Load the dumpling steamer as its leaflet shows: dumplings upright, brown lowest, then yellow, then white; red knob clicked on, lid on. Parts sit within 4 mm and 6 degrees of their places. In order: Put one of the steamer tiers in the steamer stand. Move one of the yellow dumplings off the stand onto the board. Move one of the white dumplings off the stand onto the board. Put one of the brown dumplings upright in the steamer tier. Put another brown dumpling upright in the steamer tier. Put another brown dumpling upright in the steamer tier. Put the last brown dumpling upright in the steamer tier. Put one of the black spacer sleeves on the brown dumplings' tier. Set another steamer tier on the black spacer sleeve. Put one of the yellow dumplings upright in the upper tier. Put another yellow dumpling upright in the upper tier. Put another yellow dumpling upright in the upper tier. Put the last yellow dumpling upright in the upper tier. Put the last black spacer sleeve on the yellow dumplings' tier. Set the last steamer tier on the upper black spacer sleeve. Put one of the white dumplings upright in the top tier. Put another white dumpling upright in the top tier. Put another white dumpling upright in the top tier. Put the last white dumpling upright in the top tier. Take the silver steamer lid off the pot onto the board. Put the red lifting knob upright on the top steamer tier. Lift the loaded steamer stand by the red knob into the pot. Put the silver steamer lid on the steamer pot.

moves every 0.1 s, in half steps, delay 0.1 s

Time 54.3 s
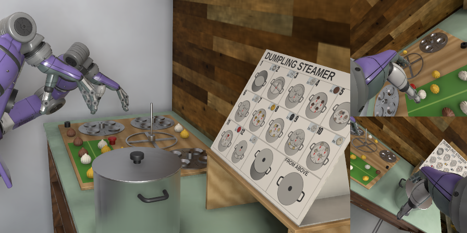C517 R435576523500600500592500539096t515488623i521606624m504606625r487607622e383579469 L443611641500600500408500461096t515512623i521394624m504394625r487393622e382611674

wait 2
Li501500500r500511501
Li502500500m501500500r500542494
Li502500500m502500500r502563467
Lr503551448
Lr503524456
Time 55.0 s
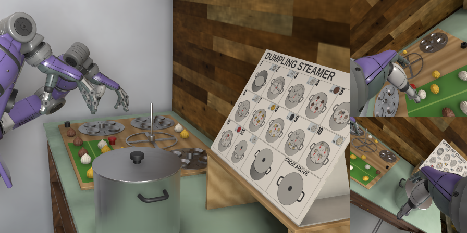C517 R435576523500600500592500539096t515488623i521606624m504606625r487607622e383579469 L443611642500600500408500461096t515512623i523395624m505394625r488437614e382611674

Lr501504478
Lr500501493
Lr500499496
Lr500499497
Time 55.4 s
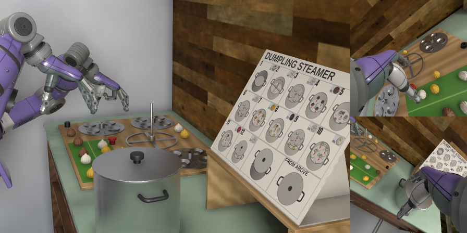C517 R435576523500600500592500539096t515488623i521606624m504606625r487607622e383579469 L443611642500600500408500461096t515512623i523394624m506394625r490461569e382611674

Ri501500500r500489501
Ri502500500m501500500r500458494
Ri502500500m502500500r502437467
Rr503449447
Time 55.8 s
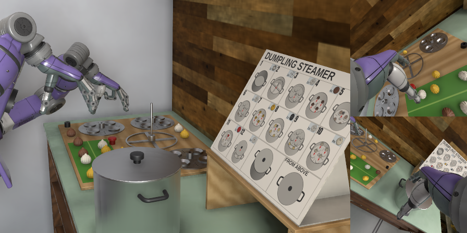C517 R435576523500600500592500539096t515488623i522605624m504606625r487590622e383579469 L443611641500600500408500461096t515512623i523394624m506394625r490460566e382611674

Rr502478457
Rr501496479
Rr500499493
Rr500500495
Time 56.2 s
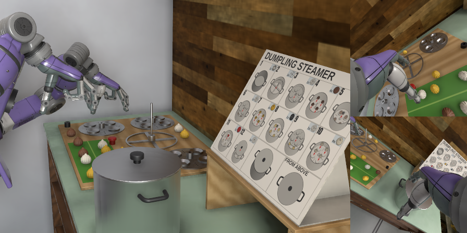C517 R435576523500600500592500539096t515488623i523606624m506606625r490540571e383579469 L443611641500600500408500461096t515512623i523394624m506394625r490460566e382611674

R500496500 L500496500
R498488500e500490498 L498488500e498488498
R496478499e499478496 L498476500e495478497
R496468499e495466495 L498466500e495468495
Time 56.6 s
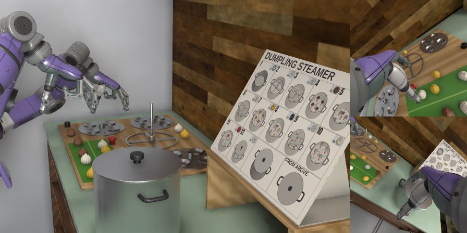C517 R435575523500600500592500539096t515488623i523606624m506606625r490540566e383578469 L443610641500600500408500461096t515512623i523394624m506394625r490460566e382610674

R498458500e493456496 L498458500e496462491
R498450500500500498500e492450498 L498450500500500498500e496458489
R498446500e492448500 L498446500e497456487
R500450500e494450501 L500450500e499458487
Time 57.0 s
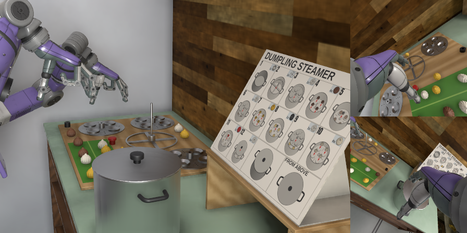C517 R434566523500600500592499539096t515488623i523606624m506606625r490540566e381569469 L443601641500600500408500461096t515512623i523394624m506394625r490460566e381602672

R502454500e494450501 L500454500e498458489
R502460500e494454499 L500460500e496462491
R500458500e494452499 L500456500e496460491
R500458500e494454499 L500458500e498460491
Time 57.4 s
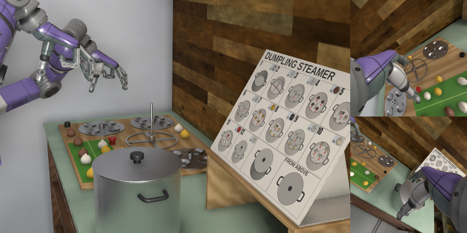C517 R434556523501600500592499539096t515488623i523606624m506606625r490540566e380558469 L443590641501600500408501461096t515512623i523394624m506394625r490460566e380593670

R500460500e494454499 L500460500e496460491
R500460500e494456499 L502460500e498462491
R500456500e496454501 L502456500e498460491
R502458500e496456501 L500458500e498460491
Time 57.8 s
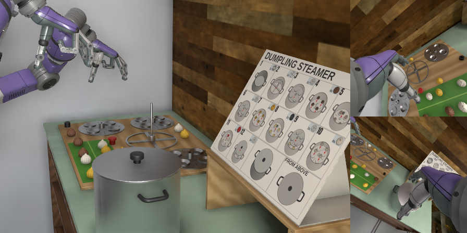C517 R434547523501600500592499539096t515488623i523606624m506606625r490540566e379548468 L443581641501600500408501461096t515512623i523394624m506394625r490460566e379585668

R502458500e496456501 L500460500e497462493
R500462500e496458499 L500462500e497462493
R500458500e496456501 L500458500e498460491
R500458500e495456503 L500458500e498460491
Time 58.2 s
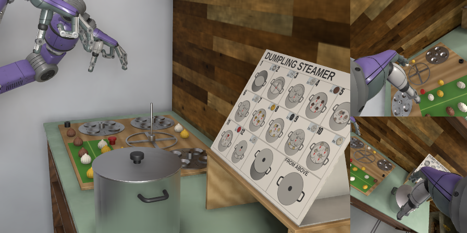C517 R434538523501600500592499539096t515488623i523606624m506606625r490540566e378539469 L443573641501600500408501461096t515512623i523394624m506394625r490460566e379577666

R500458500e495456503 L502460500e500462492
R500460500e498458502 L502462500e499462494
R502460500e498456502 L500458500e497460493
R502458500e498456502 L500458500e497460493
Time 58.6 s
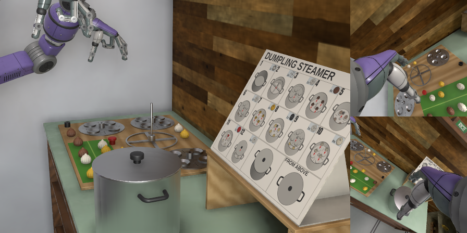C517 R434529523501600500592499539096t515488623i523606624m506606625r490540566e377530469 L443564641501600500408501461096t515512623i523394624m506394625r490460566e378568665

R502460500e498458502 L500462500e499462494
R502466500e498460500 L502468500e497466495
R502476500500500502500e499468496 L502478500500500502500e497474497
R502488500e501480496 L502488500
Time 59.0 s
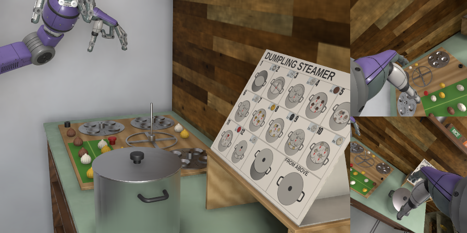C517 R435521523501600500592499539096t515488623i523606624m506606625r490540566e376521469 L443556641501600500408501461096t515512623i523394624m506394625r490460566e378561664

L502498500
R500500500
hold
hold
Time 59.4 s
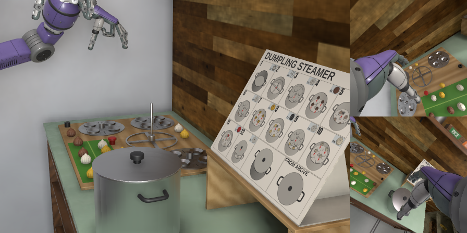C517 R435520523500600500592500539096t515488623i523606624m506606625r490540566e376519469 L444555642500600500408500461096t515512623i523394624m506394625r490460566e378559663

R500498500
hold
R499500504504500501500
R498500508512502503500
R497502512521504505500
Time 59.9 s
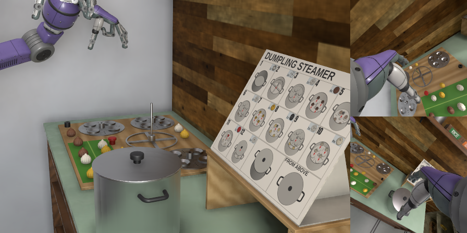C517 R435520524500600501592500539096t515488623i523606624m506606625r490540566e376519469 L444555642500600500408500461096t515512623i523394624m506394625r490460566e378559663

R496502518529506506500e493514486
R495498523539508508500e489516483
R491494531548510513500e494522480
R490490535559512521500e497530475
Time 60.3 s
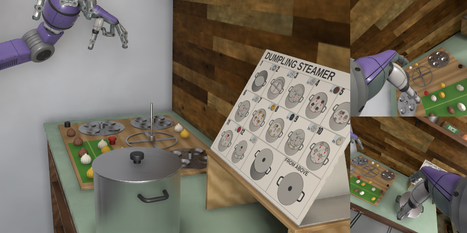C517 R434520528495598522594497535096t515488623i523606624m506606625r490540566e376522466 L444555641500600500408500461096t515512623i523394624m506394625r490460566e378559663

R488482538568512527500e498536473
R486472538573512532500e500540471
R484462537579512542500e502546470
R483450531587510552500e504550470
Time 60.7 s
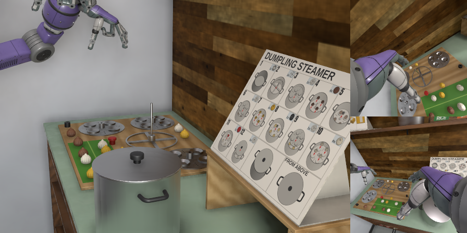C517 R431515538482574564597501525096t515488623i523606624m506606625r490540566e375529460 L444555641500600500408500461096t515512623i523394624m506394625r490460566e378559663

R485440523594506566500e506558471
R490430510596502576500e512560474
R497426497596496586500e517562477
R505426485598490597500e521566480
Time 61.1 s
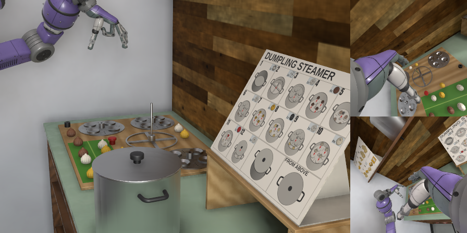C517 R427500544467508594591528530096t515488623i523606624m506606625r490540566e377540455 L444555641500600500408500461096t515512623i523394624m506394625r490460566e378559663

R520434474597480607500e526568485
R536446467596470615500e534564493
R550466466589462620500
R563490473585452625500
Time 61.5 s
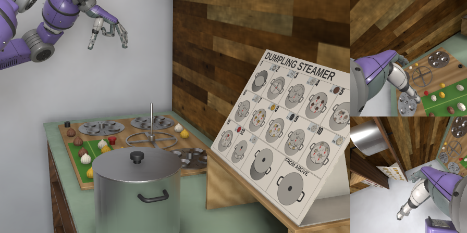C517 R432483538485426565550551570096t515488623i523606624m506606625r490540566e382553452 L443555641500600500408500461096t515512623i523394624m506394625r490460566e378559663

R574514487582444630500
R580542509579438638500
R578568535570436638500
R570592562565434643500e565542531
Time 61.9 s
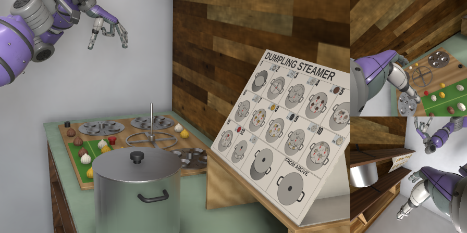C517 R449485534552417521479512597096t515488623i523606624m506606625r490540566e391565453 L444555641500600500408500461096t515512623i523394624m506394625r490460566e378559663

R553610587554440639500e560528534
R531626603540448638500e555514537
R503634609523458628500e551504538
R479640606507468620500e547496537
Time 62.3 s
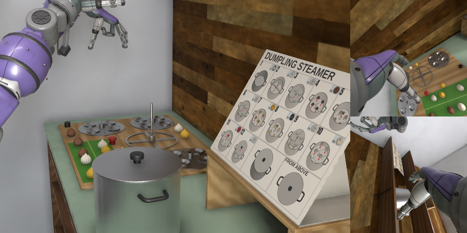C517 R462510551593489535466441573096t515488623i523606624m506606625r490540566e404572461 L444555641500600500408500461096t515512623i523394624m506394625r490460566e378559663

R459638593493476609500e545494538
R442632577481482598500e539486535
R430622557473486584500e532480533
R424612539465490574500e530480531
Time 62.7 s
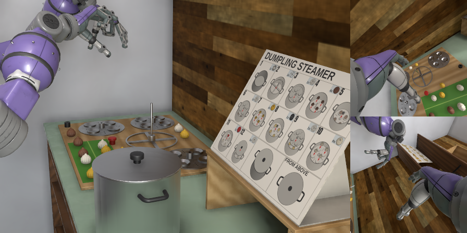C517 R453542572565559549508431572096t515488623i523606624m506606625r490540566e413570469 L444555642500600500408500461096t515512623i523394624m506394625r490460566e378559663

R422600522462494563500e528480531
R425586508462496553500e523476527
R431572495462498545500e519476525
R439560487463500537500e515478524 Le502498500
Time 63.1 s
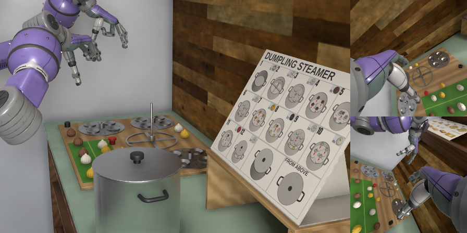C517 R436565577526591531530462587096t515488623i523606624m506606625r490540566e418566475 L444555642500600500408500461096t515512623i523394624m506394625r490460566e378559663

R448548485467500530500e512480521
R459536483473500523500e509486514
R468524485478500516500e507486514
R480514489486500509500
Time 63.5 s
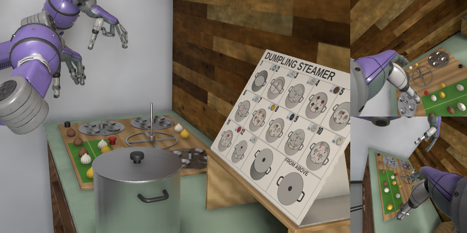C517 R423576573505600507536492593096t515488623i523606624m506606625r490540566e421562479 L444555642500600500408500461096t515512623i523394624m506394625r490460566e378559663

R489508494492500507500
hold
hold
L492508507e491502512
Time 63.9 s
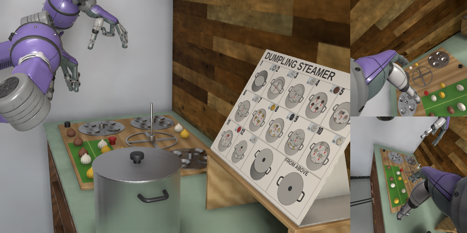C517 R420578571500600500536500593096t515488623i523606624m506606625r490540566e421561480 L444555641500600500408500461096t515512623i523394624m506394625r490460566e378559663

L484520517e475504529
L471534531e457510546
L462546541e438514560
L455558548e422510565
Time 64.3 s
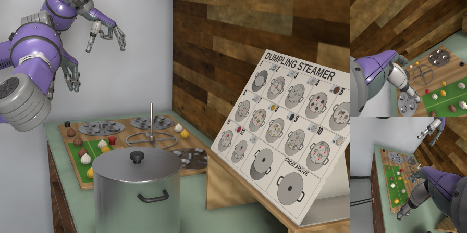C517 R420578571500600500536500593096t515488623i523606624m506606625r490540566e421561480 L440559645500600500408500461096t515512623i523394624m506394625r490460566e373560669

L452564551e415520563
L453560547e426530549
L458556542e437534537
R500500500 L468540534
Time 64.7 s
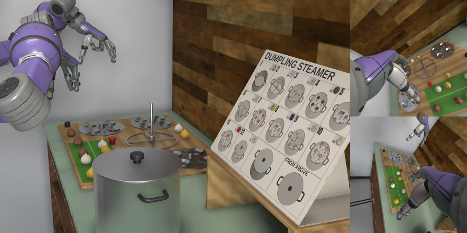C517 R420578571500600500536500593096t515488623i523606624m506606625r490540566e421561480 L431571655500600500408500461096t515512623i523394624m506394625r490460566e356564681

L479526522
L490514510
hold
hold
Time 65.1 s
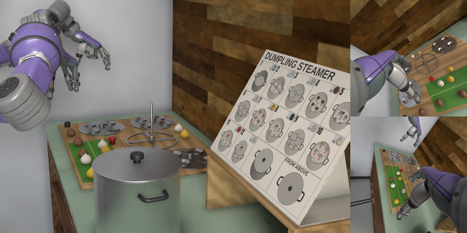C517 R420578571500600500536500593096t515488623i523606624m506606625r490540566e421561480 L425578660500600500408500461096t515512623i523394624m506394625r490460566e348568685

B501500500
B509501497
B524502493
R505502503498500500500 B539504489
B549505487
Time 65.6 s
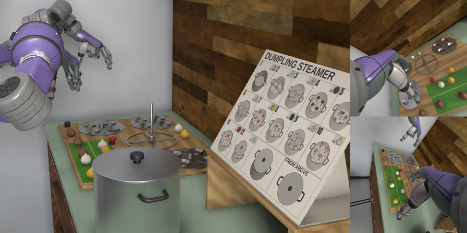C517 R423577571500600501537499593096t515488623i523606624m506606625r490540566e424561481 L429577660501600500408501462096t515512623i523394624m506394625r490460566e353568687

B552505486
B546504487
B534503490
B517501495
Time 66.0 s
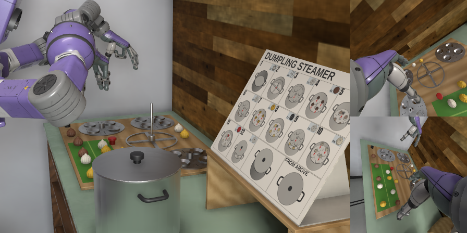C517 R443578578500600500540500591096t515488623i523606624m506606625r490540566e440561487 L453578667500600500406500465096t515512623i523394624m506394625r490460566e377568695

hold
hold
hold
hold
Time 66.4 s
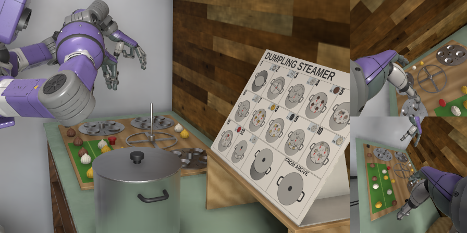C517 R447578578500600500541500591096t515488623i523606624m506606625r490540566e443561488 L457577667500600500406500466096t515512623i523394624m506394625r490460566e382568697

hold
hold
hold
E502504
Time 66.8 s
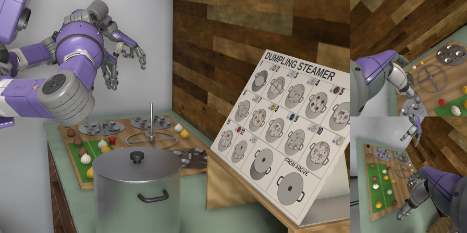C517 R447578578500600500541500591096t515488623i523606624m506606625r490540566e443561488 L457578667500600500406500466096t515512623i523394624m506394625r490460566e382568697

E511523
E525550
E536572
E538575
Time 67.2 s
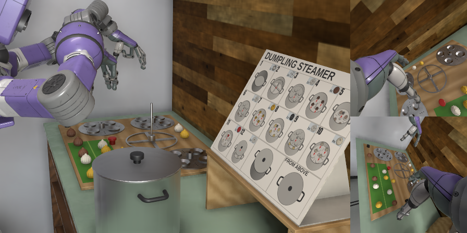C517 R447578578500600500541500591096t515488623i523606624m506606625r490540566e443561488 L457578667500600500406500466096t515512623i523394624m506394625r490460566e382568697

E529556
hold
hold
hold
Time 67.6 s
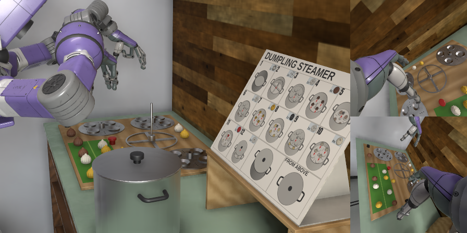C517 R447578578500600500541500591096t515488623i523606624m506606625r490540566e443561488 L457578667500600500406500466096t515512623i523394624m506394625r490460566e382568697

hold
hold
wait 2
Le493484502
Le480470508
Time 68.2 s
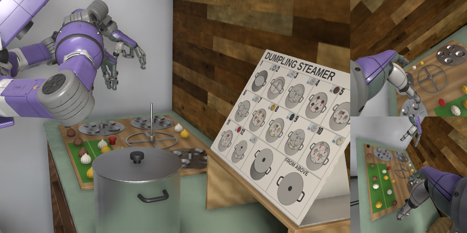C517 R447578578500600500541500591096t515488623i523606624m506606625r490540566e443561488 L457578667500600500406500466096t515512623i523394624m506394625r490460566e382568697

Le478460509
Re500500500 Le477460505
Le475458504
Le478460501
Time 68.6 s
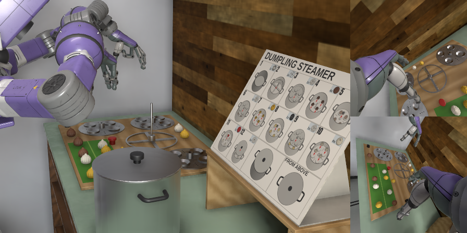C517 R447578578500600500541500591096t515488623i523606624m506606625r490540566e443561488 L457577667500600500406500466096t515512623i523394624m506394625r490460566e378561698

Le479458499
hold
Le492486499
hold
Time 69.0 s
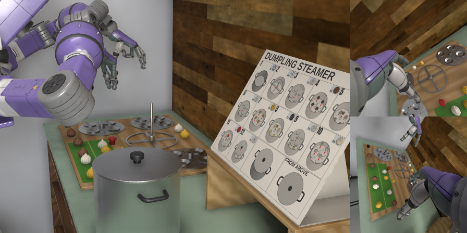C517 R447578578500600500541500591096t515488623i523606624m506606625r490540566e443561488 L457577667500600500406500466096t515512623i523394624m506394625r490460566e374553698

hold
hold
R501502498 L500502500i500502501
R507510486500506500500 L496508505500506500500t500494501i500509501m500506500
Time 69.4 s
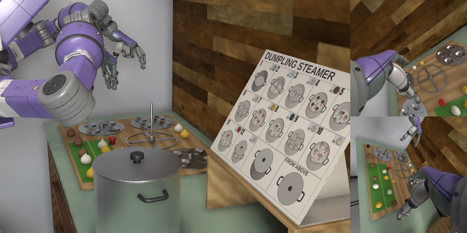C517 R447578578500600500541500591096t515488623i523606624m506606625r490540566e443561488 L457578667500600500406500466096t515512623i523394624m506394625r490460566e373553698

R514522471500512500500 L492516510498512499500t500489501i500514501m500512500
R525536454500520500500 L483526517496522499500t500489501i501512500m500512500
R531544441500524500500 L479536522494528498500t500488500i501510500m500512500
R528540444500522500500 L477544528492534499500t500487500i500511500m500512500
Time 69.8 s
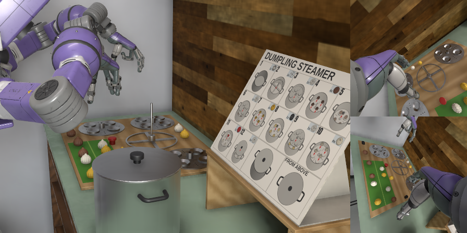C517 R450582573500600500549500587096t515488623i523606624m506606625r490540566e439564483 L455581669500600499403500475081t515502624i523408626m506404625r490460566e369556700

R518528460500514500500 L475548529492536499500t500488500i500512500m500512500
R511514481500508500500 L474548531492536499500t500487500i500511500m500512500
L476548532494536500500t500489500i500505500m500510500
R500500500 L476548532493538502500t500497500i500504500m500505500
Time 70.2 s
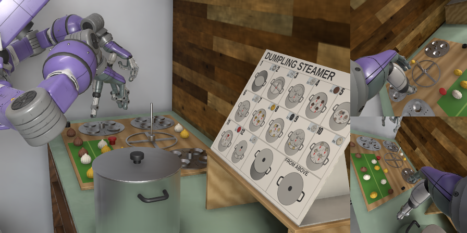C517 R454589564500600500559500581096t515488623i523606624m506606625r490540566e431567474 L450591675500600493400500500052t515488624i524422626m506419625r490460566e358563703

L477548530493538502500t500498500m500504500
L475550529493538502500i500502500m500501500
R500500500 L477548530493536502500t500490499i499505499m500505499r500500498
L476548532493536502500t500499500i500501500m500501500r499500500e491510501
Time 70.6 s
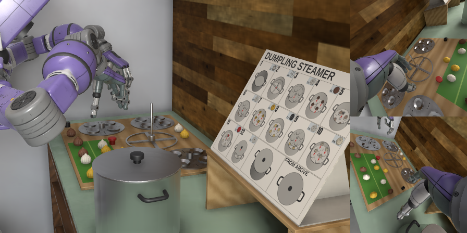C517 R454589564500600500559500581096t515488623i523606624m506606625r490540566e431567474 L445601681497599489404500527042t515483624i524425626m506426625r490460566e352568704

L477548530492536504500t500499500r500500501e500508500
L475548529494538504500t500503500r500500501
L475550529494538504500t500501500
L477546528494536504500
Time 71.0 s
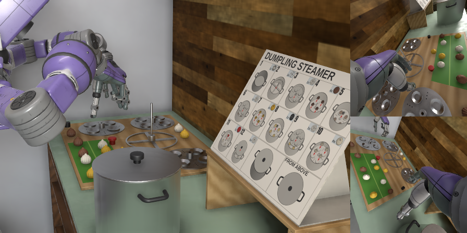C517 R454589564500600500559500581096t515488623i523606624m506606625r490540566e430567474 L439611687491598485415500552038t515480624i524427626m506427625r490460566e352571704

L477546528496536505500
L477548528496538505500
L477548530496538505500
L477548528495538507500
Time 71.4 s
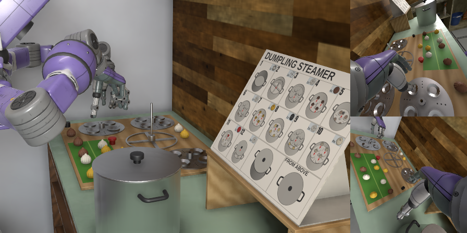C517 R454589564500600500559500581096t515488623i523606624m506606625r490540566e430567474 L434621693484597484432500573038t515480624i524426626m506427625r490460566e357574704

L477548528497538508500
L478546526498534506500
L481542525498532506500
L485532518498526506500
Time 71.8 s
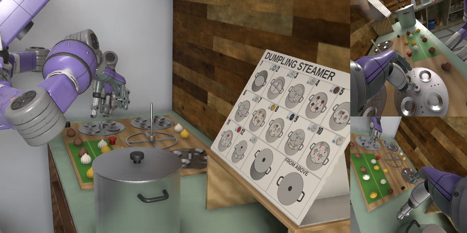C517 R454589564500600500559500581096t515488623i523606624m506606625r490540566e431567474 L429631699476596487454501589038t515480624i524426626m506427625r490460566e365579702

L490522511501518504500
L494512506
hold
L500500500500500500500
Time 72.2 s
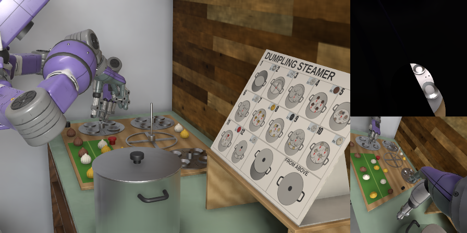C517 R454589564500600500559500581096t515488623i523606624m506606625r490540566e431567474 L426636702472595490466500594038t515480624i524426626m506427625r490460566e370581700

hold
hold
L502504501
L502508501
L500512500e504496499
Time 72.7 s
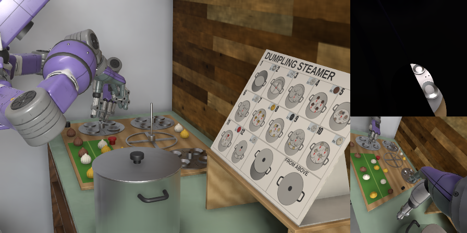C517 R454589564500600500559500581096t515488623i523606624m506606625r490540566e431567474 L426637702472595490466500594038t515480624i524426626m506427625r490460566e371581700

L500512500
L500510500
L500510500
L500510500
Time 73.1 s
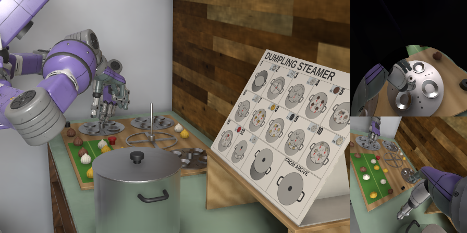C517 R454589564500600500559500581096t515488623i523606624m506606625r490540566e430567474 L426639702472595490466500594038t515480624i524426626m506427625r490460566e371581700

L500512500
L500512500
L500510500
L500510500
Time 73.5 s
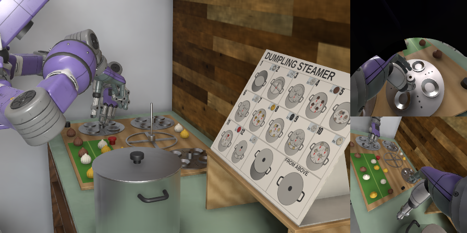C517 R454589564500600500559500581096t515488623i523606624m506606625r490540566e430567474 L426641702472595490466500594038t515480624i524426626m506427625r490460566e372582700

L500510500
L500508500
L500506500
L500506500
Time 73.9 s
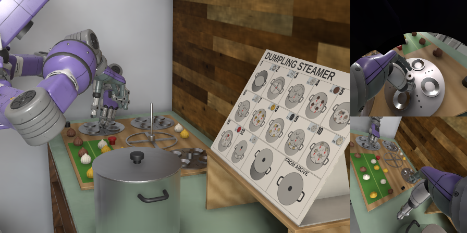C517 R454589564500600500559500581096t515488623i523606624m506606625r490540566e430567474 L426643702472595490466500594038t515480624i524426626m506427625r490460566e372583700

L500506500
L500508500
L500508500m500499500
L500500500
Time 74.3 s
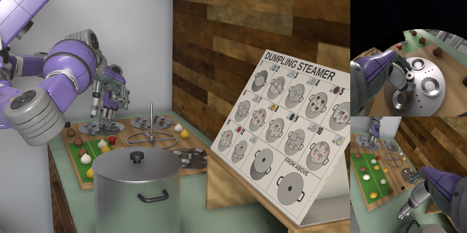C517 R454589564500600500559500581096t515488623i523606624m506606625r490540566e430567474 L426644702472595489466501594038t515480624i524426626m506427625r490460566e372583699

Lm500498501
L499500502m500498501
hold
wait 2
L498498499t500497500i500504500m500503500
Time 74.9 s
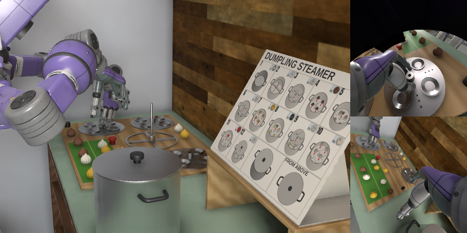C517 R454589564500600500559500581096t515488623i523606624m506606625r490540566e430567474 L426644702472595490466500594039t515480624i524426626m506426625r490460566e372583699

Lt500495500i500506500m500505500
Li500506500m500505500
L500498500t500496500i500506500m500505500
Lt500496500i500506500m500505500
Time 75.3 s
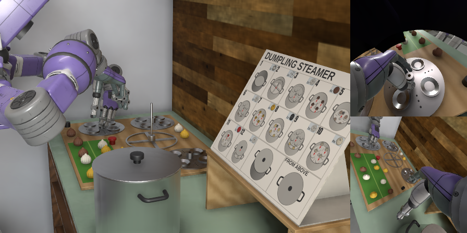C517 R454589564500600500559500581096t515488623i523606624m506606625r490540566e430567474 L426644702472595490466500594029t515476624i524432626m506431625r490460566e372583700

Li500506500m500505500
Lt500496500i500506500m500505500
Lt500496500i500506500m500505500
Lt500496500i500501499m500505500
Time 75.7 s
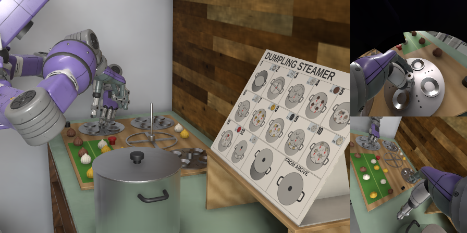C517 R454589564500600500559500581096t515488623i523606624m506606625r490540566e430567474 L426644702472595490466500594019t515472624i524438626m506437625r490460566e372583700

Lt500501500m500505500
Lt500495499i499505499m500501499
Lt501490498i499508499m500503498r500500497
Lt501489497
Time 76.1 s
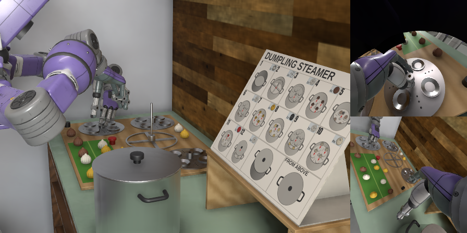C517 R454589564500600500559500581096t515488623i523606624m506606625r490540566e430567474 L426643702472595490466500594018t515472625i524440626m506439626r490460566e372583700

Lt501489497i499507498m500504498r500500497
L500498500r500500497
L500482500502496501500i498508497
L500462500502490501500r500500497
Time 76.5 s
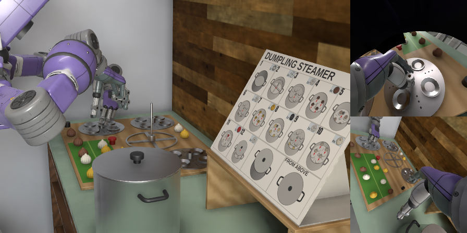C517 R454589564500600500559500581096t515488623i523606624m506606625r490540566e430567474 L426643702472595490466500594016t515471624i525440626m506439625r490460562e372583700

L500430500500482500500t501488497m500505498r500500497
L499406502498476499500t502487497
L499392502498474499500t502486496i499508498r500499497
L500388500500472500500t503485496m499506498e463458510
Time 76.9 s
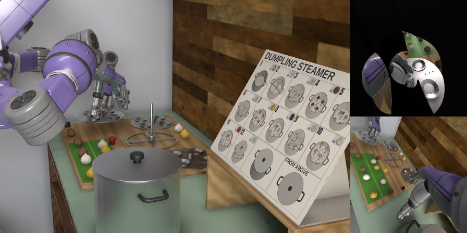C517 R454589564500600500559500581096t515488623i523606624m506606625r490540566e430567474 L426628702473595486453500588016t514471624i524441626m507439625r490460559e366578702

L508392494499468502500e468458506
L517402487499464502500i498508497r500499499
L531422479498462499500
L539448473498460499500
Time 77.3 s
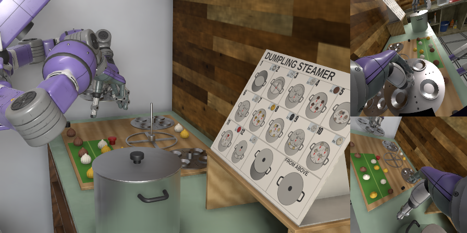C517 R454589564500600500559500581096t515488623i523606624m506606625r490540566e431567475 L429606700477595480433499575016t515471624i525441626m506439625r490458556e360570703

L550466467498460499500
L554482462500462500500
L559490457500460500500
L561494458500460500500
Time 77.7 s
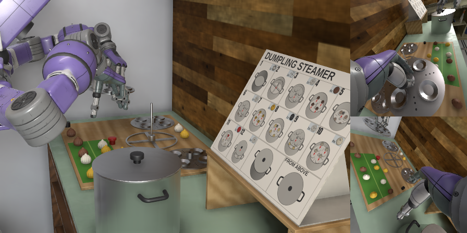C517 R454589564500600500559500581096t515488623i523606624m506606625r490540566e431567475 L439600693483595474415499552015t515471624i524442626m506439625r490458556e359568703

L564498457501460498500
L562500456501460498500
L560500455501460498500
L560500455500460500500e525488494
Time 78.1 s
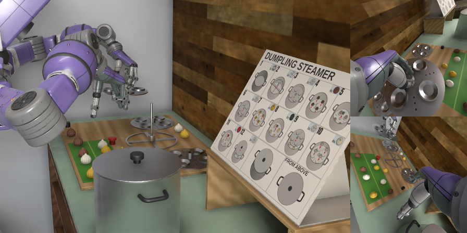C517 R454589564500600500559500581096t515488623i523606624m506606625r490540566e431567475 L453599684492595471403499525015t515471624i524442626m506439625r490458556e361568703

L563498454498460499500e532482492
L563498454501460498500
L563500454501460498500
L562498456501462498500
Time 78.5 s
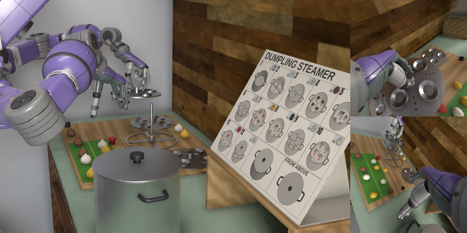C517 R454589564500600500559500581096t515488623i523606624m506606625r490540566e430567474 L467599674501595470400499496015t515470624i524442626m506439625r490458556e368565701

L556502460500464500500
L545506467500470500500
L528518480500480500500
L512526489
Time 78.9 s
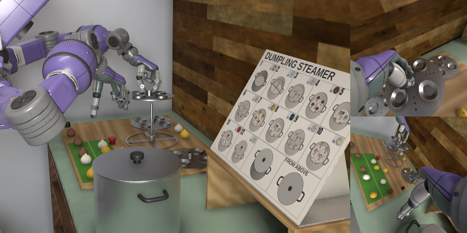C517 R454589564500600500559500581096t515488623i523606624m506606625r490540566e430567474 L478600666508595470404499473015t515470624i524442626m506439625r490458556e378562698

L503522497
L500508500501498498500
hold
L500498500500500500500
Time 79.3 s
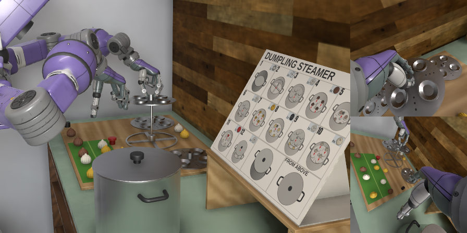C517 R454589564500600500559500581096t515488623i523606624m506606625r490540566e430567474 L479603666509595471404500470015t515470624i524442626m506439625r490458556e380564697

hold
hold
L500500500502496501500
L501500498506490500500e505488498
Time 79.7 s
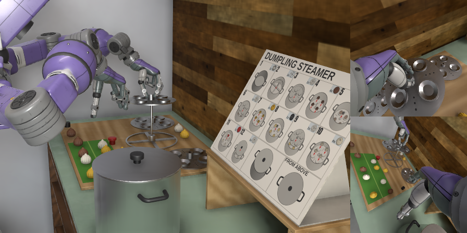C517 R454589564500600500559500581096t515488623i523606624m506606625r490540566e430567474 L479603666509595471404500470015t515470624i524442626m506439625r490458556e380564697

L501500498508486501500
L501498496510482501500
L501500498510484501500t500486496i498506498m500507497r500499499
L501500498508488501500
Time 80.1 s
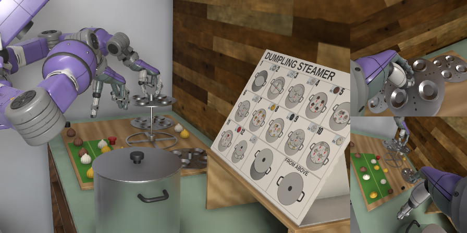C517 R454589564500600500559500581096t515488623i523606624m506606625r490540566e430567474 L479603666511597478408501460015t515470624i524442626m506439625r490458556e381562696

hold
hold
hold
L500502500
L501506498500498500500
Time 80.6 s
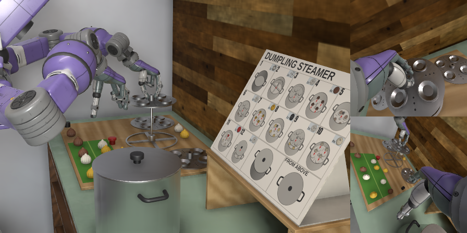C517 R454589564500600500559500581096t515488623i523606624m506606625r490540566e430567474 L479604666511597481410502457015t515470624i523442626m506439625r490457555e382561696

L501508498
L500508500
L500508500
L500508500
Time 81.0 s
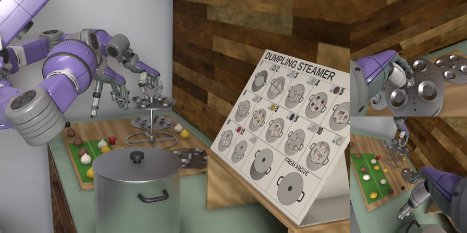C517 R454589564500600500559500581096t515488623i523606624m506606625r490540566e430567474 L479605665512597481410502456015t515470624i523442626m506439625r490457555e383561696

L500506500
hold
hold
hold
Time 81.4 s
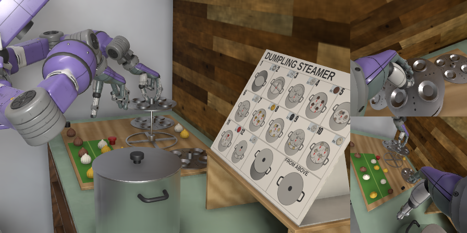C517 R454589564500600500559500581096t515488623i523606624m506606625r490540566e430567474 L479607665512597481410502456015t515470624i523442626m506439625r490457555e383562696

L500514500t501488497i500505499m500506497
L500532500t501489497
L500550500497500501500t501490498i499504499e499516502
L499560502t501491498e499518502
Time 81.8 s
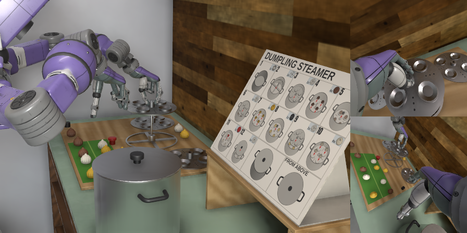C517 R454589564500600500559500581096t515488623i523606624m506606625r490540566e430567474 L479611665511597481410502456015t515470624i524442626m506439625r490457555e383564696

L497568501498500499500m500505498
L498568499497500497500t501491498r500500501
L500570500
L499564502498500499500i500503499
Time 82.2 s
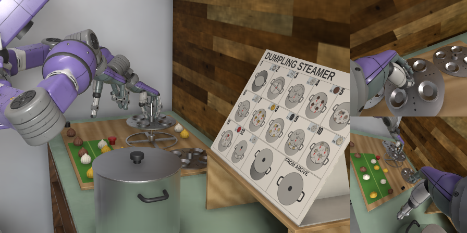C517 R454589564500600500559500581096t515488623i523606624m506606625r490540566e430567474 L479625665512597478410501456015t515471624i524442626m506439625r490457556e383569696

L500556500498502499500t501492498
L500540500
L500520500
hold
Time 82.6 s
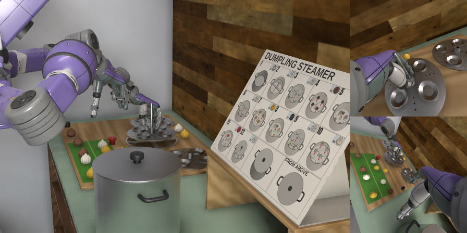C517 R454589564500600500559500581096t515488623i523606624m506606625r490540566e430567474 L479636666512597478410501457015t515471625i524442626m506439625r490457556e383575696

hold
hold
L500496500500496500500
L500496500500494500500t500494498i499502499m500503498
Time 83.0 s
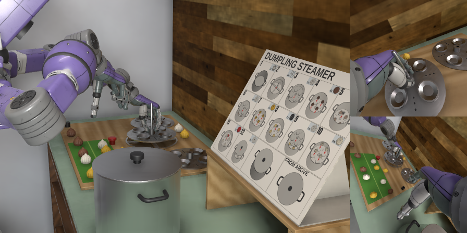C517 R454589564500600500559500581096t515488623i523606624m506606625r490540566e430567474 L479636666512597478410501457015t515471625i524442626m506439625r490457556e383575696

L501500498t500498500i500501500m500501500e503494499
Lt500501500i500499500m500499500
L500502500t500501500i500499500m500499500
Lt500502500i500498500m500498500
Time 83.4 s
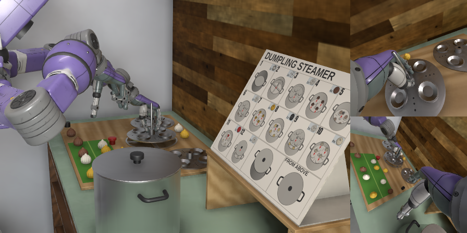C517 R454589564500600500559500581096t515488623i523606624m506606625r490540566e430567474 L479636665513597478411502454018t515472625i524441626m506438625r490457556e383575696

Lt500502500i500497500m500498500
L498498499t500505500i500493500m500495500r500501501
L497484501t500507500i500488500m500492500r500501505
L497466509t500504500r500501505
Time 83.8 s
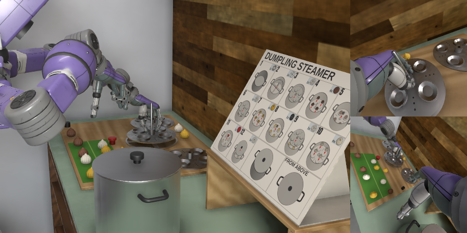C517 R454589564500600500559500581096t515488623i523606624m506606625r490540566e430567474 L479636665513597478411501455026t515476625i524436626m506434625r490457557e383575696

L487456536500498500500t500501500i500495499r500501505
L482458564500492500500t500499500m500499500r500501505
L505474570502480501500t500504500i500495500m500495500r500501504
L537492559503470503500t500509500i500491500m500491500r500501503e532492486
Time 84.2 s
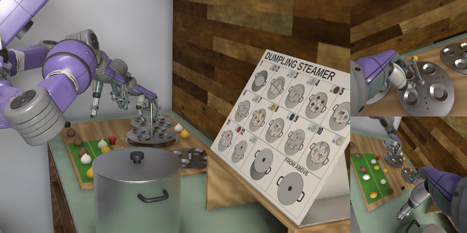C517 R454589564500600500559500581096t515488623i523606624m506606625r490540566e430567474 L477628675514597479413502451035t515478625i524429625m506428625r490459564e378572698

L556504539502464505500e559492472
L563508526505460504500
L564508512505460504500
L566508500505462504500
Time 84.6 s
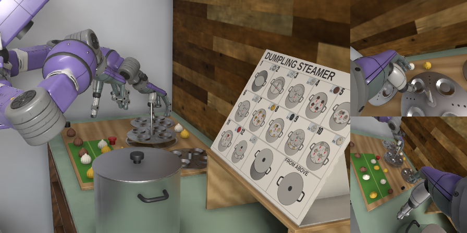C517 R454589564500600500559500581096t515488623i523606624m506606625r490540566e430567474 L488628683516598485429500430052t515487625i524420625m506420625r490460566e388571693

L569508484505460504500
L571508474504460506500
L570508469502462505500
L561510470503466503500
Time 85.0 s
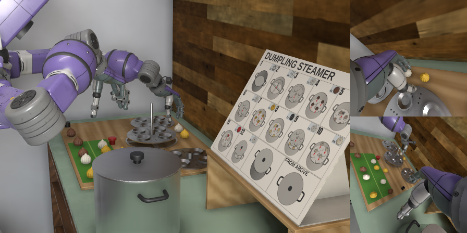C517 R454589564500600500559500581096t515488623i523606624m506606625r490540566e430567474 L502630680515598491451499413052t515487625i524420625m506420625r490460566e406572679

L542520477504474501500
L522526486504486501500
L510520495
hold
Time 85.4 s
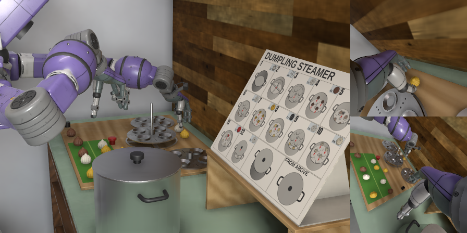C517 R454589564500600500559500581096t515488623i523606624m506606625r490540566e430567474 L510634677514599494465500406052t515487625i524420625m506420625r490460566e418576661

hold
hold
L500512500
L500524500
L500534500
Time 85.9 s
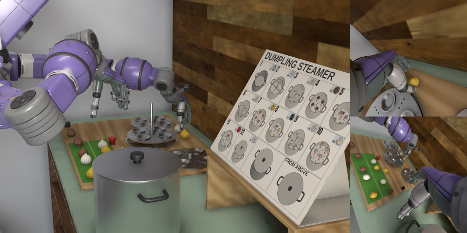C517 R454589564500600500559500581096t515488623i523606624m506606625r490540566e430567474 L510635677515599495465500406052t515487625i524420625m506420625r490460566e419577659

L502536501t500496500i500503500m500503500
L502534501t500493500i500505500m500505500
L500528500m500505500
L500514500t500495500i500505500m500505500
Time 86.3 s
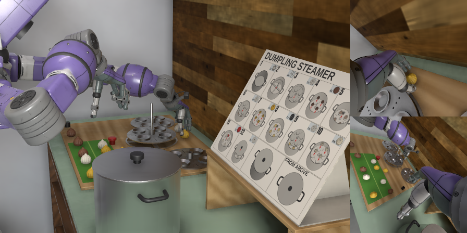C517 R454589564500600500559500581096t515488623i523606624m506606625r490540566e430567474 L510642677514599495465500406047t515484625i524422625m506422625r490460566e420582657

L500506500t500495500i500505500m500505500
Li500505500m500505500
Lt500495500i500505500m500505500
Lt500495500i500505500m500505500
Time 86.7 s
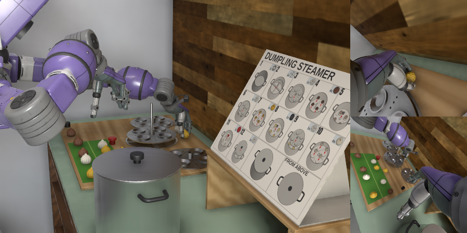C517 R454589564500600500559500581096t515488623i523606624m506606625r490540566e430567474 L510644677515599495465500406034t515478625i524428625m506428625r490460566e420583656

Lt500495500i500505500m500505500
Lt500500499i500505500m500500499
Lt500495499i499501500m500502499
Lt501490497i499502499m500504498r500500498
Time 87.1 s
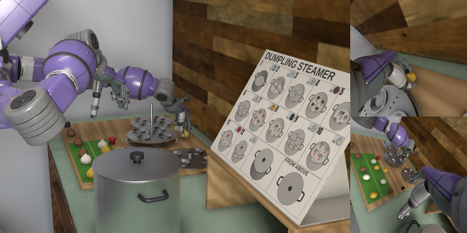C517 R454589564500600500559500581096t515488623i523606624m506606625r490540566e430567474 L510644677515599495465500406029t515476625i524433626m506431626r490460566e420583656

Lt501486498i499503499m500506499r500500497
L500496500t501490498m500505499
L500482500r500500497
L497462501500498500500m500506498r500500497e494472517
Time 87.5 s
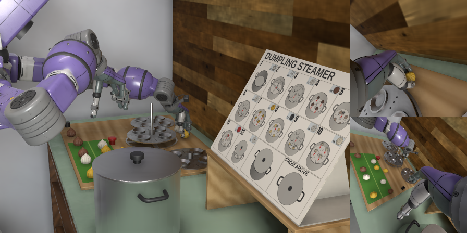C517 R454589564500600500559500581096t515488623i523606624m506606625r490540566e430567474 L510644677515599495465500406028t515474625i524432626m506431626r490460563e420583656

L485438507500496500500e484454541
L467424516498496499500t501490498i499505499r500500497e470446568
L438440531498494499500
L411468543500494500500t501488497m500507498r500499497
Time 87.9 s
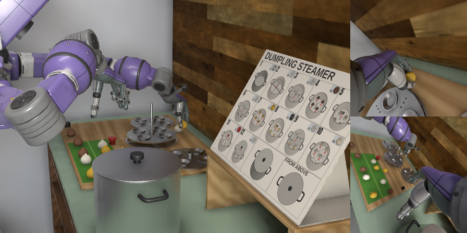C517 R454589564500600500559500581096t515488623i523606624m506606625r490540566e430567474 L507632678515599495467500406028t515475625i524433626m506431626r490460560e417574665

L398490549499494502500i499506498
L394500550499494502500
L391504540499494502500r500499499e412486575
L388504529499492502500
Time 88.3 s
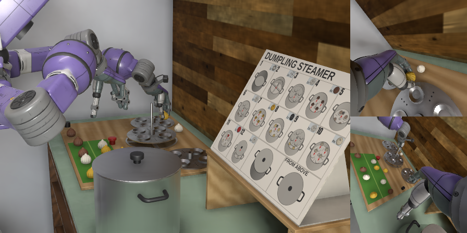C517 R454589564500600500559500581096t515488623i523606624m506606625r490540566e430567474 L488628687516599496471501404027t515475624i524433625m506431626r490459557e400570685

L388504505497492501500
L389506485497494501500i500505499r500499499
L396504464499494502500e439498530
L397504449499494502500e450496521
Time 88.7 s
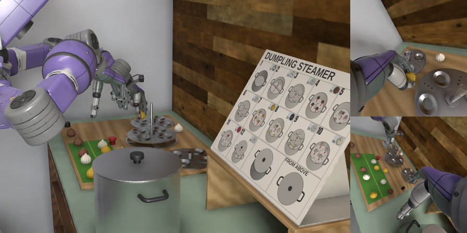C517 R454589564500600500559500581096t515488623i523606624m506606625r490540566e430567474 L464629689516599496476500403027t515475624i524433625m506431626r490458556e382569697

L401504442499494502500e458500517
L403512445499494502500e466508512
L419536453499494502500e483516505
L442558465
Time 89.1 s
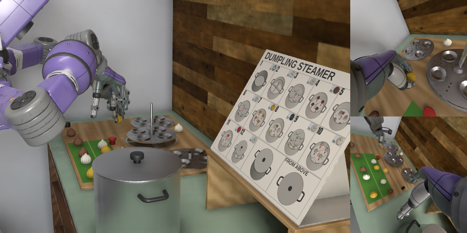C517 R454589564500600500559500581096t515488623i523606624m506606625r490540566e430567474 L443631678517599497480501402027t515474624i524433625m506431626r490457556e372569700

L467562480499498502500
L487546494
L498526499
L500510500499500502500
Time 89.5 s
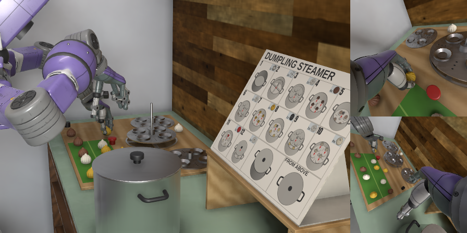C517 R454589564500600500559500581096t515488623i523606624m506606625r490540566e430567474 L435642673516599498482500402027t515474624i524433625m506431626r490457556e372574701

hold
hold
hold
L500502500t500491498i499504499m500505498
L500504500t500497500i500501500m500502500
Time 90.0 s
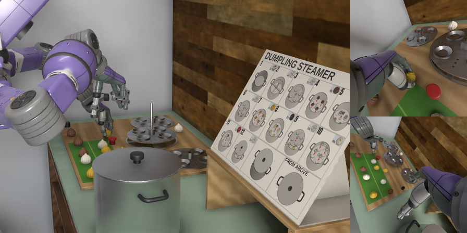C517 R454589564500600500559500581096t515488623i523606624m506606625r490540566e430567474 L435643673515599497482500402027t515474624i524433625m506431626r490457556e372575700

L500506500t500501500i500499500m500499500
Lt500501500i500498500m500499500
Lt500501500i500498500m500498500
Lt500502500i500497500m500498500
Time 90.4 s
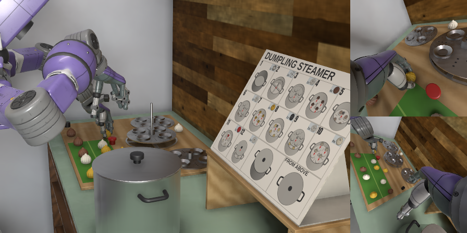C517 R454589564500600500559500581096t515488623i523606624m506606625r490540566e430567474 L435644673516599497482500402030t515476625i524432625m507430626r490457556e372575700

L501498498t500504500i500495500m500496500r500501502
L500486500r500501505
L506470502500502500500t500501500i499499500m500499500r500501505
L526454509502510501500t500505500i499495500m500495499r500501506
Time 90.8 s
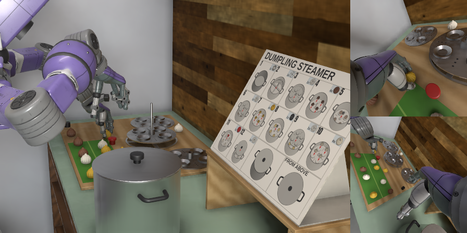C517 R454589564500600500559500581096t515488623i523606624m506606625r490540566e430567474 L435643673515599497482500402038t515479625i524427625m507426626r490458558e372575700

L550450515501518503500t500507500i500493500m500493499r500501505e507470498
L575464522501526504500i500493500r500501504e517474495
L593484526502532507500r500501503e532484488
L600494529502536505500e537490485
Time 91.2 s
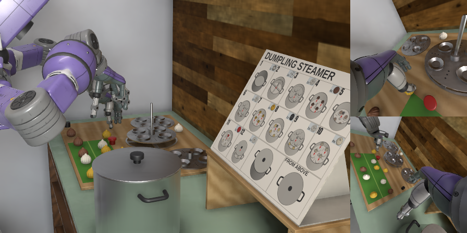C517 R454589564500600500559500581096t515488623i523606624m506606625r490540566e431567474 L445634676513599496471500404050t515485625i524421625m507420625r490459564e374570700

L602494529502536505500
L600494530502536505500
L602492529503536503500
L600496529506536502500e552498472
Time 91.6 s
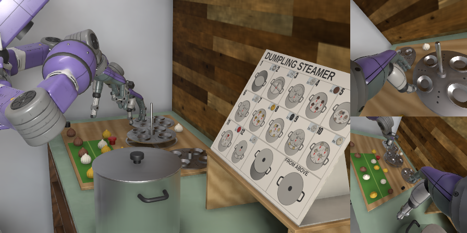C517 R454589564500600500559500581096t515488623i523606624m506606625r490540566e430567474 L466632682507600495447499415052t515487625i524419625m507419625r490460566e382569696

L602496529506538502500e559498465
L600494529506536502500
L600496529506536502500
L595498527506534502500
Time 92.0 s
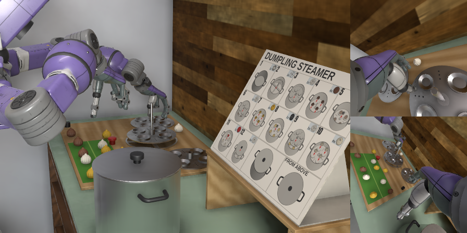C517 R454589564500600500559500581096t515488623i523606624m506606625r490540566e430567474 L487631689502600497427499432052t515487625i524419625m507419625r490460566e394569689

L583502525504530501500
L557512518504520499500
L529526508503510499500
L511522504
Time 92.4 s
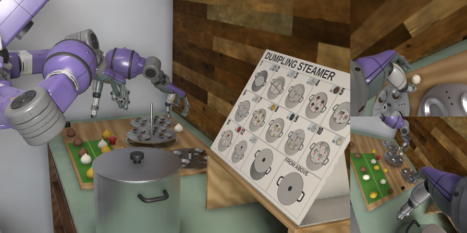C517 R454589564500600500559500581096t515488623i523606624m506606625r490540566e430567474 L503631694500600499414499449052t515487625i524419625m507419625r490460566e408573677

hold
L500502500
hold
L500502500
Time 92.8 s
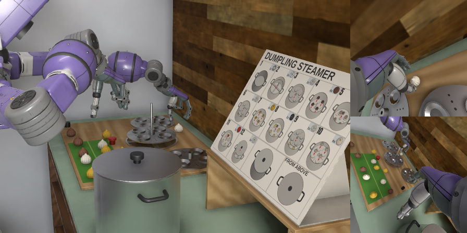C517 R454589564500600500559500581096t515488623i523606624m506606625r490540566e430567474 L505634694500600500413500450052t515487625i524419625m507419625r490460566e409575675

L500510500
L500522500
L499532502
L501536504502500501500t500497500i500502500m500502500
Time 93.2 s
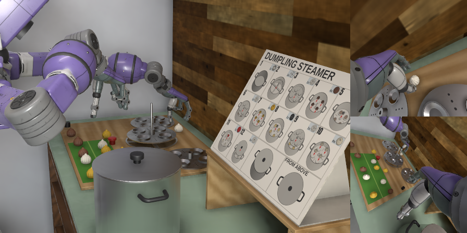C517 R454589564500600500559500581096t515488623i523606624m506606625r490540566e430567474 L505636694500600500413500450052t515487625i524419625m507419625r490460566e409577675

L499536504t500494500i500505500m500505500
L499528502
L500516500t500495500i500505500m500505500
Lt500495500i500505500m500504500
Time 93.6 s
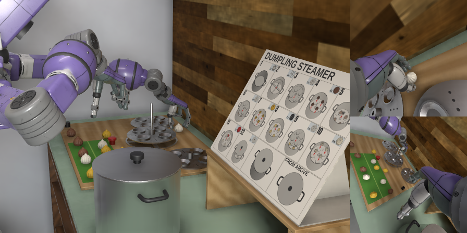C517 R454589564500600500559500581096t515488623i523606624m506606625r490540566e430567474 L504643695500600500413500450044t515482625i524423625m507423625r490460566e410581674

L500500500i500505500m500504500
Lt500495499i500505500m500504500
Lt500495499i500505500m500504500
Lt500495500i500505500m500504500
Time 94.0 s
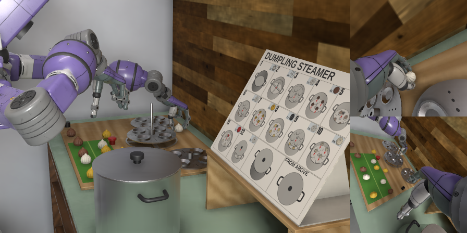C517 R454589564500600500559500581096t515488623i523606624m506606625r490540566e430567474 L505644695500600500413500450033t515477625i524429625m507428625r490460566e410581673

Lt500500501i500505500m500504500
Lt500499500i500501500m500501500
Lt501494498i499502499m500502499r500499498
Lt501488497i499503499m500503499r500500497
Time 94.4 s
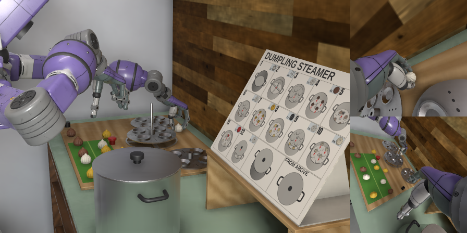C517 R454589564500600500559500581096t515488623i523606624m506606625r490540566e430567474 L505644695500600500413500450029t515476625i524433626m507431625r490460566e410581673

L500500500i499504499r500500497
L499484502t501489498i500506499m499505499r500500497
L493468502i500507498m499506498r500500497e490474518
L465460509500492500500r500500497e464460549
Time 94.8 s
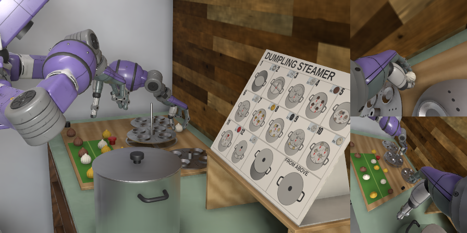C517 R454589564500600500559500581096t515488623i523606624m506606625r490540566e430567474 L504643695500600500413500450027t515474624i524432626m506430625r490460563e410581674

L431468521500482500500m500506498r500500497e434456572
L403482528498476499500
L390492529497474501500t501488497i499505499r500499497
L387498520499474502500
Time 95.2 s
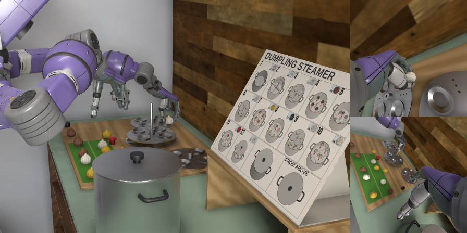C517 R454589564500600500559500581096t515488623i523606624m506606625r490540566e430567474 L492636698501600501419501441027t515474624i524433625m506431625r490460559e398572687

L385498509499472502500
L386498492499472502500t501489497r500499499e420490540
L388498480499472502500e426488531
L393498471499472502500e435494524
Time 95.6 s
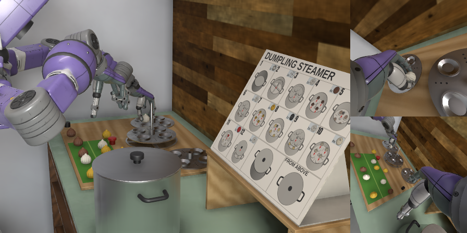C517 R454589564500600500559500581096t515488623i523606624m506606625r490540566e430567474 L468636700501600501432501427026t515474624i524433625m506431625r490459557e379570698

L397500466499474502500i499506499r500499499e443500518
L421512472499480502500e463504510
L449524482499486502500
L474534491
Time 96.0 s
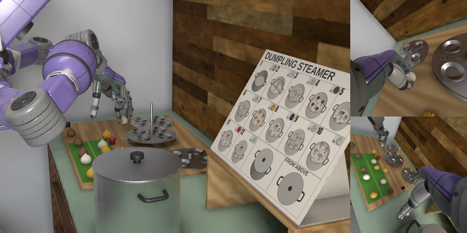C517 R454589564500600500559500581096t515488623i523606624m506606625r490540566e431567474 L448636694501600501446501416026t515474624i524433625m506431625r490457556e366569702

L489536496
L497524497499500502500
hold
hold
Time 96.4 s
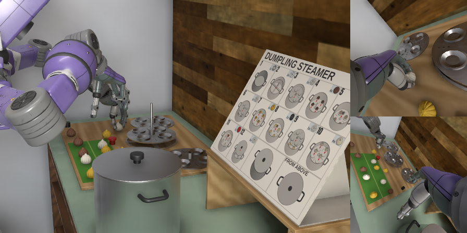C517 R454589564500600500559500581096t515488623i523606624m506606625r490540566e431567474 L444643692500600500449500414026t515474624i524433626m506431625r490457556e366572702

L500500500
R502500501
R513500498 L500502500500498500500
R531500496 L500504500t500491498i499505499m500504499
R558500493 L500504500t500497500i500502500m500502500
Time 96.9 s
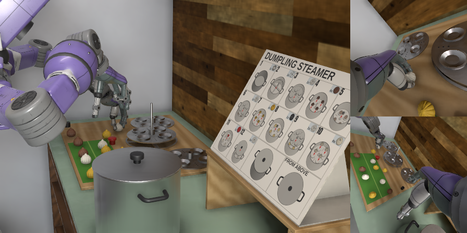C517 R456589564500600500559500581096t515488623i523606624m506606625r490540566e431567475 L444643692500600500450500414026t515474624i524433626m506431625r490457556e366572702

R580500490 L500504500t500501500i500499500m500499500
R593502488 L500504500t500501500i500499500
R589502489 Lt500501500i500498500m500498500
R574500490e517496517 Lt500502500i500497500m500497500
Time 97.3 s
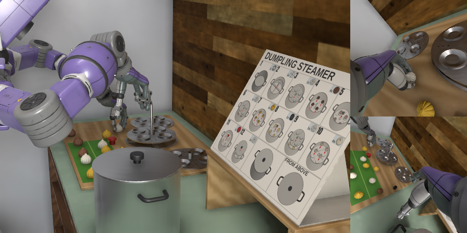C517 R473589562499600500559500581096t515488623i523606624m506606625r490540566e434569477 L444644692500600500450500414030t515476624i524432626m506430625r490457556e366572702

R549500494e512496513 L500498500t500504500i500494500m500495500r500500501
R527498497 L500486500m500497500r500501505
L501470498m500499500
L502448482r500501505
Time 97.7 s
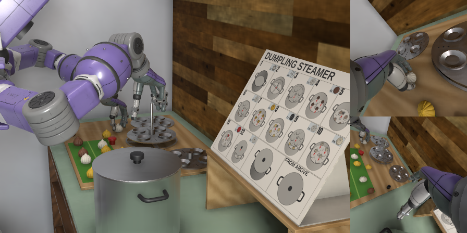C517 R482589561499600500559500581096t515488623i523606624m506606625r490540566e437569480 L444642692500600500450500414038t515479624i524426626m506426625r490458558e366572702

L505436461498502499500t500502500m500499500r500501505
L511452432499504497500t500507500i500494500m500494500r500501505
L513478407499504497500r500501504e555486483
L515496395497504497500m500495500e567490477
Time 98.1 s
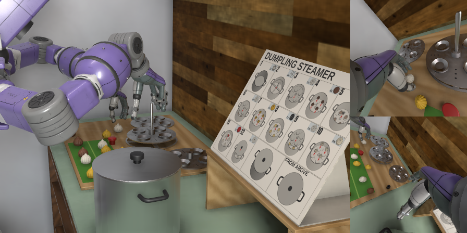C517 R482589561500600500559500581096t515488623i523606624m506606625r490540566e437569480 L446631682501600499448500414046t515483624i524423626m506423625r490459565e368569702

L516500393497504497500e574496471
L516500393497506497500e573502468
L516500393497506497500e575500462
L515500395497506497500
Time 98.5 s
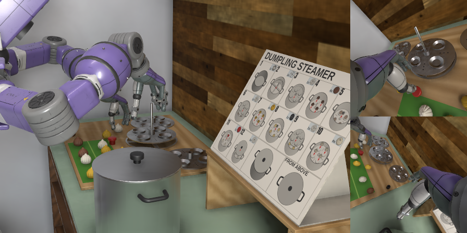C517 R482589561500600500559500581096t515488623i523606624m506606625r490540566e437569480 L449631659504600498445500416052t514486624i524420626m506419625r490460566e383568696

R500502500 L514500393497504497500
L513500395497504497500
L515500391497506497500e574506435
L517500396497506497500e569502429
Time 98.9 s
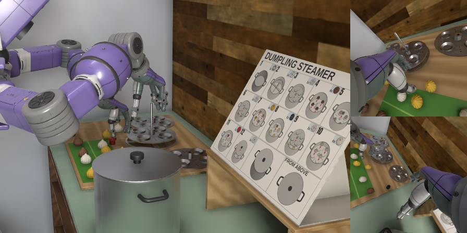C517 R482589561500600500559500581096t515488623i523606624m506606625r490540566e437569480 L453631636506600496442500418052t514486624i524420626m506419625r490460566e400569685

L516500393497506497500e564508427
L515500395497504497500e559510423
L515498395496506494500e552508418
L515500397e546510417
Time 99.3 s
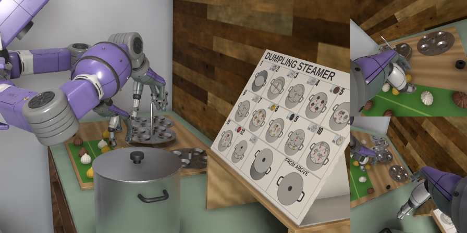C517 R482589561500600500559500581096t515488623i523606624m506606625r490540566e437569480 L457631614509599493439500420052t514486624i524420626m506419625r490460566e414570669

L516498393497506497500e542508411
L514502399497506497500e533510418
L512502405495506496500e526510420
L508514435
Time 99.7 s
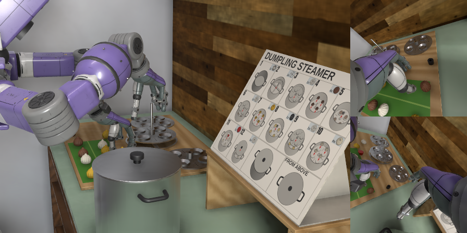C517 R482589561500600500559500581096t515488623i523606624m506606625r490540566e437569480 L460631592511599491436500423052t514486624i524420626m506419625r490460566e423572651

L505524468
L503520491
hold
hold
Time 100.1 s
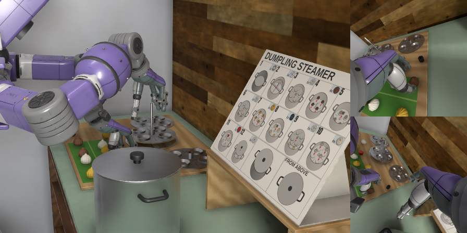C517 R482589561500600500559500581096t515488623i523606624m506606625r490540566e437569480 L461634585511599490436499423052t515486624i524420626m506419625r490460566e425575643

hold
L499510502501500498500
L497522501
L498532499
L500534500500502500500t500496500i500503500m500503500e497528501
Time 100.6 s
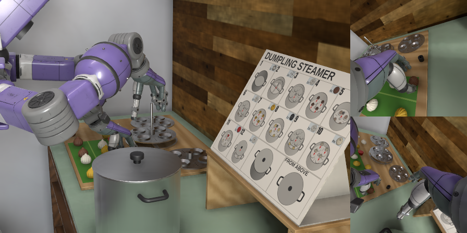C517 R482589561500600500559500581096t515488623i523606624m506606625r490540566e437569480 L461637585512599490436500423052t515486624i524420626m506419625r490460566e425577643

L498534499t500494500i500506500m500505500
L497528501t500494500m500505500
L500514500t500495500i500506500m500505500
Lt500496500i500507500m500505500
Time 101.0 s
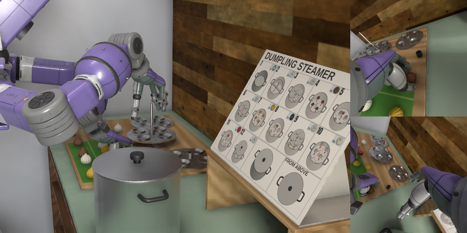C517 R482589561500600500559500581096t515488623i523606624m506606625r490540566e437569480 L461643585512599490435500424042t515481624i524425626m506424625r490460566e424582643

L500500500t500496500i500507500m500505500
Lt500496500i499507500m500505500
Lt500496500i499507500m500505500
Lt500501500i500502499m500505500
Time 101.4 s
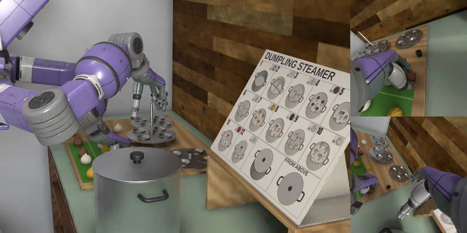C517 R482589561500600500559500581096t515488623i523606624m506606625r490540566e437569480 L461644585512599490435500424031t515477625i524432626m506430625r490460566e424582643

Li500501499m500505500
Lt501495499i500505499m500501499
Lt501489498i499506499m500501499r500500498
Lt501488498i499507499m500501499r500500497
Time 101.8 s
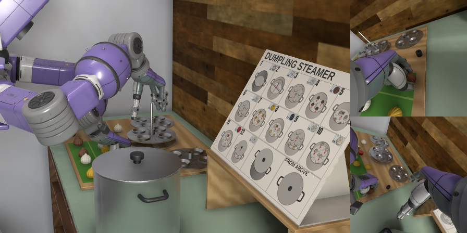C517 R482589561500600500559500581096t515488623i523606624m506606625r490540566e437569480 L461644585512599490435500424030t515479625i524435625m506434626r490460566e424582643

L500498500m500503499
L500486500r500500497
L502470507500498500500r500500497
L506460532500490500500i499507498
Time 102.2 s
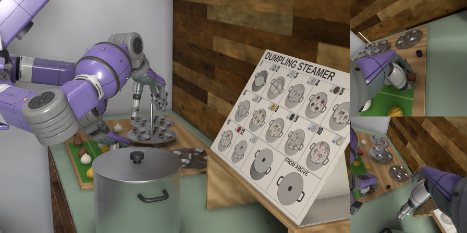C517 R482589561500600500559500581096t515488623i523606624m506606625r490540566e437569480 L461643585512599490435500424028t514477624i524435626m506433625r490460563e424582643

L511462561500482500500t502489498r500500497
L515472584500474500500e485478554
L516482599500470500500r500499497e481482561
L517488603500470500500i499507498m500504499e476488562
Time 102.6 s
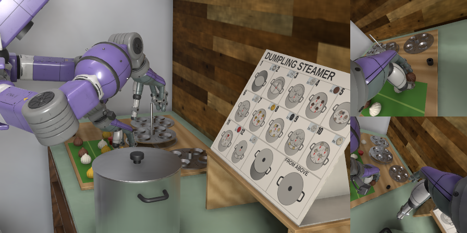C517 R482589561500600500559500581096t515488623i523606624m506606625r490540566e437569480 L463635596513599491444500417028t514477624i524435626m506433625r490460559e423578651

L517488603500470500500t502488498r500499498e476478557
L519486602500468500500r500499498e475466553
L519488604502468501500i499508498e474474550
L517488603502468501500e473486546
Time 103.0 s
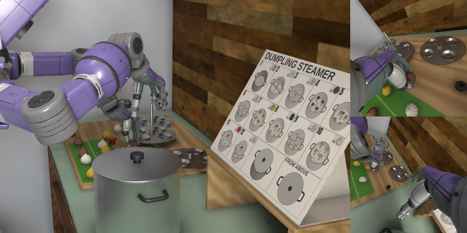C517 R482589561500600500559500581096t515488623i523606624m506606625r490540566e436569480 L466633618515599494465500406027t514477625i524435626m506433625r490458556e417573663

L518488601500468500500r500499500e472492543
L519488602500470500500t502487497e474494538
L516492593500472500500e479496529
L512502574503478499500
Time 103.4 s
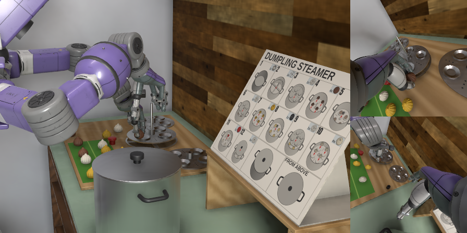C517 R482589561500600500559500581096t515488623i523606624m506606625r490540566e436569480 L470630640516599498487500401027t514477625i525435626m506433625r490457556e411571672

L508516549503484499500
L505526527
L502530511500496500500
L501520503
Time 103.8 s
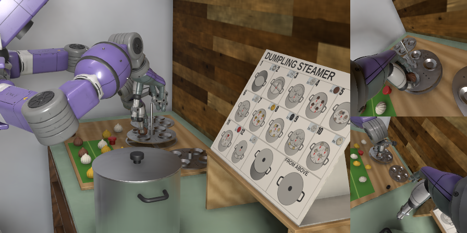C517 R482589561500600500559500581096t515488623i523606624m506606625r490540566e436569480 L472633652516599500499500400027t514476624i525435626m506433625r490457556e409572675

hold
hold
hold
L498502499t502494499i499505499m500502499
L500504500t501500500i500501500m500501500
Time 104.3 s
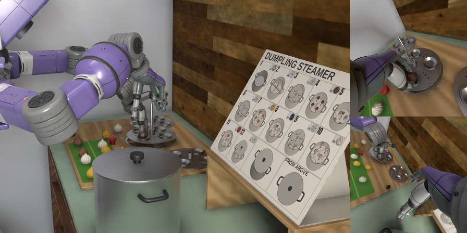C517 R482589561500600500559500581096t515488623i523606624m506606625r490540566e436569480 L472635652516599500500500400027t514476624i525435626m506433625r490457556e409574675

Lt500501500i500499500m500499500
Lt500501500i500498500m500498500
Lt500501500i500497500m500497500
L498496499t500502500i500497500m500497500
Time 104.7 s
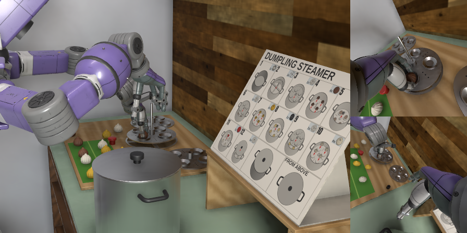C517 R482589561500600500559500581096t515488623i523606624m506606625r490540566e436569480 L472636652516599500500500400030t515478625i525434626m506432626r490457556e409574675

L498484499500502500500t500504500i499492500m500495500r500501504
L496470501500508500500t500499500i499496499m500499500r500501505
L489470500500518500500t500504500i499493499m500495500r500501505
L481478500500528500500t500507500i500492500m500492500r500501505e472476533
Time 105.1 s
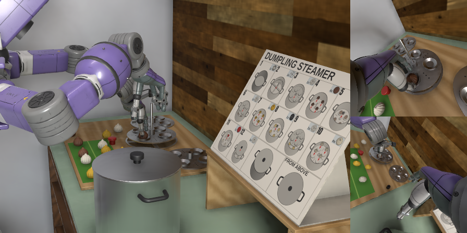C517 R482589561500600500559500581096t515488623i523606624m506606625r490540566e436569480 L471633652516599500497500400038t515481625i524427626m507427626r490458559e408572676

L478488503500536500500t500507500i500493500r500501505
L476496502500538500500r500501504
L476500502500538500500r500501502
L474500502499540502500
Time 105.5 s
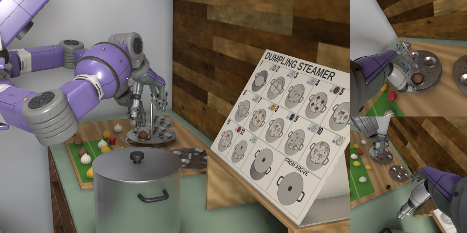C517 R482589561500600500559500581096t515488623i523606624m506606625r490540566e437569480 L467630652516599496474501404052t515487625i524420626m507420626r490459565e402569683

L477500500499538502500
L477500500500538500500e454492535
L477500500500538500500e456490529
L476500502500538500500e451494532
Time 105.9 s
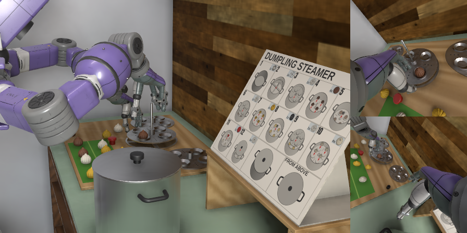C517 R482589561500600500559500581096t515488623i523606624m506606625r490540566e437569480 L462630652514599492447501415052t515487625i524420625m507419626r490460566e393568690

L476502502498538499500e450500529
L476502502498538499500e448500528
L478498501500540500500
L477500500499540502500
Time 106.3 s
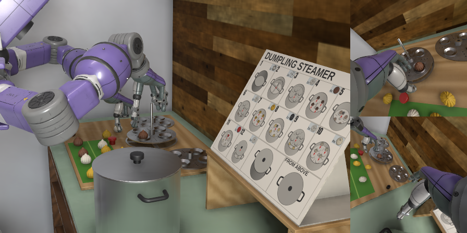C517 R482589561500600500559500581096t515488623i523606624m506606625r490540566e437569480 L457630652511599488426501433052t515487625i524420625m507419626r490460566e383567696

L477500500500538500500
L476502502500538500500
L476502502500538500500
L477500500498538499500
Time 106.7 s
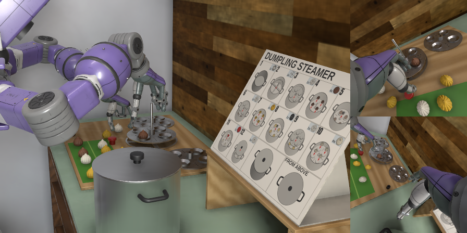C517 R482589561500600500559500581096t515488623i523606624m506606625r490540566e437569480 L451630652507599486410501457052t515487625i524420625m507419626r490460566e372568700

L477500500497538501500
L477500500499538502500e461490510
L477500500500538500500
L477500500500538500500
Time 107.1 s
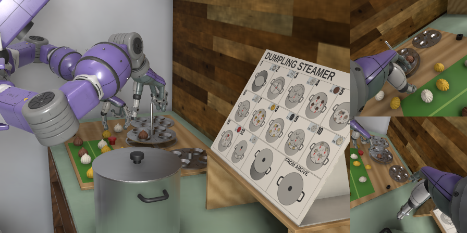C517 R482589561500600500559500581096t515488623i523606624m506606625r490540566e437569480 L446630652502599484401500485052t515487625i524420625m507419626r490460566e363568703

L477500500500538500500
L477500500500540500500
L477502500500540500500
L477502500500540500500
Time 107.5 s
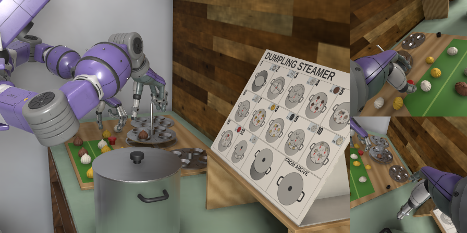C517 R482589561500600500559500581096t515488623i523606624m506606625r490540566e437569480 L441630652498599485401500513052t515487625i524420625m507419626r490460566e356568704

L477500500500538500500
L477500500500538500500
L477500500499540502500
L477502500499540502500
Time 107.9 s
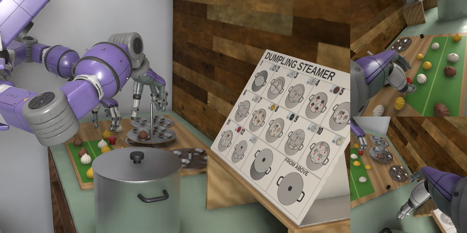C517 R482589561500600500559500581096t515488623i523606624m506606625r490540566e437569480 L436630652494599486408501540052t515487625i524420625m507419626r490460566e352568704

L478502501500538500500e500498500
L477500500500538500500e504494499
L477500498500540500500e504500499
L475502500500540500500e506502500
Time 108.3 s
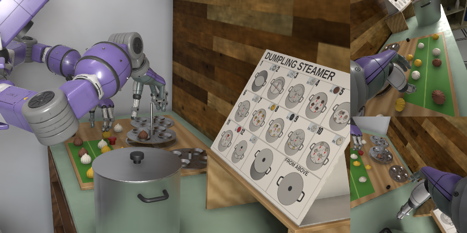C517 R482589561500600500559500581096t515488623i523606624m506606625r490540566e437569480 L431630652490599487423501564052t515487625i524420625m507419626r490460566e352568704

L477502500500538500500e509502499
L477500500502538501500
L475500498502540501500
L477500498500540500500
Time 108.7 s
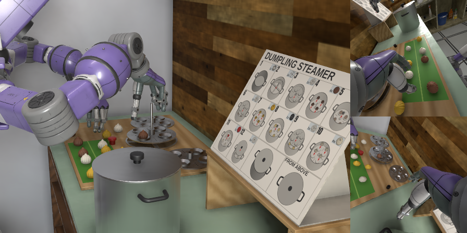C517 R482589561500600500559500581096t515488623i523606624m506606625r490540566e437569480 L426631652487599491444500583052t515487625i524420625m507419626r490460566e353569704

L477502500500540500500
L477502500499538502500
L475500498499538502500
L477500498500538500500
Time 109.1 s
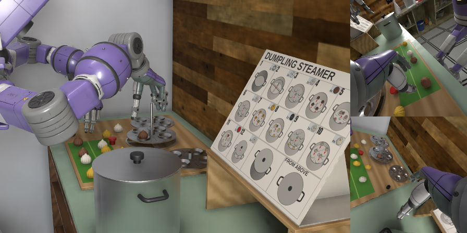C517 R482589561500600500559500581096t515488623i523606624m506606625r490540566e437569480 L420631652485599495471500596052t515487625i524420625m507419626r490460566e356569704

L477502500502538501500
L475502500502540501500e518494498
L477502498500538500500e520492496
L479504499500534500500
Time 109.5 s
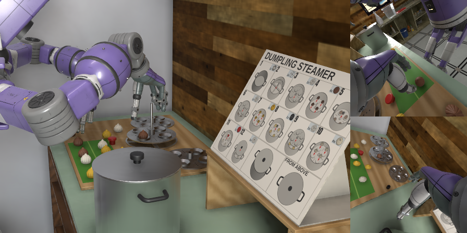C517 R482589561500600500559500581096t515488623i523606624m506606625r490540566e437569480 L415631652485599500499500600052t515487625i524420625m507419626r490460566e360569703

L484516499499524502500
L492524499499514502500
L496518501
hold
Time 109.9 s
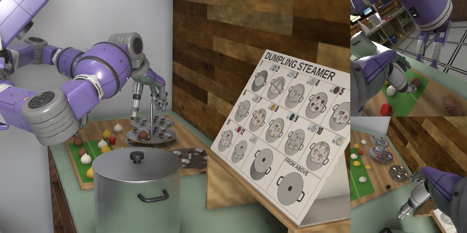C517 R482589561500600500559500581096t515488623i523606624m506606625r490540566e437569480 L412634652484599502518501598052t515487625i524420625m507419626r490460566e363570703

L500500500
hold
L500502500
L500510500
L500520500
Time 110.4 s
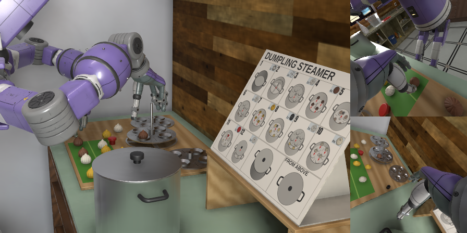C517 R482589561500600500559500581096t515488623i523606624m506606625r490540566e437569480 L412635652484599502518501598052t515487625i524420625m507419626r490460566e363570703

L502530501503500499500
L501534503t500497500i500503500m500503500
L502532501t500494500i500505500m500506500
L500526500i500505500
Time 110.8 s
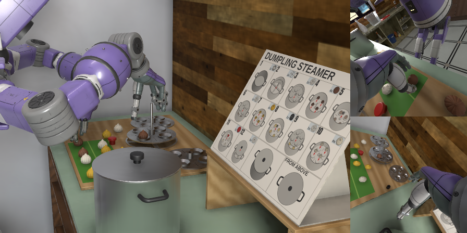C517 R482589561500600500559500581096t515488623i523606624m506606625r490540566e437569480 L412640652485599503518499598051t515487625i524420625m507420626r490460566e364572703

L500514500t500495500i500505500m500506500
Lt500496500i500506500m500506500
Lt500495500i500506500m500506500
L500500500t500495500i500506500m500506500
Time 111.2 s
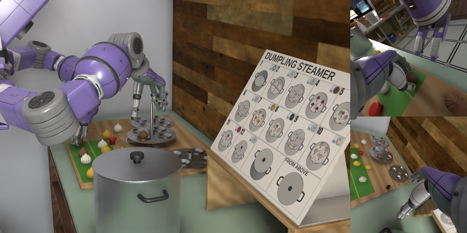C517 R482589561500600500559500581096t515488623i523606624m506606625r490540566e437569480 L412644652485599503518499598038t515480625i524427626m507428626r490460566e364573702

Lt500495500i500506500m500506500
Lt500498500i500506500m500503500
Lt500497499i500501499m500502499
Lt501492498i499502499m500503498r500500499
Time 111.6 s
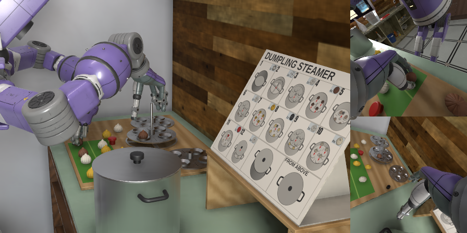C517 R482589561500600500559500581096t515488623i523606624m506606625r490540566e437569480 L412644652485599503518499598029t515478625i524433626m507433626r490460566e364573702

Lt501487497i499503499m500505498r500500497
Lt501490498m500504498
L500498500r500500497
L500484500r500500497
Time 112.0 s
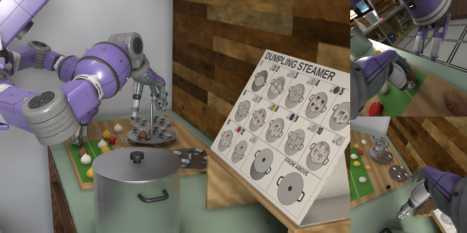C517 R482589561500600500559500581096t515488623i523606624m506606625r490540566e437569480 L412644652485599503518499598028t515476624i524433626m507433625r490460563e364573702

L502466505500498500500
L513450524500490500500r500500497
L526448547500482500500e484478503
L541462571500474500500r500499497e491482501
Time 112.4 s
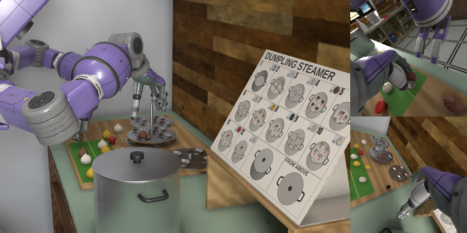C517 R482589561500600500559500581096t515488623i523606624m506606625r490540566e437569480 L413638654485599503515499599028t515476624i524433626m507432625r490460560e362572703

L550484587500468500500
L554494595500464500500
L552496594500464500500t500491498i499505499m499505499r500499499
L554496595502464501500t500490498
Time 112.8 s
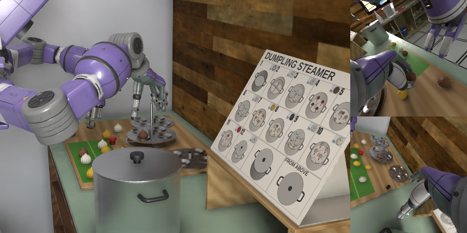C517 R482589561500600500559500581096t515488623i523606624m506606625r490540566e436569480 L423632672485599499493500600028t515476624i524433626m507433625r490459557e361570703

L557496592502462501500t500488498m500506499r500499499e532500494
L563496575502462501500i499506498m500506498r499499499e541498491
L570496554503462499500e546498489
L579496528503464499500t501488497e552498484
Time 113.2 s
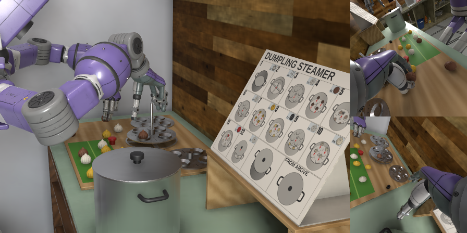C517 R482589561500600500559500581096t515488623i523606624m506606625r490540566e437569480 L434631690485599494466500594028t515476625i524433626m506433626r490458556e367570702

L588496503503462499500
L595496478501462498500
L599496465501464498500
L604496458500464500500
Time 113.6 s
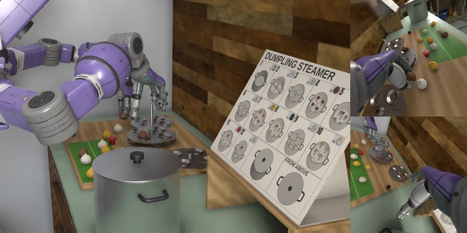C517 R482589561500600500559500581096t515488623i523606624m506606625r490540566e437569480 L452630692487599491441500581027t514476624i523434625m506433625r489457556e378570698

L600498456502464501500e561492466
L601496453503462499500
L595498457501466498500
L578508466501472498500
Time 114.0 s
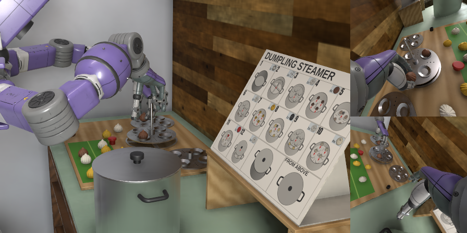C517 R482589561500600500559500581096t515488623i523606624m506606625r490540566e437569480 L473629684489599488422499563027t514476624i523434625m506433625r489457556e392570691

L553522476501480498500
L528530486
L511532493
L503522499t501492498i500503499m500504498
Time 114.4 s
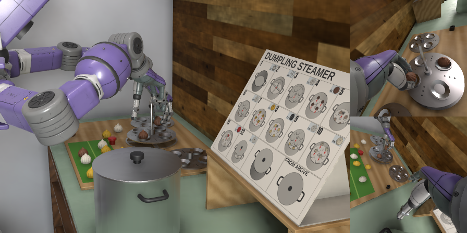C517 R482589561500600500559500581096t515488623i523606624m506606625r490540566e437569480 L486632679491599486414500551027t514476624i523434625m506433625r489457556e400572685

hold
Lm500504499
L501500498502498501500
hold
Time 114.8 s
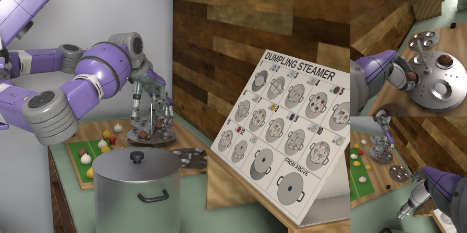C517 R482589561500600500559500581096t515488623i523606624m506606625r490540566e437569480 L486635679492599487414500551028t515476624i524433625m506433625r489457556e400574685

L500500500500500500500
hold
hold
R490508511500502500500t500503501i500494501m500497500
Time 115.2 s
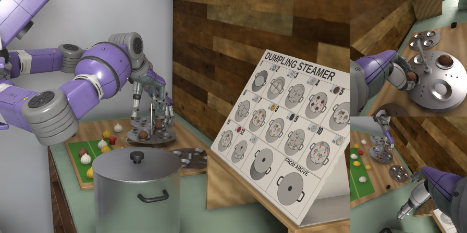C517 R482589561500600500559500581096t515488623i523606624m506606625r490540566e437569480 L486635679492599487413500550028t515476624i524433625m506432626r489457556e400574685

R477516524500504500500t500508501i500489501m500492500 L498502499t500494499m500504499
R462528542500508500500t500512501i501486501m500488500 L498504499t500498500i500501500m500501500
R449540556500510500500t500512500i501488500m500488500 L500506500t500501500i500499500m500499500
R438548567500512500500t500511500i500489500m500488500 Lt500501500i500498500
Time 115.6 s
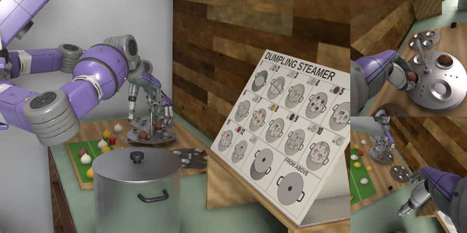C517 R478592565500600500561500579086t515496624i523594626m506598625r490540566e437570481 L486636678492599487414499550029t515476624i524433625m506432626r489457556e400574685

R433550572500514500500t500512500i500490500m500488500 Lt500502500i500498500m500498500
R435548571500514500500t500507500i500495500m500490500 Lt500502500i500497500m500497500
R435550571500512500500t500505500i500497500m500495500e543514558 L500496500t500503500i500496500m500495500
R433552572500512500500t500501500m501500500e547514571 L500482500t500502500m500495500r500501503
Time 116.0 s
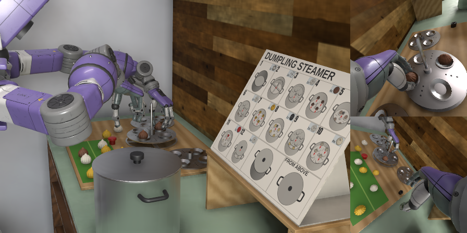C517 R464602580500600500569500573058t515509624i524582626m506584625r490540566e444572489 L486636678492599487414500550033t514478624i524430625m506430626r489457556e400574685

R433550572500514500500t500508500i500495500m500497500r500500499e549518585 L495464502500502500500i500497500m500497500r501502506
R432550574500514500500t500501500i500499500m500498500r501500500 L477448511500510500500r501503507
R432550574500514500500t500505500i500498500m500497500r500500499 L457442521500520500500t501502500i500497500m500499499r500501506
R435550571500514500500t500499500i500502500m501500500r500500501 L436464531500530500500t501507500i500493500m500494499r500500504e465480528
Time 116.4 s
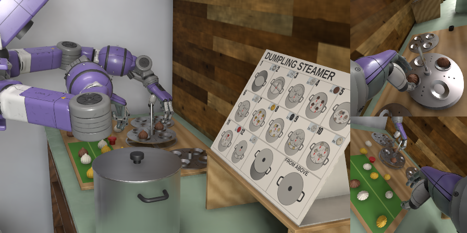C517 R450613595500600499575500566050t515514624i524579626m506580625r490540566e454576507 L484629679492599487415500553039t514480624i524426625m506425626r490459561e398570686

R435550571502514501500m500501500 L422488534500536500500m500494500e462492529
R434552572500514500500m500501500 L417504539499540502500r500500502e462500525
R433550572500512500500e497532630 L414508540499540502500
R434548568500512500500e491512622 L415510538497540501500
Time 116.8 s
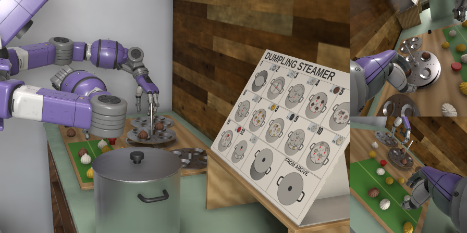C517 R436624610500600500582500558052t515514624i524580626m506581625r490540566e458584533 L469625686489599490430500572051t515486624i524420625m506420625r490460565e390568692

R443542561500512500500e485492609 L418504535497540501500
R456534548500510500500e485486586 L416506528499540502500
R470522532e485494556 L415508519499540502500
R484510516500502500500e493498525 L414508508499540502500
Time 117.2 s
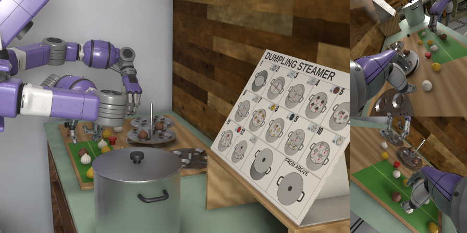C517 R424633622500600499586500550052t515513624i524581626m506581625r490540567e455585556 L451626693487599493453500588052t515487624i524420625m506420625r490460566e382569697

L415508496499540502500
L417508482499540502500
L417508471500540500500
L415508464500540500500
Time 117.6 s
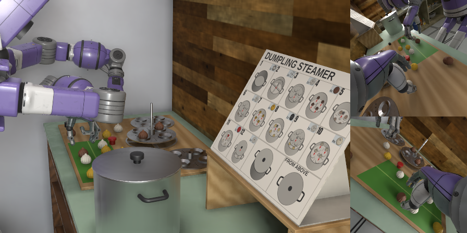C517 R422634624501600499587500550052t515513624i524581626m506581625r490540567e454585560 L433628693485599497481500598052t515487624i524420625m506420625r490460566e371569701

R500500500 L414506462499540502500
L415508460499540502500e446496509
L417508458499540502500
L419508459499538502500
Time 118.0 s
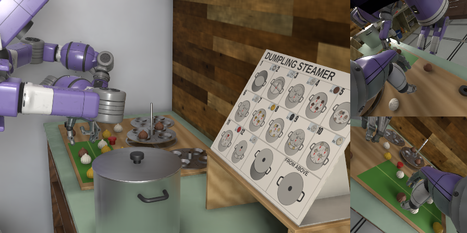C517 R422634624500600499587500550052t515513624i524581626m506581625r490540567e454585560 L416629685485599502510499600052t515487624i524420625m506420625r490460566e358569703

L426510464499534502500
L449518476499524502500
L473528486499512502500
L491520495497504501500
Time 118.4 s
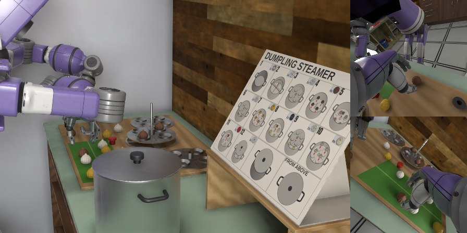C517 R422634624500600499587500550052t515513624i524581626m506581625r490540567e454585560 L401632678486599506533499594052t515487624i524420625m506420625r490460566e349570704

L496508499
hold
hold
R500510500
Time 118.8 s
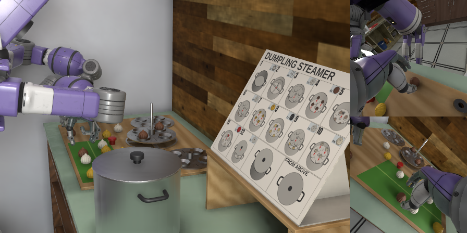C517 R422634624500600499587500550052t515513624i524581626m506581625r490540567e454585560 L400634677485599505535500594052t515487624i524420625m506420625r490460566e349571704

R500522500
R501532498502500501500
R501536498t500503500i500497500m500497500
R501534498t500505500i500495500m500495500
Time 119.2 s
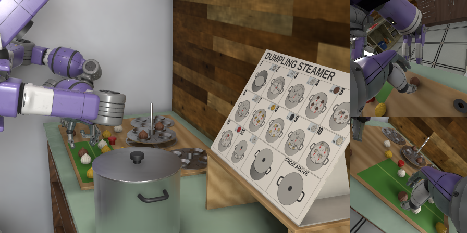C517 R422638624500600500587500550052t515513624i524581626m506581625r490540567e454587559 L400634677485599505535500594052t515487624i524420625m506420625r490460566e349571704

R500526500t500505500i500495500m500495500
R500514500t500504500i500495500m500495500
Rt500504500i500494500m500495500
Rt500504500i500494500m500495500
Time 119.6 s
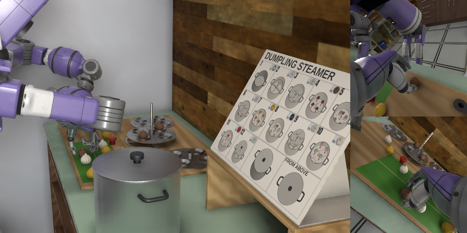C517 R422644624500600500587500550042t515518624i524575626m506575625r490540567e453590558 L400634677485599505535500594052t515487624i524420625m506420625r490460566e349571704

R500500500t500504500i500494500m500495500
Rt500504500i500494500m500495500
Rt500504500i500494500m500495500
Rt500505500i500496500m500495500
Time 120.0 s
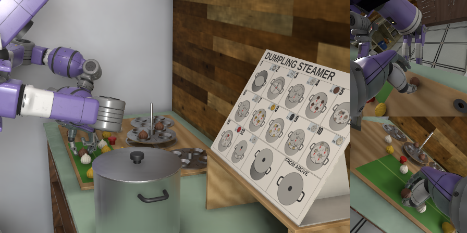C517 R422644624500600500587500550030t515523625i524568626m506569625r490540567e453590558 L400634677485599505535500594052t515487624i524420625m506420625r490460566e349571704

Rt500502499i500498499m500499499
Rt500507499i499497499m500498499r500500498
Rt500511497i499495498m500496498r500500497
R500498500t501513497i499494498m500495498
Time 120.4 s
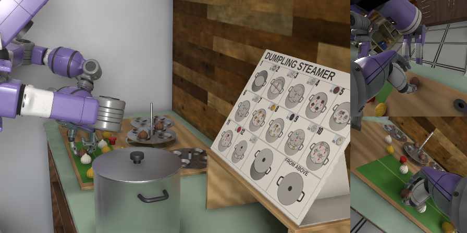C517 R422644624500600500587500550028t515523625i524566626m506567625r490540566e453590558 L400634677485599505535500594052t515487624i524420625m506420625r490460566e349571704

R500484500i499493498m500494498r500500497
R506466502r500500497e506478502
R523448512e510462497
R547438523r500500497e512456489
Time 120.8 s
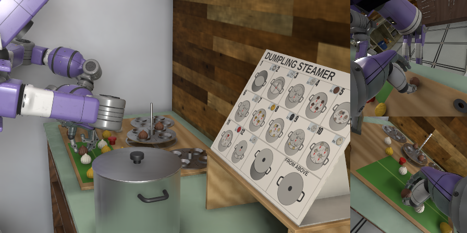C517 R422640624500600500587500550027t515524624i524566625m507567625r490540562e454588558 L400634677485599505535500594052t515487624i524420625m506420625r490460566e349571704

R573450534e510460484
R589468542r500501497e508472482
R598474547e507474486
R600476548e505480493
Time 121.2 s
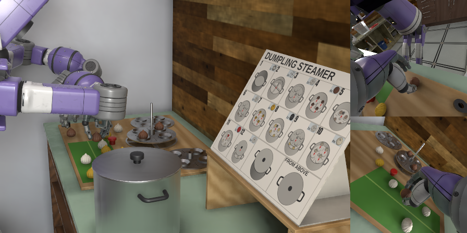C517 R436630631500600500587500550027t515524624i524566625m507567625r490541559e456580555 L400634677485599505535500594052t515487624i524420625m506420625r490460566e349571704

R596478546r500501498e501484503
R596476546e499484510
R598476547e496484518
R598476547e493486525
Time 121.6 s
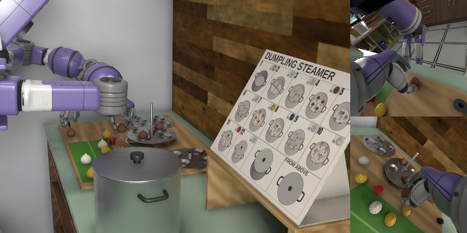C517 R456625641500600500587501550027t515524624i524565625m507567625r490542557e456576556 L400634677485599505535500594052t515487624i524420625m506420625r490460566e349571704

R597478549e490488535
R597482549e486490542
R594494546
R590514544
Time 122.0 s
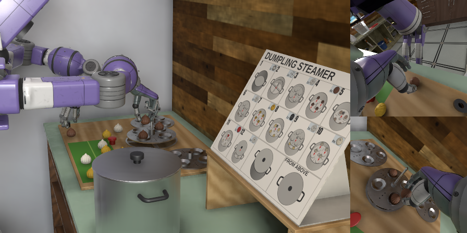C517 R477621651499600500587501550027t515524624i524565625m507567625r490542556e454573563 L400634677485599505535500594052t515487624i524420625m506420625r490460566e349571704

R565550531
R538576519
R514572507
R503552503
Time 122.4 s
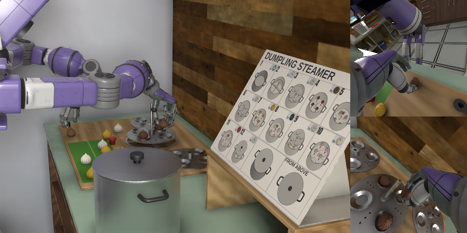C517 R491629658499600500587501550027t515524624i524565625m507567625r490542556e449578573 L400635677485599505535500594052t515487624i524420625m506420625r490460566e349571704

R500528500
hold
hold
hold
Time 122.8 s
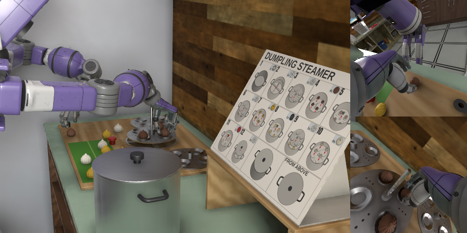C517 R492636659500600500587500550027t515524624i524565625m507567625r490542556e448582574 L400634677485599505535500594052t515487624i524420625m506420625r490460566e349571704

L500510500
R501500503t502509498i499495499m499496499r500501500 L502522501
R501502503t501503500i500498500m500498500 L501532503502500501500
R499504502t500499500i500501500m500501500r500499500 L501536503t500496500i500503500m500503500
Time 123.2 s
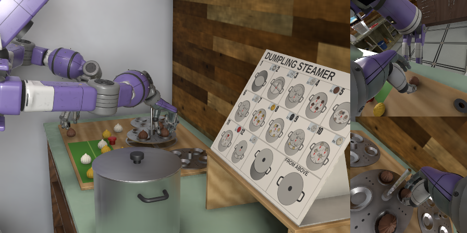C517 R492636659500600500587500550027t515524624i524566625m506567625r490542556e448582574 L400637677485599505535500594052t515487624i524420625m506420625r490460566e350572704

Rt499499500i500501500r500499500 L500532500t500494500i500505500m500505500
Rt499498500i500502500m500502500 L500526500t500494500m500505500
Rt500498500i500502500m500503500 L500514500t500495500i500505500m500505500
R500498500t500496500i500506500m500506500r500500502 Lt500496500i500505500m500505500
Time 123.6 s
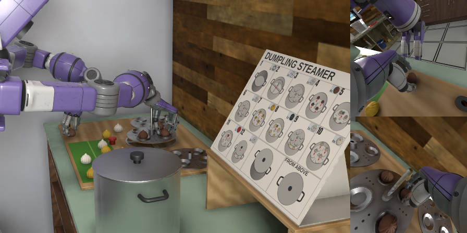C517 R492636659500600500587500550030t515522624i524567626m506568625r490542556e448583574 L400643678485599506535500594043t515482624i524424625m506424625r490460566e351573704

R500488500t500497500r500499505 L500500500t500496500m500505500
R500476500t500499500r500499505 Lt500496500i500504500m500505500
R500460500i500502500r500499506e505472498 Lt500496500i500504500m500505500
R501452498r500499505 Lt499496500i500504500m500505500
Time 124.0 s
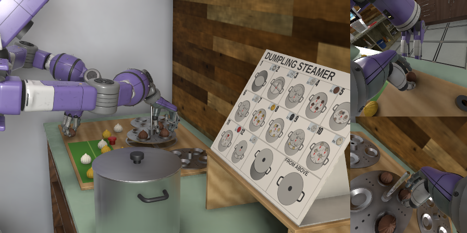C517 R492634659500600500587500550039t515519624i524573626m506574625r490541560e448581574 L400644678485599506535500594033t516477624i524429625m506430625r490460566e351574704

R501454498 Lt499501500i500504500m500501500
R500468500r500500502 Li500504500
R500484500 Lt500498499i499500500m500502499
R500496500 Lt501492499i499500500m500504499r500500499
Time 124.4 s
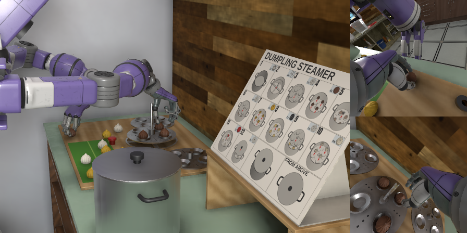C517 R492625659500600500587500550039t515519624i524574626m506574625r490540565e449576573 L400644678485599506535500594030t515478625i524433625m506432626r490460566e351574704

Lt501488498i499502499m500505498r500500497
Lt501490498
R500500500t500498500i500503500m500502500 L500498500i500504499m500505498r500500497
R503502492502496501500 L500484500t500491498m500506498r500500497
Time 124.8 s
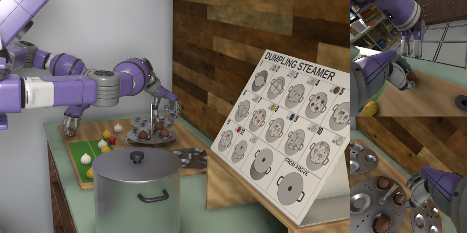C517 R492624659500600500587500550039t515519624i524574626m506574625r490540566e449576573 L400644678485599506535500594028t515475624i524433625m506432625r490460564e351574704

R504502482502488501500t500498500i500502500m500502500 L504466499500498500500e496488501
R507506467503478503500 L518452498500486500500r500500497e496484501
R509508456505470504500 L531450496500474500500r500499497e502482501
R511510449505466504500 L541464497500466500500t500490498
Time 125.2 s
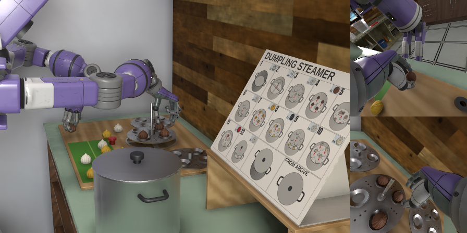C517 R492625655499600501582500557044t515518624i524577626m506576625r490540566e452577568 L401638678485599505531500595028t515475624i524433625m507432625r490460561e350572704

R512508447505462504500 L546482497500464500500i499504499r500499497
R513508445504462506500 L547492497500462500500
R513508445504462506500 L546496497500462500500r500499498
R512508447504462506500 L546498497500460500500t501489498m499507498
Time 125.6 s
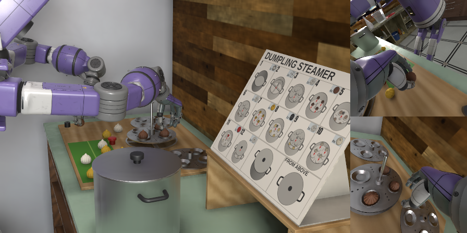C517 R495627644496600504564500576044t515517624i524577626m506576625r490540566e457581552 L410633677484599501506500600028t515475624i524433625m507432625r490458557e353570704

R510510446504462508500 L546498497500460500500
R510510446504462508500e502510465 L547496497500460500500i499505499r500499500
R508510446502462507500 L546496497501462498500
R503508448502462507500 L546496497501462498500t500488497
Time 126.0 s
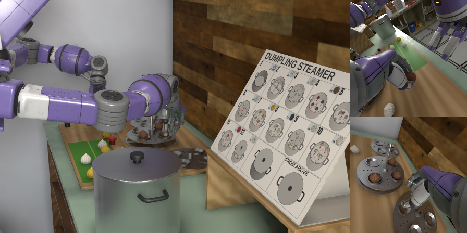C517 R497629633490599505541500591044t515517624i524577626m506576625r490540566e458584543 L420632676483599497477499597027t515475624i524433625m506433625r490457556e355570704

R499510449502462507500 L544498496499462497500
R499510449500462506500 L546498497499462497500
R496510450500462506500 L546498497500462500500
R490510450500462506500 L546496497500462500500
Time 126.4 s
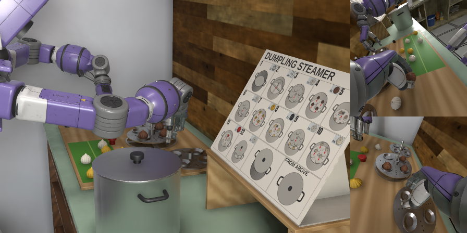C517 R497630622484599503515500599044t515517624i524577626m506576625r490540566e458586539 L430631675486599492451500587027t515475624i523433625m506433625r490457556e356570704

R488510449500462506500 L544496496500462500500e509490499
R485508450498462506500 L544496496501462498500e509488499
R483510452497462508500 L546496495501462498500
R481510451497462508500 L546498497501462498500
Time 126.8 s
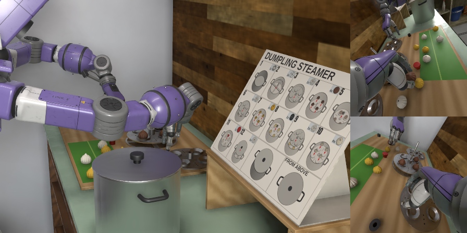C517 R495632611480598498487500599044t515517624i524577626m506576625r490540566e458588539 L440631674488599489429500570027t515475624i523433625m506433625r490457556e359569703

R481508451497462508500 L546496497500462500500
R481510451496462505500 L544496496500462500500
R480510453496462505500 L546496497501460498500
R482508454495464507500 L544496496501462498500
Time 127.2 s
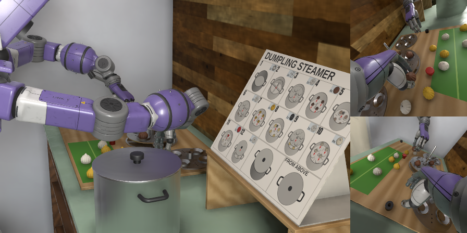C517 R491634600477597490460500592044t515517624i524577626m506576625r490540566e457588540 L450630674491599486412499547027t515475624i523433625m506433625r490457556e362567703

R483508458495466507500 L544498494500462500500e525480494
R487506466496474505500 L546498495500460500500e531474490
R491504478497484503500 L544498496501462498500e531478490
R496502488497492501500 L537506496501468498500e531486490
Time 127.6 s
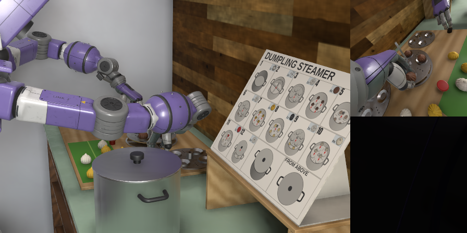C517 R487636591476596482439500579044t515517624i524577626m506576625r490540566e457588541 L459629673496599484402499520027t515475624i523433625m506433625r490457556e368563701

L530518498500474500500e531494490
L519528500500484500500e522498493
L508532501500492500500
L501520498
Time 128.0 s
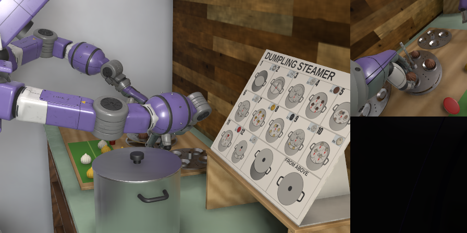C517 R487636590476595481437500577044t515517624i524577626m506576625r490540566e457588541 L466633672499599484400500502027t515475624i523433625m506433625r490457556e374562699

L498508499
hold
hold
R500502500 Lt500489498
R500502500501498498500 L501502503t500492498i500504499m500505498
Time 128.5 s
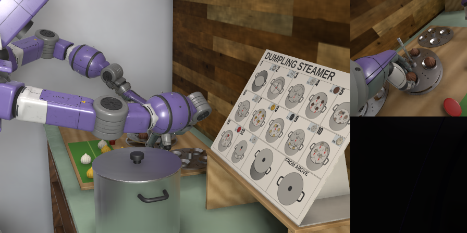C517 R487636590476595481437500577044t515517624i524577626m506576625r490540566e457588541 L466635672499599484400500501027t515475624i523433625m506433625r490457556e374562699

L501504503t500497500i500501500m500502500
L500504500t500501500i500499500m500499500
Lt500501500i500498500m500498500
L500502500t500501500i500498500m500498500
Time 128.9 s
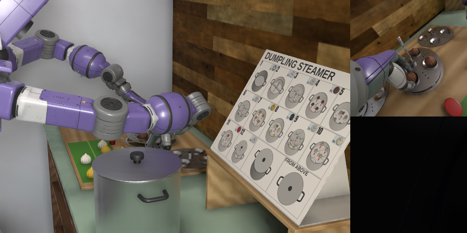C517 R487636590477595481436500577044t515517624i524577626m506576625r490540566e457588541 L466636672499599484400500501029t515476625i524432625m506432626r490457556e374563699

Lt500502500i500497500m500498500
L500498500t500504500i500496500m500495500r500501501
L499486502i500496500r500501505
L502474507502498501500r500503507
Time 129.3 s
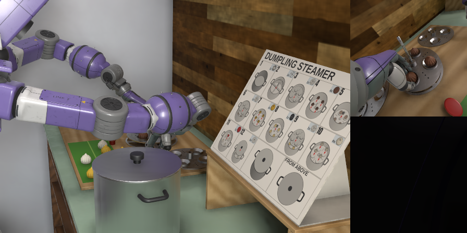C517 R487636590477595481436500577044t515517624i524577626m506576625r490540566e457588541 L466636672499599484400500501034t515479625i524429625m506429626r490457556e374563699

L508472532504492499500r500502507
L515476560506488500500r500501505
L518490582508484501500
L521500592509482499500e508498496
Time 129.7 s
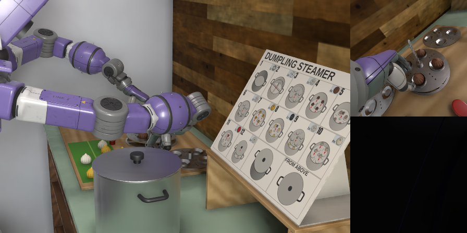C517 R487636590477595481436500577044t515517624i524577626m506576625r490540566e457588541 L468631679500599486400500496040t515481625i524426625m506426626r490460564e373561700

L523506597509480499500r500500501
R500500500 L525504598510478501500
L523506597510478501500
L523506597510480501500
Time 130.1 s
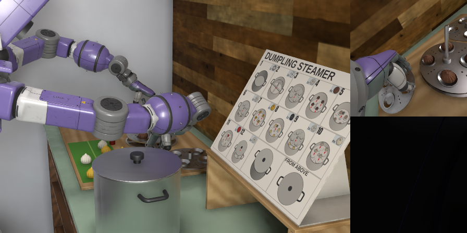C517 R487636590477595481436500577044t515517624i524577626m506576625r490540566e457588541 L472631699501600492402500482040t515481625i524426625m506426626r490460566e376562699

L521508592510482501500
L519510579510484501500
L512518551506488500500
L507524523504494499500e518508491
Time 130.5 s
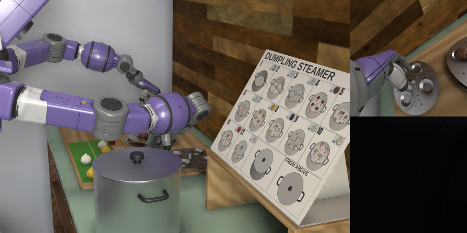C517 R487636590477595481436500577044t515517624i524577626m506576625r490540566e457588541 L476633719500600499405500469040t515481625i524426625m506426626r490460566e383566696

L502518507
L501506503
hold
hold
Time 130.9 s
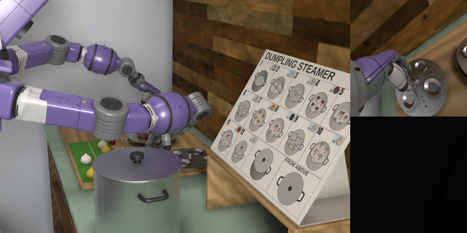C517 R487636590477595481436500577044t515517624i524577626m506576625r490540566e457588541 L477636722500600501406501466040t515481625i524426625m506426626r490460566e385567695

hold
hold
R500500500499502502500
hold
hold
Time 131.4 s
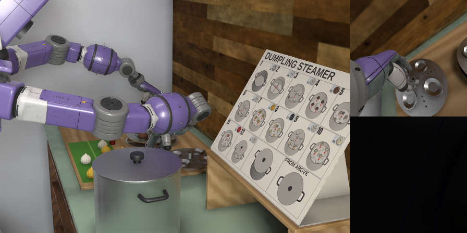C517 R487636590476595481437500577044t515517624i524577626m506576625r490540566e457588541 L477636722500600501406501466040t515481625i524426625m506426626r490460566e385567695

R499498502503498499500
hold
hold
hold
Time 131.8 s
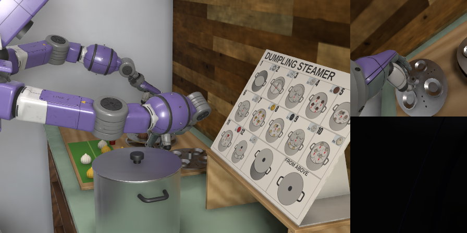C517 R487636590477596481436500577044t515517624i524577626m506576625r490540566e457588541 L477636722500600501406501466040t515481625i524426625m506426626r490460566e385567695

R501510498
R501520498
R500528500
R500532500t500503500i500496500m500497500
R500530500498500499500t500506500i500494500m500495500
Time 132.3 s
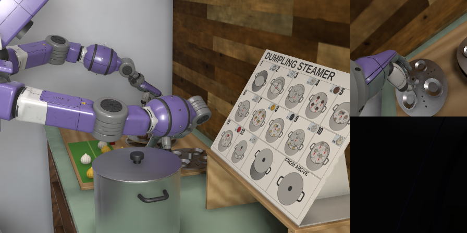C517 R487640590477596481436499577044t515517624i524577626m506576625r490540566e457589541 L477636722500600501406501466040t515481625i524426625m506426626r490460566e385567695

R501524498i500494500m500495500
R501512498t500505500i500494500m500495500
Rt500504500i500494500m500495500
Rt500504500i500494500m500495500
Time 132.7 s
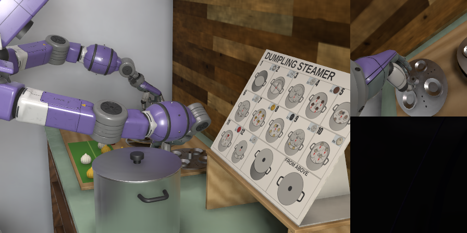C517 R487645589477595481436500577032t515523624i524570626m506571625r490540566e456591543 L477636722500600501406501466040t515481625i524426625m506426626r490460566e385567695

Rt500504500i500494500m500495500
Rt500504500i500494500m500495500
Rt500505500i500494500m500495500
Rt500505500i500494500m500495500
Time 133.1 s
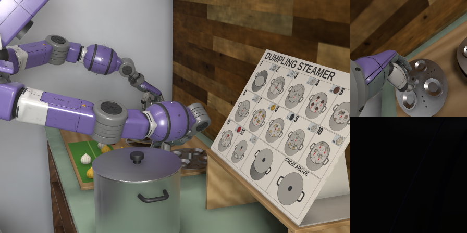C517 R487645589477595481436500577020t515528625i524562626m506565625r490540566e456591543 L477636722500600501406501466040t515481625i524426625m506426626r490460566e385567695

Rt500501500i499498500m500499500
Rt500505498i499497498m500498498
Rt501510497i499495498m500496498r500500497
Rt501513496i499494498m500495498
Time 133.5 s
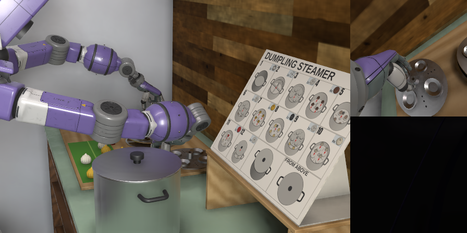C517 R487645589477595481436500577017t515528625i524560626m506562626r490540566e456591543 L477636722500600501406501466040t515481625i524426625m506426626r490460566e385567695

Rr500500497
R499498502i499494498m499494498r500500497
R499484502
R500466506500504500500r500500497
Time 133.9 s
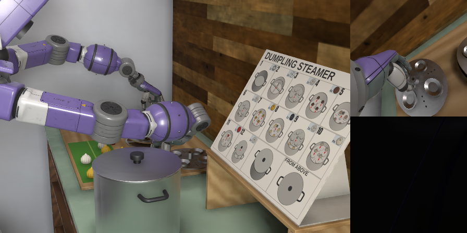C517 R487645589477595481436500577015t515530624i524559626m506562625r490540562e456591543 L477636722500600501406501466040t515481625i524426625m506426626r490460566e385567695

R498450525500514500500e507478486
R496444549500524500500i498494498r500501497e506476494
R493448568502530501500e504482501
R494456578502536501500
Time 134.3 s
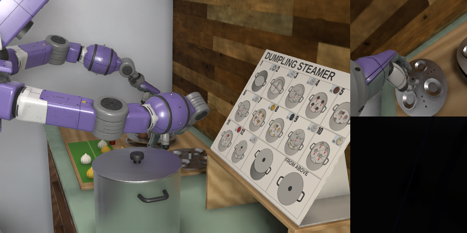C517 R486635595476595483443501582015t515530624i524559626m506562625r490541559e457587541 L477636722500600501406501466040t515481625i524426625m506426626r490460566e385567695

R493460580501538498500r500501498
R493460580501538498500
R494460578503538499500
R493460580503538499500
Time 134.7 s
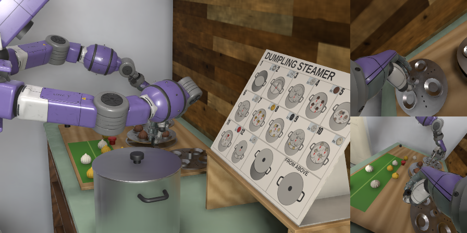C517 R484626612473596490467501594015t515530624i524559626m506562625r490542556e458585543 L477636722500600501406501466040t515481625i524426625m506426626r490460566e385567695

R493462580501538498500
R493462582501540498500e501478522
R491460580501540498500e502472524
R492460578501538498500e497476527
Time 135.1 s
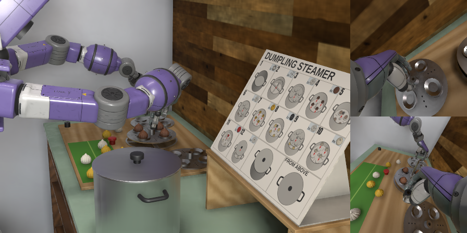C517 R483618629472596498495501600015t515530624i524559626m506562625r490542556e458582548 L477636722500600501406501466040t515481625i524426625m506426626r490460566e385567695

R491460580501538498500e496474537
R493460582501538498500e493468544
R493462580501538498500e490466547
R491462580501538498500t500511497r500501500e486464552
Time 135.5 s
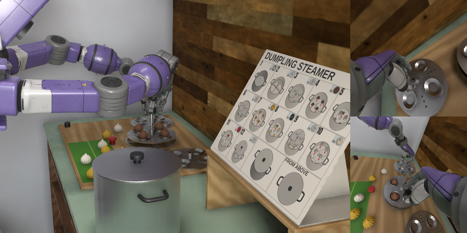C517 R481610646473596505522501597015t515530624i524559626m506562625r490542556e457576555 L477636722500600501406501466040t515481625i524426625m506426626r490460566e385567695

R491464573501536498500
R495474562501530498500
R496494543501520498500
R498514523501510498500
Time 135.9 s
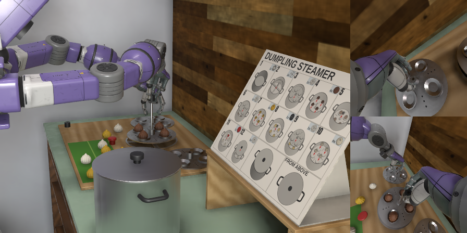C517 R479603662476596512546500589015t515530624i524559626m506562625r490543556e453569566 L477636722500600501406501466040t515481625i524426625m506426626r490460566e385567695

R499516508
R499506502500502500500
R500500500 L500500500
hold
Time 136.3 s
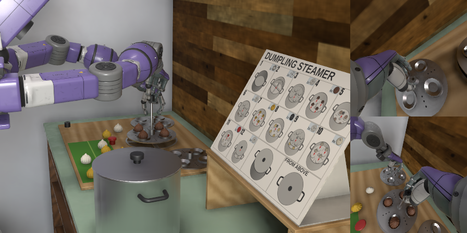C517 R479604665477596513551500586015t515530624i524559626m506562625r490543556e452569569 L477636722500600501406501466040t515481625i524426625m506426626r490460566e385567695

hold
R500504500
R500508500
R500512500
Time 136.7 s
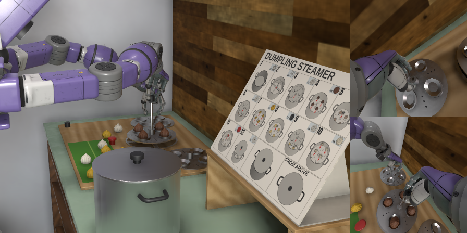C517 R479605665477597513551500586015t515530624i524559626m506562625r490543556e452569569 L477636722500600501406501466040t515481625i524426625m506426626r490460566e385567695

R500512500
R500512500
R500510500
hold
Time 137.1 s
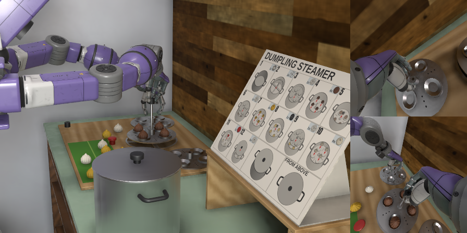C517 R479607665477597513551500586015t515530624i524559626m506562625r490543556e452571568 L477636722500600501406501466040t515481625i524426625m506426626r490460566e385567695

R500502500
hold
Rt499511497
R500502500
R500516500498498499500t499509498
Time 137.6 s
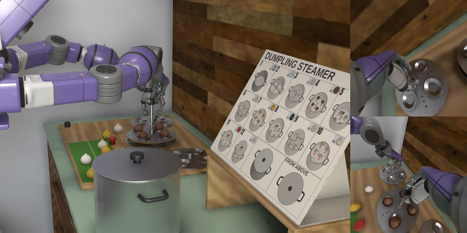C517 R479608665477597513551500586015t515530624i524559626m506562625r490543556e452571568 L477636722500600501406501466040t515481625i524426625m506426626r490460566e385567695

R500534500t500508499i499495499m500495498
R500552500
R500564500t501508498i500496499e499528496
R500570500
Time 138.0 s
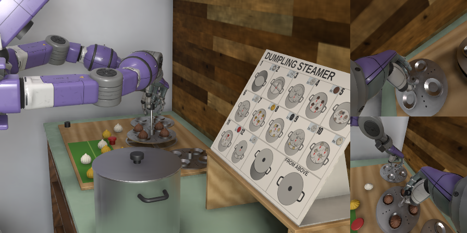C517 R479614665477597512550501587016t514530625i524559626m506562625r490543556e452575569 L477636722500600501406501466040t515481625i524426625m506426626r490460566e385567695

R500568500
R500558500t500507498r500500501
R500544500
R500522500
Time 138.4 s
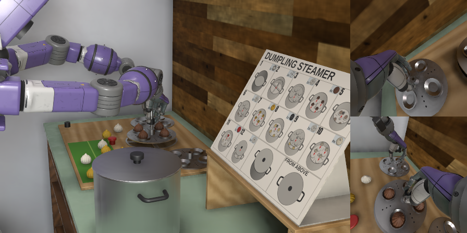C517 R479628665477597512550501587015t514530624i524558626m506562625r490543556e451582569 L477637722500600501406501466040t515481625i524426625m506426626r490460566e385567695

R500508500t501508498i499497499
Rm500496498
Rt501507498
hold
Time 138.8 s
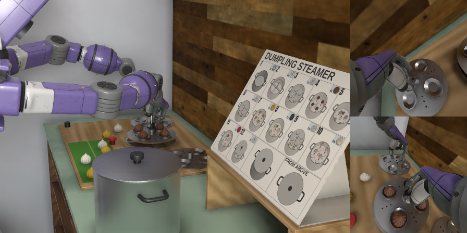C517 R479631665478597512550501587016t514529624i524558626m506562625r490543557e451583569 L477636722500600501406501466040t515481625i524426625m506426626r490460566e385567695

hold
R500500500502502501500t501506499i499498499m500497499
R500502500t500502500i500499500m500499500
Rt500499500i500501500m500501500
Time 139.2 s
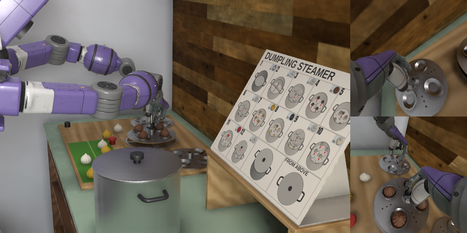C517 R479631665478597513550500586016t514529624i524558626m506562625r490543557e451583569 L477636722500600501406501466040t515481625i524426625m506426626r490460566e385567695

R498502499t500499500i500501500m500501500
Rt500498500i500502500m500502500
Rt500498500i500503500m500503500
Rt500495500i500507500m500506500r500499501
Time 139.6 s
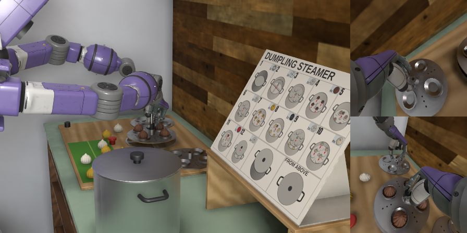C517 R479632665477597513551500586019t514528624i524560626m506564625r490543557e451584568 L477636722500600501406501466040t515481625i524426625m506426626r490460566e385567695

Rt500493500i500511500m500507500r500498505
Rt501496500r500498506
Rr500498506
Rr500499504
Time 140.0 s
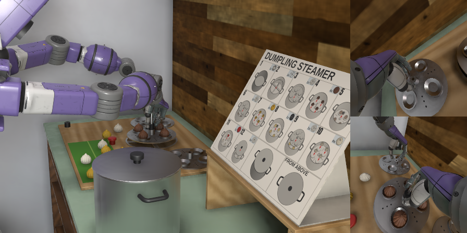C517 R479632665477597513551500586034t514522624i524570626m506571625r490541561e451584568 L477636722500600501406501466040t515481625i524426625m506426626r490460566e385567695

R502492501r500500503
R502478501
R516464491
R539456473
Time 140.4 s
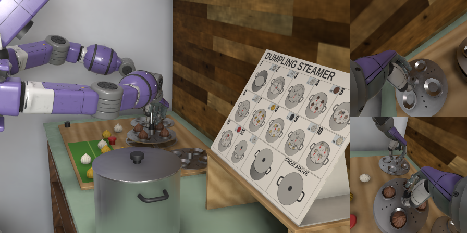C517 R479630665477597513551500586035t515522624i524572626m506572625r490540565e451583568 L477636722500600501406501466040t515481625i524426625m506426626r490460566e385567695

R543464456498508499500t500495500i499505500m500505500
R527482442495522496500t500491500i499509500m500509500e526478437
R505498436494532494500t500492500e528476419
R488506437494536494500
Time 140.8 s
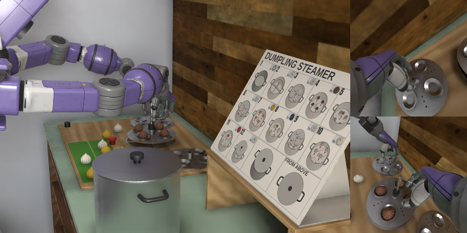C517 R486623657480597513557501582043t515518625i523576626m506576625r490541566e455579561 L477637722500600501406501466040t515481625i524426625m506426626r490460566e385567695

R477510443494534494500
R472512448493534495500
R470512453493536495500
R465512456491536495500
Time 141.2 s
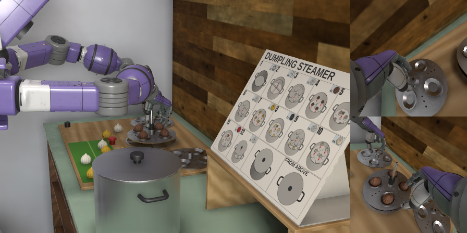C517 R483625645488598513576500566052t515513624i523581626m506580625r490541566e458575547 L477636722500600501406501466040t515481625i524426625m506426626r490460566e385568695

R461510461491536497500
R456510468491534497500e500490506
R455510472491534497500e499490516
R449508476491536497500e497494520
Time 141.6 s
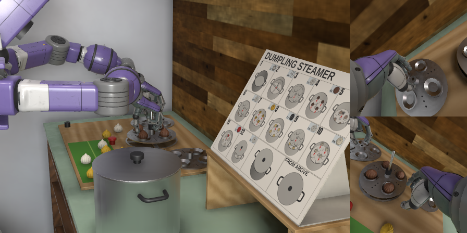C517 R475627636495599510590500543052t515513624i523581626m506580625r490541566e459574544 L477636722500600501406501466040t515481625i524426625m506426626r490460566e385568695

R445510476490536499500e496498530
R444512478489534500500e494502534
R446512479489534500500e492506540
R447512482491532501500e490510541
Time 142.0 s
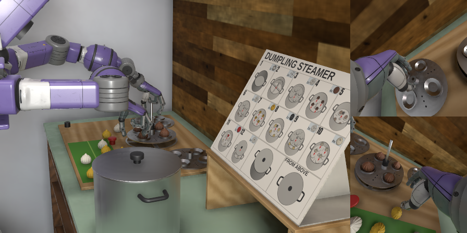C517 R464629630499600505598500519052t515513624i523581626m506580625r490541566e458573549 L477637722500600501406501466040t515481625i524426625m506426626r490460566e385568695

R458518486491526501500e492512535
R474526491493516502500e493514525
R489526496
hold
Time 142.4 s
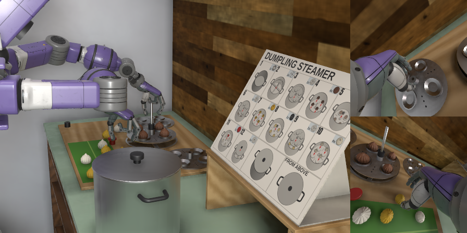C517 R456633627500600500600500500052t515513624i523581626m506580625r490541566e457576556 L477637722500600501406501466040t515481625i524426625m506426626r490460566e385568695

R498504499500500500500
hold
hold
L500514500
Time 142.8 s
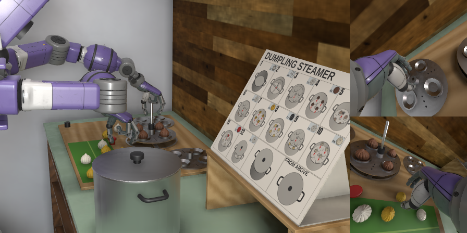C517 R455634626500600500600500500052t515513624i523581626m506580625r490541566e456577556 L477636722500600501406501466040t515481625i524426625m506426626r490460566e385567695

L500528500499500502500t500496500i500503500m501504500
L500536500497500501500t500494500i500505500m501506500
L501534498i500505500
L498522499t500495500i500505500m500506500
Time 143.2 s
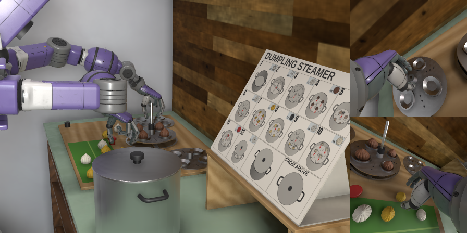C517 R455634626500600500600500500052t515513624i523581626m506580625r490541566e456577556 L477641722500600500406500466034t515478625i524429625m506429626r490460566e386570695

Lt500495500i500505500m500506500
Lt500495500i500505500m500506500
Lt500495500i500505500m500506500
Lt500495500i500505500m500506499
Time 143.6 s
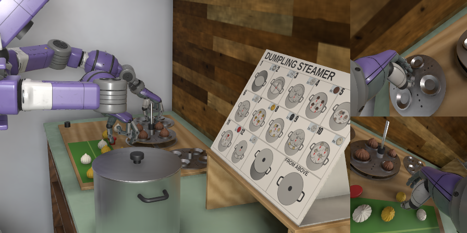C517 R455634626500600500600500500052t515513624i523581626m506580625r490541566e456577556 L477644722500600500406500466021t515472625i524435625m507436626r490460566e386572694

Lt500500499i500505500m500501499
hold
Lt501492498i499502499m499505498
Lt501487497i499503498m499507498r500500497
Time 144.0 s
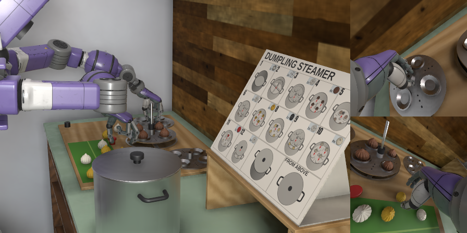C517 R455634627500600500600500500052t515513624i523581626m506580625r490541566e456577556 L477644722500600500406500466019t515472624i524440626m507437626r490460566e386572694

hold
Lr500500497
Lr500500497
L500498500
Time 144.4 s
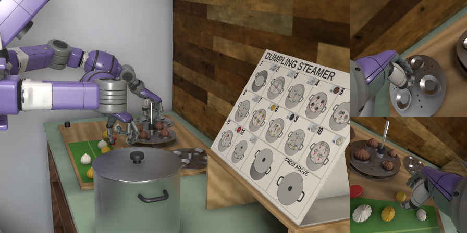C517 R455634627500600500600500500052t515513624i523581626m506580625r490541566e456577556 L477644722500600500406500466016t515470624i524439625m506439626r490460563e386572694

L500484500r500500497
L500464500
L500432500i499504499r500499497
L502406501e488454504
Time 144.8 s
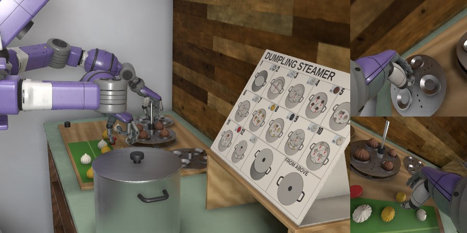C517 R456634627500600500600500500052t515513624i523581626m506580625r490541566e456577556 L477641722500600500406500466016t515470624i524439625m506438626r490459560e386570695

R500500500 L502394501500502500500t500488497i499505499m500507497r500499498e489446502
L501390498t500486497m500508497r500499498
L500388487t500486496i499506498
L499398472r500499499
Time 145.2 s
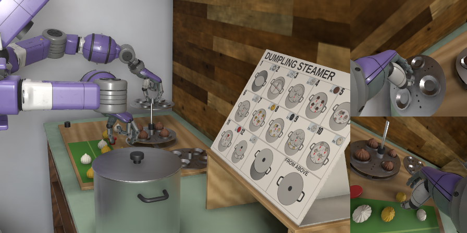C517 R456634627500600500600500500052t515513624i523581626m506580625r490541566e456577556 L477619722500600500406500467016t515470624i523440625m506438626r490458557e383560695

L502414446500502500500m500509496
L502436420e489456494
L502464403499502502500e493460491
L502484391499504502500e498476493
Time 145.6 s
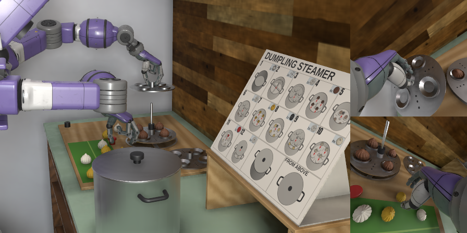C517 R456634627500600500600500500052t515513624i523581626m506580625r490541566e456577556 L477601711500600500405500468015t514469624i523440625m507438626r490457556e380551695

L502496386e504490495
L503496389500502500500e510486491
L503498389
L503498393500502500500
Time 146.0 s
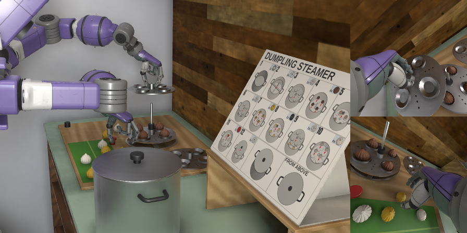C517 R456634627500600500600500500052t515513624i523581626m506580625r490541566e456577556 L478599688500600500405500469015t514470624i523440625m507438626r490457556e380547693

L503502406
L502508420e524486481
L501518456497502501500e515494488
L500524481
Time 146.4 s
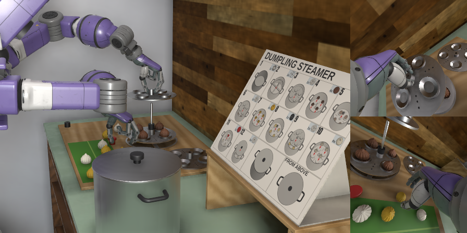C517 R456634627500600500600500500052t515513624i523581626m506580625r490541566e456577556 L479600668500600500405500470015t514470624i523440625m507438626r490457556e386544689

L499520496
hold
hold
hold
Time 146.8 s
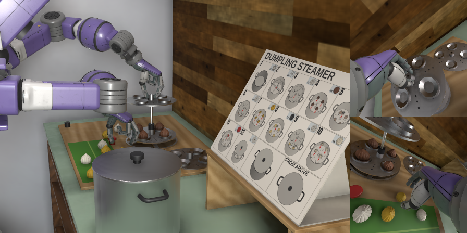C517 R456634627500600500600500500052t515513624i523581626m506580625r490541566e456577556 L479604665500600499404499471015t514470624i523440625m507438626r490457556e387544689

L500500500502498501500
L500500500504494499500t502486496i499504499
L501502498505490498500
L501502498507488498500
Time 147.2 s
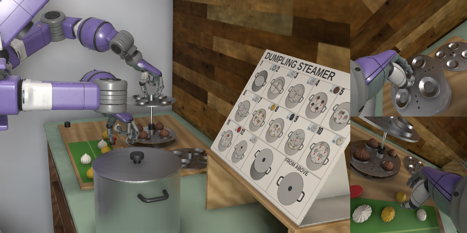C517 R456634627500600500600500500052t515513624i523581626m506580625r490541566e456577556 L479604665500600501405500468015t514470624i523440625m507438626r490457556e387544688

L501504498506488500500
L501504498504492499500
L501508498
L500508500
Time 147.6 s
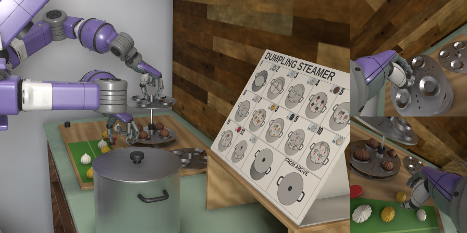C517 R456634627500600500600500500052t515513624i523581626m506580625r490541566e456577556 L479605665500600505408502462015t515469624i523440625m507438626r490457556e389543687

L500508500
L500508500
L498506499
L498504499
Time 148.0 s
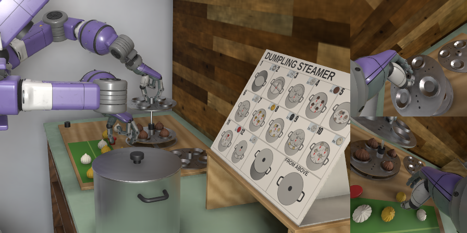C517 R456634627500600500600500500052t515513624i523581626m506580625r490541566e456577556 L479607665500600505408502462015t515469624i523440625m507438626r490457556e389544687

L500500500
hold
hold
L500510500t501488497i500504499m499508497
L500524500t501489497i500503499m499507497
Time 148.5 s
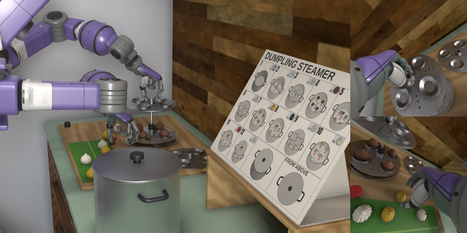C517 R456634627500600500600500500052t515513624i523581626m506580625r490541566e456577556 L479607665500600505408502462015t515469624i523440625m507438626r490457556e390544687

L500542500t501490497e508514501
L500552500e511516500
L501556498t500491498e513520498
L500554500i499502499
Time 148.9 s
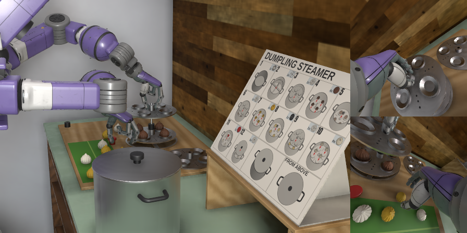C517 R456634627500600500600500500052t515513624i523581626m506580625r490541566e456577556 L479615665500600505408502462016t515470624i524440625m506438626r490457556e391547687

L500544500
L500530500500498500500t500491498m500506498
L500516500
hold
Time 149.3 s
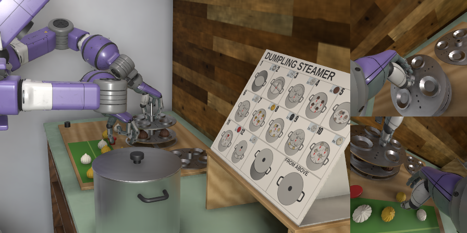C517 R456634627500600500600500500052t515513624i523581626m506580625r490541566e456577556 L479625665500600505408502461016t515470625i523439625m506438626r490457556e393551687

hold
hold
R500510500 L501498498501502503500t500489497i500504499m500508497
R500522500 L501498498501504503500t500488496
R500532500500502500500 L500498500499506502500
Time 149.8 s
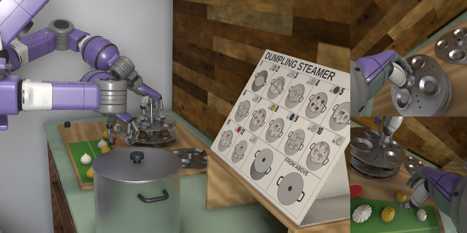C517 R456635627500600500600500500052t515513624i523581626m506580625r490541566e456577556 L479625665499600505408502461016t515470625i523439625m506438626r490457556e394552687

R499534502t500504500i500497500m500497500 L500500500t500491497i499503499m499506497
R499532502t500506500i500495500m500495500 L500502500500502500500t500497500i500501500m500502499
R500526500t500506500m500495500 L500504500t500501500i500499500m500499500
Rt500505500i500494500m500495500 L500502500t500501500i500498500
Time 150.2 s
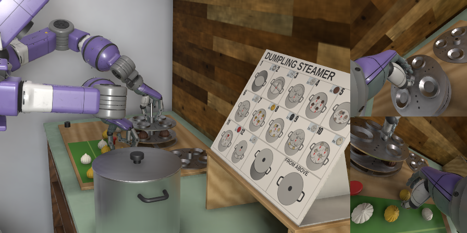C517 R456642627500600500600500499047t515516625i523578626m506578625r490541566e456581557 L479625665499600505407501464016t514470624i524440625m506438626r490457556e393552687

R500504500t500504500i500494500m500495500 Lt500502500i500498500m500498500
Rt500504500i501493500m500495500 Lt500502500i500497500m500498500
Rt500504500i500493500m501495500 L500498500t500505500i500494500m500493499r500501501
Rt500504500i500493500m501495500 L500488500t501506500i500492500m500492499r500501505
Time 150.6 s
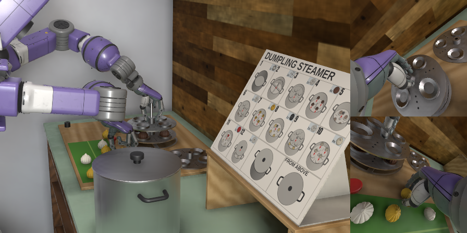C517 R456644627500600500600500499035t515521625i523571626m506572625r490541566e456583557 L479626665499600505407501464021t514472625i524437625m507435626r490457556e393552687

Rt500505500i500493500m500495500 L499476502m500494499r500501505
Rt500500499i500499499m500495500 L494458511r500501505
Rt500503500i500496499m500499500 L490446522i500498500r500501505e474470508
Rt501508499i499494499m500498499 L486450540r500501504e467482516
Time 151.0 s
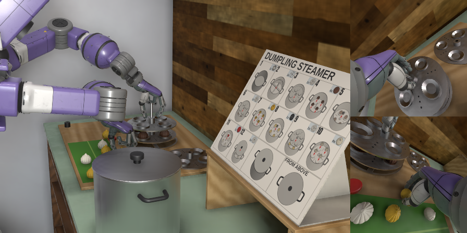C517 R456644627500600500600500499029t515522625i524566626m506567626r490541566e456583557 L479621666499600505407501464034t515478625i524430625m507428625r490459561e392550688

Rt501513497i499492498m500497498r500500497 L482460551m500501500r500501503e461506527
Rt501511497i499493498 L482474545
Rr500500497 L487482531r500500501
Rt501510498r500500497 L495490515
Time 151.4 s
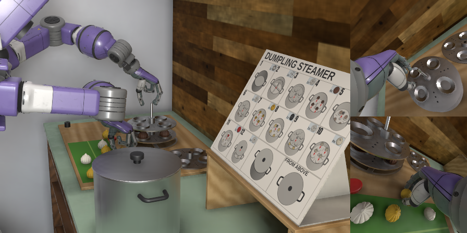C517 R455644627500600500600500499027t515523624i524566626m507566625r490541563e455582557 L475612675499600505407501464035t515478625i524428625m507429625r490460566e384549692

hold
Rr500500497
hold
Rr500501497 L500500500500502500500
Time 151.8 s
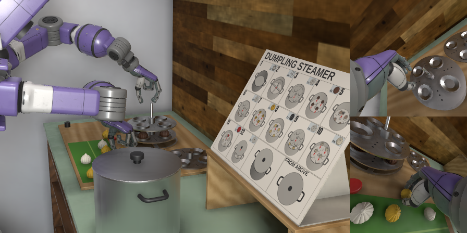C517 R456644627500600500600500499027t515523624i524565626m507566625r490541560e455582557 L475611676499600505407501464034t515478625i524428625m507429625r490460566e383549693

L497500501500506500500
L495500507500512500500
Rt502510498r500501499 L492498510500520500500
R500498500 L489498513498528499500
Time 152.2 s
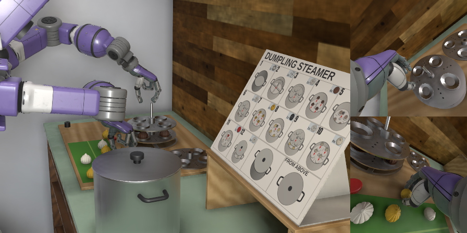C517 R456644627500600500600500499027t515523624i524565626m507566625r490542557e455582557 L474611677499600505405501470034t515478625i524428625m507429625r490460566e382549693

R500486500 L484498516497534501500
R500468500e504474501 L483498517497538501500
R501444503 L484498516497538501500
R504426508 L486498516498536499500
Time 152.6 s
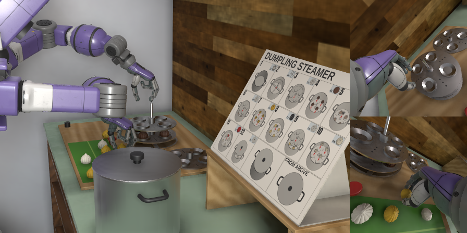C517 R456639627500600500600500499027t515523624i524565626m507566625r490542557e456580557 L471610680500600504400500495034t515478625i524428625m507429625r490460566e375552697

R516418522 L486496516498536499500e484512509
R526424541 L485498518497536501500e485510507
R538440560 L485498518497538501500
R548462574 L485500518497538501500
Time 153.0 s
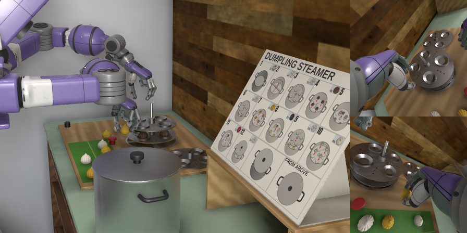C517 R460623633500600500600500499027t515523624i524565626m507566625r490542557e456571559 L468609684501600502402500522034t515478625i524428625m507429625r490460566e371555699

R551480577 L486500516497536501500
R549490572t502512498i499493498r500501499 L487498514499536502500
R539504558501498498500t502513498i499492498m499496499 L485496514500536500500
R527518539t502514497 L487498512498534499500
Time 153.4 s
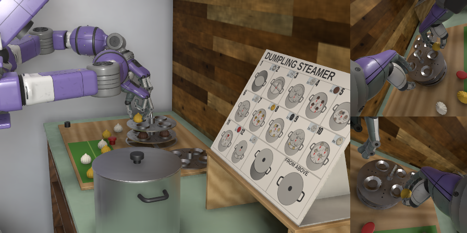C517 R470619649499600499600501499027t515523624i524566626m507566625r490543556e450569572 L465609687500600501412500547034t515478625i524428625m507429625r490460566e371559700

R514528520 L490498511497526501500
R506530508 L494498506499516502500
R502520501i498491497 L497500503502508501500
R500508500
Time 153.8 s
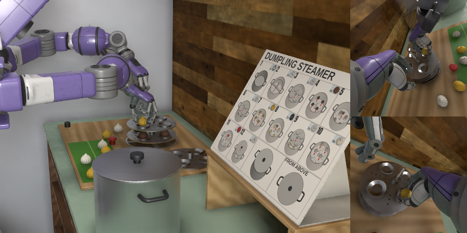C517 R472624653500600499600500500027t515524624i524566626m506566625r490543556e447572577 L463609689500600500421500561034t515478625i524428625m507429625r490460566e372562700

Re500494500 L499500502500500500500
hold
L500500500
L500498500
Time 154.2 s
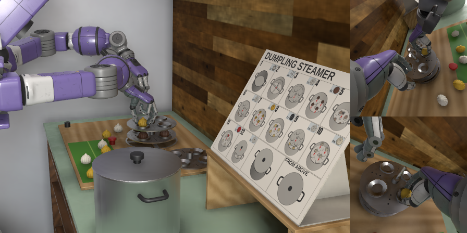C517 R472624653500600500600500500027t515524624i524566626m506566625r490543556e447571577 L463609689500600500421500561034t515478625i524428625m507429625r490460566e372562700

L498488506
R498500499t501510498i499493499m500497499 L495476515
R497502501t500503500i500498500m500499500 L491458526
R499504502t500499500i500501500m500501500 L488442534e497476497
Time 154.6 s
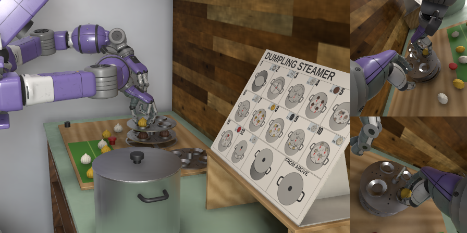C517 R472624653500600500600500500027t515524624i524566626m506566625r490543556e447571577 L462605691500600500421500561034t515478625i524428625m507429625r490460566e372561700

Rt500499500m500501500 L486432540499500502500e502470494
Rt500499500i500502500m500502500 L487434538
Rt500498500i500502500m500503500 L489448530
R500498500t500495500i500507500m500506500r500499502 L493468521
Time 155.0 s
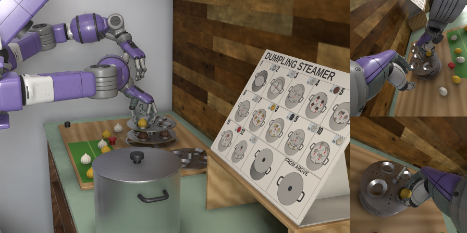C517 R472625653500600500600500500031t515522625i524568626m506568625r490543556e447572577 L459592699500600500421500561034t515478625i524428625m507429625r490460566e372556699

R500484500t500497500m500506500r500499505 L497484509
R500464500t500499500r500499505
R501434498i500501500r500499505
R499412496r500499505
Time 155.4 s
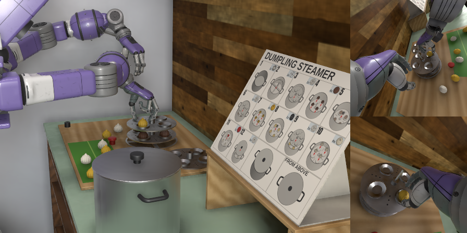C517 R472620653500600500600500500040t515519625i524575626m506574625r490542561e447570577 L458589701500600500421500561034t515478625i524428625m507429625r490460566e373555699

R499406478r500499504e507446479 L500500500
R502416465r500499503e513442464
R514446484506492500500e511462468
R524480521515484501500e505490485
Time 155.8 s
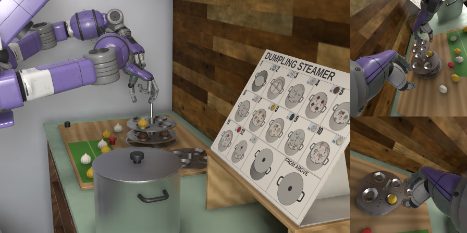C517 R472601648500600501600500500040t515519625i524574626m506574625r490541565e449560573 L458589701500600500421500561034t515478625i524428625m507429625r490460566e373555699

R530514561518482502500
R529536580518482502500
R521564569515484501500
R514582545511490500500
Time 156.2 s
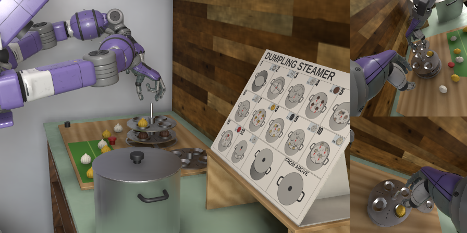C517 R478605661498599512599501513040t515519625i524574626m506574625r490540566e448561575 L458589701500600500421500561034t515478625i524428625m507429625r490460566e373555699

R508574520
R502552507
R499528502
hold
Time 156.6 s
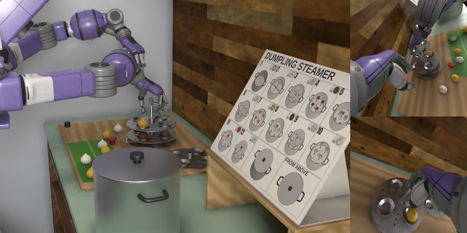C517 R479618665497599515599500516040t515519625i524574626m506574625r490540566e447570578 L458589701500600500421500561034t515478625i524428625m507429625r490460566e373555699

hold
hold
R501514498
R501528498t500504500i500495500m501497500
R501536498t500506500i500492500m501495500e501512498
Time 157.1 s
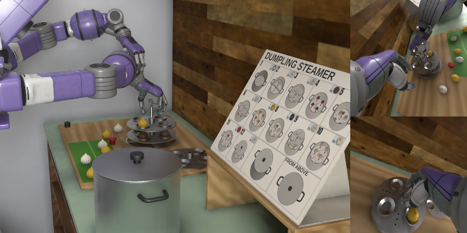C517 R479620665497599516599500516040t515519625i524574626m506574625r490540566e447572578 L458589701500600500421500561034t515478625i524428625m507429625r490460566e373555699

R500534500i500492499m500495500
R500520500t500505500i500492499m500495500
R500508500500498500500t500505500i500493500m500495500
R500500500t500505500m500495500
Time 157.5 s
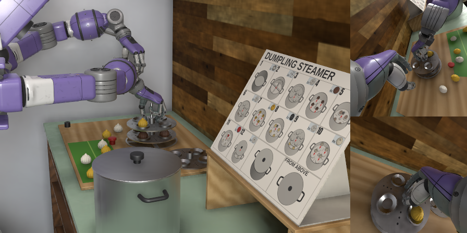C517 R479626665497599515599500516027t515525625i524565625m506569625r490540566e447574578 L458589701500600500421500561034t515478625i524428625m507429625r490460566e373555699

Rt500505500i500495500m500495500
Rt500500499i499498500m500495500
Ri499499499m500495500
Rt500502499i499497499m500499499
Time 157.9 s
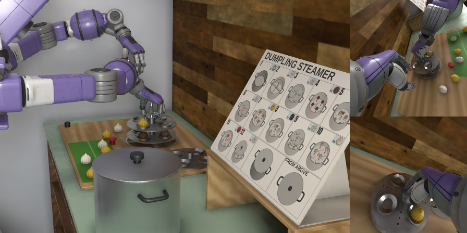C517 R479626665497599515599500517018t515528625i524561626m506563626r490540566e447574578 L458589701500600500421500561034t515478625i524428625m507429625r490460566e373555699

Rt501509499i500495499m500499499
Rt501514497i499493498m500497498r500500497
Rt501514497i499493498m500495498
Ri498492498r500500497
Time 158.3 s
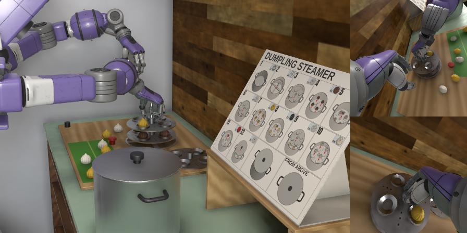C517 R479626665497599515599500517017t515529624i524560626m507562625r490540565e447574578 L458589701500600500421500561034t515478625i524428625m507429625r490460566e373555699

Rm499494498r500500497
hold
Rr500500497
R500498500500498500500t501511497i499494497m500496498r500501497
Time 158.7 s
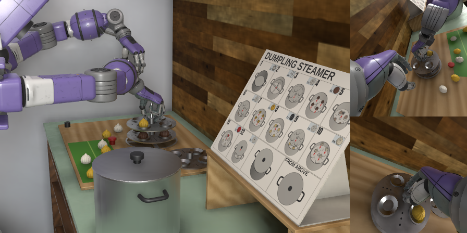C517 R479626665497599515599500517016t515530624i524560626m506561625r490541561e447574578 L458589701500600500421500561034t515478625i524428625m507429625r490460566e373555699

R500498500500494500500t501510498i499494498
R501496498500492500500t501509498r500501497
R501496498500492500500i499495499r500501498
R500496500i499494498m500496499
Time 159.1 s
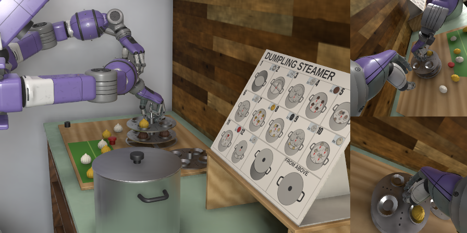C517 R479626665497599515598500521016t515530625i524560626m506562625r490542558e447574577 L458589701500600500421500561034t515478625i524428625m507429625r490460566e373555699

hold
hold
R500498500500504500500i499495498
R501496498499510502500
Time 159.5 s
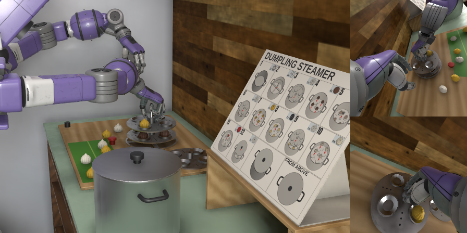C517 R479626665496599515597500523016t515530625i524560626m506562626r490542556e448574576 L458589701500600500421500561034t515478625i524428625m507429625r490460566e373555699

R500496500499512502500
R500496500499510502500t501506499i499496499m500497499
R500500500500506500500t500502500i500499500m500499500
R501502498t500499500i500501500m500501500
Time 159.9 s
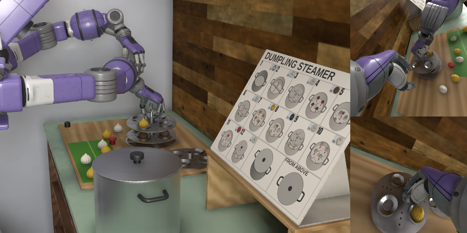C517 R479625665496599515599501516016t515529625i524560626m506562626r490542556e446574578 L458589701500600500421500561034t515478625i524428625m507429625r490460566e373555699

Rt500499500i500501500m500501500
Rt500498500i500502500m500502500
Rt500498500i500503500m500503500
R500498500t500495500i500507500m500506500r500499501 L501500498500498500500t500502500i500497500m500497500
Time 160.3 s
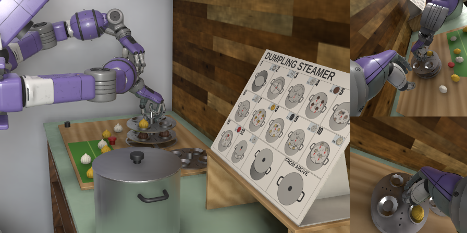C517 R479625665497599515599501515020t515527625i524562626m506563626r490542556e446574578 L458589701500600500421500561034t515478625i524428625m507429625r490460566e373555699

R501484498t500494499i500509499m500507499r500499505 L498506487500496500500t500508500i500492500m500491500
R501466490t500496499r500498506 L493512470500494500500t500508500i500492500
R508456460r500499506 L489520445500490500500
R515458427m500501500r500499505e540472427 L485528423500484500500t500503500e456502512
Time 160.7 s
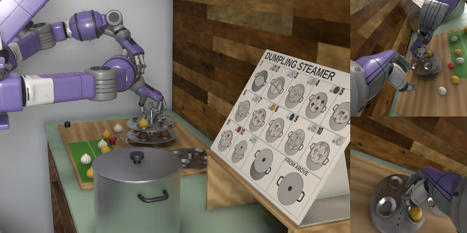C517 R480622664497599515599501514033t515522624i524570625m506570625r490541561e447573577 L458590698499600500419500559047t515484625i524422625m507422625r490460566e370555699

R529478404496500501500e542478411 L484534407500482500500e458500511
R541498396492500499500r500500502e535490411 L481536402500480500500e466502507
R549512396490500499500e528500412 L481538402498480499500e477502505
R552516399490500499500e521502416 L481538402498480499500e487498502
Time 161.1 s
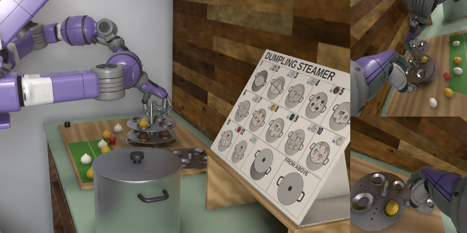C517 R485617646498599513599500514035t515522624i524572625m507571625r490540566e455569560 L455597680499600501413499549052t515487625i524420625m507420625r490460566e362556701

R551516401490500499500e515502421 L481534402498482499500e498494499
R553520398490500499500e511504421 L480538400498482499500e510492495
R551518403490500499500e507504431 L481538402500480500500
R545516412492500499500e502502433 L483536403500480500500
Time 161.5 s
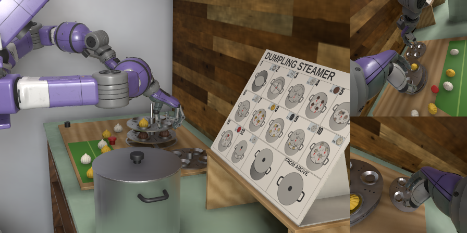C517 R496621624499600506599500514035t515522624i524572625m507571625r490540566e459569543 L451605659500600500407500536052t515487625i524420625m507420625r490460566e362555701

R535512430494500500500 L482538400498480499500
R525508454496500499500 L481538402498480499500
R512504479496502499500 L482536405498480499500
L482536405499480502500
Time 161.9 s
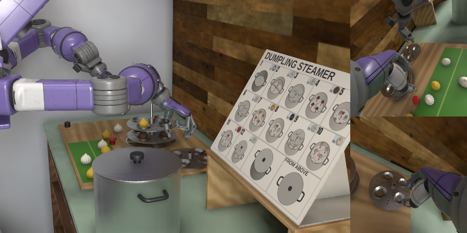C517 R504623609500600501599500515035t515522624i524572625m507571625r490540566e459570532 L447613638500600501402500522052t515487625i524420625m507420625r490460566e372552698

R500500500500500500500 L481538402499480502500
L481538402498480499500e603504434
L483538403498480499500e603504424
L483536403500480500500
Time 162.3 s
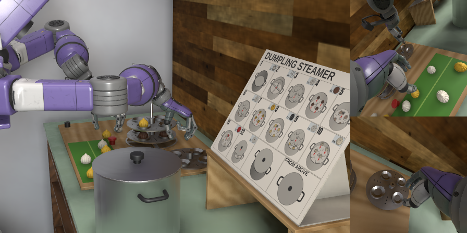C517 R505623608500600501599500514035t515522624i524572625m507571625r490540566e459570531 L443621617500600500400500508052t515487625i524420625m507420625r490460566e393552688

L482538400500480500500
L481536402500480500500
L482536407500482500500e577530387
L483532416500484500500e558526395
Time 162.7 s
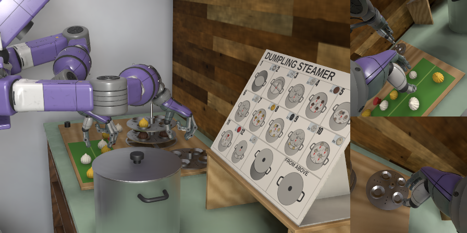C517 R505623608500600501599500514035t515522624i524572625m507571625r490540566e459570531 L440628597500600500400500493052t515487625i524420625m507420625r490460566e414557667

L488524437500486500500
L491516459500490500500
L495508479
L498504493
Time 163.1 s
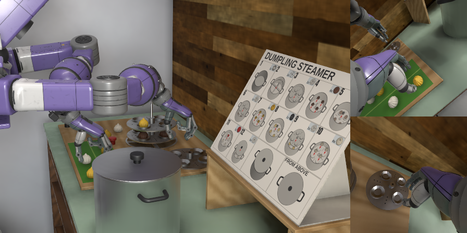C517 R505623608500600501599500514035t515522624i524572625m507571625r490540566e459570531 L437634583499600501401500483052t515487625i524420625m507420625r490460566e423562649

hold
hold
L500510500
L500520500
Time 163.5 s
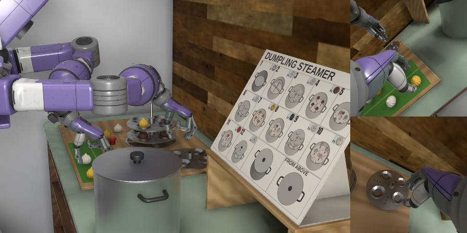C517 R505623609500600501599500514035t515522624i524572625m507571625r490540566e459570531 L437634582500600501402500483052t515487625i524420625m507420625r490460566e423562648

L500530500498502499500
L500534500t500496500i500503500m500503500
L499532502t500494500i500505500m500505500
L500526500m500505500
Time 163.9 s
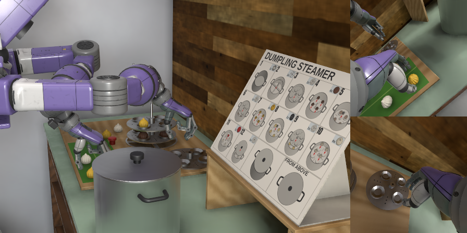C517 R505623608500600501599500514035t515522624i524572625m507571625r490540566e459570531 L437640582500600500401500483051t515486625i524420625m507420625r490460566e424566648

L500516500t500495500i500504500m500505500
Lt500496500i500504500m500505500e501498496
Lt500496500i500504500m500505500
Lt500495500i500504500m500505500
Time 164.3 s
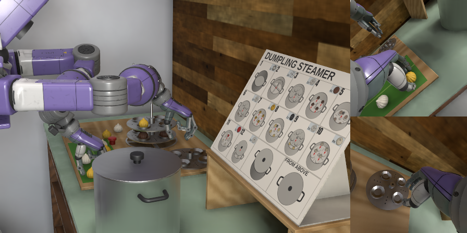C517 R505623608500600501599500514035t515522624i524572625m506571625r490540566e459570531 L437644582500600500401500483038t515480625i524426625m507427625r490460566e424569647

Lt500495500i500504500m500505500
Lt500495500i500504500m500505500
Lt499500500i500504501m499500500
Li500504500
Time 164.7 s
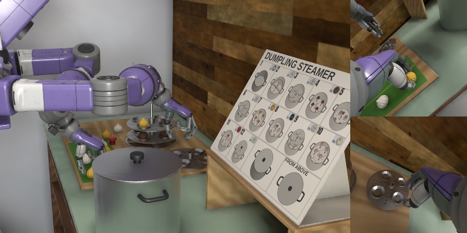C517 R505623608500600501599500514035t515522624i524572625m507571625r490540566e459570531 L437644582500600500401500483029t515476625i524431625m507432626r490460566e424568647

Li500505500m500500499
Lt501493498i499501499m500503499
Lt501489498i499502499m500505499r500500497
Lt501491498i499501499m500503499
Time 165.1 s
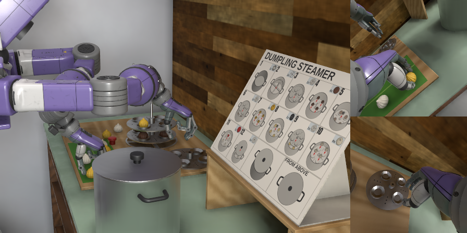C517 R505623608500600501599500514035t515522624i524572625m507571625r490540566e459570531 L437644582500600500401500483029t515477625i524434626m506432625r490460566e424568647

Lt501492499i500503499m500504499r500500497
Lt501491498i500504499r500500497
Lm500505498
Lr500500497
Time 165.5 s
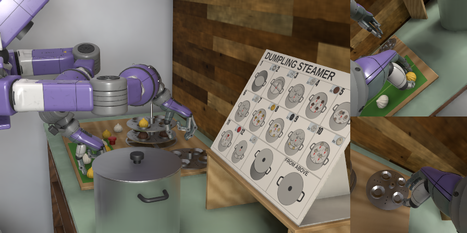C517 R505623608500600501599500514035t515522624i524572625m507571625r490540566e459570531 L437644582500600500401500483027t515475624i524433625m506432625r490460562e424568647

Lr500499497
L500498500
L500484500
L502468507m500505499r500499498
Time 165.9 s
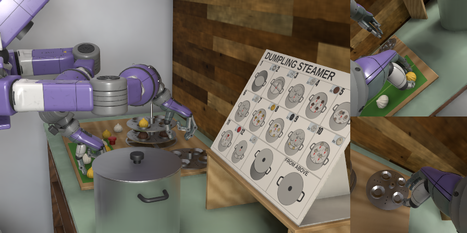C517 R505623608500600501599500514035t515522624i524572625m507571625r490540566e459570531 L437643582500600500401500483027t515475624i524433625m506432625r490459559e424568647

L504454531
L506450557e473454567
L510456580e458454583
L512464593e444466601
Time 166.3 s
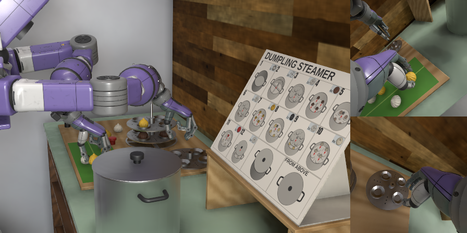C517 R505623608500600501599500514035t515522624i524572625m507571625r490540566e459570531 L438634590500600499401500484027t515475624i524433625m506432625r490458557e421562655

L512468599500500500500t500490498i499505499m500506498r500499499e431470601
L511468603t500489498e420470597
R500500500 L511468601t501488498m500507498
L516466601t501487497i499506499
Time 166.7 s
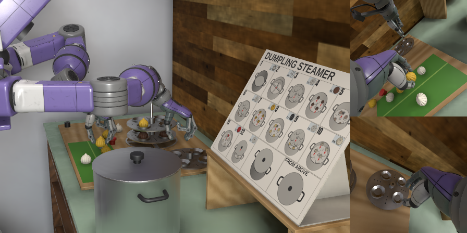C517 R505623608500600501599500514035t515522624i524572625m507571625r490540566e459571531 L440627612500600499401500484027t515475625i524433625m506432625r490457556e406555676

L519470598
L527466598e410490558
L534466597e419490544
L542466591e434492532
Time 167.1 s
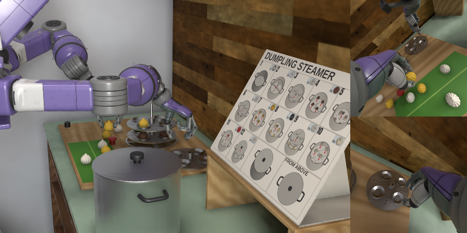C517 R505623609500600501599500514035t515522624i524572625m507571625r490540566e459570531 L445620633500600499401500484026t515474625i524434626m506432625r490457556e386552692

L547468589
L551466590
L551468590
L552470588
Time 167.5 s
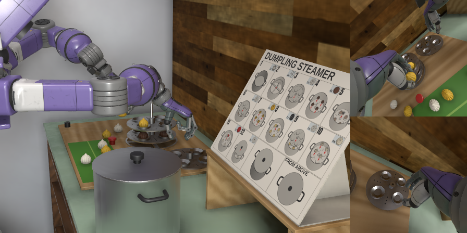C517 R505623609500600501599500514035t515522624i524572625m507571625r490540566e459570531 L455613652500600499401500484026t515474625i524434626m506432626r490457556e375552697

L551486585e492502504
L549508583e502504501
L535542559
L518570534
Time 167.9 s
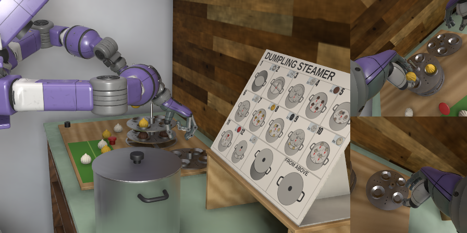C517 R505623609500600501599500514035t515522624i524572625m507571625r490540566e459570531 L465612670500600499401500483026t515474625i524433626m506432626r490457556e373553698

L506568513
L501546503
L501524498t501490498i499505499
Lt501492498i499504499m499506498
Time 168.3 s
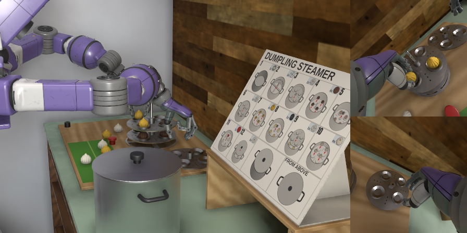C517 R505623609500600501599500514035t515522624i524572625m506571625r490540566e459570531 L466624672500600500401500483026t515474625i524433626m506432626r490457556e375558698

hold
L500500500m500506498
Lt500491498
L498502499
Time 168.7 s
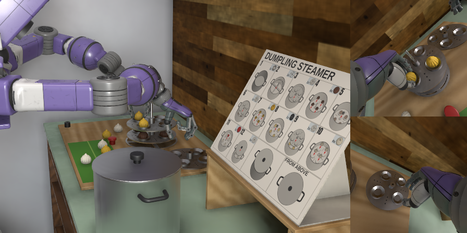C517 R505623609500600501599500514035t515522624i524572625m507571625r490540566e459570531 L466624672500600500401500483027t516475625i524434626m506433625r490457556e375559698

Lt500493499i500503500m500504499
L498502499t500498500i500501500m500501500
L500504500t500501500i500499500m500499500
Lt500501500i500498500m500499500
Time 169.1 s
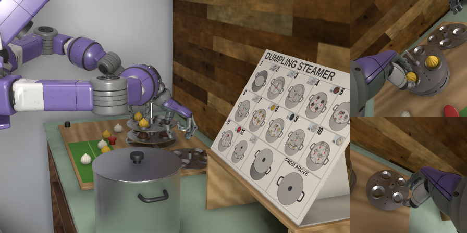C517 R505623609500600501599500514035t515522624i524572625m506571625r490540566e459570531 L466625672500600500401500483028t516476625i524433626m506432626r490457556e375559699

Lt500502500i500498500m500498500
Lt500502500i500497500m500497500
L500498500t500505500i500494500m500495500r500501502
L499484502t500503500r500501505
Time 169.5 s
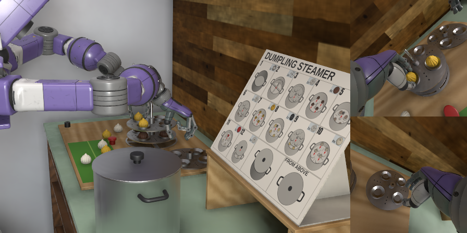C517 R505623609500600501599500514035t515522624i524572625m507571625r490540566e459570531 L466625672500600500401500483033t515478625i524430626m506429626r490457556e375559699

L497468508r500503506
L493458533500498500500r500502506
L482460557500494500500m500499500r500501505e463490510
L465482547500482500500t500506500i500494500m500494500e458492511
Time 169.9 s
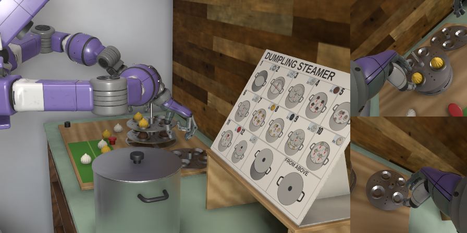C517 R505623608500600501599500514035t515522624i524572625m507571625r490540566e459570531 L465618677500600500402500482040t515481625i524426626m506426626r490460563e372558699

L451506519500470500500m500493500r500500502
L446522496500464500500
L446524485500462500500r500500501
L445526483502462501500
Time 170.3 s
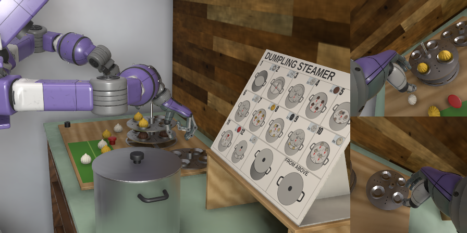C517 R505623608500600501599500514035t515522624i524572625m507571625r490540566e459570531 L455620680501600500408501461051t515486625i524420626m506419626r490460566e364558701

L447526482502464501500
L447528482499464502500
L447528482499462502500e504502499
L447532482499464502500
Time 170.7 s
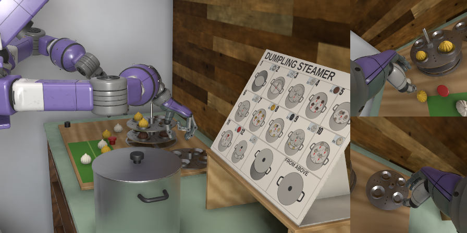C517 R505623609500600501599500514035t515522624i524572625m507571625r490540566e459570531 L443625676501600500422501438052t515487625i524420626m506419626r490460566e362560702

L455532484500468500500
L469536491500478500500
L485536495501490503500
L496524499
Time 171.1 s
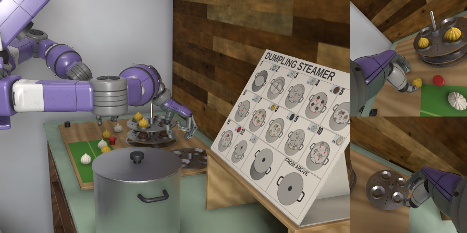C517 R505623609500600501599500514035t515522624i524572625m506571625r490540566e459570531 L435632673501600500435501424052t515487625i524420626m506419626r490460566e363562702

hold
L500502500
hold
hold
L501510498
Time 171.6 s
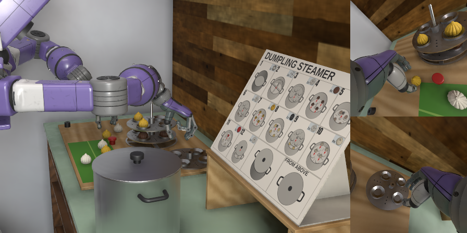C517 R505623609500600501599500514035t515522624i524572625m507571625r490540566e459570531 L435634673500600501436501424052t515487625i524420626m506419626r490460566e365563702

L501522498
L500530500498500499500
L498534499t500496500i500503500m500504500
L498534499t500494500i500506500m500506500e509508499
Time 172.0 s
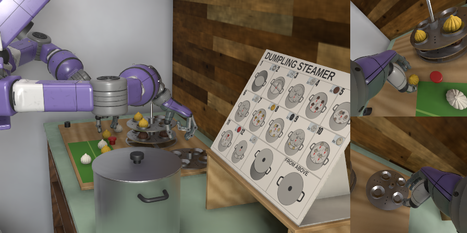C517 R505623609500600501599500514035t515522624i524572625m506571625r490540566e459570531 L435639673500600500435500424052t515487625i524420626m506419626r490460566e366565702

L500526500
L502514501t500495500i500507500m500506500
Lt500495500i500507500m500506500
Lt500495500i500507500m500506500
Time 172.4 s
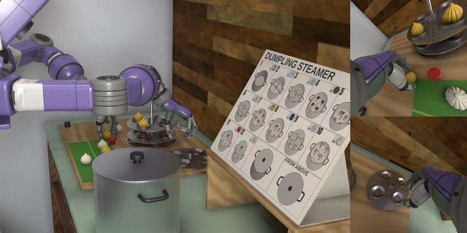C517 R505623609500600501599500514035t515522624i524572625m506571625r490540566e459570531 L435644673500600500435500424038t515480625i524428626m506427626r490460566e367567702

Lt499495499i500507499m500506499
Lt499494499i500507499m500506499
Lt500499500i500502500m500503500
Lt501495499i499502499m500502499
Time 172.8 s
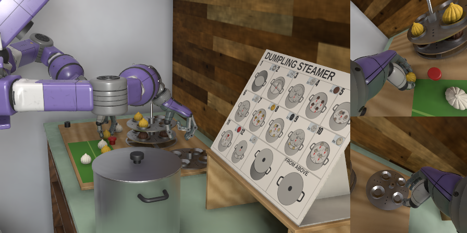C517 R505623609500600501599500514035t515522624i524572625m506571625r490540566e459570531 L435644673500600500435500424028t515477625i524435626m506432625r490460566e367567702

Lt501490498i499503499m500503499r500500497
Lt501486497i499505499m500505498
Li499506499r500500497
L500496500i499507498m500506498r500500497
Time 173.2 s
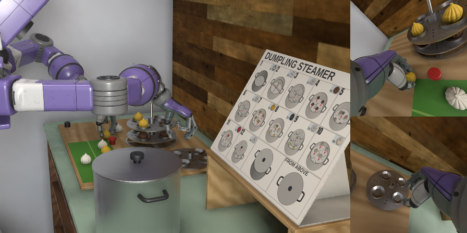C517 R505623609500600501599500514035t515522624i524572625m507571625r490540566e459570531 L435644673500600500435500424027t515475624i524434626m507432625r490460563e367567702

L500484500500502500500
L500466500500504500500r500500497
L504442506500508500500
L516422514500512500500r500499497
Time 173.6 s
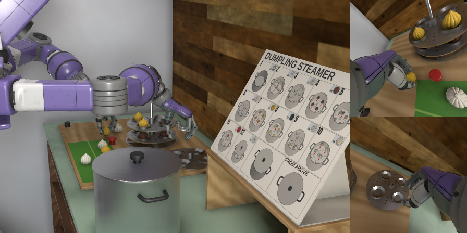C517 R505623609500600501599500514035t515522624i524572625m507571625r490540566e459570531 L435639673500600500434500425027t515475624i524435625m507432625r490460560e366566702

L535426533499518502500e471470503
L554442551499520502500e485472499
L569462562500522500500r500499498
L579476564501524498500
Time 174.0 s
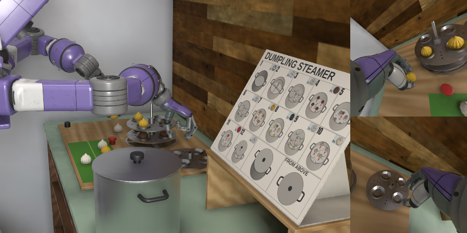C517 R505624609500600501599500514035t515522624i524572625m506571625r490540566e459570531 L444625681499600499425499434027t515475624i524435625m507432625r490459558e361560702

L589482548501524498500
L596486527501524498500e561486483
L599486494501524498500e576486476
L596486468501524498500e581486469
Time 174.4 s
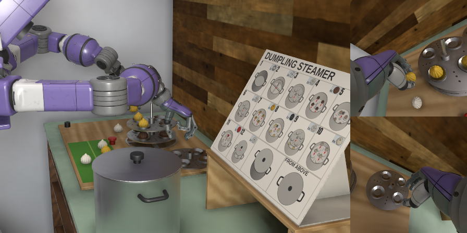C517 R505623609500600501599500514035t515522624i524572625m507571625r490540566e459570531 L463621690500600500414499448027t515475624i524435625m507432625r490458556e369558700

L591490451500524500500
L582492448500520500500
L564502457501516498500
L543518468501510498500
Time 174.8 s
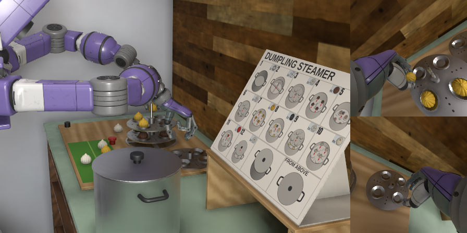C517 R505623609500600501599500514035t515522624i524572625m507571625r490540566e459570531 L481619680499600499407499463026t515475624i524435625m507432625r490458556e385556693

L522528484501506498500
L508530494
L501520498
hold
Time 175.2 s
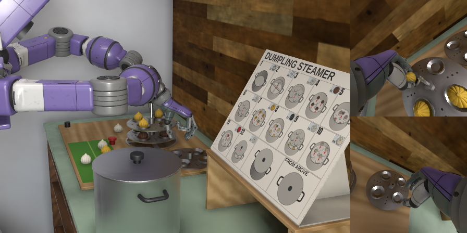C517 R505623609500600501599500514035t515522624i524572625m507571625r490540566e459570531 L485624678500600500406500467026t515475624i524435625m507432625r490458556e391559690

hold
hold
R488502504t500497500i499503500m500504500 L501502503
R471506511500498500500t500491500i499509500m500509500 L503502503t501490498i499504499m499505498r500499500
R447510520500494500500 L502502501t500497500i500501500m500502500
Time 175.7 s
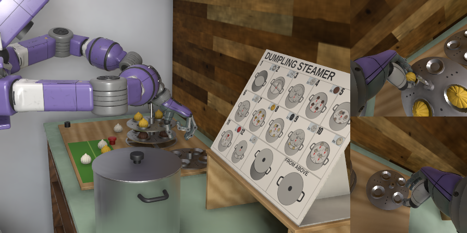C517 R504624609500600501599500514036t515521624i524572625m507572625r490540566e459570531 L486624678500600500406500467026t515475624i524435625m507432625r490458556e391559690

R428512526500492500500e500500511 L500504500t500501500i500499500m500499500r500501500
R415514530499492502500e500498517 Lt500501500i500499500m501498500r500501500
R410514532497492501500 Lt500502500i500498500m500498500
R405518535497492501500 Lt500502500i500497500m500497500
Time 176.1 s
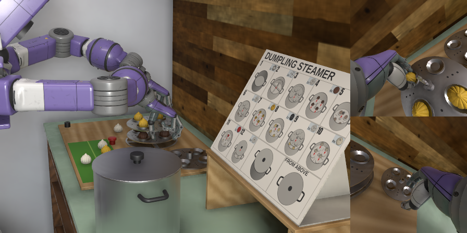C517 R490626614500600501598499519052t514513624i523581625m507580625r490540566e459570533 L486625678500600500406500467030t515477625i524434626m507431626r490458556e392560690

R406516533500492500500 L502498501t500505500i500493500m500495500r500500502
R406516533500492500500e499508540 L500486500t500503500r500501505
R405516535499492502500e498508544 L498472506r500501505
R405516535499490502500e495510551 L491462525r500501506
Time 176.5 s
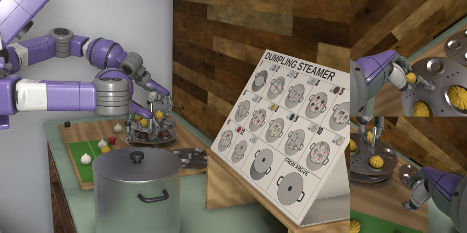C517 R470629620501600500597499525052t515513624i523581625m507580625r490540566e459573540 L486624678500600500406500467039t515481625i524427626m507426626r490459558e392559690

R408516534500490500500e492512554 L482460545r500501505
R410516532500492500500e491510556 L464474561500504500500t500499500
R418512529499494502500 L445492568500510500500r500500502e435500535
R437510523499494502500 L428514560499514502500
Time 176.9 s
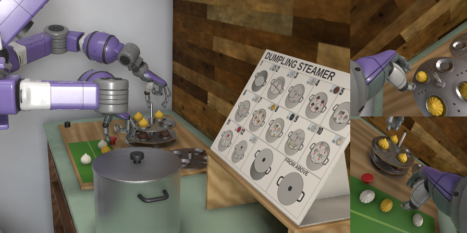C517 R450633627501600500595499531052t515513624i523581625m507580625r490540566e458575551 L482617686500600500405500468040t515481625i524426626m507426626r490460565e385557693

R461506516 L425522546500518500500
R481504506 L427528540500518500500
L432524536499516502500
R500500500 L448518526499512502500
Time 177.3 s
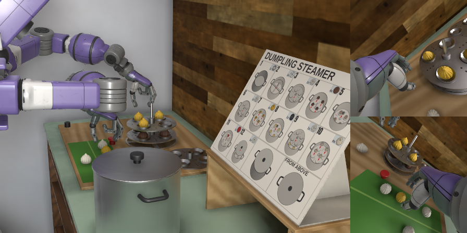C517 R441634631500600500594500533052t515513624i523581625m507580625r490540566e456577558 L466621697500600500402500479039t515480625i524426626m507426626r490460566e369561701

L466514518500508500500
L485508507
L495502502
hold
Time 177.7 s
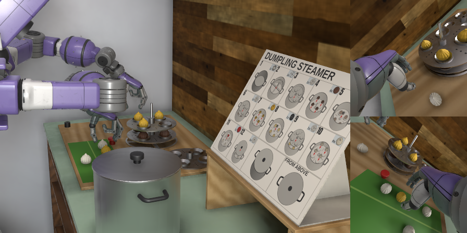C517 R441634631500600500594500533052t515513624i523581625m507580625r490540566e456577558 L459624701500600500401500486039t515480625i524426626m507426626r490460566e361563703

hold
R500510500
R500522500
R500532500
R499536502498498499500t500503500i500497500m500497500
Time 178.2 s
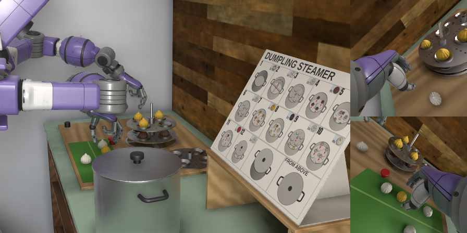C517 R441636631500600500594500533052t515513624i523581625m507580625r490540566e456578558 L458624701500600500401500485039t515480625i524426626m507426626r490460566e361563703

R499534502t500506500i500495500m500495500
R500526500
R498516499t500505500i500496500m500495500
Rt500504500i500496500m500495500
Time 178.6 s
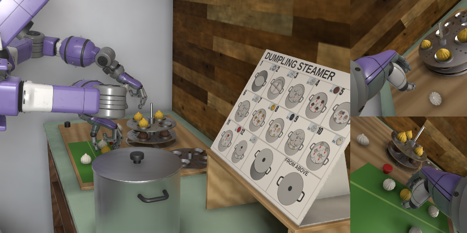C517 R441643631500600499594500534044t515517624i523576625m507576625r490540566e455582558 L458624701500600500401500485039t515480625i524426626m507426626r490460566e361563703

Ri500496500m500495500
Rt500503500i500496500m500495500
Rt500503500i500496500m500495500
Rt500504500i500496500m500495500
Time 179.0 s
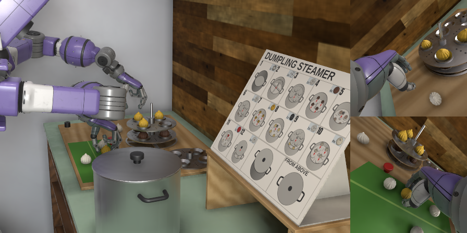C517 R440644631500600499594500534035t515521624i523572625m506570625r490540566e455582559 L458624701500600500401500485039t515480625i524426626m507426626r490460566e361563703

Rt500504500i500497500m500495500
Rt500499500i500496500m500501500
hold
Rt500501500i500501500m500499499
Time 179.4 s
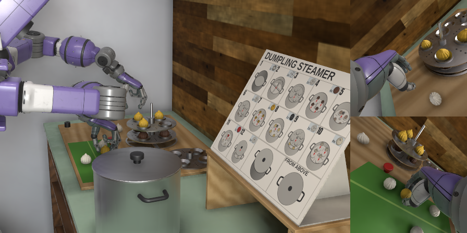C517 R440644631500600499594500534030t515523624i523568625m507567626r490540566e455582559 L458624701500600500401500485039t515480625i524426626m507426626r490460566e361563703

Rt501507499i500501500m500496499
Rt501509499i500499500m500495499r500500497
Rt500506499
Rr500500497
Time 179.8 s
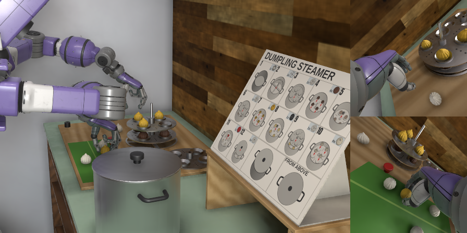C517 R440644631500600499594500534029t515524624i523568625m507567625r490540565e455582559 L458624701500600500401500485039t515480625i524426626m507426626r490460566e361563703

Rt500506499i500497499m500495499r500500497
Rt500508498
Rr500500497
R500498500r500501497
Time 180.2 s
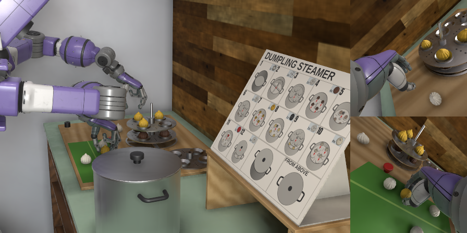C517 R440644631500600499594500534028t515524624i524567625m507566626r490540561e455582559 L458624701500600500401500485039t515480625i524426626m507426626r490460566e361563703

R500482500m499495498
R504462501e502476501
R511434506r500501498e505458498
R523416512e506448496
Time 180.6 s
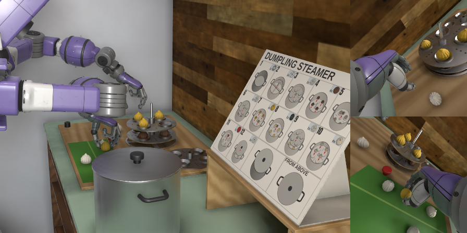C517 R441638631500600499594500534027t515524624i524567625m506566625r490541558e455580558 L458624701500600500401500485039t515480625i524426626m507426626r490460566e361563703

R549422523e503454497
R575436539e500462500
R592454547e497474508
R597468551r500501500e495482515
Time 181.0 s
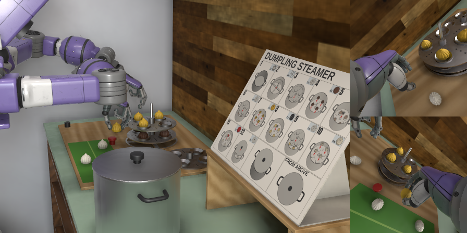C517 R453623637500600499594500534027t515524624i524567625m506566625r490542557e456571558 L458624701500600500401500485039t515480625i524426626m507426626r490460566e361563703

R597478551t500509498i499497499m500494498e492490523
R602474555t500510498i499496499r500501499
R600476554
R598478553
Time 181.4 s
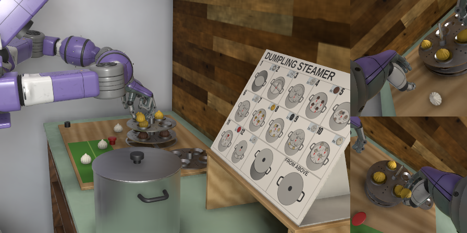C517 R473617648499600498594501534027t515524624i523567625m506566625r490543556e454568563 L458624701500600500401500485039t515480625i524426626m507426626r490460566e361563703

R584492544
R568506534
R543524523
R524538515
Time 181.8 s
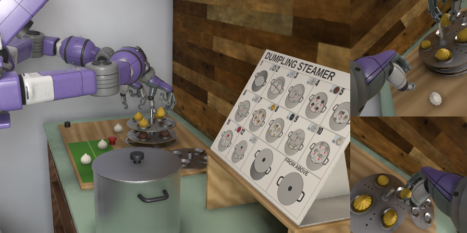C517 R490616657499600499594501534027t515524624i523567625m506566625r490543556e449569574 L458624701500600500401500485039t515480625i524426626m507426626r490460566e361563703

R511546506
R503538503e498514499
R500522500503502499500
R500508500
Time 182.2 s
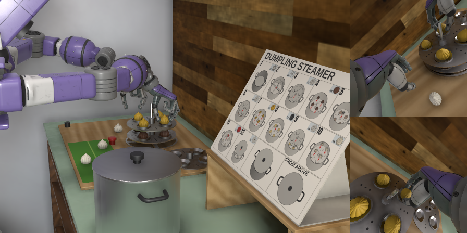C517 R492624658500600499594500534027t515524624i523567625m506566625r490543556e447573577 L458624701500600500401500485039t515480625i524426626m507426626r490460566e361563703

R500502500
hold
hold
Le503484497
Le508468494
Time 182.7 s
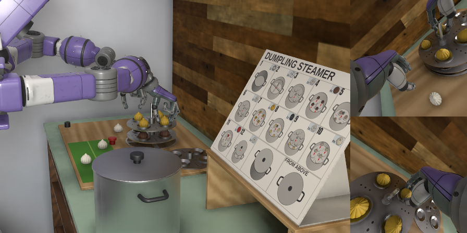C517 R492624658500600500594500533027t515524624i523567625m506566625r490543556e447573577 L458624701500600500401500485039t515480625i524426626m507426626r490460566e361563703

Le509462493
Le509468493
Le509470493
Rm500493497 Le514466490
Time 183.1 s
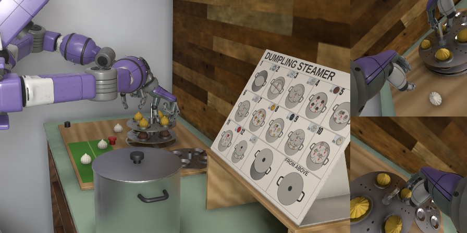C517 R492625658500600500594500533027t515524624i523567625m506566625r490543556e447573577 L458624701500600500401500485039t515480625i524426626m507426626r490460566e362556702

Le512466489
hold
hold
hold
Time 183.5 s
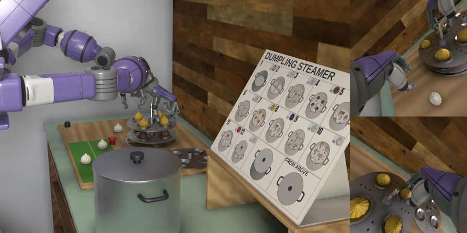C517 R492624658500600500594500533027t515524624i523567625m506566625r490543556e447573577 L458624701500600500401500485039t515480625i524426626m507426626r490460566e364550700

R500502500t500507499i500497500m500496499 L487502502t500503500i500497500m500498500
R500504500t500502500i500499500m500499500 L471502503499498502500e466520512
Rt500499500i500501500m500501500 L454504503499496502500i500498500e445536517
Rt500499500i500502500m500501500 L443504506500494500500e433544517
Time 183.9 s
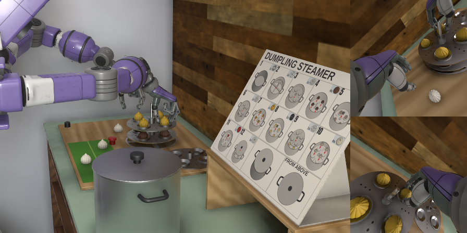C517 R492625658500600500594500533028t515524624i524567625m506566625r490543556e447573577 L456624701500600500401500485043t515482625i524424626m507424626r490460566e361552701

Rt500498500i500503500m500502500 L447504505e438542512
R500496500t500498500i500503500m500503500 L463502504498498499500e458532506
R501486498t500497500i500503500m500504500 L482502502e478518503
R505476493t500498500m500505500r500499502 L496500501
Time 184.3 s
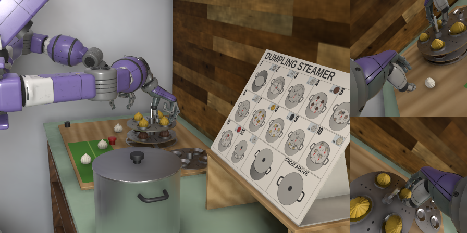C517 R492625658500600500594500533032t514522624i524570625m506568625r490543556e447573577 L445625702500600500402500482044t515483625i524423626m507424626r490460566e348560703

R517478470504500501500i500502500r500499505
R529492442508500503500i500502500r500499506
R540506423509500503500r500499505
R545518414511498504500m500501500r500499505e537512401
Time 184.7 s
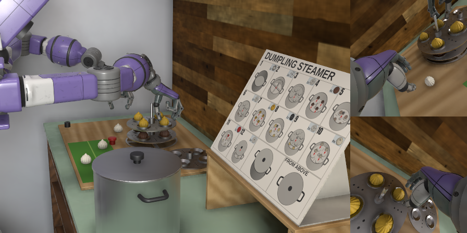C517 R495621653499600503594500533038t514520624i524573625m506573625r490542560e452572569 L445625702500600499402500482044t515483625i524423626m507424626r490460566e347561703

R547526413513498505500r500499504e529516398
R545528414511500504500r500499503e520520407
R535540430509500505500t501500500e511528432
R527552448507500505500e504530451
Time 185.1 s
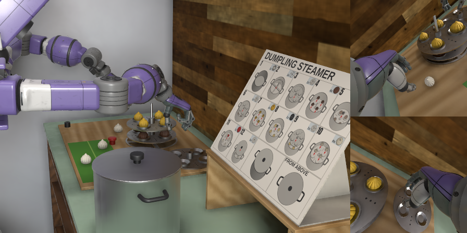C517 R504626635497599511594499534039t514520624i524574625m506574625r490541565e458575549 L445625702500600499402500482044t515483625i524423626m507424626r490460566e348561703

R516552472
R506538489
R500522500
R500508500
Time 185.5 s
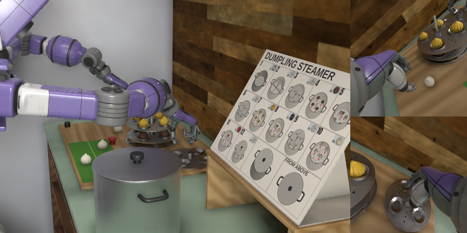C517 R508635628495599514594500534039t515520624i524574625m506574625r490540566e459581542 L445625702500600499402500482044t515483625i524423626m507424626r490460566e348561703

hold
hold
B501498500
B504491500
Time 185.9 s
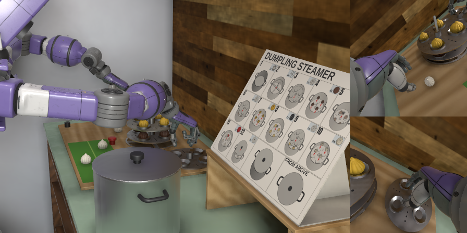C517 R508636628495599514594500534039t515520624i524574625m506574625r490540566e458581543 L445625702500600499402500482044t515483625i524423626m507424626r490460566e348561703

B508484500
R503502497 B510481500
B508484500
hold
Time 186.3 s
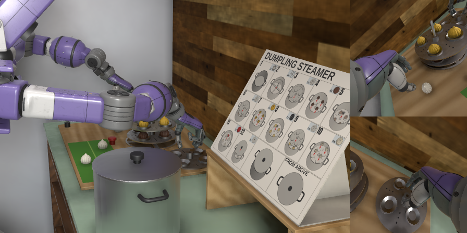C517 R514636622495599514594500534039t515520624i524574625m506574625r490540566e463581538 L450625697500600499402500482044t515483625i524423626m507424626r490460566e352561699

hold
hold
hold
hold
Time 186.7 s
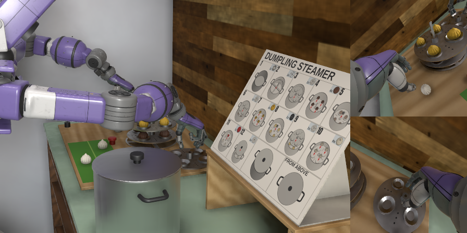C517 R514636622495599514594500534039t515520624i524574625m506574625r490540566e464581537 L450625697500600499402500482044t515483625i524423626m507424626r490460566e353561698

hold
hold
hold
L484504503
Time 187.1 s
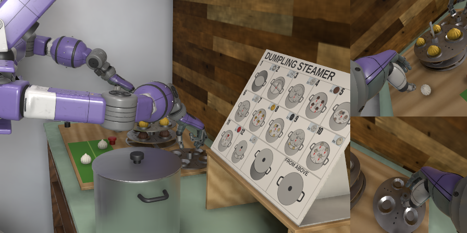C517 R514636622495599514594500534039t515520624i524574625m506574625r490540566e464581537 L450625696500600499402500482044t515483625i524423626m507424626r490460566e353561698

L466506505e461530503
L439512511e432546502
L416516515e412550492
L402518519e400550482
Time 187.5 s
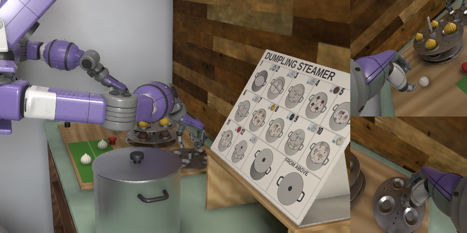C517 R514636622495599514594500534039t515520624i524574625m506574625r490540566e464582537 L441627698500600499402500482044t515483625i524423626m507424626r490460566e346567698

L396520519e395550474
L393522520
L393522520
L396520519500502500500
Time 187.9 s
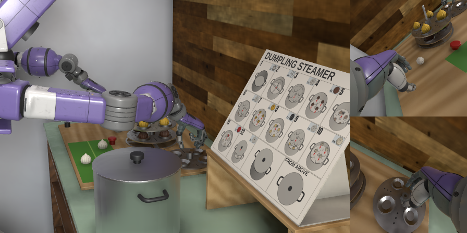C517 R514636622495599514594500534039t515520624i524574625m506574625r490540566e464581537 L419631702501600500402500482044t515483625i524423626m507424626r490460566e324577692

L397520517
L401520516e426534440
L409518517e436530442
L430514514e456520455
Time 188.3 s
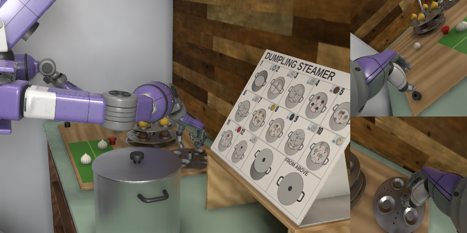C517 R514636622495599514594500534039t515520624i524574625m506574625r490540566e464581537 L398635705501600500402501483044t515483625i524423626m507424626r490460566e305585680

L452510509501500503500
L477504505
L493502502
hold
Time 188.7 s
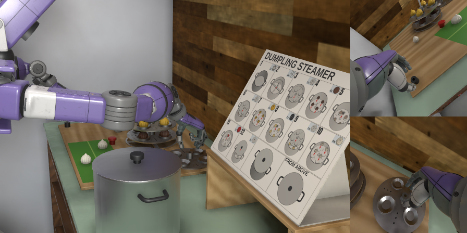C517 R514636622495599514594500534039t515520624i524574625m506574625r490540566e464581537 L389636707500600500401500483044t515483625i524423626m507424626r490460566e298587672

hold
L500516500
L500532500t500496500i500503500m499503500
L500540500t500493500i500506500m499506500
L500536500
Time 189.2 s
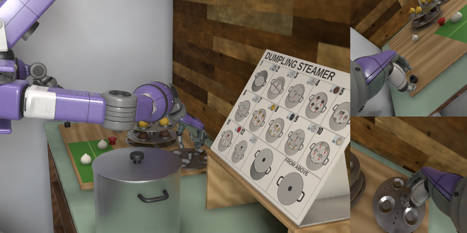C517 R514636622495599514594500534039t515520624i524574625m506574625r490540566e464581537 L389640707500600500402500483043t515482625i524424626m507424626r490460566e299587673

L500522500t500494500i500506500m500506500
L500508500t500495500i500506500m500506500
Lt500495500i500506500m500506500
Lt500495500i500506500m500506500
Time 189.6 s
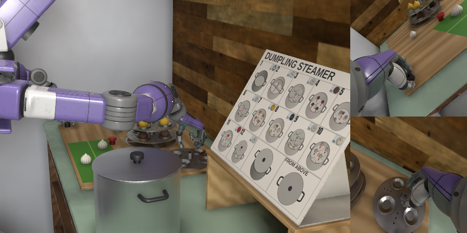C517 R514636622495599514594500534039t515520624i524574625m506574625r490540566e464581537 L389645707500600500401500483027t515475625i524432626m506432626r490460566e299587673

Lt500495500i500506500m500506500
Lt500495500i500506500m500506500
Lt500497499i500502499m500501499
Lt500493497i499503498m500502498r500500499
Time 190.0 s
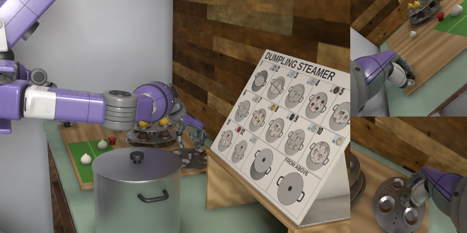C517 R514636622495599514594500534039t515520624i524574625m506574625r490540566e464581537 L389645707500600500401500483018t515471625i524438626m506438626r490460566e299587673

Lt501488496i499504498m500504497r500500497
Lt501487496i499506498m500505498
Lt501488497r500500497
Lm500505498r500500497
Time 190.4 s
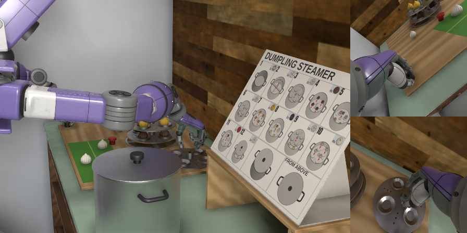C517 R514636622495599514594500534039t515520624i524574625m506574625r490540566e464581537 L389645707500600500402500483016t515469624i524438625m506438625r490460563e299587673

L500498500e504504501
L503482499t501489497r500500497e501508498
L508464496
L531452485r500499497
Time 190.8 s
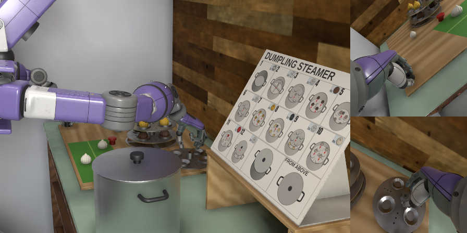C517 R514636622495599514594500534039t515520624i524574625m506574625r490540566e464582537 L389643707500600500402500483016t515469624i524438625m506438625r490460560e299588673

L559448472
L581450463
L594454456r500499499e567478557
L596460455498502499500
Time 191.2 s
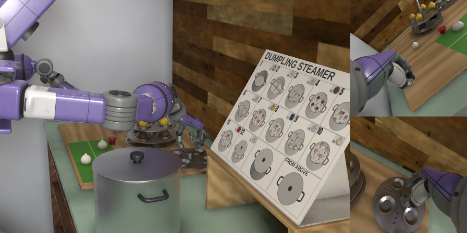C517 R514636622495599514594500534039t515520624i524574625m506574625r490540566e464581537 L400633702500600500402500483016t515469624i524438625m506438625r490459557e305584679

L597460453
L597460453r500499499
L594462454
L597462453
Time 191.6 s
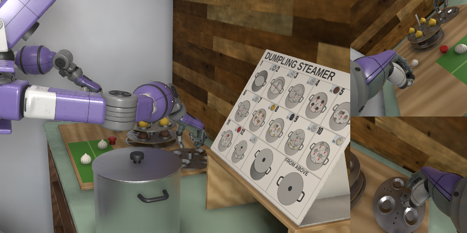C517 R514636622495599514594500534039t515520624i524574625m506574625r490540566e464581537 L421624692500600500401500484016t515469624i524438625m506438625r490458556e322577691

L594462454
L597460453
L597460453e607448508
L597460453e606446499
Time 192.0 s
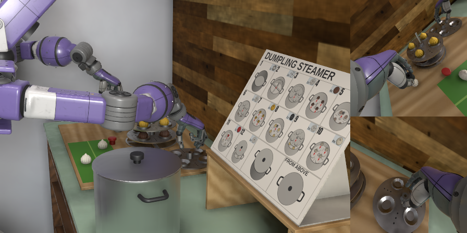C517 R514636622495599514594500534039t515520624i524574625m506574625r490540566e464581537 L441616683500600500401500483016t515469624i524438625m506438625r490457556e344567698

L594460456
L596460455
L597460453
L587464458
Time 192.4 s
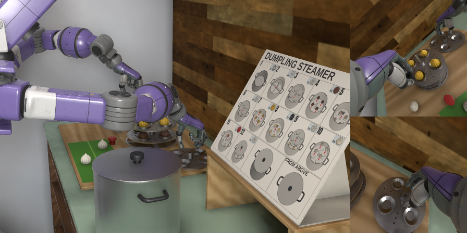C517 R514636622495599514594500534039t515520624i524574625m506574625r490540566e464582537 L462608673500600500401499484016t515469624i524438625m506438625r490457556e367557696

L579470462
L551494475
L525514490
L507516498e508498496
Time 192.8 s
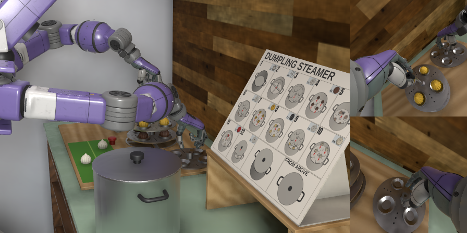C517 R514636622495599514594500534039t515520624i524574625m506574625r490540566e464582537 L478602665499600499401499484016t515469624i524438625m506438625r490457556e384552690

hold
L500500500
hold
hold
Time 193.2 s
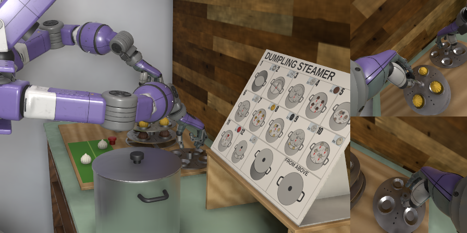C517 R514636622495599514594500534039t515520624i524574625m506574625r490540566e464582537 L479605665500600500401500484016t515469624i524438625m506438625r490457556e385552690

hold
L498502499
L498506499499500502500
L497508501
L500508500499498502500
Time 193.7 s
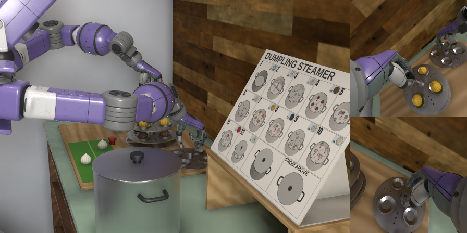C517 R514636622495599514594500534039t515520624i524574625m506574625r490540566e464582537 L479605665499600499401499483016t515469624i524438625m506438625r490457556e385552690

L500508500
L500510500
L500510500
L500508500
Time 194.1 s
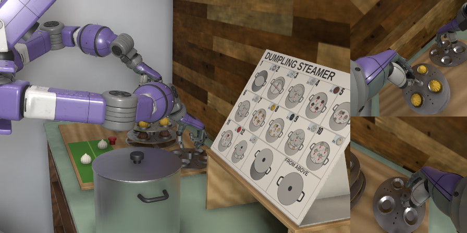C517 R514636622495599514594500534039t515520624i524574625m506574625r490540566e464582537 L478607665499600499402499483016t515469624i524438625m506438625r490457556e385553690

L500506500
hold
hold
hold
L500512500t501491497
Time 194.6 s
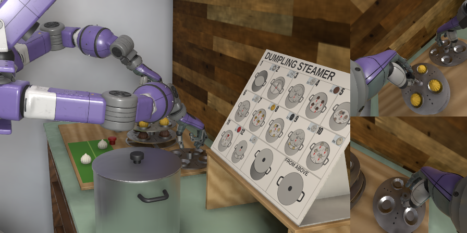C517 R514636622495599514594500534039t515520624i524574625m506574625r490540566e464582537 L479608665499600499402499483016t515469624i524438625m506438625r490457556e385553690

L500524500t501491498
L500540500t501492498m500504499
L498550499500502500500i498505499
L498546499t501492498
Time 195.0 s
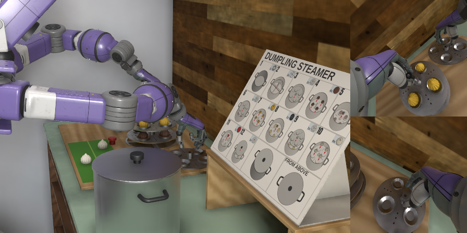C517 R514636622495599514594500534039t515520624i524574625m506574625r490540566e464582537 L479614665499600499402499483016t516469624i524438625m506438625r490457556e386556690

L500534500
L500518500t500493498
Lr500500501
hold
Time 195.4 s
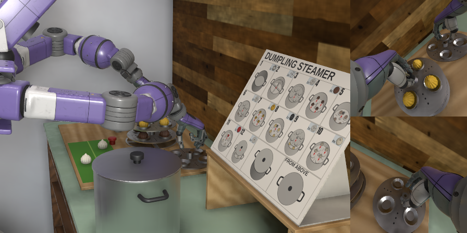C517 R514636622495599514594500534039t515520624i524574625m506574625r490540566e464582537 L479620665499600499401499484016t516469624i523438626m506438625r490457556e386559691

Lm500503499
R500502500 Lt500495499i500504499m500502499
R500514500 L498502499t500498500i500501500m500501500
R501528498t500503500i500498500m500497500 L500504500t500501500i500499500m500499500
R501536498502500501500t500505500i500496500m500495500 Lt500501500i499499500m500499500
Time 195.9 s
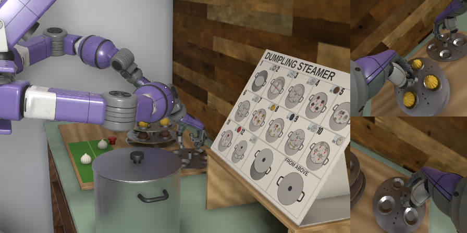C517 R514637622495599514594500534039t515520624i524574625m506574625r490540566e464582537 L479620665499600499401499483017t516470624i524437626m506438626r490457557e386559691

R503532499i500496500 Lt500502500i499498500m500498500
R502518501t500504500i500496500m501495500 Lt500502500i500498500m500497500
R500506500t500504500i500496500m501495500 L498498499t500505500i500494500m500494500r500501501
Ri500496500m500495500 L498488499t500506500i500493500m500492500r500502504e498490499
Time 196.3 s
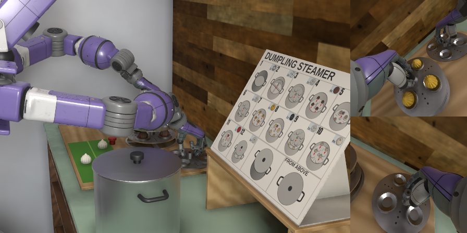C517 R514644622494599515594500534029t515524624i524569625m506569625r490540566e464586537 L479621665499600499401499483021t515472624i523435626m506435626r490457557e386559691

Rt500504500i500495500m500495500 L499474502t500505500r500502506e494484500
Rt500504500i500496500m500495500 L500456513r500502506e487480502
Rt500504500i500495500m500495500 L497448527r500501505e484482503
R500498500t499499500i500495500m500499500 L494446542
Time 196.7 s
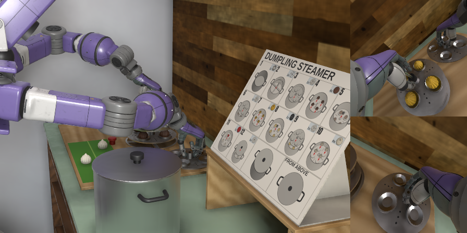C517 R514644622494599515594500534020t516529624i524564625m507563626r490540566e464586537 L478616666499600499401499483034t515478624i523428626m506428626r490460562e385557691

Ri500495500m500500499 L490460554r500500502
Rt500505499i499499500m500497499 L492472546
Rt501512497i499498499m500494498r500500498 L495482532
Rt501513497r500500497
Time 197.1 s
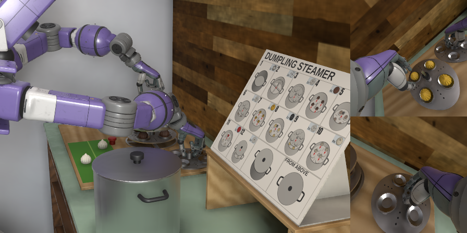C517 R514644622495599515594500534019t515527625i524560626m507562625r490540566e463586537 L477607676499600499401499483035t515478624i523428626m506428626r490460566e380555692

Rt501511497 L500498506
Ri499497499m499494498r500500497
Ri499496499r500500497
R500498500 L499498497
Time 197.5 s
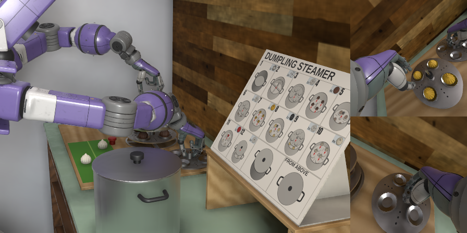C517 R514644622495599515594500534017t515529624i523561625m506561626r490540562e463586537 L476606678499600499401499483035t515478624i523428626m506428626r490460566e380555692

R500484500t501511497r500500497 L495490496500502500500
R500462500i500496498 L486482493500506500500
R500432500t501512497i500495498m500493497r500501497 L461494478500516500500
R500410500500502500500e508454496 L436514465500526500500
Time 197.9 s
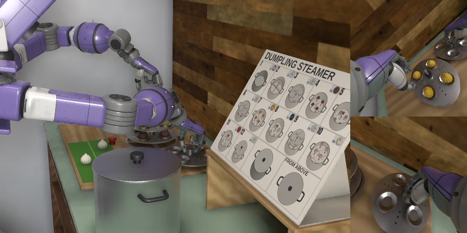C517 R514639622495599515594500534016t515530624i524561625m506561626r490540559e464584537 L474604676499600499401499487035t515478624i523428626m506428626r490460566e378555693

R500394500t501513496m500492496e508442496 L420528457500532500500e433516521
R497392503t501513497r500501499e504442501 L415532453500534500500
R493390508e501444509 L417532446500536500500
R485394520r500501499e498446518 L422534439498536499500
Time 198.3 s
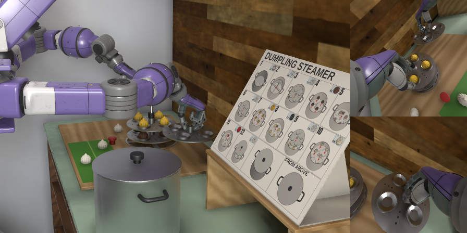C517 R514617622495599515594500533016t515530624i524561625m507561625r490542557e465573536 L458609667499600500400499510035t515478624i523428626m506428626r490460566e366558696

R467412541500502500500 L429534431498536499500
R451438561 L436532427500536500500
R439462578499502502500 L444534417499538502500
R432484584499502502500 L452534413499536502500
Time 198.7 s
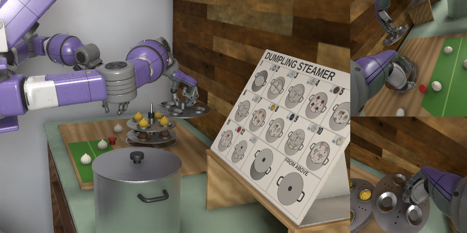C517 R506600632495599515595500532016t516530625i524561625m507561625r490542556e464564542 L443616652500600501406500535035t515478624i523428626m506428626r490460566e357563698

R429494588500502500500e477484577 L458532415497534501500
R431496584501504498500 L463526424498530499500
R430496586 L470520441500524500500
R432500584500502500500 L480516459500516500500
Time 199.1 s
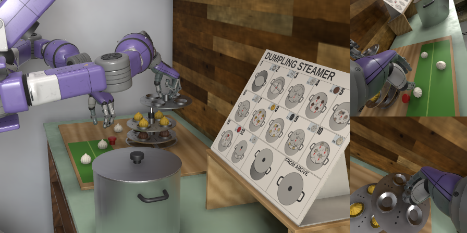C517 R491599650495599515595500530016t516530625i524561625m507561625r490542556e459561558 L435622635500600500417500556035t515478624i523428626m506428626r490460566e359564698

R441502573 L490508480
R453508556
R471518534
R488526515e493508514
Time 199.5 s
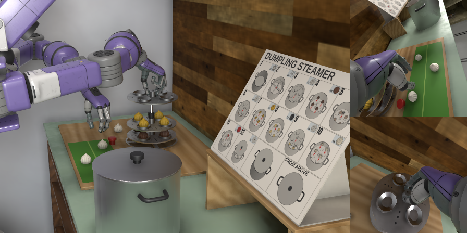C517 R479600664495599515596500529016t516530625i524561625m507561625r490542556e451561573 L433624631500600500420500560035t515478624i523428626m506428626r490460566e362564698

R499520504e499504502 Le501494498
L500500500500502500500
hold
hold
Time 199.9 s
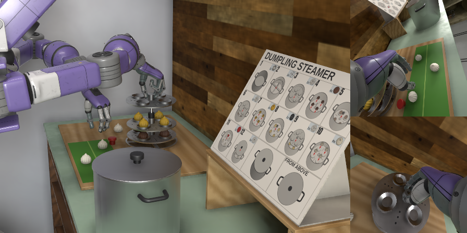C517 R479603665495599515596500529016t516530625i524561625m507561625r490542556e450562575 L433624631500600500421500561035t515478624i523428626m506428626r490460566e362563698

hold
R500502500498500499500
R500506500494500498500
R500508500
R500508500
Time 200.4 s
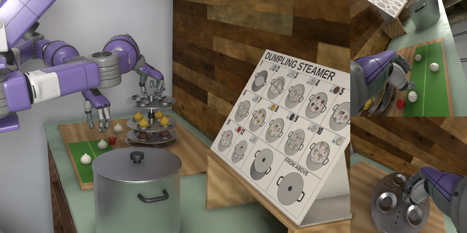C517 R479604665496599513596500529016t516530625i524561625m507561625r490542556e450562575 L433624631500600500421500561035t515478624i523428626m506428626r490460566e362564698

R500508500
R500508500
R500508500
R500508500
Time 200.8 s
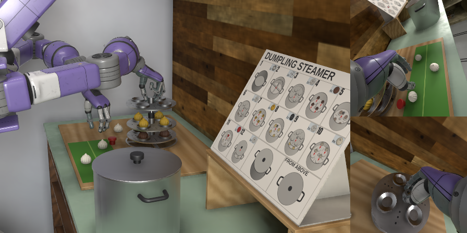C517 R479606665496599513596500529016t516530625i524561625m507561625r490542556e450564576 L433624631500600500421500561035t515478624i523428626m506428626r490460566e362564698

hold
hold
hold
R498512499498500499500t501511497r499501500
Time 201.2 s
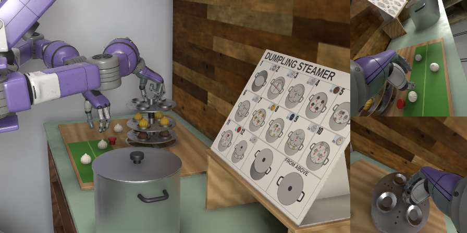C517 R479607665496599513596500529016t516530625i524561625m507561625r490542556e450564576 L433624631500600500421500561035t515478624i523428626m506428626r490460566e362564698

R498526499t500510497i499496499m499493497
R498532499t500509497
R498530499501500498500t500508498i499497499m500494498
R498518499i499496499
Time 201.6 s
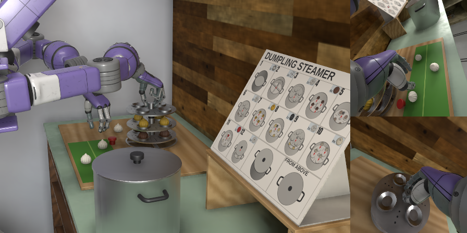C517 R479612665497599512596500529016t516530624i524562625m506561625r489543556e450566576 L433624631500600500421500561035t515478624i523428626m506428626r490460566e362564698

R498506499500500500500
Rt500507498
Ri499496499
hold
R498500499498500499500
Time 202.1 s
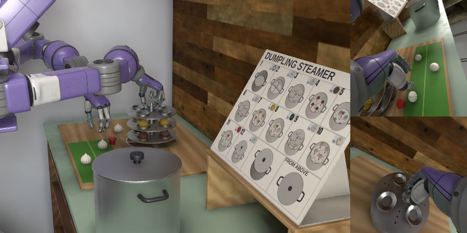C517 R479614665497599512596499529017t516530624i524562625m507562626r489543556e450568576 L433624631500600500421500561035t515478624i523428626m506428626r490460566e362564698

R497502501t500505499i500497499m499495498r500500501
R497502501498498499500t500502500i500499500m500498500r500500501
R498504499t500499500i500501500m500501500r500500499
Rt500499500r500500499
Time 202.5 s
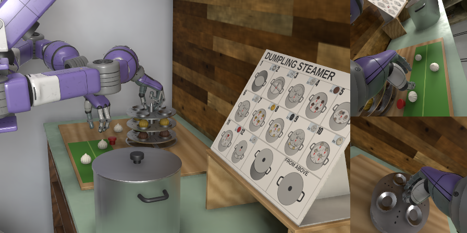C517 R479614665498599511595499530018t516529625i524562626m506563626r489543557e450568576 L433624631500600500421500561035t515478624i523428626m506428626r490460566e362564698

Rt500498500i500502500m500502500 L501500498t500502500i501498500m500499500
R500500500t500497500i500502500m500502500 L506504489t500508500i501493500m500493500
R500498500t500494500i500506500m500507499r500499502 L515508476t500509500i500492500m500492500
R503484499t500494500i500507500m500508499r500499505 L528516457500502500500
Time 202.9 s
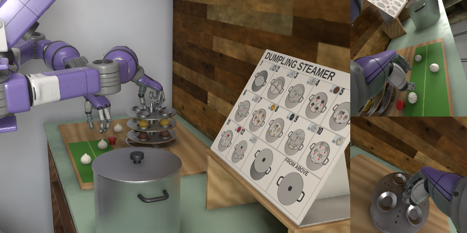C517 R478615665498599511595499530023t516527624i524565626m507565626r489543556e450568576 L434624630500600500421500561043t515482625i524424626m506424626r490460566e363563698

R505470491m500506499 L538522441
R516468461498504499500m500502500r501499505e521474465 L543526426498504499500
R527478429496506499500t499500500r501499505e536474439 L546526423498504499500
R539488408496506499500 L546526423500504500500
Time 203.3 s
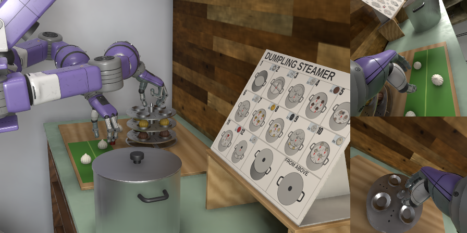C517 R481609660499600510596498528035t516522624i524571626m507572625r490542562e452565573 L442629617500600500422500563052t515487624i523420626m506419626r490460566e380563694

R539496399496506501500r500499503 L541524432e583512457
R535500394496508501500r500499502 L530520449498502499500e559508465
R529500393494508500500 L520512467498502499500
R518502394494506500500 L510506484
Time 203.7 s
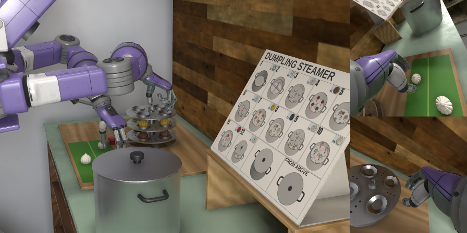C517 R489609638500600507597498524034t515522624i524572626m507572625r490540566e461563555 L450634604499600499423500564052t515487624i523420626m506419626r490460566e398565685

R507498390494506500500e517490404 L504500495
R494502390493508502500e510488406
R487500392493508502500
R483500397493506502500
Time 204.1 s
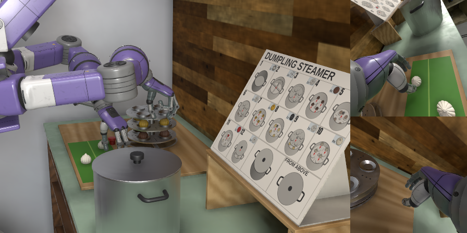C517 R489609615500600504598499519034t515522624i524572626m507572625r490540566e465562535 L451634603500600499423500564052t515487624i523420626m506419626r490460566e400566684

R484500406496506501500
R486500425496504501500
R490500450496504501500
R496500475
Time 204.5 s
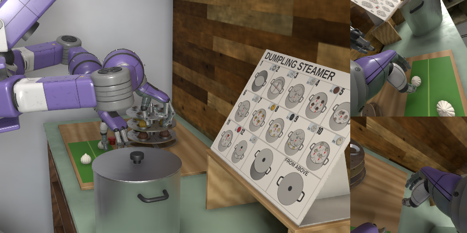C517 R486609596501600501599499515034t515522624i524572626m507572625r490540566e464562517 L451634603500600499423500564052t515487624i523420626m506419626r490460566e400566684

hold
hold
hold
L500510500
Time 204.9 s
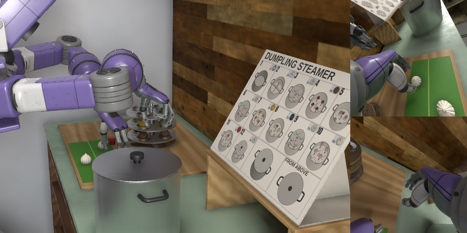C517 R486609595500600500599500514034t515522624i524572626m507572625r490540566e463562515 L451634603500600499423500564052t515487624i523420626m506419626r490460566e400566684

L500522500
L498532499
L498536499503500499500t500496500i500503500m500504500
L500534500t500494500i500505500m500506500
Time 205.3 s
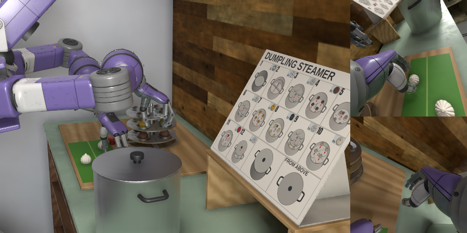C517 R486609595500600500599500514034t515522624i524572626m507572625r490540566e463562515 L451639603500600500423500564052t515487624i523420626m506419626r490460566e400568683

L500526500i500505500
L500516500t500495500i500506500m500506500
Lt500496500i500507500m500506500
Lt500496500i500507500m500506500
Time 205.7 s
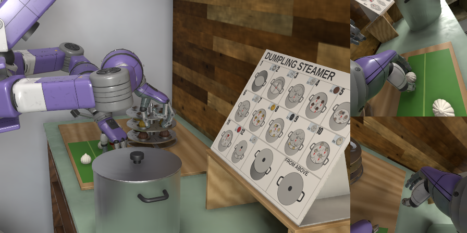C517 R486609595500600500599500514034t515522624i524572626m507572625r490540566e464562515 L451644603500600501423500564039t515481625i523427626m506427626r490460566e401573683

Lt500496500i500507500m500506500
Lt500496500i500507500m500506500
Lt500498500m500506500
Lt500497499i500503499m500502499
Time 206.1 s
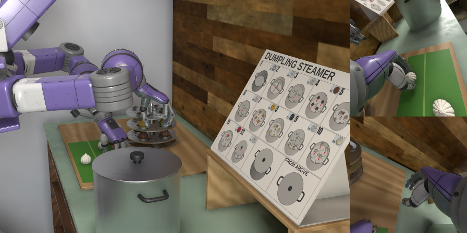C517 R486609595500600500599500514034t515522624i524572626m507572625r490540566e463562515 L451644603500600500423500564029t515478625i524434626m506434626r490460566e401573683

Lt500492498i500504498m500502498r500500499
Lt501487497i499505498m500503498r500500497
Lt501486497i499506498m500505498
L500498500i499507498r500500497
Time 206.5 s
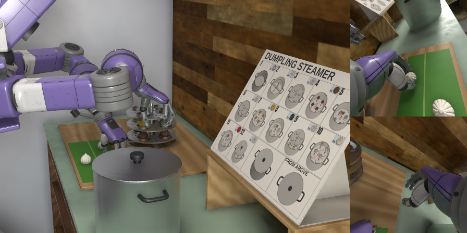C517 R486609595500600500599500514034t515522624i524572626m507572625r490540566e463562515 L451644603500600501423500564028t515477624i524434626m506434625r490460564e401573683

L500484500r500500497
L500466500t501491499i499506499m500504499
L503440503r500500497e492456506
L507418511r500499497e485438507
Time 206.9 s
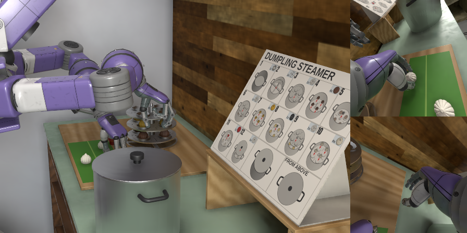C517 R486609595500600500599500514034t515522624i524572626m507572625r490540566e464562515 L451639603500600501423500564028t515477624i524434626m506434625r490460561e401571683

Re500496500 L519412526e478436509
L532414541e471444511
L545432558t501489497r500499498
L555446572t501490498
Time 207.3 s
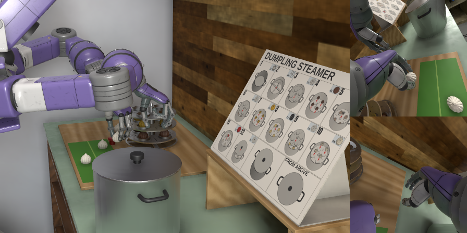C517 R486609595500600500599500514034t515522624i524572626m507572625r490540566e463562515 L456621609501600500423500564028t515477625i524435626m506434625r490459558e396558685

L559462580r500499499
L562468583500502500500t501489498r500499499
L561472581t502488498i499507498m500505498
L561472581t502487497e503502499
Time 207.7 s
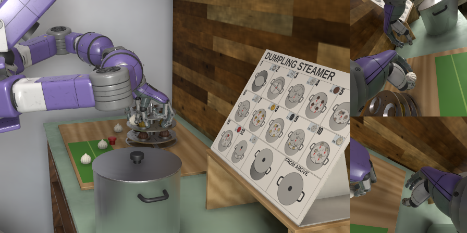C517 R486609595500600500599500514034t515522624i524572626m507572625r490540566e463562515 L468613626500600500424500565028t515477624i524434626m506434626r490458556e392557688

L562470583
L560472582
L561474581
L560476578
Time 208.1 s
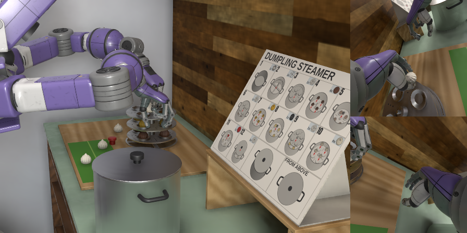C517 R486609595500600500599500514034t515522624i524572626m507572625r490540566e463562515 L481607644500600500424500565027t516477624i524434626m506434625r490457556e394559687

L549488566
L539506552e527506482
L525524532
L513536517
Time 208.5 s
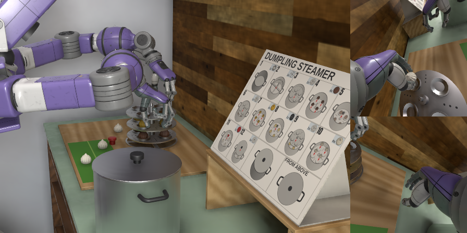C517 R486609595500600500599500514034t515522624i524572626m507572625r490540566e463562515 L491606657500600500424500565027t516477624i524434626m506434625r490457556e401561683

L504538508t500490498m500504499
L501532503t500492499i499506499m500503499
L500518500
L501506498t501491498
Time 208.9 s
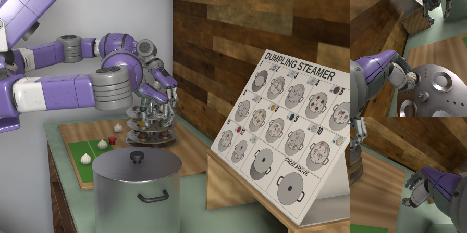C517 R486609595500600500599500514034t515522624i524572626m507572625r490540566e463562515 L492613658500600500424500565028t515477625i524435626m506434626r490457556e402564682

hold
hold
R483508505500498500500t500498500i500502500m500502500
R465516509500496500500t500492500i500508500m500507500 L502500501t500493499i500504499m500502499
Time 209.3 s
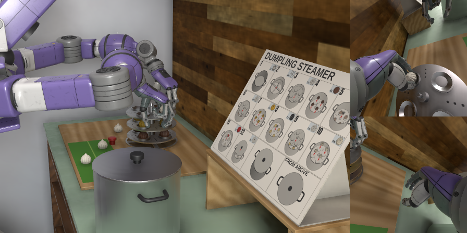C517 R486609595500600500599500514034t515522624i524572626m507572625r490540566e463562515 L492613658500600500424500565028t516477624i524434626m506434625r490457556e402565682

R439526517500494500500t500491500i500509500m500508500 L502502501t500498500i500501500m500501500
R421534521499492502500e505508527 Lt500501500i500499500m500499500
R404540526499490502500e507512541 L500502500t500501500m500499500
R402542525500490500500e507518547 Lt500502500i500498500m500498500e500496500
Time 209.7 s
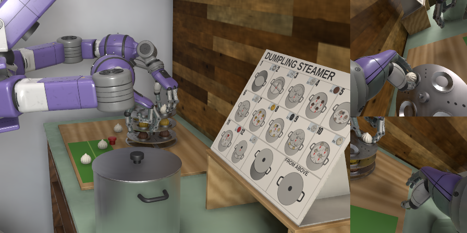C517 R472615598500600500598500519051t515514624i524580626m507580626r490540566e464563519 L492613658500600500424500565030t515479625i524433626m506433626r490457556e402565682

R400544526500490500500e506522557 Lt500502500i500497500m500497500
R400542526499490502500e502522568 L501494498t500505500i500493500m500493500r500501502
R400544526499490502500e498530578 L498490499t500503500i500493499r500501505
R399544528499490502500e496516585 L496474499t500500499r500501505
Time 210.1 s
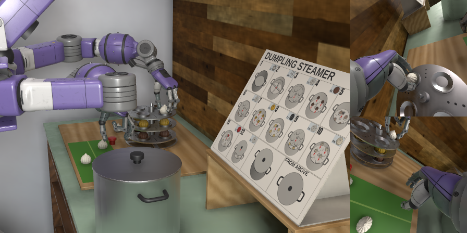C517 R451624604500600500596500526052t515513624i524581626m507580626r490540566e465568531 L492613658500600500424500565039t515482625i524428626m506428626r490458557e402564682

R402540527500490500500e489500593 L482452490t500498500i500499499r500501506
R414536523500492500500e482510587 L464450477t500501500i500498500m500498500r500501505
R433528517499494502500e484520564 L442476465t500506500i500494500m500493499r500501504
R454520511499496502500 L425510455m500494500
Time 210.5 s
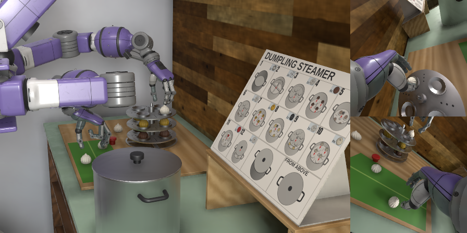C517 R431632609500600500595500533052t515513624i524581626m507580626r490540566e463570549 L487604655501600501424500565042t515482624i524425625m506425626r490459564e399560684

R477510507 L415530453t500504500m500496500r500500501
L411534456r500500501
L409534468e434508530
L406534478e429508528
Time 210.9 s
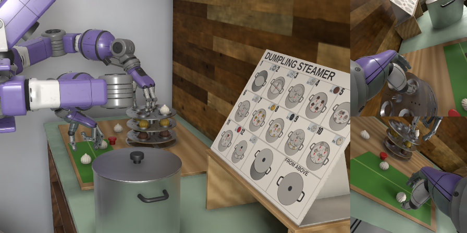C517 R427634610500600500594500534052t515513624i524581626m507580626r490540566e461573555 L469610645501600501424500565052t515487624i524420625m506420625r490460566e386560691

L403534492e423514526
L404536501e420522523
R500500500 L404538507e413522518
L412544510
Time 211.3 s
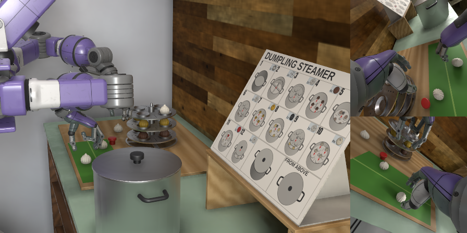C517 R427634610500600500594500534052t515513624i524581626m507580626r490540566e461573555 L448618644501600501424500565053t515487624i524420625m506420625r490460566e369563697

L433558509499500502500
L458570504
L480562502
L494544500
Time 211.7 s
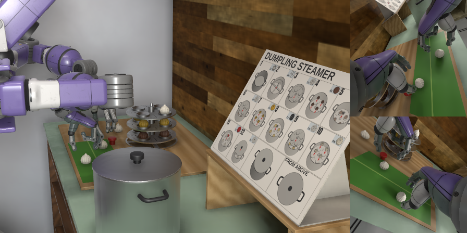C517 R427634610500600500594500534052t515513624i524581626m507580626r490540566e461573555 L436630645500600500424500565053t515487624i524420625m506420625r490460566e356569698

L500520500
hold
L500500500
hold
L500502500
L500510500
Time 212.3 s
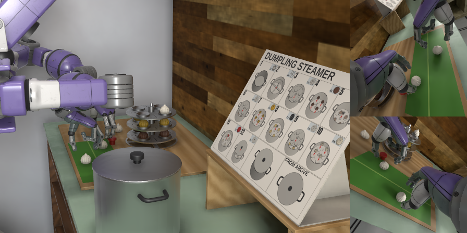C517 R427634610500600500594500534052t515513624i524581626m507580626r490540566e461573555 L435634645500600500424500565053t515487624i524420625m506420625r490460566e356570698

L500522500
L500530500
L499536502t500497500i500503500m500503500
L499532502498498499500t500494500i500505500m500505500
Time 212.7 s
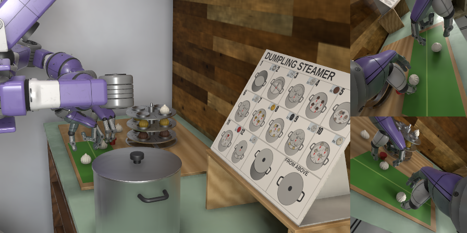C517 R427634610500600500594500534052t515513624i524581626m507580626r490540566e461573555 L435639645500600500424500565052t515487624i524420625m506420625r490460566e357571698

L500526500i500505500m500505500
L500514500t500495500i500505500m500505500
L500506500t500496500i500505500m500505500
Lt500496500i500505500m500505500
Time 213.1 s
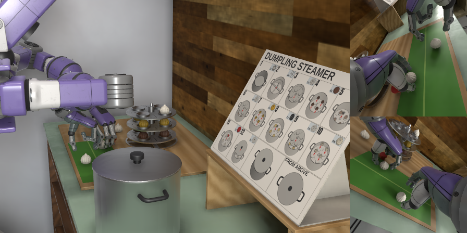C517 R427634610500600500594500534052t515513624i524581626m507580626r490540566e461573555 L435644645500600499423500564040t515481624i524426625m506426625r490460566e357573698

Lt500496500i500505500m500505500
Lt500496500i500505500m500505500
Lt500496500i500505500m500505500
Lt500501500i500505500m500506500
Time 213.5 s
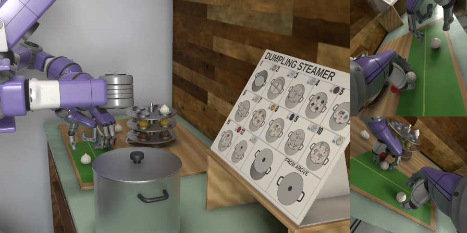C517 R427634610500600500594500534052t515513624i524581626m507580626r490540566e461573555 L435644645500600499423500564030t515477624i524432626m506432626r490460566e357573698

Lt500497499i500501499m500501499
Lt500492498i499502499m500502498r500500498
Lt501486497i499503499m500503498r500500497
L500498500i499505499m500505498
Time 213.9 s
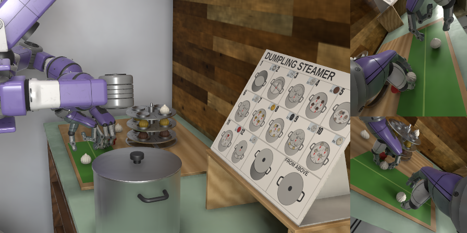C517 R427634610500600500594500534052t515513624i524581626m507580626r490540566e461573555 L435644645500600499423500564029t515477624i524433625m507433625r490460565e357573698

L500484500500498500500i499506499r500500497e500486500
L500466500500494500500m499506498r500500497e494484500
L502440501500488500500
L505418504500484500500r500500497
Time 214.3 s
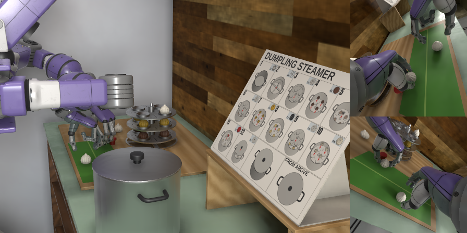C517 R427634610500600500594501534052t515513624i524581626m507580626r490540566e461573555 L435639645500600499421500562027t515476624i523433626m506433625r490460561e357571698

L514408513500478500500
L526406524500474500500
L543416536500468500500r500499498
L558428548500466500500
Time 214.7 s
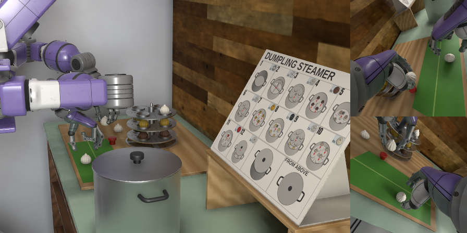C517 R427634610500600500594500534052t515513624i524581626m507580626r490540566e461573555 L439620649501600499412501547027t515476624i523433626m506433625r490460559e354568698

L566446555502464501500e535470495
L570456560502464501500t500489498r500499499
L571460563500464500500
L570466560500466500500
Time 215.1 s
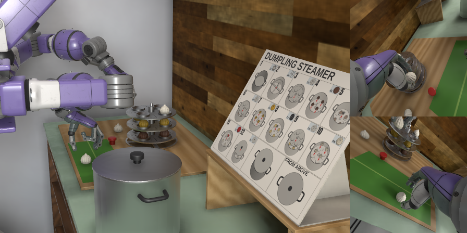C517 R427634610500600500594500534052t515513624i524581626m507580626r490540566e461573555 L453608661500600500403500523027t515476624i523433626m506433625r490458557e360562698

L561480551503470499500r500499499
L548500540503476499500
L529522525500484500500
L514536513500492500500e509504499
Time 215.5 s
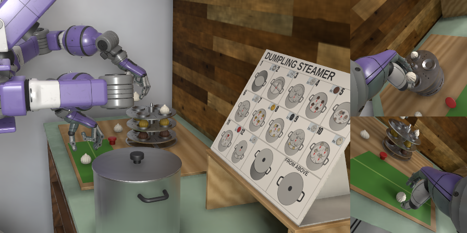C517 R427634610500600500594500534052t515513624i524581626m507580626r490540566e461573555 L465606671500600500400500503027t515476624i523433626m506433625r490457556e369560696

L504538506
L501532503
L500520500501500498500
hold
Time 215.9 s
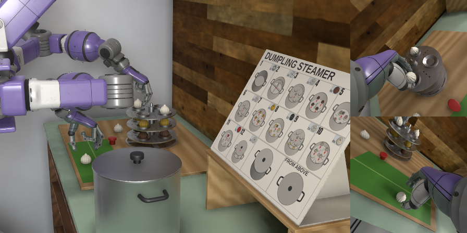C517 R427634610500600500594500534052t515513624i524581626m507580626r490540566e461573555 L466613672500600500400500501027t515476624i523433626m506433625r490457556e370561696

hold
hold
R500510500 L500502500t500495499i500503499m500502499
R500522500 L500504500t499500500i500501500m500501500
R500532500 Lt500501500i500499500m500499500
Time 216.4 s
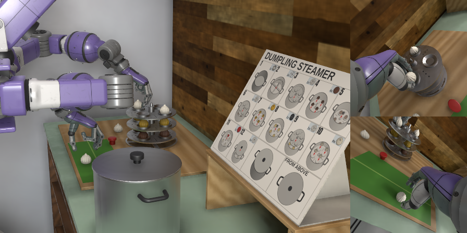C517 R427635610500600500594500534052t515513624i524581626m507580626r490540566e461574555 L466613672501600500400501501028t515476624i523433626m506433625r490457556e370561696

R500534500503498499500t500504500i500497500m500497500 Lt500501500i500498500m500498500
R500534500t500506500i500495500m500495500 Lt500502500i500497500m500497500
R500528500i500494500m500495500 L500498500t500502500i500497500m500497500
R500514500t500505500i500494500m500494500 L500490500t500503500i500495500m500495500r500501502
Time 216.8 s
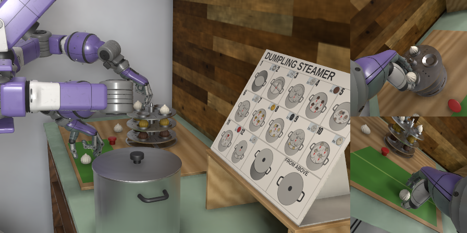C517 R427642610500600500594500534046t515516625i524578626m507578626r490540566e461578555 L466614672500600500400500501032t514478624i524431626m506431625r490457556e370562696

Rt500504500i500494500m500494500 L500476500t501502500r500501505
Rt500504500i500493500m500494500 L500460500r500503506
R500500500t500504500i500493500m500494500 L500450500r500502506
Rt500504500i500493500m500494500 L500454500r500501505
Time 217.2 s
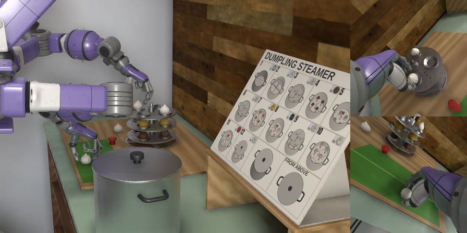C517 R427644610500600501594500534034t515522625i524570626m507570626r490540566e460579555 L466609672501600500400501501039t515481624i524426626m506426625r490459560e370560696

Rt500505500i499493500m500494500 L500468500
Rt500503499i499497499m500499499 L500484500r500500502
Rt501508498i499497498m499498498r500500499
Rt501513497i499495498m499496498r500500497 Lm501500500r500500501
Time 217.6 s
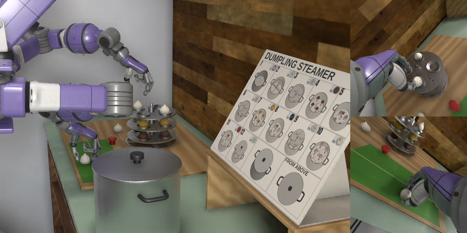C517 R427644610500600501594500534028t515522625i524565626m507566626r490540566e460579555 L466602672501600500400501501039t515481624i524426626m506426625r490460565e370558696

Rt501513497
R500498500i499493498m500495498r500500497 L497500501t500502500i500497500m500497500
R500484500m500494498r500500497e502484501 L487500512500506500500t500506500i500493500m500493500
R503468503e502474501 L474500527500512500500i500494500
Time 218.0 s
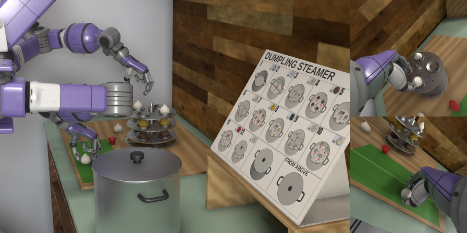C517 R427644610500600501594500534027t515524624i524566626m506567625r490540563e460579555 L466602672500600500400500501040t515481624i524425626m507426625r490460566e370558696

R517452517r500500497e504464495 L452502547500522500500
R533442533 L434506562499530502500
R553438548r500501497 L426522572499534502500
R562444558 L429544569500532500500
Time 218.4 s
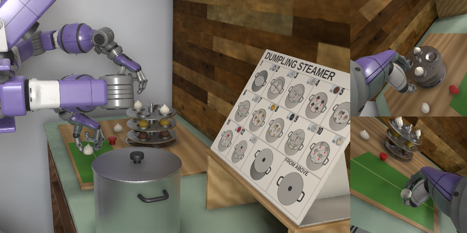C517 R430635613500600501594500534027t515524624i524566625m506566625r490540559e461573554 L456602681500600500401500515052t515486624i524420626m506419625r490460566e360562698

R567450562e497462501 L448572552500526500500
R566450561r500501498 L467592533502516501500
R569448562 L484604516501508503500
R567450562 L494600506
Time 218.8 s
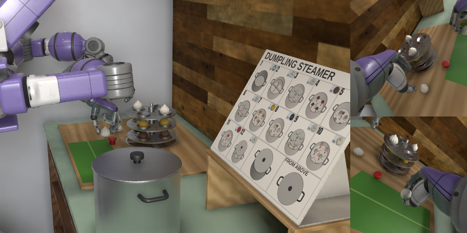C517 R444623626500600500594500534027t515524624i524566625m506566625r490541557e461565554 L445616692500600500406500533052t515487624i524420626m506419625r490460566e349568698

R566450561 L500578500500500500500e508506503
R567448562 L500554500
R566448561 L500524500
R564454558e482478538
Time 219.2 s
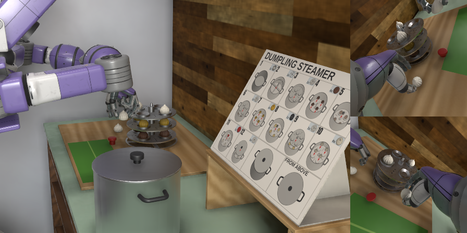C517 R458612639500600500594500534027t515524624i524566625m506566625r490542556e459561559 L444633693500600500406500534052t515487624i524420626m506419625r490460566e350570698

R556470551501502498500
R545488541
R529514527
R516532514
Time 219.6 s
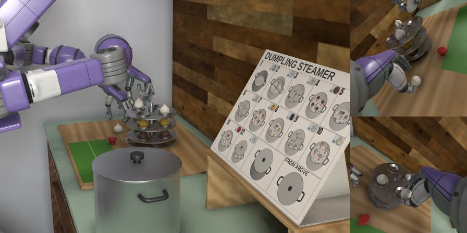C517 R470605650500600500594500534027t515524624i524566625m506566625r490542556e455558566 L444634692500600500406500534052t515487624i524420626m506419625r490460566e350571698

R504538506
R502534501 L500500500
R500522500
hold
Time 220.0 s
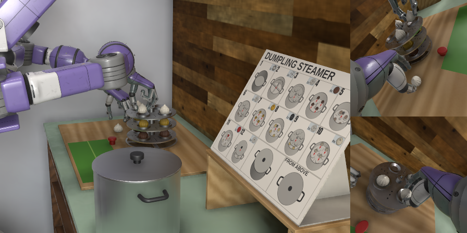C517 R472612652500600500594500534027t515524624i524566625m506566625r490542556e455563568 L444634692500600500406500534052t515487624i524420626m506419625r490460566e350571698

hold
hold
L500510500
R500502500t500509498i499495499m500496499r500501500 L500522500
Rt500503500i500498500m500499500 L500532500
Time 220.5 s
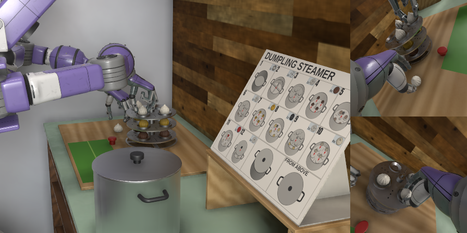C517 R472613652500600500594500534027t515524624i524566625m506566625r490542556e455563568 L444635692500600500406500534052t515487624i524420626m506419625r490460566e351571698

R500504500t500499500i500501500m500501500r500499500 L500536500t500496500i500503500m500503500
Rt500499500i500501500m500501500r500499500 L500534500t500494500i500505500m500505500
Rt500498500i500502500m500502500 L499528497i500505500m500505500
Rt500498500i500503500m500503500 L498516499t500496500i500505500m500505500
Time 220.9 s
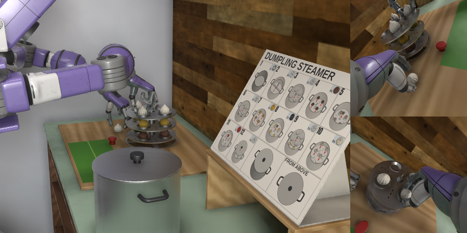C517 R472614652500600500594500534030t514522624i524567626m506567625r490542556e455564568 L444642693500600500406500534046t515484624i524422626m506422625r490460566e352572698

R500498500t500496500i500506500m500506500r500500502 L500506500t500496500i500506500m500505500
R500488500t501497500r500499505 Li500506500m500505500
R500476500t501499500r500499507 Lt500496500i500506500m500505500
R500460500e497472497 Lt500496500i500506500m500505500
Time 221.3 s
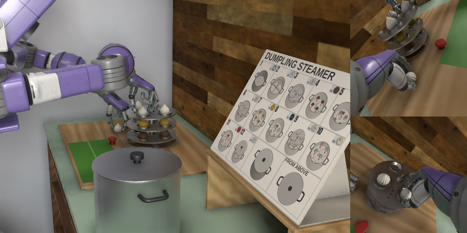C517 R472613652500600500594500534038t514519624i524572626m506573625r490541558e455563568 L444644692500600500406500534035t515479624i524429626m506428625r490460566e352573698

R500452500r500499505 Lt500496500i500506500m500505500
R500454500 Lt500501500i500501500m500505500
R500468500 Lt500497499i500502499m500501499
R500484500r500500501 Lt501491498i499504499m500502499r500500498
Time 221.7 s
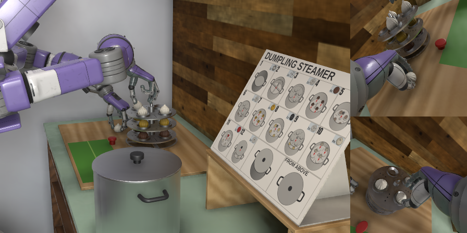C517 R472604652500600500594499533039t515519624i524573626m506574626r490540565e454558568 L444644692500600500406500534029t515478625i524434626m506433626r490460566e352573698

R500494500 Lt501487498i499505499r500500497
Lt501489498m500503499
Li499507498m500505498r500500497
R501500498t500498500i499503500m500503500 L500498500t501490498r500500497
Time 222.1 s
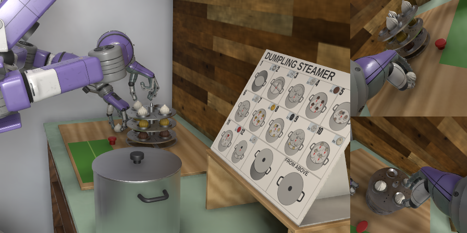C517 R472602652500600500594500534039t515519624i524573626m506574626r490540566e454557568 L444644692500600500406500534027t515476624i524434626m506432625r490460563e352573698

R501498484t500495500i499506500m500506500 L500484500
R502496463 L500466500t501489498r500500497
R503494436 L501438498
R503492412e532490416 L501416498500502500500t501488497r500499497
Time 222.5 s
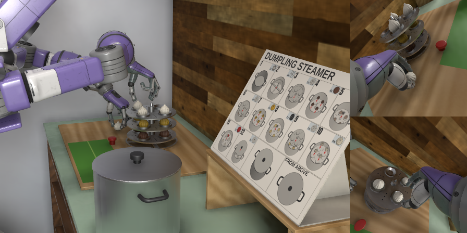C517 R472601649501600500594499534048t515516624i523578626m506579626r490540566e456557564 L444640693500600500406500534027t515476624i524434626m507433625r490460560e351572698

R505490396e530486400 L503400499
R505490389499500502500 L507396498
R505490387 L524400491r500499499
R505492389 L546416482e545470499
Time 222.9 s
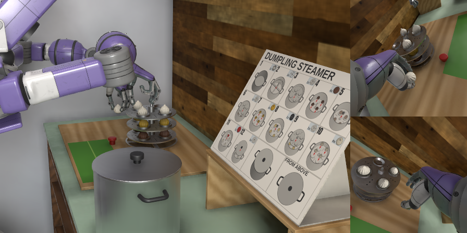C517 R473599628501600501594499534050t515515624i523579626m506580626r490540566e462555544 L445621692500600500406500535027t515476624i524434626m507433625r490459557e349569698

R505492389 L571440474e570466495
R505492389 L590464468r500499499e588468490
R505492387 L599486465
R505488389 L602494463
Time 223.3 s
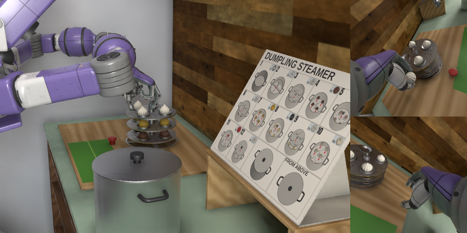C517 R474598605500600501594499534050t515515624i523579626m506580626r490540566e463555521 L458608687499600500406500535027t515476624i524434626m507433625r490458556e363563698

R504490391e468502391 L597500466
R505490389e458504390 L590504468
R503490387e448508389 L572512474
R505490389 L548524483
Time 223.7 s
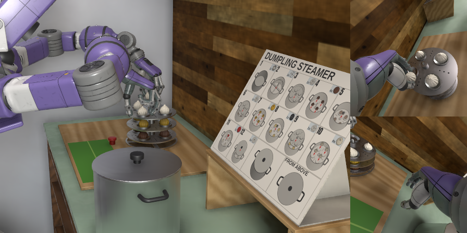C517 R476596582500600501594499534050t515515624i523579626m506580626r490540566e457556497 L479607680499600500406499535027t515476624i524434626m507433625r490457556e384560692

R504490391 L524530491
R504490391 L507532498
R504490391 L502520501
R505490389
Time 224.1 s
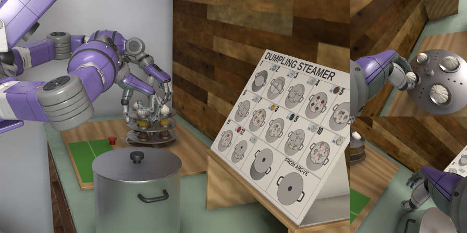C517 R477594558500600501594500534050t515515624i523579626m506580626r490540566e443561476 L486612678499600500406500535027t515476624i524434626m507433625r490457556e390563689

R505492389
R505492387
R504490391
R505490389 L499500502
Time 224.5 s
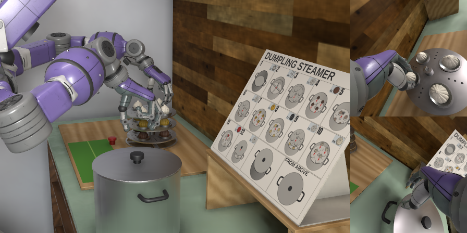C517 R478592535500600501594500534050t515515624i523579626m506580626r490540566e425567461 L486613678500600500406500535027t515476624i524434626m507433625r490457556e390563689

R505490396
R503494406
R502508433498500499500e458518487
R501522466 Le498496499
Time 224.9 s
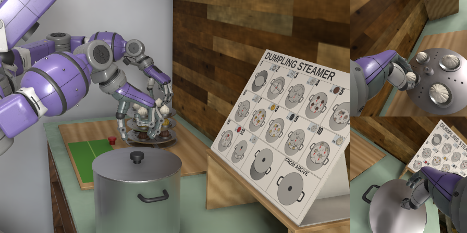C517 R479590513500600501594500534050t515515624i523579626m506580626r490540566e408571454 L486613678500600500406500535027t515476624i524434626m507433625r490457556e390563689

R501518490e491506497
R501508498e501502498
hold
hold
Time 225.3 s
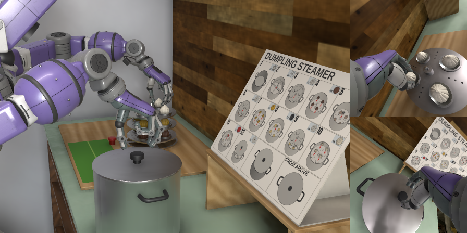C517 R479593508500600500594500534050t515515624i523579626m506580626r490540566e405573453 L485613678500600500406500535027t515476624i524434626m507433625r490457556e390563689

R500512500 Lt502486497i499508498m499506498
R497526501t500504500i500497500m500497500 L501500498t502487497i499507498
R497532501t500507500i500495500m500495500 L501502498t500496499i500502499m500502499
R497530501t500506500i500495500m500495500 Lt500501500i500499500m501499500
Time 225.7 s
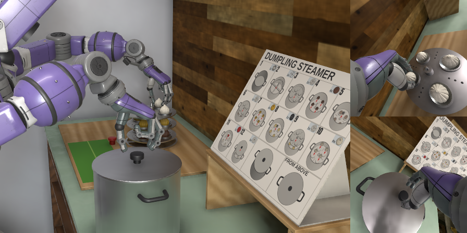C517 R479595509500600500594500534049t515515624i523579626m506579626r490540566e404573453 L486613678500600500406500535027t515476624i524434626m506433625r490457556e390563689

R498518499t500505500i500494500m500495500 L500502500t500501500i500498500m501498500
Rt500504500i500494500m500495500 Lt500502500i500498500m500498500
Ri500494500m500495500 Lt500502500i500498500m500497500
Rt500504500i500494500m500495500 Lt500504500i500494500m500496500r500501502
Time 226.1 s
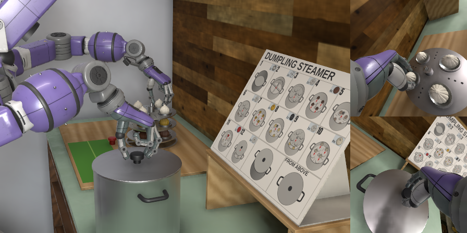C517 R478600509500600500594500534034t515522624i523571626m506572626r490540566e402573453 L486614678500600500406500535031t515477624i524432625m507431625r490457556e390563689

Rt500504500i500494500m500495500 L500490500t500502500i500494500m500496500r500501505
Rt500504500i500499500m500495500 L500476500r500501505
Rt500501500i500497500m500499500 L500460500r500501506
Rt500508498i500494498m500497498r500500499 L500450500r500501505
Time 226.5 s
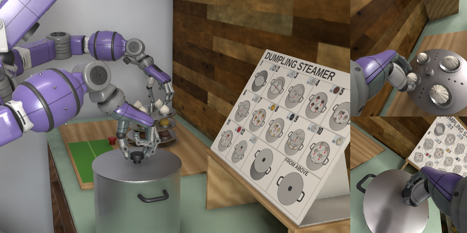C517 R478600509500600500594500534027t515525625i524567626m506567626r490540566e402573453 L486611678500600500406500535039t515480624i524426625m507427625r490458560e390562689

Rt501515496i499490497m500493497r500500497 L500454500r500501504
L500468500
Rt501515496m500493498r500500497 L500482500e503486497
Rr500500497 Lr500500501
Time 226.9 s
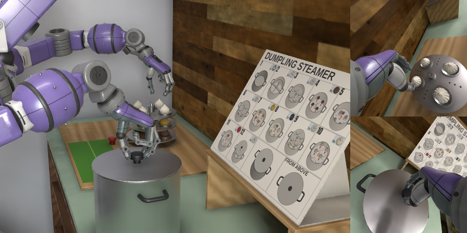C517 R478600509500600500594500534025t515526624i524566626m506566625r490540563e402573453 L486602678500600500406500535039t515480624i524426625m507426625r490460565e390559689

hold
Rr500500497
R500498500 L499500502
R499482502r500501497 L495502513
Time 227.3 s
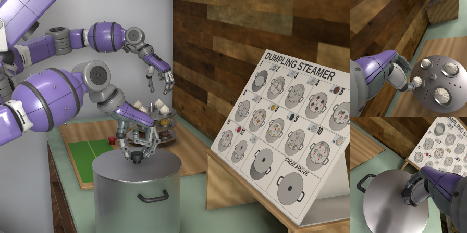C517 R478600509500600500594500534025t515526624i524566626m506566625r490540560e402573452 L486602678500600500406500535039t515480624i524426625m507426625r490460566e390558688

R499466510 L488506530500498500500
R491462539t502516496i499491498m500493497 L477512553500494500500
R483470573i498490497m500492497r500501499 L469516572500492500500
R477480598t502518495 L464518585500492500500
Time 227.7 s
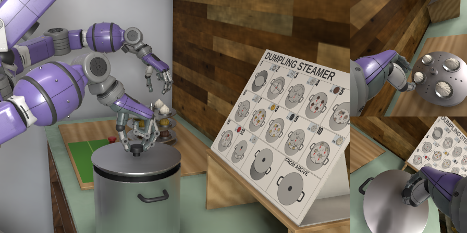C517 R477595512500600500594500534025t515526624i524566626m506567625r490541557e405572453 L483603684500600500406500533039t515480624i524426625m507426625r490460566e388559690

R474490605t502520494i498489497m500491497r499501499 L463520589500492500500e469514515
R473498609r499501499 L463520587500492500500e472512514
R472498611r500501499 L465516581500494500500e480508510
R472500611t502520494e597468561 L473514560500496500500
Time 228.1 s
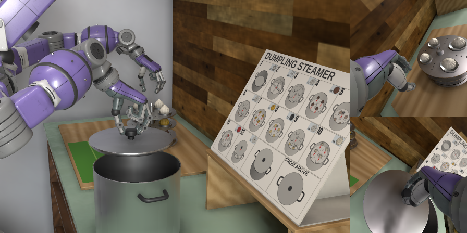C517 R472592533500600500594500534024t515526624i524566626m506566625r490542556e421567459 L475607702500600500404500527039t515480624i524426625m507426625r490460566e381562693

R473498613e598454577 L481508542500496500500
R474498612 L492504518
R472500611
R472500611 L500500500
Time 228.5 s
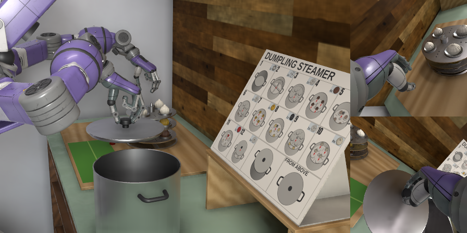C517 R466592557500600500594500534024t515526624i524566626m506566625r490543556e441559474 L471609711500600500403500525039t515480624i524426625m507426625r490460566e380564694

R473498609
R473498609e557464617
R472498611502498501500e543464621
R472500611
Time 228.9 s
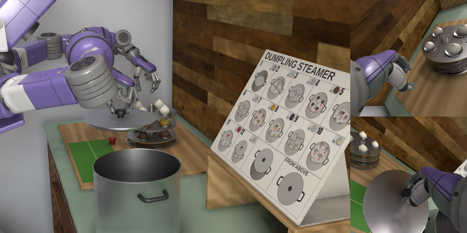C517 R460592580500600500594500534024t515526624i524566626m506566625r490543556e457552499 L471609711500600500403500525039t515480624i524426625m507426625r490460566e380564694

R472506611
R473524603
R477548590500500500500e509510603
R485576562e507530577
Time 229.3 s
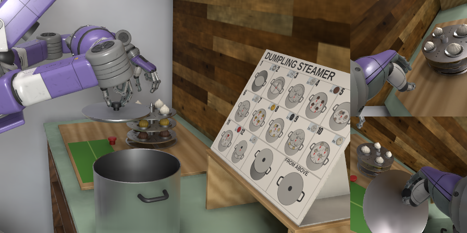C517 R454594603500600500594500534024t515526624i524566626m506566625r490543556e462549525 L471609711500600500403500525039t515480624i524426625m507426625r490460566e380564694

R492598535e509548548
R495610513e512560525
R499612502
R499612497
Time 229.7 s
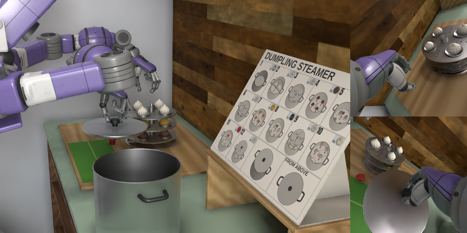C517 R452613613500600499594500534024t515526624i524566626m506566625r490543556e464557538 L471609711500600500403500525039t515480624i524426625m507426625r490460566e380564694

R501600498e504558508
R498578499e502540505 L500500500
R501550498
R501524498
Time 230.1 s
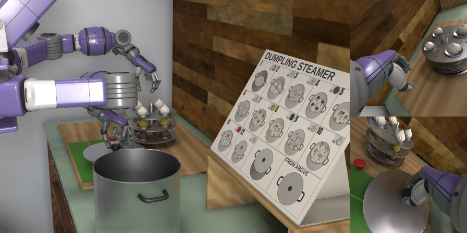C517 R452635613500600500594500534024t515526624i524565626m506566625r490543556e465570540 L471609711500600500403500525039t515480624i524426625m507426625r490460566e380564694

hold
R500498500
hold
hold
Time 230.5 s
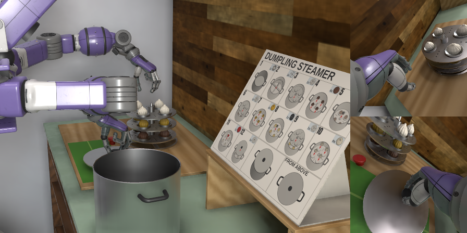C517 R452638613500600500594500534024t515526624i524565626m506566625r490543556e465572540 L471609711500600500403500525039t515480624i524426625m507426625r490460566e380564694

R498502499501500498500
R498504499501502496500
R498504499501502496500
R498506499503500497500t502515496i498491497m500493497
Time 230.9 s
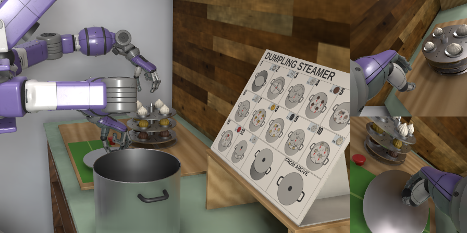C517 R452639613502600501594498534024t515526624i524565626m506566625r490543556e465572540 L471609711500600500403500525039t515480624i524426625m507426625r490460566e380564694

R498506499t501505499i499497499m500497499
R499504497t500499500i500501500m500501500
R500502500t500499500i500501500
Rt500499500i500502500m500502500
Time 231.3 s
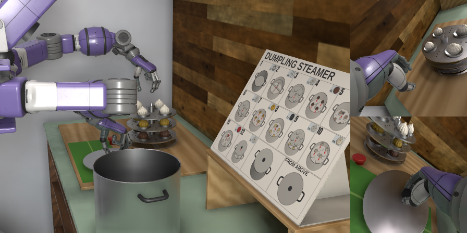C517 R451640612503600502594497534028t515524624i524567626m506568626r490543556e465573540 L471609711500600500403500525039t515480624i524426625m507426625r490460566e380564694

Rt500498500i500502500m500503500
R500498500t500495500i500507500m500506500r500499502
R499484502t500490500i500510500m500509500r500499505
R495468507501496498500t500498500i500502500m500501500r500499505
R479468529501486496500t500496500i500504500m500504500r500499506
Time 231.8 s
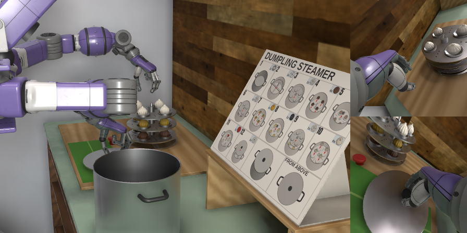C517 R451639613503600502594497534039t515519624i524574626m506574626r490542558e465573540 L471609711500600500403500525039t515480624i524426625m507426625r490460566e380564694

R463474553501474496500t500497500i500504500m500504500r500499505e490480547
R454484571501466496500r500499504e486484559
R454492577502462494500t500498500r500499503e487490555
R464496579504462495500e488496547
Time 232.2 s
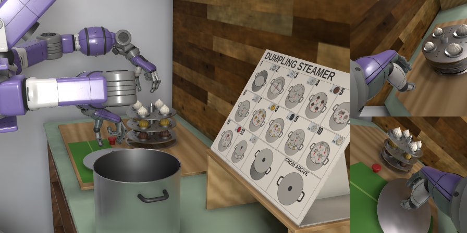C517 R445633622505600503587494549048t515515624i524579626m506579626r490541564e463569548 L471609711500600500403500525039t515480624i524426625m507426625r490460566e380563694

R478496581504462495500
R494494585504462495500
R506496587505462498500
R515496584505464498500e490500524
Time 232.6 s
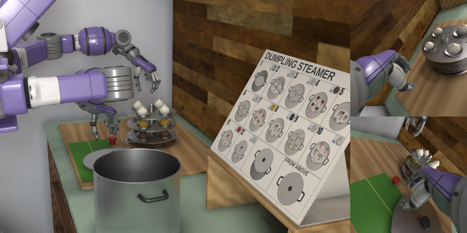C517 R439632640508600506570490571050t515514624i524579626m506579626r490540566e460569558 L471609711500600500403500525039t515480624i524426625m507426625r490460566e380564694

R519500579505466498500e490500524
R515512554505476498500e495510515
R508524526504488499500e497520508
R503518510
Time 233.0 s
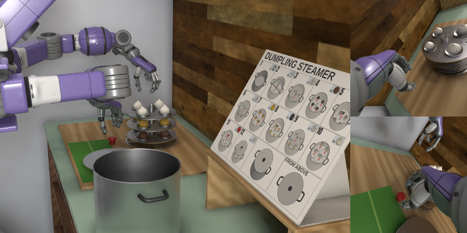C517 R442633655507599510552487585050t515514624i524579626m506579626r490540566e458569563 L471609711500600500403500525039t515480624i524426625m507426625r490460566e380564694

hold
hold
hold
R503514499
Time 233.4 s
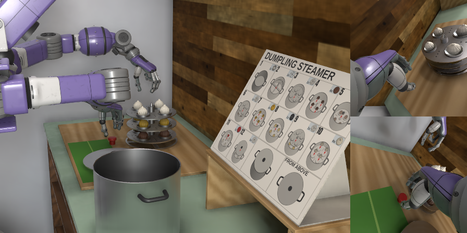C517 R442635657507599512550486585050t515514624i524579626m506579626r490540566e458571563 L471609711500600500403500525039t515480624i524426625m507426625r490460566e380564694

R503528499t500504500i500497500m500497500
R503534499t500506500i500494500m500494500
R501532498
R501520498t500505500i500494500m500494500
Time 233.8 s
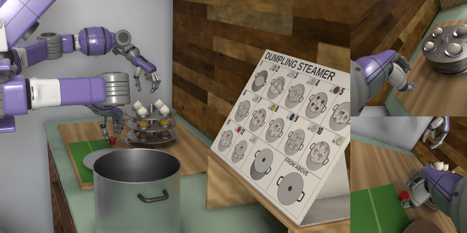C517 R443640657507599512550486585044t515517625i524577626m506577626r490540566e458575563 L471609711500600500403500525039t515480624i524426625m507426625r490460566e380564694

R500506500t500504500i500494500m500494500
Rt500504500i500493500m500494500
Rt500504500i500493500m500494500
Rt500504500i500493500m500494500
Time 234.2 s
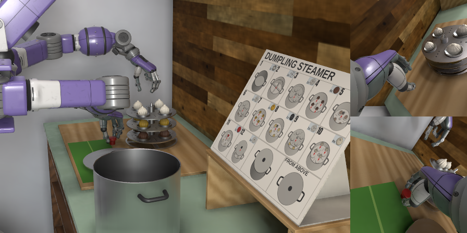C517 R443642656507599512550486585031t515523625i524569626m506569626r490540566e457577563 L471609711500600500403500525039t515480624i524426625m507426625r490460566e380564694

Rt500505500i500493500m500494500
Rt500501499i499497499m500499499
Rt501511498i499494498m500496498r500500499
Rt502521494i498490496m500492496r500500497
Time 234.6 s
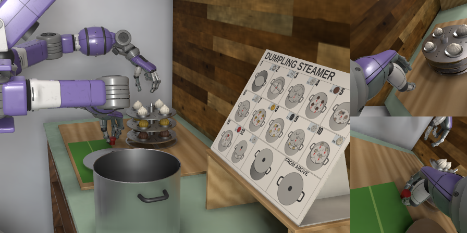C517 R443642656507599512550486585025t515523625i524564626m506564626r490540566e457576563 L471609711500600500403500525039t515480624i524426625m507426625r490460566e380564694

Rt502528491i498487495m500489495
Rr500500497
Ri498486495m500488495r500500497
R500498500r500500497
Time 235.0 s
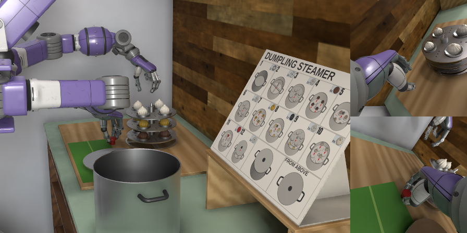C517 R443642656507599512550486585022t515526624i524564625m506564625r490540563e457577563 L471609711500600500403500525039t515480624i524426625m507426625r490460566e380564694

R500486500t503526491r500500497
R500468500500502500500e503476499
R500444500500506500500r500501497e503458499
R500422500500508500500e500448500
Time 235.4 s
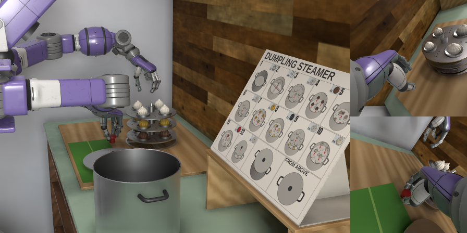C517 R443639656507599512551486585022t515526624i525563625m507564625r490540559e458574563 L471609711500600500403500525039t515480624i524426625m507426625r490460566e380564694

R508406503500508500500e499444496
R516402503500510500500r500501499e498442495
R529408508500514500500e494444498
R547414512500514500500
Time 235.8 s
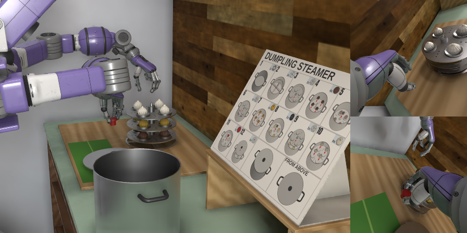C517 R445621657508599512556486582022t515526624i525563625m507564625r490541557e458563562 L471609711500600500403500525039t515480624i524426625m507426625r490460566e380564694

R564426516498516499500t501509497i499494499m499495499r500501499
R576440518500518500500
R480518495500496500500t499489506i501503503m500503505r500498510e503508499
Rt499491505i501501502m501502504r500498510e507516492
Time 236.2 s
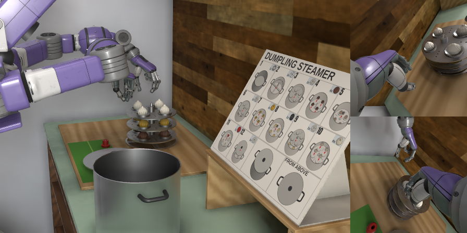C517 R457605660509599510565486574000t516545619i523553623m506552621r490542556e456555563 L471609711500600500403500525039t515480624i524426625m507426625r490460566e380564694

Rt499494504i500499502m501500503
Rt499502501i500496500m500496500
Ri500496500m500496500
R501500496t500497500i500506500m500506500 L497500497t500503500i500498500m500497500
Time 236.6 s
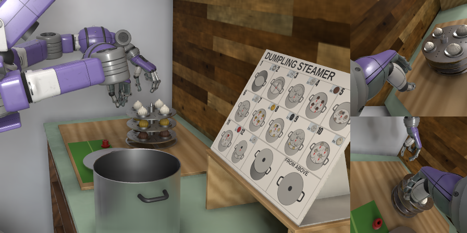C517 R451610658509599511562486578000t515538624i524553626m506553625r490540566e457557562 L471609711500600500403500525039t515480624i524426625m507426625r490460566e380563694

R505498485t500490500i500514501m500514500 L486500487495498502500
R511496468499502502500t500484500i501520501m500516500 L470500470488496504500
R521496446497504503500t500482500i500517499m500518500 L449500451480494504500
R528494427494506504500t500484500i500514499m500515500 L433498436473492505500
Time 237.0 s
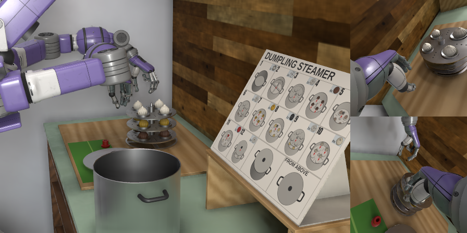C517 R452610655508599511562487577018t515531624i524565626m506563625r490540566e458557559 L468609708498600496403499524044t515483624i524424625m507423625r490460566e376564695

R532492416494508504500t500490500e517482426 L426498428470490507500
R534492408494508504500e515478414 L426500421468490508500
R534494408494508504500e512486411 L432500415466492507500
R535494411494508506500e507492413 L442500410465492505500e437508499
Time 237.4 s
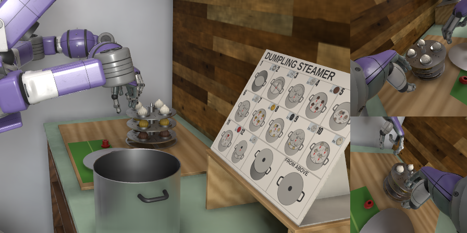C517 R458608638506600507566491574048t515515624i524578625m506578625r490540566e462555543 L453609692496597476401500517044t515483624i524424625m507423625r490460566e359566698

R537492407494508506500 L452500401465490505500
R536492409494506506500 L462504398466490505500
R532494414494506506500 L467512393466490505500
R528494427494506504500 L475522400467492503500
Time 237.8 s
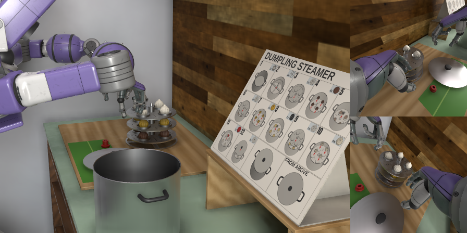C517 R466607618502600503570496571048t515515624i524579625m506578625r490540566e463554524 L443609671495588453401500510044t515483624i524424625m507423625r490460566e347568698

R521496446e490494450 L480550412471492503500
R514498467497504501500 L483576433478494501500
R507498486 L490592461487496500500
L495592483494498500500
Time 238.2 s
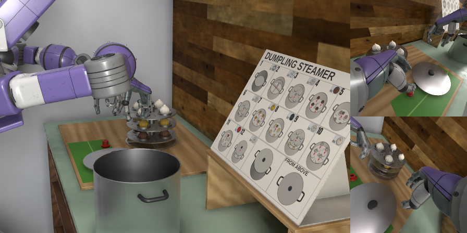C517 R470606606500600501573499569048t515515624i524579625m506578625r490540566e462554513 L438618652497577437400500504044t515483624i524424625m507423625r490460566e343571698

R502500501 L499576496
L500550500
L499524502
hold
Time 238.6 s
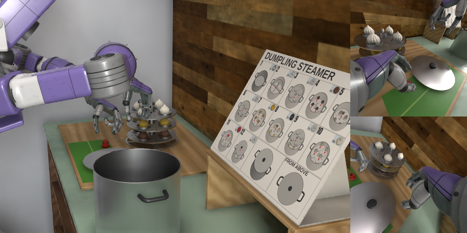C517 R471606605500600500573500568048t515515624i524579625m506578625r490540566e462554513 L438634650498575434400500504044t515483624i524424625m507423625r490460566e346575698

hold
L500508500
L500518500
L500528500
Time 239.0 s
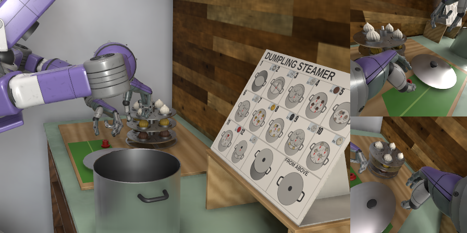C517 R471606605500600500573500568048t515515624i524579625m506578625r490540566e462554513 L438636650498575434400500503044t515483624i524424625m507423625r490460566e346575698

L500532500t500497500i500503500m500502500
L498530499t500495500i500505500m500505500
L498524499t500495500i500505500
L500512500t500496500i500505500m500505500
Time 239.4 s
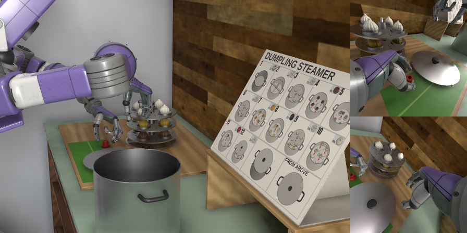C517 R471606605500600500573500568048t515515624i524579625m506578625r490540566e462554513 L437642649498575434400500503038t515480624i524427625m507426625r490460566e348577698

L500504500t500496500i500505500m500505500
Li500505500m500505500
Lt500496500i500505500m500505500
Lt500496500i500505500m500505500
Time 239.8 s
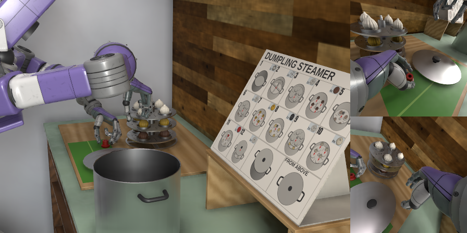C517 R471606605500600500573500568048t515515624i524579625m506578625r490540566e462554513 L437643649498575434400500503027t515475624i524433625m507432625r490460566e349577698

Lt500496500i500506500m500505500
Lt500496500i500506500m500505500
Lt500496500i500506500m500505500
Lt500501500i500506500m499500500
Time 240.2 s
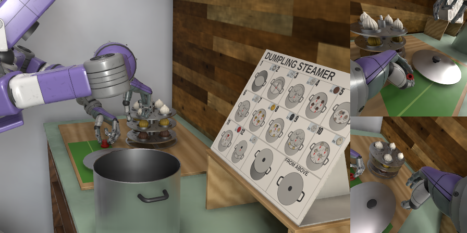C517 R471606605500600500573500568048t515515624i524579625m506578625r490540566e462554513 L438643649498576434400500503018t515472625i524440626m507437626r490460566e349577698

Lt500495499i499502499m499502499r500500499
Lt501488497i499504498m499504498r500500497
Lm500504498
L500500500i499504498r500500497
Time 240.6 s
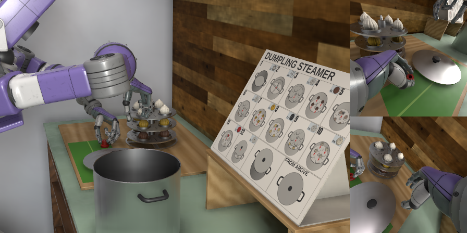C517 R471606605500600500573500568048t515515624i524579625m506578625r490540566e462554513 L438643649498576434400500503017t515471624i524441626m506438625r490459564e349577698

L500490500t501491497m500505498r500500497
L500480500
L500472500t500491498i499506499r500500497
L500474500
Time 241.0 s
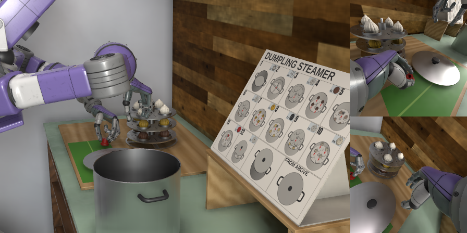C517 R471606605500600500573500568048t515515624i524579625m506578625r490540566e462554513 L437640650498576435400500503015t516470624i524441625m506439625r490459561e348577698

L500484500r500499497
hold
hold
Lr500499498
hold
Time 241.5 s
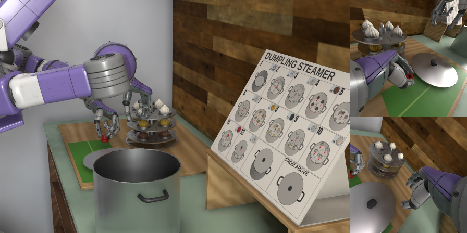C517 R471606605500600500573500568048t515515624i524579625m506578625r490540566e462554513 L437637650498576435400500503015t515470624i524442626m506439625r490458558e347576698

L498498506506500500500
L497496516513500500500
L491494525522500499500
L486492533528500499500
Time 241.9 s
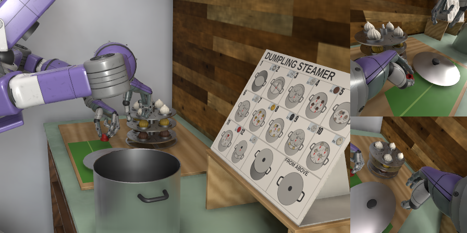C517 R471606605500600500573500568048t515515624i524579625m506578625r490540566e462554513 L437637652498580439400500503014t515470624i524442626m506439625r490458556e346575698

L484490539534500499500
L486492542537502498500
L486492542537500498500t501489497i498506497m500505498r500499500
L487494544539500499500
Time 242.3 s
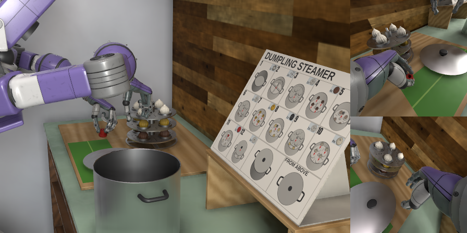C517 R471606605500600500573500568048t515515624i524579625m506578625r490540566e462554513 L434636661499592461400500504014t515470624i524442626m506439625r490458556e340573697

L488496540539500499500
L491496537537500498500t501488496i499506498m500505498
L494496534539500499500
L495500532538500501500
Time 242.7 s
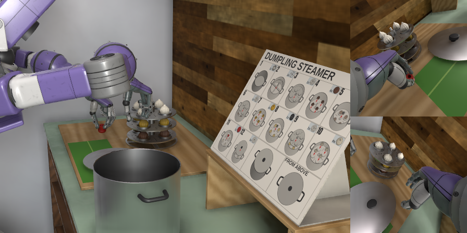C517 R471606605500600500573500568048t515515624i524579625m506578625r490540566e462554513 L431635670500599487400500503014t515470624i523442625m506439625r490457556e336573696

L496502530539500499500
L498502529537500498500
L501502528537500498500
L502504526539502499500
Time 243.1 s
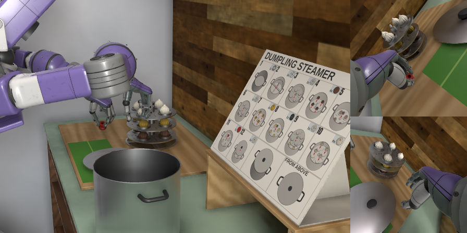C517 R471606605500600500573500568048t515515624i524579625m506578625r490540566e462554513 L431635678501599515400500503014t515469624i524442625m506439625r490457556e336573696

L504506525539500499500t501487497i499507498m500506498
L505506523537500498500
Re498500499 L506506525539500499500e526498505
L505508523539500499500e534498506
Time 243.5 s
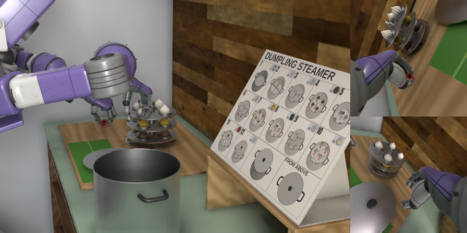C517 R471606605500600500573500568048t515515624i524579625m506578625r490540566e462554513 L431636684502591542400500504014t515469624i524442625m506439625r490457556e340573697

L507506523537500498500
L507508523539500499500
L507510523539500499500
L507512523538500501500
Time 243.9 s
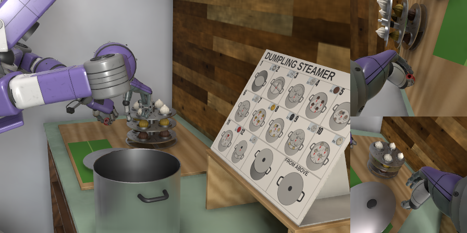C517 R471606605500600500573500568048t515515624i524579625m506578625r490540566e462554513 L433637690502576565400500504014t515469624i524442625m506439625r490457556e346574698

L507512523534500499500
L505514521532500499500
L503518516526500498500
L502524511517500500500
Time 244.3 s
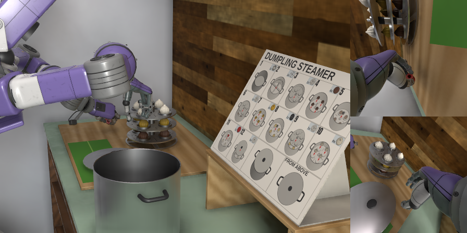C517 R471606605500600500573500568048t515515624i524579625m506578625r490540566e462554513 L434639696503558582400500503014t515469624i524442625m506439625r490457556e353576698

L500524506508500501500
L499522502
L500514500
hold
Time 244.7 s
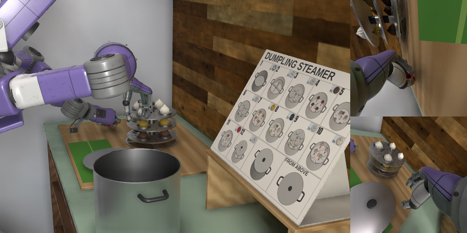C517 R471606605500600500573500568048t515515624i524579625m506578625r490540566e462554513 L434644697503553585400500503014t515469624i524442625m506439625r490457556e357579698

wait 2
Lt501494498i499503499m500503499
Lt499500500i500501500m500501500
Lt500501500i500499500m500499500
Lt500501500i500498500m500498500
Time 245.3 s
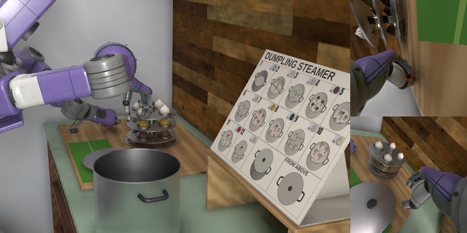C517 R471606605500600500573500568048t515515624i524579625m506578625r490540566e462554513 L434644697503553585400500503015t515470624i524442625m506439625r490457556e358579698

Lt500501500i500497500m500497500
Lt500502500i500497500m500497500
Lt500508500i500489500m500492500r500502504
Lt500513500i500485500m500487500r500501505
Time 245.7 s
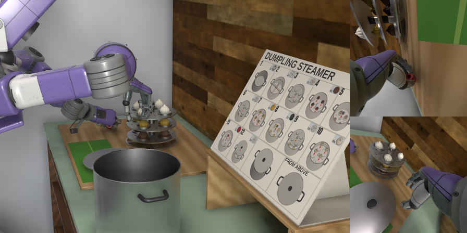C517 R471606605500600500573500568048t515515624i524579625m506578625r490540566e462554513 L434644697503553585400500503020t515472624i524439626m506436625r490457556e358579698

Lt500515500i500483500m500485500r500501505
Lt500509500r500501505
Lr500501505
Lr500501504
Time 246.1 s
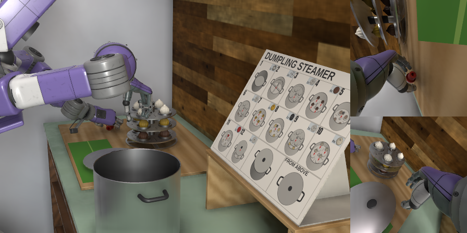C517 R471606605500600500573500568048t515515624i524579625m506578625r490540566e462554513 L434644697503553585400500503051t515487624i524421626m506420625r490459562e358579698

Li499499500
hold
L500494500
L500480500496500499500
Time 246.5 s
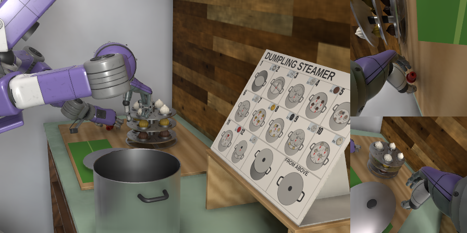C517 R471606605500600500573500568048t515515624i524579625m506578625r490540566e462554513 L434644697503553585400500503053t515487624i524419626m506419625r490460566e358579698

L499472502488500498500
L499478504478498501500
L500484506470498502500
L502488507464498500500
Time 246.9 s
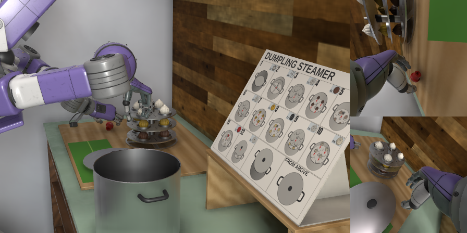C517 R471606605500600500573500568048t515515624i524579625m506578625r490540566e462554513 L434640697502560580400500503053t515487624i523419626m506419625r490460566e353577698

L499492508462498499500
L499494508461498501500
L499492508461496501500
L499492508464496500500
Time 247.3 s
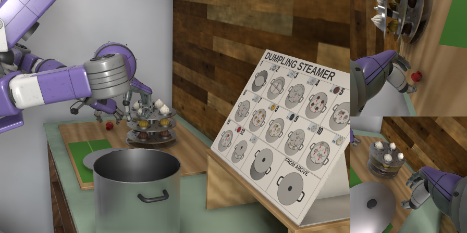C517 R471606605500600500573500568048t515515624i524579625m506578625r490540566e462554513 L434639698501579561400500501053t515487624i523419626m506419625r490460566e344574698

L499494508464498500500
L501494509462498499500
L501494509462498499500
L499494508464498500500
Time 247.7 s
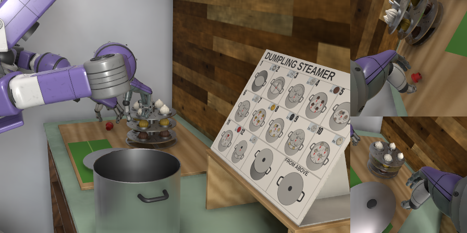C517 R471606605500600500573500568048t515515624i524579625m506578625r490540566e462554513 L434638699500593537400500499053t515487624i523419626m506419625r490460566e339573697

L499496510464496500500
L499496510462496499500
L499496508462498499500
L499498508462498499500
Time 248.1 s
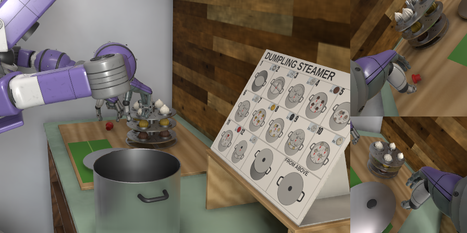C517 R471606605500600500573500568048t515515624i524579625m506578625r490540566e462554513 L434637700500599511400500497053t515487624i523419626m506419625r490460566e337573696

L499496508463496498500
L499498508466496499500
L500498506471498498500
L501498504477500498500
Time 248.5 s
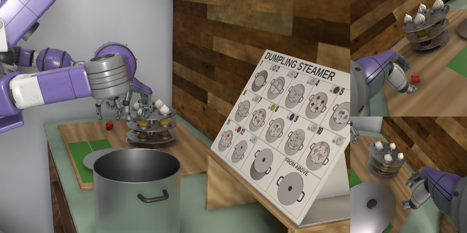C517 R471606605500600500573500568048t515515624i524579625m506578625r490540566e462554513 L434636701501599485400500495053t515487624i523419626m506419625r490460566e338573697

L499498502487500500500
L500500500
hold
hold
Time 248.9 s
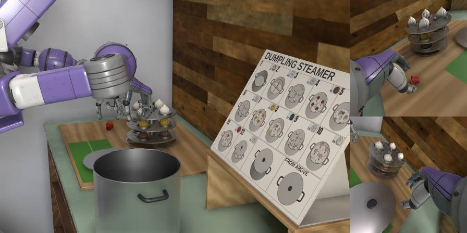C517 R471606605500600500573500568048t515515624i524579625m506578625r490540566e462554513 L434636701502597475400500495053t515487624i523419626m506419625r490460566e339573697

L501504498498504499500
L499506496496508501500
L500510494494514500500
L501516490494520500500
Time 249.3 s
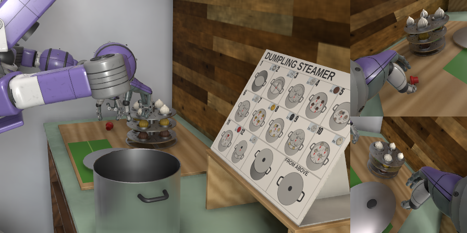C517 R471606605500600500573500568048t515515624i524579625m506578625r490540566e462554513 L434637700500596473400500499053t515487624i523419626m506419625r490460566e340573697

L503524492493518502500
L502530494495512502500t500497500i500503500m500503500
L501532496497508501500t500495500i500505500m500505500
L499528497t500495500m500505500
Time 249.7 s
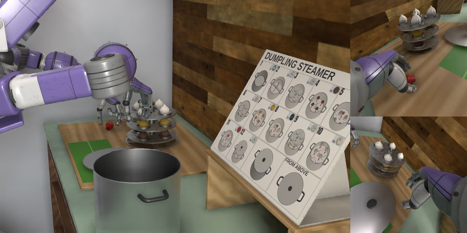C517 R471606605500600500573500568048t515515624i524579625m506578625r490540566e462554513 L434642698496595469401499511051t515486624i523420626m506420625r490460566e345574698

L498516499t500495500i500505500m500505500
L500506500t500496500i500505500m500505500
Lt500496500i500505500m500505500
Lt500496500i500505500m500505500
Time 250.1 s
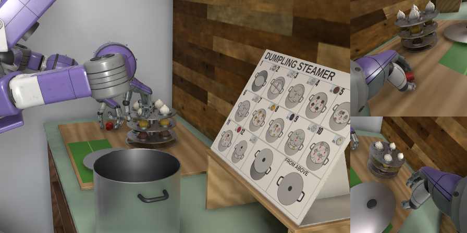C517 R471606605500600500573500568048t515515624i524579625m506578625r490540566e462554513 L434645698496595469401500511038t515480625i523427626m506427625r490460566e346575698

Lt500496500i500505500m500505500
Lt500496500i500505500m500505500
Lt500495500i500506500m500505500
Lt500495500i500506500m500505500
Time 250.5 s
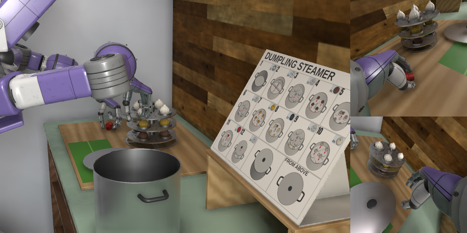C517 R471606605500600500573500568048t515515624i524579625m506578625r490540566e462554513 L434645698496595469401500511028t515476625i523433626m506433625r490460566e346575698

Lt500495500i500506500m500505500
Lt500495500i500506500m500505500
Lt500498500i500506500m500505500
Li500502499m500501499
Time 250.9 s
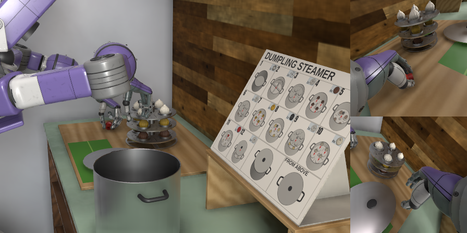C517 R471606605500600500573500568048t515515624i524579625m506578625r490540566e462554513 L434645698496595469401500511018t515472625i524439626m507438626r490460566e346575698

L500498500t500492498i500503499m500502499r500500499
L500490500t501486496i499505498m499504498r500500497
L500480500t502483495i499507498m499506498
L500476500t501488497i499506498m499507497r500500497
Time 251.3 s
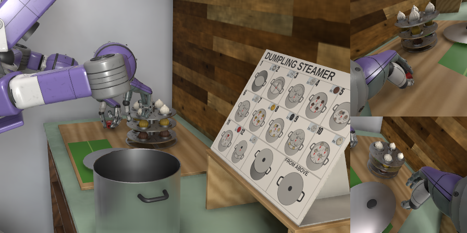C517 R471606605500600500573500568048t515515624i524579625m506578625r490540566e462554513 L434644698496595469401499511010t516466623i523443625m506439625r490459564e346575698

L500478500t500497499r500500497
L500486500t499502501m500501500
Lt499500500r500500497
Lt499503503i501500502m501500503r500500505
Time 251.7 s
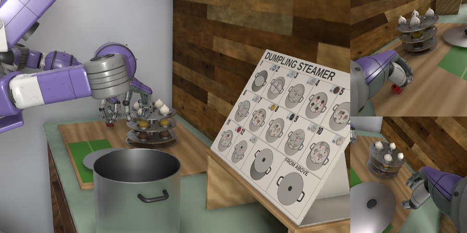C517 R471606605500600500573500568048t515515624i524579625m506578625r490540566e462554513 L434640698496595469401499511000t516460622i523447624m506445623r490459561e345574698

hold
Lt500501502i501502501m500502501
L500500500500498500500t500504500i500496500m500496500r500500502
L500494500498494499500t500509500i500487501m500490500
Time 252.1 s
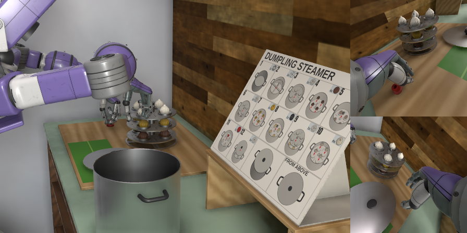C517 R471606605500600500573500568048t515515624i524579625m506578625r490540566e462554513 L434640698496595469401499511001t515462624i524447626m506445625r490460566e345574698

L499486502496490499500t500515500i500484500m500485500
L499480504494482500500t500517500i500483500m500483500
L498478506489474500500t500513500i500487499m500487500
L499480510487470500500m500493500
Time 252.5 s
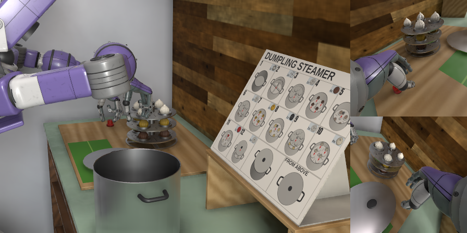C517 R471606605500600500573500568048t515515624i524579625m506578625r490540566e462554513 L434637699500594465400500501035t515478624i524429626m506428625r490460566e342574697

L498486512488468498500i500497500
L497492516488468498500
L496498518488466498500
L495500520489466496500
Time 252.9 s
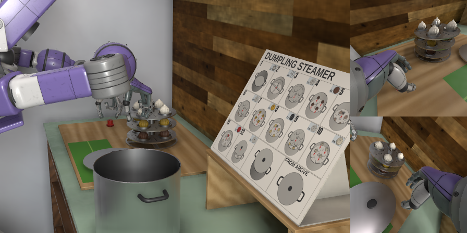C517 R471606605500600500573500568048t515515624i524579625m506578625r490540566e462554513 L434634701510590458403500478044t515483624i524424626m506424625r490460566e337573696

L496500518487466495500
L496502518487468495500
L496502518489468494500
L496502518489466494500
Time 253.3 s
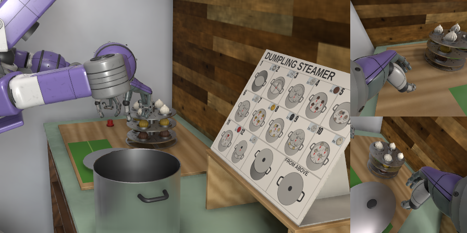C517 R471606605500600500573500568048t515515624i524579625m506578625r490540566e462554513 L433634705524585454411500454044t515483624i524424626m506424625r490460566e333573695

L496502518490466492500
L494502517490466492500
L495502515490468492500
L495502515492468493500
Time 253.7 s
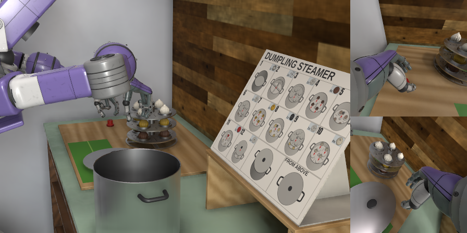C517 R471606605500600500573500568048t515515624i524579625m506578625r490540566e462554513 L433634709539580455425500434044t515483624i524424626m506424625r490460566e328573694

L497502516492470493500
Re502500501 L498500512494478494500e489504496
L497500508496486494500
L501498503499492497500
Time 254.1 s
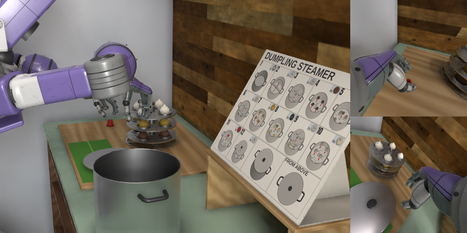C517 R471606605500600500573500568048t515515624i524579625m506578625r490540566e462554513 L433634712551576460438500421044t515483624i524424626m506424625r490460566e325572693

hold
L500500500500500500500
L500500500
hold
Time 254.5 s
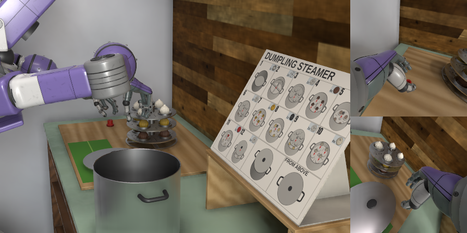C517 R471606605500600500573500568048t515515624i524579625m506578625r490540566e462554513 L433634712552576461440500420044t515483624i524424626m506424625r490460566e325573693

L500502500
L500510500
L500520500
L498528499
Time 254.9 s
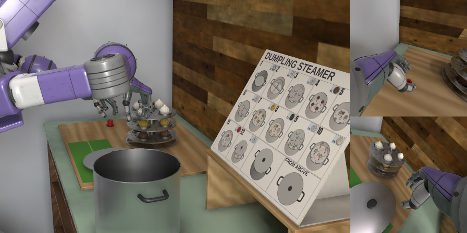C517 R471606605500600500573500568048t515515624i524579625m506578625r490540566e462554513 L433636712552576461440500420044t515483624i524424626m506424625r490460566e325573693

L498532499t500496500i500503500m500503500
L498530499t500494500i500506500m500505500
L500526500t500494500m500505500
L498516499t500495500i500506500m500505500
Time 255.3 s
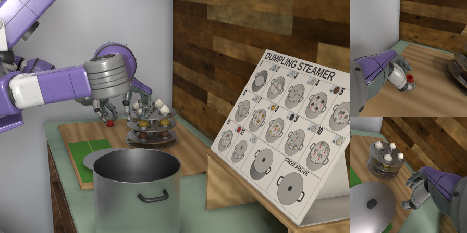C517 R471606605500600500573500568048t515515624i524579625m506578625r490540566e462554513 L433642711552575461440500420036t515479624i524428626m506427625r490460566e327573694

Lt500496500i500506500m500505500
Lt500496500i500506500m500505500
Lt500496500i500506500m500505500
Lt500496500i500506500m500505500
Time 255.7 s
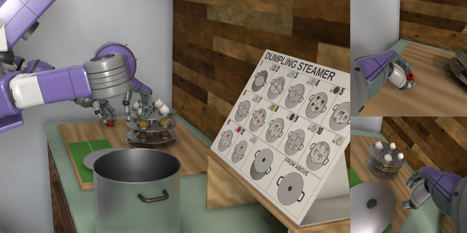C517 R471606605500600500573500568048t515515624i524579625m506578625r490540566e462554513 L432643711552576461440500420025t515474624i524435626m506433625r490460566e328574694

Lt500495500i500506500m500505500
Lt500495500i500506500m500505500
Lt500500499m500500499
Lt500494498i499503498m500503498r500500499
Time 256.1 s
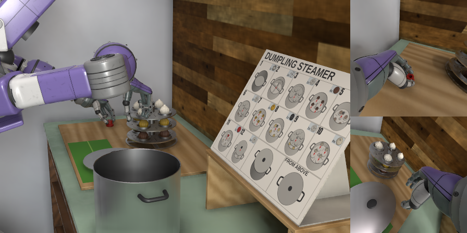C517 R471606605500600500573500568048t515515624i524579625m506578625r490540566e462554513 L432643711552576461440500420018t515472625i524441626m506437626r490460566e328574694

Lt501488497i499504498m500505498r500500497
Lt502484496i498506498m500507498
Li499506498r500500497
Li498508497m499508497r500500497
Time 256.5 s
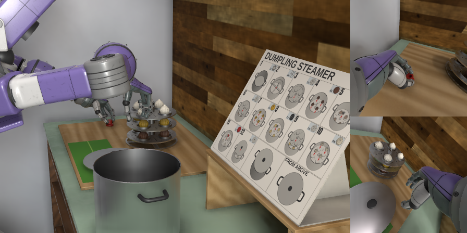C517 R471606605500600500573500568048t515515624i524579625m506578625r490540566e462554513 L432643711552576461440500420015t515469624i524441626m507437626r490460563e328574694

L502494501
L502488501t501487496r500500497
L500484500t501489497m500505498r500500497
L500484500t500491497i499506498m500504498
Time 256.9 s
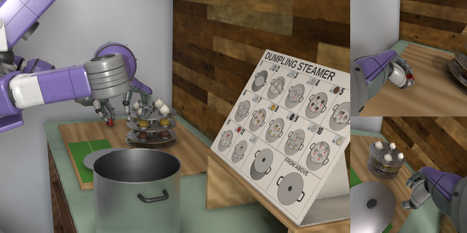C517 R471606605500600500573500568048t515515624i524579625m506578625r490540566e462554513 L433641712552576461440500420014t515469624i523441625m506439625r490460560e328573694

L500488500r500499497
hold
Lt501491498
Lr500499499
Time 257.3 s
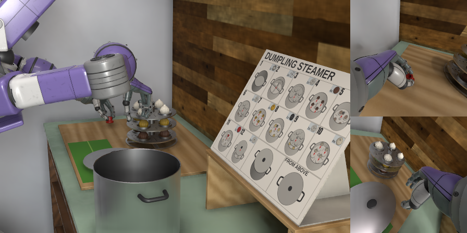C517 R471606605500600500573500568048t515515624i524579625m506578625r490540566e462554513 L432639712552576461440500420014t515470624i523441625m506439625r490459557e327573693

L501500498
L501500496503502503500
L503498497507506509500
L505496493512510515500
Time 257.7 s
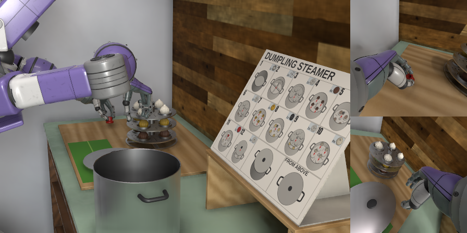C517 R471606605500600500573500568048t515515624i524579625m506578625r490540566e462554513 L432639711551577461439500421014t515470624i523441625m506439625r490458556e327573693

L506496489518514521500
L508494488522516522500
L508494488522516522500
L507496486523516525500
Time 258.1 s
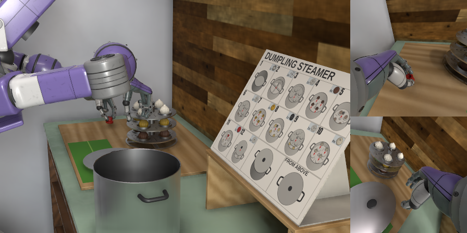C517 R471606605500600500573500568048t515515624i524579625m506578625r490540566e462554513 L433639709535588468431501427014t515470624i523441625m506439625r490458556e329573694

L509496486526518524500
L509496486526518522500
L507496486526518522500
L505496485526516522500
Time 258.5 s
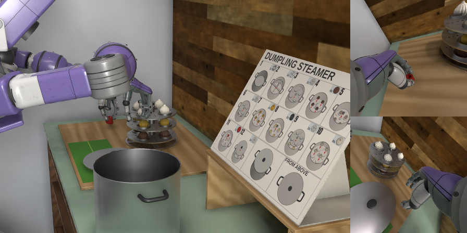C517 R471606605500600500573500568048t515515624i524579625m506578625r490540566e462554513 L434638707516597482422501437014t515470624i523441625m506439625r490458556e334573696

L508498484527516520500
L507500486528518518500
L505500485528518518500
L505500485530516517500
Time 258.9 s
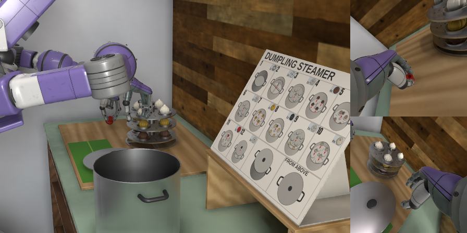C517 R471606605500600500573500568048t515515624i524579625m506578625r490540566e462554513 L435638705500600501415500447014t515470624i523441625m506439625r490458556e340573697

L506500483530516517500
L506502483530518517500
L506502483531518515500
L505504485531518513500
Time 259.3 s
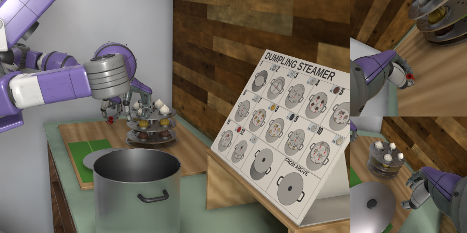C517 R471606605500600500573500568048t515515624i524579625m506578625r490540566e462554513 L436638702489597523409500458014t515470624i523441625m506439625r490458556e346574698

L505504485532518511500
L503504484532516511500t500490497r500499500e534500501
L503506484532516511500
L503504484533516509500t501489497
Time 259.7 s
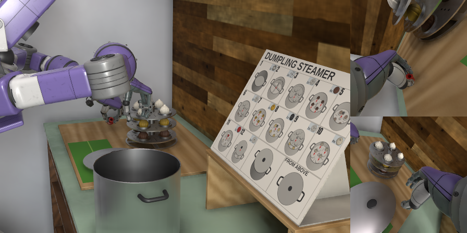C517 R471606605500600500573500568048t515515624i524579625m506578625r490540566e462554513 L436639700486587547405500470014t515470624i523441625m506439625r490457556e352575698

L501506484533518509500t501489497i499506498m500505498
L501506485533518507500
L503508486532516507500t501488497i499507498
L503508486532516505500
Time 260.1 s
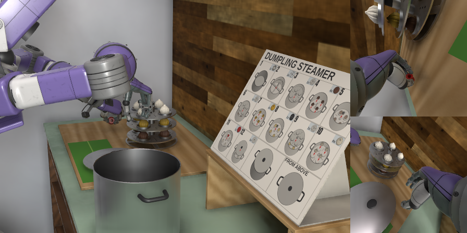C517 R471606605500600500573500568048t515515624i524579625m506578625r490540566e462554513 L437639697488572568402500483014t514469624i523441625m506439625r490457556e358577698

L501508485532516505500
L500512487527514503500t501487497m500506498
L501518492521510501500
L501522496511506500500t502487496
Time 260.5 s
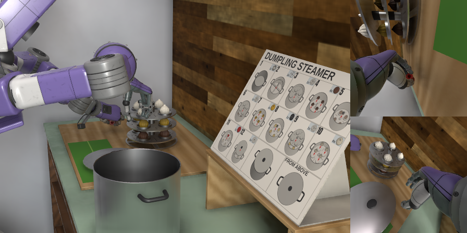C517 R471606605500600500573500568048t515515624i524579625m506578625r490540566e462554513 L438641695495556583400500493014t514469624i524441625m507439625r490457556e363580697

L500522500504502499500
L500516500
hold
hold
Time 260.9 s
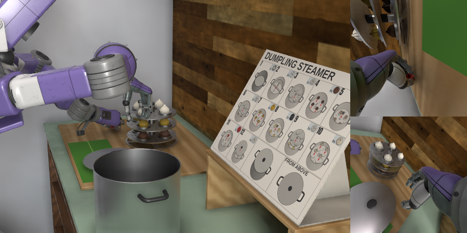C517 R471606605500600500573500568048t515515624i524579625m506578625r490540566e462554513 L438644695496553585400500495014t515469624i524441626m507439625r490457556e365582697

hold
Lt501494499i500504499m499503499
Lt500500501i500501500m500501500
Lt500501500i500499500m500499500
Lt500501500i499498500m500498500
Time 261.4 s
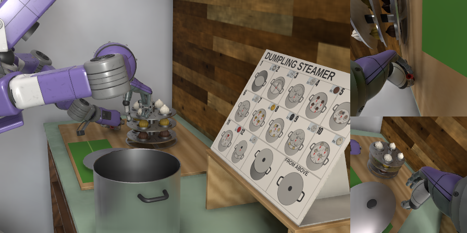C517 R471606605500600500573500568048t515515624i524579625m506578625r490540566e462554513 L438644695496553585400500495016t515471625i524441626m506439625r490457556e365583697

Lt500501499i500497500m500497500
Lt500502500i500497500m500497500
Lt500508500i500489500m500492500r500501504
Lt500513500i500485500m500487500r500501505
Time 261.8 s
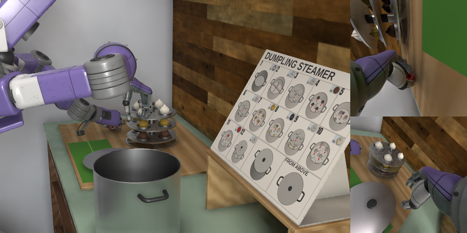C517 R471606605500600500573500568048t515515624i524579625m506578625r490540566e462554513 L438644695496553585400500495021t514472624i524437626m506435625r490457556e365583697

Lt501515500i500483500m500485500r500501505
Lt501509500r500501505
Lr500501505
Lt500501500r500501504
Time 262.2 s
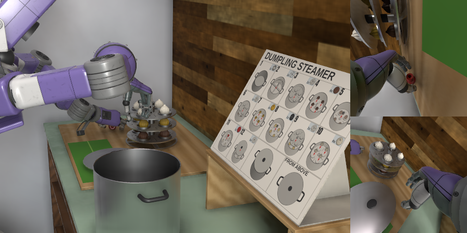C517 R471606605500600500573500568048t515515624i524579625m506578625r490540566e462554513 L438644695496553585400500495052t515487624i524419626m507420625r490459563e365583697

Lr500501502
hold
L500492500
L497478501497500501500
L499472504489500500500
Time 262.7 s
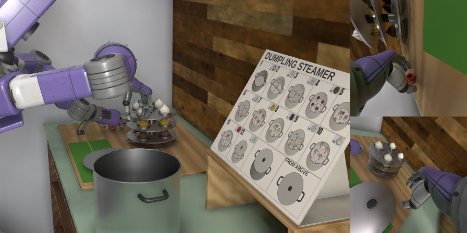C517 R471606605500600500573500568048t515515624i524579625m506578625r490540566e462554513 L438643695496553584400500495053t515488624i524419626m507419625r490460566e365582697

L499474504477500500500
L498484506468502500500
L500488506466502499500
L499492508465502498500
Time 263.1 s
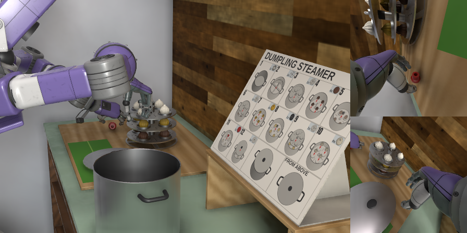C517 R471606605500600500573500568048t515515624i524579625m506578625r490540566e462554513 L437639696496567574400499496053t515488624i524419626m506419625r490460566e357578698

L499494508462502499500
L499494508462502499500
L499492508463502498500
L499494508463502498500
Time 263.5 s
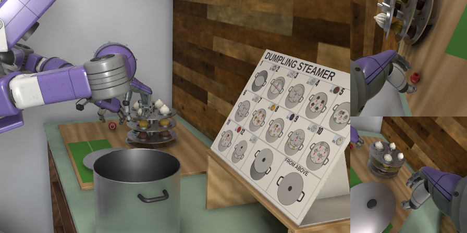C517 R471606605500600500573500568048t515515624i524579625m506578625r490540566e462554513 L437638696498584554400499497053t515488624i524419626m506419625r490460566e349575698

L499494508462500499500
L499494508462500499500
L499494508462502499500
L499496510464502500500
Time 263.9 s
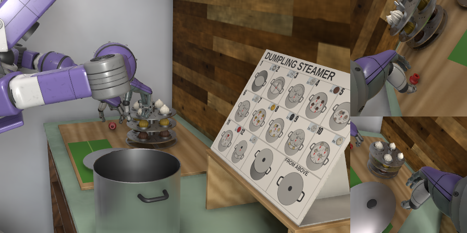C517 R471606605500600500573500568048t515515624i524579625m506578625r490540566e462554513 L437638697499596529400499498053t515488624i524419626m506419625r490460566e342574697

L499496510462502499500
L499496508462502499500
L499498508464500500500
L499498508464500500500
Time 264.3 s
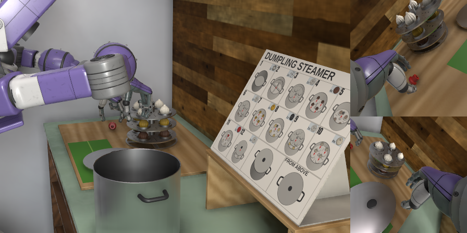C517 R471606605500600500573500568048t515515624i524579625m506578625r490540566e462554513 L437637698500600502400500500053t515488624i524419626m506419625r490460566e340573697

L499498508462502499500
L501498509462502499500
L502500507461502501500
L500498506463502502500e524500504
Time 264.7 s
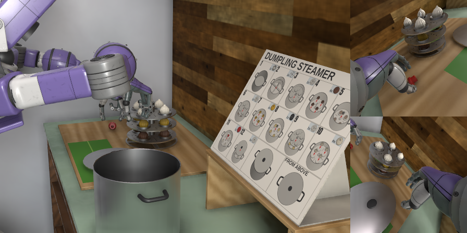C517 R471606605500600500573500568048t515515624i524579625m506578625r490540566e462554513 L437636699500597475400500501053t515488624i524419626m506419625r490460566e342574697

L500498506466502501500
L500498506470500500500
L499502504478500501500
L499500502487500500500
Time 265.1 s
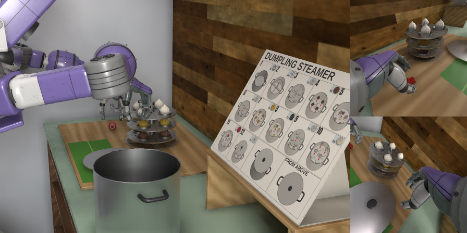C517 R471606605500600500573500568048t515515624i524579625m506578625r490540566e462554513 L437636700499588453400500502053t515488624i524419626m506419625r490460566e347574698

hold
hold
hold
L501502503496496501500
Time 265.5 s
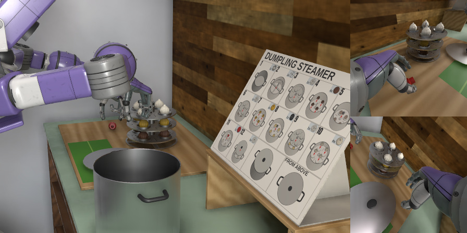C517 R471606605500600500573500568048t515515624i524579625m506578625r490540566e462554513 L437636699499587450400500502053t515488624i524419626m506419625r490460566e348575698

L501506504492492499500
L500512506487488500500
L497516508485484499500
L497522508487486500500
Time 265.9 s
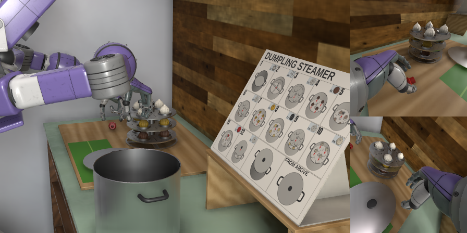C517 R471606605500600500573500568048t515515624i524579625m506578625r490540566e462554513 L437637700503583444400500495053t515488624i524419626m506419625r490460566e349575698

L498528506492492499500t500497500i500503500m500503500
L501530503496496501500t500495500i500505500m500505500
L500526500t500495500m500505500
L501516498500500500500t500495500i500506500m500505500
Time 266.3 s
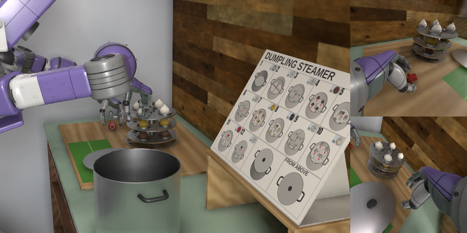C517 R471606605500600500573500568048t515515624i524579625m506578625r490540566e462554513 L437643701506580440401500490047t515484625i524422626m506423625r490460566e349578698

L500506500t500496500i500506500m500505500
Lt500496500i500506500m500505500
Lt500496500i500507500m500505500
Lt500496500i500507500m500505500
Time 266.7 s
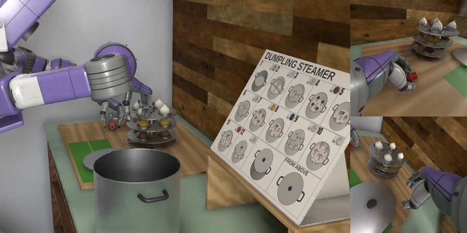C517 R471606605500600500573500568048t515515624i524579625m506578625r490540566e462554513 L437644701506580440401500490035t515479625i524429626m506429625r490460566e350578698

Lt500496500i500507500m500505500
Lt500495500i500507500m500505500
Lt500495500i500507500m500505500
Lt499500500i500507500m500500499
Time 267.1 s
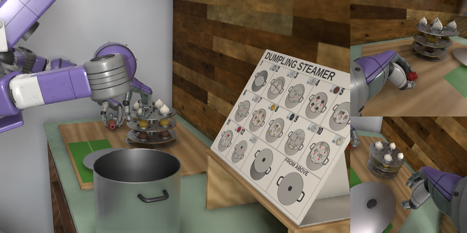C517 R471606605500600500573500568048t515515624i524579625m506578625r490540566e462554513 L437644701506580440401500490025t515476625i524437626m506434626r490460566e350578698

Lt500494499i499503499m500502499
Lt501489497i499504497m500504498r500500498
Lt502484496i499505497m500506498r500500497
Li499507497r500500497
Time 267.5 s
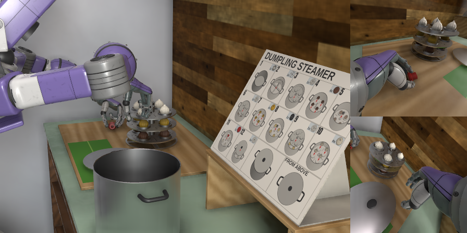C517 R471606605500600500573500568048t515515624i524579625m506578625r490540566e462554513 L437644701506580440401500490023t515475625i524439626m507434625r490460565e350578698

Lm499507498r500500497
Li498508498r500500497
Lr500500497
L500498500t501490498i499506499m500505499r500500497
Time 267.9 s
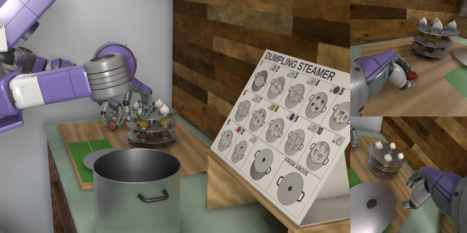C517 R471606605500600500573500568048t515515624i524579625m506578625r490540566e462554513 L437644701506580440401500490022t515474624i524439626m506435625r490460561e350578698

L500488500i499506498r500499497
L501478498504500499500
L499480496515500501500m500505498r500499498
L500486494522500503500
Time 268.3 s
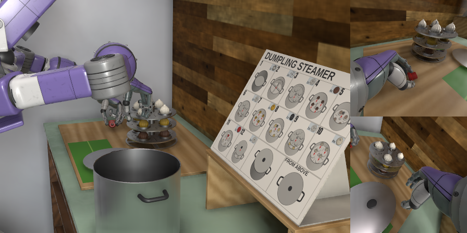C517 R471606605500600500573500568048t515515624i524579625m506578625r490540566e462554513 L437641701506581442401500490023t515475625i524439626m506435626r490459557e349577698

L501494490530502504500
L500498489535502504500t501488497m500505498r500499499
L500498487537502502500i499507498m500506498
L502496488537502502500r499498499
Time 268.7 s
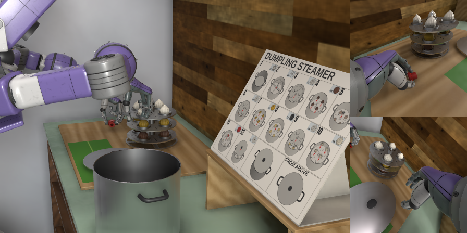C517 R471606605500600500573500568048t515515624i524579625m506578625r490540566e462554513 L437641700503592462400499490023t515475624i524439626m506435625r490458556e344575698

L502498488539502503500t501486497
L500500489539502503500
L500500487539502503500
L500500487537500502500
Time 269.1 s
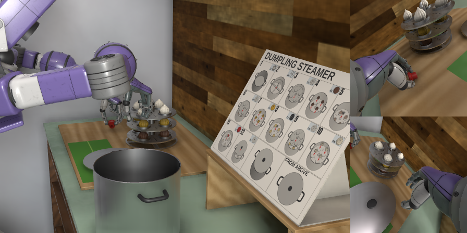C517 R471606605500600500573500568048t515515624i524579625m506578625r490540566e462554513 L437641698501599489400500492022t515474624i524439626m506435625r489456555e341574697

L501500490537500502500m500507497
L501502490539502503500
L502502488539502503500
L500502487539502503500e520498505
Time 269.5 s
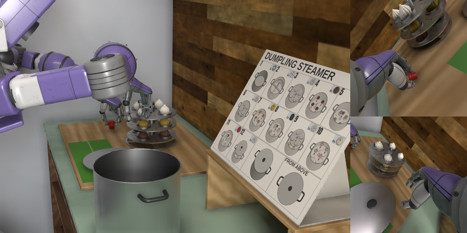C517 R471606605500600500573500568048t515515624i524579625m506578625r490540566e462554513 L437641697498599517400500492022t515475625i524439626m506435625r489456555e342574697

L500502489539502503500e524494504
L501502490538502501500e529500502
L502504488538502501500
L501504490539500503500
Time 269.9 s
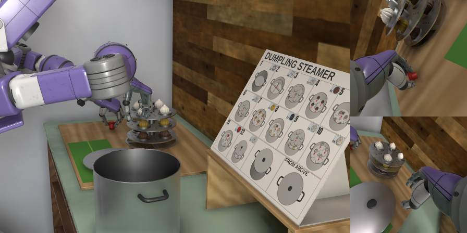C517 R471606605500600500573500568048t515515624i524579625m506578625r490540566e462554513 L437641695497590543400500493022t515475625i524439626m506435625r489456555e346573698

L501504490539500503500
L502504488539502503500
L500504487537502502500
L500506489537500502500
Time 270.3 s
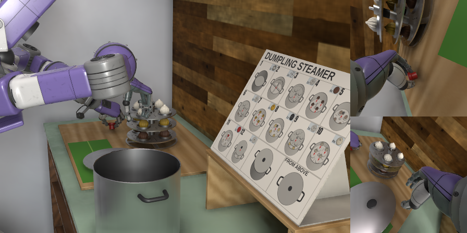C517 R471606605500600500573500568048t515515624i524579625m506578625r490540566e462554513 L438641694496574567400500494022t515475625i524439626m506435625r489456555e355576698

L499506491537500502500
L501506492534502501500
L500504494525502500500
L499502496519500500500e529506495
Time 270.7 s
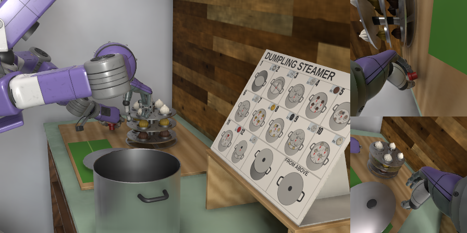C517 R471606605500600500573500568048t515515624i524579625m506578625r490540566e462554513 L438641693496555583400500495022t515475625i524439626m506435625r489456555e364580697

hold
L501500498
hold
hold
L500504500504500501500
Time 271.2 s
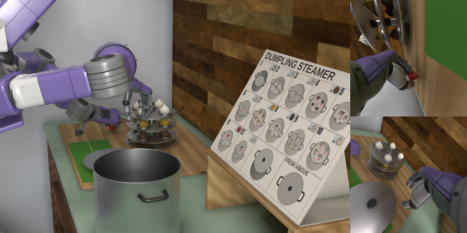C517 R471606605500600500573500568048t515515624i524579625m506578625r490540566e462554513 L437641692496550586400501495022t515475625i524439626m506435625r489456555e368581697

L500506500508500503500t502488497i499506498m500506498
L500508500510500501500t502489497m500505498
L500508500508500501500t501490498
L500506500i499505498
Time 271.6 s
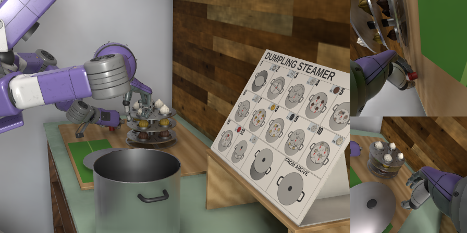C517 R471606605500600500573500568048t515515624i524579625m506578625r490540566e462554513 L437642692495546589400500495023t516475624i524439626m506435625r489456555e370582696

Lt500491498i499505499m500504499
hold
Lr500501501
Lt501493499i499503499m500503499
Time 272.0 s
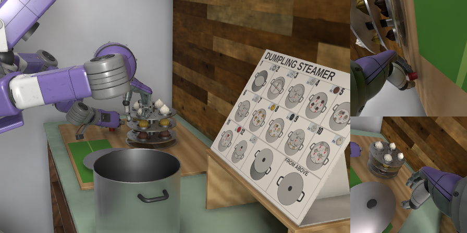C517 R471606605500600500573500568048t515515624i524579625m506578625r490540566e462554513 L437643692495545589400500495023t516475624i524439626m507435625r489456555e371582696

Lt500498500i500501500m500501500r501500500
Lt500501500i500499500m500499500r500499499
Lt500501500i500499500
Lt500502500i500498500m500498500
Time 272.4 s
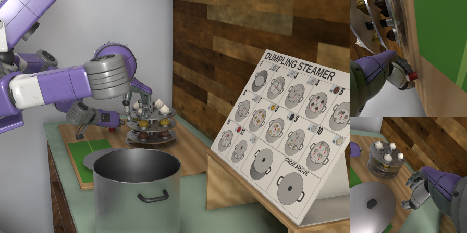C517 R471606605500600500573500568048t515515624i524579625m506578625r490540566e462554513 L437643692495545589400500495025t515476625i524438626m507434626r490456555e371582696

Lt500502500i500497500m500497500
Lt500505500i500493500m500494500r500501502
Lt500509500i500486500m500490500r500501505
Lt500510500i500485500m500489500
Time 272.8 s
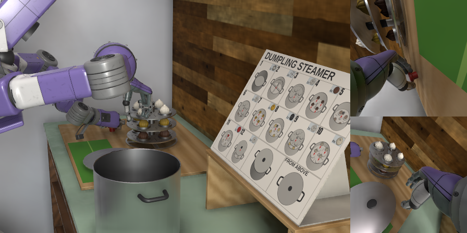C517 R471606605500600500573500568048t515515624i524579625m506578625r490540566e462554513 L437643692495545589400500495034t515480625i524433626m507429626r489457556e371582696

Lt500506499i499489499r500501505
Lr501501505
hold
L500498500r500502504
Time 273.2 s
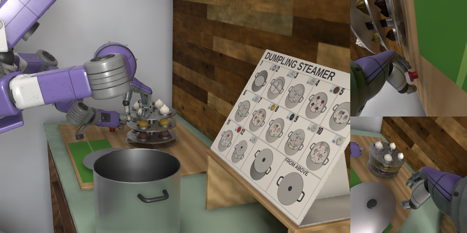C517 R471606605500600500573500568048t515515624i524579625m506578625r490540566e462554513 L437643692495545589400500495053t515487624i523419625m507420626r490458563e371582696

L500484500
L500470500498500499500t500498500i500502500m500501499
L499468502487506500500t500495500m500503499r500500499
L499474502477512500500t500498501m500501500r501500500
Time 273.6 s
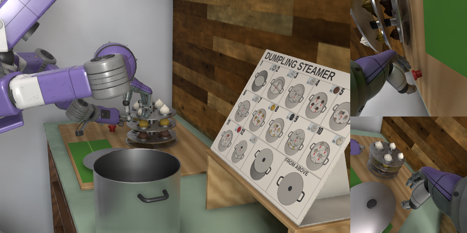C517 R471606605500600500573500568048t515515624i524579625m506578625r490540566e462554513 L437639692496546589400500495051t515487624i523420625m507420625r490460566e370581696

L497484503470516500500t500496500i500501500m500502500
L497490503468518501500t500501500m500499500r500500501
L499494504468516501500
L498496506467516503500
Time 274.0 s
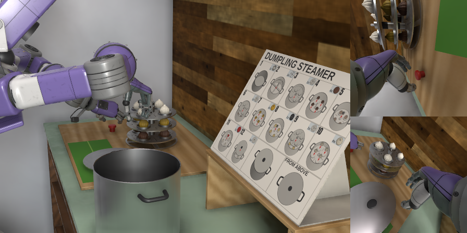C517 R471606605500600500573500568048t515515624i524579625m506578625r490540566e462554513 L437636692505564577400499507047t515484624i523421625m507422625r490460566e356576698

L498496506467518503500
L498496506466518505500
L500496506466516505500
L500496506468516508500
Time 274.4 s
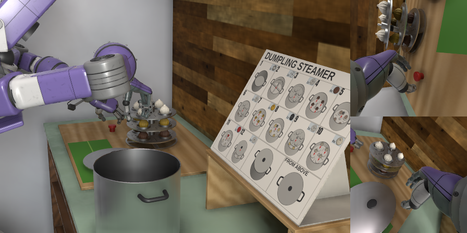C517 R471606605500600500573500568048t515515624i524579625m506578625r490540566e462554513 L437636693511581558402499520049t515485624i523421625m507421625r490460566e343574698

L500496506468518508500
L500496506467518510500
L500496506467516510500
L501496504468516512500
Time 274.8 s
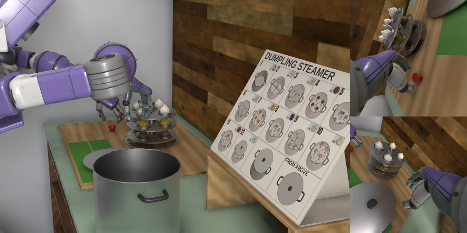C517 R471606605500600500573500568048t515515624i524579625m506578625r490540566e462554513 L437636693511593536405499532049t515485624i523421625m507421625r490460566e338573697

L501498504470516513500
L502498505470518513500
L503498503470516513500
L501498503472516514500
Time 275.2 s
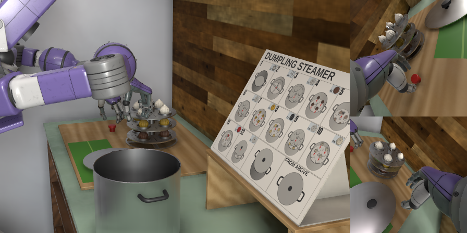C517 R471606605500600500573500568048t515515624i524579625m506578625r490540566e462554513 L437635694506599514410499543049t515485624i523421625m507421625r490460566e341572697

L501500503482512510500
L502500501487508506500
L500500500492504504500
hold
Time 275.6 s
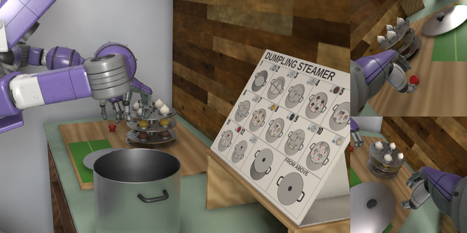C517 R471606605500600500573500568048t515515624i524579625m506578625r490540566e462554513 L437635693500600501414500550049t515485624i523421625m507421625r490460566e346572698

L500500500
hold
L500502500
L502514501e506494502
L502528501t500497500i500503500m500502500
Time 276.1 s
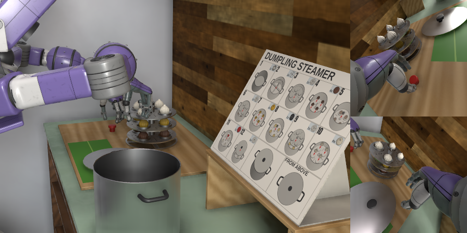C517 R471606605500600500573500568048t515515624i524579625m506578625r490540566e462554513 L437636693500600500414500550049t515485624i523421625m507421625r490460566e347572698

L503532503t500495500i500505500m500504500
L501534503m500504500
L502520501t500496500i500505500m500504500
Lt500497500i500505500m500504500
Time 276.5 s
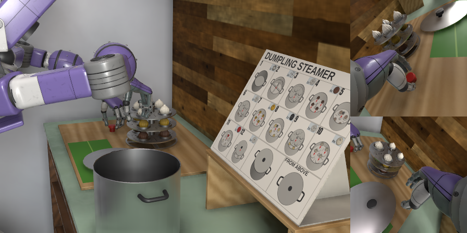C517 R471606605500600500573500568048t515515624i524579625m506578625r490540566e462554513 L438642694500600500414500550040t515481624i523426625m507425625r490460566e349572698

Lt499497500m500504500
Lt499497500i500505500m500504500
Lt500497500i500505500m500504500
Lt500497500m500504500
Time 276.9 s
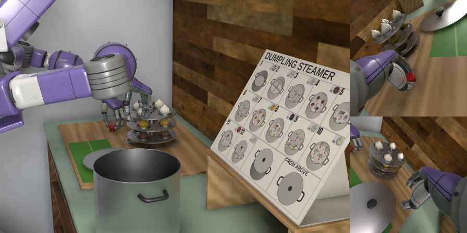C517 R471606605500600500573500568048t515515624i524579625m506578625r490540566e462554513 L438643694500600500414500550032t515477624i523432625m507430625r490460566e349572698

Lt500496500i500505500m500504500
Lt500501500i501500500m500504500
Lm500504500
Li500499500m500504500
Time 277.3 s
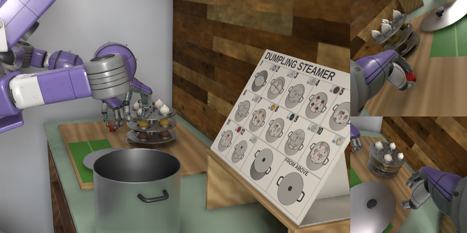C517 R471606605500600500573500568048t515515624i524579625m506578625r490540566e462554513 L438642694500600500414500550027t515477624i524434626m507434625r490460566e349572698

Lt501495500i499503500m500501500
Lt501486497i499507498m500503498r500500498
Lr500500497
Lt501487497i499506498m499505498
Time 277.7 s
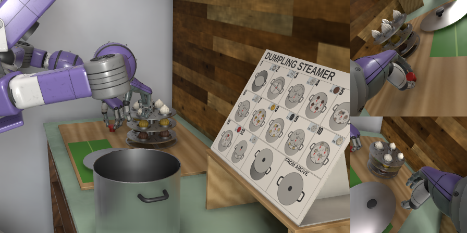C517 R471606605500600500573500568048t515515624i524579625m506578625r490540566e462554513 L438642694500600500414500550025t515475624i524435625m507435625r490460565e349572698

Lt501486497i499507498m499507498r500500497
Lt501484496i498509498m499508497r500500497
hold
Lt501483496i499510498m500509497r500500497
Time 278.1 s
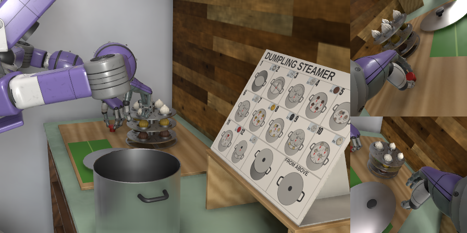C517 R471606605500600500573500568048t515515624i524579625m506578625r490540566e462554513 L438643694500600500414500550024t515474624i524435625m506435625r490460561e349572698

Li499510497
L500498500r500499497
L500484500
L500466500
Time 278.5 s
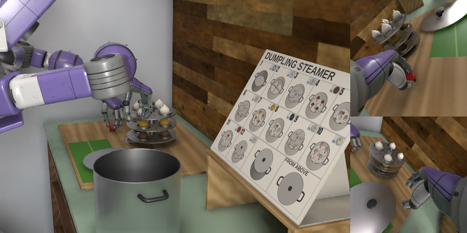C517 R471606605500600500573500568048t515515624i524579625m506578625r490540566e462554513 L438642694500600500414500550023t515475624i524436625m506436625r490459558e349572698

L504438499t501482495i499508498r500499498
L513418500
L533408503
L554412504i498509497r500499499
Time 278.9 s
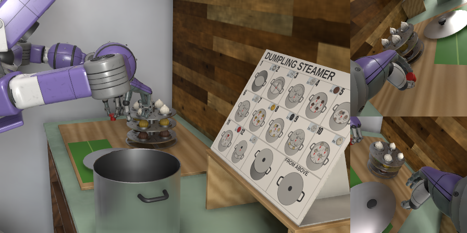C517 R471606605500600500573500568048t515515624i524579625m506578625r490540566e462554513 L440628694500600500414500550023t515475624i524436626m506436625r490458556e348570698

Re500502500 L577428504e575468499
L592444503
L596456493t502481494
L594462480t502478494i498510497m500510496
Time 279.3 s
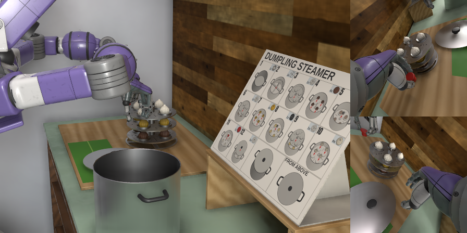C517 R471606605500600500573500568048t515515624i524579625m506578625r490540566e462554513 L457614695500600500414500550023t514475624i524436625m506436625r490457555e362565698

L583462457t503476492i498512496m500511495
L570460433t503475492m500512495e561470477
L550462416t502478494i499511497m499510496
L537462405t501483495i499509497m499508497
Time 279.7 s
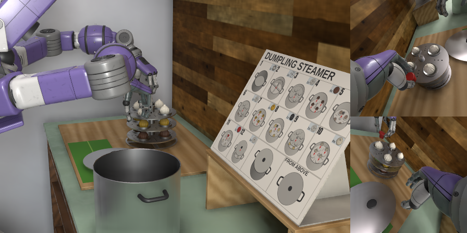C517 R471606605500600500573500568048t515515624i524579625m506578625r490540566e462554513 L473606684499600500414500550023t515474624i524436625m507436625r490457555e379560694

L527470412
L520478424
L514498448
L509514475e506496496
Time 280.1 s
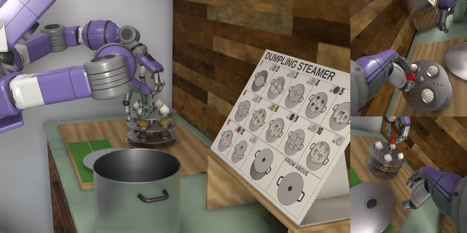C517 R471606605500600500573500568048t515515624i524579625m506578625r490540566e462554513 L479600667500600500414500550023t514475624i524437625m506436625r490457555e386555690

L503516492
hold
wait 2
L499502502
L499506502
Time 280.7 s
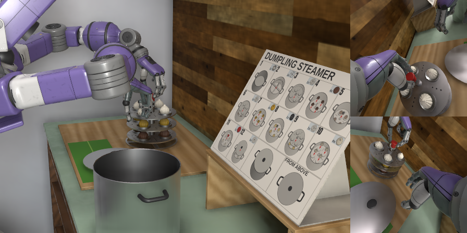C517 R471606605500600500573500568048t515515624i524579625m506578625r490540566e462554513 L479602665500600500414500550023t514475624i524437625m506436625r490457555e387555690

L497508501
L497510501
L499510502
L500510500
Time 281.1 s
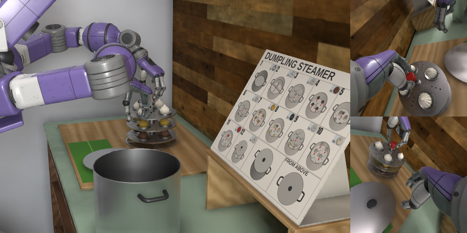C517 R471606605500600500573500568048t515515624i524579625m506578625r490540566e462554513 L479604665500600500414500550023t514475624i524437625m506436625r490457555e387556690

L500510500
L500510500
L500510500
L500508500
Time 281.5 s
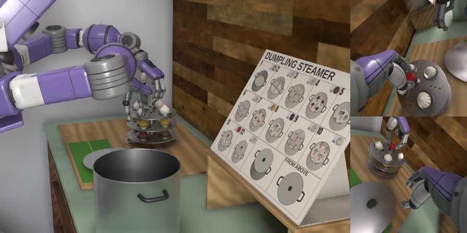C517 R471606605500600500573500568048t515515624i524579625m506578625r490540566e462554513 L479606665500600500414500550023t514475624i524437625m506436625r490457555e387557690

L500508500
L500510500
L500510500
L500510500t502479494i498509497m500509496
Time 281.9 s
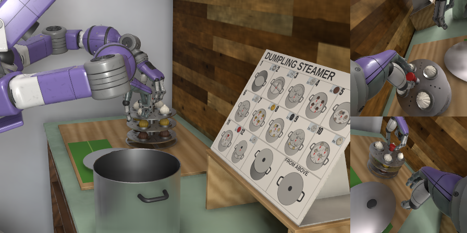C517 R471606605500600500573500568048t515515624i524579625m506578625r490540566e462554513 L479607665500600500414500550023t514475624i524437625m506436625r490457555e387557690

Lt502477493i498511497m500510496
L499508502t503474492i498512496m500511495
R500500500 Lm500511496
L502500501500500500500
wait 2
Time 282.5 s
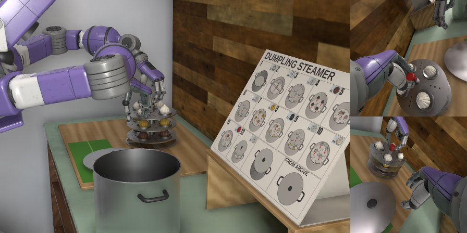C517 R471606605500600500573500568048t515515624i524579625m506578625r490540566e462554513 L479607665500600500414500550023t515475624i524437625m506436625r490457555e387558690

L500502500
L500500500
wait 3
Lt502476492i498511496
Lt501488497i499505498m500505498
Lt500501500i500499500m500500501
Lm500499500
Lt500501500i500499500m500498500
Lt500501500i500498500m500498499
Lt500503500i500497500m500497500
Lt500508500i500490500m500491500r500502504
Li500490500m500491500r500503506
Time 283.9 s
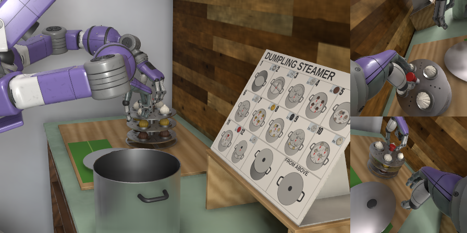C517 R471606605500600500573500568048t515515624i524579625m506578625r490540566e462554513 L479607665500600500414500550029t515478624i524433625m506433625r490457555e387557690

Lt500504500m500493500r500503507
Lr500501506
Lt501499500r500500505
Lr500499503
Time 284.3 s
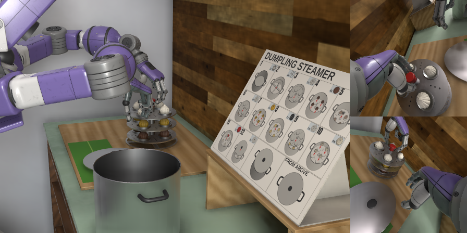C517 R471606605500600500573500568048t515515624i524579625m506578625r490540566e462554513 L479607665500600500414500550045t514484624i524424625m506424625r490461563e387558690

hold
hold
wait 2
R501500509
R504498525
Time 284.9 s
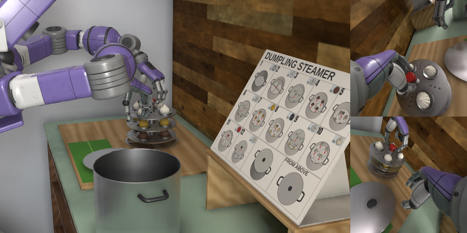C517 R471606605500600500573500568048t515515624i524579625m506578625r490540566e462554513 L479607665500600500414500550044t515483624i524424625m506424625r490460566e387558690

R508494551
R511490578503502499500
R512488593503504497500 L501494503
R513486602503504497500e499490599 L501486503
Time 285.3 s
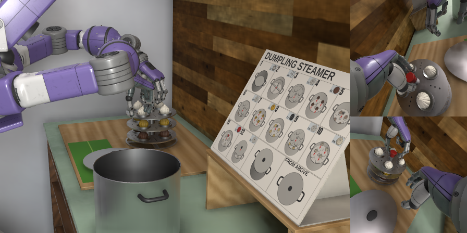C517 R472604618500600501574499568048t515515624i524579625m506578625r490540566e463554522 L479607665500600500414500550044t515483624i524424625m506424625r490460566e387557690

R514484606503502497500e492488603 L507472515
R515484609504502495500 L519460536
R516486607504504495500 L521468562499496502500
R516488607 L512490582499492502500
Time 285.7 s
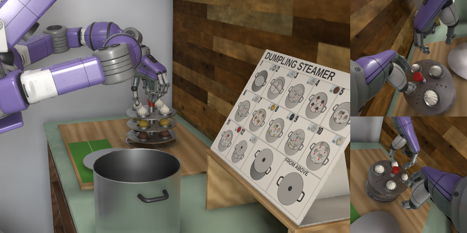C517 R475601640502600502575497566048t515515624i524579625m506578625r490540566e462552544 L482601670500600500413500550044t515483624i524424625m506424625r490460566e388556689

R515486603503502497500 L494510591500486500500e487504506
R512488599504502495500 L476520593500482500500
R510500575 L467524590502482501500
R506516542503502497500 L466528590502482501500
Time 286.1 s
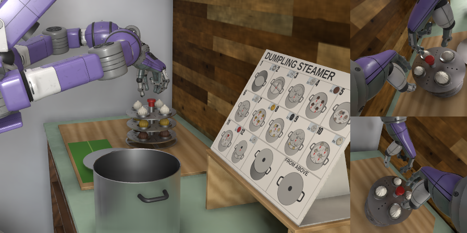C517 R478599661504600504576495565048t515515624i524579625m506578625r490540566e454554566 L479603689500600499409500541044t515483624i524424625m506424625r490460566e387558690

R505520517 L470528587500482500500
R502512505 L470526579500482500500
L476520564502486501500
L482512547502490501500
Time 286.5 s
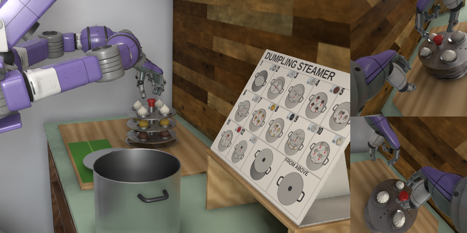C517 R479602665505600505577493564048t515515624i524579625m506578625r490540566e452557571 L473609707499600499404500529044t515483624i524424625m506424625r490460566e381562693

L491508526500494500500e495498502
hold
hold
hold
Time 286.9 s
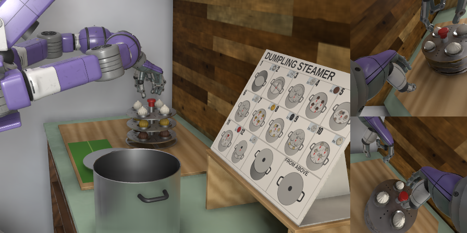C517 R479602665505600505577493564048t515515624i524579625m506578625r490540566e452557571 L471610712500600499403500525044t515483624i524424625m506424625r490460566e380562694

R500502500 L500500500
R500516500
R500532500t500504500i500497500m500497500
R500538500498500499500t500506500i500495500m500495500e504532499
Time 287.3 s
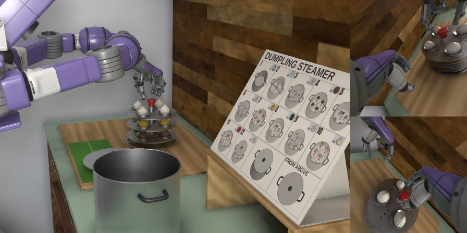C517 R479604665505600505577493564048t515515624i524578625m506578625r490540566e452557571 L471610712500600500403500525044t515483624i524424625m506424625r490460566e380562694

R501536498t500506500m500495500e506538502
R500524500t500505500i500495500m500495500e503528497
Rt500504500i500495500m500495500
Rt500504500i500495500m500495500
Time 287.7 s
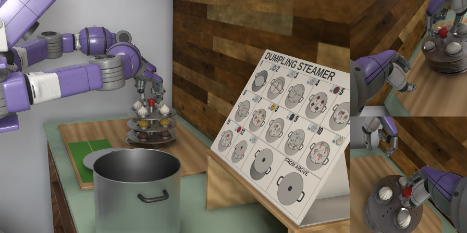C517 R479610665505600504577493564035t515522624i524572625m506572625r490540566e453564571 L471610712500600500403500525044t515483624i524424625m506424625r490460566e380563694

Rt500504500i500495500m500495500
R500500500t500504500i500495500m500495500
Rt500504500i500495500m500495500
Rt500504500i500495500m500495500
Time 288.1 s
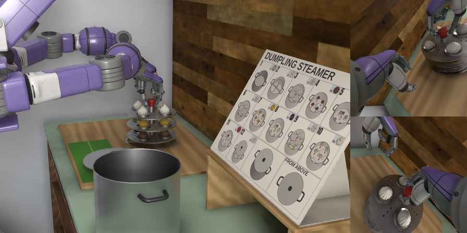C517 R479610665505600504577493564024t515526624i524566625m506566625r490540566e453564571 L471610712499600500403500525044t515483624i524424625m506424625r490460566e380563694

Rt500504500i500499500m500495500
Rt500504500m500499500
Rt500504499i499496499m500498499
Rt501512496i498491498m500494497r500500497
Rt501515495i498490497m499492496
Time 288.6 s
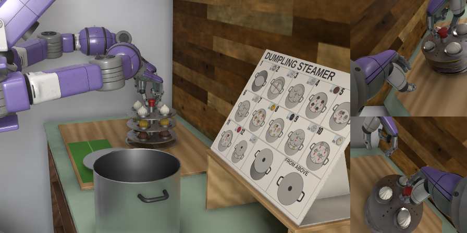C517 R479610665505600504577493564019t515530624i524564626m506563626r490540566e453564571 L471610712500600500403500525044t515483624i524424625m506424625r490460566e380563694

R500498500r500500497
R500490500t501515495i499491497m500492497r500500497
R500480500
R500468500t502517495i499490497m500491497r500500497
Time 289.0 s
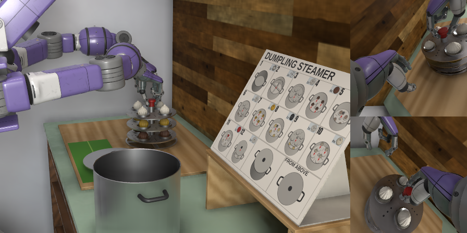C517 R479610665505600504577494564016t515531624i524563625m506561625r490541562e453564571 L471610712499600500403500525044t515483624i524424625m506424625r490460566e380563694

R498460499t502520494i498489497m499490496r500500497
R498458499t503521493i498488497
R498466499r500501497
R498478499i498488496
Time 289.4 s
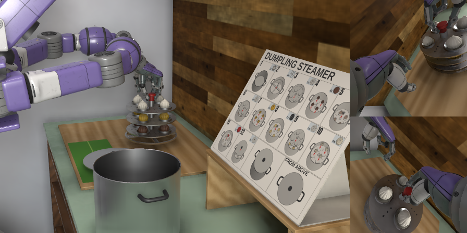C517 R479604665505600504577494564015t515531624i524562626m506561625r490541558e452561571 L471610712499600500403500525044t515483624i524424625m506424625r490460566e380563694

hold
Rr500501499
hold
hold
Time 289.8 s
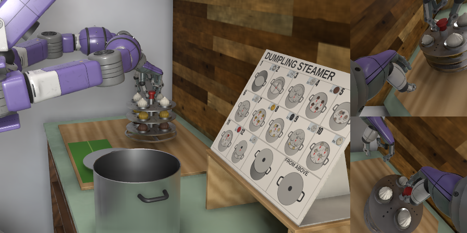C517 R479603665505600504577494564015t515531624i524562625m506561625r490542556e452560571 L471610712499600500403500525044t515483624i524424625m506424625r490460566e380563694

hold
hold
hold
hold
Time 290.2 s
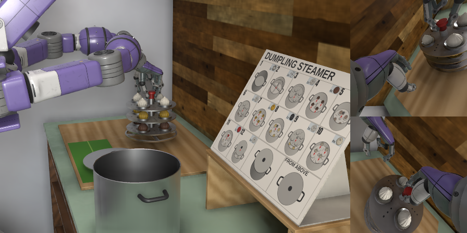C517 R479603665505600504577494564015t515531624i525562625m506560625r490542556e452560572 L471610712499600500403500525044t515483624i524424625m506424625r490460566e380563694

hold
hold
hold
hold
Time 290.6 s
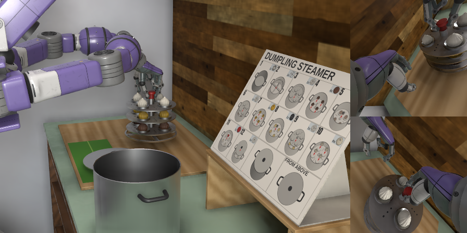C517 R479603665505600504577494564015t515531624i525562625m506560625r490542556e452560572 L471610712499600500403500525044t515483624i524424625m506424625r490460566e380563694

R501482498
R499470497
R496456492
R494448481
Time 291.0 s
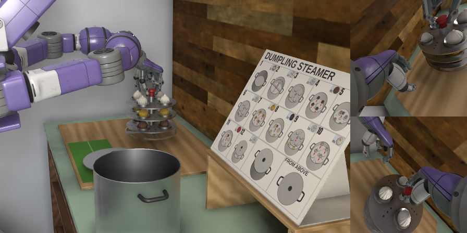C517 R479599665505600504577493564015t515531624i525562625m506560625r490542556e452559571 L471610712499600500403500525044t515483624i524424625m506424625r490460566e380563694

R488448456e518468455
R481456432e528470431
R478464416e531474418
R477468414500498500500e526476418
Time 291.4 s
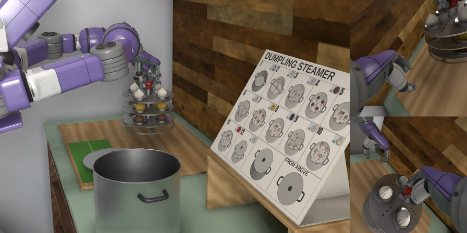C517 R476591654506600504577493564015t515531624i524562625m506560625r490542556e456554563 L471610712499600499403500525044t515483624i524424625m506424625r490460566e380563694

R477468414e522482419
R475470413e516482419
R475470413e511484419
R476468411499498502500e506484422
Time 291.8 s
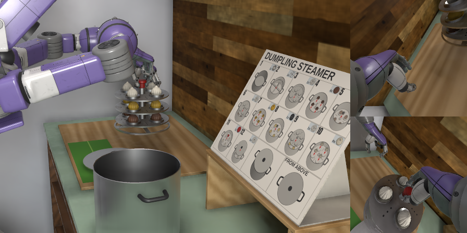C517 R471586636506600505576492565015t515531624i525562625m506560625r490542556e461550545 L471610712499600499403500525044t515483624i524424625m506424625r490460566e380563694

R477468414e502486420
R477470414498498499500e499488419
R477470414e493488421
R476468411e490492418
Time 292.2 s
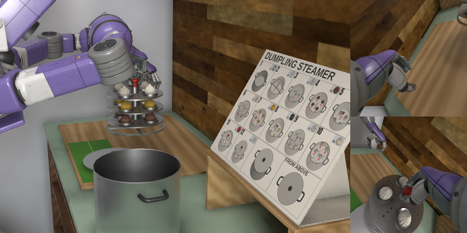C517 R467581618507600505575492566014t515531624i525562625m506560625r490542556e462548528 L471610712499600499403500525044t515483624i524424625m506424625r490460566e380563694

R476468411499498502500e486494419
R477470414e482494419
R480470412e477496416
R484470412e471500418
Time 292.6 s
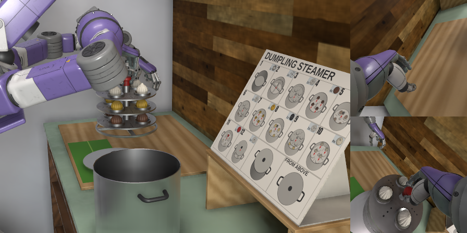C517 R462575599506600505574492567014t515531624i525562625m506560625r490542556e459547511 L471610712499600499403500525044t515483624i524424625m506424625r490460566e380563694

R490468412500498500500e467506419
R497468410t501520493i497488496m500492496r500501500e463512417
R506468409e459516418
R515470410e455518423
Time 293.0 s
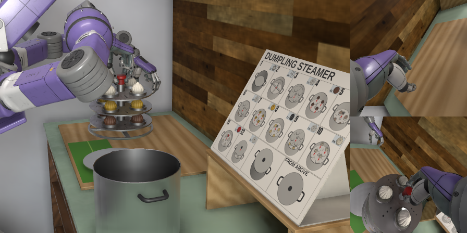C517 R461570581507600506574491567014t515532624i524562625m506560625r490543556e453549493 L471610712500600499403500525044t515483624i524424625m506424625r490460566e380563694

R518468413498498499500e454518431
R519468416e455518440
R519468416
R521470414
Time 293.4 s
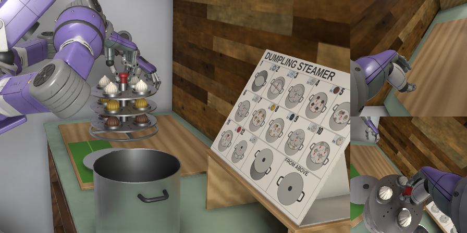C517 R465565562507600505573491568014t515532624i524562625m506560625r490543556e443553477 L471610712500600500403500525044t515483624i524424625m506424625r490460566e380563694

R521470414500498500500
R520470412
R520470412
R519470416
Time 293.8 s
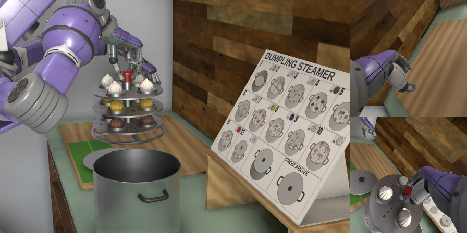C517 R470560544507600506572491569014t514532624i524562625m506560625r490543556e433558468 L471610712499600500403500525044t515483624i524424625m506424625r490460566e380563694

R519470416498498499500
R519468416
R520470414
R520474414500500500500
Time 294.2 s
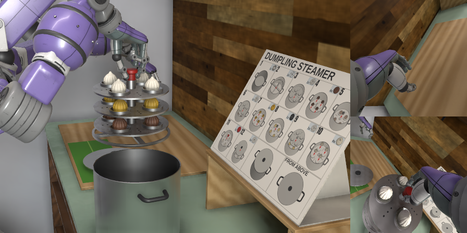C517 R474555525507600505571491569014t514532624i524562625m506560625r490543556e427561463 L471610712499600500403500525044t515483624i524424625m506424625r490460566e380563694

R519492422500498500500
R516512429
R509532456
R503542480
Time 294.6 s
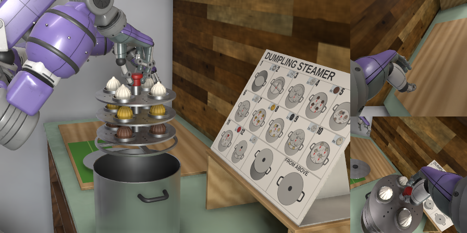C517 R478556509507600506571491570014t514532624i524562625m506560625r490543556e421564459 L471610711499600500403500525044t515483624i524424625m506424625r490460566e380563694

R501538496
R499524502
R497506501
R497498501
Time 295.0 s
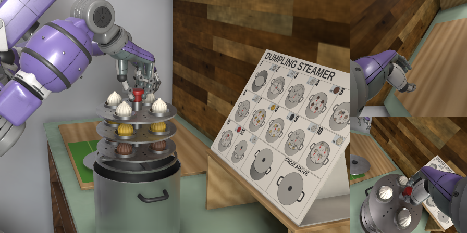C517 R479564508507600505571491570014t514532624i524562625m506560625r490543556e415567456 L471610712499600500403500525044t515483624i524424625m506424625r490460566e380563694

hold
hold
hold
hold
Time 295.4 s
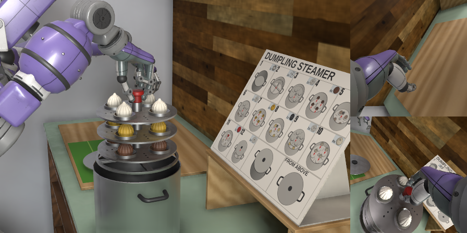C517 R479564508507600505571491570014t514532624i524562625m506560625r490543556e415567456 L471610711499600500403500525044t515483624i524424625m506424625r490460566e380563694

hold
R497492501
hold
hold
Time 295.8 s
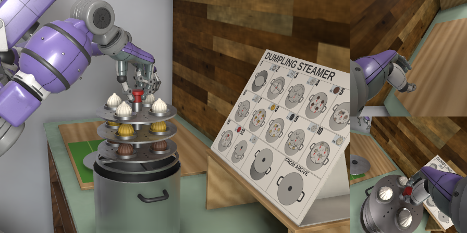C517 R479564508507600505571491570014t514532624i524562625m506560625r490543556e415567456 L471610711499600500403500525044t515483624i524424625m506424625r490460566e380563694

hold
hold
hold
hold
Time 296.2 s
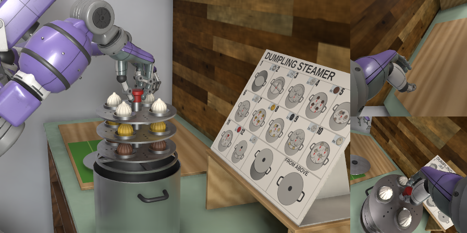C517 R478564508507600505571491570014t514532624i524562625m506560625r490543556e415567456 L471610711499600500403500525044t515483624i524424625m506424625r490460566e380563694

hold
hold
hold
hold
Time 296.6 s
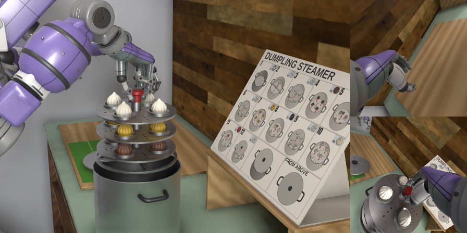C517 R478564508507600505571491570014t514532624i524562625m506560625r490543556e415567456 L471610711499600500403500525044t515483624i524424625m506424625r490460566e380563694

hold
hold
hold
R498498499499500497500
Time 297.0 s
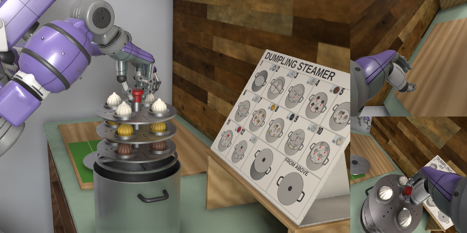C517 R478564508507600505571491570014t514532624i524562625m506560625r490543556e415567456 L471610711499600500403500525044t515483624i524424625m506424625r490460566e380563694

R497502501
R496504501497500497500i498487495
R497504501
R497504501499502497500
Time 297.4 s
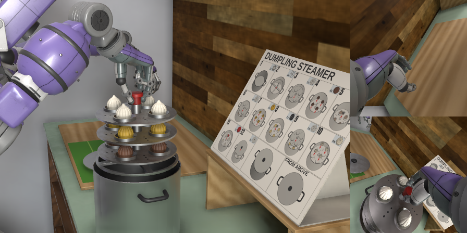C517 R478565508509600504571491570014t514532624i524562625m506560625r490543556e413567456 L471610711499600500403500525044t515483624i524424625m506424625r490460566e380563694

R497506501e495508496
R498506499e497508497
R498502499e496504499
R497502501e495504496
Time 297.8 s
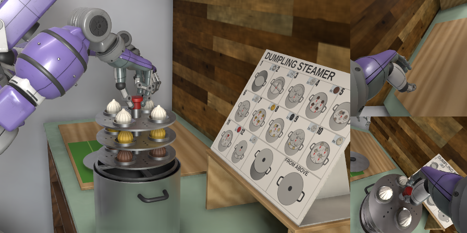C517 R478568508510599504571491570014t514532624i524561625m506560625r490543556e412569455 L471610711499600500403500525044t515483624i524424625m506424625r490460566e380563694

R499504502t504519494m500492497
R500506500
R498506499
R498504499
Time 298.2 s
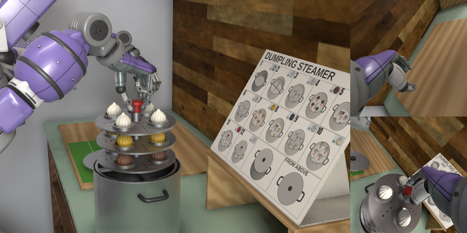C517 R478570508509599503571491570014t515532624i524561625m506560625r490543556e411569455 L471610712499600500403500525044t515483624i524424625m506424625r490460566e380563694

R497502501
hold
hold
hold
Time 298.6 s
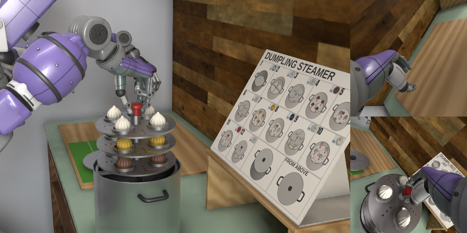C517 R478572508510599503571491570014t516531624i524561625m506560625r490543556e409570454 L471610711499600500403500525044t515483624i524424625m506424625r490460566e380563694

hold
Rt501520493
hold
R500504500498498499500
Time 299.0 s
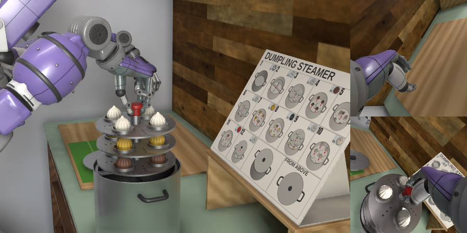C517 R478572508510599503571491570014t515532624i524561625m506560625r490543556e409570454 L471610711499600500403500525044t515483624i524424625m506424625r490460566e380563694

R500518500496496499500
R500534500496496499500
R500544500
R499550502
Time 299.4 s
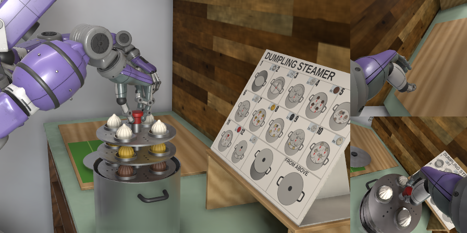C517 R478578508510599502570492571014t515532624i524561625m506560625r490543556e407570454 L471610711499600500403500525044t515483624i524424625m506424625r490460566e380563694

R499552502
R498552499e477512494
R498552499e477512494
R498552499e479508495
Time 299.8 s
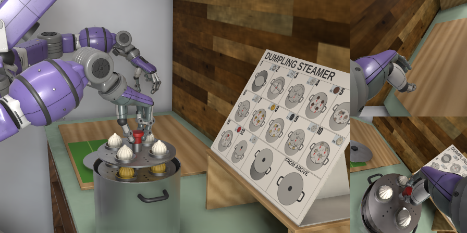C517 R478591508510599502570492571014t515532624i524561625m506560625r490543556e401572452 L471610712499600500403500525044t515483624i524424625m506424625r490460566e380563694

R497550501e479506495
R499552502e484504497
R499552502e486502497
R500544500e489502496
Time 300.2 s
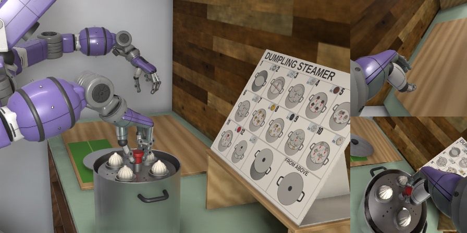C517 R478603508510599502570492571014t515532624i524561625m506560625r490543556e397574452 L471610712499600500403500525044t515483624i524424625m506424625r490460566e380563694

R498534499e491504497
R498518499
hold
hold
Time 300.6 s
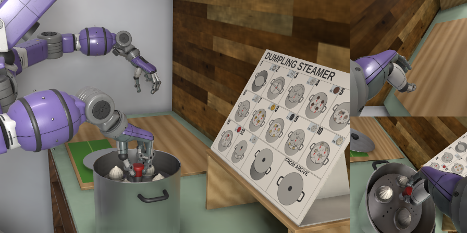C517 R478611508510599502570492571014t515532624i524561625m506560625r490543556e395574452 L471610711499600500403500525044t515483624i524424625m506424625r490460566e380563694

hold
hold
hold
hold
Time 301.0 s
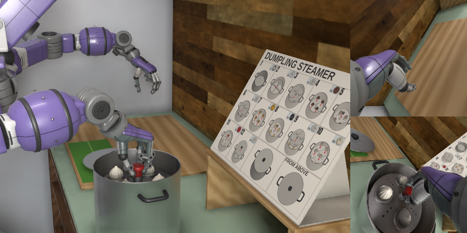C517 R478610508510599502570492571014t515532624i524561625m506560625r490543556e395574452 L471610711499600500403500525044t515483624i524424625m506424625r490460566e380563694

R497494501501502498500
R497494503499504496500
hold
hold
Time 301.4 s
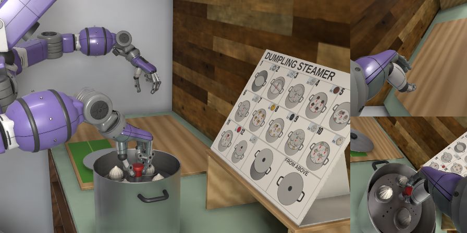C517 R478610508512599501571491570014t515532624i524561625m506560625r490543556e394574451 L471610711499600500403500525044t515483624i524424625m506424625r490460566e380563694

R500498500
R500502500
R498504499
R498502499
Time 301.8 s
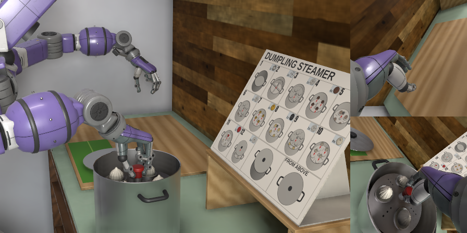C517 R478612508512599501571491570014t514532624i524561625m506560625r490543556e394574451 L471610711499600500403500525044t515483624i524424625m506424625r490460566e380563694

R497500501t503519494m500492496
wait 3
R500494500
hold
hold
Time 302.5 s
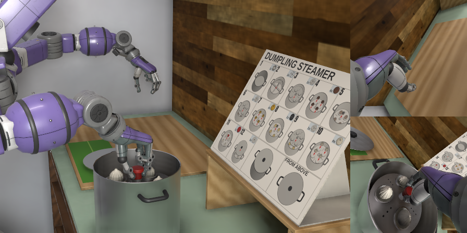C517 R478612508512599501571491570013t515532624i524561625m506560625r490543556e394574451 L471610712499600500403500525044t515483624i524424625m506424625r490460566e380563694

hold
R500500500t502512497i498493498m500495498
Rt500502500i500499500m500499500
Rt500499500i500501500m500501500
Rt500499500i500501500m500502500
Rt500499500i500502500m500502500
Rt500498500i500502500m500503500
Rt500492500i500508500m500510500r500499503
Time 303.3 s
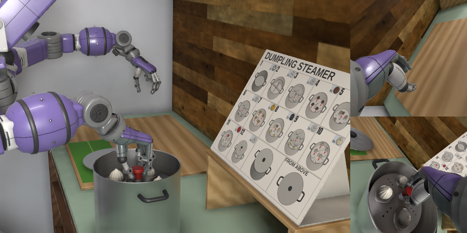C517 R478612508512599501571490570019t515529624i524564625m506562625r490543556e394574451 L471610712500600500403500525044t515483624i524424625m506424625r490460566e380563694

Rt500487500i500513500m500515500r500499505
Ri499511500r500499505
Rr500499505
Rr500499504
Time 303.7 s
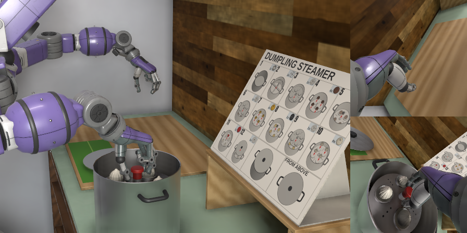C517 R478612508512599501571490570044t514517624i524576625m506577625r490542561e394574451 L471610712499600500403500525044t515483624i524424625m506424625r490460566e380563694

Ri500501500r500498504
R500494500
R500480500500502500500
R499460504499504502500
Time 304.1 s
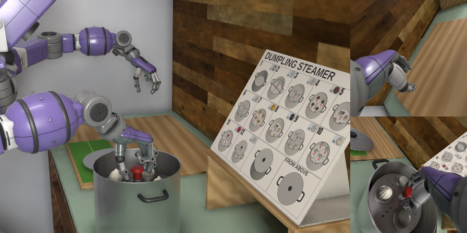C517 R478611508512599501571491570047t514516624i524577625m506578625r490540566e394574451 L471610712499600500403500525044t515483624i524424625m506424625r490460566e380563694

R498436512499506504500
R498426529499510504500t501498500i500502500m500502500
R498442561498514506500
R497472588497516508500t500499500
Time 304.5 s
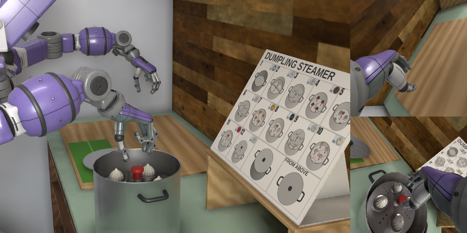C517 R478598513510599500575493566048t515515624i524578625m506579625r490540566e398573452 L471610711500600500403500525044t515483624i524424625m506424625r490460566e380563694

R497506601497516508500
R495526604498516506500
R494534602499516504500
R494534602498516506500
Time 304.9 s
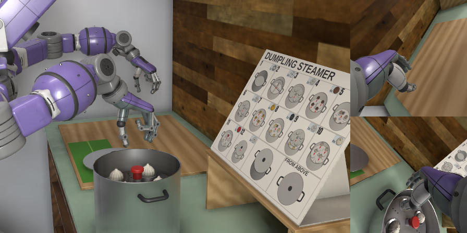C517 R477600534505600496582498557050t515514624i524579625m506580625r490540566e416569457 L471610712499600500403500525044t515483624i524424625m506424625r490460566e380563694

R494534604500514506500e604490560
R492536603500514506500e601488574
R488536602500516506500e597492585
R480536601500516506500e592498594
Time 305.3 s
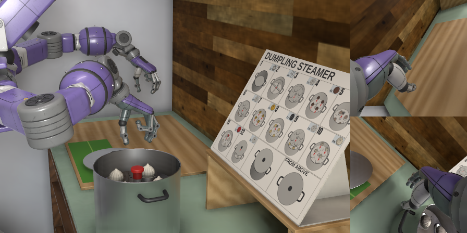C517 R475608555500600495588503547050t515514624i524579625m506580625r490540566e437567469 L471610712499600500403500525044t515483624i524424625m506424625r490460566e380562694

R475534597501514504500e580502598
R467534594501514504500e572508603
R463534593500516506500e564506609
R460534592500516506500
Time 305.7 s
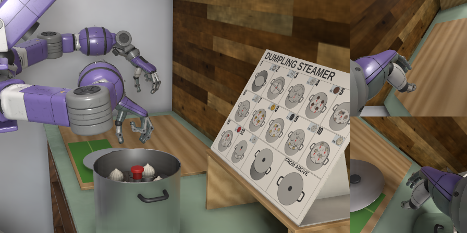C517 R468615576495600495593506537050t515514624i524579625m506580625r490540566e455568491 L471610712499600500403500525044t515483624i524424625m506424625r490460566e380563694

R458536596500516506500
R457536593500514506500
R457536593502514505500e521520617
R460536590502514505500e510518611
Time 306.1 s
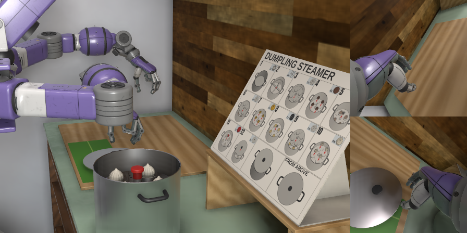C517 R459622596490599496596511526050t515514624i524579625m506580625r490540566e464571516 L471610712499600500403500525044t515483624i524424625m506424625r490460566e380563694

R462538584501514504500
R468538567501512504500
R483536536
R495532513502502501500
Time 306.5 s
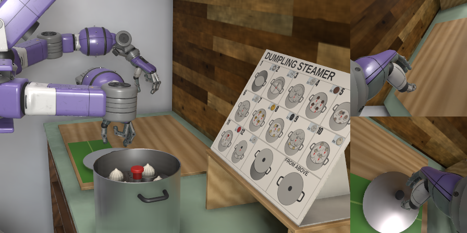C517 R452630612486599497598514517050t515514624i524579625m506580625r490540566e465576538 L471610712499600500403500525044t515483624i524424625m506424625r490460566e380563694

R499520502
hold
hold
hold
hold
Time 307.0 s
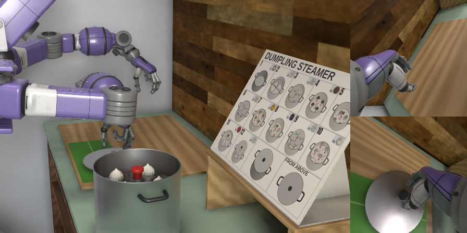C517 R451634612486599498598514517050t515514624i524579625m506580625r490540566e464579540 L471610712500600500403500525044t515483624i524424625m506424625r490460566e380563694

hold
R501500498
hold
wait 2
R500512500
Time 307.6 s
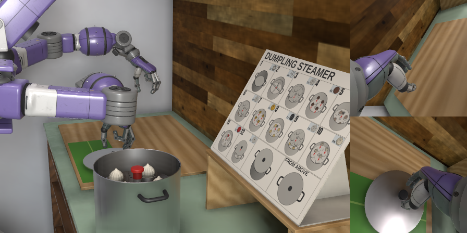C517 R452634612486599498598514517050t515514624i524579625m506580625r490540566e464579540 L471610712500600500403500525044t515483624i524424625m506424625r490460566e380563694

R499524502t500503500i500497500m500497500
R501530503t500505500i500495500m500495500
R501528503t500505500m500495500
R500518500t500504500i500495500m500495500
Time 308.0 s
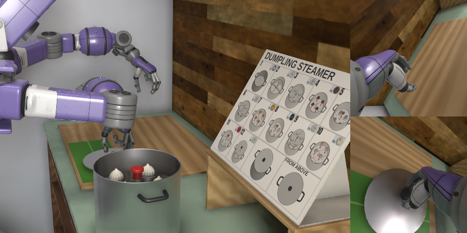C517 R452639612486599498598514517043t515517624i524576625m506576625r490540566e464582540 L471610712499600500403500525044t515483624i524424625m506424625r490460566e380563694

Rt500504500i500496500m500495500e501494503
Ri500496500m500495500
Rt500504500i500496500m500495500
Rt500504500i500496500m500495500
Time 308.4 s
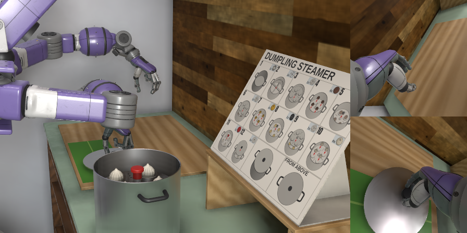C517 R452640612486599498598514517033t515522624i524571625m506570625r490540566e464582540 L471610712500600500403500525044t515483624i524424625m506424625r490460566e380563694

Rt500504500i500496500m500495500
Rt500504500i500496500m500499500
Rt500501500i499500500m500498499
Rt501508498i499497499m500495498r500501499
Rt501515496i499494498m500491497r500500497
Rm500492497
Ri500493499r500500497
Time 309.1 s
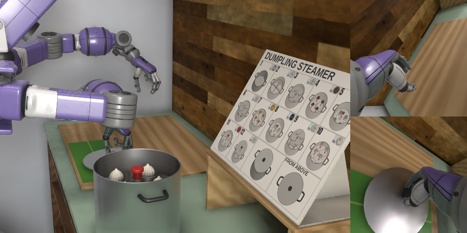C517 R452640612486599498598514517026t515525624i523567625m506567626r490540564e464582540 L471610712500600500403500525044t515483624i524424625m506424625r490460566e380563694

R500498500r500500497
R499484502
R499464502i499494498r500500497
R500434500t501514497i499493498m500492498
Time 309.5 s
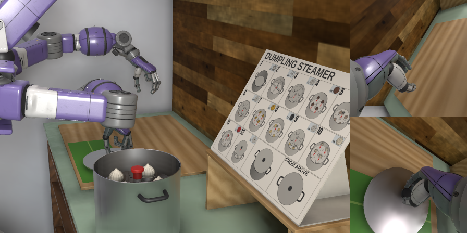C517 R452639612486599498598514517025t515526624i524567626m506566625r490540561e464581540 L471610712499600500403500525044t515483624i524424625m506424625r490460566e380563694

R501410498t501515496m500492497r500501497
R501394498t501517496i498492498m499491497e503426499
R501392498t501519495i498491497m499490496e499406496
R505392487r500501499e493392483
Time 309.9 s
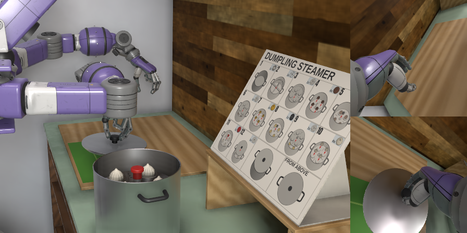C517 R452622612486599498598514517025t515526624i524566625m506566625r490541557e465571540 L471610712499600500403500525044t515483624i524424625m506424625r490460566e380563694

R507400468i499490497e490410461
R514414441r500501499e493444434
R520440418e495476411
R527460405e491490397
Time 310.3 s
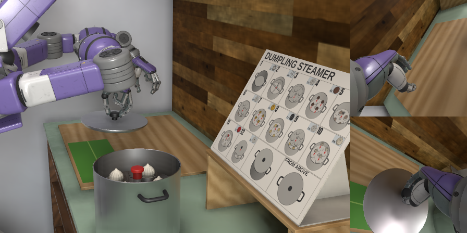C517 R453602606486599498598514517024t515527624i524566625m506566625r490542556e463554532 L471610712499600499403499525044t515483624i524424625m506424625r490460566e380563694

R527476397e484500387
R527484393e476508381
R526488395e467514389
R526488395e457516386
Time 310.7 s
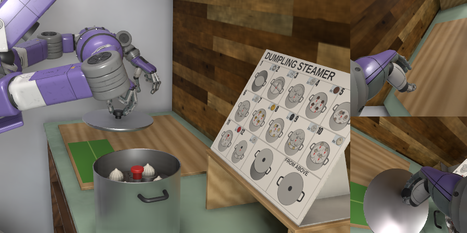C517 R459595584486599498598514517024t515527624i524566625m506566625r490542556e460553508 L471610712499600500403500525044t515483624i524424625m506424625r490460566e380563694

R528488395
R528486395
R525488397
R527486393
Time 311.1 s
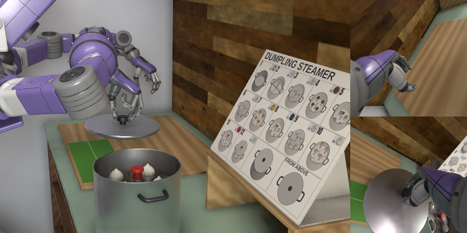C517 R465593562486599498598514517024t515527624i524566625m506566625r490542556e450558485 L471610711500600500403500525044t515483624i524424625m506424625r490460566e380563694

R526486395
R526486395
R528486395
R527486397498500499500
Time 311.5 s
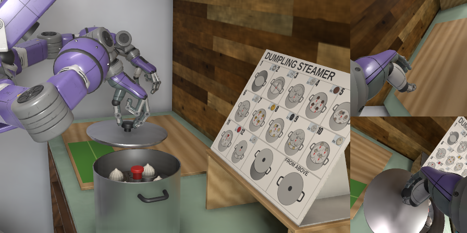C517 R471590539486599498598514517024t515527624i524566625m506566625r490542556e434564467 L471610712500600499403500525044t515483624i524424625m506424625r490460566e380563694

R525488397
R524490400
R522496412
R517512440
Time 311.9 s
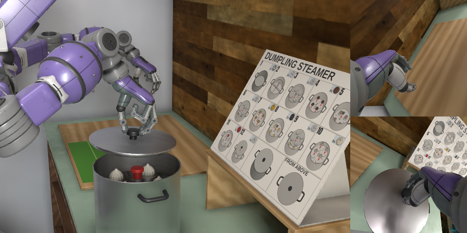C517 R476588518486599498598514517024t515527624i524566625m506566625r490542556e420567458 L471610712500600500403500525044t515483624i524424625m506424625r490460566e380563694

R508528465
R503534484
R502532494
R500518500
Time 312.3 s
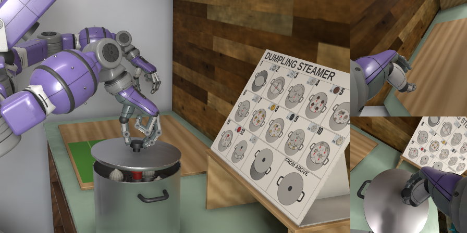C517 R479593509486599498598514517024t515527624i524566625m506566625r490542556e413569455 L471610712500600500403500525044t515483624i524424625m506424625r490460566e380563694

R500506500
hold
hold
R498500499501500498500
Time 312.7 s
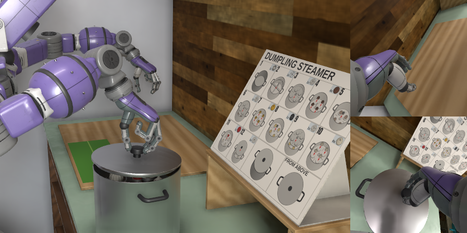C517 R479595509486599498598514517024t515527624i524566625m506566625r490542556e412569455 L471610712500600500403500525044t515483624i524424625m506424625r490460566e380563694

R496504499503500492500
R496506499504500489500
R496506499506500489500e477510492
R498508499
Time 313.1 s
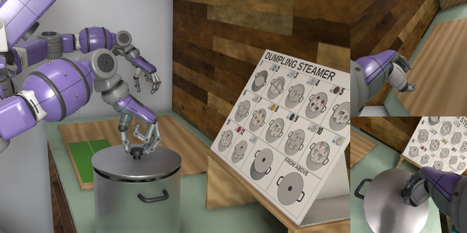C517 R478597508492600499598508517024t515527624i524566625m506566625r490542556e408570454 L471610712500600500403500525044t515483624i524424625m506424625r490460566e380563694

R498510499
R500510500
R500508500
R500506500
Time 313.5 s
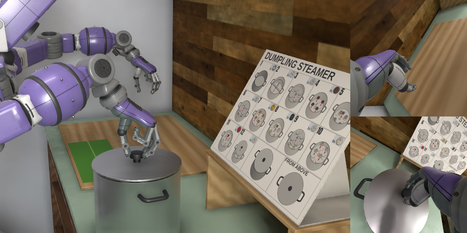C517 R478599508493600501598507517024t515527624i524566625m506566625r490542556e406571453 L471610712500600500403500525044t515483624i524424625m506424625r490460566e380563694

R500504500
R500502500
R500498500
hold
hold
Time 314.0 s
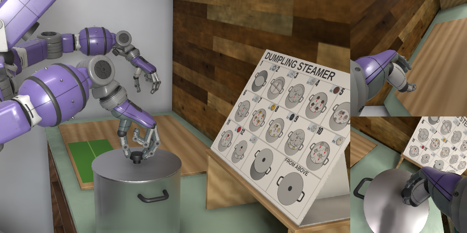C517 R478599508493600501598507517024t515527624i524566625m506566625r490542556e406571453 L471610712500600500403500525044t515483624i524424625m506424625r490460566e380563694

Rt503518495i497489497r500501500
hold
hold
R500500500t502517495i499491497m500491497
Rt500508498i500496499m500496499
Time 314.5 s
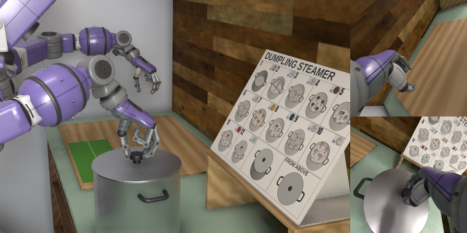C517 R478599508493600501598507517024t515527624i523567625m505566625r490543556e406571453 L471610712500600500403500525044t515483624i524424625m506424625r490460566e380563694

Rt499500500i501500500m500501500
Rt500499500i500501500
Rt500498500i499502500m500502500
Rt500498500i499502500m500502500
Rt500496500i500504500m500504500
Rt500492500i500509500m500510500r500498504
Ri500507500m501509500r500499505
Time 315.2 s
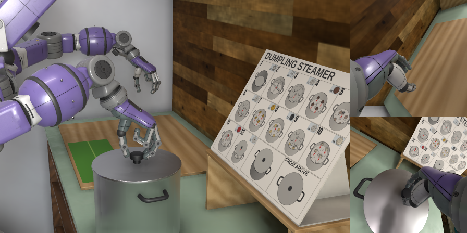C517 R478599508493600501598507517031t515523624i523570625m505569626r490543556e406571453 L471610712500600500403500525044t515483624i524424625m506424625r490460566e380563694

Rr500499505
Rm501501500r500499505
Rr500499505
Rr500499504
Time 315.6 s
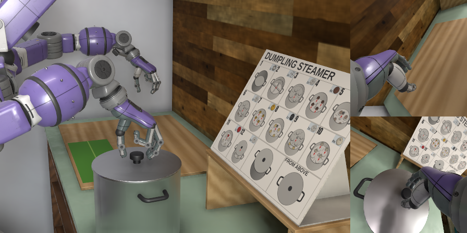C517 R478599508493600501598507517046t515516624i523577625m506578626r490541562e406571453 L471610712500600500403500525044t515483624i524424625m506424625r490460566e380563694

R500492500
R500478500
R493458502
R486440504
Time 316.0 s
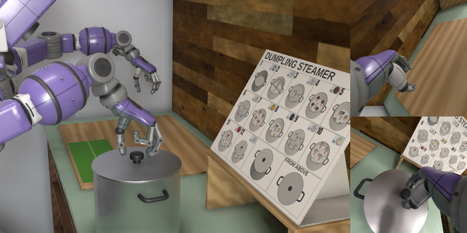C517 R478597508493600501598507517046t515516624i523577625m507577626r490540566e406571454 L471610712500600500403500525044t515483624i524424625m506424625r490460566e380563694

R466434505
R444440510
R430448514
R430458512500500500500
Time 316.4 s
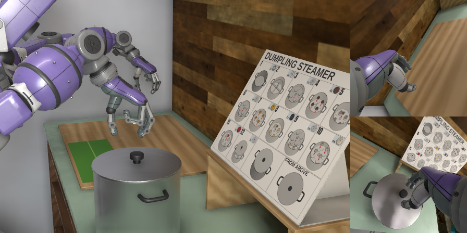C517 R471584510493600501598506517046t515516624i523577625m507577626r490540566e408570454 L471610712499600500403500525044t515483624i524424625m506424625r490460566e380563694

R445470511
R461480508
R477490505
R491496501
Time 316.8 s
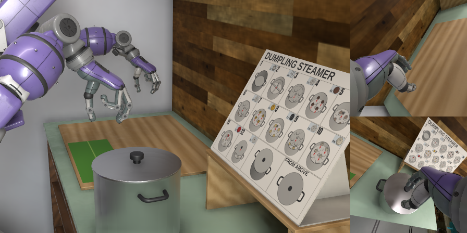C517 R460577512494600501598506517046t515516624i523577625m507577626r490540566e406570454 L471610712500600500403500525044t515483624i524424625m506424625r490460566e380563694

hold
hold
hold
hold
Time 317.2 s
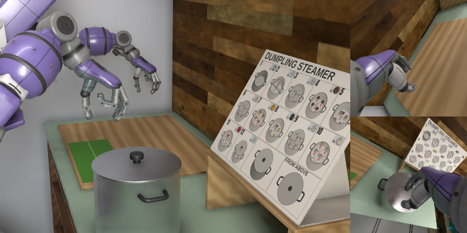C517 R458577512494600501598506517046t515516624i523577625m507577626r490540566e406570454 L471610712499600500403500525044t515483624i524424625m506424625r490460566e380563694

hold
hold
hold
hold
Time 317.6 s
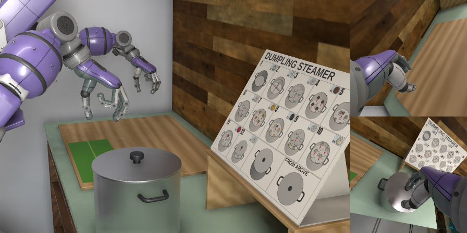C517 R458577512493600501598506517046t515516624i523577625m507577626r490540566e406570454 L471610712500600500403500525044t515483624i524424625m506424625r490460566e380563694

hold
hold
hold
hold
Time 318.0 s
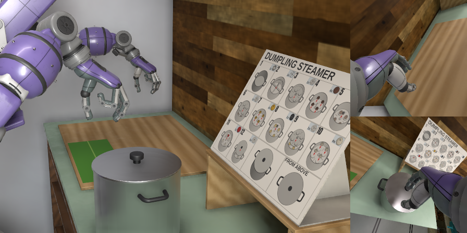C517 R458577512493600501598506517046t515516624i523577625m507577626r490540566e406570453 L471610712500600500403500525044t515483624i524424625m506424625r490460566e380563694

done
